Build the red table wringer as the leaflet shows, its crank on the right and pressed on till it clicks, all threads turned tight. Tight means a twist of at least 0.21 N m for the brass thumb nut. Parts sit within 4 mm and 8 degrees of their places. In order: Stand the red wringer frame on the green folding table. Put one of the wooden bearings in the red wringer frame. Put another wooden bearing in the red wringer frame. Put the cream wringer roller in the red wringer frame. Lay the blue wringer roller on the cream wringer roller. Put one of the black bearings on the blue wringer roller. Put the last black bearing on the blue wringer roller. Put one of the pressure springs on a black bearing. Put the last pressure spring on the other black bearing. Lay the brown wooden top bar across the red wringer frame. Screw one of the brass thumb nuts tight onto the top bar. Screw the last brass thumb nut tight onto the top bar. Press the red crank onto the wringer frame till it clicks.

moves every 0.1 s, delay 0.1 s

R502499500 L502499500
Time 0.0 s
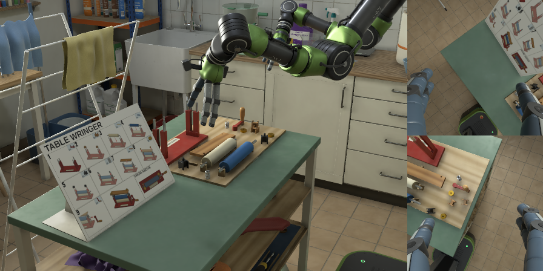C523 R565640772462593497504505600126t500425646i512574647m488574647e660605748 L493615563471595490468500595126t500575645i512426647m488426647e585589594

B501504500
B505513501
B510525503
R498500498 L498502498 B514537504
B517546505
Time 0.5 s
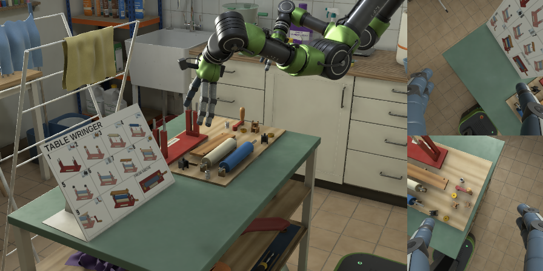C523 R560640768462592496503505600126t500425646i512574647m488574647e655605745 L489614558471595490468500595126t500575645i512426647m488426647e581589591

B519551506
B519552506
B517549505
B515541504
B512531504
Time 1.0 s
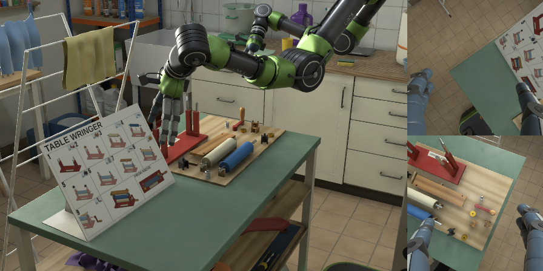C523 R534640746463593496501505600126t500425646i512574647m488574647e633605727 L467617535472595490466500594126t500575645i512426647m488426647e561589571

B507519502
hold
hold
hold
hold
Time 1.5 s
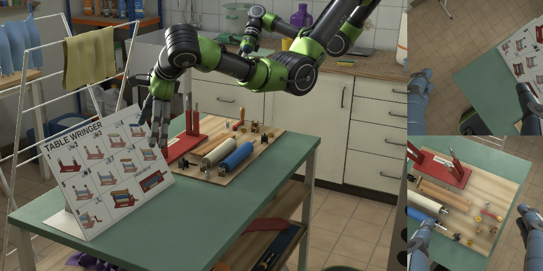C523 R530640743463593496501505600126t500425646i512574647m488574647e625606721 L464615531472595490466500594126t500575645i512426647m488426647e555590565

hold
L498502497
hold
hold
hold
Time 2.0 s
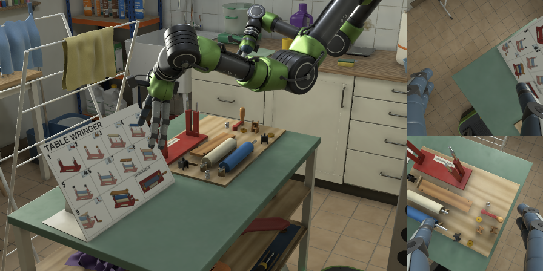C523 R529640742463593496501505600126t500425646i512574647m488574647e625605721 L463616530472595490466500594126t500575645i512426647m488426647e554589565

hold
hold
hold
hold
hold
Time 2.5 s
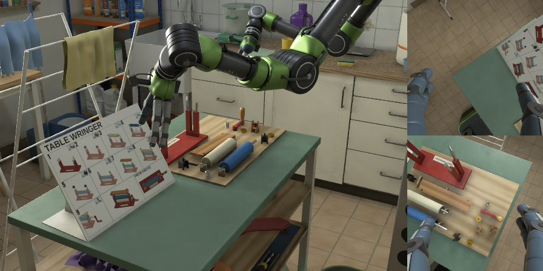C523 R530640742463593496501505600126t500425646i512574647m488574647e625605721 L464615531472595490466500594126t500575645i512426647m488426647e554589565

R502500500 L502500500
R502505501e499505501 L502504501e499506500
R502514501e499514501 L503513501e499514500
R502524501e499522501 L502523501e499523500
R501532500e499527500 L501531501e500528501
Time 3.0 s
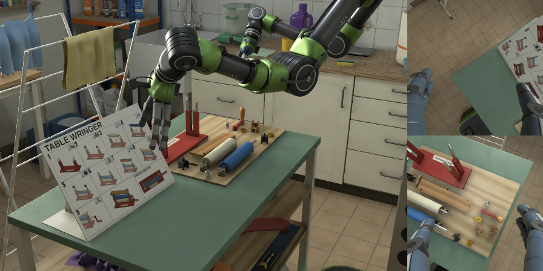C523 R529642742463593496501505600126t500425646i512574647m488574647e625607721 L464618531472595490466500594126t500575645i512426647m488426647e554591565

R501533500e499529500 L501533500e500529501
R501533500e499529500 L501532500e500529501
R502529500e499529500 L502529500e499529500
R502523501e498528501 L502522501e498528500
R502514501e498521501 L502513501e498520499
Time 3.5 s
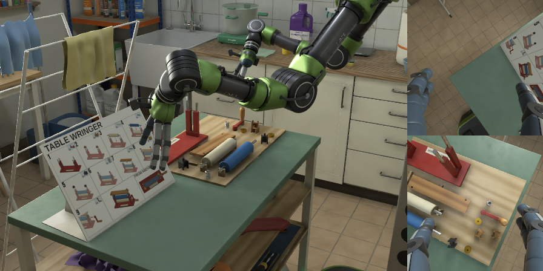C523 R529655742463593496501505600126t500425646i512574647m488574647e625618721 L463631530472595490466500594126t500575645i512426647m488426647e555602565

hold
hold
hold
hold
R498500497500503501500t500504500i500496500m500496500 L503501509500504501500t500496500i500504500m500504500
R494500494501507503500t500512500i500488500m500488500 L503503519499509502500t500488500i500512500m500512500
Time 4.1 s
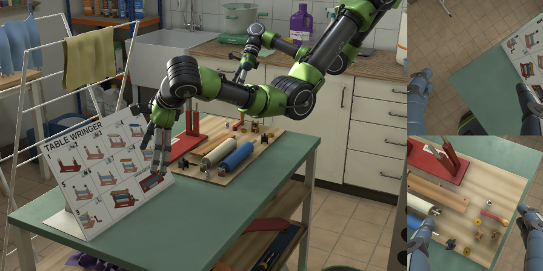C523 R529657742463593496501505600126t500425646i512574647m488574647e625623721 L463633531472595490466500594126t500575645i512426647m488426647e554607565

R486500489501511504500 L504506538499514503500t500488500i500512500m500512500
R480501485502513505500t500511499i500490499m500490499 L504508554499517504500t500489500i500511500m500511500
R474500482502513506500t500511499i500490499m500490499 L504511566500517503500t500489500i500511500m500511500
R471501480502512505500t500511500i500489500m500489500 L504512573500515503500t500489500i500511500m500511500
R469501480502510505500t500512500i500488500m500488500 L505513575500513502500t500489500i500511500m500511500
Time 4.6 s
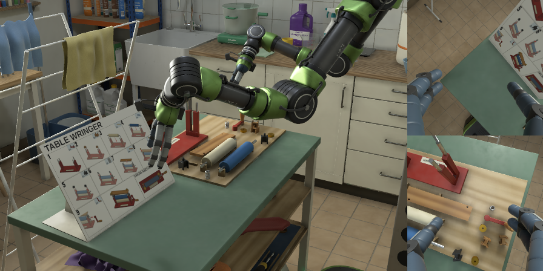C523 R523658738459591502513503599100t500441645i512558647m488558647e625624717 L464636545467594494481500598100t500559646i512442647m488442647e557612571

R469501480501509504500t500513500i500487500m500487500 L505513576500512502500t500489500i500511500m500511500
R469501480502509504500t500512500i500488500m500488500 L505513576500511502500t500489500i500511500m500511500
R469501479501509504500t500512500i500488500m500488500 L505513576500511502500t500489500i500511500m500511500
R469502479502509504500t500512500i500488500m500488500 L505513577500510503500t500489500i500512500m500512500
R469502480502509504500t500512500i500488500m500488500 L505513576501510503500t500488500i500512500m500512500
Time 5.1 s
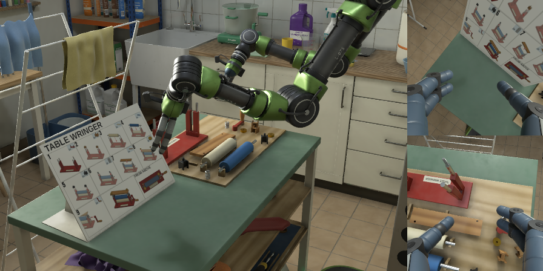C523 R511658731455589510526502596064t500459645i512540647m488540647e621623714 L465641574464593499498501600067t500542646i512459647m488459647e562620584

R468503481502509504500t500501500i500499500m500499500 L505513576501510502500t500488500i500512500m500512500
R468504481502510505500t500509498i500493499m500493499 L505513576501510502500t500491498i500507499m500507499
R468506482503511505500t500504500i500497500m500497500 L504513576501510502500t500497500i500503500m500503500
R470507484503512505500i500495500m500495500 L504514577501510502500t500492498i500506499m500506499
R475508488503512505500t500503500i500497500m500497500 L504514576501510502500t500484495i500513497m500513497
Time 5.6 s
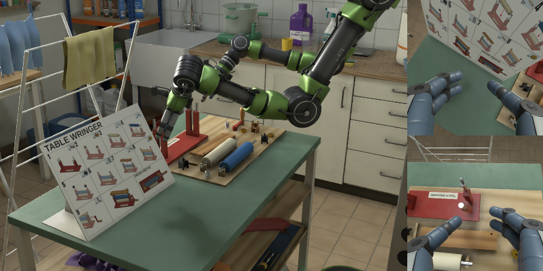C523 R498660724453586519538501592040t500472645i512529646m488529646e615620710 L466646603461592504511500599038t500528645i512472646m488472646e567625595

R481507492503511504500t500516495i500487497m500487497 L504514576501510502500t500496499i500503499m500503499
R489505496t500504500i500497500m500497500 L504514576501510502500t500506502i500497501m500497501
Rt500496501i500501501m500501501 L504514576501511503500
L504515576501511503500
Rt500495501 L503516576501512503500
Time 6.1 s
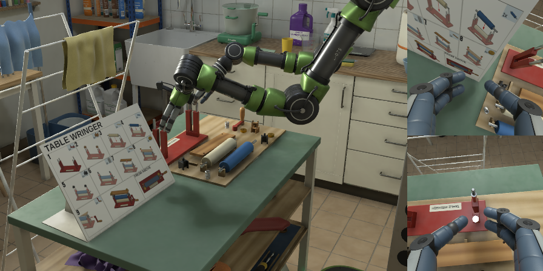C523 R490663720452583528550500587028t500478644i512523646m488523646e611618707 L467652633460591510524500597033t500525645i512475646m488475646e568626605

L502517574501514503500
L501518571502517503500
L501517559502517503500
L500514544502515503500
L501509527501511503500
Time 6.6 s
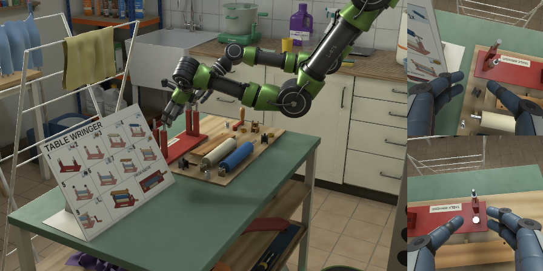C523 R490663721452583528550500587035t500473645i512526647m488526647e611618706 L467659661459589519542500591036t500527646i512474647m488474647e566623613

L501504513501506502500
hold
R502499500
hold
hold
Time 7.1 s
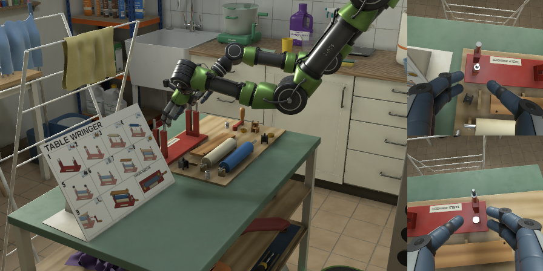C523 R490663720452583528550500587035t500473645i512526647m488526647e611618706 L467662667459588523550500587036t500527646i512474647m488474647e564622615

hold
hold
R503498500 L502498501
L503498501
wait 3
L501499500
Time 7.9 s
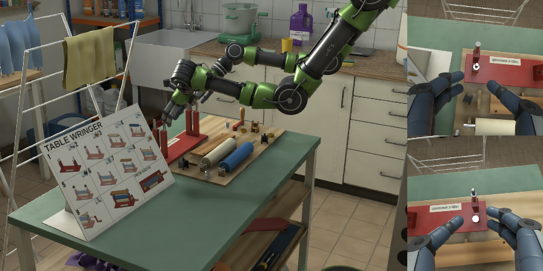C523 R490663720452583528550500587035t500473645i512526647m488526647e612618706 L467662667459588523550500587036t500527646i512474647m488474647e564622615

hold
R501500501
R499503502 L500503501
R497508504 L497509502
R492517506 L494518505
R488524508 L490525507
R486528510 L488530508
R486528510 L488530508
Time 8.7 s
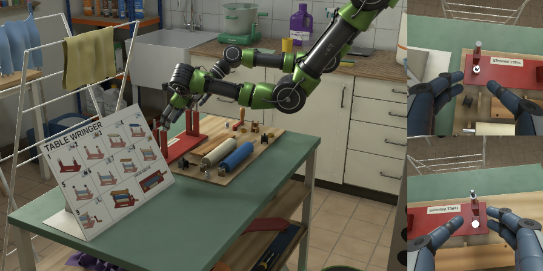C523 R488667722452583528550500587035t500473645i512526647m488526647e609616707 L465666668459588523550500587036t500527646i512474647m488474647e563621616

R488526509500501501500 L489527507
R490521507t500504500i500495500m500495500 L492522506t500495500i500504500m500504500
R493515506t500505500 L494516504i500505500m500505500
R496510504i500495500m500495500 L497512503t500495500i500505500m500505500
R499506503t500505500i500495500m500495500 L498506502t500495500i500505500m500505500
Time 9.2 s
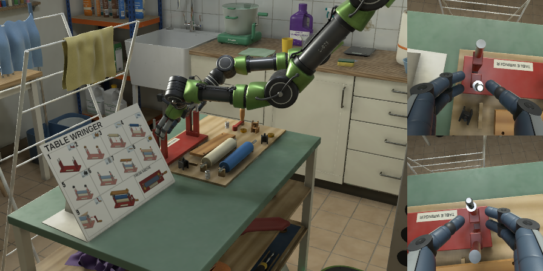C523 R482677725452583528551500586029t500476645i512523647m488523647e602610709 L461677671460588523550500587030t500524646i512477647m488477647e558618618

Rt500505500i500495500m500495500 Lt500495500i500505500m500505500
R501500501i500495500m500495500 Lt500495500i500505500m500505500
Rt500505500i500495500m500495500 Lt500495500i500505500m500505500
Rt500504500i500495500m500495500 Lt500495500i500505500m500505500
Rt500502500i500494500m500494500 Lt500499500i500505500m500505500
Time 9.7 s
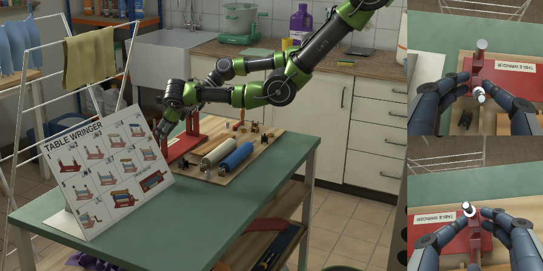C523 R481679726451583528551500586016t500482645i512516647m488516647e600608710 L460679672459588523550500587016t500517646i512484647m488484647e556617618

Rt500499500i500494500m500494500 Li500506500m500506500
R502498500t500510496i500493497m500493497 Lt500489495i500508497m500508497
R502495499t500523489i500484492m500484492 L502496501t500476488i500516492m500516492
R501491499t500533481i500476487m500476487 L502492501t500467480i500524487m500524487
R502485499i500476487m500476487 L502485501t500468481i500524487m500524487
R502479500i500475487m500475487 L502480500
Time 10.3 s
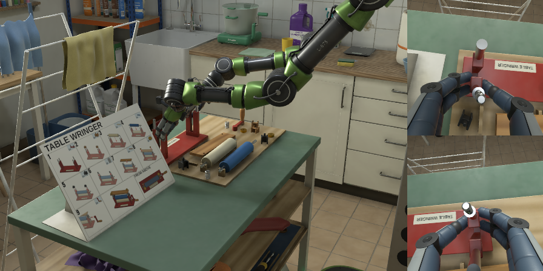C523 R481679726452583528551500586010t500485645i512512647m488512647e600608710 L460679672460588523550500587010t500514645i512487647m488487647e556617618

R502476500 L502476500
R502475500 L502476500
L505475498
R507482498
L505485499
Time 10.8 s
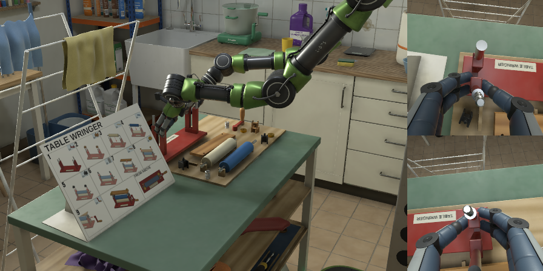C523 R481675726452583528551500586009t500485644i512512647m488512647e602610710 L459674672460589523550500587010t500514645i512487646m488487647e557618618

hold
hold
hold
hold
hold
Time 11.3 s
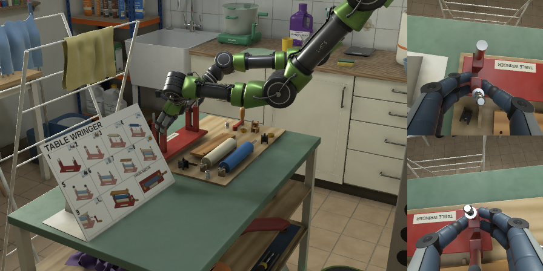C523 R481673726452583528551500586009t500485644i512512647m488512647e602611709 L459673672460589523550500587009t500514645i512487646m488487647e558618618

L506491499
L506490499
R504492499 L506490499
hold
hold
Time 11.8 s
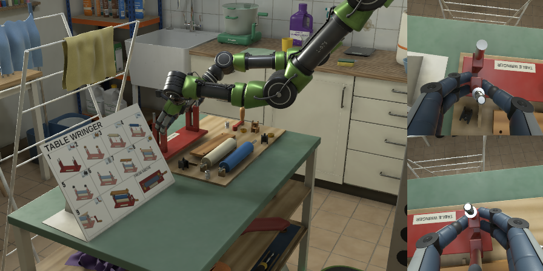C523 R481673726452583528551500586009t500485644i512512647m488512647e603611709 L460672672459588523550500587010t500514645i512487646m488487647e558618618

hold
R506486499 L506486499
R508479498 L508479499
R513469498 L513469498
R520463497 L520462497
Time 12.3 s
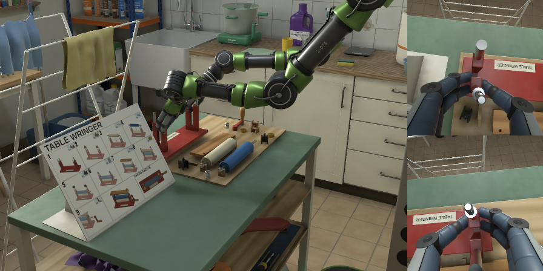C523 R481672726452583528551500586009t500485644i512512647m488512647e603611709 L460671672460589523550500587010t500514645i512487646m488487647e559619618

R530463496 L530462496
R537465495 L538466495
R544472494 L544473494
R549479493 L549479494
R554485492 L554485493
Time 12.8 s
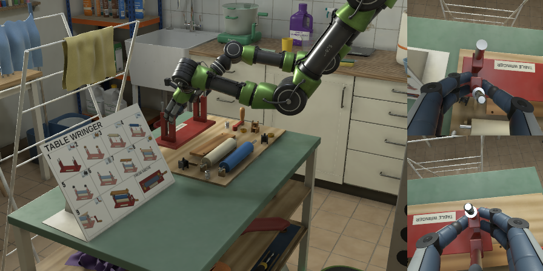C523 R491661725452583528551500586009t500486644i512512647m488512647e613619708 L470661670459588523550500587009t500514645i512487647m488487647e567624616

R560489492 L560489492
R565491491 L565491492
R569492491 L569492491
R572492490 L572492491
R572493490 L572492490
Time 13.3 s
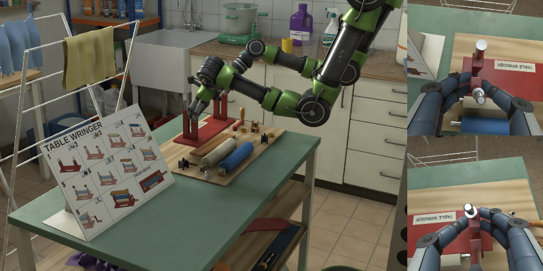C523 R512660722452583528551500586009t500486644i512512647m488512647e633629704 L491659667459588523550500587009t500514645i512487647m488487647e585632611

R572493490 L572493490
R572494490 L572493491
R572494490 L571493491
R572494490 L571493491
R572494490 L571493490
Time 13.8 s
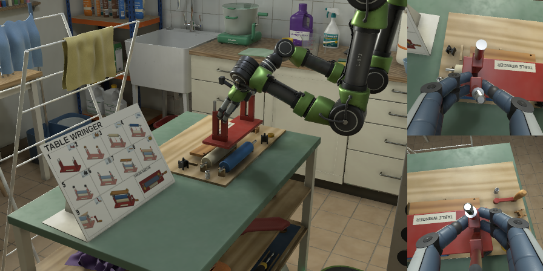C523 R538659718452583528551500586009t500486644i512512647m488512647e657635700 L517659664459588523550500587009t500514645i512487647m488487647e608636603

R571494489 L571493490
R569494490 L569493490
R565495490 L565495490
R558499491 L557498492
R549503492 L549503493
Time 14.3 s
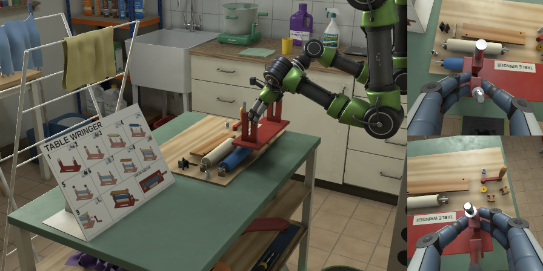C523 R564659715452583528551500586009t500486644i512512647m488512647e682634694 L543659661459588523550501587009t500514645i512487647m488487647e630633591

R539511494 L539510494
R530518495 L530518495
R521524496 L521523496
R515527497 L514526497
R509526497 L509526498
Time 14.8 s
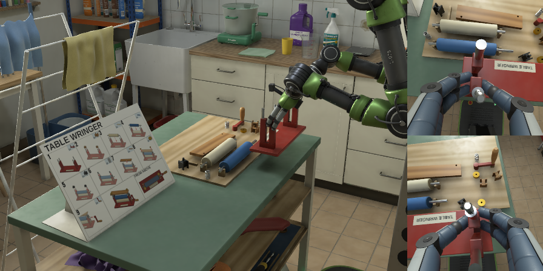C523 R579666713452583528551500586009t500486644i512512647m488512647e697630689 L557665659459588523550500587009t500514645i512487647m488487647e641628580

R506525498 L506524498501501500500
R504521498 L504521498
R503517498 L503517498
R503513498 L503512499
R503509498 L503508499
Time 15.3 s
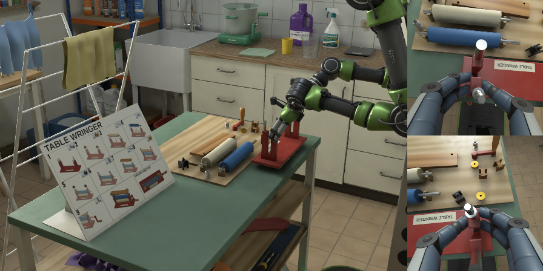C523 R580677713452583528551500586009t500486644i512512647m488512647e699629688 L559676658460588523550500586009t500514645i512487647m488487647e642627578

R503505498 L503504499
R503501498 L503501499
R503498498 L503498499
hold
hold
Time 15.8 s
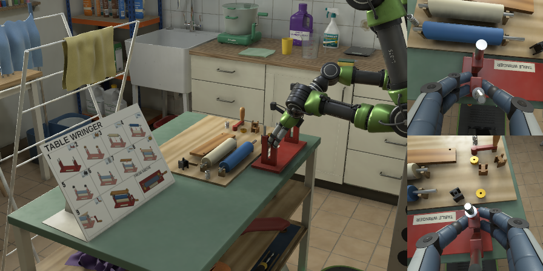C523 R580681713452583528551500586009t500486644i512512647m488512647e699629688 L559680658460588524550500586009t500514645i512487647m488487647e642627578

hold
R501500499t500516492i500487494m500487494 L502500500500500500500t500483493i500513495m500513495
Rt500501500i500499500m500499500 Lt500501500i500501500m500501500
Rt500499500i500501500m500501500 Lt500502500i500499500m500499500
Rt500497500i500502500m500502500 Lt500503500i500498500m500498500
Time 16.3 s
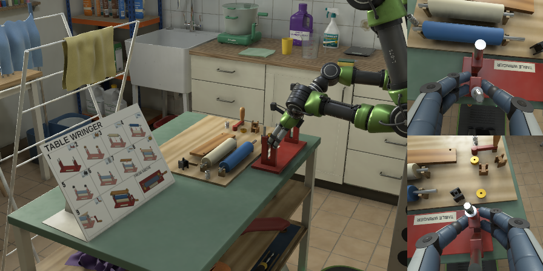C523 R580681713451583528551500586012t500485645i512514647m488514647e699629688 L559681658459588524550500586012t500515645i512485647m488485647e642627578

Rt500496499i500503499m500503499 L502501499t500503500i500498499m500498499
Rt500492500i500509499m500509499 Lt500508500i500492499m500492499
Rt500490501i500512500m500512500 Lt500510501i500488499m500488499
Rt500493501m500509500 Li500491500m500490500
R502500500i500505500 Lt500505500m500495500
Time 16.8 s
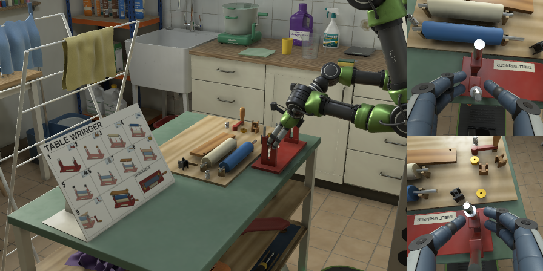C523 R580681713451583528551500586031t500475645i512523647m488524647e699629688 L559681659459588524550500586031t500524645i512476647m488476647e642627578

Rt500498500 Li500499500m500499500
R502496500 L501496499
R503489499 L503489498
R505478497 L505477497
R508466495 L509465495
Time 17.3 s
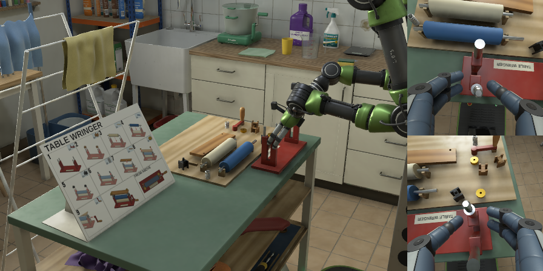C523 R581680713451583528551500586037t500472645i512526647m488526647e699629688 L560679658460588523550500586037t500527645i512473647m488473647e642627578

R511456494 L511455494
R513450493 L513450494
R509449502 L511451497500503504500
R502450516 L509456504500509509500
R493455536500501499500 L505466512499516516500
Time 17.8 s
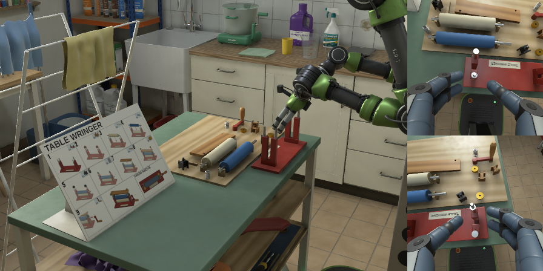C523 R585663711451583528550500586037t500472645i512526647m488526647e703627687 L564662656458588524552501586037t500527645i512473647m488473647e645625575

R483461555 L502480518497523523500
R476468568 L499491523496528528500
R472473577500501499500 L498499526495531531500
R471476580500502499500 L497503529494533532500
R471478581 L497506531493533533500
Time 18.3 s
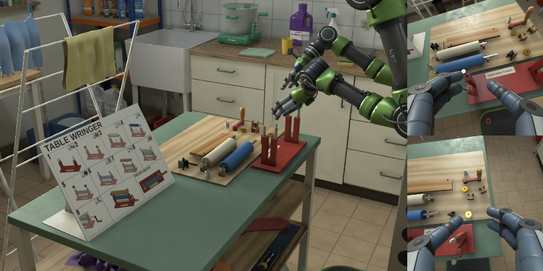C523 R577649733452583528551501586037t500472645i512526647m488526647e683633687 L564656664442573537572525565037t500527645i512473647m488473647e641624569

R473480574500502499500 L497508534493533533500
R478484562 L496511536493532533500
R485488543500501499500 L495512538493532533500
R492493525 L495514540493532533500
L494515542492532533500
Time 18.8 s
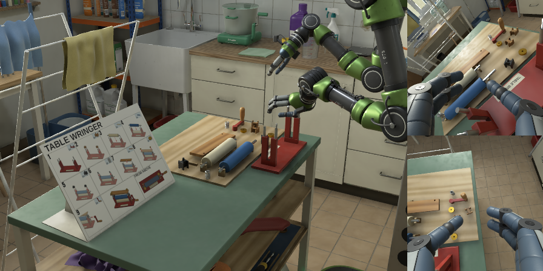C523 R568643758453584528553501585037t500472645i512526647m488526647e660635703 L561659678436549559573562528037t500527645i512473647m488473647e633626569

L494517544492532533500
L493518546491532533500
L492519547491532533500
L492520548490531533500
L492520548489531533500
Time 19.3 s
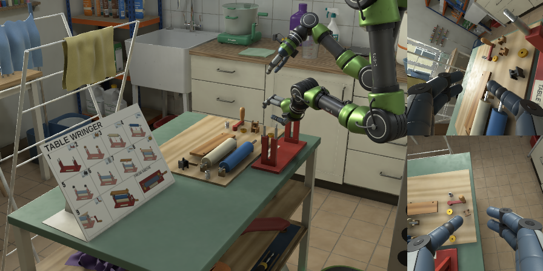C523 R568643760454584529553500585037t500472645i512526647m488526647e658635705 L559666696448530580543590494037t500527645i512473647m488473647e625631578

L492520549488531533500
L492520548487531533500
L491520547487532532500
L491520546486532532500
L491519545485531531500
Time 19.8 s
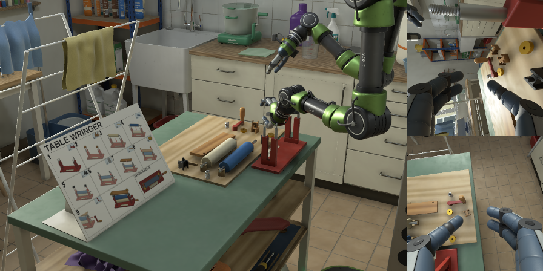C523 R568643760454584529553500585037t500472645i512526647m488526647e658635705 L556674716472526593493595471037t500527645i512473647m488473647e616635592

L491518544485531531500
L492518542484531531500
L492517539484531531500
L493516537483531530500
L494514534483531530500
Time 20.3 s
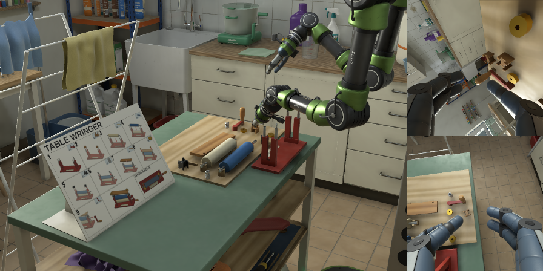C523 R567643760454584529553500585037t500472645i512526647m488526647e658635705 L553681733499539592443575467037t500527645i512473647m488473647e606635610

L495513532482531530500
L496512529482532530500
L496511526481532529500
L496509522481531529500
L497508519482531529500
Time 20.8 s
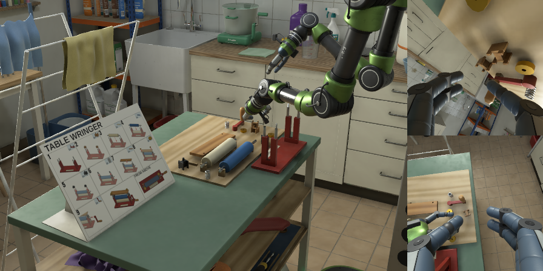C523 R568643760454584529553500585037t500472645i512526647m488526647e658635705 L551687745515562577409539486037t500527645i512473647m488473647e598632626

L499506515482531529500
L500504512484528527500
L500503508487523523500
L500501504491516516500
L500501501495510510500
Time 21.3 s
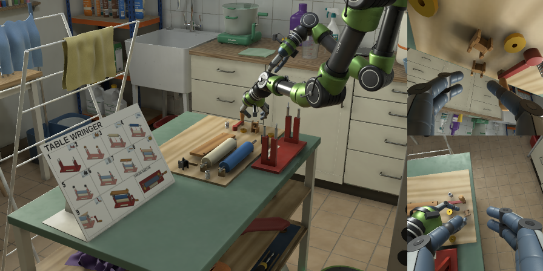C523 R568643760454584529553500585037t500472645i512526647m488526647e658635705 L551690750514582555402505518037t500527645i512473647m488473647e595627637

hold
hold
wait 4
R500499498
R500499497 L499500498
R499499497 L498501498
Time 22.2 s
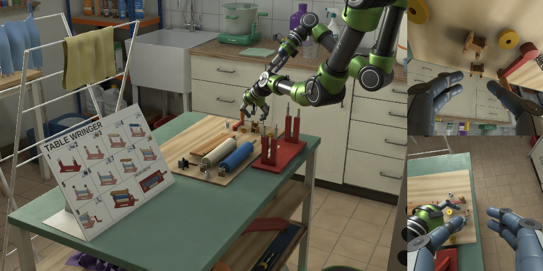C523 R568643760454584529553500585037t500472645i512526647m488526647e658635705 L550691750512585552403500524037t500527645i512473647m488473647e595627639

hold
R500499498
hold
hold
L501503501
L501507503
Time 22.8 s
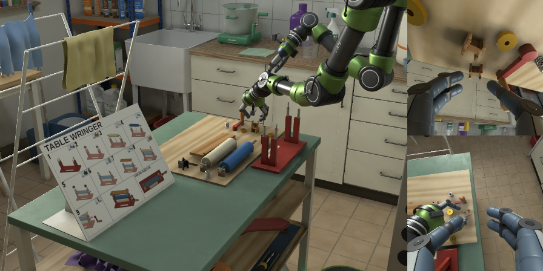C523 R567643760454584529553500585037t500472645i512526647m488526647e658635705 L550691750512585552403500524037t500527645i512473647m488473647e594626639

L502513507500501500500
L502518509
L503519511
L503518510500501500500t500497500i500504500m500504500
L503514508t500496500i500505500m500505500
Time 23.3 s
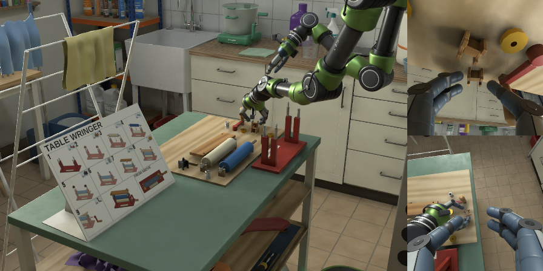C523 R567643760454584529553500585037t500472645i512526647m488526647e658635705 L550697753513585551403500524037t500527645i512473647m488473647e593624643

L503510506t500496500i500505500m500505500
Lt500496500i500505500m500505500
Lt500496500i500505500m500505500
Lt500496500i500505500m500505500
Lt500501500i500505500m500502500
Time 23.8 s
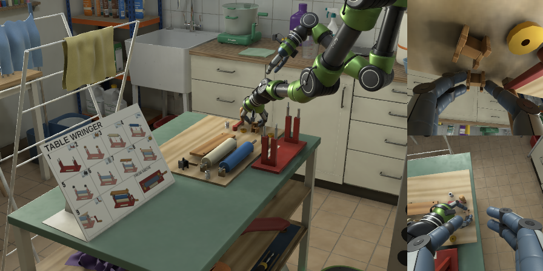C523 R567643759454584529553500585037t500472645i512526647m488526647e658635705 L551700755513585551403500525025t500522645i512479647m488480647e592622648

Lt500499499i500502499m500502499
L499501499t500495498i500504498m500504498
Lt500491497i500506498m500506498
L499499498500499500500
L500493495500496500500m500506498
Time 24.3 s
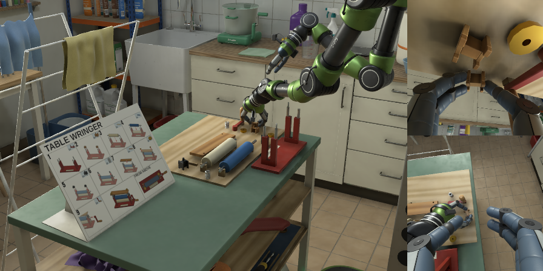C523 R567643760454584529553500585037t500472645i512526647m488526647e658635705 L551700756514585551403500525023t500521644i512480646m488481646e592621648

L500485490500491500500i500507498m500507498
L502472478500483500500t500494499i500505499m500506499
L504462464500476500500t500496499i500504499m500505499
L505456448500473500500t500495499i500505499
L506454436500472500500t500494498
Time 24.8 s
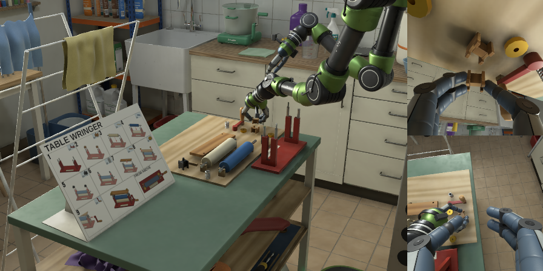C523 R567643760454584529553500585037t500472645i512526647m488526647e658635705 L551692749504585553400500507023t500521645i512480646m488481647e596626641

L505456428500474500500t500493498i500506498m500506498
L505457424500475500500m500507498
L505459423500477500500t500492498
L506461422500478500500
L506462421500479500500
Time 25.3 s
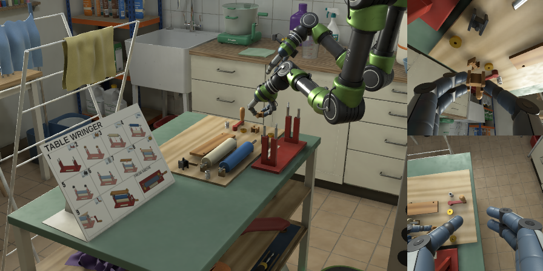C523 R567643759454584529553500585037t500472645i512526647m488526647e658635705 L552676722486585552403500474023t500521645i512481646m488481647e605634618

L506463420499479500500
L506465419499478500500
L506466419499477500500
L506468419499476500500
L506470419500475500500
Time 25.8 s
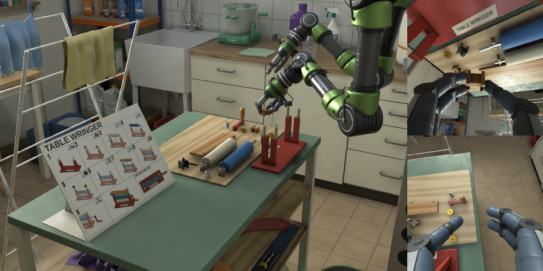C523 R567643759454584529553500585037t500472645i512526647m488526647e658635705 L554662692472585545415500447023t500521645i512481646m488481647e612635598

L505475422500471500500
L505482428499468500500
L505497444499469500500
L504513461499474500500
L502530478499483500500
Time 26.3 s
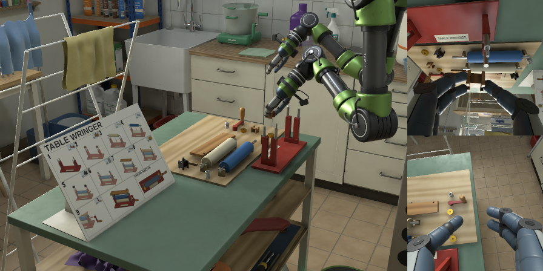C523 R567643759454584529553500585037t500472645i512526647m488526647e658635705 L555655664457584532440500420023t500521645i512481646m488481647e617633584

L501539489t500494498i500505499m500506498
L501539495t500495499i500504499m500505498
L501532498
L502520498
hold
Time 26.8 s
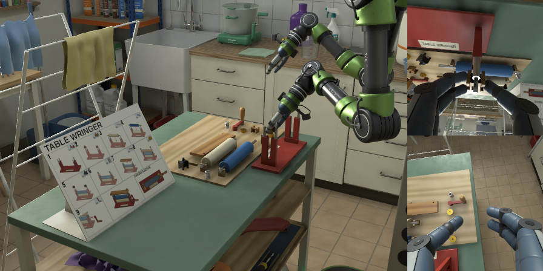C523 R567643759454584529553500585037t500472645i512526647m488526647e658635705 L555668660454585526450500413023t500521645i512480646m488481646e618633580

L501504499
hold
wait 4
L502500499
L503501499499500499500
L504503499
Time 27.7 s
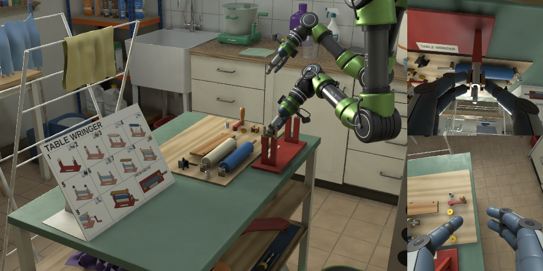C523 R567643759454584529553500585037t500472645i512526647m488526647e658635705 L555670660454585526450500414023t500521645i512480646m488481646e618633580

L503507499
L503512499
L502517499501500502500
L503520499504500508500
L503523498508500515500t500494498i500505499
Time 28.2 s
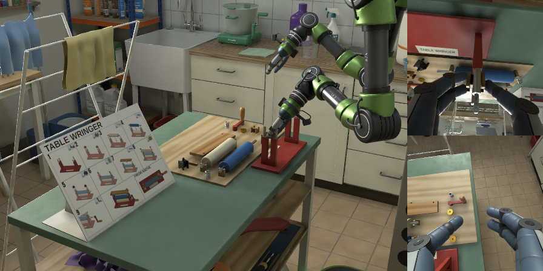C523 R567643759454584529553500585037t500472645i512526647m488526647e658635705 L556673660454585526450499413023t500521645i512480646m488481646e618633580

L503525498511500520500t500493498
L503528497513501521500t500495498
L503532498511501517500t500495498i500502499m500507498
L502534498507501512500t500495498i500503499m500507498
L501533498t500497499i500502499m500504499
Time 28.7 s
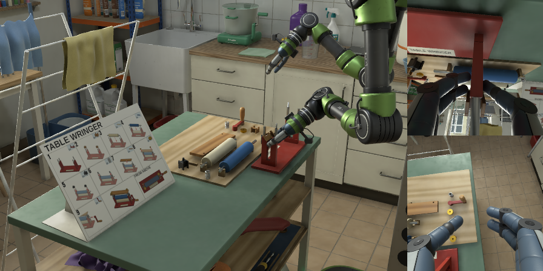C523 R567643759454584529553500585037t500472645i512526647m488526647e658635705 L557683660437569535450499413015t500517644i512485645m488483646e616630572

L501529499t500500501i500500501m500500501
L501522499t500499500i500501500
L501515499
L500508499t500497499i500503499m500502499
Lt500499501i500501500m500501500
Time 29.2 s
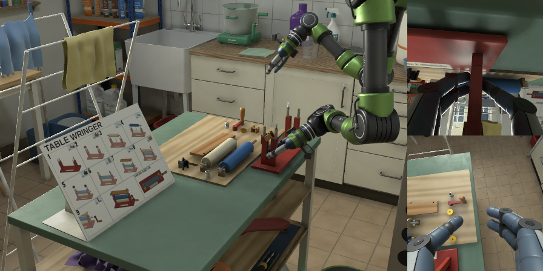C523 R567643759454584529553500585037t500472645i512526647m488526647e658635705 L557693660433564538450499414014t500516644i512485646m488486646e615631573

Lt500499500i500502500
Lt500498500m500501500
Li500503499m500502499
Lt500497499i500504499m500503499
Li500503499
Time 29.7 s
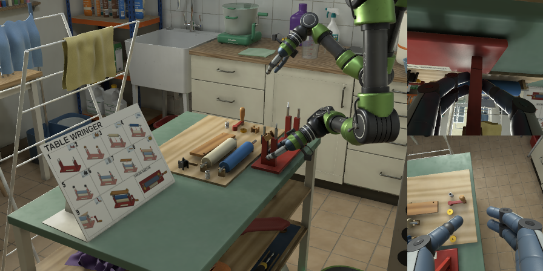C523 R567643759454584529553500585037t500472645i512526647m488526647e658635705 L556694660434564538450499414013t500515644i512485646m488486646e615631573

Lt500499500i500501500m500501500
Lt500501500i500499500m500499500
Lt500503500i500497500m500497500
Lt500504500i500496500m500496500
Lt500505500i500495500m500495500
Lt500511501i500489501m500488501
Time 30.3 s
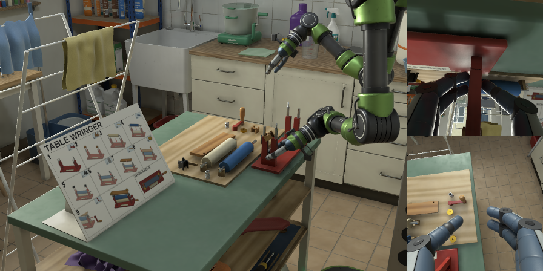C523 R567643759454584529553500585037t500472645i512526647m488526647e658635705 L556694660434565538450499414019t500519644i512482646m488483646e615631573

Lt500510501
hold
Lt500504500i500496500m500496500
Lt500502500
hold
L501499500
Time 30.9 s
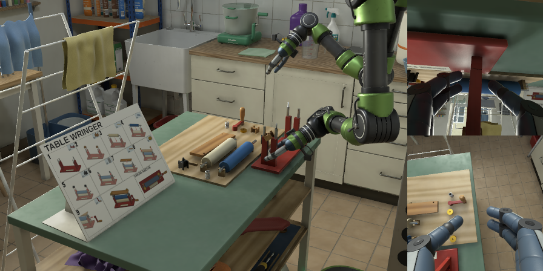C523 R567643759454584529553500585037t500472645i512526647m488526647e658635705 L556694660434565538450499414041t500530645i512471647m488472646e615631573

L500495500499500497500
L499489501496500492500
L497479501493500486500
L496470502489500480500
L495464503487500476500
L494462504486500474500
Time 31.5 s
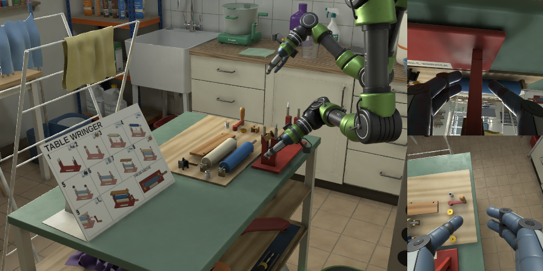C523 R567643759454584529553500585037t500472645i512526647m488526647e658635705 L556690660442574533450499414042t500530645i512471647m488471646e617631575

L494464504486500475500
L494468503487500477500
L496475502490500482500
L498481501493500487500
L499488500496500492500
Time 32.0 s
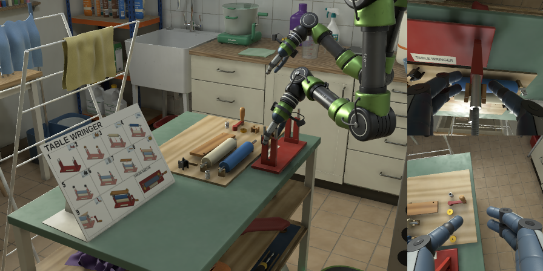C523 R567643760454584529553500585037t500472645i512526647m488526647e658635705 L554677661469593518450500414042t500530645i512471647m488471646e617634588

hold
hold
hold
hold
L501500500
hold
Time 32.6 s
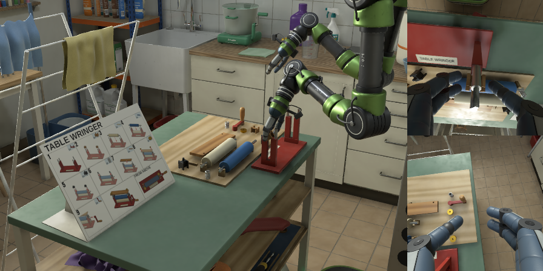C523 R567643759454584529553500585037t500472645i512526647m488526647e658635705 L554675661475596515450501414042t500530645i512471647m488471646e615635592

hold
L501499499
Lt500496500i500505500m500504500
hold
L501499499t500496500i500505500m500504500
Lt500496500i500505500m500504500
Lt500496500i500505500m500504500
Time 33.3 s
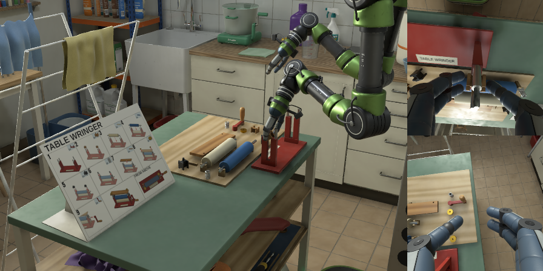C523 R567643759454584529553500585037t500472645i512526647m488526647e658635705 L554674661475596515450501414033t500526645i512476647m488475646e615635593

Lt500496500i500505500m500504500
Lt500496500i500505500m500504500
Lt500496500i500505500m500504500
Lt500501500i500501499m500504500
Lt500498500i500503499m500501500
Lt500493498i500506498m500504499
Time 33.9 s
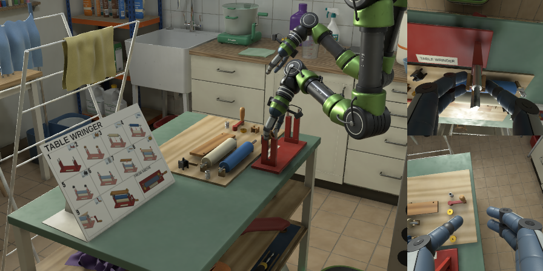C523 R567643759454584529553500585037t500472645i512526647m488526647e658635705 L554674662475596515450501414024t500522646i512481647m488480647e615635593

Lt500487495i500510497m500507497
Lt500486495i500510497m500509497
Li500511497
Li500512496m500510497
hold
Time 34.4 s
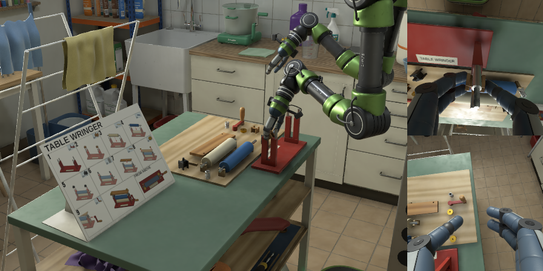C523 R567643759454584529553500585037t500472645i512526647m488526647e658635705 L554674661475596515450501414022t500520645i512481647m488481646e615635593

hold
L501498499500500502500
L502497499502500504500
L503495498505500510500
L504495497509500515500
L505495497513500522500
L506496496516500526500
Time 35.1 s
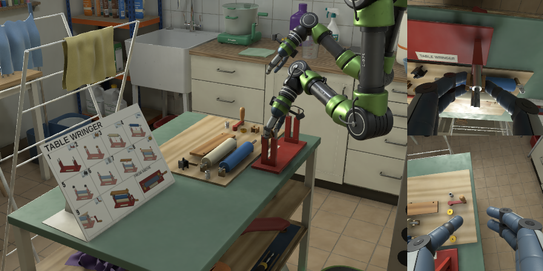C523 R567643760454584529553500585037t500472645i512526647m488526647e658635705 L554673661468593519450500414022t500520645i512481647m488481646e617634589

L506498496517500530500
L505499497518500530500
L504500497516501526500
L503500498513501521500
L503500499
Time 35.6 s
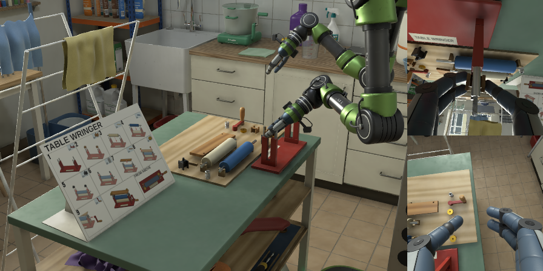C523 R567643759454584529553500585037t500472645i512526647m488526647e658635705 L555672661438570536450500413022t500520645i512481647m488481646e617630572

L502500499504500507500
hold
hold
hold
hold
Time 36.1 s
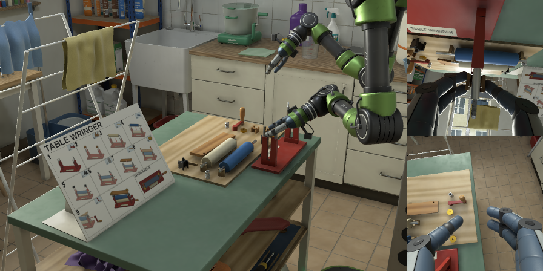C523 R567643759454584529553500585037t500472645i512526647m488526647e658635705 L555672661430559540450500413022t500520645i512481647m488481646e615629568

hold
L501501500
L501502500
L501504500
L501505499
L501505499
L501504499
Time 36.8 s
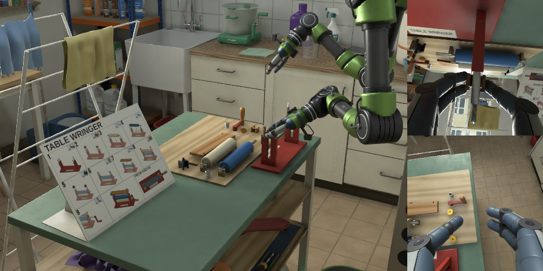C523 R567643759454584529553500585037t500472645i512526647m488526647e658635705 L555673661430559540450500413022t500520645i512481647m488481646e615629569

hold
hold
L501500500501500501500
hold
hold
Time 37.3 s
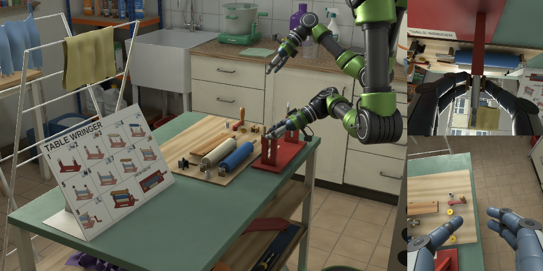C523 R567643759454584529553500585037t500472645i512526647m488526647e658635705 L555674661430559541450500413022t500520645i512481647m488481646e615629569

L500500499500500500500
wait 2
L501502500
L501506500
L501513500
L500520499
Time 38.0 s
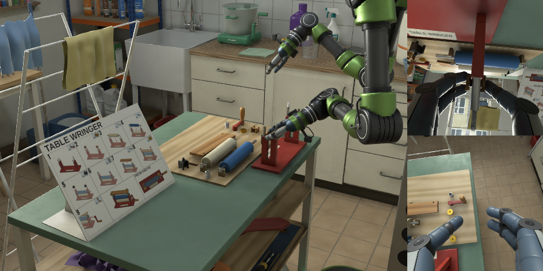C523 R567643759454584529553500585037t500472645i512526647m488526647e658635705 L555675661430559541450500413022t500520645i512481647m488481646e615629569

L500527499
L500533499
L500536499
L500536499
L500532499
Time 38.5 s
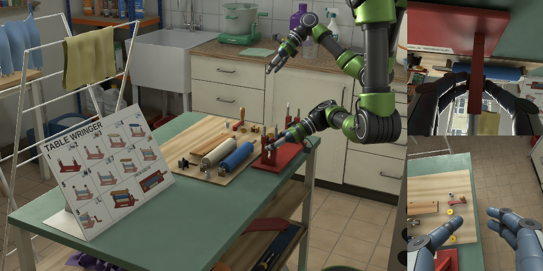C523 R567643759454584529553500585037t500472645i512526647m488526647e658635705 L555687660430559541450500414022t500520645i512481647m488481646e615630571

L500526499
L500519499
L500513499
hold
hold
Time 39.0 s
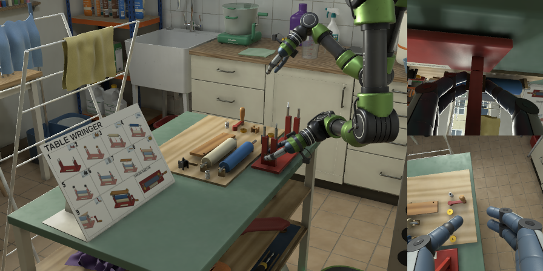C523 R567643759454584529553500585037t500472645i512526647m488526647e658635705 L555695660430559541450500414022t500520645i512481647m488481646e614631573

hold
hold
R500500499505497501500 Lt500494498i500506498m500505498
R500501498511493502500 L501501499t500501500i500501500m500500501
R500503497521487503500 L505497496t500501500i500499500m500498500
R500505495528482503500 L511491493t500502500i500497500m500497500
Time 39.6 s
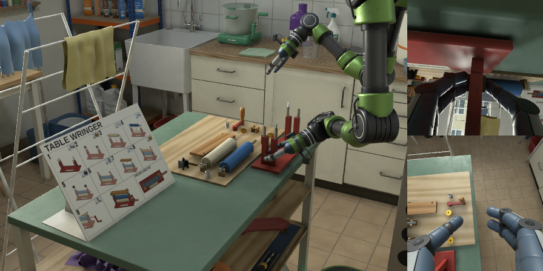C523 R567643759452581532550495587037t500472645i512526647m488526647e658635704 L555696660430559541450500414024t500522645i512481647m488480647e614631573

R500507494533477503500 L517479489501500500500t500503500i500496500m500496500
R499508493535474502500 L520467487504499500500t500506500i500493500m500495500
R499511492536472501500 L512451490510496500500t500505500m500495500
R497513492536471500500 L501438495516492500500i500497500m500497500
R496516491535470498500 L489430500523487498500
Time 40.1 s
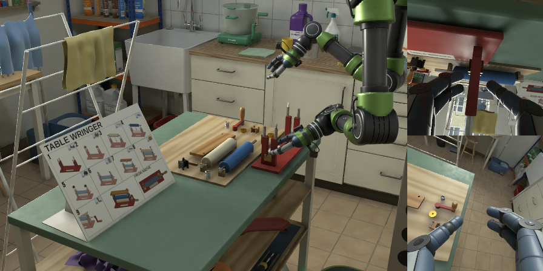C523 R566646758437562546522458588037t500472645i512526647m488526647e666636697 L560685657429557543451505413036t500527645i512473647m488474647e612629567

R495517491534470497500 L482430501528482496500
R494518491533469496500 L479435501533479493500
R493520491532468495500 L478442500535476491500t500500501
R493521490531468494500 L478448498536475490500
R492521489531467493500 L477452498537474489500
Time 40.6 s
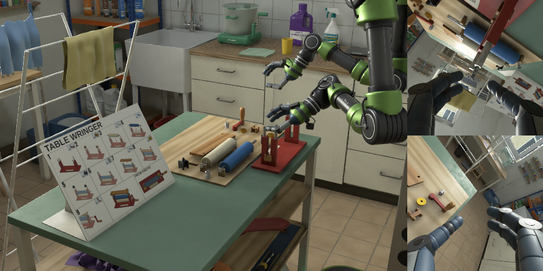C523 R563652755421545541488423562037t500472645i512526647m488526647e672635693 L553660657423546544476543413037t500528645i512473647m488474647e617627563

R492522489530467492500 L476455496537474490500
R492522490530466492500 L474457495537474490500
R491522490529466491500 L473460494536473490500
R491522490528465490500 L472463493536473490500
R491522490528465490500 L471466492536473490500
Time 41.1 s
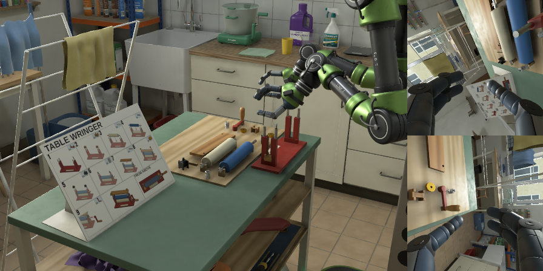C523 R559661750411541520461409516037t500472645i512526647m488526647e672635693 L543643656414538535512580442037t500528646i512473647m488474647e625629570

R491522490527465489500 L471469490536473489500
R491521490526465489500 L470472488536473489500
R491520490526465488500 L469474487536473489500
R491520491526464488500 L469478485536473488500
R491519491525464488500 L468481484536473488500
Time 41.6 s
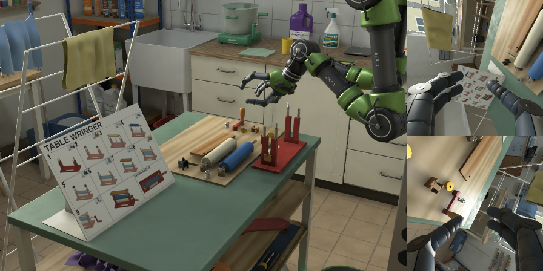C523 R555669746415552495453419463037t500472645i512526647m488526647e668636696 L531632651410538521537593494037t500528646i512473647m488474647e627632582

R492519491525464487500 L469485482535473486500
R491517491524464487500 L470489481535473485500
R492517492524464486500 L471493479534473483500
R492516492523464486500 L473497478534474482500
R492515493523464485500 L476502477534475480500
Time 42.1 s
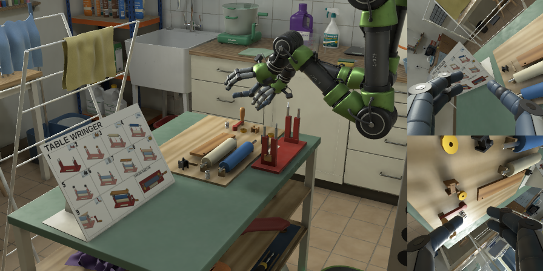C523 R552677743433570477470446422037t500472645i512526647m488526647e661635700 L519627644413549508546573550037t500528646i512473647m488474647e623634594

R492515492523464484500 L480506476533476479500
R493513493523464484500 L484511476533477477500
R494513493523464484500 L489515476532478475500
R494512493522464483500 L496521475530479474500
R494511494522464483500 L503527475526481474500
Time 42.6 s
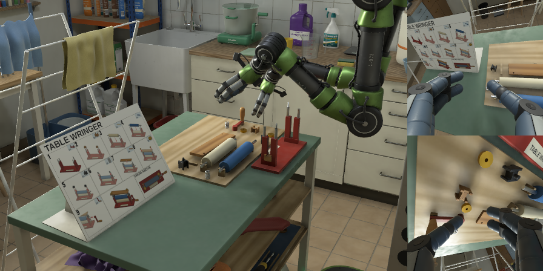C523 R550684740462589475506476403037t500472645i512526647m488526647e652635703 L512632636429570509540528587037t500528646i512473647m488474647e616635601

R494510494522465482500 L509529477519485478500
R495509495522465482500 L513528481512489483500
R496508495522465481500 L512520487
R497508496522465481500
R497507496521466480500 L504504497
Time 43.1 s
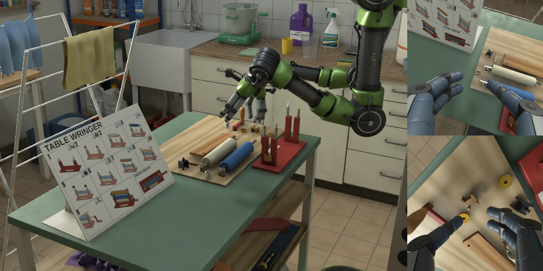C523 R548688738494600493547496412037t500472645i512526647m488526647e644633704 L515642628447583515527500596037t500528646i512473647m488474647e617635602

R498506497521467481500
R498504497518472483500
R499503498514478487500
R500502498509486492500
R501500499504493496500
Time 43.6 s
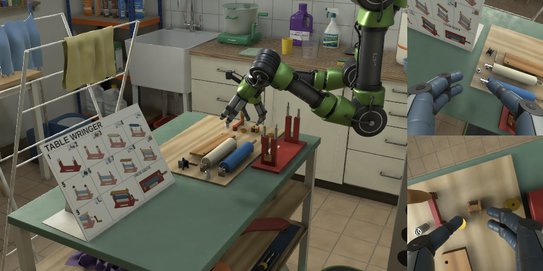C523 R547690738515597519577500436037t500472645i512526647m488526647e638631702 L516643628447584515527500596037t500528646i512473647m488474647e618635602

hold
R501499500
hold
R501500500500500500500
hold
R501499500
R501499501
hold
R502499501
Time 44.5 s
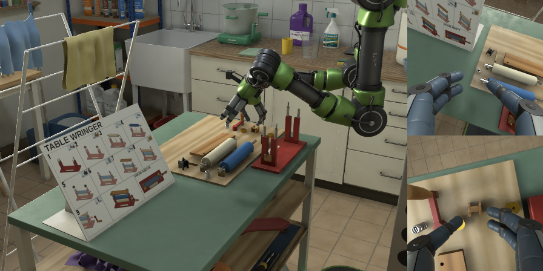C523 R548690738517596522580500440037t500472645i512526647m488526647e638631702 L516643628447584515527500596037t500528646i512473647m488474647e618635602

L501500501
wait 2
L502499500
hold
R501502501
R502506501
R503512503
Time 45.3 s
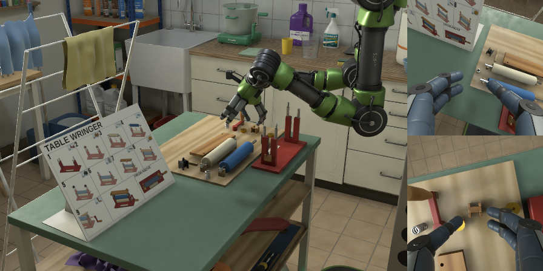C523 R548691738517596522580500440037t500472645i512526647m488526647e638631702 L516643628447584515527500596037t500528646i512473647m488474647e618635602

R504518504500499500500
R504522505
R504522505
R504519504t500505500i500495500m500495500
R504514503
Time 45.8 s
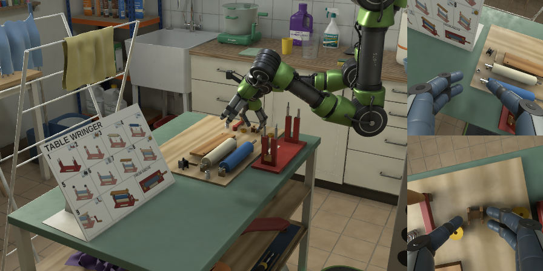C523 R549698739517596522580500440037t500472645i512526647m488526647e638631702 L516643628447584515527500596037t500528646i512473647m488474647e618635602

R503510502i500495500m500495500
Rt500505500i500495500m500495500
Rt500505500i500495500m500495500
Ri500495500m500495500
Rt500501500i500499500m500499500
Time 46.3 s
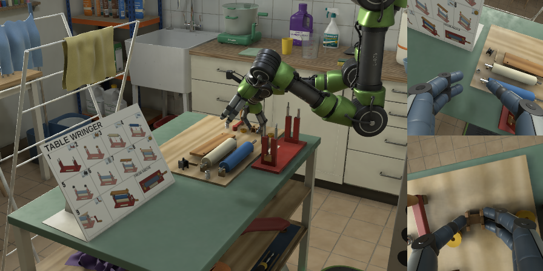C523 R549701740517596522580500440024t500479646i512520647m488521647e638631703 L516643628447584515527500596037t500528646i512473647m488474647e618635602

Rt500504499i500497499m500497499
Rt500507497i500494498m500494498
R501494500501500502500t500509497i500492497m500493498
R502483500501500505500m500492498
R503466499501502511500
R506449497499505518500t500505499i500494499m500495499
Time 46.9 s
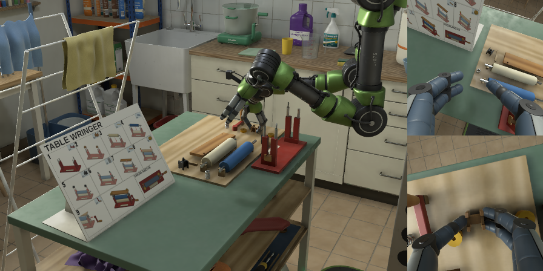C523 R549700740515596522580501440022t500480645i512519647m488520646e639632702 L516643628447584515527500596037t500528646i512473647m488474647e618635602

R509442496495510524500
R510446496489517527500t500506498i500494498m500494499
R511454497483523528500t500508497i500493497m500494498
R510463497478527527500t500509497m500493498
R510469497476529526500
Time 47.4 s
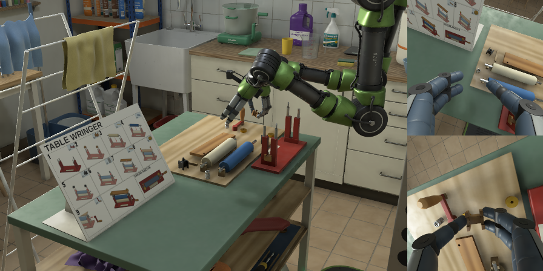C523 R551681739489598514567517428022t500480645i512519647m488520647e653635700 L516643628447584515527500596037t500528646i512473647m488474647e618635602

R510472496474530525500
R511474495473530524500t500506499i500495499m500496499
R512475494473530523500
R513476493472530522500t500506498
R513478492472530521500
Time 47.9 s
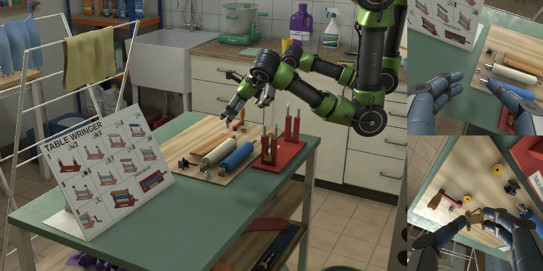C523 R554670737458590492529505404023t500480646i512520647m488520647e664636698 L516643628447584515527500596037t500528646i512473647m488474647e618635602

R514479492471530520500
R514481491470530519500
R514482490469530518500
R515483489469530518500
R516484489468530516500
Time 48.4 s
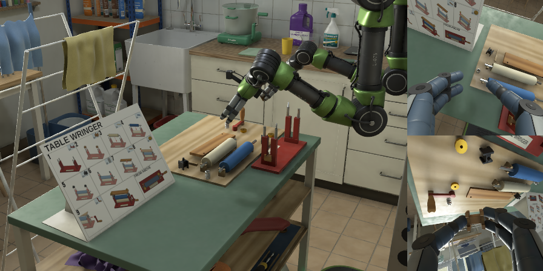C523 R558662733430569483493470405023t500480645i512520647m488520647e674635694 L516643628447584515527500596037t500528646i512473647m488474647e618635602

R516485488468530515500
R516486487467530514500
R516487486467530513500
R517488486466530511500
R517490485465530510500
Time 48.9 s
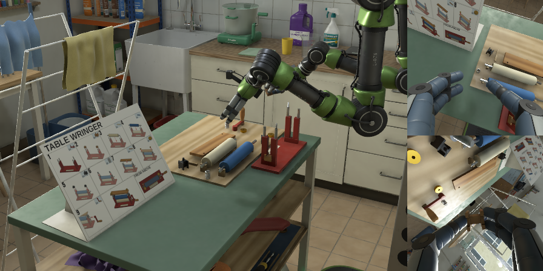C523 R563655728412547491470431435023t500480645i512520647m488520647e685633689 L516643628447584515527500596037t500528646i512473647m488474647e617635602

R517491485465530508500
R517492485465530507500
R517493485465530506500
R517494485465530504500
R517495485465531503500i500493498m500494498
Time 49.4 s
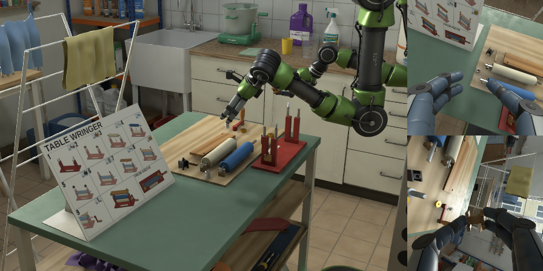C523 R569652723407536509463408487023t500480645i512520647m488520647e695630687 L516643628447584515527500596037t500528646i512473647m488474647e617635602

R516496485465531501500t500507498m500493498
R516497485464531500500t500508498i500492498
R515498486464530498500
R514499486465530497500
R513500487466531495500t500508497
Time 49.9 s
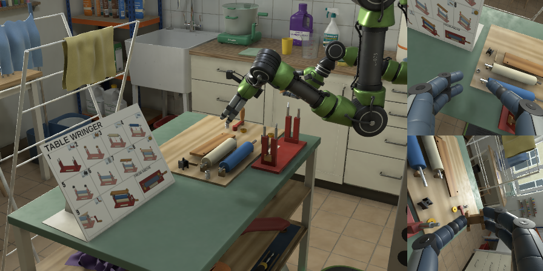C523 R575650718414543528472415545022t500480645i512519647m488520647e700629689 L516643628447584515527500596037t500528646i512473647m488474647e617635602

R512500488466531494500
R511501489466532492500
R510502490466532491500
R509503491467532490500
R507503493468532489500
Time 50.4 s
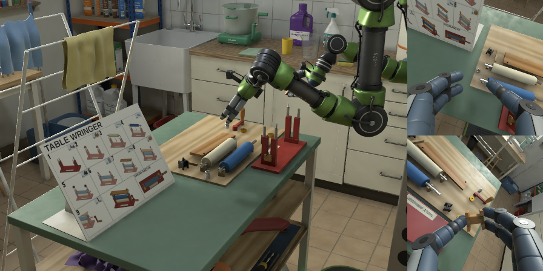C523 R580651714433565536494447584022t500480645i512519647m488520647e697630691 L516643628447584515527500596037t500528646i512473647m488474647e617635602

R506503494469532488500
R504503496469532487500
R504504497469532486500
R502508498472530486500t500507498i500493498
R501515499476525487500t500505499i500494498m500495498
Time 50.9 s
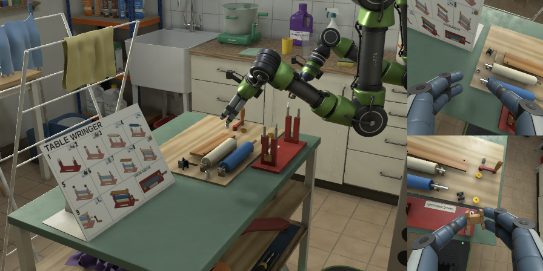C523 R583653711459587527529484594022t500480645i512519647m488520647e688633692 L516643628447584515527500596037t500528646i512473647m488474647e617635602

R501526499483518490500
R501537500490511494500
R502541500i500495498m500496499
R502538500
R502528499
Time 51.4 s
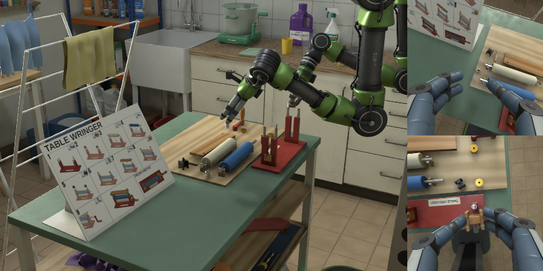C523 R583663711476596514550499587023t500479646i512519647m488520646e684634692 L516643628447584515527500596037t500528646i512473647m488474647e617635602

hold
hold
R501502500
hold
R501500500
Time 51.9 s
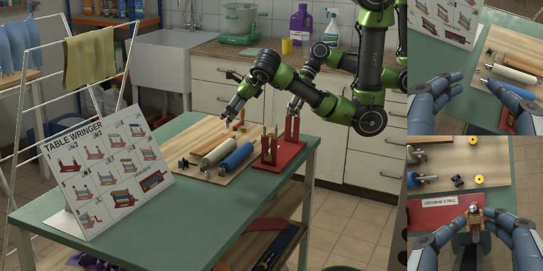C523 R583670711476596514550500586023t500479645i512519646m488520646e686633691 L516643628447584515527500596037t500528646i512473647m488474647e617635602

hold
R501500499
R502501499499501500500
R502503498499502500500
R502506499
R502511499500501501500
R502515499500501503500
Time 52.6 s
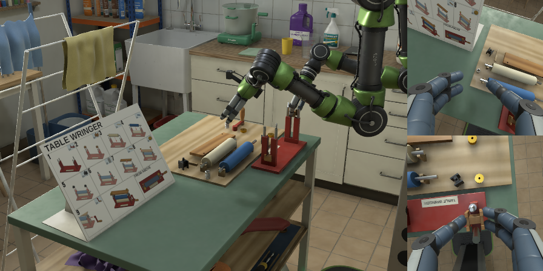C523 R583671711477596514551500586023t500479645i512519646m488520646e686633691 L516643628447584515527500596037t500528646i512473647m488474647e617635602

R502518499503500508500
R503518498508500515500
R504517498513500522500
R505515497516500528500
R505513497518500531500t500507498m500495499
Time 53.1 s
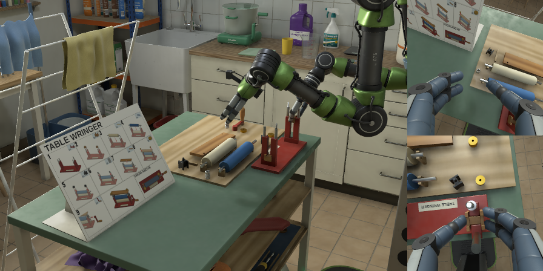C523 R584678710465592519552502586023t500480645i512519647m488520646e694630689 L516643628447584515527500596037t500528646i512473647m488474647e617635602

R505511498518500532500i500493498m500493498
R504511498517500529500t500507498i500491498m500492498
R504511499515501526500
R503511499512501521500
R503512500510501517500i500490497
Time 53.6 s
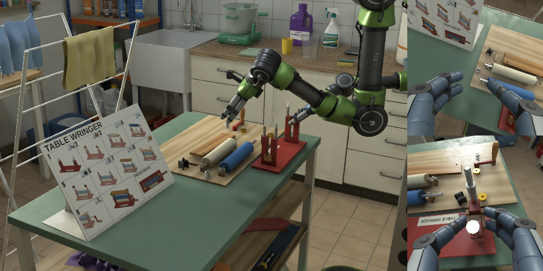C523 R584682710434565537550503586022t500481645i512520647m488521647e711623689 L516643628447584515527500596037t500528646i512473647m488474647e617635602

R503517500508501512500
R503524501505500508500
R502529501
R502530501
R501526501501500501500i500493497m500494498
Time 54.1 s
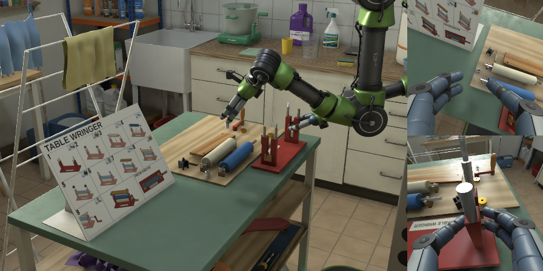C523 R584688710424549543551502586022t500480645i512519647m488520647e712623692 L516643628447584515527500596037t500528646i512473647m488474647e617635602

R501519500t500506498i500495498m500496499
R501512500
R501507500
hold
hold
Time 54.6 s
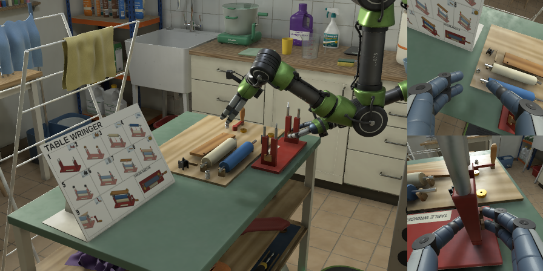C523 R585696710424548543551502586023t500479646i512519647m488520646e709625693 L516643628447584515527500596037t500528646i512473647m488474647e617635602

hold
Rt500507498i500494498m500495499
Rt500508497
Rt500504499i500497499m500497499
Rt500499500i500501500m500501500
Rt500498500i500502500m500502500
Rt500497500i500503500m500503500
Rt500497500i500504500m500504500
Rt500494500i500507500m500507500
hold
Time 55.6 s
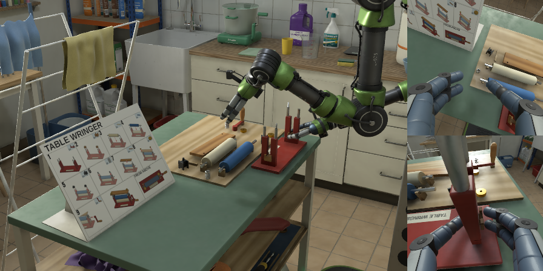C523 R585696710424548543551502586029t500476646i512522647m488523647e709625692 L516643628447584515527500596037t500528646i512473647m488474647e617635602

hold
hold
hold
R501497499
R503494499500500499500
R505488497499500497500
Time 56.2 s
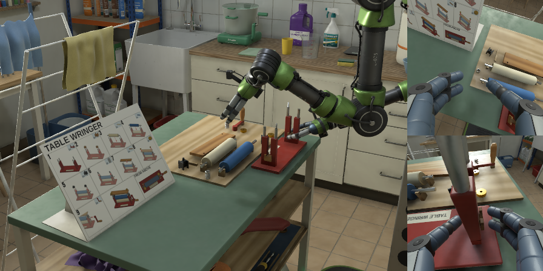C523 R585696710424548543551502586040t500471646i512528647m488528647e709625693 L516643628447584515527500596037t500528646i512473647m488474647e617635602

R506481496499499495500
R507476496498499493500
R506474497497499492500
R505472498495500489500
R503469499493500487500
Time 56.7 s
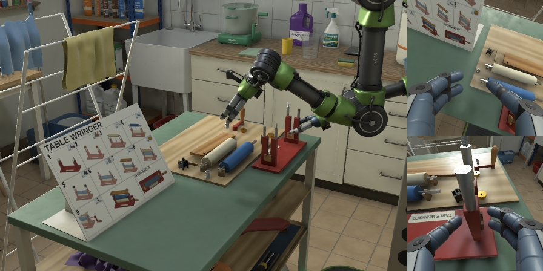C523 R587688709427555541549501587040t500471646i512528647m488528647e713622692 L516643628447584515527500596037t500528646i512473647m488474647e617635602

R502463499491500483500
R502457501489501480500
R502450502488501478500
R500444504488501477500
R499444504491499478500
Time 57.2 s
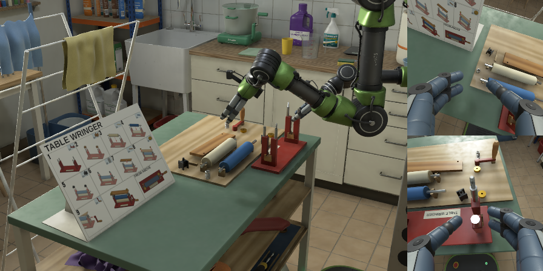C523 R587673708442575532549501587040t500471646i512528647m488528647e713622688 L516643628447584515527500596037t500528646i512473647m488474647e617635602

R499450503497496482500
R499462501506489489500
R498476499517481497500
R495488497525474503500t500494500i500506500m500505500
R492495495529470507500
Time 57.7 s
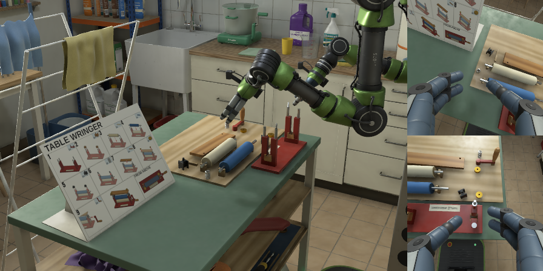C523 R586658709452583530538489592040t500471646i512528647m488528647e702628689 L516643628447584515527500596037t500528646i512473647m488474647e617635602

R490500493531468509500m500505500
R486502492531467509500
R483505490532467509500
R480506490532466508500
R478508489532466508500
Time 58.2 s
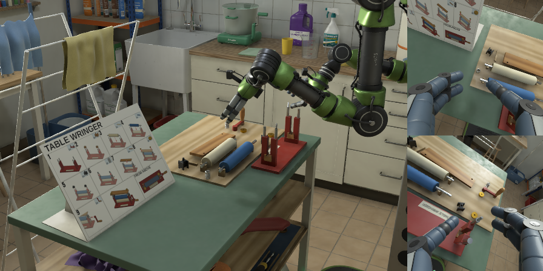C523 R581657706430562535502452588051t500465646i512533647m488534647e705627693 L516643628447584515527500596037t500528646i512473647m488474647e617635602

R475508488532466508500
R473510487532466507500
R470511486532467507500
R468512486532467506500
R466513486532467506500
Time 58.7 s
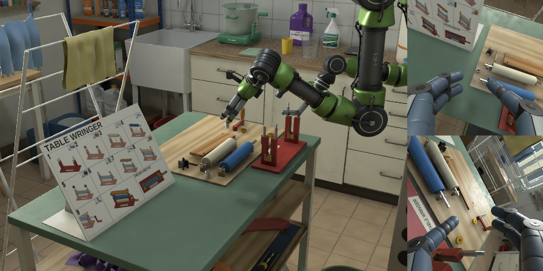C523 R570661702412542521475420554051t500465646i512533647m488534647e702628696 L516643628447584515527500596037t500528646i512473647m488474647e617635602

R465513485533466506500
R464514485533466505500
R463515484533466504500
R462515484533467503500
R462515484533467503500
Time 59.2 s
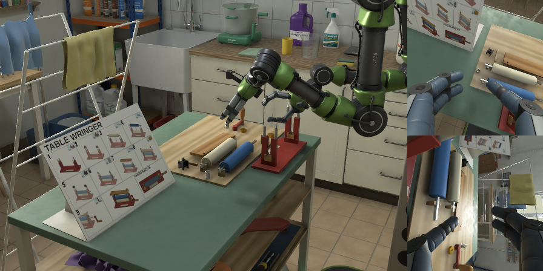C523 R556666695405531495468405501051t500465646i512533647m488534647e691632697 L516643628447584515527500596037t500528646i512473647m488474647e617635602

R462515485533467502500
R462515485533467501500
R463514485533467501500
R463514485534467500500
R464513486534467499500
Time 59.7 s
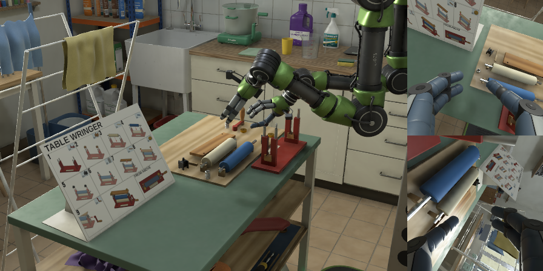C523 R540672689413537469482416449051t500465646i512533647m488534647e674635698 L516643628447584515527500596037t500528646i512473647m488474647e617635602

R465513486534467499500
R467512486533467498500
R469512487533467497500
R470511488534468497500
R473510488534468496500
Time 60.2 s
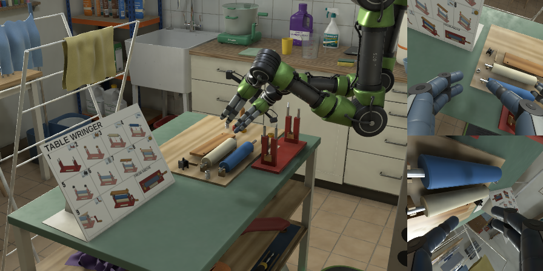C523 R527678683431557454512447416051t500465646i512533647m488534647e656635697 L516643628447584515527500596037t500528646i512473647m488474647e618635602

R474510488534468496500
R477509489534468495500
R479509490534468494500
R481507491534468493500
R484506492534468493500
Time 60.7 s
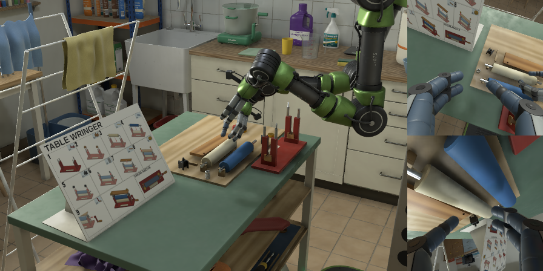C523 R518683679455580461548485414051t500465646i512533647m488534647e639632695 L516643628447584515527500596037t500528646i512473647m488474647e618635602

R487506493534469493500
R490505494534469493500
R492504495531472493500
R495502496525476494500
R497501498518483495500
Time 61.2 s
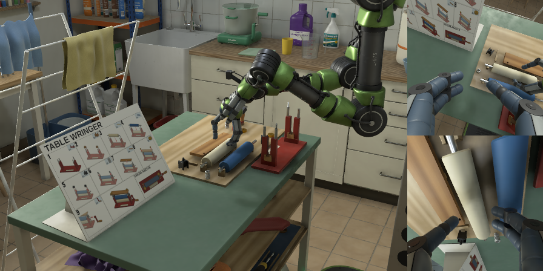C523 R513686677476596486579511439051t500465646i512533647m488534647e627627691 L516643628447584515527500596037t500528646i512473647m488474647e618635602

hold
hold
hold
hold
hold
R501504500
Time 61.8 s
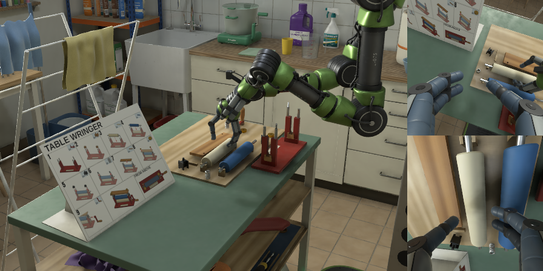C523 R513686677480598496586515451051t500465646i512533647m488534647e623625689 L516643628447584515527500596037t500528646i512473647m488474647e618635602

R500509500
R499516499501500500500
R498521499
R497522499
R497521499t500504500i500496500m500496500
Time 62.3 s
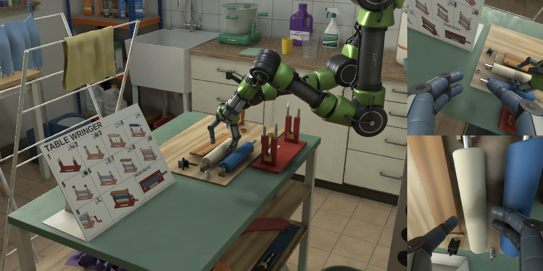C523 R512691677480598496586515451051t500465646i512533647m488534647e622624688 L516643628447584515527500596037t500528646i512473647m488474647e618635602

R498516499500500501500t500505500i500495500m500495500
R499512500t500505500i500495500m500495500
R500508500t500505500i500495500m500495500
Rt500505500i500501500m500495500
Rt500501500i500499500m500499500
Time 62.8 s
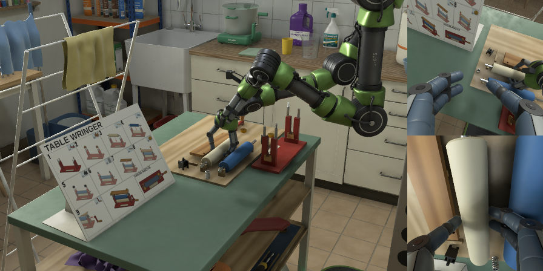C523 R511696676480598496586516451040t500471646i512528647m488528647e619623688 L516643628447584515527500596037t500528646i512473647m488474647e618635602

Rt500510497i500492498m500492498
Rt500520493i500484496m500485496
R502502500t500527489i500478493m500479493
R502501500
R503493500t500524491
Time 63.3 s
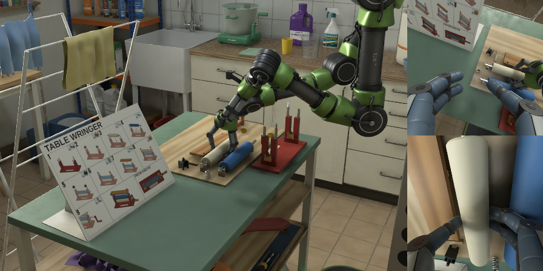C523 R511696676480598496586516451037t500473644i512527646m488527646e619623688 L516643628447584515527500596037t500528646i512473647m488474647e618635602

R504483500
R511466501501500502500
R520449502502500505500
R536440505503500507500
R550441508504500507500
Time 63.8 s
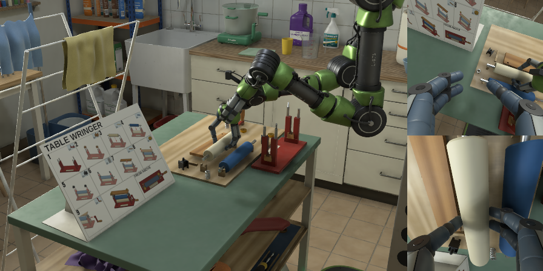C523 R514687677477597498585519451037t500474644i512528646m488527646e624625688 L516643628447584515527500596037t500528646i512473647m488474647e618635602

R560445510504500507500
R565449511504500506500
R569453512503500506500
R571455512503500506500
R574458513503499506500
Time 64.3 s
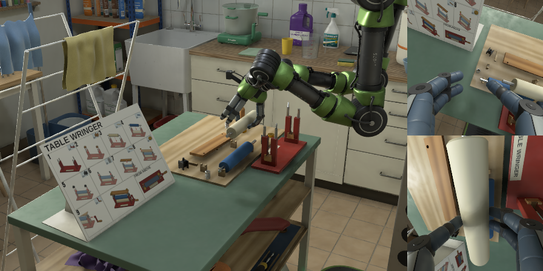C523 R536668680469595502583528452037t500474644i512528646m488527646e648634693 L516643628447584515527500596037t500528646i512473647m488474647e618635602

R575461513503499506500
R573470512504499507500
R568480511504500507500
R553492509504500507500
R536502506503500505500
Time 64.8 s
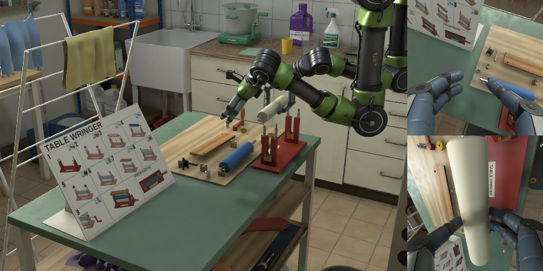C523 R563656685460592506580538454037t500474644i512528646m488527646e675635701 L516643628447584515527500596037t500528646i512473647m488474647e618635602

R520505503
R509504501501500502500
R504501500
hold
hold
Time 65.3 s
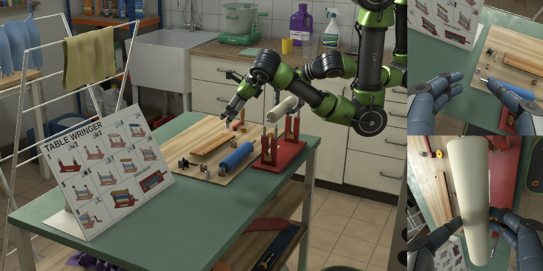C523 R569658686457590508579542455037t500474644i512528646m488527646e685633706 L516643628447584515527500596037t500528646i512473647m488474647e617635602

hold
R503500499501500500500
R503503499
R504512498
R503522499501501499500
R503530499
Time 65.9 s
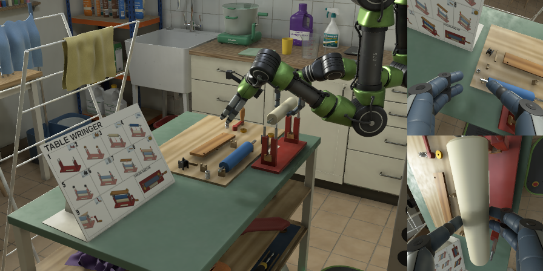C523 R570660686457590509579542455037t500474644i512528646m488527646e686633707 L516643628447584515527500596037t500528646i512473647m488474647e617635602

R503533499
R503529499
R502523499
R502518500i500477492m500479493
R502517500
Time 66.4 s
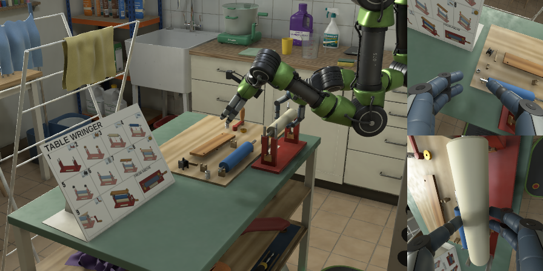C523 R570672686458590510579542455037t500474644i512528646m488527646e686633707 L516643628447584515527500596037t500528646i512473647m488474647e617635602

R502520500502500500500
R502525500503500499500
R501527499504500498500
R501527499
R500522498502500499500
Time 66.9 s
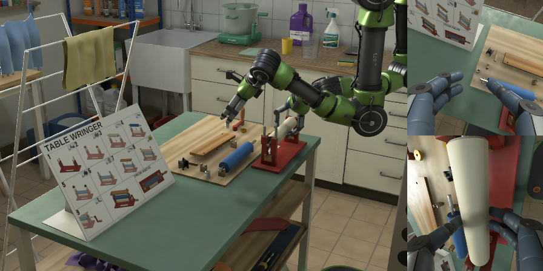C523 R570681686459590513579542456037t500474644i512528646m488527646e686633707 L516643628447584515527500596037t500528646i512473647m488474647e617635602

R500517497
R500514498499500501500
R502514500497500502500
R503513501496500502500
R503511502497500502500
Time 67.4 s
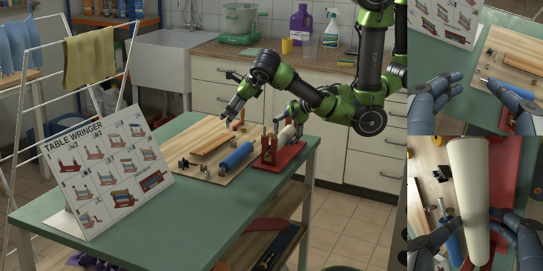C523 R570689686459590512579542456037t500474644i512528646m488527646e684633707 L516643628447584515527500596037t500528646i512473647m488474647e617635602

R502506501
hold
hold
hold
hold
R502500499t500512497i500488497m500489497 L497499492500497500500
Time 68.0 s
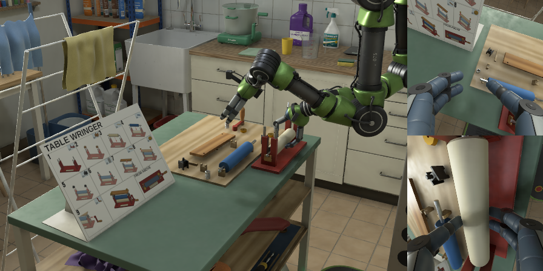C523 R570691686458590510579542455037t500474644i512528646m488527646e685633707 L516643628447584515527500596037t500528646i512473647m488474647e617635602

R502499499t500501500i500499500m500499500 L491499483500494500500
R505493499t500499500i500501500m500501500 L482499468500490500500
R508485498t500498500i500503500m500503500 L475500456500487500500
R512470497499500501500t500497500i500504500m500504500 L475500455500487500500
R515456496498500503500t500493500i500506500m500506500 L480500462500489500500
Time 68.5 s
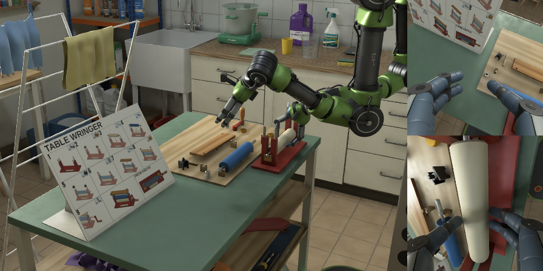C523 R571689686457590510579542455041t500471645i512530647m488529647e686633707 L510643619446584509517500599037t500528646i512473647m488474647e614635602

R513440496496499507500m500505500 L488499476500492500500
R508428496494499511500i500503500m500503500
R501420495491500515500
R495419494487503516500t500499501
R490429493480507516500
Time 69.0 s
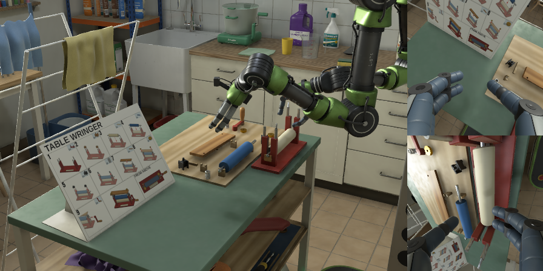C523 R574664684447585504574548452052t500465645i512535647m488534647e693630712 L506643611446584505508499600037t500528646i512473647m488474647e610636602

R488442493472512514500
R488457494466516511500
R489467495462518509500
R490474495460519507500
R489478495459520506500
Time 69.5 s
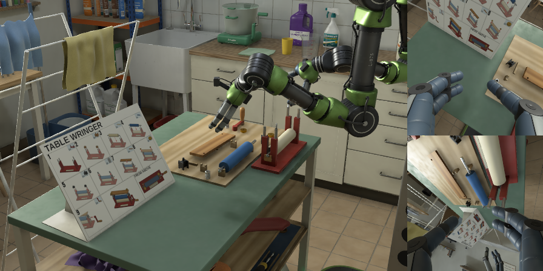C523 R569644681433572484555534424053t500464646i512535647m488534647e693630710 L506643611446584505508500600037t500528646i512473647m488474647e610636602

R488481494458521505500
R487483494458521505500
R487485493458521504500
R486487493458521503500
R485489492459521502500
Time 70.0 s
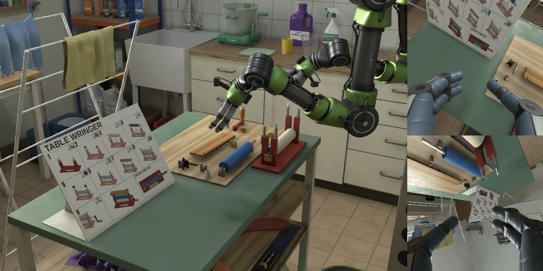C523 R564637678421553468530488405053t500464646i512535647m488534647e691632707 L506643611446584505508500600037t500528646i512473647m488474647e610636602

R484491491459521501500
R484494491459522500500
R483495490459522499500
R483498490460523497500
R482500489460524496500
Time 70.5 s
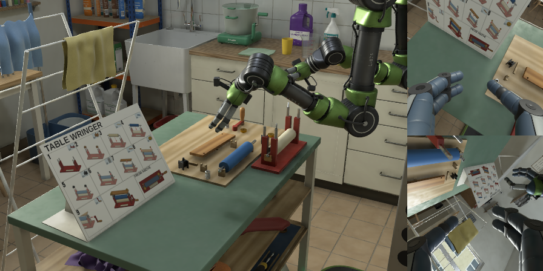C523 R557634675411534469504438421053t500464646i512535647m488534647e685633704 L506643611446584505508500600037t500528646i512473647m488474647e610636602

R482503489461524494500
R481506489462525493500
R481508489463526491500
R481511489464527489500
R481514489465528487500
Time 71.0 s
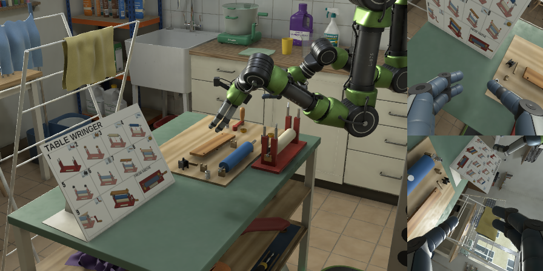C523 R549636671405529484478409465053t500464646i512535647m488534647e675635701 L506643611446584505508500600037t500528646i512473647m488474647e610636602

R481517489467529485500
R481520489469530482500
R481522489471531480500
R482525490474531478500
R482529491477531476500
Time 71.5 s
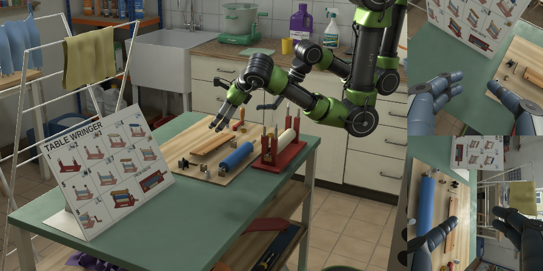C523 R541643667412546506455412519053t500464646i512535647m488534647e659635695 L506643611446584505508500600037t500528646i512473647m488474647e610636602

R481539491483529474500
R480550491490524472500
R481563492498517471500 L501499500
R482571494504510470500
R486572496507505470500
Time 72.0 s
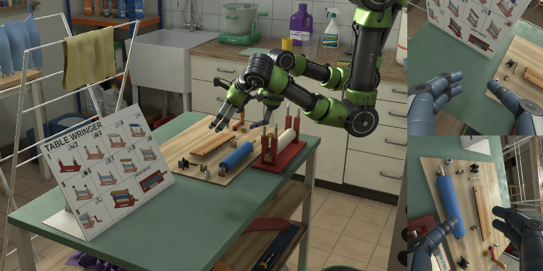C523 R533662664438575522441436549053t500464646i512535647m488534647e639631688 L506643610446584505508500600037t500528646i512473647m488474647e610636602

R489567497509502471500
R494553499508500475500
R498539500506500480500
R501522500503500487500
R502511500
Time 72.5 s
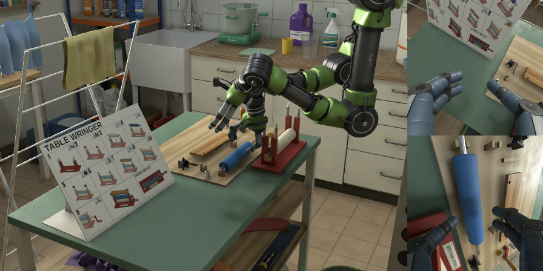C523 R530685663467589532423455546053t500464646i512535647m488534647e618621681 L505643610446584505508500600037t500528646i512473647m488474647e610636602

hold
hold
R501499501500499500500
hold
hold
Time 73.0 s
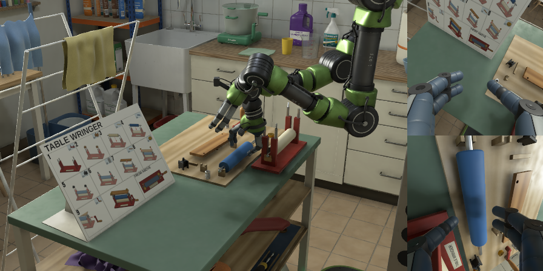C523 R530687663471590533421458545053t500464646i512535647m488534647e614618680 L506643610446584505508500600037t500528646i512473647m488474647e610636602

R501499500
R502500500
R501503502
R499508504
R497514507
R495519508500500501500
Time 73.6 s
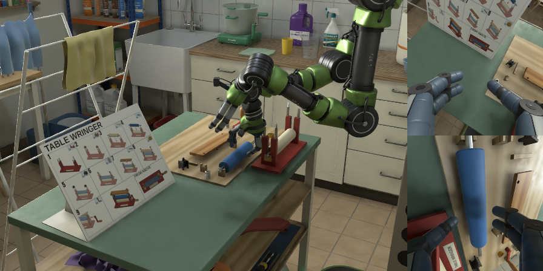C523 R530689664471590533421458545053t500464646i512535647m488534647e614618680 L506643610446584505508500600037t500528646i512473647m488474647e610636602

R494520509
R495520508t500504500i500496500m500496500
R496515507t500505500i500495500m500495500
R497511505t500505500i500495500m500495500
R499506503t500506500i500495500m500495500
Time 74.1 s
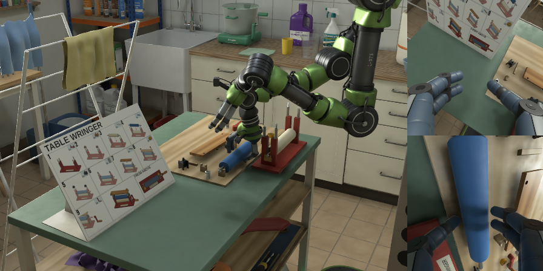C523 R527696667470590533422457545046t500468646i512532647m488531647e610616681 L505643610446584505508500600037t500528646i512473647m488474647e610636602

Rt500506500i500495500m500495500
Rt500501500i500495500m500495500
Rt500505498i500496499m500496499
Rt500516495i500488497m500489497
Rt500526490i500481494m500481494
Rt500527489i500479493m500479493
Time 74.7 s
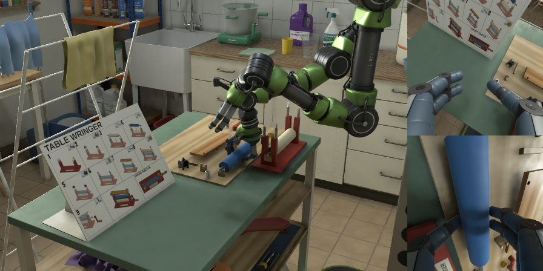C523 R527697667470590533422457545038t500472645i512528647m488528647e609615681 L506643610446584505508500600037t500528646i512473647m488474647e610636602

Rt500526490i500478493m500478493
R501494501
R501483501499500502500
R501470501498500505500
R502456500496500512500
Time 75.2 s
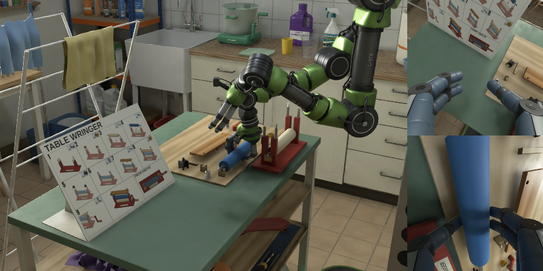C523 R527696667470590533422457545037t500473644i512528647m488528646e610616681 L505643610446584505508500600037t500528646i512473647m488474647e610636602

R505445501495500518500
R508438502494498524500
R511434503495493528500
R513432505497485530500
R515435506502478531500
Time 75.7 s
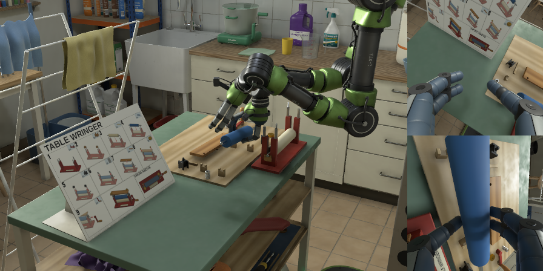C523 R528675667446580525433441546037t500473644i512528647m488528646e626626686 L506643610446584505508499600037t500528646i512473647m488474647e610636602

R516439507507472530500
R518445508512469528500
R519449509517467525500
R521454510520467523500
R522458510524467520500
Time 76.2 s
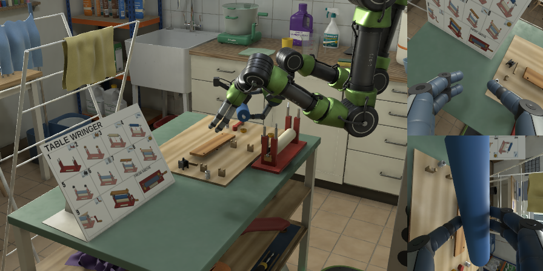C523 R533653670415553504448416514037t500473644i512528647m488528646e648634693 L506643610446584505508500600037t500528646i512473647m488474647e610636602

R523462511526468518500
R524466511529469516500
R525470512531470514500
R526474512532471512500
R526478512534472510500
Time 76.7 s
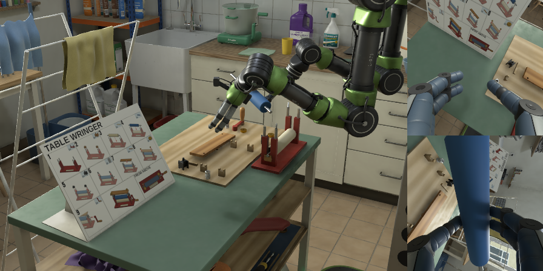C523 R541639673408536481473411464037t500473644i512528647m488528646e664636697 L505643610446584505508500600037t500528646i512473647m488474647e610636602

R526482512535473509500
R525486512536474507500
R525489512537475505500
R525492511538475503500
R524496510539476501500
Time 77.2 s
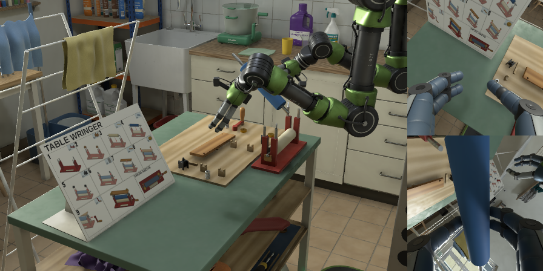C523 R550633677415540466501437423037t500473644i512528647m488528646e674635700 L506643611446584505508500600037t500528646i512473647m488474647e610636602

R523499510539477500500
R522501509539477499500
R521503508539477498500
R520505508539478496500
R519508507539478495500
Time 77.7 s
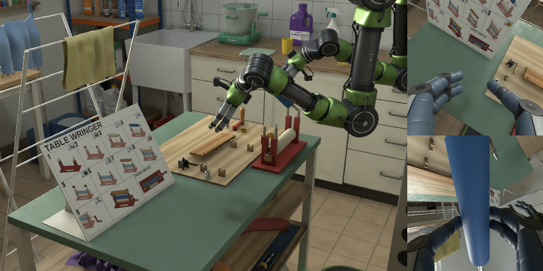C523 R559634681427559466530483406037t500473644i512528647m488528646e681634701 L506643611446584505508500600037t500528646i512473647m488474647e610636602

R518510507539478494500t500524492
R516512505539478494500
R514513504538478493500
R513515503538479492500
R512518503538479491500
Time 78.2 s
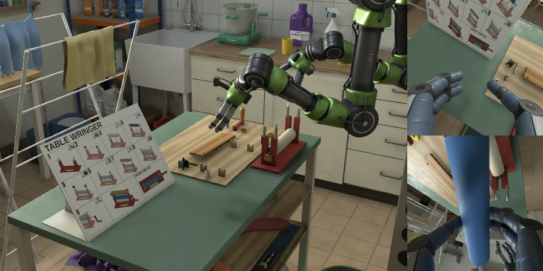C523 R565639683441579483556525421037t500473645i512528647m488528646e684634704 L506643611446584505508500600037t500528646i512473647m488474647e610636602

R511525503536480490500
R511535503531483489500
R509539502523488490500
R507538501514493492500
R505529501
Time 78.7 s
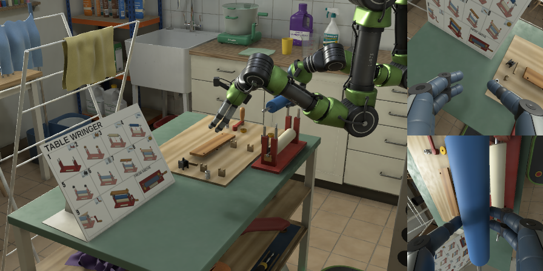C523 R569652685454588506576543452037t500473645i512528647m488528646e684633706 L506643611446584505508500600037t500528646i512473647m488474647e610636602

R503517500
hold
R502501499500500499500
R502499500
hold
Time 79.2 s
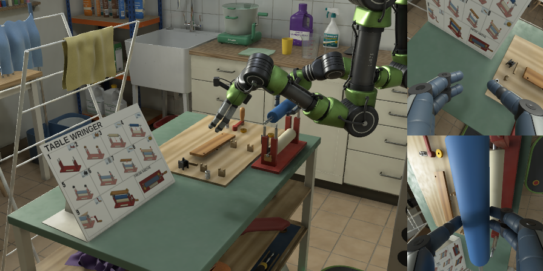C523 R569658685457590509578542455037t500473645i512528647m488528646e685633706 L506643611446584505508500600037t500528646i512473647m488474647e610636602

hold
hold
R501500499
R501503499
R501512499
R501520499
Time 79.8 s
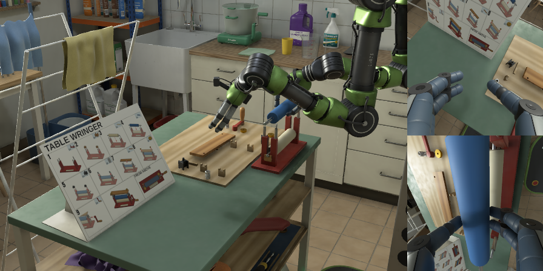C523 R569659685457590509579542455037t500473645i512528647m488528646e685633706 L506643611446584505508500600037t500528646i512473647m488474647e610636602

R502529500
R502532500
R502529500
R502523500
R502517500
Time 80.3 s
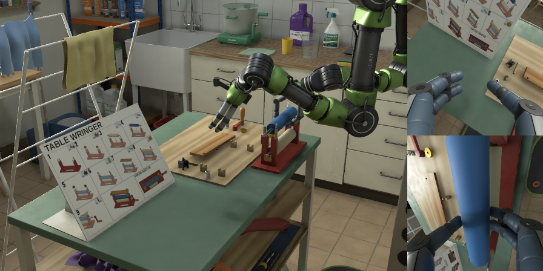C523 R569670685457590509579542455037t500473645i512528647m488528646e686633707 L506643611446584505508500600037t500528646i512473647m488474647e610636602

R502514500
R502512500
R501512499
R501513499
R501514499
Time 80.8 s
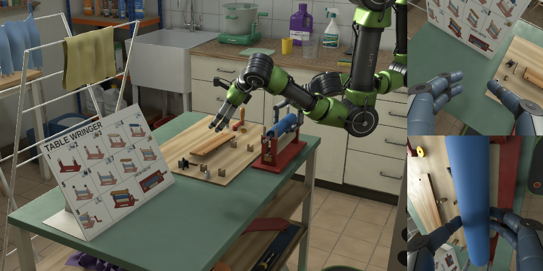C523 R569676685457590509579542455037t500473645i512528647m488528646e686633707 L506643611446584505508500600037t500528646i512473647m488474647e610636602

R502512500
R502509500i500477492m500477492
hold
hold
hold
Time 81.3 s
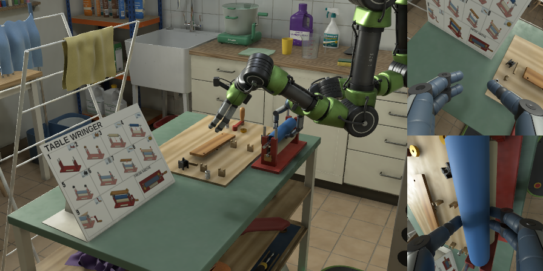C523 R569681685457590509579542455037t500473645i512528647m488528646e686633707 L506643611446584505508500600037t500528646i512473647m488474647e610636602

hold
R501500500t500518495i500483495m500483495 L498503504499505498500
R501499500t500506499i500494499m500494499 L494509511499511495500
R503495499t500499500i500501500m500501500 L486521524498518492500
R506489499t500498500i500502500m500502500 L478532537498523490500
R510480498t500497500i500503500m500503500 L471542548497524489500
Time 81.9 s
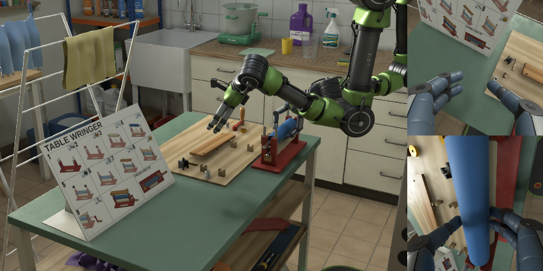C523 R569681685457590509579542455040t500472645i512529647m488529647e686633707 L504645613450586508517500599037t500528646i512473647m488474647e606635601

R514474498t500496500i500504500m500504500 L468547554497523489500
R514475498t500494500i500506500m500506500 L467550557496521490500
R512479498t500495500i500504500 L467551558496520491500
R508486499t500496500 L467552558496520492500
R505492499500499500500m500501500 L468552556495521492500
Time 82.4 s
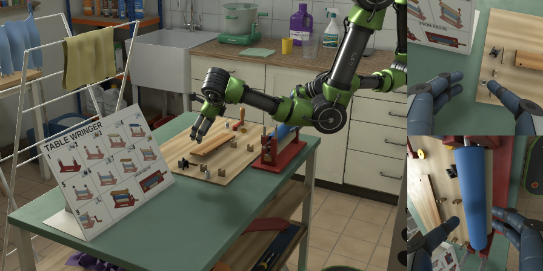C523 R573673684457590509579542455051t500466645i512534647m488534647e689632709 L492664633467593517545500589037t500528646i512473647m488474647e586632603

L470549551494522492500
L474545545494522492500
L481535534494519494500
L488525523495516495500
L495513513
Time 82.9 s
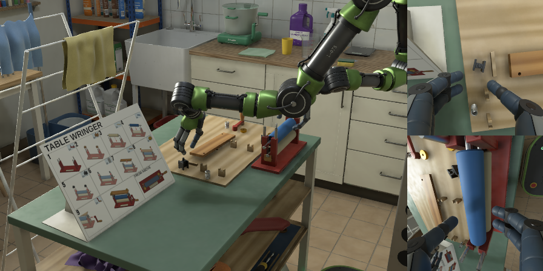C523 R574671684457590509579542455054t500464645i512535647m488535647e690632710 L481683653482597517568500573037t500528646i512473647m488474647e563622612

hold
hold
L500499500500501500500
hold
hold
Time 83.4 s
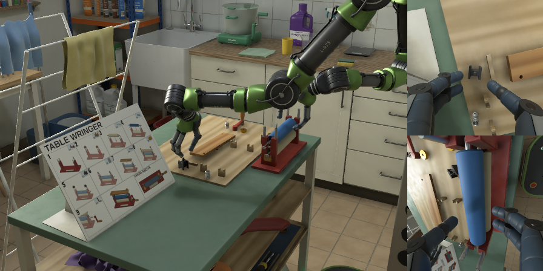C523 R574671684457590508579542455054t500464645i512535647m488535647e690632710 L479687656486598515574500567037t500528646i512473647m488474647e557618615

L501500500
hold
L501503501
L500508501
L499515502
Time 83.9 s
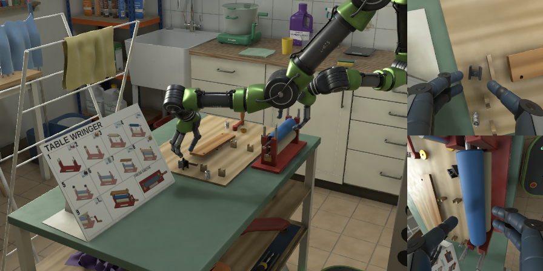C523 R574671684457590508579542455054t500464645i512535647m488535647e690632710 L479687656486598516575500567037t500528646i512473647m488474647e556617615

L498521503
L498522504
L498521504t500495500i500505500m500504500
L499516503t500494500i500506500m500505500
L499512502t500494500i500506500m500505500
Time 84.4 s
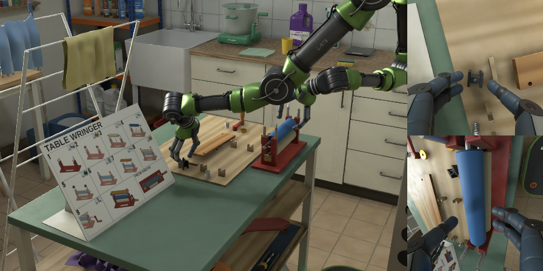C523 R574671684457590508579542455054t500464645i512535647m488535647e690632710 L478694657486598516575500567036t500527646i512474647m488474647e553614616

Lt500494500i500506500m500505500
L501503500t500494500i500506500m500505500
Lt500499500i500501500m500505500
Lt500496498i500503498m500502499
Lt500493497i500506498m500504498
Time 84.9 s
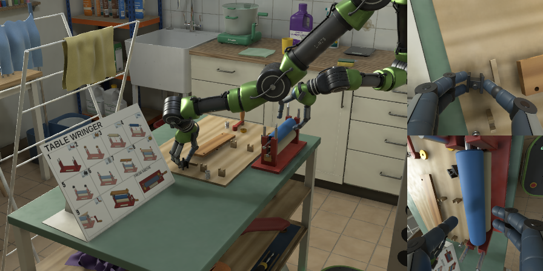C523 R574671684457590508579542455054t500464645i512535647m488535647e690632710 L477697658486598516575500567024t500521646i512480647m488480647e551613617

Lt500489496i500508497m500506497
L501498500t500490497m500506498
L504491500t500491497
L508482500500499500500
L518470501500497500500
L531461501500495500500
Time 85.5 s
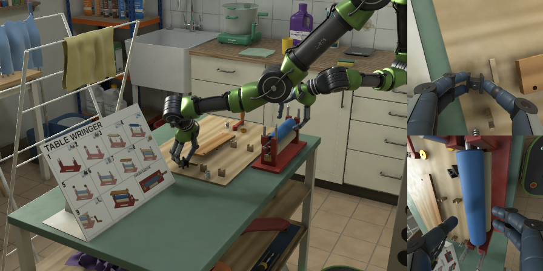C523 R574671684457590508579542455054t500464645i512535647m488535647e690632710 L478696658486598515575500567022t500520645i512480647m488480646e552614617

L546455502500494500500
L559451502500493500500
L569450503500494500500
L575449503500494500500
L579450503500494499500
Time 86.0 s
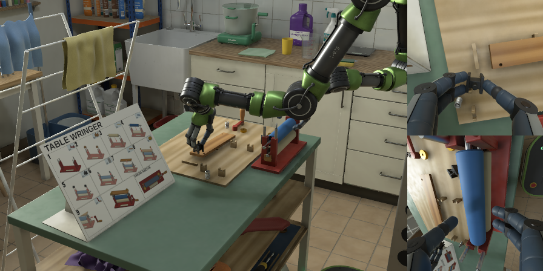C523 R574671684457590508579542455054t500464645i512535647m488535647e690632710 L494680658485598514569500572022t500520645i512480647m488480646e573627613

L581452503500494499500
L582454503500494499500
L583456503500494499500
L584458503500494499500
L584464503500493499500
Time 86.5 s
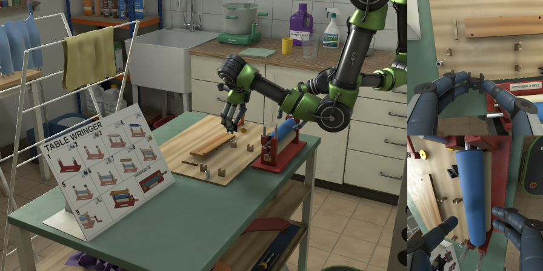C523 R574671684457590508579542455054t500464645i512535647m488535647e690632710 L524661659483598513563501578022t500520645i512480647m488480646e598635607

L575479502501492499500
L562497502501492499500
L542519501
L523535500
L510539499500498500500
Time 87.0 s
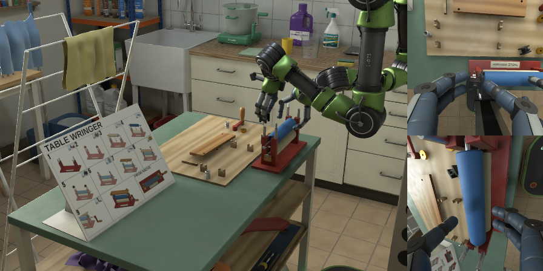C523 R574671684457590508579542455054t500464645i512535647m488535647e690632710 L551655660482598512555500583022t500520645i512480647m488480646e617635598

L504534499500499500500
L502523500
L501512500
hold
hold
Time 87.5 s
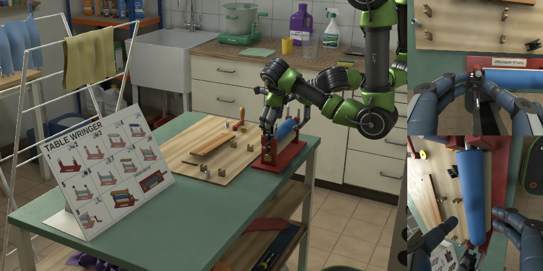C523 R574671684457590508579542455054t500464645i512535647m488535647e689632710 L553667660483598511554500584022t500519645i512480646m488480646e623634594

hold
L502500500500499500500
L504499500500498500500
L506499500500497501500
L506499500501496501500
hold
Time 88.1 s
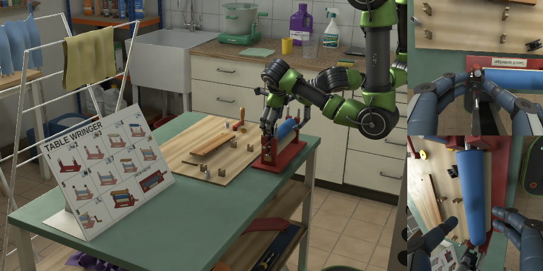C523 R574671684457590508579542455054t500464645i512535647m488535647e690632710 L554667661482598511553500585022t500519645i512480646m488480646e624634593

hold
hold
hold
L501501500498499499500
L502502501497498499500
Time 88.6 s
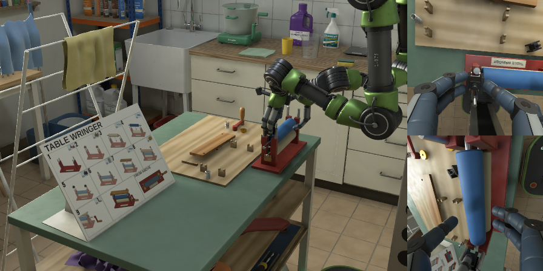C523 R574671684457590508579542455054t500464645i512535647m488535647e690632710 L555667661481598511550500586022t500519645i512480646m488480646e625634592

L502505501497498499500
L502508501497498500500
L502511500
L501513500
L501512499
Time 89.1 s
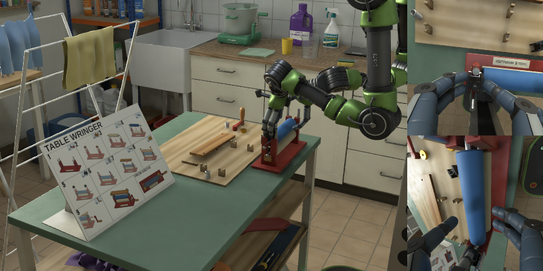C523 R574671684457590508579542455054t500464645i512535647m488535647e690632710 L555670661482598507548503587022t500519645i512480646m488480646e624634592

L501511499
hold
hold
L501501500
hold
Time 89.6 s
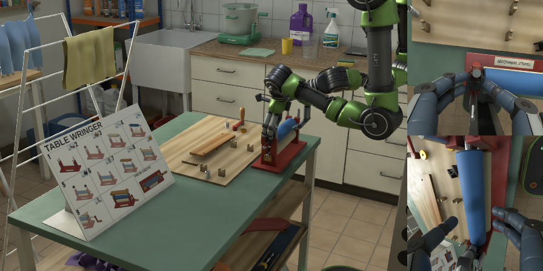C523 R574671684457590508579542455054t500464645i512535647m488535647e690632710 L555673661482598507548503588022t500519645i512480646m488480646e625634591

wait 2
R501489502498502502500t500504500i500495500m500496500 Lt500494498i500506498
R501479505495505505500t500512500i500488500m500488500 Lt500498500i500502500m500502500
R500470509487510507500i500488500m500488500 Lt500501500i500499500m500499500
R500466513479516509500t500504500i500497499m500496500 Lt500502500i500498500m500498500
R500470515471521509500t500507498i500494498m500494498 Lt500504500i500497500m500497500
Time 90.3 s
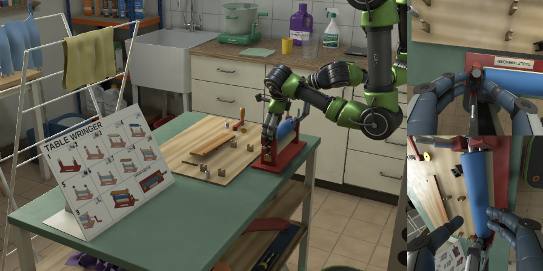C523 R574665686453588504574542447034t500474645i512525647m488525647e691631710 L555673661482598507548503587025t500520645i512479647m488478647e625634591

R501475516467525509500t500503500i500496500m500497500 Lt500505500i500496500m500496500
R501480517465527509500t500506499i500495499m500495499 Lt500507501m500496500
R500483517464528508500t500514496i500489497m500489497 Lt500507501m500498500
R500485518464528508500t500502500i500498500m500498500
R500486519464529508500t500508498i500493499m500493499 L500499500t500505500
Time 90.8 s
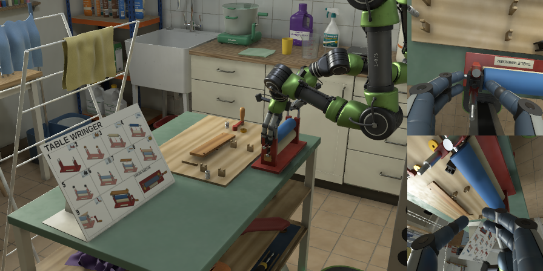C523 R574656692441579484546517413015t500484643i512517644m488517644e697630707 L555673661482598507548503587034t500526645i512475647m488474647e625634591

R500487521464530508500t500493503i500505502m500505502 L500494500t500504500
R500488522465530508500 L500486500t500504500
R500489522465530508500 L500473502500501500500t500499500
R500489523466531508500m500502501 L501464506500504500500i500499500m500499500
R500490523466531508500 L501465517501512500500
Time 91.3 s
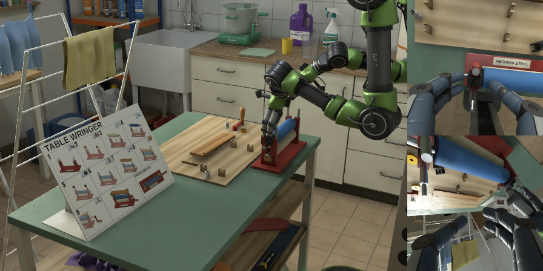C523 R573651699425562477509475404024t500479645i512520646m488521646e701629700 L555668661482598507549503587038t500530645i512474647m488474647e624634592

R500492524466532508500t500499500 L501474530501522500500
R499493525467532508500 L501492546501530500500t500499500
R499494526467532508500 L501509558501536499500
R499494527467532508500 L502525566501538499500
R499495528467532508500 L502534569501538499500
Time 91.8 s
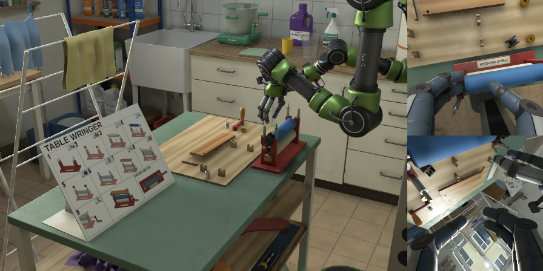C523 R572647709411544488477435428026t500478645i512521646m488521647e702628694 L555663676485598513574502567037t500528645i512473647m488473647e613636600

R499495528467532508500 L502540569501538499500
R499496528467532508500 L503543566501538499500
R498497528467532508500 L503543560502539499500
R498498528467532508500 L502541551502538499500
R498499528467533508500 L502532537502534499500
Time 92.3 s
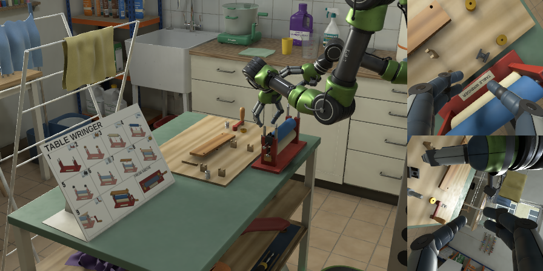C523 R571645721406534511465409476026t500478645i512521646m488521647e700629689 L556679702495598519598501522037t500528645i512473647m488473647e597633618

R498499528467533507500 L502522524501527499500
R498500528467533507500 L502512512
R497500528467532506500 L501505505501509500500
R498502528466532506500
R497503528466532505500
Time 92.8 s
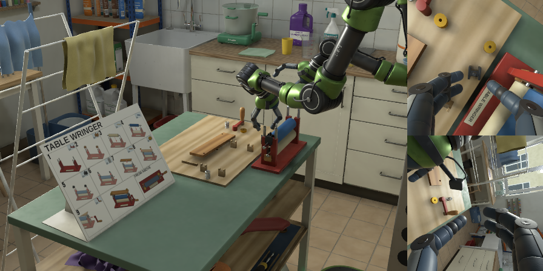C523 R570646733414535536476408532026t500478645i512521646m488521647e693631687 L557686710502598521600500493037t500528645i512473647m488473647e590629630

R497504528465532505500 L500500499500500500500
R497505528465531504500
R497506528465531503500
R497507527465530502500
R497508525464530501500
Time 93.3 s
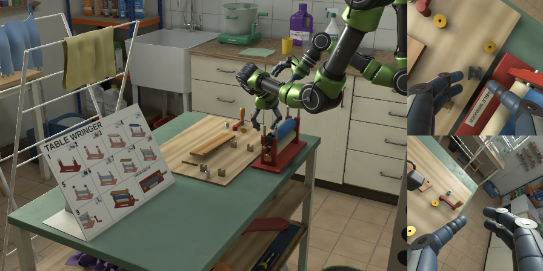C523 R569648744430551549504433574026t500478645i512521646m488521647e682634689 L556687710502598521600500493037t500528645i512473647m488473647e589629630

R497509524464529500500
R497510523463528498500
R498512522462527497500
R498516521463526494500
R498521520464524493500
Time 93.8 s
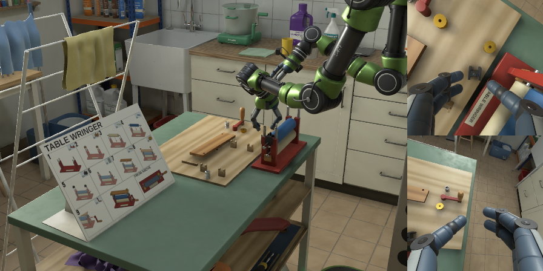C523 R568653754449575541536475590026t500478645i512521646m488521647e669635695 L556686710502598521600500493037t500528645i512473647m488473647e589629630

R498524517471518492500
R499525514479512492500
R500519508488507494500
R500511503494503497500
hold
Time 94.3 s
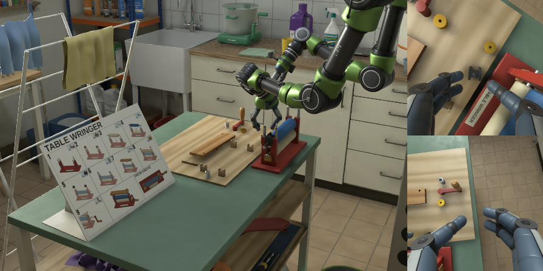C523 R568662759464590523553499585026t500478645i512521646m488521647e659635704 L556687710502598521600500493037t500528645i512473647m488473647e590629630

R501501499
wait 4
R500499499
hold
L500500499
hold
hold
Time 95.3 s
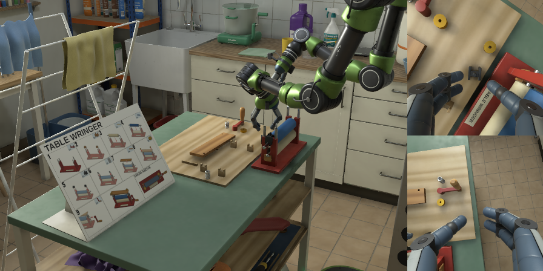C523 R568663759464591522553500585026t500478645i512521646m488521647e658635705 L556687710502598521600500493037t500528645i512473647m488473647e589629630

L500499499
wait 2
L501503499
L501509500
L501516501
L501521503
L501523503
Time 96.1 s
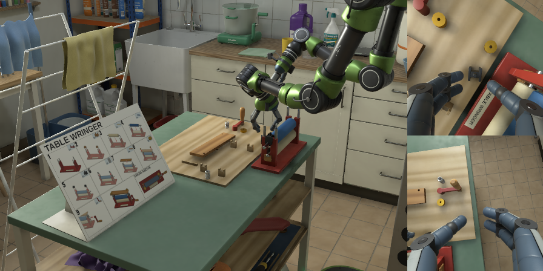C523 R568663759464591522553500585026t500478645i512521646m488521647e658635705 L556689710502598521600500493037t500528645i512473647m488473647e589629631

L501521503t500496500i500505500m500505500
L501517502t500495500i500506500
L500512502t500495500i500506500m500506500
Lt500495500i500506500m500506500
Lt500495500i500506500m500506500
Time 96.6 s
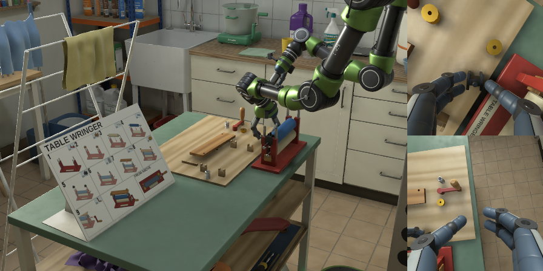C523 R568663760464591522553500585026t500478645i512521646m488521647e658635705 L556697712502598521600500493028t500523645i512478647m488478647e588628632

L501501499t500500501i500506500m500506500
L501501499t500497499i500503499m500502499
Lt500494498i500504498m500504498
Lt500489496i500506497m500505497
L501499499500500501500t500490497
L501490499502500502500i500507498m500507498
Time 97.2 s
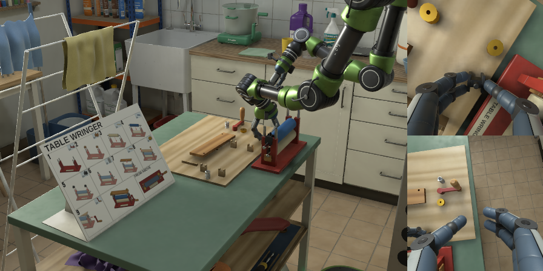C523 R568663759464591522553500585026t500478645i512521646m488521647e658635705 L556697712502598521600500493023t500521645i512482647m488481646e588628633

L502477498506500505500
L503457498512499509500
R501499498 L506439497516497513500
L511425496517492516500
L517418496515485516500
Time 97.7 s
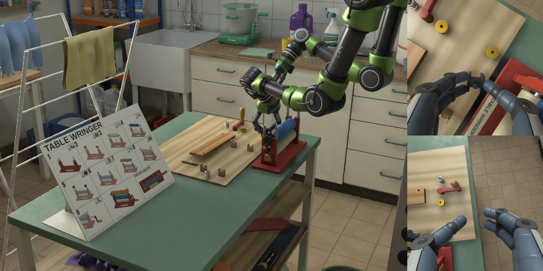C523 R568663760464591522553500585026t500478645i512521646m488521647e658635705 L557688712494595530599508494022t500521645i512481647m488481646e593631626

L524416497512477512500
L531419497510471507500
L538430498508467500500
L543443497505464494500
L545461497502461488500
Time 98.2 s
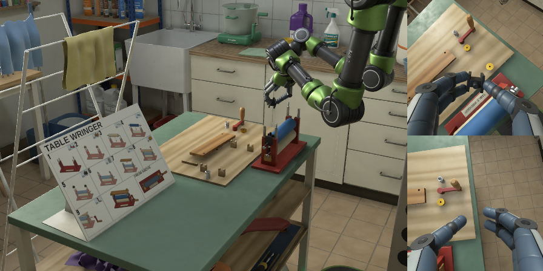C523 R568663759464591522553500585026t500478645i512521646m488521647e658635705 L565657711470587539594522524022t500521645i512481647m488481646e604635614

L544476498499460483500
L538492499497459480500
L531504499496459478500
L521516499495464480500
L514526499496470483500
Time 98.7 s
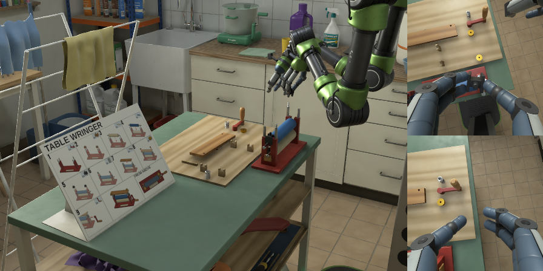C523 R568663759464591522553500585026t500478645i512521646m488521647e658635705 L580648711472594521572506570022t500521645i512481647m488481646e607635614

L507537499497481489500
L504544499
L502542499
L501534499
L501522498
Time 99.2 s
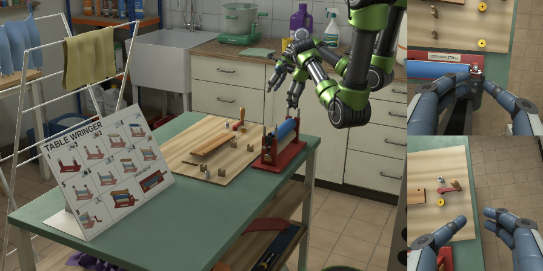C523 R568663759464591522553500585026t500478645i512521646m488521647e658635705 L584661711482598510551500586022t500521645i512481647m488481646e608635611

hold
hold
hold
hold
hold
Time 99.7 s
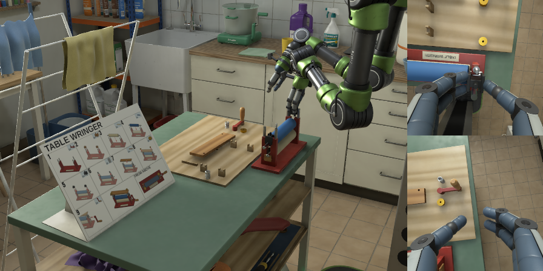C523 R568663759464591522553500585026t500478645i512521646m488521647e658635705 L584667710482598511551500586022t500521645i512481647m488481646e608635609

L501500499500498501500
L501501499500497502500
L501505499500497503500
L501508498
L501512498
L501514498
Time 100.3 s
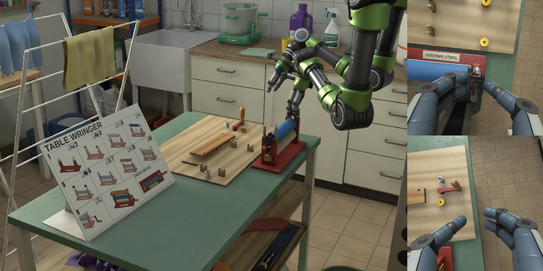C523 R568663759464591522553500585026t500478645i512521646m488521647e658635705 L584669710480597510549501587022t500521645i512481647m488481646e609635609

L500513499
L500511499
hold
hold
L501501499
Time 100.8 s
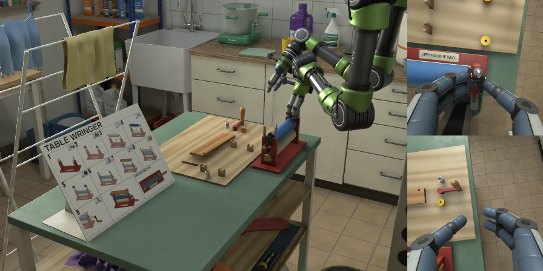C523 R568663759464591522553500585026t500478645i512521646m488521647e658635705 L584673710479597510548502587022t500521645i512481647m488481646e609635607

hold
hold
hold
hold
R493498497500501499500 Lt500495498i500504498m500504499
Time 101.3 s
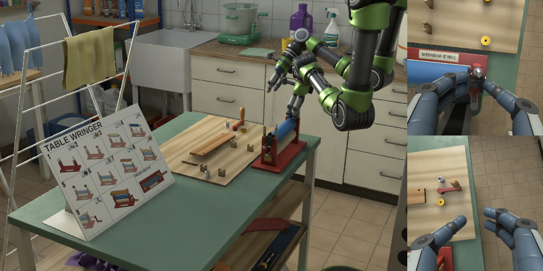C523 R568663759464591522553500585026t500478645i512521646m488521647e658635705 L584673710479597510548502587022t500521645i512481647m488481646e609635607

R483498495499503498500 L500499499t500499500i500501500m500501500
R466504492498505497500 L500493499t500501500i500499500m500499500
R451512489497507496500 L500484499t500503500i500497500m500497500
R441522486496508495500 L497470497t500504500i500496500m500496500
R436530484496509495500 L492458492501499500500t500499500i500500499m500500499
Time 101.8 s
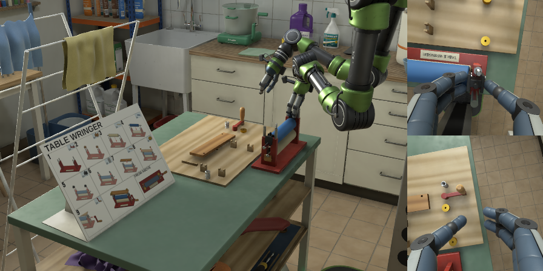C523 R558665757469592522558500582026t500478645i512521646m488521647e653634708 L584671710479597510548502587027t500523645i512479647m488479647e609635608

R435536484496509495500 L480454480500497500500i500501500m500501500
R436540484496508496500 L467455468500496500500i500501500
R438542486496508496500 L454464456500495500500t500499500
R443543487496509496500 L445474448500495500500
R455537490496509496500 L440484443500495501500
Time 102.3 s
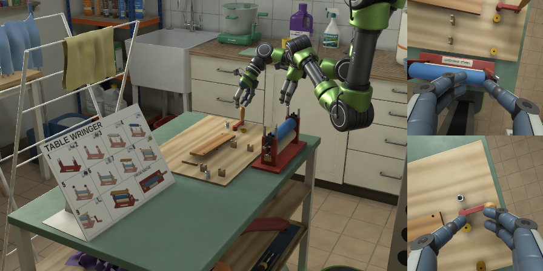C523 R533680752478596520567500575026t500478645i512521646m488521647e636629714 L573655701479597510545501589026t500522645i512479647m488479647e608635607

R468529493497508496500 L437491441500495501500
R482518496498505498500 L437498440500496501500
L437502440500496501500
L437507441500496500500
L437511441499496500500
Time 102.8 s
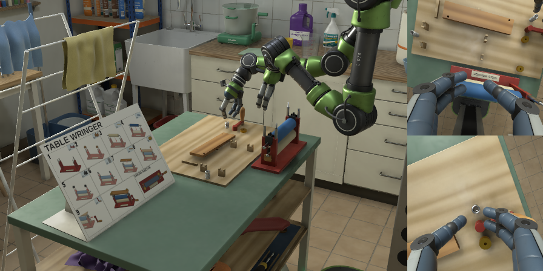C523 R522689750484597518572500569026t500478645i512521646m488521647e623623717 L548653679478597510540500592026t500522645i512479647m488479647e610636603

L437516442499496501500
L437520442499496501500
L438526443500496501500
L440531445500496501500
L443539448500496501500
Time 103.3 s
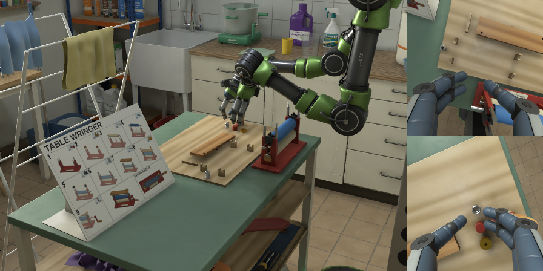C523 R522689750483597518573500569026t500478645i512521646m488521647e623623717 L524660657478597508535500594026t500522645i512479647m488479647e606635604

L447546451500496501500
L454556458500496501500
L462563466499496501500
L473560476499496501500
L484550485
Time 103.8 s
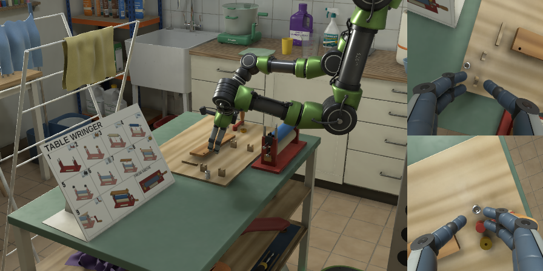C523 R522689750483597518573500569026t500478645i512521646m488521647e623623717 L505679640477597508530499595026t500522645i512479647m488479647e598635604

L492533492
hold
hold
L501502500500500500500
L501500500
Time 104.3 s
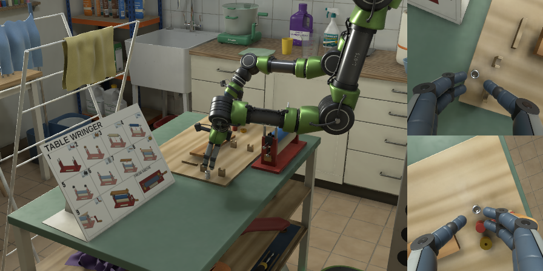C523 R522689750483597518573500569026t500478645i512521646m488521647e623623717 L502690637477597507528500596026t500522645i512479647m488479647e596634604

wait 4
L502499500
hold
hold
hold
R500504501
R499509502
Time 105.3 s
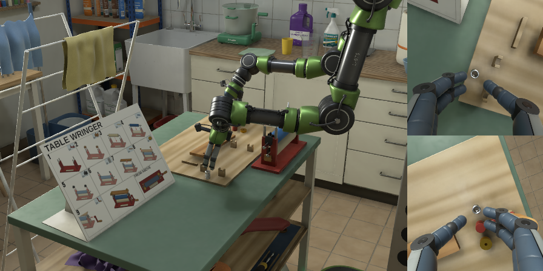C523 R522689750483597518573500569026t500478645i512521646m488521647e623623717 L502690638477597507529500596026t500522645i512479647m488479647e596634604

R498516503499500500500
R498520504
R498522504
R498521504t500504500i500496500m500495500
R498517503t500505500 L501499500
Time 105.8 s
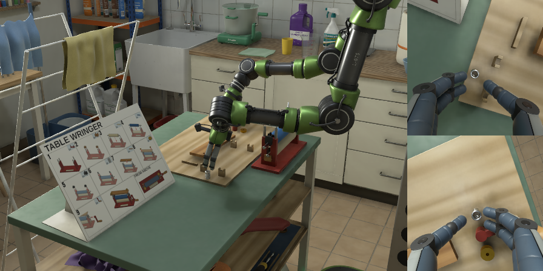C523 R521696751484597517573500569026t500478645i512521646m488521647e620621719 L502690638477597507529500596026t500522645i512479647m488479647e596634604

R499512502i500496500m500494500
Rt500505500i500496500m500494500
Rt500505500i500496500m500494500
Rt500505500i500496500m500494500
Rt500505500i500496500m500494500
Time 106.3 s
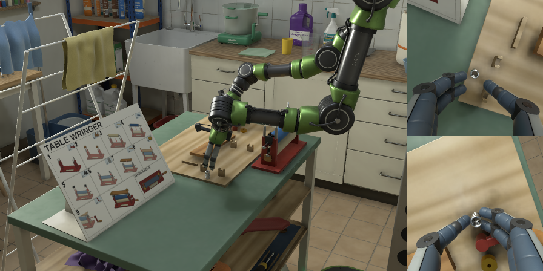C523 R520700752483597517573500569011t500485646i512515646m488513647e618619720 L502690638477597507529500596026t500522645i512479647m488479647e596634604

Rt500499500i500495500m500499499
Rt500503499i500499500m500497499
R502498499t500506497i500497498m500495497
R505490497500499500500i500499498m500495498
R510478494499497499500t500505498i500498499m500496498 L501499500
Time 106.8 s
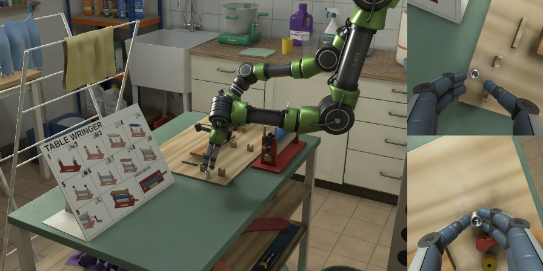C523 R521700752483597517573500569008t500487645i512513646m488511647e618619720 L502690638477597507529500596026t500522645i512479647m488479647e596634604

R523463487499495498500t500504499m500496499
R537453479498494498500
R550447471498493498500i500497499
R559447465498493498500i500496499m500494498
R564448462498493497500t500505498
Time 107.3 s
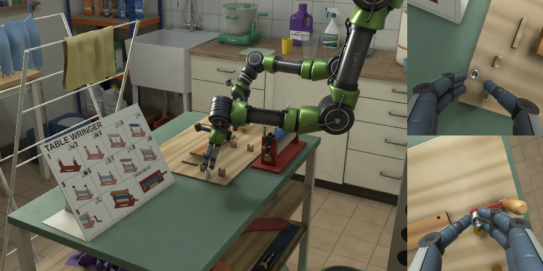C523 R531685745484598514568501574008t500487645i512513646m488511647e629627715 L502690638477597507529500596026t500522645i512479647m488479647e596634604

R567451460498494497500
R568453459498494497500
R568455459498494497500
R566459461498494497500
R563463463498495497500
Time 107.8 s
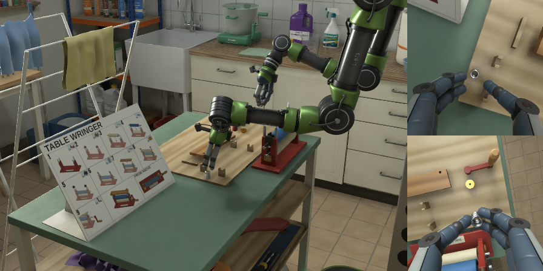C523 R556667730485598511561500579008t500487645i512513647m488511647e650634705 L502690638477597507529500596026t500522645i512479647m488479647e595634604

R558468466498495497500
R554472468499495497500
R550480470498493497500
R545489473498493497500
R535504479498493497500
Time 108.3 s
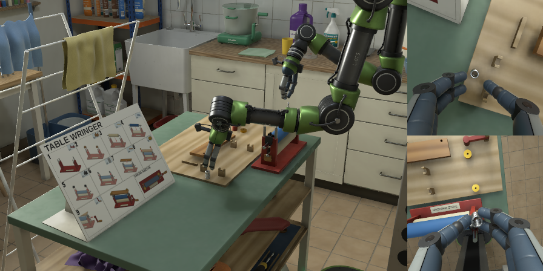C523 R577656717487599508555500583008t500487645i512513647m488511647e666636698 L502690638477597507529500596026t500522645i512479647m488479647e595634604

R523517486
R513523493499497498500
R506522497
R503516499
hold
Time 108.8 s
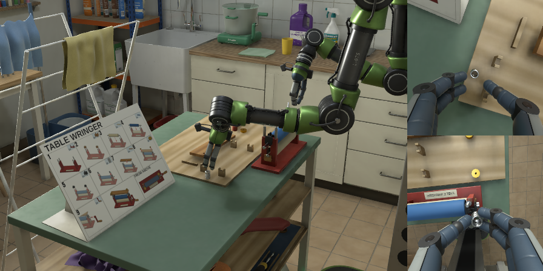C523 R585662713490599506551500586008t500487645i512513647m488511647e675635694 L502690638477597507529500596026t500522645i512479647m488479647e595634604

hold
hold
hold
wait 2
R500500498
R500500496501500501500
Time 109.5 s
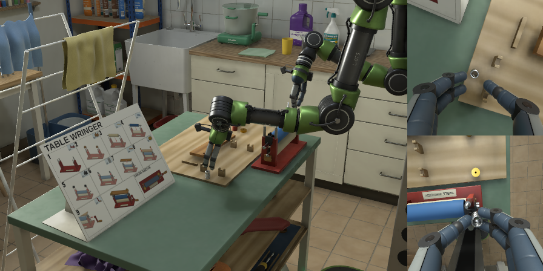C523 R585663713490599506551500586008t500487645i512513647m488511647e675635694 L502690638477597507529500596026t500522645i512479647m488479647e595634604

R499502493
R499503492502500502500
R499505492
R499506493
R500508496
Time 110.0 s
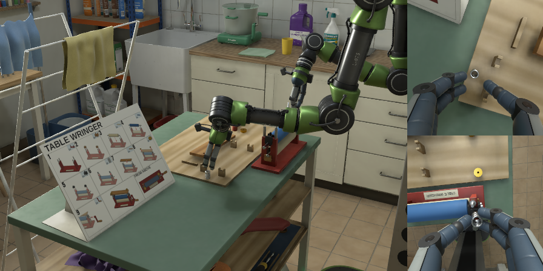C523 R584664710488599508551499586008t500487645i512513647m488511647e677635694 L502690638477597507529500596026t500522645i512479647m488479647e595634604

R500509498
R501511499t500503499m500495498
R501511499
R501509499
R501507499m500495498
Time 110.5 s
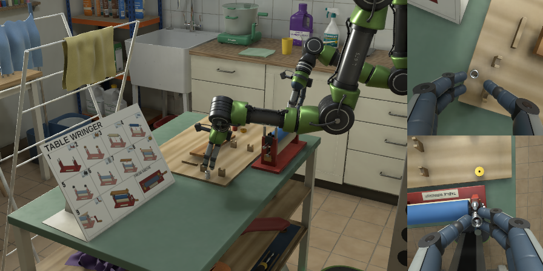C523 R584668710488599508551499586008t500487645i512513647m488511647e678635693 L502690638477597507529500596026t500522645i512479647m488479647e595634604

Ri500497499
hold
Rt500504499i500496498
Rm500494498
Rt500505498
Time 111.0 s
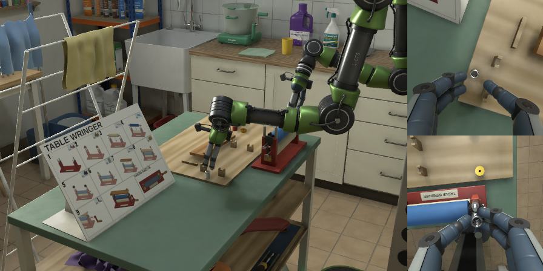C523 R584670710488599508550499586008t500487646i512512646m488511647e679634693 L502690638477597507529500596026t500522645i512479647m488479647e595634604

hold
Rt500504498i500498499m500496498 L501500500
Rt500501500i500499500m500498500 L500503500
Rt500499500i500501500m500501500 L499508501
R501496500t500497500i500502500m500502500 L497515502
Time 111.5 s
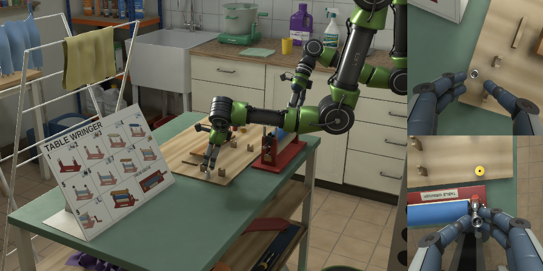C523 R584670710488599508550499586009t500487645i512513646m488512647e679634693 L502690638477597507529500596026t500522645i512479647m488479647e595634604

R501490500t500496500i500503500m500503500 L496521502
R501481500t500495500i500504500m500504500 L495522502
R501475500t500494500i500505500m500507499 L496521502t500496500i500504500m500504500
R501474500 L497517501t500495500i500505500m500505500
R501478500i500503500 L498512501t500495500i500505500m500505500
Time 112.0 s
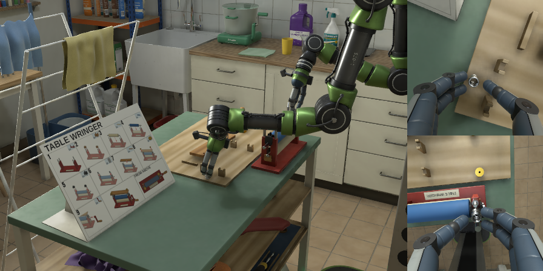C523 R584664710488599508551499586021t500480645i512518646m488518647e678635693 L500698639477597507529500596022t500520645i512480647m488481647e593634605

R501486500 L499507500t500495500i500505500m500505500
L500503500t500495500i500505500m500505500
Lt500495500i500505500m500505500
Lt500495500i500505500m500505500
Lt500500499i500503500m500501500
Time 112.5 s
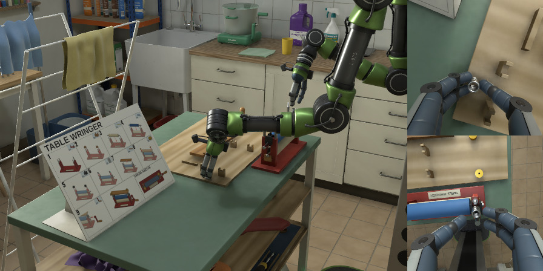C523 R584660710488599508551499586025t500478645i512520646m488521646e676635694 L499701639477597507529500596010t500514646i512487647m488487647e592634605

R501499500 Lt500496498i500503498m500503498
R501499500501499501500t500495500i500505500m500504500 L502498500t500494497i500504498m500505498
R500495499503497503500t500487500i500513500m500513500 L505489501500501500500
R498492499507493507500t500480500i500521500m500520500 L510477503500502499500
R496489498513485512500t500483500m500517500 L522461508500504498500
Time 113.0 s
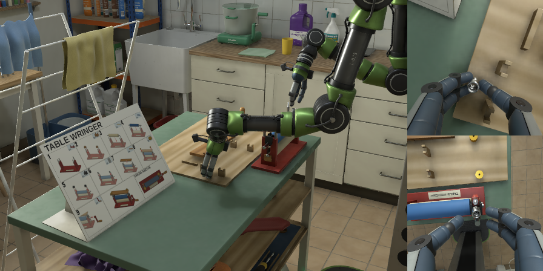C523 R583659710486599509549499587040t500471646i512528646m488528647e676635694 L500699639477597507529500596008t500513645i512488647m488488647e592634605

R495489498518478517500 L534448513499506497500
R492489497522472519500 L546441517499507497500
R491491498525470520500 L555441520499507497500
R487492498526468520500 L561443522499506497500
R485493498527468519500 L564445523499506497500
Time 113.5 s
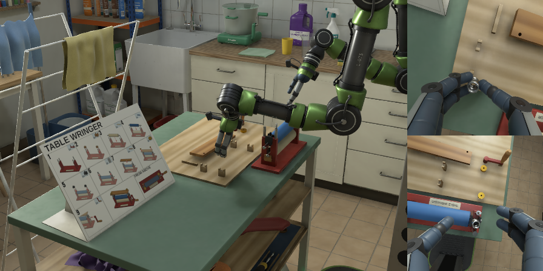C523 R580655709460588525522483596067t500457646i512542646m488541647e684634693 L514680644481598508536500593008t500513645i512488647m488488647e601635604

R482494498527468518500 L566447524499506496500
R480494498528468517500 L568449524499507496500
R478495498529468516500 L569454525498507496500
R476496498529467515500 L567463524498508496500
R474497498530468514500 L557482520498508496500
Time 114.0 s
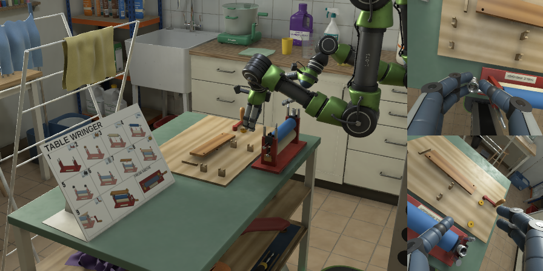C523 R571653709430565530490450586067t500457646i512542646m488541647e690632693 L540661654485599507544500590008t500513645i512488647m488488647e613636601

R472498498530468513500 L543502515499507496500
R470499498531468513500 L527516509499505497500
R468500498532468512500 L514521504
R467501499533469511500 L506516501
R467501499533469510500 L502509500
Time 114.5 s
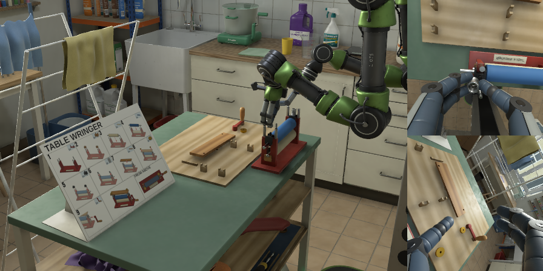C523 R559652708410541517472418549067t500457646i512542646m488541647e688633694 L553662658489599506550501586008t500513645i512488647m488488647e619635597

R467502499533469509500
R467503499533469508500
R467505499534469506500
R466506499534470505500
R466507499535470504500
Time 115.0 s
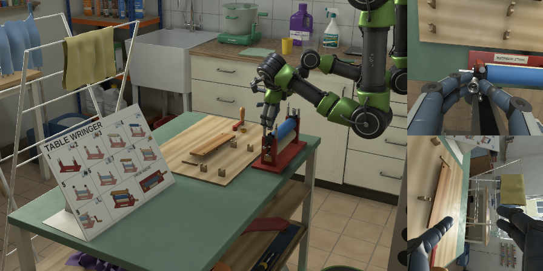C523 R546653708404528492472404496067t500457646i512542646m488541647e679635695 L553664659489599506550500586008t500513645i512488647m488488647e620635596

R467507499535470504500
R468508500535470503500
R468509500535470502500
R469510500535470500500
R470511499535470499500
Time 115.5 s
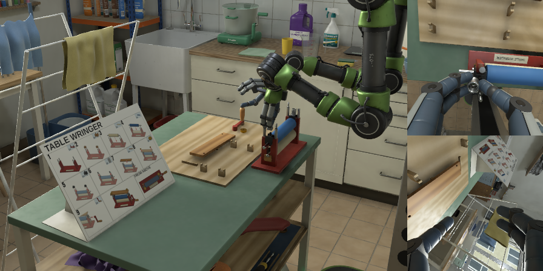C523 R533656707411533468489417445067t500457646i512542646m488541647e665636698 L553664659489599506550500586008t500513645i512488647m488488647e620635596

R471512499535471498500
R472513499535471497500
R474514499535471496500
R475515498535470495500
R476516498534470494500
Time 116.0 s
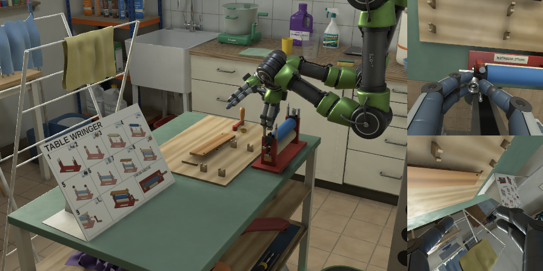C523 R522662707428554456515450414067t500457646i512542646m488541647e650634701 L553664659489599506550500586008t500513645i512488647m488488647e620635596

R477517498534470494500
R479518498534470493500
R481520498534470492500
R483521497533470491500
R485522498533470489500
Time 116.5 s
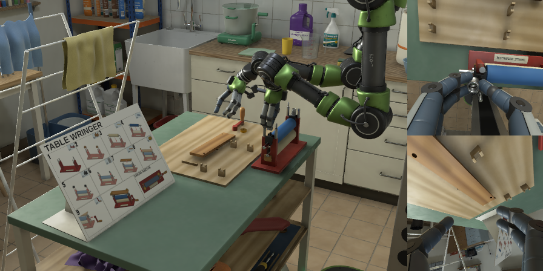C523 R513670706452579462548488413067t500457646i512542646m488541647e636631702 L553664659489599506550500586008t500513645i512488647m488488647e620635596

R486523497532470488500
R487525497531470487500
R489529497528471485500
R491532498524475483500
R493530498516482484500
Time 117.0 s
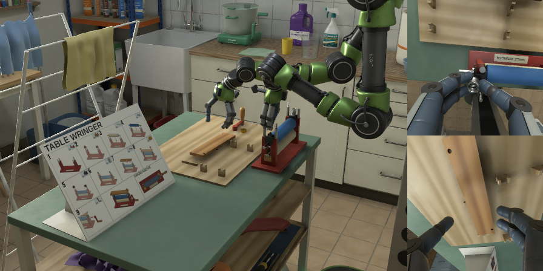C523 R508681705479597484579507439067t500457646i512542646m488541647e622625700 L553664659489599506550500586008t500513645i512488647m488488647e620635596

R496526499510489486500 Lt500496499i500504498m500505498
R498517499
R500509500502498495500
hold
hold
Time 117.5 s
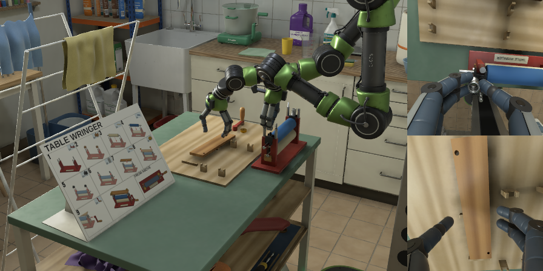C523 R507689705495600494587501450067t500457646i512542646m488541647e610618698 L553664658489599506550500586008t500513645i512488646m488488647e620635596

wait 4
R502499500
R502499501
hold
R502499501
hold
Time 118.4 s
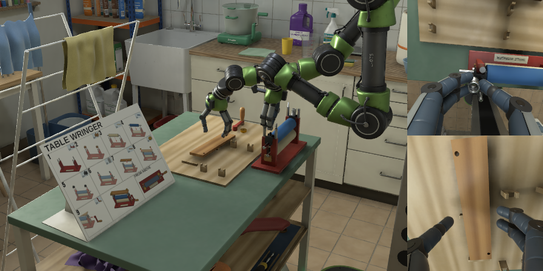C523 R507689706496600494587501450067t500457646i512542646m488541647e610617699 L553664658489599506550500586008t500513645i512488646m488488646e620635596

hold
L502500501501500500500
L503500503
L505501505503500501500
L506502507503500502500
L506504507503500502500
L505506506
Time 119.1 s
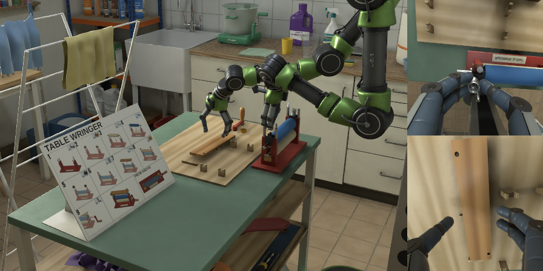C523 R507689706496600494586501450067t500457646i512542646m488541647e610618699 L554664660489599508550499586008t500513645i512488646m488488646e621635595

L503508503502500501500
L502509501
L501510500
L501510500t500495498i500503499
L501509500
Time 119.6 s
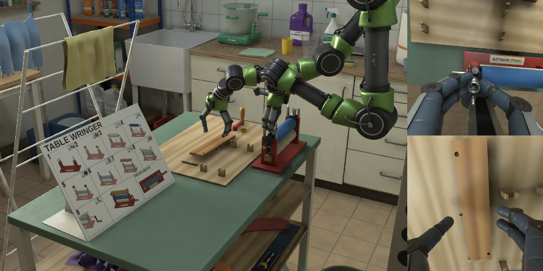C523 R507689706496600494586501450067t500457646i512542646m488541647e610618699 L555667661487599510550497586008t500513645i512488646m488488646e623634594

L502507500
hold
hold
hold
hold
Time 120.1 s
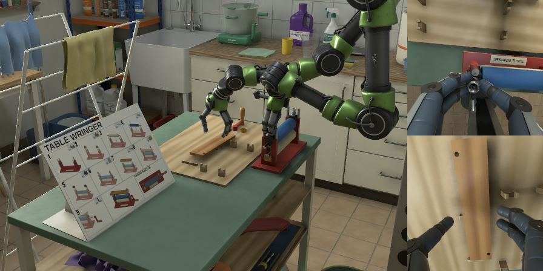C523 R507689706496600494586501450067t500457646i512542646m488541647e610618699 L555670661487599511550497586008t500513645i512488646m488488647e624634593

R501504499 Lt500498499i500501500m500502499
R501509499500500499500 L501499500t500501500i500501500m500501500
R501516498 L501495500t500502500i500499500m500498500
R501520498 L501490500t500503500i500497500m500497500
R501522498 L501481500t500503500i500496500m500496500
R501521499t500504500i500496500m500496500 L501475500t500506500i500493500m500493500
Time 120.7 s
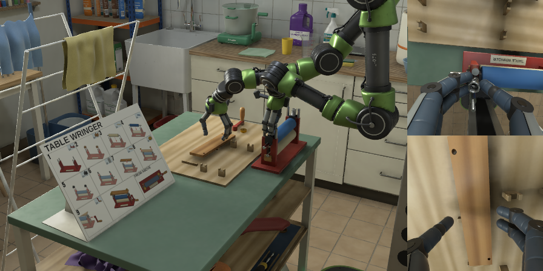C523 R507694705497600494587500450067t500457646i512542646m488541647e608616698 L555669661487599511550497586012t500515645i512487647m488486647e623634593

R501517499t500505500i500495500m500495500 L501474500
R501512499t500505500i500495500m500495500 L501478501
R501506499t500505500i500495500m500495500 L501486500i500498500
R501503500t500505500i500495500m500495500
Rt500505500i500495500m500495500
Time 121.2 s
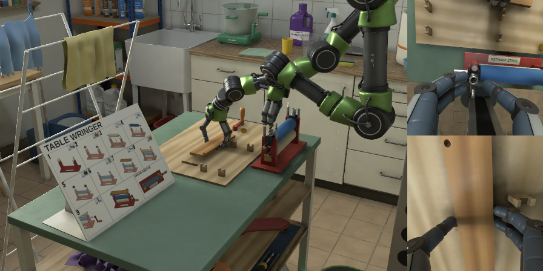C523 R507700705497600494587500450057t500462646i512537646m488537647e605614698 L555661661487599511550497586024t500521645i512480647m488480647e621635595

Ri500497500m500497500 L502498500
Rt500515497i500489498m500489498
Rt500525493i500482496m500481496
R502498500t500528491i500479495m500478495 L500499500500500501500
R503488500t500528491i500477495m500477494 L493495496502499504500
R506476499 L484489490504498509500
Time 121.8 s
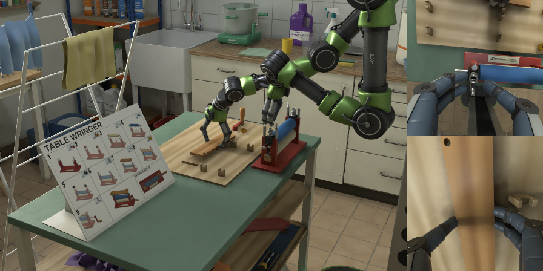C523 R507700705497600494586500450052t500466645i512535646m488535646e605614698 L555660661487599511550497586025t500521645i512480647m488479647e621635595

R514460496501500500500 L468479480506498514500
R526448493 L453470472508497517500
R541442489501500499500 L442464466509497519500
R554441487501500499500 L439463464509497520500
R563443484501500498500 L447468469508497520500
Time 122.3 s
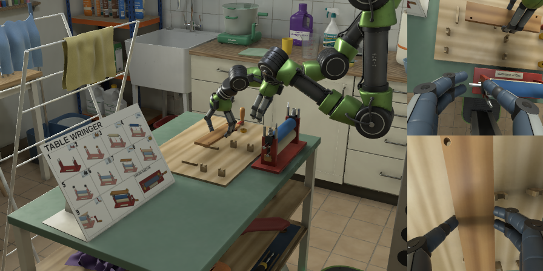C523 R513687703497600495586500450051t500466645i512535646m488535646e616622697 L542652654471594518548498588025t500521645i512480647m488479647e622635597

R569445483502500498500 L460475475507497517500
R573448482 L476484485504497512500
R576450481 L488491492
R578454481501500498500
R579458481502500498500 L500498499500500502500
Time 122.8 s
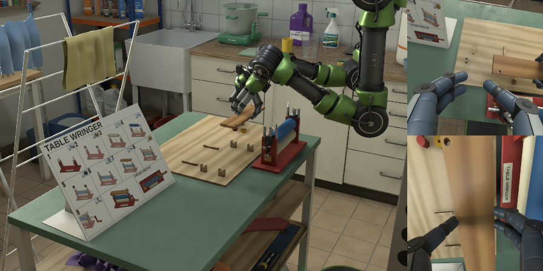C523 R538666697498600497586501450051t500466645i512535646m488535646e638632696 L526643645453585525546499589025t500521645i512480647m488479647e619635600

R577470481
R572483482502500498500 L501499500
R555499486
R537509491
R519511496
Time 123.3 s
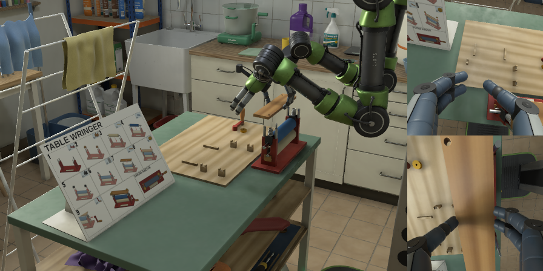C523 R566655690499600500586501450051t500466645i512535646m488535646e659635696 L525643645451584525546500589025t500521645i512480647m488479647e620635600

hold
R504503499500500499500
hold
hold
hold
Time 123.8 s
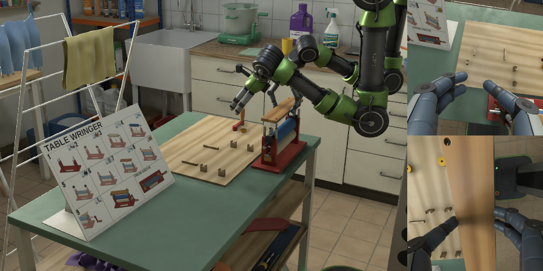C523 R570658689500600500586500450051t500466645i512535646m488535646e663636697 L525643645452584525546500589025t500521645i512480647m488479647e620635600

R501499500
hold
R500500500
R500501500499500499500
R500502499
R500504499
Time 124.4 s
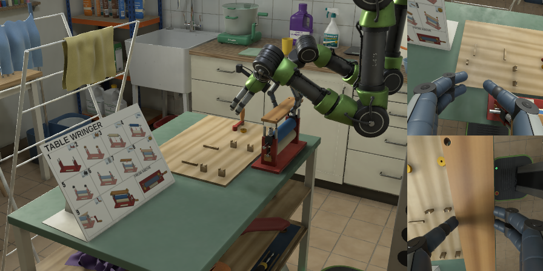C523 R570658688500600500586500450051t500466645i512535646m488535646e663636697 L525643645451584525546500589025t500521645i512480647m488479647e620635600

R500506499
R501508499
R501510500
R501512500
R501511500
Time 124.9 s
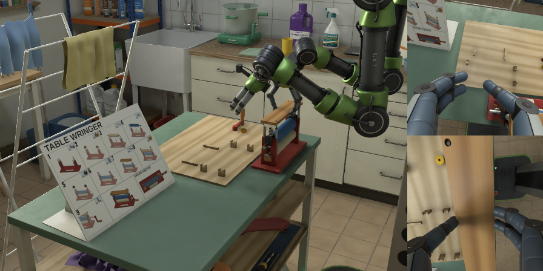C523 R570661688501600499586498450051t500466645i512535646m488535646e663636697 L525643645451584525546500589025t500521645i512480647m488479647e620635600

R501510500
R501506500
R501504500
hold
hold
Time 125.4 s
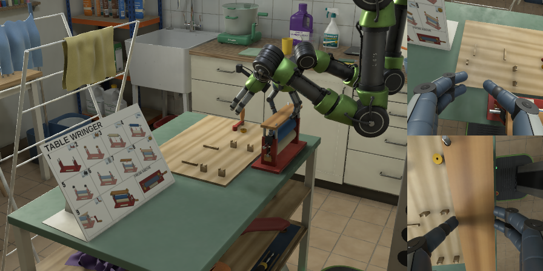C523 R570665688501600499586499450051t500466645i512535646m488535646e665636698 L525643645451584525546500589025t500521645i512480647m488479647e620635600

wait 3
Rt500514497i500488498m500488498
Rt500500501i500499500m500499500
Rt500499500i500501500m500501500
Rt500498500i500503500m500503500
Rt500497500i500504500m500504500
Rt500494500i500506500m500506500
Rt500494500i500504500m500504500
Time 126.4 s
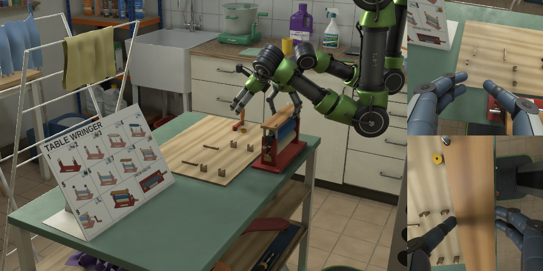C523 R570665688501600499586499450059t500462645i512539646m488539647e665636698 L525643645452584525546500589025t500521645i512480647m488479647e620635600

hold
hold
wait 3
R501497500 L501497500
R501491500e499491500 L501491500e500491500
R501482500e499482500 L501482500e500482500
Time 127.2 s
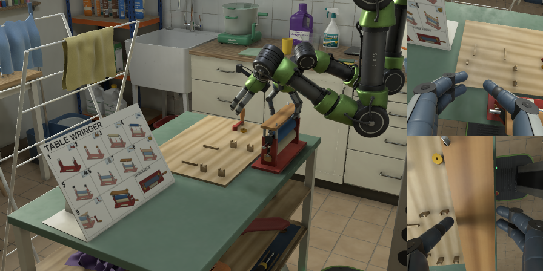C523 R570665688501600499586499450067t500457645i512542646m488542647e665636698 L525642645452584525546500589025t500521645i512480647m488479647e620635600

R501472500e499474500 L501472500e499474500
R502466499e498471500 L502466500e497471500
R502466499e498471500 L502466500e497471500
R501468500e498471500 L501468500e498471500
R501473500e500471500 L501473500e501471500
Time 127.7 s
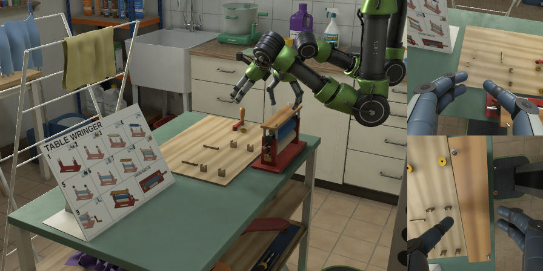C523 R570654688501600499586499450067t500457645i512542646m488542647e664627698 L525632645451584525546500589025t500521645i512480647m488479647e619627600

R501480500e501474500 L501480500e503474499
hold
hold
hold
hold
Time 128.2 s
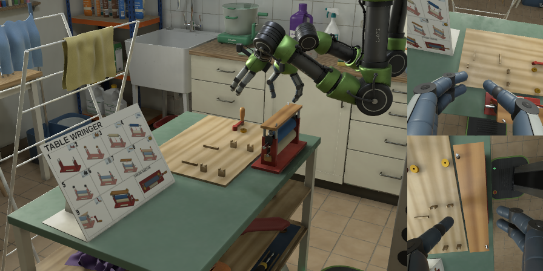C523 R570648688501600499586499450067t500457645i512542646m488542647e665619698 L525626645452584525546500589025t500521645i512480647m488479647e620618600

hold
R499494510499504501500t500509500i500492500m500492500 L505504507498500497500t500505500i500495500m500496500
R497490523499509503500t500512500i500488500m500488500 L509511516497501494500
R493489545498518506500t500512500i500488500m500488500 L516522532495501490500m500496500
R490492564497526509500 L522532547494502488500
R487497579497530511500t500507499i500495499m500495499 L527539557494502488500
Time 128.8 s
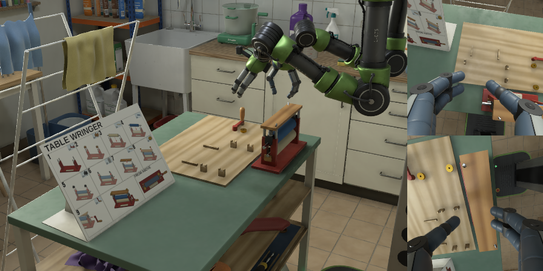C523 R568646696498600497580500440045t500469645i512531647m488531647e665618698 L528630651457588522546500589033t500526645i512475647m488476647e618618600

R486502587498531511500t500502500i500497500m500497500 L530543562494502489500
R485506589499529511500t500505499i500496499m500495499 L531545563495502491500
R485509590501529511500t500514496i500488497m500488497 L532546563496502492500
R485511589502529511500t500502500i500499500m500498500 L532547563497501492500
R485513589503530512500t500509498i500493499m500493499 L532547563497501492500
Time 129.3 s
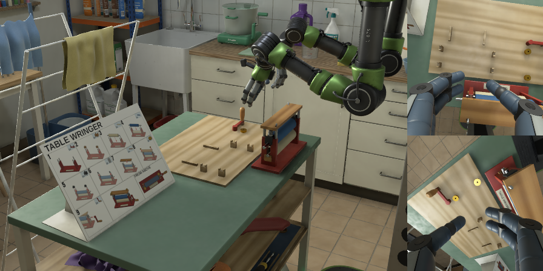C523 R562647729483598498551507414025t500480643i512522645m488521645e662618698 L539647674470594515548501588034t500526645i512475647m488475647e614618600

R485513585504533513500t500493503i500504502m500504502 L532547564497501492500
R486513578505535513500 L532547564497502493500
R490510560505533512500 L532547564497502493500
R494507540505527510500 L531548563497502492500
R497503522504518506500 L531548562496501491500
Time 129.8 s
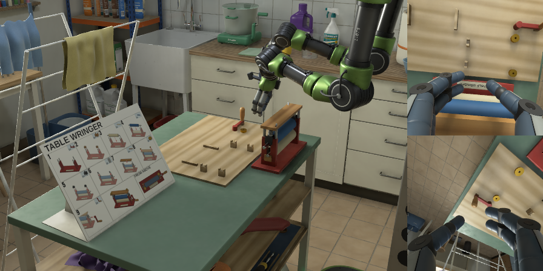C523 R556652759470594512508515402033t500474646i512524646m488524647e654618702 L551666699480597511550501587034t500526645i512475647m488475647e606618607

R499501509503510503500 L530548561496501491500
L529548559495501490500
R500499500 L526546555495502489500
L521538543495502489500
L514528530496502490500
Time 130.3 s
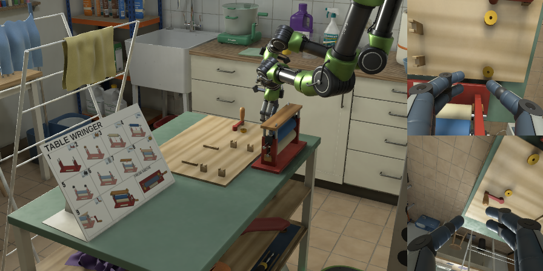C523 R556653763468593519496519402034t500474646i512525647m488524647e652617703 L562685722493600503551501586034t500526645i512475647m488475647e597614627

L508516517497501493500
hold
hold
hold
hold
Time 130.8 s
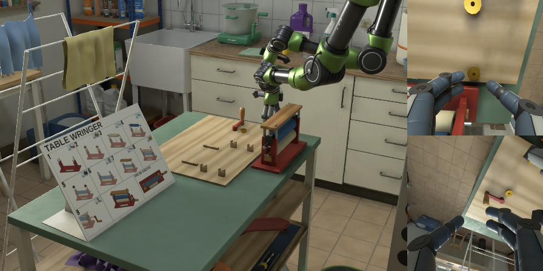C523 R556653763468593519496519402034t500474646i512525647m488524647e652617703 L565690728500600500552500585034t500526645i512475647m488475647e592609639

hold
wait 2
R500499498 L500500498
L500500498
hold
hold
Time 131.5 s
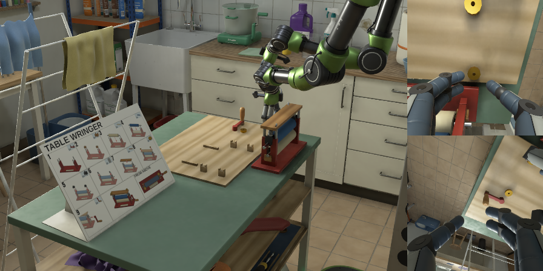C523 R556653763468593519496519402034t500474646i512525647m488524647e652617703 L565691728500600500552500585034t500526645i512475647m488475647e592609639

hold
L501504499
L501509499
L501516498500500501500
L501521498
L501523498
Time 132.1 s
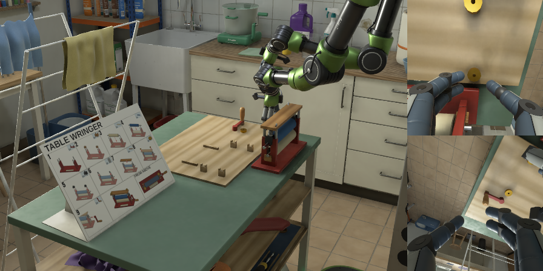C523 R556653763468593519496519402034t500474646i512525647m488524647e652617703 L565693728500600500552500585034t500526645i512475647m488475647e592609639

L501521499t500496500i500504500m500505500
L501517499t500495500i500505500
L501512499t500495500i500505500m500505500
L500507499501500500500t500495500i500505500m500505500
Lt500495500i500505500m500505500
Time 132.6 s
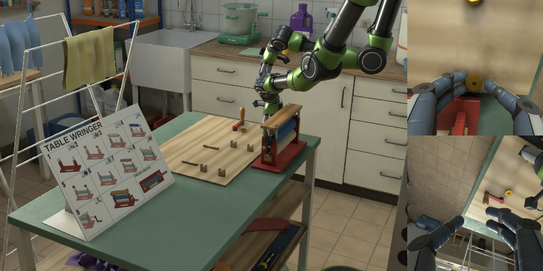C523 R556653763468593519496519402034t500474646i512525647m488524647e652617703 L565701727500600500552501585026t500522645i512479647m488479647e590607643

Lt500495500i500505500m500502500
Lt500498499i500502499m500503499
R500500499 Lt500495498i500503498m500505498
Lt500492496i500506497m500507497
L501499499t500491497i500506498
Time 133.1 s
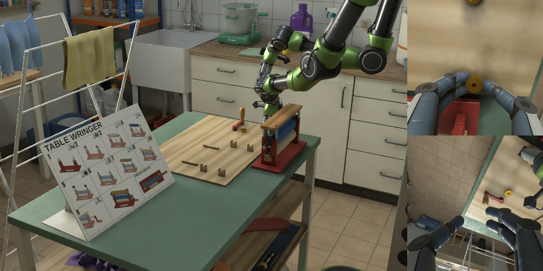C523 R556653763468593519496519402034t500474646i512525647m488524647e652617703 L565702728500600500552500585021t500520646i512482647m488481647e590607643

L501492498
L501482498
L501466497m500507498
L501453495500499500500
L500444490500497500500
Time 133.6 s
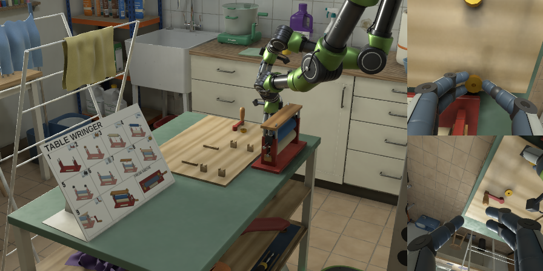C523 R555653763468593519496519402034t500474646i512525647m488524647e652617703 L565698728500600500552500585020t500519645i512482646m488482646e591608641

L499438484500494500500
L499433476500489500500
L498430466499484500500
L498431455499480500500
L497434445499477500500
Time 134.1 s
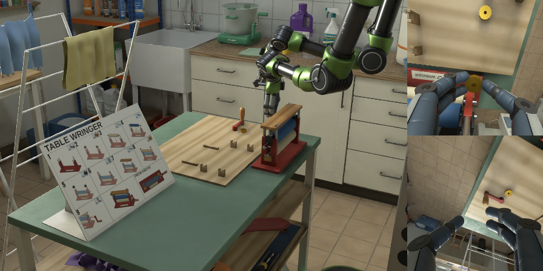C523 R555653763468593519496519402034t500474646i512525647m488524647e652617703 L565674721500600501544499590020t500519645i512482646m488482646e597614628

L497442435499476500500
L496450427499474500500
L495460421499473500500
L495470417500472499500
L496480414500470499500
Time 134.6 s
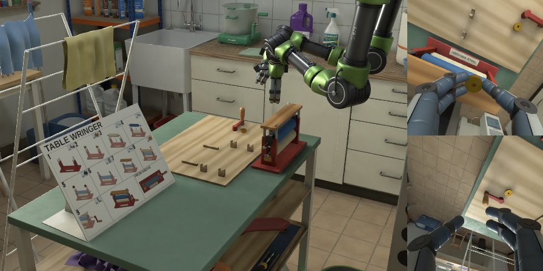C523 R555653763468593519496519402034t500474646i512525647m488524647e652617703 L563653698499600500514500599020t500519645i512482646m488482646e606618609

L496490414499468500500
L496501421499465500500
L497510432499464500500
L498516452499470500500
L499517470499478500500
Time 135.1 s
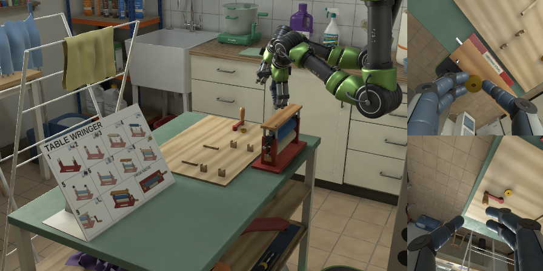C523 R555653762468593519496519402034t500474646i512525647m488524647e652617703 L561649667500600501472499596020t500519645i512482646m488482646e623617589

L499513486
L500508494
hold
hold
hold
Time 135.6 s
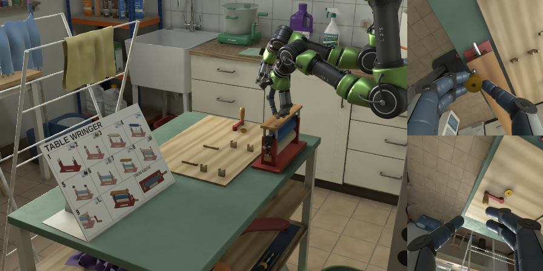C523 R555653763468593519496519402034t500474646i512525647m488524647e652617703 L560653659500600500454500589020t500519645i512482646m488482646e628615584

hold
hold
L500501499500500501500
L498503498
L497505497501500502500
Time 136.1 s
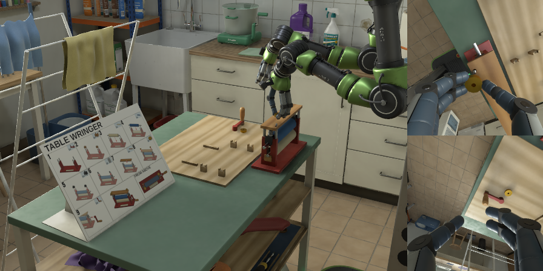C523 R555653762468593519496519402034t500474646i512525647m488524647e652617703 L560654659500600500454500589020t500519645i512482646m488482646e629615584

L496507496502500502500
L497509496
L498509498501500502500
L499510499
L500510499
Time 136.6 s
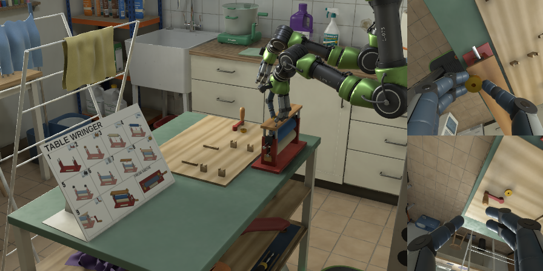C523 R555653763468593519496519402034t500474646i512525647m488524647e652617703 L559657658498600502454498589020t500519645i512482646m488482646e630614583

L500509499
L501506500
L501503500
hold
hold
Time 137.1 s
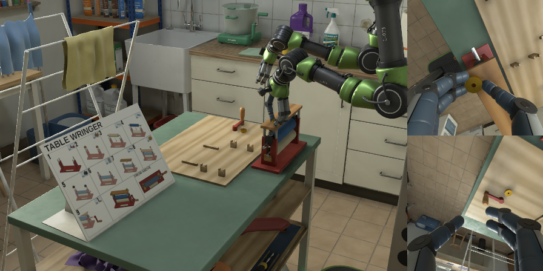C523 R555653762468593519496519402034t500474646i512525647m488524647e652617703 L558659658497600502454497589019t500518645i512482646m488482646e631614583

R496507495498499497500
R490518488496498493500
R481535478494497489500 L501502499
R474550469493496487500
R469561463492496486500
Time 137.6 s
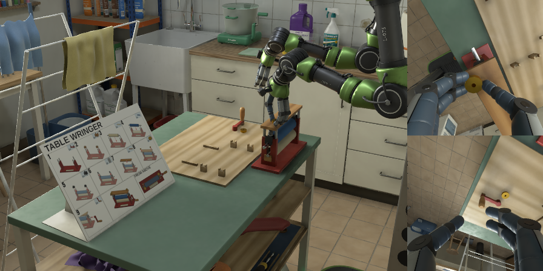C523 R553658760473595516498516401034t500474646i512525647m488524647e648617704 L558659658497600502454497589019t500518645i512482646m488482646e630614583

R467566460492496486500
R468567461492497486500
R472563465493497486500
R479551473494497488500
R487537481495497490500
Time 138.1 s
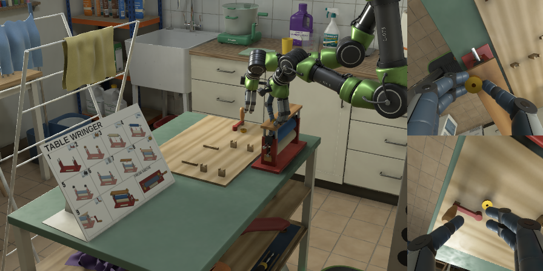C523 R541683746491599505505505400034t500474646i512525647m488524647e629611706 L558659658497600502454497589019t500518645i512482646m488482646e631614583

R494522489
hold
R500504498
hold
hold
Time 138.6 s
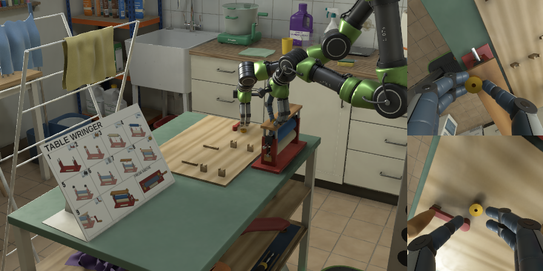C523 R537692741500600500508500400034t500474646i512525647m488524647e618605707 L558659658497600502454497589019t500518645i512482646m488482646e631614583

hold
R501505500 Li500507498m500506499
R501511500
R502518500
R501521500499500500500t500505500i500496500m500496500
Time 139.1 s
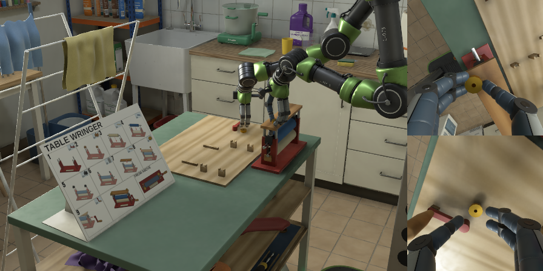C523 R537694741500600500508500400034t500474646i512525647m488524647e617605707 L558659658497600502454497589019t500518645i512482646m488482646e631614583

R501520500t500506500i500495500m500495500
R501517500t500506500i500495500m500495500
R501510500500500500500t500506500i500495500m500495500
Rt500506500i500495500m500495500
Rt500501500i500495500m500498500
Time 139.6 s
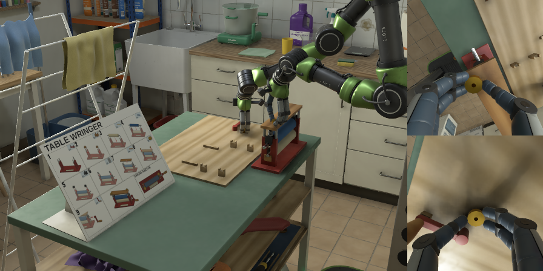C523 R537701741500600499508499400022t500480646i512520647m488519647e611601709 L558659658497600502454497589019t500518645i512482646m488482646e631614583

Rt500503498i500498499m500498499
Rt500507497i500496498m500495498
Rt500510496i500494497m500493497
Ri500494498
Rm500494498
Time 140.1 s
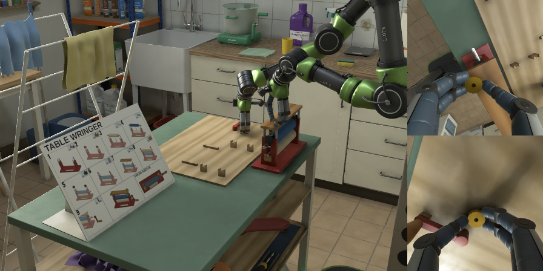C523 R537702741500600500508500400019t500482645i512518646m488518646e611600709 L558659658497600502454497589019t500518645i512482646m488482646e631614583

hold
R502500500
hold
hold
R502493499500497500500
R504485498500494500500
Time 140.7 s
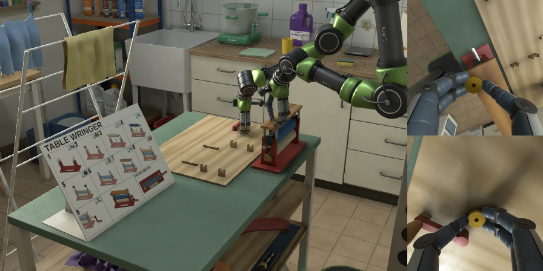C523 R538702741500600500508500400019t500482645i512518646m488518646e611601709 L558659658497600502454497589019t500518645i512482646m488482646e631614583

R508473495500488500500
R514463491500483500500
R523454484500478500500
R531448479500476500500
R539442473500474500500
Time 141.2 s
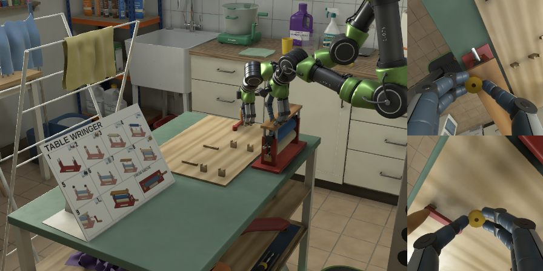C523 R542690738500600500526500404019t500482645i512519646m488518646e625609706 L558659658497600502454497589019t500518645i512482646m488482646e631614583

R544439469500474500500
R549437465500473500500
R552438463500473500500
R554439462500471500500
R555443461500470500500
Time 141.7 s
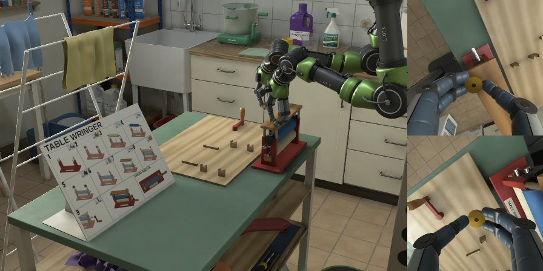C523 R559667725500600500558500418019t500482645i512519646m488518646e652617700 L558659658497600502454497589019t500518645i512482646m488482646e631614583

R552453464500467500500
R546466468500465499500
R533483477499470499500
R520496485499478499500
R510502493499488500500
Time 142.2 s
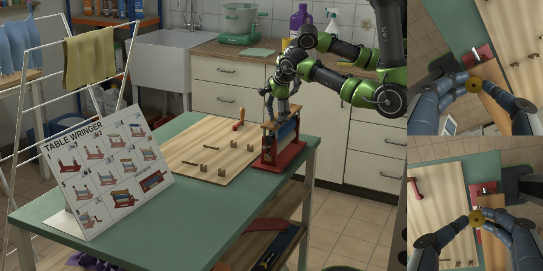C523 R576653713500600501586500449019t500482645i512519646m488518646e673618697 L558659658497600502454497589019t500518645i512482646m488482646e631614583

R504503497
hold
hold
hold
R501502501
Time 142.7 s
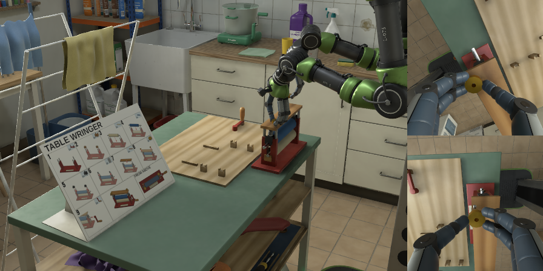C523 R578653712500600500589500455019t500482645i512519646m488518646e677618697 L558659658497600502454497589019t500518645i512482646m488482646e631614583

R501503502500499499500
R501506504
R501508504500500498500
R501510504
R501511503t500507498i500493498m500493498
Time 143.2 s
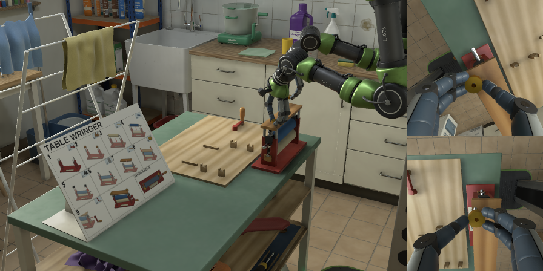C523 R578655713501600500590499456019t500482645i512519646m488518646e677618697 L558659658497600502454497589019t500518645i512482646m488482646e631614583

R501511502
R501511501
R501509500
R501507500
R500504499
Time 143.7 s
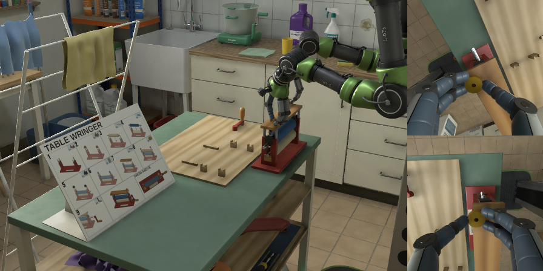C523 R578660714502600500589498455019t500482645i512518646m488518646e677618696 L558659658497600502454497589019t500518645i512482646m488482646e631614583

hold
hold
hold
L502500500
L502498500
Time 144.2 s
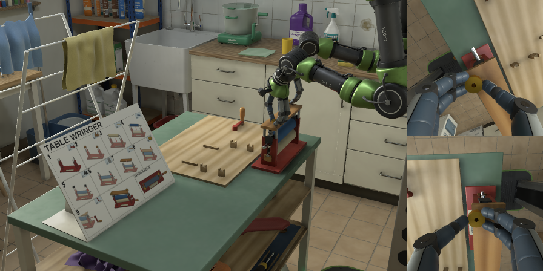C523 R578660714502600500589498455019t500482645i512518646m488518646e677618696 L558659658497600502454497589019t500518645i512482646m488482646e631614583

L502498500
L503498500
R501500500 L502500500
L502501500
L501503500
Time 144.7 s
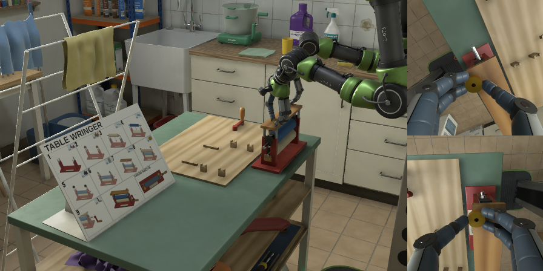C523 R578660714502600500589498455019t500482645i512518646m488518646e677618696 L559659658497600501454497589020t500518645i512482646m488482647e631614583

L501504500
L501505500
L501505500
hold
hold
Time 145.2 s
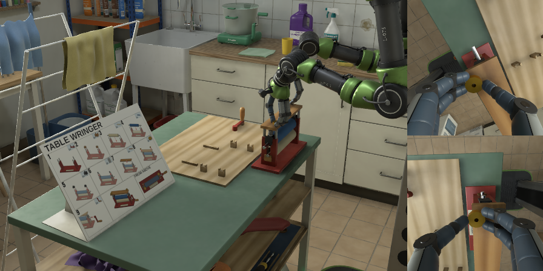C523 R578660714502600500589498455019t500482645i512518646m488518646e677618696 L559661659497600502454497589019t500519645i512482646m488482647e631614583

hold
R501501500500518501500t500509497i500492497 L501500499499518498500i500507498m500507498
R502501499500537502500m500492497 L501499499498537497500t500491497m500508498
R502501499501553502500t500510497 L501498500498553498500
R502501500501560501500 L501498500499560499500m500506498
R502500500501562501500m500493498 L501498500500563499500t500489497
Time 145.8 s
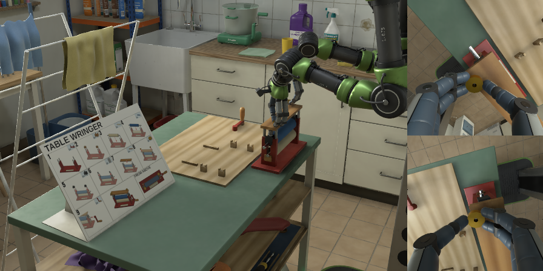C523 R578661714501600499574499432019t500481645i512517646m488517646e676618697 L559661658500600500480500598019t500519645i512483646m488483646e629615587

R502500499501563500500 L501498499501564499500
R502500499501564500500 L501498499501564499500
R502500499501558499500t500508498i500495499m500495499 L501499499501558499500t500492497i500505498m500505498
R501500499501525499500t500503499i500498499m500498499 L501499499501526500500t500497499i500502499m500502499
R501501499500487499500t500499500i500501500m500501500 L501499500500488500500t500501500i500499500m500499500
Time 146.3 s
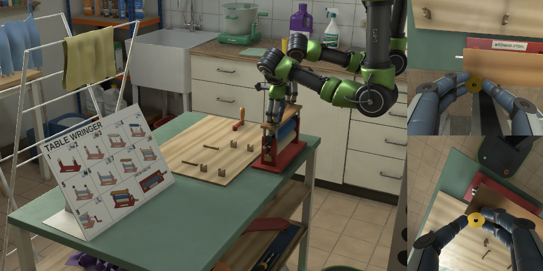C523 R578661714499600500500500400019t500481645i512517646m488517646e664618698 L560661658500600500558500581019t500519645i512483646m488483647e620618596

R501501499500456499500t500498500i500502500m500502500 L501499500500457500500t500502500i500498500m500498500
R501500499500440500500t500497500i500503500m500504500 L501499500500442500500t500503500i500497500m500497500
R501499499500433500500t500497500i500504500m500504500 L501499500500436500500t500504500i500496500m500496500
R500499499500431501500t500501500i500497501m500497501 L500499500501434500500t500495500i500504500m500505500
R499499499500431501500t500501500i500497501m500496501 L499499500501433501500t500495500i500504501m500505500
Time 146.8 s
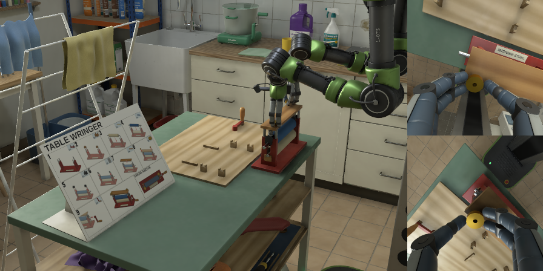C523 R579661713501600499542499409026t500477646i512521646m488521646e670618698 L560661658500600499521501598026t500523646i512480646m488479647e625617591

R499499500500435502500t500501500 L499499500501437501500
R499498500i500495500m500495500 L499498500502456502500t500500499i500505500m500505500
R499498500501481503500i500495500m500494500 L500498500502481502500t500495498i500502499m500503499
R500498500500511502500i500494500m500499500 L500499500501510501500t500491497i500505498m500506498
R500499500500533501500t500505498i500497498m500497498 L501500500500533501500t500487496i500507497m500509496
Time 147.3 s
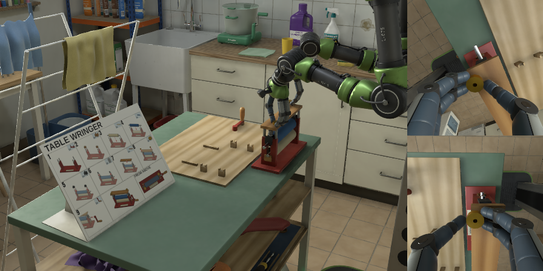C523 R578661713501600500592499460022t500478646i512517647m488516647e678618696 L559660658501600500452500588021t500521646i512483647m488483647e629615584

R500500501500550501500t500509497i500494497m500494497 L501500500500549500500
R500500501500561501500t500512496i500493497m500491497 L501499500500559500500i500507497
R500499501501566500500m500491497 L501499500501564500500
R501498500501568500500i500492497 L501499500501567500500
R501498500501569500500t500509497 L501499500501568499500
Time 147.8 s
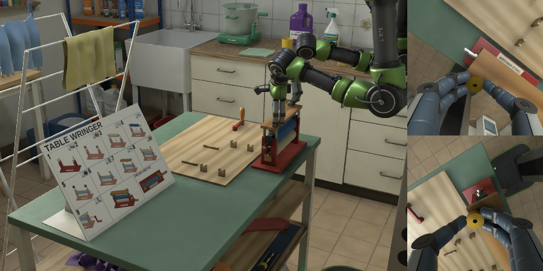C523 R578661713500600499553499415018t500480645i512516647m488516647e673618698 L559661658500600499508501600019t500520645i512484646m488484646e626616590

R501499500501563500500t500507498i500494498m500493498 L501498500501561499500t500491497i500506498m500506498
R501499500501529500500t500502499i500498499m500498499 L501498500501528499500t500497499i500502499m500502499
R501499500501489500500t500499500i500501500m500501500 L501499500500489499500t500501500i500499500m500499500
R501499500501456500500t500498500i500502500m500502500 L501499500500458500500t500502500i500498500m500498500
R501499500501440500500t500497500i500503500m500503500 L501499500500442500500t500503500i500497500m500497500
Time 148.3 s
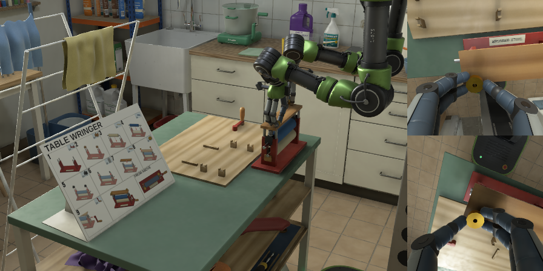C523 R578661714500600499496499400020t500479645i512517647m488516647e663618698 L559661658500600500562500578021t500520646i512483646m488483647e619618596

R501499500501434500500t500496500i500504500m500505500 L501499500500435500500t500504500i500495500m500497500
R500499500500432501500t500499501i500495500m500499500 L501499500500433500500t500499500i500499500m500505500
R499499499500431501500t500499501i500495500m500499500 L500499500501433501500t500499500m500505500
R499499500500435502500m500499500 L500499501501437501500t500499500i500499500m500505500
R499498500501455503500t500499500i500494500 L499498501502456502500i500499500m500506500
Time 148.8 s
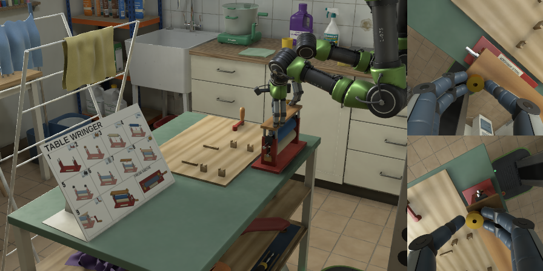C523 R579661713502600499572498430025t500476646i512517647m488519647e675618697 L559661658501600498485502599024t500523646i512480646m488483647e628616588

R499498501501481503500t500503499i500498499m500498499 L499498501502481502500t500497499i500501500m500502499
R499498501500511502500t500507498i500494498m500495499 L500499501501510501500t500493498i500505499m500506498
R500499501500533501500t500511496i500491496m500492497 L501500501500533501500
R500500500500550500500t500510497i500490496m500492498 L500500500500549500500t500495499m500505498
R500500500500560500500t500506498i500493497m500495498 L501500500500559500500m500506498
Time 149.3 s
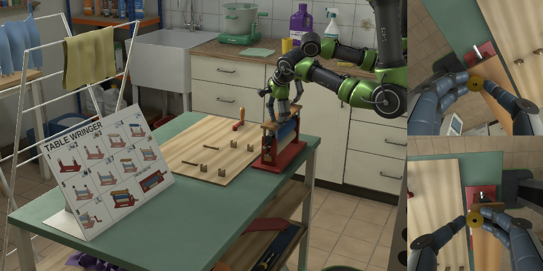C523 R578661713500600500586500449020t500479645i512516647m488516646e678618697 L559660658500600500463501593021t500521645i512482646m488484647e629615585

R500499500501566500500 L501499500501564500500t500494498i500503499
R500499501501569500500t500507498i500492497 L501499500501567500500t500493498i500504499m500507498
R501499501501569500500t500506499i500493498 L501499500501568499500t500492497m500508497
R501499501501563500500t500504499i500495498m500497499 L501499500501562499500t500494498m500506498
R501499501501528500500t500501500i500498500m500499500 L501499501501529499500t500498500i500501500m500502500
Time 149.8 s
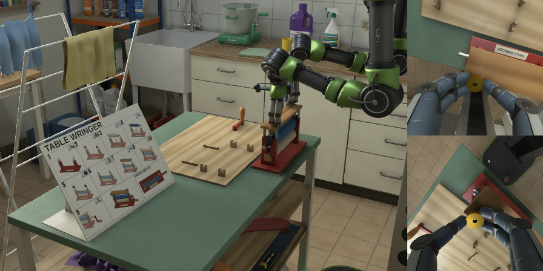C523 R578661713500600499520499402019t500479644i512515647m488516646e667618698 L560660658499600499542501591019t500520645i512483646m488484647e622617594

R501499500501489500500t500499500i500501500m500501500 L501499501501490499500t500501500i500499500m500499500
R501499500500456500500t500497500i500501500m500502500 L501499501500458500500t500503500i500497500m500498500
R501499500500440500500t500496500i500502499m500503500 L501499500500441500500t500504500i500496500m500497500
R501499500500434500500i500502499m500503500 L501499500500435500500t500504500i500496500m500497499
R500499500501432501500t500503501i500494500m500501501 L500499500501433500500t500496500i500503500m500507499
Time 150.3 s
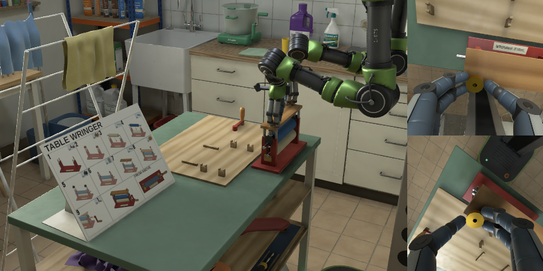C523 R578661713501600499525499403024t500476645i512518647m488518646e668618698 L559660658500600499537501593025t500523645i512480646m488481647e623617593

R499499499500431501500t500503501i500495500m500501501 L500499500501433501500t500496500m500507499
R499499500500435502500t500504500i500495500 L500499500501437501500i500504501m500506500
R499499500501455502500t500501500i500498499m500499500 L500499501501457502500t500501500i500504500m500500499
R499498501501481503500t500505498i500495498m500495498 L499499501502482502500i500504500
R499499500501510502500t500509497i500492497m500492498 L500499501501510501500t500499500i500501500m500502499
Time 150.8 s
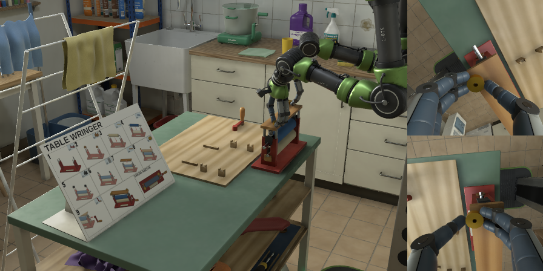C523 R579661713502600500590498456023t500478646i512516647m488520647e678618696 L559660658501600499456501590022t500522645i512483647m488484647e629615585

R500499500500533501500t500510496i500489496m500492497 L501499500500532500500t500495499i500503499m500506499
R500499500500550500500t500509497i500489496 L501499501500549500500t500492498i500505498m500509498
R500499501500561500500m500495498 L501499501500559500500t500491497i500507497m500509497
R500499501501566501500t500507498i500491497m500496499 L500499501501565500500
R501499500501568501500t500508498i500490497 L501499500501567500500t500491497i500507497m500508497
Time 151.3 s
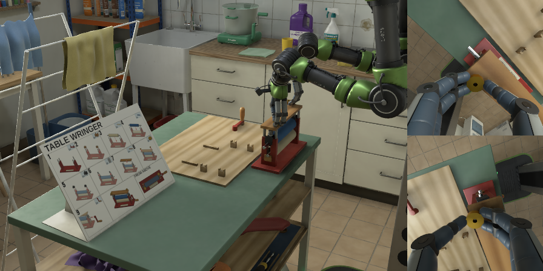C523 R578661713501600499568499426019t500480645i512515647m488515645e675618697 L559660658500600499491501600019t500521645i512484646m488485647e628616588

R501499500501569501500t500507498i500491497 L501499500501568499500t500491497i500508498m500509497
R501499501501563500500t500506498i500493497m500497499 L501499501501561499500t500493498i500506498m500507498
R501499501501529499500t500502499i500498499m500499499 L501499501501528499500t500498499i500502499m500502499
R501499501501489499500t500499500i500501500m500501500 L501499501501489499500t500501500i500499500m500499500
R501499500500456500500t500498500i500502500m500502500 L501499501500458499500t500502500i500498500m500498500
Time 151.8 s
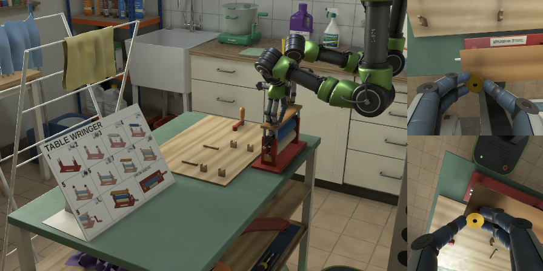C523 R578661714500600500492500400020t500479645i512516647m488516646e663618698 L559661658499600500565501576019t500520645i512484646m488484647e619618596

R501499500500440500500t500497500i500503500m500503500 L501499501500441500500t500503500i500496500m500497500
R501499500500434500500t500497500i500503500m500504500 L501499500500435500500t500504500i500495500m500497500
R500499500501432501500t500503501i500494500m500502501 L501499500500433500500t500497500i500504500m500502499
R500499499500431501500m500502501 L500499500501433501500i500504500m500502499
R499499500500434502500i500493499 L500499500501436501500m500501499
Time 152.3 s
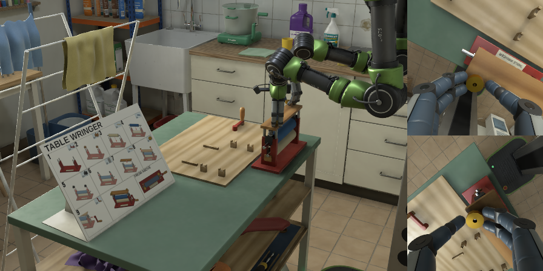C523 R578661713502600499558498418026t500476645i512519647m488520646e673618698 L559660658501600499503501600027t500524645i512480646m488481647e627616590

R499498500500451503500t500502499i500497499m500499500 L500498501502453502500t500501500i500501500m500501500
Rt500506498i500495498m500496499 Lt500497499i500503499m500504499
Rt500509496i500491496m500493498 Lt500492497i500506498m500507498
Rt500505498i500493497m500496499 Lt500490497i500508497m500509497
R500499500t500502499m500499500
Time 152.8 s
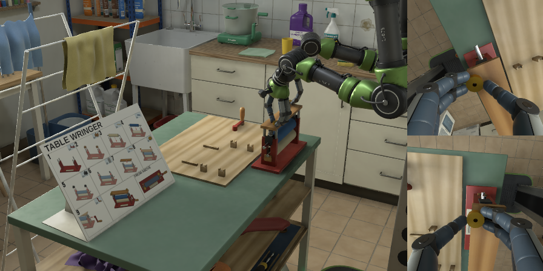C523 R578661713500600500594500466020t500480645i512517648m488518646e679617696 L559660658500600500448500585021t500520645i512483647m488482646e629615583

Rt500503499i500492497 L500499500500499500500t500495499i500506498m500507498
Rt500504498i500490496m500498499
Rt500506498m500497499 Lt500494498i500507498m500508498
R500499500501503500500t500507498i500489496m500496499 L500500500500503500500t500492497i500508497m500509497
R500499500500520500500t500508498i500488496m500495499 L501500500500520500500
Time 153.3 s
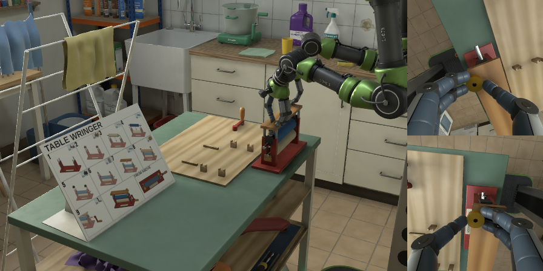C523 R578661713500600500594500466020t500480645i512517647m488517646e679617696 L559660658500600500446500584020t500520645i512483646m488483647e629615583

R501498500500540499500 L501501500500539500500
R501498500500556500500m500495498 L501501500500555500500t500494498i500507498m500507498
R501498500501565500500t500508497 L501500501500563500500t500495499i500505499m500505499
R500498501501568500500t500509497 L501500501501566500500t500494498
R500498501501569500500 L502500501501567500500t500493498i500506498m500506498
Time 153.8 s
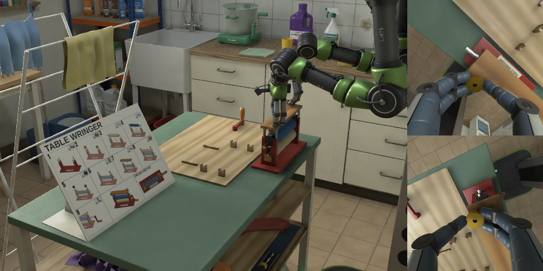C523 R578661713501600499561499421019t500480645i512515647m488516645e675618697 L559661658500600499499501600019t500520645i512483646m488483646e628616588

R501498500501569500500 L502500500501568499500t500492497i500508497m500508497
R501498500501562500500t500507498i500493497m500497499 L502500500501561499500t500494498i500506498m500506498
R501498500501528500500t500502499i500497499m500499500 L501500500501528499500t500498500i500502500m500502500
R501498500501489500500t500499500i500501500m500501500 L501500500500489499500t500501500i500499500m500499500
R501498500501457500500t500498500i500502500m500502500 L501500500500458500500t500503500i500497500m500498500
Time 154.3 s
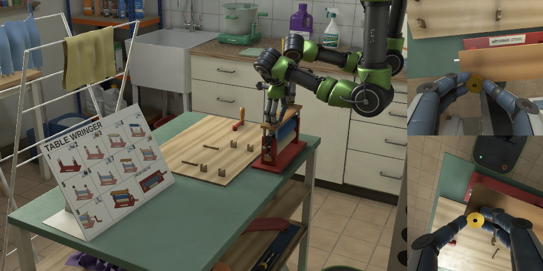C523 R578661714500600499493499400020t500479645i512517647m488517646e662618698 L559661658500600500565500576020t500520645i512483647m488483647e618618596

R501498500500440500500t500497500i500502500m500503500 L501500500500442500500t500504500i500496500m500497500
R501499500500434500500t500496500i500503499m500504500 L502500500500435500500i500496500m500497500
R500499500500432501500t500504500i500493499m500498501 L501499500500433500500t500497501i500504500m500505500
R500500500500431501500t500504500i500493499 L500499500501432501500t500497501i500505500m500505500
R499499500500435502500i500494500 L500499500501436501500t500496501m500505500
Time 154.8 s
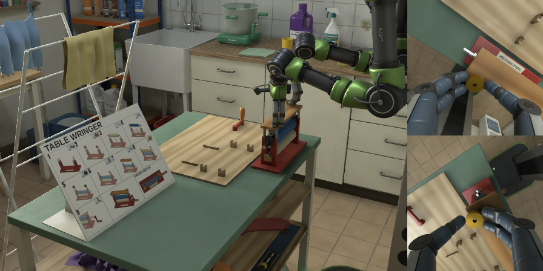C523 R578661713502600499565498424023t500477645i512517647m488519646e673618698 L559661658501600498495502600024t500522645i512481647m488481647e626616590

R499499500501455503500t500499500i500500499m500495500 L500498501502456502500t500501500i500499500m500506500
R499500500501481503500m500495500 L500498501502481502500t500497499i500502499m500503499
R500500500501511502500t500502500i500496499m500499500 L500499501501510501500t500492497i500505498m500506497
R500500501500534501500t500507498i500492498m500496498 L500499501500532501500t500489496i500509497m500509496
R500500501500550500500t500510497i500489497m500493497 L500500501500549500500t500492497i500506498m500506497
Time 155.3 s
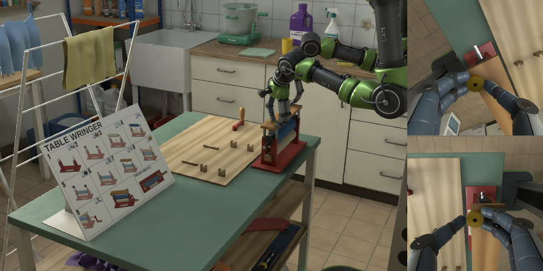C523 R578661713500600500589500454021t500478645i512517647m488516647e679618696 L559661658500600500458500591020t500520645i512483646m488484647e629615584

R500500501500560500500t500510497 L501499501500559500500t500493498
R500500501501566500500t500507498i500493498m500495498 L501499501501564500500t500493498i500507498m500506498
R500499501501568500500t500508498i500492498m500494498 L501499500501567500500t500492498m500508498
R501499501501569500500t500507498 L501499500501567499500t500491497i500509497m500508497
R501499501501563500500t500506498i500494498m500495498 L501498500501561499500t500493498i500507498m500506498
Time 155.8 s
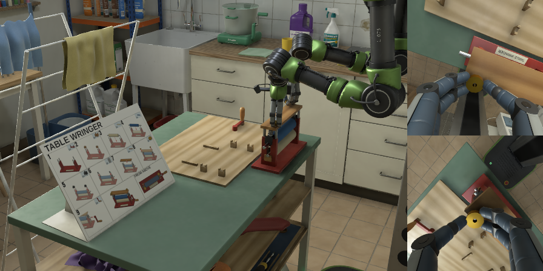C523 R578661713500600499529499404019t500479645i512516647m488515646e670618698 L559661658499600499534501594019t500520645i512483646m488484647e625617592

R501499501501529500500t500502499i500498499m500498499 L501498501501528499500t500498499i500502499m500502499
R501500501501489500500t500499500i500501500m500501500 L501499501500489499500t500501500i500499500m500499500
R501500500500456500500t500497500i500502500m500502500 L501499501500458500500t500502500i500497500m500498500
R501499500500440500500t500496500i500502500m500503500 L501499501500442500500t500503500i500496500m500497500
R501499500500434500500t500496500i500503499m500504500 L501499500500436500500t500504500i500496500m500497500
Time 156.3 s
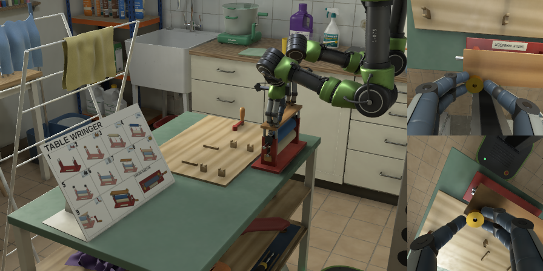C523 R578661714500600499517499401023t500477645i512519648m488517647e665618698 L559661658500600499545501589023t500522645i512482646m488481647e621618595

R501499500501432501500t500504500i500498499m500499500 L501499500500433500500t500497500i500504500m500501499
R500499499500431502500t500504500i500498499m500499500 L500499500501432501500i500505500m500501500
R499499499500435502500i500499500m500499500 L500499500501436501500m500501500
R499499500500455502500t500501500i500499500m500499500 L500499501502456502500t500501500i500501500
R499498500501480503500t500505499i500496499m500496499 L500500501502481502500t500496499i500503499m500503499
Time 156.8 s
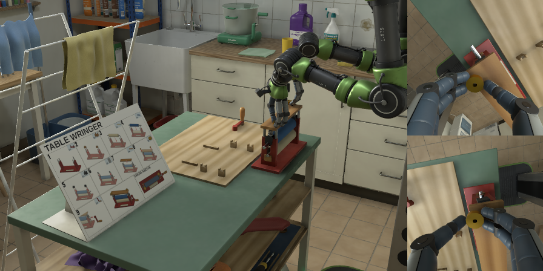C523 R578661713502600499587498450023t500478645i512518647m488518647e677618697 L559661658501600499461502592022t500521645i512483647m488481647e629615586

R500499500501510502500t500508497i500492497m500493497 L501500500501510501500t500492497i500506498m500506498
R501499500500533501500 L501500500500532501500t500490497i500508497m500508498
R501499500500550500500t500508497i500491497m500493498 L501500500500549500500t500493497i500507497m500506498
R501499501500560500500 L501500500500559500500t500494498i500506498
R501499501501566501500t500509497 L501500500501564500500m500504499
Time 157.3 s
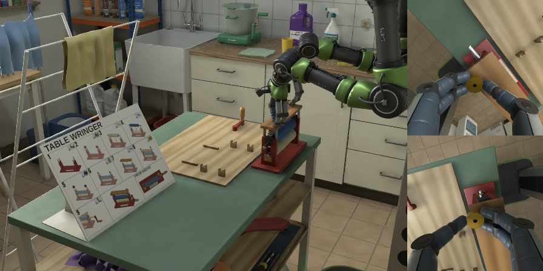C523 R578661713501600499573499432019t500480645i512516646m488516646e677618697 L559661658500600499483501599019t500519645i512483646m488483646e629615586

R501499500501568501500m500493498 L502499500501567500500
R501498500501569500500 L502499500501567500500t500493498i500507498m500505499
R501498500501563500500t500507498i500494498m500495498 L502499500501561499500t500494499i500505499m500504499
R501498500501529500500t500502500i500498500m500498500 L501499500501528499500t500498500i500502500m500501500
R501499500501489500500t500499500i500501500m500501500 L501499500501489499500t500501500i500499500m500499500
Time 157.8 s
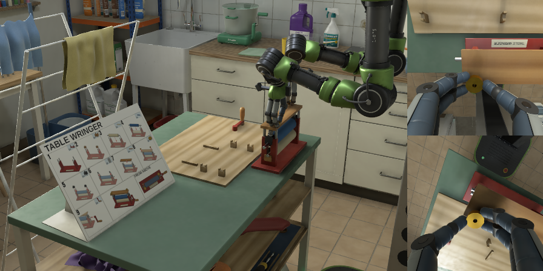C523 R578661714500600499495499400019t500480645i512516646m488516646e664618698 L559661658499600500563501578019t500519645i512483647m488483646e620618595

R501499500501456500500t500498500i500502500m500502500 L501499500500457500500t500502500i500498500m500498500
R501499500500440500500t500497500i500503500m500504500 L501500500500441500500t500503500i500496500m500497500
R501499500500434500500t500497500 L501500500500436500500t500503500
R500499500500432501500t500503500i500496500m500501500 L500499500501433500500t500497500i500505500m500504500
R499499500500431501500 L499499501501433501500i500505500
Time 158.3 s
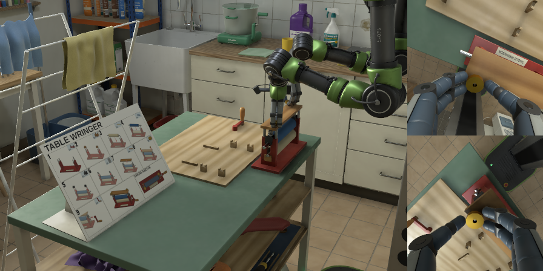C523 R579661713501600499550498413026t500476645i512520647m488520646e671618698 L560661658501600499512501599027t500523645i512480647m488479646e625617592

R499499500501435502500i500495500m500501500 L499499501501436501500i500505500
R499498500501455503500t500498500i500495500 L499498501502456502500t500501500i500500499m500505500
R499498500501481503500t500501500i500498499m500499500 L500498501502481502500t500498499i500502499m500501499
R500499500500510502500t500506499i500495498m500495499 L501498501501510502500t500494498i500506498m500505498
R500499500500533501500t500508498i500493497m500494499 L501499501500532501500t500490497i500509497m500508497
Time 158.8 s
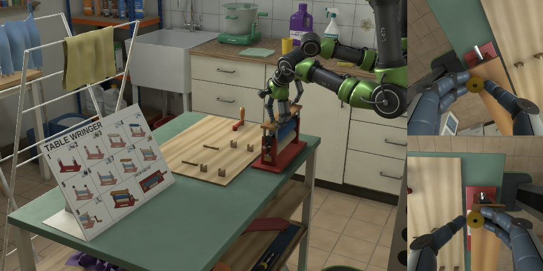C523 R578661713500600500591500460023t500478645i512517647m488520646e679618696 L559661658501600500453500588021t500521645i512483647m488483647e629615584

R500500500500550500500t500504499i500495498m500497499 L500499501500549500500
R500499500500561500500t500505498i500494498 L501499501501559500500m500506498
R501499500500567500500t500506498m500498499 L501499501501564500500
R500499500501569501500t500507498i500493498m500497499 L501499500501567500500t500491497i500509497m500507498
R501499500501570500500t500508498m500496499 L501499500501568499500i500510497
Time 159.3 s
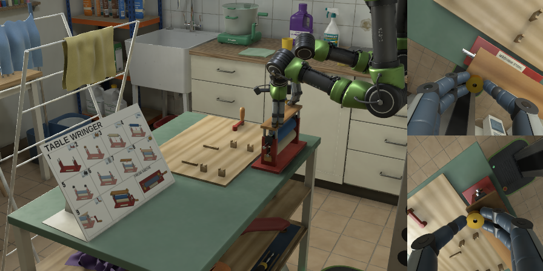C523 R578661714501600499546499411020t500480645i512516647m488517646e673618698 L559661658500600499517501599019t500520645i512483646m488484646e627616590

R501499500502563500500t500506498i500494498 L501498500501561499500t500493498i500507498m500506498
R501499500501529500500t500502499i500498499m500499499 L501498501501528499500t500498499i500502499m500502499
R500499500501490500500t500499500i500501500m500501500 L501499501500489499500t500501500i500499500m500499500
R500499500501457500500t500497500i500502500m500503500 L501499501500458500500t500502500i500498500m500498500
R501499500500441500500t500496500i500503500m500504500 L501499500500441500500t500503500i500497500m500497500
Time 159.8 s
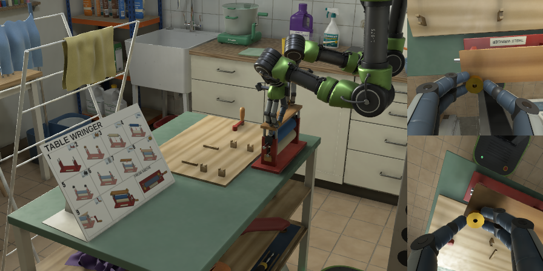C523 R578661714500600499502499400022t500478645i512518647m488517645e663618698 L559661658500600500558500582021t500521645i512482647m488482647e619618596

R501499500501434500500m500504500 L501499500500435500500t500504500i500496500m500497500
R501499500500432500500t500503501i500495500m500498501 L501499500501433500500t500497501i500501500m500501500
R500499500500432501500m500497501 L500499500501433501500t500496501i500501500m500501500
R499499500500435502500i500494500 L500499500501436501500i500501500m500501500
R499498500501452503500t500500499i500499499m500496500 L499499501501453502500t500498499i500502499m500502499
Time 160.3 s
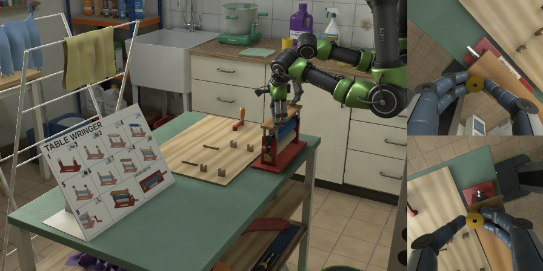C523 R578661713502600499578498438022t500478646i512517647m488518646e675618697 L559661658501600499477502597023t500521646i512481647m488481647e628616588

Rt500500499i500499499m500495500 L499499501502472502500t500495498i500505499m500504499
Rm500495500 L500499500t500491496i500507498m500507498
R500499500500496501500t500504499i500494498m500498499 Lt500490496i500509497m500508497
Rt500508498i500491497m500496498 Lt500492497i500508498m500507498
Rt500512496i500488496m500493496 Lt500494498i500506498m500505499
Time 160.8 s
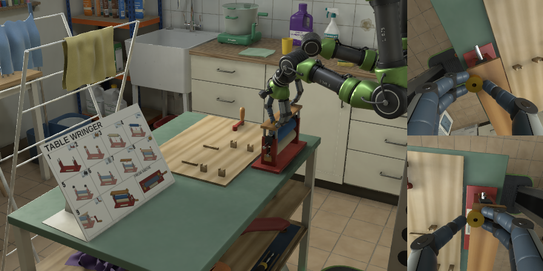C523 R578661713500600500594500466021t500479645i512518647m488516647e679617696 L559661659500600500447500585019t500519645i512482646m488483646e629615583

Rt500510497i500488496m500492497
hold
Ri500488496
R501499500500511500500 L500499500500510500500
R501499500500530500500 L501498500499529500500
R501499500500549500500 L501498499499548500500
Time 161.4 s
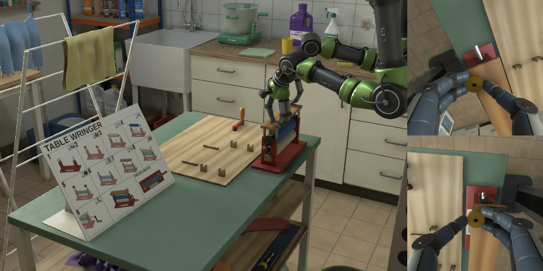C523 R578661713500600500592500462019t500480645i512518647m488516646e679617696 L559661659500600500450500587020t500519645i512482646m488483646e630615583

R501499501500561500500 L501498500500560500500
R501499501500566500500 L501498500501565500500t500492498i500507498m500506498
R501499500501568500500 L501498500502567500500t500490497i500507498
R501499500501569500500 L501498500501568499500i500508498m500507498
R501499500501569500500 L501498500501568499500
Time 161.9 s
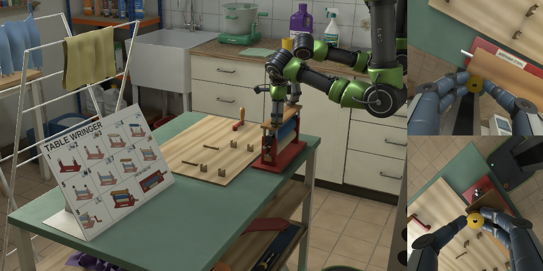C523 R578661714500600499537499407019t500480645i512516647m488516646e672618698 L559661658499600499525501597019t500519645i512483646m488483646e626617591

Rt500505499i500495499m500496499 Lt500495499i500504499m500503499
R501498500501508500500t500499500i500499500m500499500 L501498500501509499500t500501500i500500499m500500499
R501499500501471500500t500498500i500501500m500502500 L500498500500472499500t500502500i500498500m500499500
R501499500500447500500t500497500i500502500m500503500 L501499500500448500500t500503500i500497500m500498500
R501499500500436500500t500497500i500503499m500504500 L501499500500438500500t500503500i500495500m500497500
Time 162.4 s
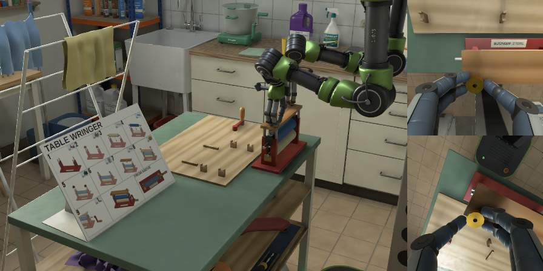C523 R578661713500600499509500400022t500478645i512518648m488517647e664618698 L559661658500600500552500586023t500522646i512482646m488481646e620618596

R501499500500432500500t500496500i500506499m500506500 L502499500500435500500t500503500m500497500
R500499500501431501500t500504500i500493499m500495500 L501499500501433501500t500495500i500504500m500505500
R499499500500431502500t500504500i500494500m500495500 L500499500501433501500t500495500i500504500m500505500
R498499500501444503500i500495500 L499499501502445502500t500495500
R498498500500467503500t500499500i500495500m500495500 L500499501502468502500t500501500i500504500
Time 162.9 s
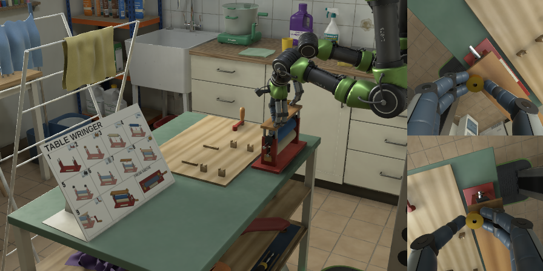C523 R579661713502600499583498445021t500478646i512516647m488517647e676618697 L559661658501600499468502595022t500521646i512482646m488483647e628616587

R499498500501496502500t500502499i500496499m500498499 L500499501501497501500t500498499i500501500
R500499500500523501500t500506498i500493497m500495498 L501499500500522501500t500494498i500503499m500506498
R500500500500543501500t500511497i500490496m500492497 L500500501500542500500t500490497i500505498m500508497
R500500501500557500500t500511496m500492497 L501500500500555500500t500491497m500507498
R500499501500564500500m500492497 L501499500501562500500
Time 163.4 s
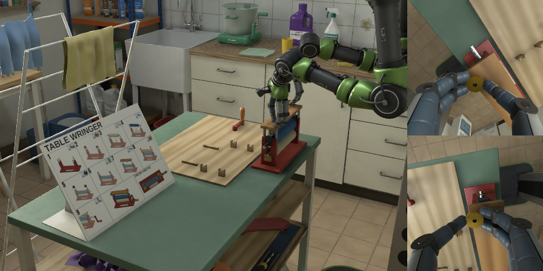C523 R578661713501600499579499438019t500479645i512515647m488515646e678618697 L559661658500600499476501597019t500520645i512483646m488484646e629615586

R500499501501568500500t500510497 L501499500501566500500t500491497i500506498m500507498
R501499501501569500500 L501499500501567500500i500507498m500508497
R501498500502569500500 L501499500501568499500t500489497m500509497
R501498500502547500500t500505499i500495499m500496499 L501499500501546499500t500495499i500504499m500504499
R501498500501508500500t500500499i500499500m500499500 L501499500500508499500t500501500i500499500m500500501
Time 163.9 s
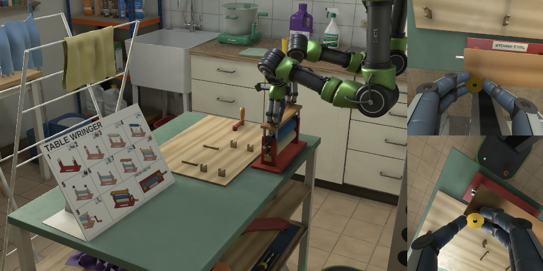C523 R578661713500600499502499400019t500480645i512516647m488515646e666618698 L559661658499600500558501582019t500519645i512483646m488484646e621618594

R501499501501471500500t500499500i500501500m500502500 L501499500500472499500t500502500i500498500m500498500
R501499500500447500500t500497500i500502500m500503500 L501499500500448500500t500503500i500497500m500497500
R501499500500436500500t500497500i500503499m500504500 L501499500500438500500t500503499i500496500m500496499
R501499500500432500500t500496500i500503499m500504500 L501499500500434500500t500503500i500496500
R500499500500431501500t500504501i500493500m500499500 L500499500501433500500t500495500i500504500m500506500
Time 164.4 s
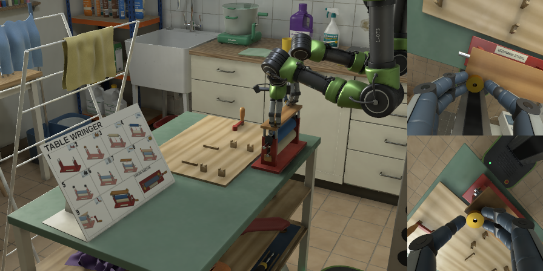C523 R579661713501600499542499409026t500476645i512519647m488519647e669618698 L559661658500600499521501598026t500523645i512480646m488480647e624617592

R499499500500431502500t500504501i500495500m500499500 L500499501501433501500t500496500i500504500m500505500
R499499500500444503500i500494500m500499500 L499499501501445502500t500495500m500505500
R499498500501467503500i500498499m500499499 L500499501502468502500t500501500i500505500
R499499500501496502500t500505498i500494498m500496499 L500498501502496502500t500498499i500501500
R500499499500523501500t500509497i500491497m500493498 L501499500501522501500t500494498i500504499m500506498
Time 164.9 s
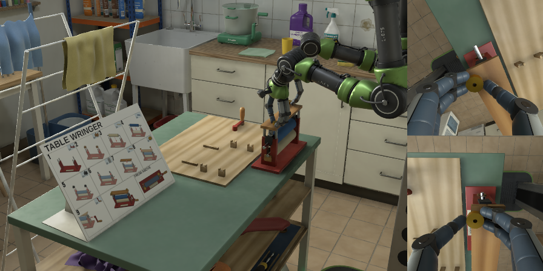C523 R578661714501600500592499460022t500478646i512517648m488518646e679618696 L559661658501600500452501588022t500521646i512483647m488482647e629615584

R500499500500543500500t500506498i500492497m500495499 L501499500500542500500t500490496i500506497m500509496
R500499500500556500500t500506498i500492497 L500500500500555500500t500491497i500507497m500509497
R500499500501564501500t500508497i500492497m500496499 L501499501500562500500t500491497
R500499500501568501500t500509497i500491497 L501499501501566500500t500491497i500507497
R500499500501569501500i500490496m500494498 L501499500501567500500t500490497i500508497m500509497
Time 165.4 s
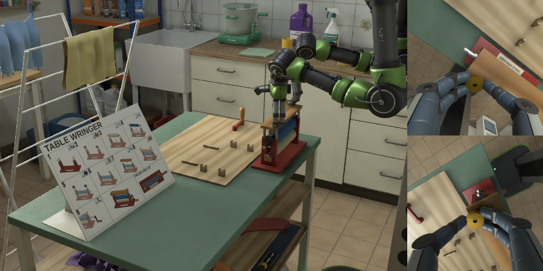C523 R579661714501600499554499416019t500480645i512515647m488516646e674618698 L559661658500600499508501600019t500520645i512483646m488484647e627616589

R501498500501570500500t500510496 L501499500501568499500
R501498501501548500500t500505498i500495498m500497499 L501499500501547499500t500495499i500504499m500505499
R500498501501509500500t500499500i500500501m500501500 L501498500501509499500t500501500i500500501m500500501
R500498500501472500500t500498500i500502500m500502500 L500499500500472499500t500502500i500498500m500499500
R500499500501447500500t500497500i500502500m500503500 L501499500500448500500t500503500i500497500m500497500
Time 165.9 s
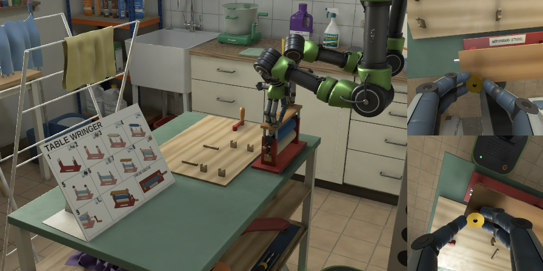C523 R578661714500600499497499400021t500479645i512517648m488517646e663618698 L559661658500600500562500578021t500521645i512483647m488483647e619618596

R501499500501437500500t500496500i500503499m500504500 L501499500500437500500t500503500i500496500m500497499
R501499500501433500500t500496500i500507499m500505500 L501499501500434500500t500503500i500496500m500497499
R501499500500432501500t500504500i500493499m500496500 L500499500501433500500t500501500i500505500m500506499
R500499500500431501500t500504500i500494499m500496500 L500499500501433501500t500501500i500505500m500505500
R499499500500444502500i500494500 L500499500501445502500
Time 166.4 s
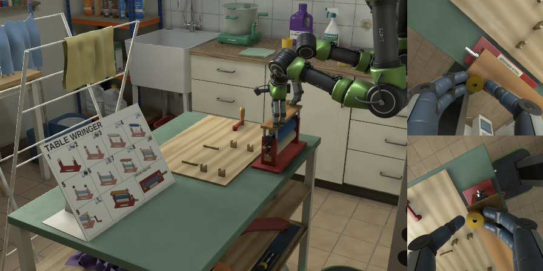C523 R578661713502600499572498431025t500477645i512519647m488519646e674618697 L559661658501600499485502599026t500524645i512481647m488482646e627616589

R499498500501467503500t500499500i500498500m500496500 L500498501502468502500i500505500m500499500
R500499500501496502500i500499499m500496500 L500498502502496502500i500501500m500501500
R500499500500523501500t500501500i500497499m500501500 L500499501501522501500t500496499i500503498m500505498
R500500501500543500500t500506499i500494498m500498499 L501500501500542500500t500492498i500506497m500509497
R500500501500557500500t500510497i500492497m500495498 L501500501500555500500t500490497i500509497m500510497
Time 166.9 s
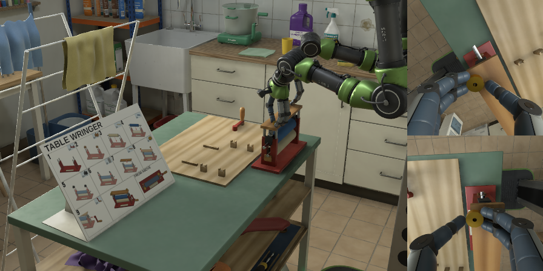C523 R578661713501600500586499449022t500477645i512517647m488516647e679618696 L559661658500600500463500593022t500523645i512484647m488484647e630615584

R500500501500564500500t500511496i500491497m500493497 L500499501500563500500
R500499501501567501500 L500499501501566500500t500492498
R501499501501569501500i500491497m500493498 L501499501501568500500i500509497
R501499501501569500500t500509497 L501499501501568499500m500508497
R501499501501547500500t500505499i500495499m500496499 L501499501501547499500t500497499i500505499m500504499
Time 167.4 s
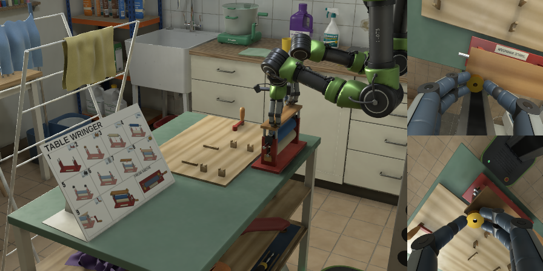C523 R578661713500600499520499402018t500480645i512516646m488516646e669618698 L559661658499600499542501591019t500521644i512484646m488485646e624617593

R501499500501508499500t500499500i500499500m500500499 L501499501501509499500t500501500i500501500m500501500
R501499500501471500500t500498500i500501500m500501500 L501499501501472499500t500502500i500499500m500499500
R501499500500447500500t500497500i500502500m500503500 L501499501500449500500t500503500i500497500m500497500
R501499500500436500500t500497500i500503499m500504500 L501499501500438500500t500503500i500496500m500497500
R501499500500432501500 L501499501500435500500
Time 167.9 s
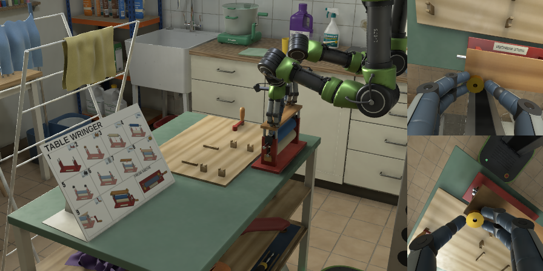C523 R578661713501600499525499403024t500477645i512518647m488518646e667618698 L559661658500600499537501593024t500523644i512482647m488482647e622617594

R500499500501431501500t500504501i500495500m500501501 L501499500501433501500t500497501i500505500m500501500
R499499500501431502500t500504501i500496501m500501501 L500499500501433501500t500497501i500505500
R499499500501442502500t500504500m500501500 L500499500502444502500t500497501i500506500
R499498500500462503500t500499500i500494500m500501500 L500498501502463502500t500496500i500499499
Rt500504498i500495498m500497499 Lt500495500
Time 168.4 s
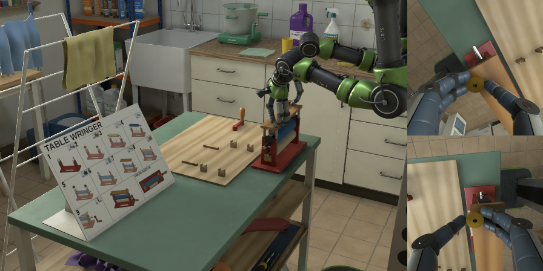C523 R578661713502600500590498456023t500478646i512517648m488520646e678618697 L559661658501600499456501590022t500522646i512484647m488482647e629615585

R499499500500492502500t500509497i500492496m500493498 L501499501501492501500t500499500i500504499m500503499
Rt500511497i500490496m500492498 Lt500496498i500509498m500507498
Rt500508498m500495499 Lt500494497i500511497m500509497
Ri500489496 Lt500492497
Rt500508498i500488496m500495499 L500499501t500491497i500510497m500509497
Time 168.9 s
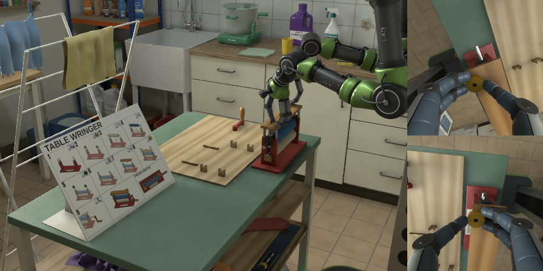C523 R578661713500600500594500467020t500481645i512518647m488517646e679617696 L559661658500600500446500584020t500520645i512484647m488483647e630615583

R501499500500511500500t500509497i500487495m500494498 L500499501500511500500i500511497
R501499500500531500500 L500499501499530500500t500491497
R501499500500549500500t500507498i500489496m500496499 L501499501499548500500i500511496
R501499500500561500500t500508497i500489496m500496499 L501499501500560500500
R501499500500567500500t500510497m500495499 L501499501501565500500
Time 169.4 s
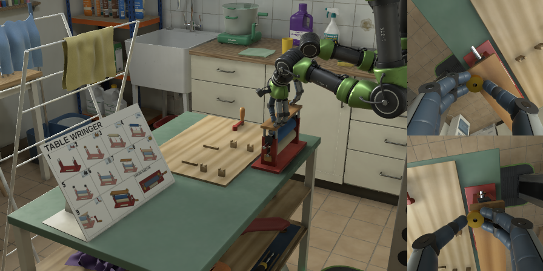C523 R578661713501600500580499439019t500480645i512516647m488516646e678618697 L559661658500600499474501597019t500520645i512485647m488484647e629615585

R501499500501569500500 L501499501502567499500
R501499500501569500500 L501498501501568499500
R501498500501569500500 L501498501501568499500
R501498500501547500500t500505498i500495498m500498499 L501498501501547499500t500495499i500505499m500504499
R501498500501509500500t500499500i500499500m500499500 L501498501501509499500t500499500i500501500m500501500
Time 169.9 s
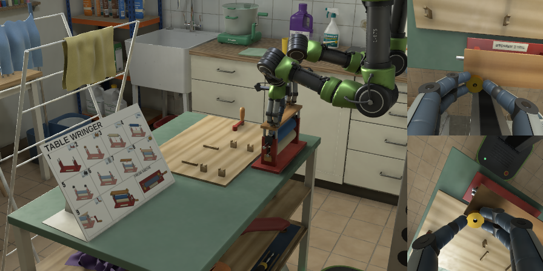C523 R578661714500600499502499400019t500480645i512516647m488516646e666618698 L559661658499600499558501582019t500520645i512485647m488483647e621618595

R501499500501471500500t500498500i500501500m500501500 L501499501500472499500t500502500i500498500m500499500
R501499500500447500500t500497500i500502500m500503500 L501499500500448500500t500503500i500497500m500498500
R501499500500436500500t500497500i500503499m500504500 L502499500500437500500t500504500i500496500m500497500
R501499500500433500500t500497500i500503500m500505500 L502499500500434500500t500504500i500492500m500495499
R500499500500431501500t500505500i500494500m500496501 L501499500501433501500t500495500i500502499m500502499
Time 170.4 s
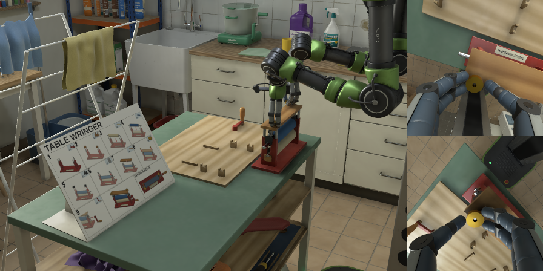C523 R578661713501600499542499409026t500476645i512519647m488519646e669618698 L559661658500600499521501598026t500524645i512481647m488480647e624617593

R500499500500431501500t500505500i500495500m500496501 L500499500501433501500t500495500i500502499m500501499
R499499500501444502500i500494499 L499499500502445502500t500495500i500501500m500501500
R499499500501467503500t500499500m500494500 L499499501502468502500t500499500i500501500m500501500
R500499500501496502500t500502499m500498499 L500499501501496501500t500496498i500503499m500503499
R500499500500523501500t500506498i500494498m500496498 L501499500500522501500t500492497i500507498m500506498
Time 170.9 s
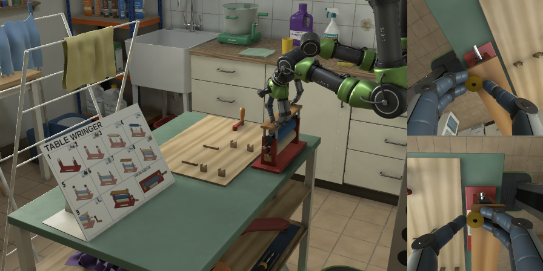C523 R578661713501600500592499460021t500478646i512517647m488516647e678618696 L559661659500600500452500588023t500520646i512480647m488480647e629615584

R500499500500543501500t500511497i500491497m500493497 L501500500500542500500t500495498i500505498m500504499
R500499501500557501500t500509498i500493498m500494498 L501499500500555500500
R500499501500564501500 L501499500501562500500t500494498i500505498m500503499
R501499500501567500500t500508497i500493497m500494498 L501499500501566500500t500493498m500504499
R501499500501569500500t500507498 L501499500501567500500t500492498i500506499m500505499
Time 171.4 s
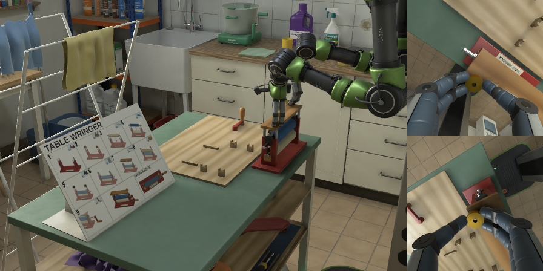C523 R578661714500600499553499415019t500480645i512516647m488516647e674618698 L559661659500600499508501600020t500519645i512482646m488482646e627616589

R501499500501569500500 L501499500501568499500t500491497i500506498
R501498500501547500500t500504499i500497499m500497499 L501499500501546499500t500496499i500503499m500503499
R500499500501508500500t500501500i500500501m500500501 L501499500501508499500t500501500i500500499m500500499
R500499500501471500500t500499500i500501500m500502500 L500499500500472499500t500502500i500498500m500498500
R501499500500447500500t500497500i500502500m500503500 L501499500500448500500t500503500i500497500m500497500
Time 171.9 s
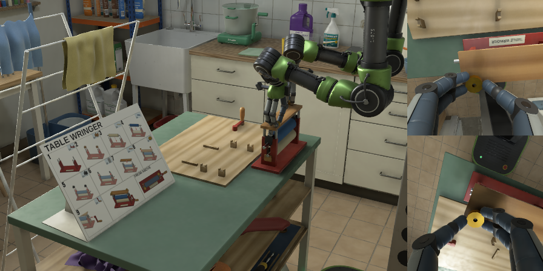C523 R578661714500600500497500400021t500479646i512517647m488517647e663618698 L559661659500600500562500579021t500520645i512482646m488481646e618618596

R501499500500436500500t500496500i500503500m500504500 L501499499500438500500t500503500i500496500m500497500
R501499500500433500500t500495500i500507500m500506500 L501499500500434500500
R500499500501431501500t500505500i500494500m500494500 L500499500500433500500t500496501i500503501m500504501
R500499500501431502500t500505500i500493500m500494500 L500499500501433501500t500496501i500503501m500504501
R499499500501444503500i500493499 L499499501501445502500t500496500
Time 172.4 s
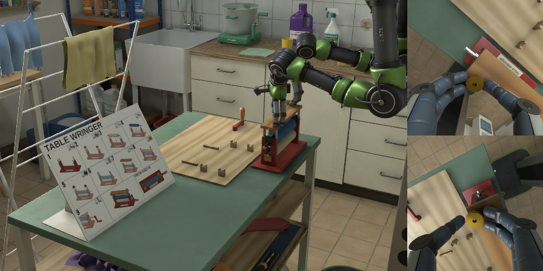C523 R579661713502600499572498431025t500477646i512519648m488519647e674618697 L559661658501600498485502599025t500522646i512480646m488479647e627616589

R499498500500467503500t500500499i500493499m500497499 L500498501502468502500t500500499i500505500m500506500
R499498500500496502500t500504498i500495498m500496498 L500498501502496502500i500502500m500506500
R500499500500523501500t500508497i500492497m500493497 L501499500501522501500t500496499i500503499m500504499
R500499500500543500500t500512496i500489495m500490496 L501500500500542500500t500491498i500505498m500506497
R500499501500557500500t500512496i500490496 L500500501500555500500t500488497i500507497m500507497
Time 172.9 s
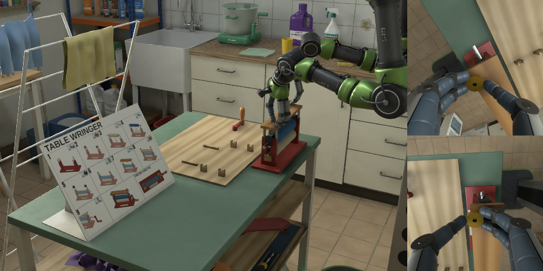C523 R579661713501600500586499450019t500479645i512515647m488515647e679618696 L559661658500600500463500593021t500521645i512482647m488483648e629615584

R500499501500564501500 L500499501500563500500t500490497m500505497
R500498501501568501500 L501499500501566500500t500490497m500506498
R500498500501569500500t500511497m500491497 L501499500501568500500i500508497m500508497
R501498500501569500500 L501499500501568499500t500489496
Rt500505499i500495499m500495499 L501499500501547499500t500495499i500504499m500504499
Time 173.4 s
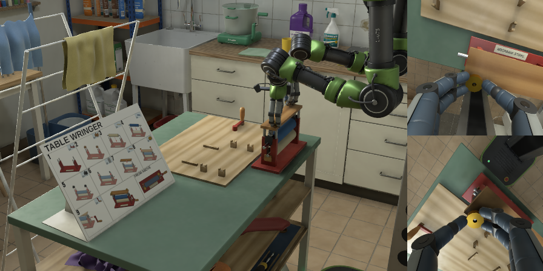C523 R578661713500600499519499402018t500480645i512515647m488515647e669618698 L559661658499600499543501590019t500519645i512483646m488483647e623617593

R501498501501508499500t500500499i500499500m500499500 L500499500501508499500t500501500i500500501m500499500
R500499501501471499500t500498500i500501500m500501500 L500499500500472500500t500502500i500498500m500498500
R501499500501446500500t500497499i500502499m500502499 L500499500500448500500t500503500i500497500m500497500
R501499500500436500500t500496500i500503499m500504499 L501499500500438500500t500503500i500495500m500497500
R501499500500432501500t500495500i500506499m500508500 L501499500500434500500t500504500i500495500m500496500
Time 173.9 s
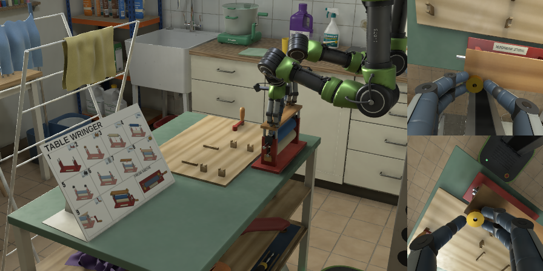C523 R578661713501600499525499403024t500477645i512519647m488517647e666618698 L559661658500600499537501593024t500522646i512481647m488480647e622617594

R501499500500431501500t500503501i500499500m500501500 L501499500501433500500t500495500i500505500m500506500
R500499500500431501500t500503501i500499500m500501500 L500499500501433501500t500495500i500506500m500506500
R499499500501444502500i500499500 L500498501502446502500t500495500
R499498500501467503500i500499500 L500498501502468502500t500500499i500506500m500506500
R500499500501496502500t500505498i500495498m500496499 L500499501501496501500t500496499i500503499m500504499
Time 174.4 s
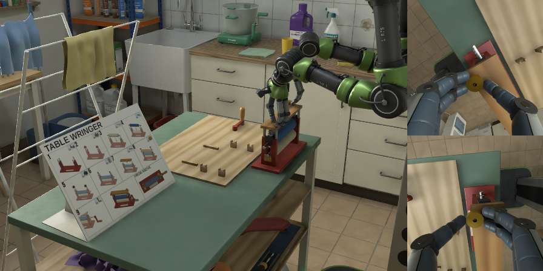C523 R578661714502600500590498456025t500478646i512520647m488521646e677618697 L559661658501600499456501590021t500521646i512482647m488482648e629615585

R500499499500523501500t500509497i500492498m500493498 L500499500500522501500t500492497i500506497m500507497
R501500500500543501500t500511496i500491497m500491498 L501500501500542500500t500488496i500508496m500510496
R501500500500556501500t500509497i500493498m500494498 L501499501500555500500i500509497
R501499500500564501500t500509497 L501499501501563500500
R501499500501567500500t500507497i500495498m500497499 L501499500501566500500
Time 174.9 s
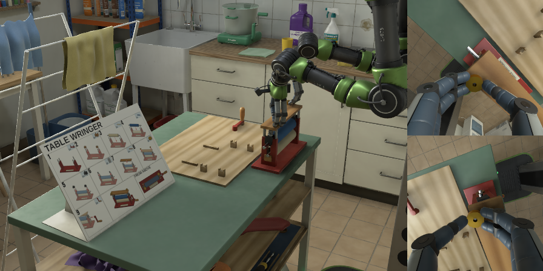C523 R578661714501600499567499426019t500480645i512516646m488516645e676618697 L559661658500600499491501600019t500519645i512483647m488483647e628616587

R501499500501569500500t500506498i500496499m500498500 L501498500501568500500
R501499500501569500500 L501499500501568499500
R501499500501547500500t500503499i500498499m500499499 L501499500501547499500t500495498i500504498m500505498
R501499500501508500500t500500501i500499500m500499500 L501498500501508499500t500499500i500500499m500501500
R501499500501471500500t500498500i500501500m500501500 L501498500501472499500t500502500i500498500m500499500
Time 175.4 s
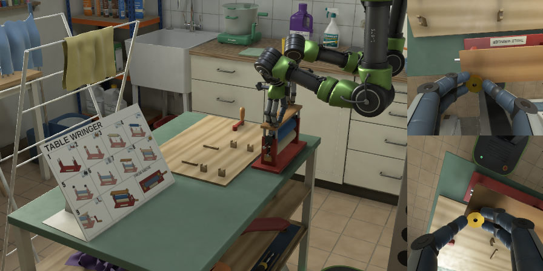C523 R578661714500600500492500400020t500480644i512517646m488517645e663618698 L559661658500600500565500576019t500519645i512483647m488483647e619618596

R501499500500447500500t500497500i500502500m500502500 L501499500500448500500t500503500i500497500m500497500
R501499500500436500500i500503500m500503500 L501499500500438500500t500503500i500496501m500497500
R500499500500432500500t500498500 L501499500500434500500t500505500i500494500m500494499
R500499500500431501500t500503501i500496500m500502501 L500499500501433500500t500496500i500505500m500507499
R499499500500431502500i500496500m500502501 L499499500501433501500t500495500i500506499m500506499
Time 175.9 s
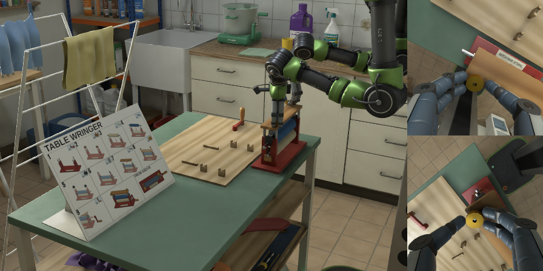C523 R579661713502600499558498419026t500476645i512520646m488520646e672618698 L559661658501600499503501600029t500525645i512478647m488478647e626617591

R499498500501442503500 L499499501501444502500t500495500i500505500m500506500
R499498500501462503500t500499500i500496500 L500499501501463502500t500501500i500502500m500501500
Rt500503499i500499500m500499500 L500498501502481502500t500496498i500502499m500504498
Rt500507498i500495499m500495499 Lt500492497i500506498m500508497
Rt500509497i500494498m500494498 Lt500489496i500509496m500510496
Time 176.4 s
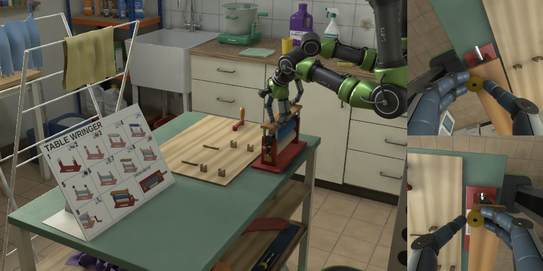C523 R578661713500600500594500465023t500478646i512517647m488521646e679617696 L559661658500600500447500585021t500520645i512483647m488482647e629615584

Rt500505498i500496498m500497499 Li500508497
Ri500494498 L501499501t500491497i500508497m500510497
Rt500505499i500493498m500497500
Rt500507498i500492497m500496499
R501499500500511500500 L501500501499511500500
R501500500500530500500 L502500501499530500500
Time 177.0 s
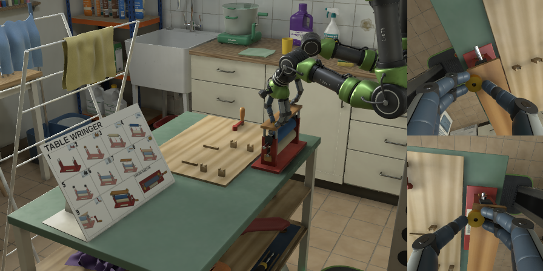C523 R578661713500600500594500466020t500480645i512517647m488518646e679617696 L559661658500600500447500585019t500519644i512483646m488482647e630615583

R501500500500549500500 L502501501499548500500
R501499500500561500500i500493498 L502500501500560500500
R501499500500566501500t500509497i500492498m500496499 L502500501501565500500
R501499500501568501500t500510497m500495499 L502500501501567499500
R501499500501569500500t500511496i500491497 L502500500501567499500
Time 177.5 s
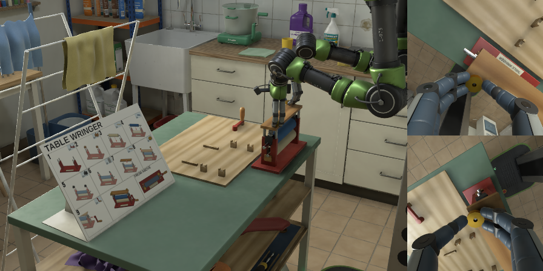C523 R578661714500600499554499416020t500480645i512517647m488517646e674618698 L559661659499600499509501600018t500519644i512483646m488483647e627616589

R502499500501570500500 L502500500501567499500
R501499500501548499500t500505498i500495498m500497499 Lt500496499i500504499m500505499
R501499499501509499500t500499500i500499500m500500499 L501500500501508499500t500499500i500501500m500501500
R501499499501471499500t500498500i500501500m500502500 L501500500500472499500t500502500i500498500m500499500
R501499499500447500500t500497500i500502500m500503500 L501500500500448499500t500503500i500497500m500497500
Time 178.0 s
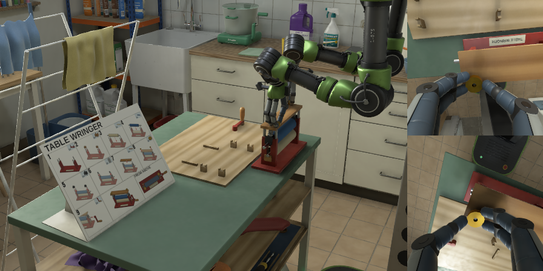C523 R578661714500600500496500400021t500479645i512517647m488518646e663618698 L559661659500600500562500578020t500520645i512483646m488482647e619618596

R501499500500436500500t500496500i500504500m500504500 L501500500500437500500t500504500i500496500m500497500
R501499500500433501500 L501499500500434500500i500496500m500497500
R500499500500431501500t500504501i500495500m500497501 L500499500500432501500t500497500i500500501m500506499
R500499500500431502500t500504501i500494500m500497501 L500499500501432501500i500500501
R499499500501444502500t500505500 L500499501502445502500t500496501i500501500
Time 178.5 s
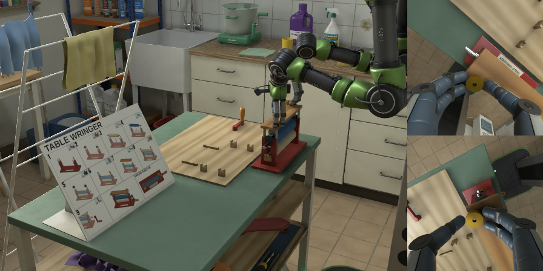C523 R579661713502600499572498431025t500477646i512518647m488520646e674618697 L559661658501600498486502599025t500522645i512479647m488481647e627616589

R499498500501467503500t500500499i500494499m500495500 L500498501502467502500t500502501i500500499m500505500
R500499500501497502500i500499499m500495500 L500498501502496502500t500498499i500504498m500502499
R500499500500523501500m500498500 L500499500501522501500t500494498i500507498m500505498
R500500500500543500500t500506499i500495498m500498499 L500499500500542501500t500494498i500506499
R500500500500556500500t500510498i500492498m500495498 L500499501500555500500t500496499
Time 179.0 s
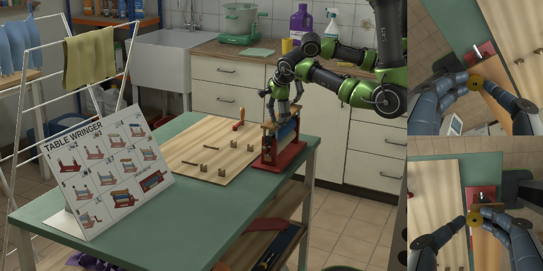C523 R579661713501600500586500449022t500477645i512516647m488517647e679618696 L560661658500600500463500593020t500520645i512482646m488484646e629615584

R500500501500564500500t500511497i500492498m500493497 L500499501500562500500t500495498
R500499501501567501500t500509497i500493498m500494497 L500499501501566500500t500494498i500505499m500505499
R501499500501569501500i500494498m500495498 L500499501501568500500t500494498i500506498m500506498
R501499500501569500500t500508498 L500499501501568499500t500493498i500507498m500507498
R501499500501547500500t500504499i500497499m500497499 L500499501501547499500t500497499i500504499m500504499
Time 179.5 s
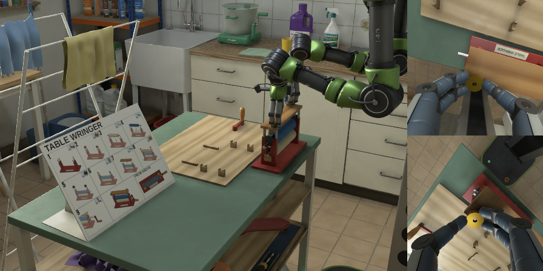C523 R579661713500600499520499402019t500479645i512515647m488516646e669618698 L560661658499600499542501591019t500519645i512482646m488484647e623617593

R500499500501508500500t500501500i500499500m500499500 L500499501501509499500t500501500i500499500m500499500
R500499500501471500500t500499500i500501500m500501500 L500499501501472499500t500502500i500498500m500499500
R501499500500447500500t500497500i500502500m500503500 L500499501500448500500t500503500i500496500m500498500
R501499500500436500500t500496500i500503500m500504500 L501499501500438500500t500503500i500495500m500497499
R501499500500433500500t500496500i500504500m500505500 L501499501500434500500t500503500
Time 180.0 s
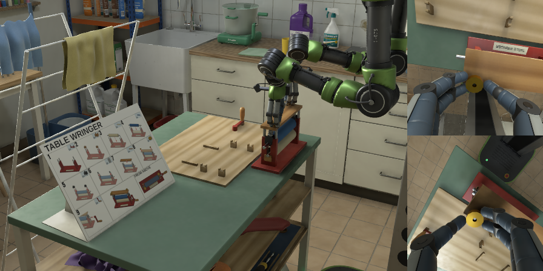C523 R578661713501600499526499403024t500477645i512518647m488518646e667618698 L559661659500600499537501593025t500522645i512479646m488481647e622617594

R500499500500432501500t500505500i500494499m500495500 L501499500501433501500t500497501i500504501m500501500
R500499500500431502500t500505500i500494499m500495500 L500499500501433501500i500504500m500499500
R499499500501444503500t500505500 L500499500502446502500i500505500
R499498500501467503500t500500499i500500499m500495500 L500498501502468502500t500495500i500506500
R499499500501497502500t500504499i500497499m500498499 L500498501501496501500t500500499i500502500
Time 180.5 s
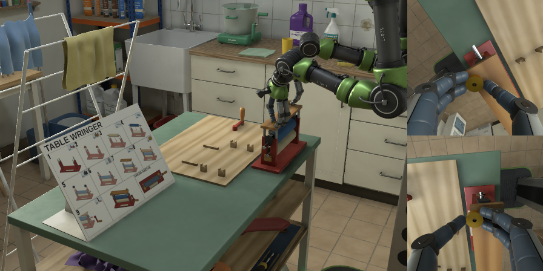C523 R579661713501600500590499456021t500478646i512516647m488516647e678618697 L559661659501600499456501590023t500521646i512481647m488479646e629615585

R500499500500523501500t500508497i500492497m500495498 L501499500500522501500t500496499i500503499m500503500
R500499501500543500500t500511496i500489496m500492496 L501500500500542500500t500493497i500506497m500506499
R500499501500556500500t500509497i500491497m500493497 L501500500500555500500t500490497i500508497m500508498
R500499501500564500500 L501499500501562500500t500494498i500505498m500503499
R501498500501567501500i500491497 L502499500501566500500t500493498
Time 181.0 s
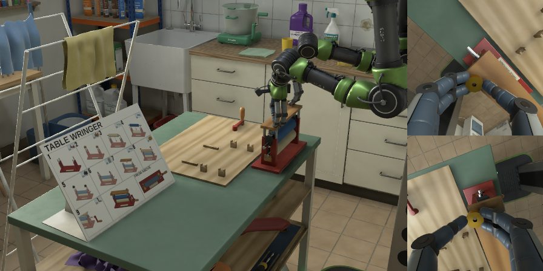C523 R578661713501600499567499426019t500480645i512516646m488516646e676618697 L559661659500600499491501600019t500519645i512482646m488482646e628616587

R501498500501569501500t500509497m500492497 L502499500501567500500i500506498m500503499
R501498500501569500500 L502499500501568499500t500491497m500504499
R501498500501547500500t500505499i500495499m500496499 L501499500501546499500t500496499i500503499m500502499
R501498500501508500500t500499500i500500501m500500501 L501499500501508499500t500501500i500501500m500501500
R501499500501471500500t500498500i500501500m500502500 L500499500500471500500t500502500i500499500m500499500
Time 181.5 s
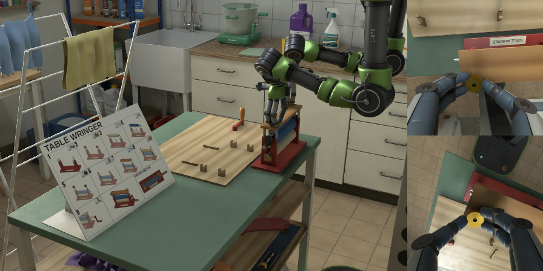C523 R578661714500600499493499400019t500480645i512516647m488516646e663618698 L559661659500600500565500576020t500519645i512482647m488481646e619618596

R501499500501447500500t500497500i500502500m500503500 L501499500500448500500t500503500i500497500m500497500
R501499500501436500500t500497500i500503499m500504499 L501499500500438500500t500504500i500495500m500496500
R501499500500433500500t500497500i500503499 L501499501501434500500
R500499500500431501500t500504500i500494499m500495500 L500499501501433501500t500495500i500505500m500504500
R500499500500431501500t500504500i500495500m500496500 L499499501501433501500t500495500i500505500m500504500
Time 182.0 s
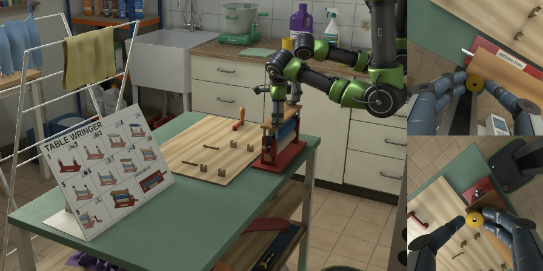C523 R579661713502600499558498419027t500475645i512520646m488520646e672618698 L560661658501600499503501600029t500524645i512478647m488478646e626617591

R499499500500444502500 L499498501501445502500t500495500i500505500m500504500
R499498500501467503500t500499500m500495500 L499498501502468502500t500501500i500500499m500504500
R499499500501497502500t500502499i500497499m500498499 L500498501502496502500m500504501
R500499500500523501500t500506498i500493497m500495498 L501499500501522501500t500496499i500504499m500502500
R500500501500543501500t500511497i500491497m500493497 L501499500500542500500t500491497i500507498m500504498
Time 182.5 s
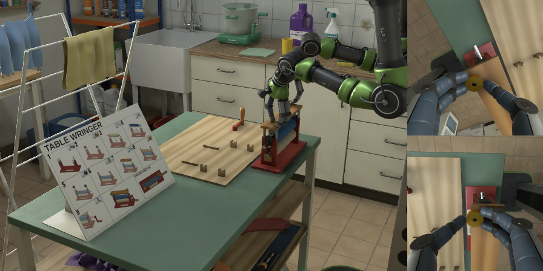C523 R578661713501600500591499458021t500478645i512517647m488516647e679617696 L559661659500600500455500589023t500521646i512481646m488482647e629615584

R500500501500556501500m500493497 L501500501500555500500t500491497i500508498m500505497
R500499501500564501500t500510497m500493498 L501500501500562500500t500491497
R501499501501567500500i500492497 L501499500501566500500
R501499500501569500500 L501499500501567500500t500491497i500508498m500506498
R501499500501569500500m500492497 L501499500501568499500t500490497i500509498m500507498
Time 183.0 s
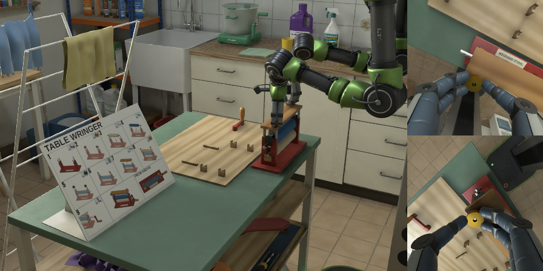C523 R578661713500600499537499407019t500480645i512516647m488515646e672618698 L560661658499600499526501597019t500519645i512482646m488483646e625617591

R501499500501547500500t500504499i500496499m500496499 L501499500501546499500t500495499i500505499m500503499
R501499500501508500500t500501500i500500501m500501500 L500499501501508499500t500501500i500500499m500499500
R501499500501471500500t500498500i500502500m500502500 L500499501500471499500t500502500i500498500m500499500
R501499500500447500500t500497500i500502500m500503500 L501499501500448500500t500503500i500497500m500497500
R501499500500436500500t500496500i500503499m500504500 L501499500500438500500t500503500i500496500m500497500
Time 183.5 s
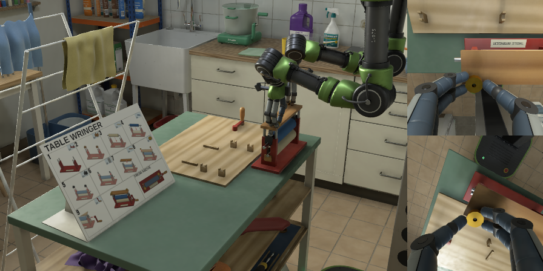C523 R578661713500600499509499400022t500478645i512518647m488517646e664618698 L559661659500600500552500586023t500521645i512481646m488480646e620618596

R500499500500433500500i500503500 L501499500500434500500t500503500i500496500
R500499500501431501500t500504500i500494499m500501500 L500499500500433500500t500495500i500500501m500499500
R500499500501431502500t500504500i500495500 L500499500501433501500t500495500i500499500
R499498500501442503500t500504500i500495500 L499499500502444502500
R499498500500462503500t500499500i500495500 L500498500502463502500t500498499i500502499m500502500
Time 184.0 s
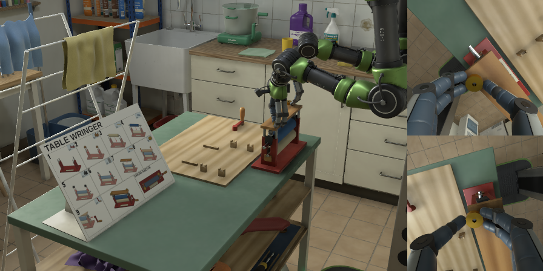C523 R579661713502600500583498445023t500478645i512516647m488520646e676618697 L559661659502600498468502595025t500520646i512478647m488478646e628616587

Rt500503499i500497498m500498499 Lt500495498i500506499m500505499
Rt500507498i500493497m500495499 L500499500501492501500t500491496i500509498m500508498
Rt500508498m500494499 Lt500492497i500507498m500506498
Rt500503499i500495498m500498499 Lt500492497i500507498m500505499
Rt500504499i500494498m500498499
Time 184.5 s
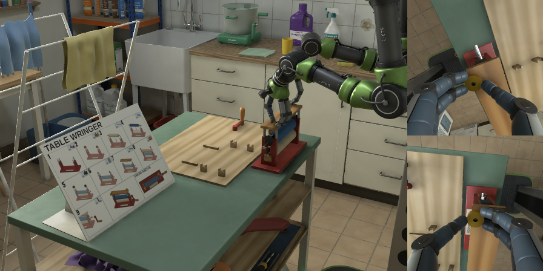C523 R578661714500600500594500466020t500480645i512517647m488518646e679617696 L559661659500600500446500584020t500518645i512480646m488482646e629615583

R500499499t500505499i500493498m500497499 Li500508498
R500499499500511500500t500506498i500492497m500496499 L501499499500511500500t500492497m500505498
R500500499500530500500t500507498i500491497m500495499 L501499498499530500500
R500500499500549500500t500508498m500494499 L501499498499548500500t500491497m500505498
R500499499500561500500t500509497i500490497m500494498 L501499499500560500500
R500499499501567500500m500494498 L501499499501565500500
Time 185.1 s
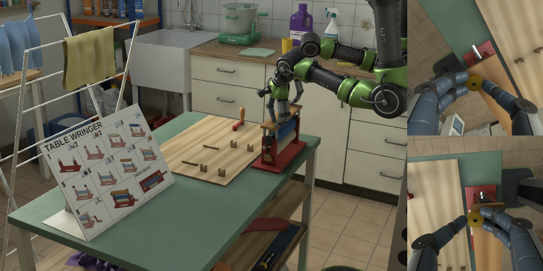C523 R578661714500600499584499446019t500480645i512516647m488517646e678618697 L559661659500600499466501594019t500518645i512481646m488483645e629615585

R500499499501569500500 L501499499502567500500
R500499499501570500500 L500499499502568500500
R500499500501570500500 L500499499501568499500
R500499500502548500500t500505498i500496498m500497499 L500498499501547499500t500495499i500504499m500502500
R500499500501509499500t500501500i500499500m500499500 L500498500500509499500t500501500i500500501m500501500
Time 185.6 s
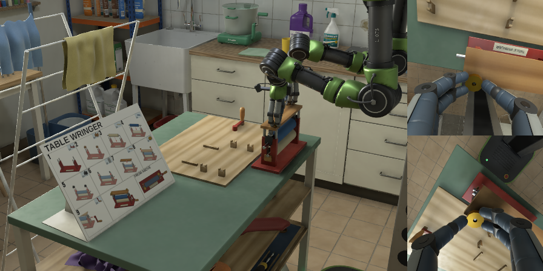C523 R579661714500600499511499401019t500480645i512515647m488516646e666618698 L560661658499600499550501586019t500518645i512481646m488483645e621618594

R500499500501472499500t500498500i500501500m500502500 L500499500500472499500t500502500i500498500m500499500
R500499499500447500500t500497500i500502500m500503500 L500499500500448500500t500502500i500497500m500497500
R500499499500437500500t500496500i500503500m500504500 L501499500500438500500t500502500i500496500m500497500
R501499500501433501500m500504500 L501499500501435500500i500497500
R501499500501432501500t500504501i500494500m500497501 L501499500501433501500i500505500m500503501
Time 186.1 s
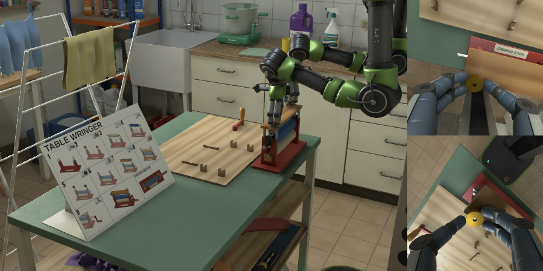C523 R578661713501600499534499406025t500476645i512518647m488519646e669618698 L559661658500600499529501596025t500522645i512479647m488480646e624617592

R501499500500431502500t500504501m500497501 L500499500501433501500i500505500
R499499500500444502500t500505500 L500499501501446502500i500505500
R499498500500467503500t500501500i500499499m500495500 L500499501502468502500i500505500m500505500
R499499500501496502500m500495500 L500499501502497501500i500502500m500506500
R500499500500523501500m500494500 L501499500501522500500t500497499i500503499m500503499
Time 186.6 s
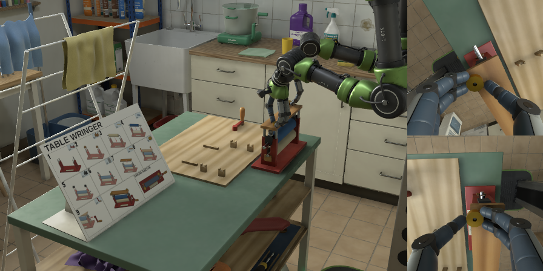C523 R578661713501600500591499459022t500478646i512517648m488517647e678618696 L559661658501600499453501588023t500523645i512482647m488482647e629615584

R500500500500543500500t500504499i500494498m500498499 L501500501500542500500t500493498i500505498m500505498
R500500501500557500500t500509497i500491498m500496498 L500500501500555500500t500490497i500508497m500508497
R500500501501564500500t500513496i500489497m500493497 L500499501501563500500i500508497m500507497
R500499501501567500500t500513496m500492497 L500499501501567500500t500491497i500509497m500508497
R501499501501569500500t500512496 L501499501501568500500
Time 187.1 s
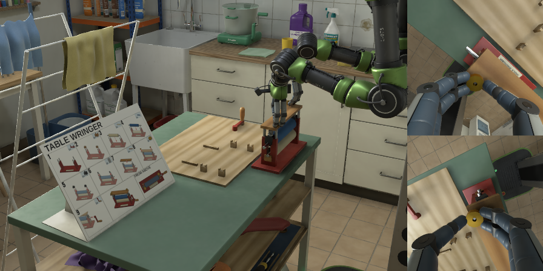C523 R578661713501600499561499420019t500479646i512515647m488515647e674618698 L560661658500600499499501600019t500520645i512483647m488485647e627616589

R501499500501569500500 L501499501501568500500
R501499500501547500500t500506498i500495498m500496498 Lt500496499i500505499m500504499
R501499500501508500500t500499500i500499500m500500501 L500498501501509499500t500501500i500501500m500500501
R501499500501471500500t500498500i500501500m500502500 L500498501501473499500t500502500i500499500m500499500
R501499500501447500500t500497500i500502500m500503500 L501499501501449500500t500503500i500497500m500498500
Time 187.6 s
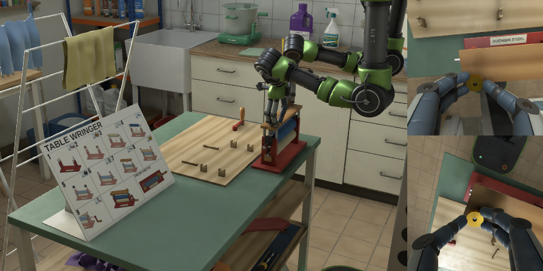C523 R578661713500600499493499400020t500479646i512516647m488516647e662618698 L559661658499600499564501577020t500521645i512483647m488484647e619618596

R501499500500436500500t500497500i500504500m500504500 L501499501500438500500t500503500i500496500m500497499
R501499500500432501500t500495500i500508499m500508500 L501499501501434500500t500503500i500496500
R500499500500431501500t500506500i500498499m500494500 L500499500501433500500t500497501i500506500m500501500
R500499500500431502500t500506499i500498499m500494499 L500499500501433501500t500497501i500506500m500501500
R499498500501445502500t500506500i500499500 L500499500501446502500t500497501m500501500
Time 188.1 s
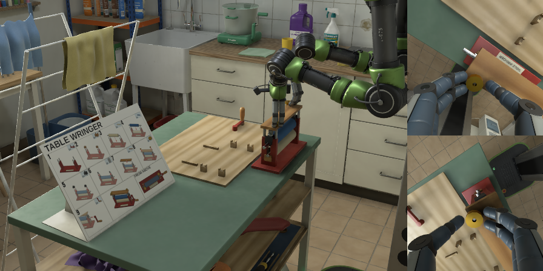C523 R579661713502600499565498424029t500475646i512522647m488521647e674618697 L559661658501600499494501600027t500524645i512480647m488481647e627616589

R499498500501467503500t500500499 L500499501502468502500t500495500i500501500m500499500
R499498500501496502500t500505498i500497499m500496499 L501499501502496502500t500496499i500503499m500503499
R501499500500523501500t500509497i500493498m500493498 L502499501501522501500t500493497i500507497m500508498
R501499501500543501500t500508498 L502499501500542500500t500491496i500511496m500511496
R501499501500556501500 L502499501500555500500t500493497i500509497m500508498
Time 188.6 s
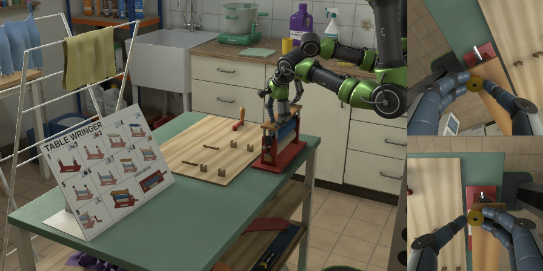C523 R578661713501600500589500454020t500480645i512518646m488516647e678618696 L559661658500600500458500591020t500520645i512484647m488482647e630615584

R501499501500564501500i500496499 L502499501500562500500t500494498i500507497m500505498
R501499501501567500500 L502499501501566500500i500507498
R502499501501569500500 L502498500501567500500
R502499500501569500500 L502498500501568499500
R502499500501547500500t500504499i500498499m500497499 L502498500501546499500t500497499i500504499m500503499
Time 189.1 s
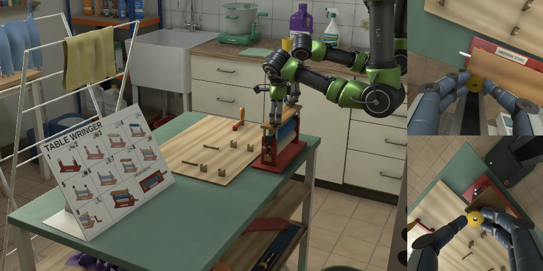C523 R578661713500600499528499404019t500480645i512517646m488515647e668618698 L559661658499600499534501594020t500520645i512484647m488483646e623617593

R502499500501508500500t500499500i500499500m500499500 L502498501501508499500t500499500i500500499m500500501
R502499500500471500500t500498500i500502500m500502500 L502499500500471500500t500502500i500499500m500499500
R502499499500447500500t500497500i500503500m500503500 L502499500500448500500t500503500i500497500m500498500
R501499500500436500500t500496500i500504500m500504500 L502499500500438500500t500504500i500496500m500497499
R500499500500432501500i500504500m500504500 L501499500500434500500
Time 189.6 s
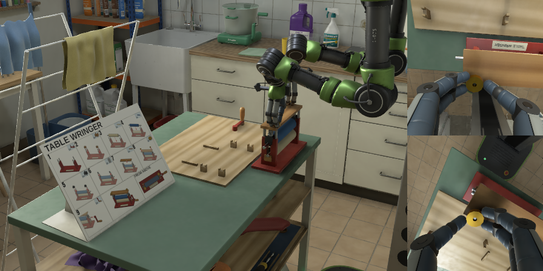C523 R578661713500600499517499401023t500477645i512519646m488517647e667618698 L559661658500600499545501589023t500522645i512482647m488481647e622617594

R499499500500431501500t500505500i500496500m500499499 L499499501501433501500t500496500i500501499m500505500
R499499500500431502500t500505500i500495500 L498499501501432501500t500496501i500501500m500504501
R498498500501444503500m500499500 L499499501502445502500t500496500m500504500
R498498500501466503500t500499500i500495500 L499498501502468502500t500501500m500505500
R499498500501495502500i500495500 L500498501502496502500t500498499i500501499m500502499
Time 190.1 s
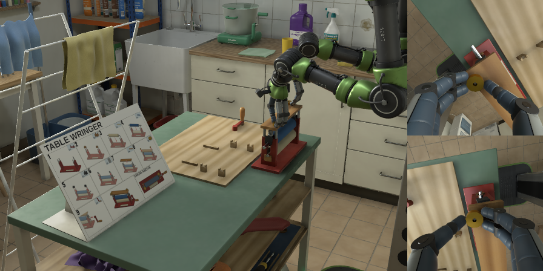C523 R578661713502600499587498450023t500478646i512518647m488518646e678618697 L559661658501600499461502592023t500522646i512481647m488482647e629615585

R500498500500522501500t500504499i500497499m500497499 L501499500501522501500t500494498i500504498m500505498
R500499500500543501500t500509497i500494497m500494498 L501499500500542500500t500493498i500505498m500506498
R500500500500556501500t500512496i500492496m500492497 L500500500500555500500t500493498i500505499
R500500500501564500500t500511496 L500499500500562500500t500493498i500505499
R501499500501567500500m500494498 L500499500501566500500t500492498i500506499m500506498
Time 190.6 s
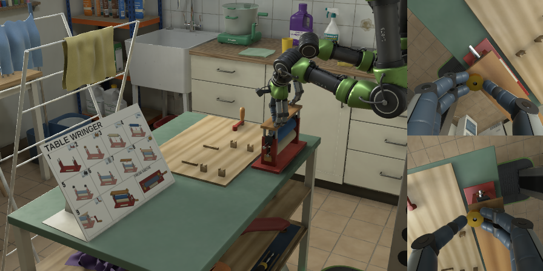C523 R578661713501600499573499432019t500480645i512516646m488516646e676618697 L560661658500600499483501599020t500520645i512482646m488484646e628616587

R501498500501569500500i500493498 L501499500501567500500t500491497i500507498m500507497
R501498500501569500500t500507498i500495499m500497499 L501499500501568499500t500490497i500508498m500508497
R501498500501547500500t500503499i500498499m500498499 L500499500501547499500t500495499i500504499m500504499
R501499500501508500500t500501500i500500499m500499500 L500499501501509499500t500501500i500499500m500500501
R500499500501471500500t500499500i500501500m500501500 L500499501500472500500t500502500i500498500m500498500
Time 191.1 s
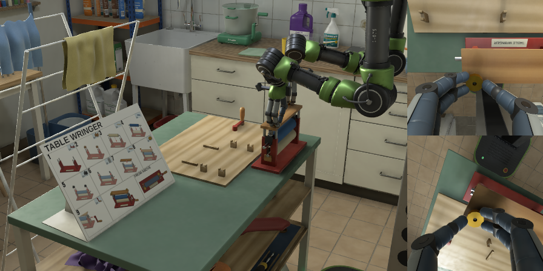C523 R578661714500600499496499400019t500480645i512516646m488516646e663618698 L560661658500600500562501578019t500519645i512482646m488484646e619618596

R501499499500447500500t500497500i500502500m500502500 L500499501500448500500t500503500i500497500m500497500
R501499499500436500500t500496500i500503500m500504500 L501499500500437500500t500503500i500496500m500497499
R501499500500433501500m500503500 L501499500501434500500t500503500i500496500m500497500
R500499500500432501500t500499501i500496501m500497501 L500499500501433501500t500496500i500505500m500501500
R499499500500431502500i500496501m500497501 L500499500501433501500t500496500i500505500m500501500
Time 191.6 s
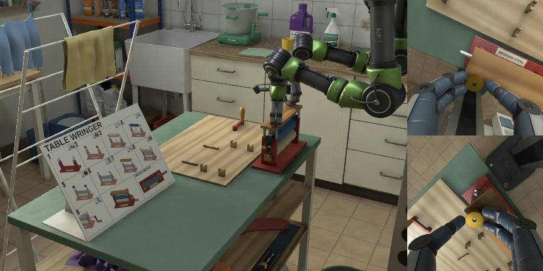C523 R578661713501600499550498414027t500476645i512520646m488520646e672618698 L559661658501600499512501599027t500524645i512478646m488480647e626617591

R499498500501442502500t500499500i500496500m500496500 L500499501501444501500t500496500m500501500
R498498500501462503500i500494500m500495500 L500499501502463502500t500501500i500505500
Ri500498500m500495500 L500498501502481502500t500498499i500501499m500502499
Rt500501500i500498499m500499500 Lt500494498i500505498m500505498
Rt500506499i500494497m500497498 Lt500490497i500507497m500508498
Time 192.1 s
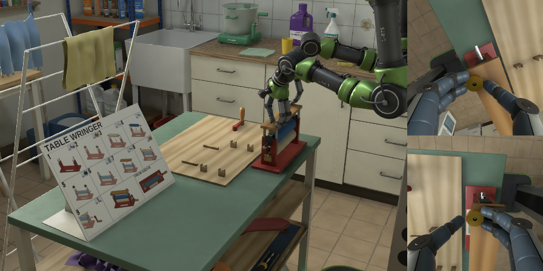C523 R578661713501600500593499464025t500474645i512518648m488515647e679617696 L559661658500600500448500586023t500521645i512482647m488481647e629615583

Rt500510497i500490496m500494497
Rt500511497i500488496m500492497 Lt500494498i500506498m500504499
R500499501t500507497 Li500507498m500505498
Rt500507498i500488496m500491497 L501500500499511500500t500493498i500508498m500506498
R500499501500500500500 L501500500499529500500t500492497m500507498
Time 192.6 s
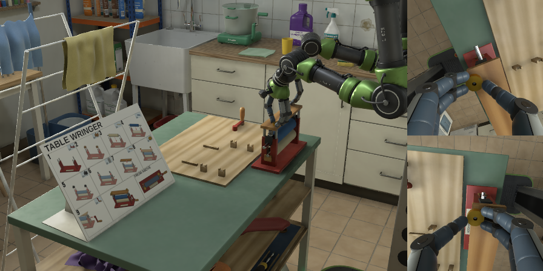C523 R578661713500600500594500467019t500480644i512518647m488515646e679617696 L559661658500600500447499585019t500519645i512482646m488483646e630615583

Rm500492497 L501500500499548500500i500509497
Ri500488496 L501499500500560500500t500491497i500508497
L501499501501565499500
L501499501501567499500
L501499500501567499500
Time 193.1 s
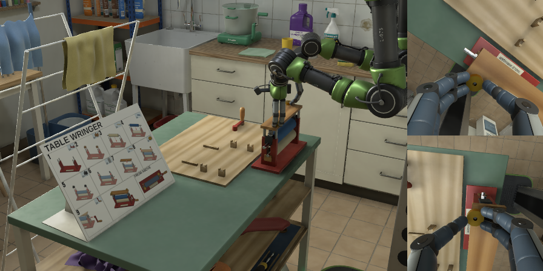C523 R578661713500600500594500467019t500480644i512518647m488514646e679617696 L559661658500600499508501600019t500520645i512483646m488484646e627616589

L501499500501568500500
L501499500501546500500t500495499i500504499m500503499
L500499501501508500500t500501500i500501500m500499500
L499499501500472499500t500502500i500499500m500497500
L499499501500448500500t500504500i500498500m500497500
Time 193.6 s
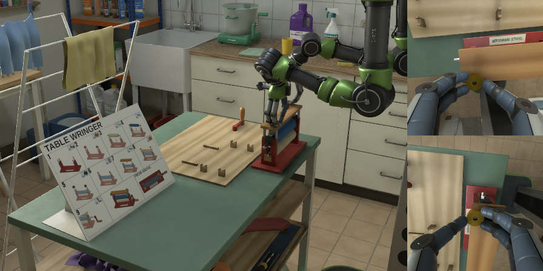C523 R578661713500600500594500467019t500480644i512517647m488514646e679617696 L560661658500600500562500579021t500520645i512481647m488483646e619618596

L499499501500438500500t500504500i500497500m500496500
L500499501500434500500
L500499500501433501500t500496501i500506500m500504501
L500499500501433501500t500496501i500506500m500504501
L499499501502444502500t500496500m500505500
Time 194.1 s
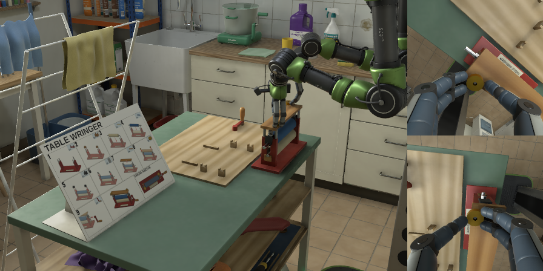C523 R578661713500600500594500467019t500480644i512517647m488514646e679617696 L559661658501600498485502599024t500522646i512481647m488481647e627616589

L499499502502463502500t500501500i500501500m500506500
Lm500503499
L500499501501492501500t500495498i500505498m500505498
Lt500490497i500508497m500508497
Lt500487496i500510496m500510496
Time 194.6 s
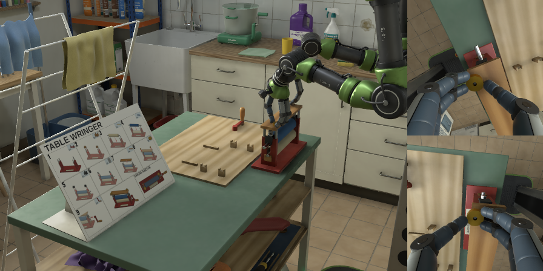C523 R578661713500600500594500467019t500480644i512517647m488514646e679617696 L559661658500600500447500585021t500521645i512483647m488483647e629615583

Lm500510496
Lm500511496
R500499501499507499500t500515495i500481493m500486495 L500499501498507500500t500482493i500516494m500517494
R499500502498518496500t500525488i500473488m500478490 L500500502495518498500t500472486i500524489m500525489
R499501503497526495500t500528486i500471486m500476488 L500500502494526497500t500469483i500527487m500527487
R499501503498530496500t500529485i500471486m500476488 L500500502495529498500t500472485i500525488m500525488
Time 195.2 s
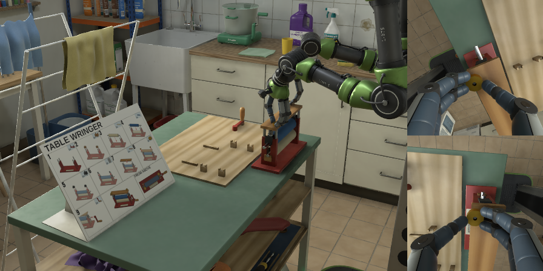C523 R578661713501600499592499462017t500480644i512516647m488513646e678618696 L559661658501600499451501587017t500519645i512484647m488484647e629615584

R500501503499525497500t500528486 L500500501498524499500i500526488
R500500503500517499500 L500500501499516500500t500471485i500528487m500527487
Rt500527487
hold
hold
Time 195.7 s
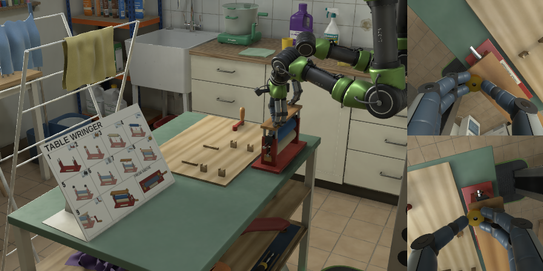C523 R578661713504600496578494438016t500481643i512517647m488513646e674618697 L559661659501600494477506597016t500517644i512484647m488484647e626616588

hold
hold
R501500503500513500500 L501500501500512500500
R502501503500524500500 L501500501500523500500
R502501503500530500500 L501500501500530500500
R501501503500530500500 L501500501500529500500
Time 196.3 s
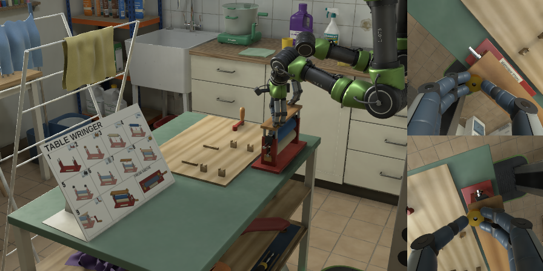C523 R578661713504600496572494431016t500481643i512516647m488514646e673618697 L559661659501600494486506599016t500517644i512484647m488484647e626616589

R501500503500522500500 L501500501500521500500
Rm500474487
hold
L501500501500503500500
hold
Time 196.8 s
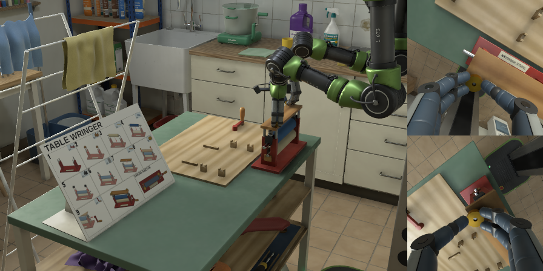C523 R578661714503600494552494415016t500481643i512515647m488514646e671618697 L559661659499600494511506599016t500517644i512484647m488484647e624617591

hold
R501501502501513500500 L501500500500513500500
R501501502501524500500 L501500500500523500500t500472486i500529486
R501501503501531500500 L501500500500530500500
R501501503500530500500 L501500500500529500500
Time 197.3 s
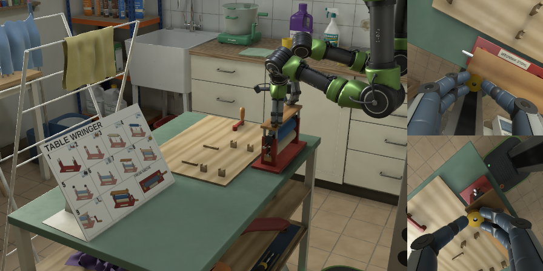C523 R578661714502600494545494411016t500481643i512515647m488514646e670618698 L559661659498600494521506598016t500518644i512484647m488485647e623617592

R501500502500522500500 L500500500500521500500
L500500501500513499500
hold
R501501502501504500500
Rt500526487m500472486
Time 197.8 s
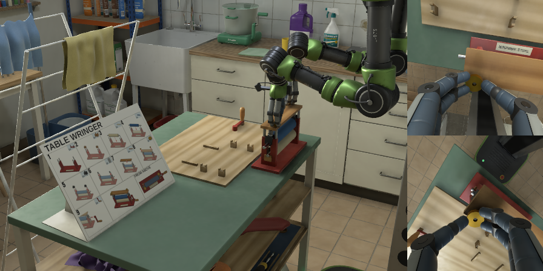C523 R578661714501600493521493402016t500481643i512515647m488515646e666618698 L560661659497600495545506589016t500518644i512484647m488485647e621618594

hold
R501500502500504500500 L501500501500503500500
R501501502500514500500 L501501500500513500500
R501501503500525500500 L501501500500523500500
R501501503501531500500 L501501500500529500500
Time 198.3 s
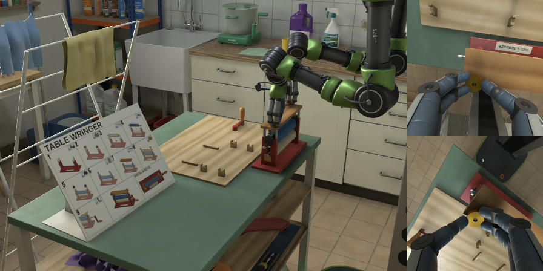C523 R578661714501600494518493402016t500481643i512515647m488515646e666618698 L560661659497600495548506588016t500518644i512484647m488485647e620618594

R502501502501530500500 L501501500500529500500
R502501502501522500500 L501500500500522500500
Li500530485m500523489
hold
L499500503
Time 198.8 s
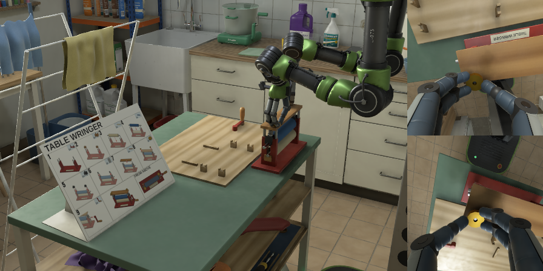C523 R578661714499600494487494401016t500481643i512515647m488515646e662618698 L560661658496600496572506569015t500518644i512483647m488488646e617618597

hold
hold
R500500502t500520492i500480491m500478490 Lt500478490i500524489m500516492
R500499502500499500500t500507498i500493498m500492498 L499499503t500492497i500509497m500506498
R500499502500483500500t500499500i500501500m500501500 L499494503t500501500i500499500m500499500
R499500502500464500500t500498500i500502500m500502500 L499488503t500502500i500498500m500498500
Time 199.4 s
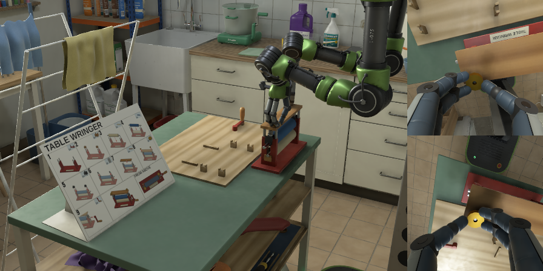C523 R579661714499600494487494401018t500480644i512515647m488516647e662618698 L560661658496600496573506568017t500519644i512482647m488487646e617618597

R500500502500448500500t500497499i500503499m500503499 L499482502t500503500i500498500m500497500
R499500502501440500500t500496500i500503500m500503500 L500479502t500504500i500497500m500497500
R500499501501436501500t500495501i500507499m500507499 L501485500t500508501i500492500m500489500
R500499500501435501500t500497502i500507499m500508500 Lt500505501i500493499
R501499499500435502500t500499501i500505499 Lt500504501m500492500
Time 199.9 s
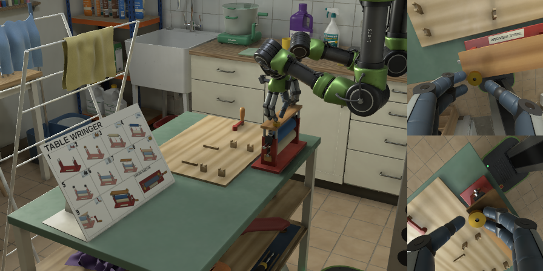C523 R578661714505600494553493416030t500475644i512522647m488522647e669618698 L559655659496600496574506567031t500525645i512476647m488479646e616618598

R500499499500438502500t500502501i500496500m500496500 L501498499
R499499500500455502500t500504501i500496500m500495500
R499500500501475502500i500496500m500495500
R500500501501500501500t500505500i500495500m500495500 Lm500499500
R501500500500518501500t500506500m500495500
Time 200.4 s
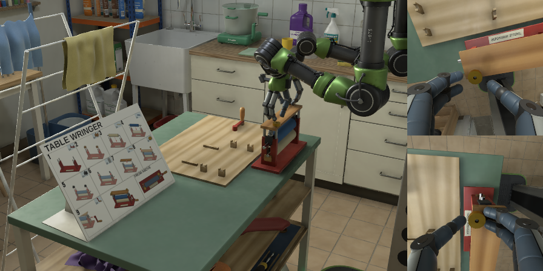C523 R578661714506600498593494464026t500478646i512521646m488521647e675618696 L559655659496600496574506567037t500528646i512473646m488474646e615618598

R502500500500527500500t500506500i500495500m500499500
R501500500500528500500t500505500i500495500
R501500500500520500500t500506498i500496499m500493498
Rt500518491i500488495m500483494
Rt500527485i500479491m500474490
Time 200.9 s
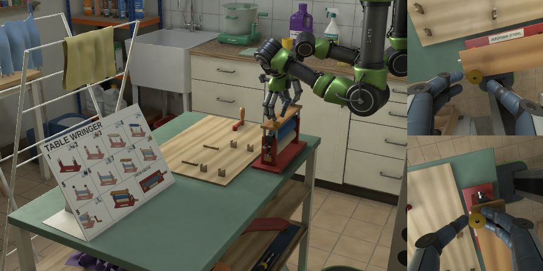C523 R578662714505600496579494439019t500482646i512517647m488521647e674618697 L559655659496600496574506567037t500528646i512473646m488473646e615618598

Rt500531482i500476489m500471487
hold
hold
Rm500470487
Rt500529484
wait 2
R500499498501512500500 L501499499
R501498497500523500500
R501498497500529500500
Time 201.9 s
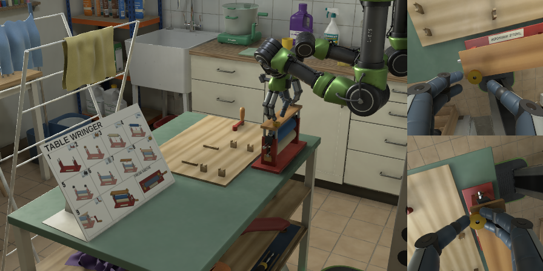C523 R578662715505600496576494435016t500484644i512515646m488520647e674618697 L560655659496600496574506567038t500528646i512473646m488473646e616618598

R500498497500528501500
R500498497501521501500
hold
Ri500481491m500470486
hold
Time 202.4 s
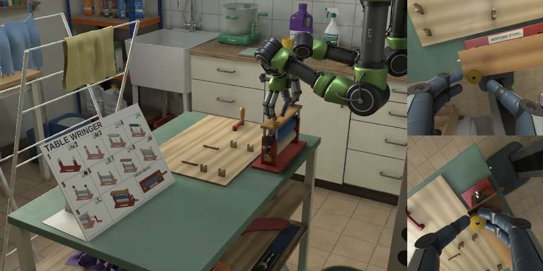C523 R579662715503600495552494415014t500484644i512512645m488520647e671618697 L560655659496600496574506567038t500528646i512473646m488473646e616618598

Ri500484492m500469485
hold
Rt500522488i500488494m500476490 L500500498500497500500t500498500i500503500m500502500
Rt500508497i500496498m500491497 L500501499500484500500t500495499m500503500
R497498496t500499500i500501500m500501500 L499502499500469500500t500498500m500502500
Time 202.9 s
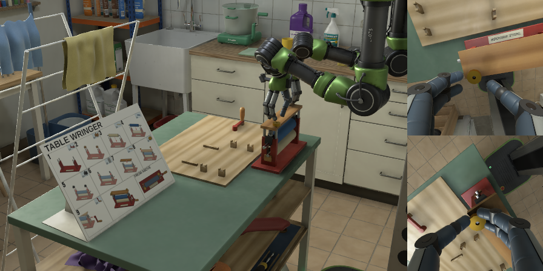C523 R579662715503600495550494414014t500484644i512512645m488520647e671618697 L560655659496600496573506568036t500527645i512474646m488474646e616618598

R497492496t500498500i500502500m500502500 L499504499500458500500t500494498i500504499m500504499
R497486496499500500500t500497500i500502500m500503500 L499507499501452500500t500501500i500500501m500501500
R497481497t500497500i500503500m500504500 L499509499501449501500i500499500
R498479498t500491500i500511500m500506500 L499510499501448501500t500503501
R501485499t500492501m500504500 L500510500501448501500
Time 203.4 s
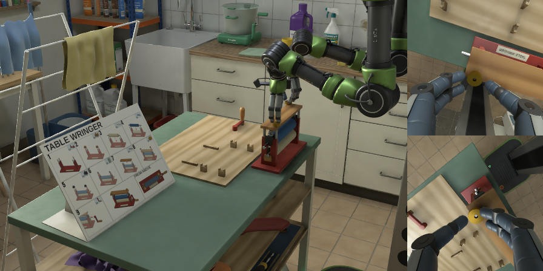C523 R578658714503600495551494414024t500479645i512516646m488525647e670618698 L559657659499600494524506597031t500525645i512476647m488476646e621618594

L500509500501448501500m500499500
Rm500500499 L501507500500448501500
L501506500500451501500t500496500i500504500m500504500
L501504500501464501500
L500503500501478501500t500495500i500504500
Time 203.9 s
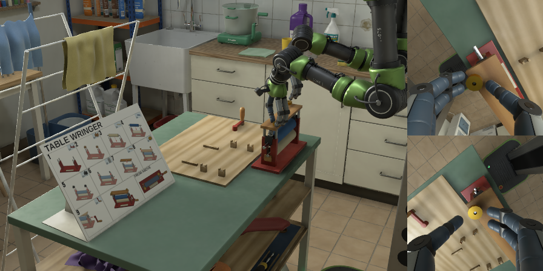C523 R578655714503600494550494414037t500472646i512527646m488527647e669618698 L559660659503600494458507590030t500524645i512477646m488477646e626616587

L500502500t500495500i500504500m500504500
Lt500496500i500504500m500504500
Lt500496500i500504500m500499500
Lt500495498i500503499m500504499
Lt500483493i500513495m500514495
Lt500478489i500518493m500520493
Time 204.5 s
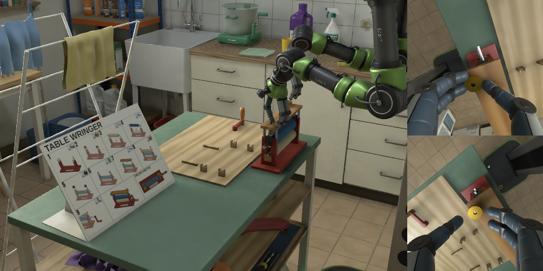C523 R578655714503600494550494414037t500472646i512527646m488527646e669618698 L559661659503600495446506584021t500518645i512481647m488480647e626616586

Lm500518493
Lm500518493
L502499500
hold
Lt500480491
Lt500479490i500519493m500520492
Lt500476488i500521492m500522491
Lt500480491i500517493m500518493
Lt500477489i500520492m500521492
Lt500474486i500522490m500523490
L502499500500507500500t500472484i500524489m500526488
L503499500500518500500
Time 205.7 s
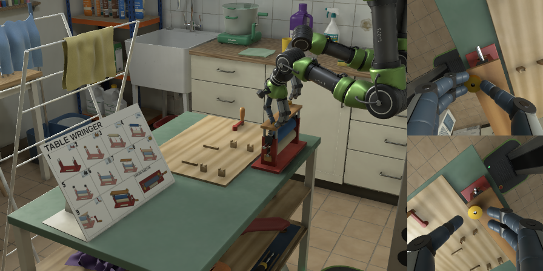C523 R578655714503600494550494414037t500472646i512527646m488527646e669618698 L559661659503600495446506584017t500516644i512482646m488482646e626616586

L503499500500526500500m500525489
L504499500500529500500
L503499500501525500500
hold
L501499499501509500500
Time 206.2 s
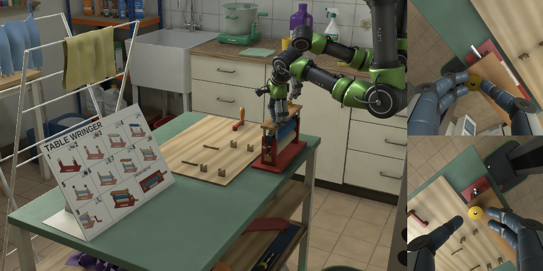C523 R578655714503600494550494414037t500472646i512527646m488527646e669618698 L559661659502600494473506596016t500516644i512481646m488484646e626616587

Lt500472485i500526488m500522490
hold
hold
hold
L500499499500512501500
L500499498500523501500
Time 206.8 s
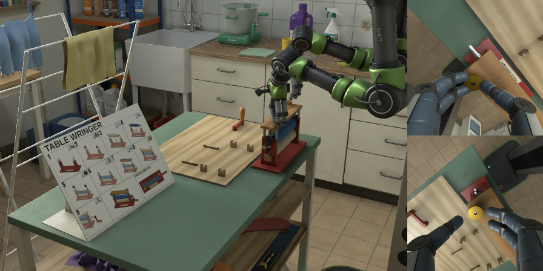C523 R578655714503600494550494414037t500472646i512527646m488527646e669618698 L560661659502600495478506597016t500516644i512481646m488484646e626616588

L500499498500530500500
L499499498500529500500
L498499498500522500500i500528487m500519491
Li500529487m500516492
Lm500514493
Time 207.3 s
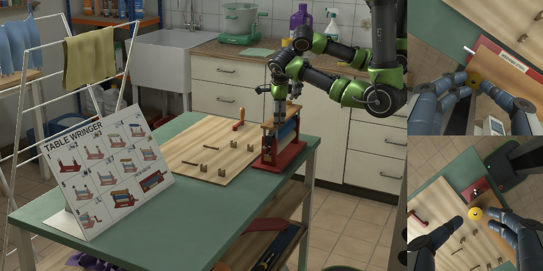C523 R579655714503600494550494414037t500472646i512527646m488527646e669618698 L561661659500600494508506600014t500515644i512480646m488489644e625617590

hold
hold
Lm500512494
R500499500500499501500t500495500i500504500m500504500 Lt500479490i500523491m500509496
R501494501498496504500t500487500i500513500m500513500 Lt500492497i500508498m500503499
R504487503494491508500t500480500i500520500m500519500 L495498500t500501500i500499500m500499500
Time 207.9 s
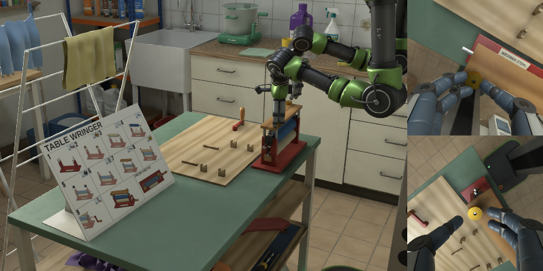C523 R579655714503600494551494414039t500471646i512527646m488528646e669618698 L561661659500600494513506599014t500516644i512480646m488490644e624617591

R510470507489485514500t500484500 L496493500t500502500i500498500m500498500
R515452512485480518500i500510500 L496487501500502501500t500503500i500497500m500497500
R519437516483478521500 L495478505500507502500t500503500i500496500m500498499
R521430517482477521500 L495473512500514503500t500504500i500496500m500493500
R521433517481478519500 L491472528501523504500t500505501i500498500m500490501
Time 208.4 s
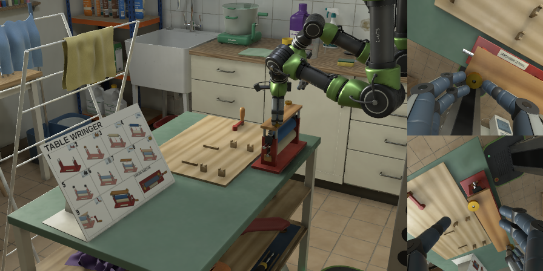C523 R582643717489597479567492426077t500452646i512547646m488546646e678618694 L559658659499600494515506599022t500520644i512476646m488485645e623617591

R519441515480478517500 L486475544501531504500t500505501
R514455512482481514500 L480478560502534504500
R509470509485484511500 L476481570502534504500m500498501
R506483505490489507500 L474482576502531504500
L474484578503529503500
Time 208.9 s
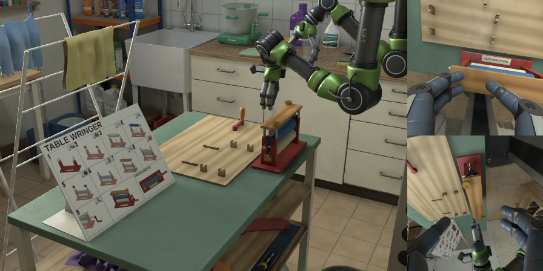C523 R588622722477585452585494448078t500452646i512547646m488546646e672618692 L553649676492600497549506587034t500526645i512474646m488475646e608618604

L474484579503527503500
L474485579504526503500
L474485579504526503500
L473486579504527503500
L473487578504529502500
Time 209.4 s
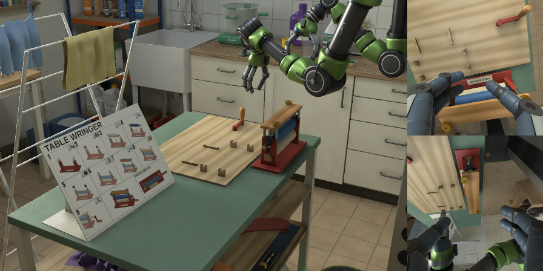C523 R589620722477582447588494453078t500452646i512547646m488546646e670618693 L543644707488599504577507563034t500526645i512474646m488475647e589612629

L474488577505530502500
L476489571505533502500
L479490562506534502500
L484491545506532502500
L490493528505526501500
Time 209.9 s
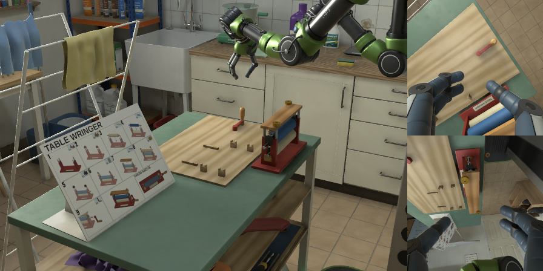C523 R588620722478582447588494453078t500452646i512547646m488546646e670618693 L533640736489598514596507527034t500526645i512474646m488475647e573593654

L496496513503517500500
L499497505502509500500
R500499498
L500499499
hold
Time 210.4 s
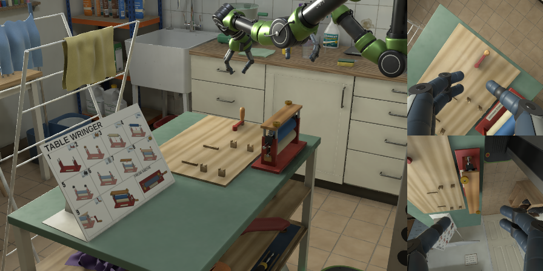C523 R589620722477582447588494453078t500452646i512547646m488546646e670618693 L530638744493598520600507504034t500526645i512474646m488475647e568584661

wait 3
R500499498 L500499498
R500500497 L500499497
hold
hold
L500499498
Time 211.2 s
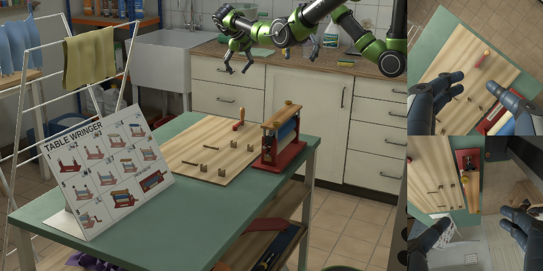C523 R588620722477582447588494453078t500452646i512547646m488546646e670618693 L530639744493598521600507504034t500526645i512474646m488475647e567584661

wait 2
R500500498 L501500499
R501504498e499505501 L501504499e499503501
R501510498e499511501 L501510499e499509501
R501517499e499519501 L501517498e499517501
R500524499e499524501 L500524498e499522501
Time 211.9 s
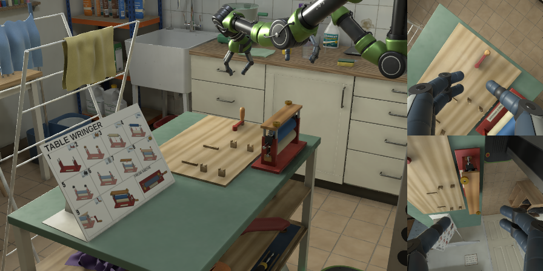C523 R588622722478582447588494453078t500452646i512547646m488546646e671619693 L530641744493598521600507504034t500526645i512474646m488475647e567585661

R500530499e501527499 L500530498e499526501
R500534499e502528498 L500534498e499527501
R501532499e502528499 L501532499e499527501
R501530498e501528499 L501530499e499527501
R501527498e499529501 L501527499e499527501
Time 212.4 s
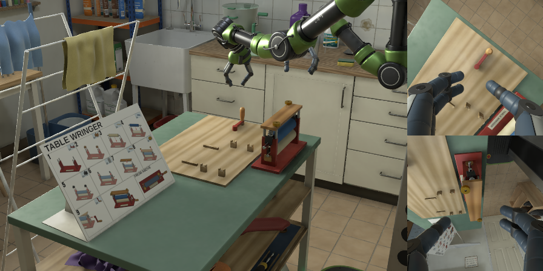C523 R588633722477582447588494453078t500452646i512547646m488546646e671629692 L530652744493598521600507504034t500526645i512474646m488475647e567594661

R501528498e499529501 L501527498e499528501
R501529499e499529501 L500528498e499528501
R500528499e499529501 L500527498e499528501
R500529499e499529501 L500528499e499527501
R500527499e499529501 L501527499e499527501
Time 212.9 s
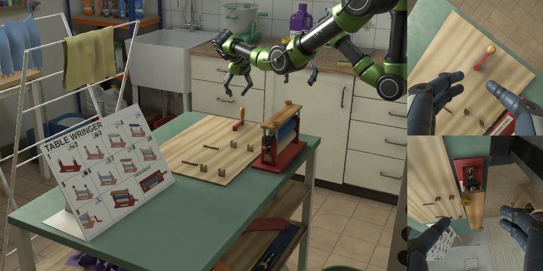C523 R588645722477582447588494453078t500452646i512547646m488546646e671640692 L530663744493598521600507504034t500526645i512474646m488475647e567605661

R501528499e499529501 L501528499e499527501
R501528499e499529501 L501528499e499528501
R501528498e499530501 L501528498e499528501
R501529498e500530501 L501529498e499528501
R500529498e500529501 L500528498e499528501
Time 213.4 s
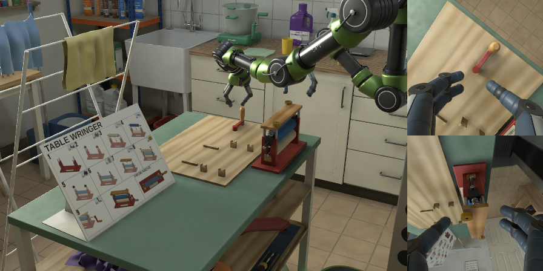C523 R588656722477582447588494453078t500452646i512547646m488546646e671651692 L530675744493598521600507504034t500526645i512474646m488475647e567616661

R500528499e499529501 L500528499e499528501
R500528499e499529501 L500528499e499528501
R501527499e499529501 L501527499e499528501
R501525499e498529502 L501525499e499528501
R501520499e496528503 L501519498e499526501
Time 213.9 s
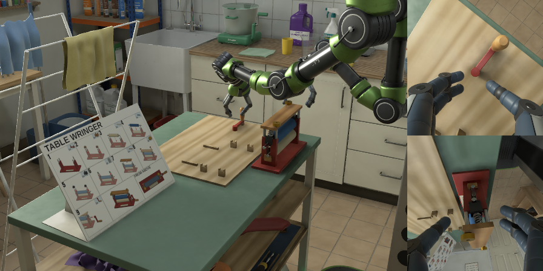C523 R588667722477582447588494453078t500452646i512547646m488546646e671662692 L530686744493598521600507504034t500526645i512474646m488475647e567628661

R500513499e496520503 L501513498e499519501
hold
L500502499
hold
hold
hold
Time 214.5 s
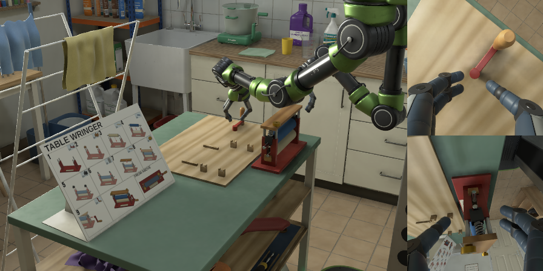C523 R588671722477582447588494453078t500452646i512547646m488546646e670670693 L530690744493598520600507504034t500526645i512474646m488475647e567635661

L501504500
L501509500
L500516502
L500521503
L499523503
L499521503t500497500i500504500m500504500
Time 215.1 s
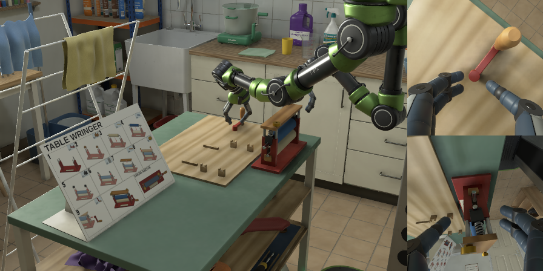C523 R588671722477582447588494453078t500452646i512547646m488546646e670670693 L530694744493598520600506504034t500526645i512474646m488475647e567634662

L499517502t500496500i500505500m500505500
L500512502m500505500
Lt500496500i500505500m500505500
L501503500t500496500i500505500m500505500
Lt500496500m500505500
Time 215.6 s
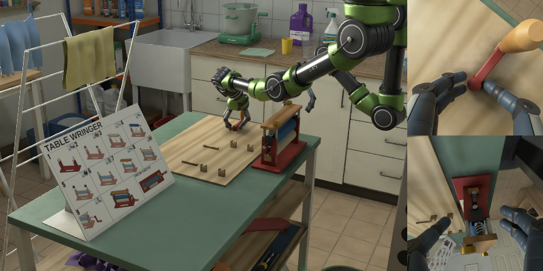C523 R588671722477582447588494453078t500452646i512547646m488546646e670670693 L529701746493598520600507504025t500522645i512479646m488480647e566630664

Lt500496500i500505500m500505500
Lt500496500i500505500m500505500
Lt500496500i500505500m500501500
R501500498t500504500i500495500m500496500 L501498498500500501500t500501500i500505500
R500503497t500505500 L501491498501500501500t500489496i500508497m500510496
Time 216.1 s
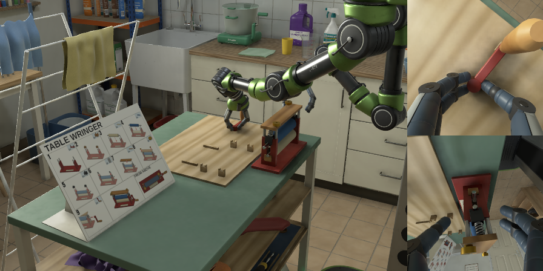C523 R588671722477582447588494453078t500452646i512547646m488546646e670670693 L529701746493598521600507504015t500517646i512485647m488485647e566630664

R499507494m500496500 L501481498503500503500t500477489i500517492m500520492
R497513490t500507499i500495500m500494500 L501470498509500506500t500474487i500518491m500521491
R496518487t500501500i500499500m500499500 L501462496514500510500t500478488i500516492m500518492
R495522484 L502456493519499513500t500478489i500517492m500520492
R494524483 L503450490522499516500t500476488i500518491m500521491
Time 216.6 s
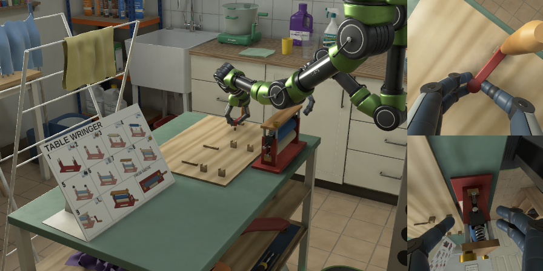C523 R587675720478582447588494453064t500459645i512541646m488541646e673669691 L529694746487595527599512505011t500515644i512488646m488486646e569638660

R494524483 L504441485524499518500t500474486i500521490m500524489
R494524484 L504432479525499519500t500471484i500523488m500526487
R495520486501500501500 L504427471525500519500
R496518488 L505426465525501519500i500523488
R497513491 L505434461524507522500
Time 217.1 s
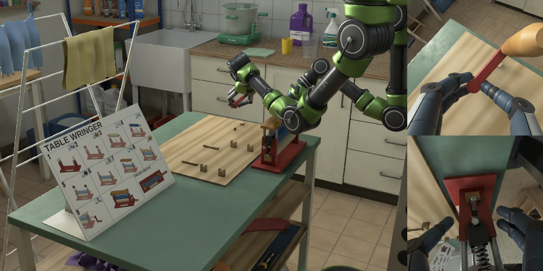C523 R585684714478582447588494454067t500457646i512542646m488542646e678668688 L530672741467578554594531513010t500514644i512488646m488486646e579654644

R498509493 L505443459522513524500
R499505495500500500500 L504455459520520528500
Rt500504500i500496500m500496500 L503463460518524530500
Rt500505500i500495500m500495500 L502469459516526532500
Rt500505500i500495500m500495500 L503472458515526534500
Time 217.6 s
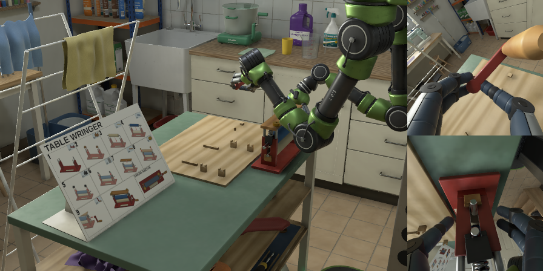C523 R584687712477582447588495454066t500458646i512541646m488541646e680668688 L531650727459546579582556510010t500514644i512488646m488486646e587663628

Rt500505500i500495500m500495500 L503475455514526535500
Rt500505500i500495500m500495500 L503478453513525536500
Rt500505500i500495500m500495500 L503481451512524536500
Rt500500499i500495500m500495500 L503484450510524537500
Rt500506499 L504487450509523537500
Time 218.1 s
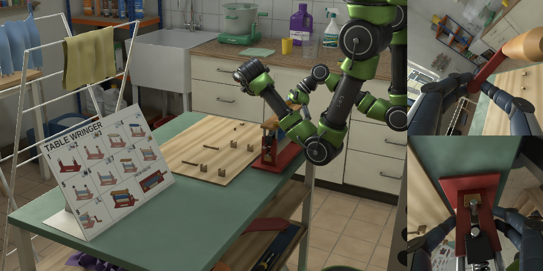C523 R584687712477582447588494454053t500464646i512534646m488535646e680668688 L531639710477514596550587500010t500514644i512488646m488486646e592667615

Rt500520495i500486497m500486497 L504490450508523537500
Rt500533489i500477494m500477494 L504493449508522538500
Rt500535486i500474492m500474492 L504496449507522538500
Rt500535487i500473492m500473492 L504499449506521539500
Rm500472492 L504502450505521539500
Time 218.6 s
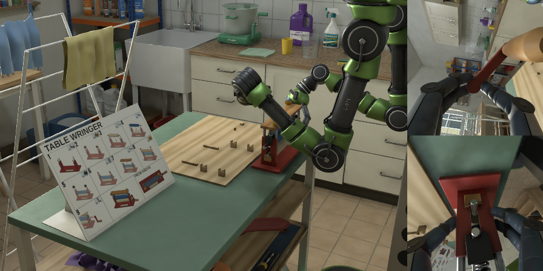C523 R584688712478582447588494454049t500466645i512533646m488533646e680668688 L533635691505497600503600503010t500514644i512488646m488486646e595668608

L504505451504521540500
L504507452503522540500
L504510453502522540500
L504512455502522540500
L504514457502522540500
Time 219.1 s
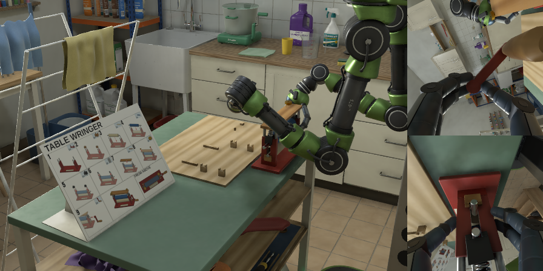C523 R584688712478582447589494454049t500467645i512532646m488533646e680668688 L535637672533502594454588514010t500514644i512488646m488486646e595668605

L504515459501523540500
L504517462501523540500
L504519464500523540500
L504522466500522539500
L505526467500521536500t500472484m500527486
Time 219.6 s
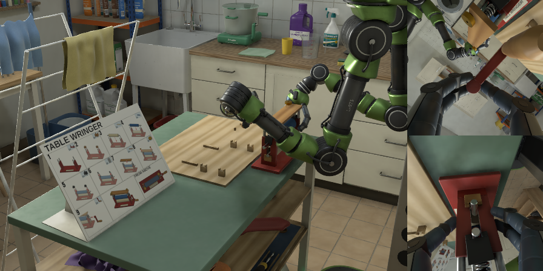C523 R584688712478582447589494454049t500467645i512532646m488533646e680668688 L536644656554524581423554535010t500514644i512488646m488486646e592668603

L506536465501515526500
L507547463501509512500
L507561465503501493500
L508571470503496478500
L510573483504495471500
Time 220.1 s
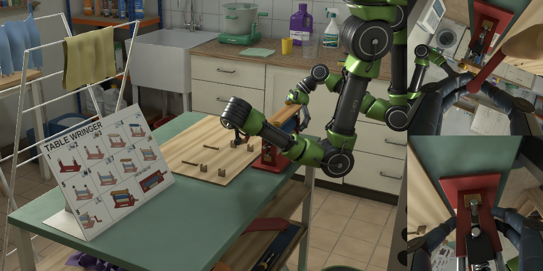C523 R584688712478582447589494454049t500467645i512532646m488533646e680668688 L538659643558539571419530550010t500514644i512488646m488487646e597669601

L513566496504496471500
L514547507503498478500
L513527513501499487500
L509512512
L506504507
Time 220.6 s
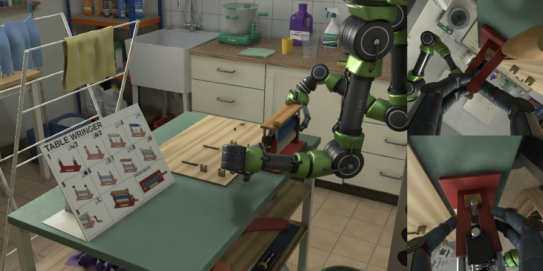C523 R584688712478582447589494454049t500467645i512532646m488533646e680668688 L542681641564515575430553549010t500514644i512488646m488487646e604670601

hold
hold
hold
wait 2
L502499501
hold
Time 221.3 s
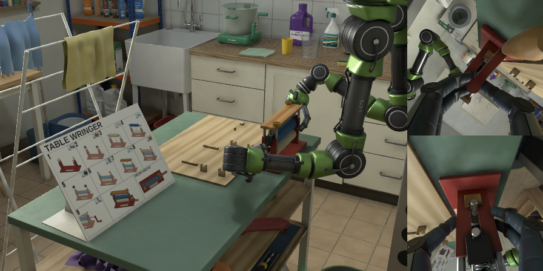C523 R584688712478582447589494454049t500467645i512532646m488533646e680668688 L543683642564514576431554548010t500514644i512488646m488487646e605670601

hold
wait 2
L502499501500499499500
L503500503501498498500
L504501506501496496500
L505501508502495496500
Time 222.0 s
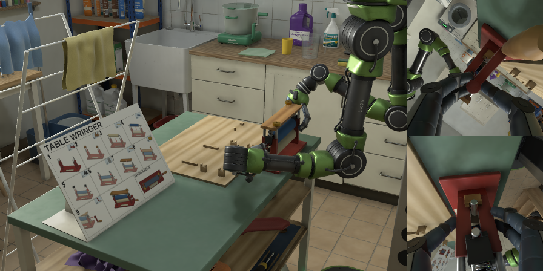C523 R584688712478582447589494454049t500467645i512532646m488533646e680668688 L543683643564513576431555548010t500514644i512488646m488487646e606670601

L506501508501496496500
L507500509
L506499508
L506499508
L505499507
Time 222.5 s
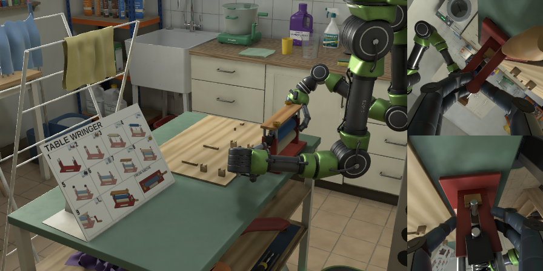C523 R584688712478582447589494454049t500467645i512532646m488533646e680668688 L545683646561510579432557546010t500514644i512488646m488487646e609670602

L505499506501499500500
hold
Lt500473485
L501499501500500500500
hold
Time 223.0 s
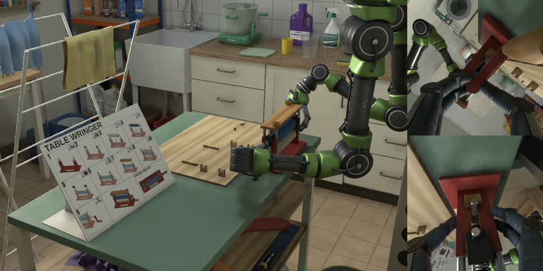C523 R584688712478582447589494454049t500467645i512532646m488533646e680668688 L546683648560509579431557545009t500514644i512488645m488487646e611670602

Rt500533488m500472491
hold
hold
L502499502
L503499504
L505499507
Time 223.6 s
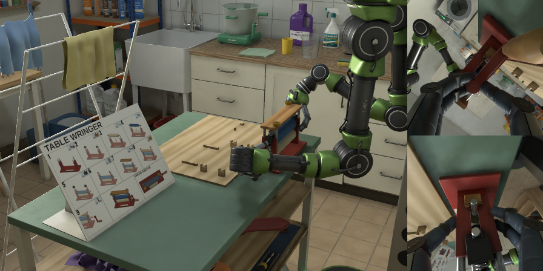C523 R584688712478582447589494454049t500466645i512532646m488533646e680668688 L546683649560509579432557546009t500514644i512488645m488486646e611670602

L506499510
L507499510
L506499509
hold
hold
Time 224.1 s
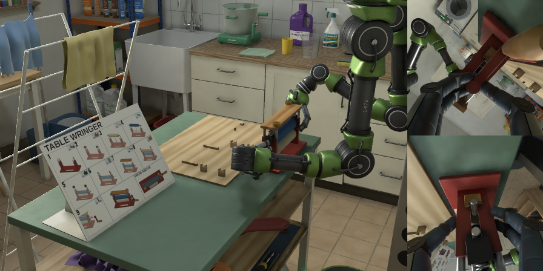C523 R583688711478582447589494454049t500466645i512532646m488533646e680668688 L548683651560509579432557545009t500514644i512488645m488486646e612670602

hold
L505499507t500472484m500526488
L506499508
L507498510
L508498511
L508498512
L508498512
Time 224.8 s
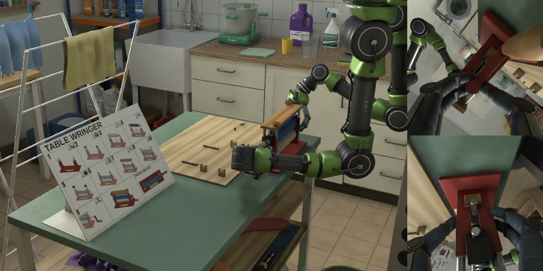C523 R583688711478582448588494454049t500466645i512532646m488533646e680668688 L548683651560509579432557545009t500513643i512488646m488486646e613670602

hold
hold
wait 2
L506498508
L505498506
L503498502
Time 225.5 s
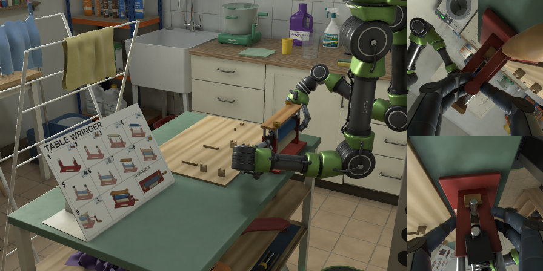C523 R583688711478582448588494454049t500466645i512532646m488533646e680668688 L548683652560509579432557546009t500512642i512487646m488485646e613670602

L501498499
L500498497
L499498496
hold
hold
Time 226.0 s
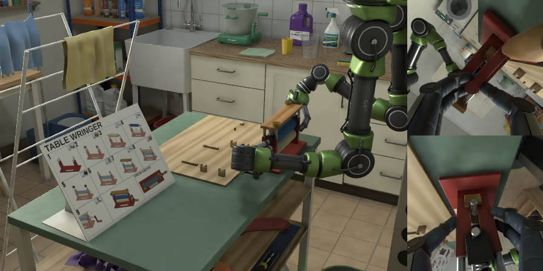C523 R584688712478582447589494454049t500466645i512532646m488533646e680668688 L548683651560509579432557546009t500513643i512487646m488485647e612670602

hold
L499499497
L499499496
hold
L499499496
L499498496
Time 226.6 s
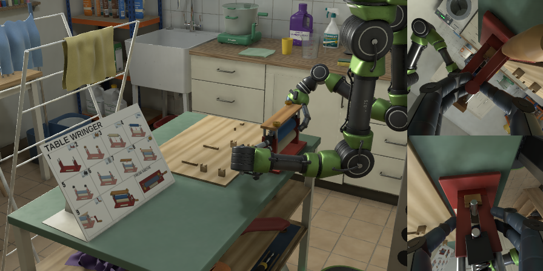C523 R584688712478582447589494454049t500466645i512532646m488533646e680668688 L547683650560509579432557546009t500513643i512487646m488485647e612670602

hold
Rt500533489i500472491
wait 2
L500499499
L501499500
L502499502
L503499503
L503499504
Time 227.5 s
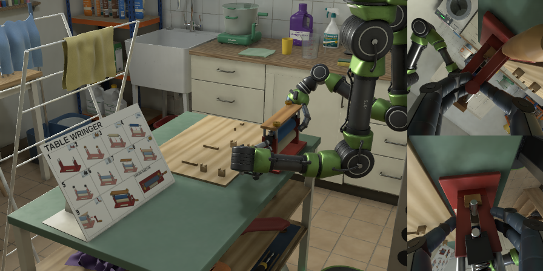C523 R584688712478582447589494454049t500466645i512532646m488533646e680668688 L547683650560509579432557545009t500513643i512487646m488485647e612670602

L504499504
hold
hold
hold
hold
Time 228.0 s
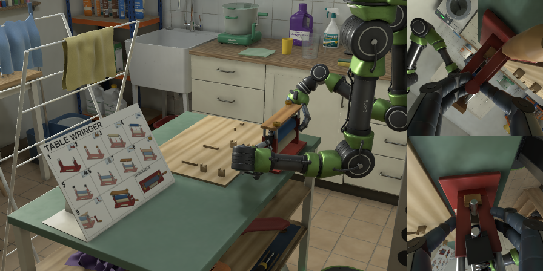C523 R584688712478582447589494454049t500466645i512532646m488533646e680668688 L548683651560509579432557546009t500513643i512487646m488485647e613670602

Rt500526493i500479494m500478494 L502499501t500479490i500518492m500521491
Rt500509499i500493499m500492499 L501499500t500493497i500507498m500508498
Rt500499500i500501500m500501500 Lt500501500i500499500m500499500
R501499500t500498500i500502500m500502500 L501499499t500502500i500498500m500498500
R502496502t500498500i500503500m500503500 L500499497t500503500i500497500m500497500
R503492505t500497500i500504500m500504500 L497498494t500503500i500496500m500496500
R505484510t500489500i500512500m500511500 L493498487t500514501i500486499m500486499
R507476515t500490500 L490498480t500515501i500484499m500488499
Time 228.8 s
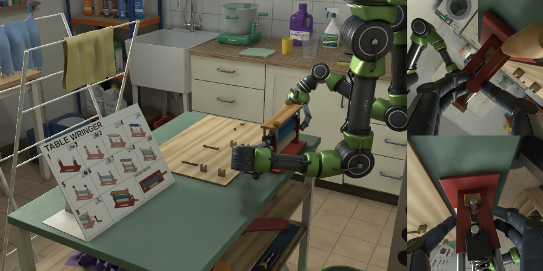C523 R584686712477582447588494454058t500462645i512536646m488537646e680668688 L547683650560509579432557545019t500518643i512482647m488481647e612670602

R510468521t500493500i500508500 L486496473t500510502i500489500m500492500
R512461525 L483494468i500496500
R513456528 L481492465i500501501
R514454529 L480491464
R512460525 L483492469
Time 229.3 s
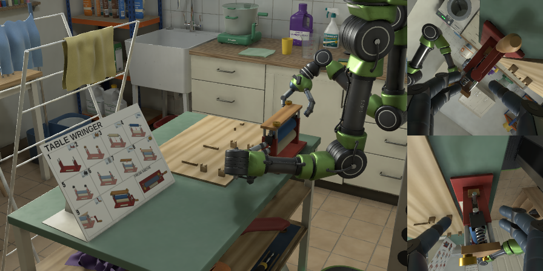C523 R588673721477582447588495453075t500453645i512546646m488546646e673669691 L541681640560509579432557545042t500530646i512470647m488471647e606670601

R510468520 L487494475
R507480513 L493496485
L497497492
hold
hold
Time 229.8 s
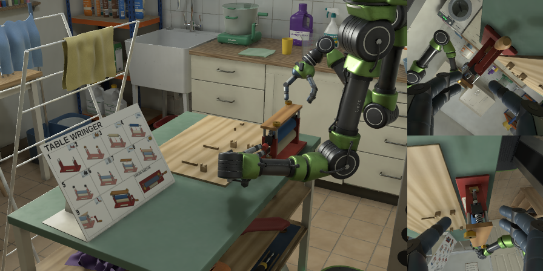C523 R590663727477582447588495453076t500453645i512546646m488546646e665670698 L537680632560509579432557545042t500530646i512471647m488471647e599669599

R501499500
L501500500
hold
hold
hold
R502499501 L501500500
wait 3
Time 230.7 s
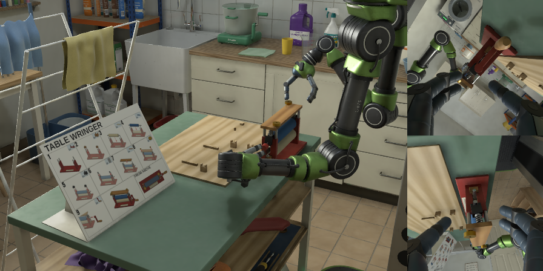C523 R591663728477582447588494454076t500453645i512546646m488546646e664670699 L536680632560509579432557545042t500530646i512471647m488471647e599669599

hold
hold
hold
hold
hold
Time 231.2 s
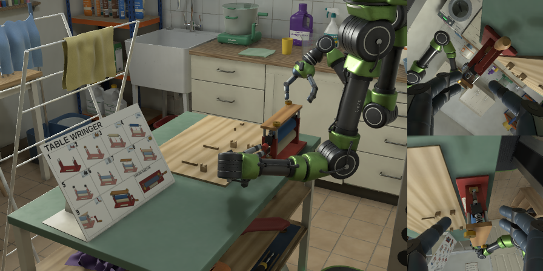C523 R591663728477582447588494454076t500453645i512546646m488546646e664670699 L536680632560509579432557545042t500530646i512471647m488471647e599669599

hold
hold
hold
hold
hold
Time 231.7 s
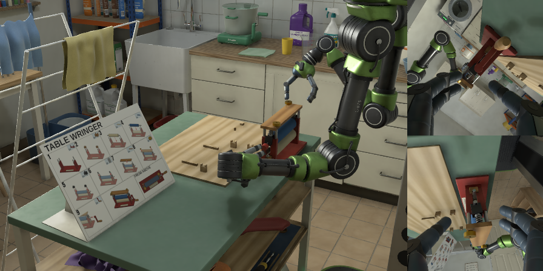C523 R591663728477582447588494454076t500453645i512546646m488546646e664670699 L536680632560509579432557545042t500530646i512471647m488471647e599669599

done
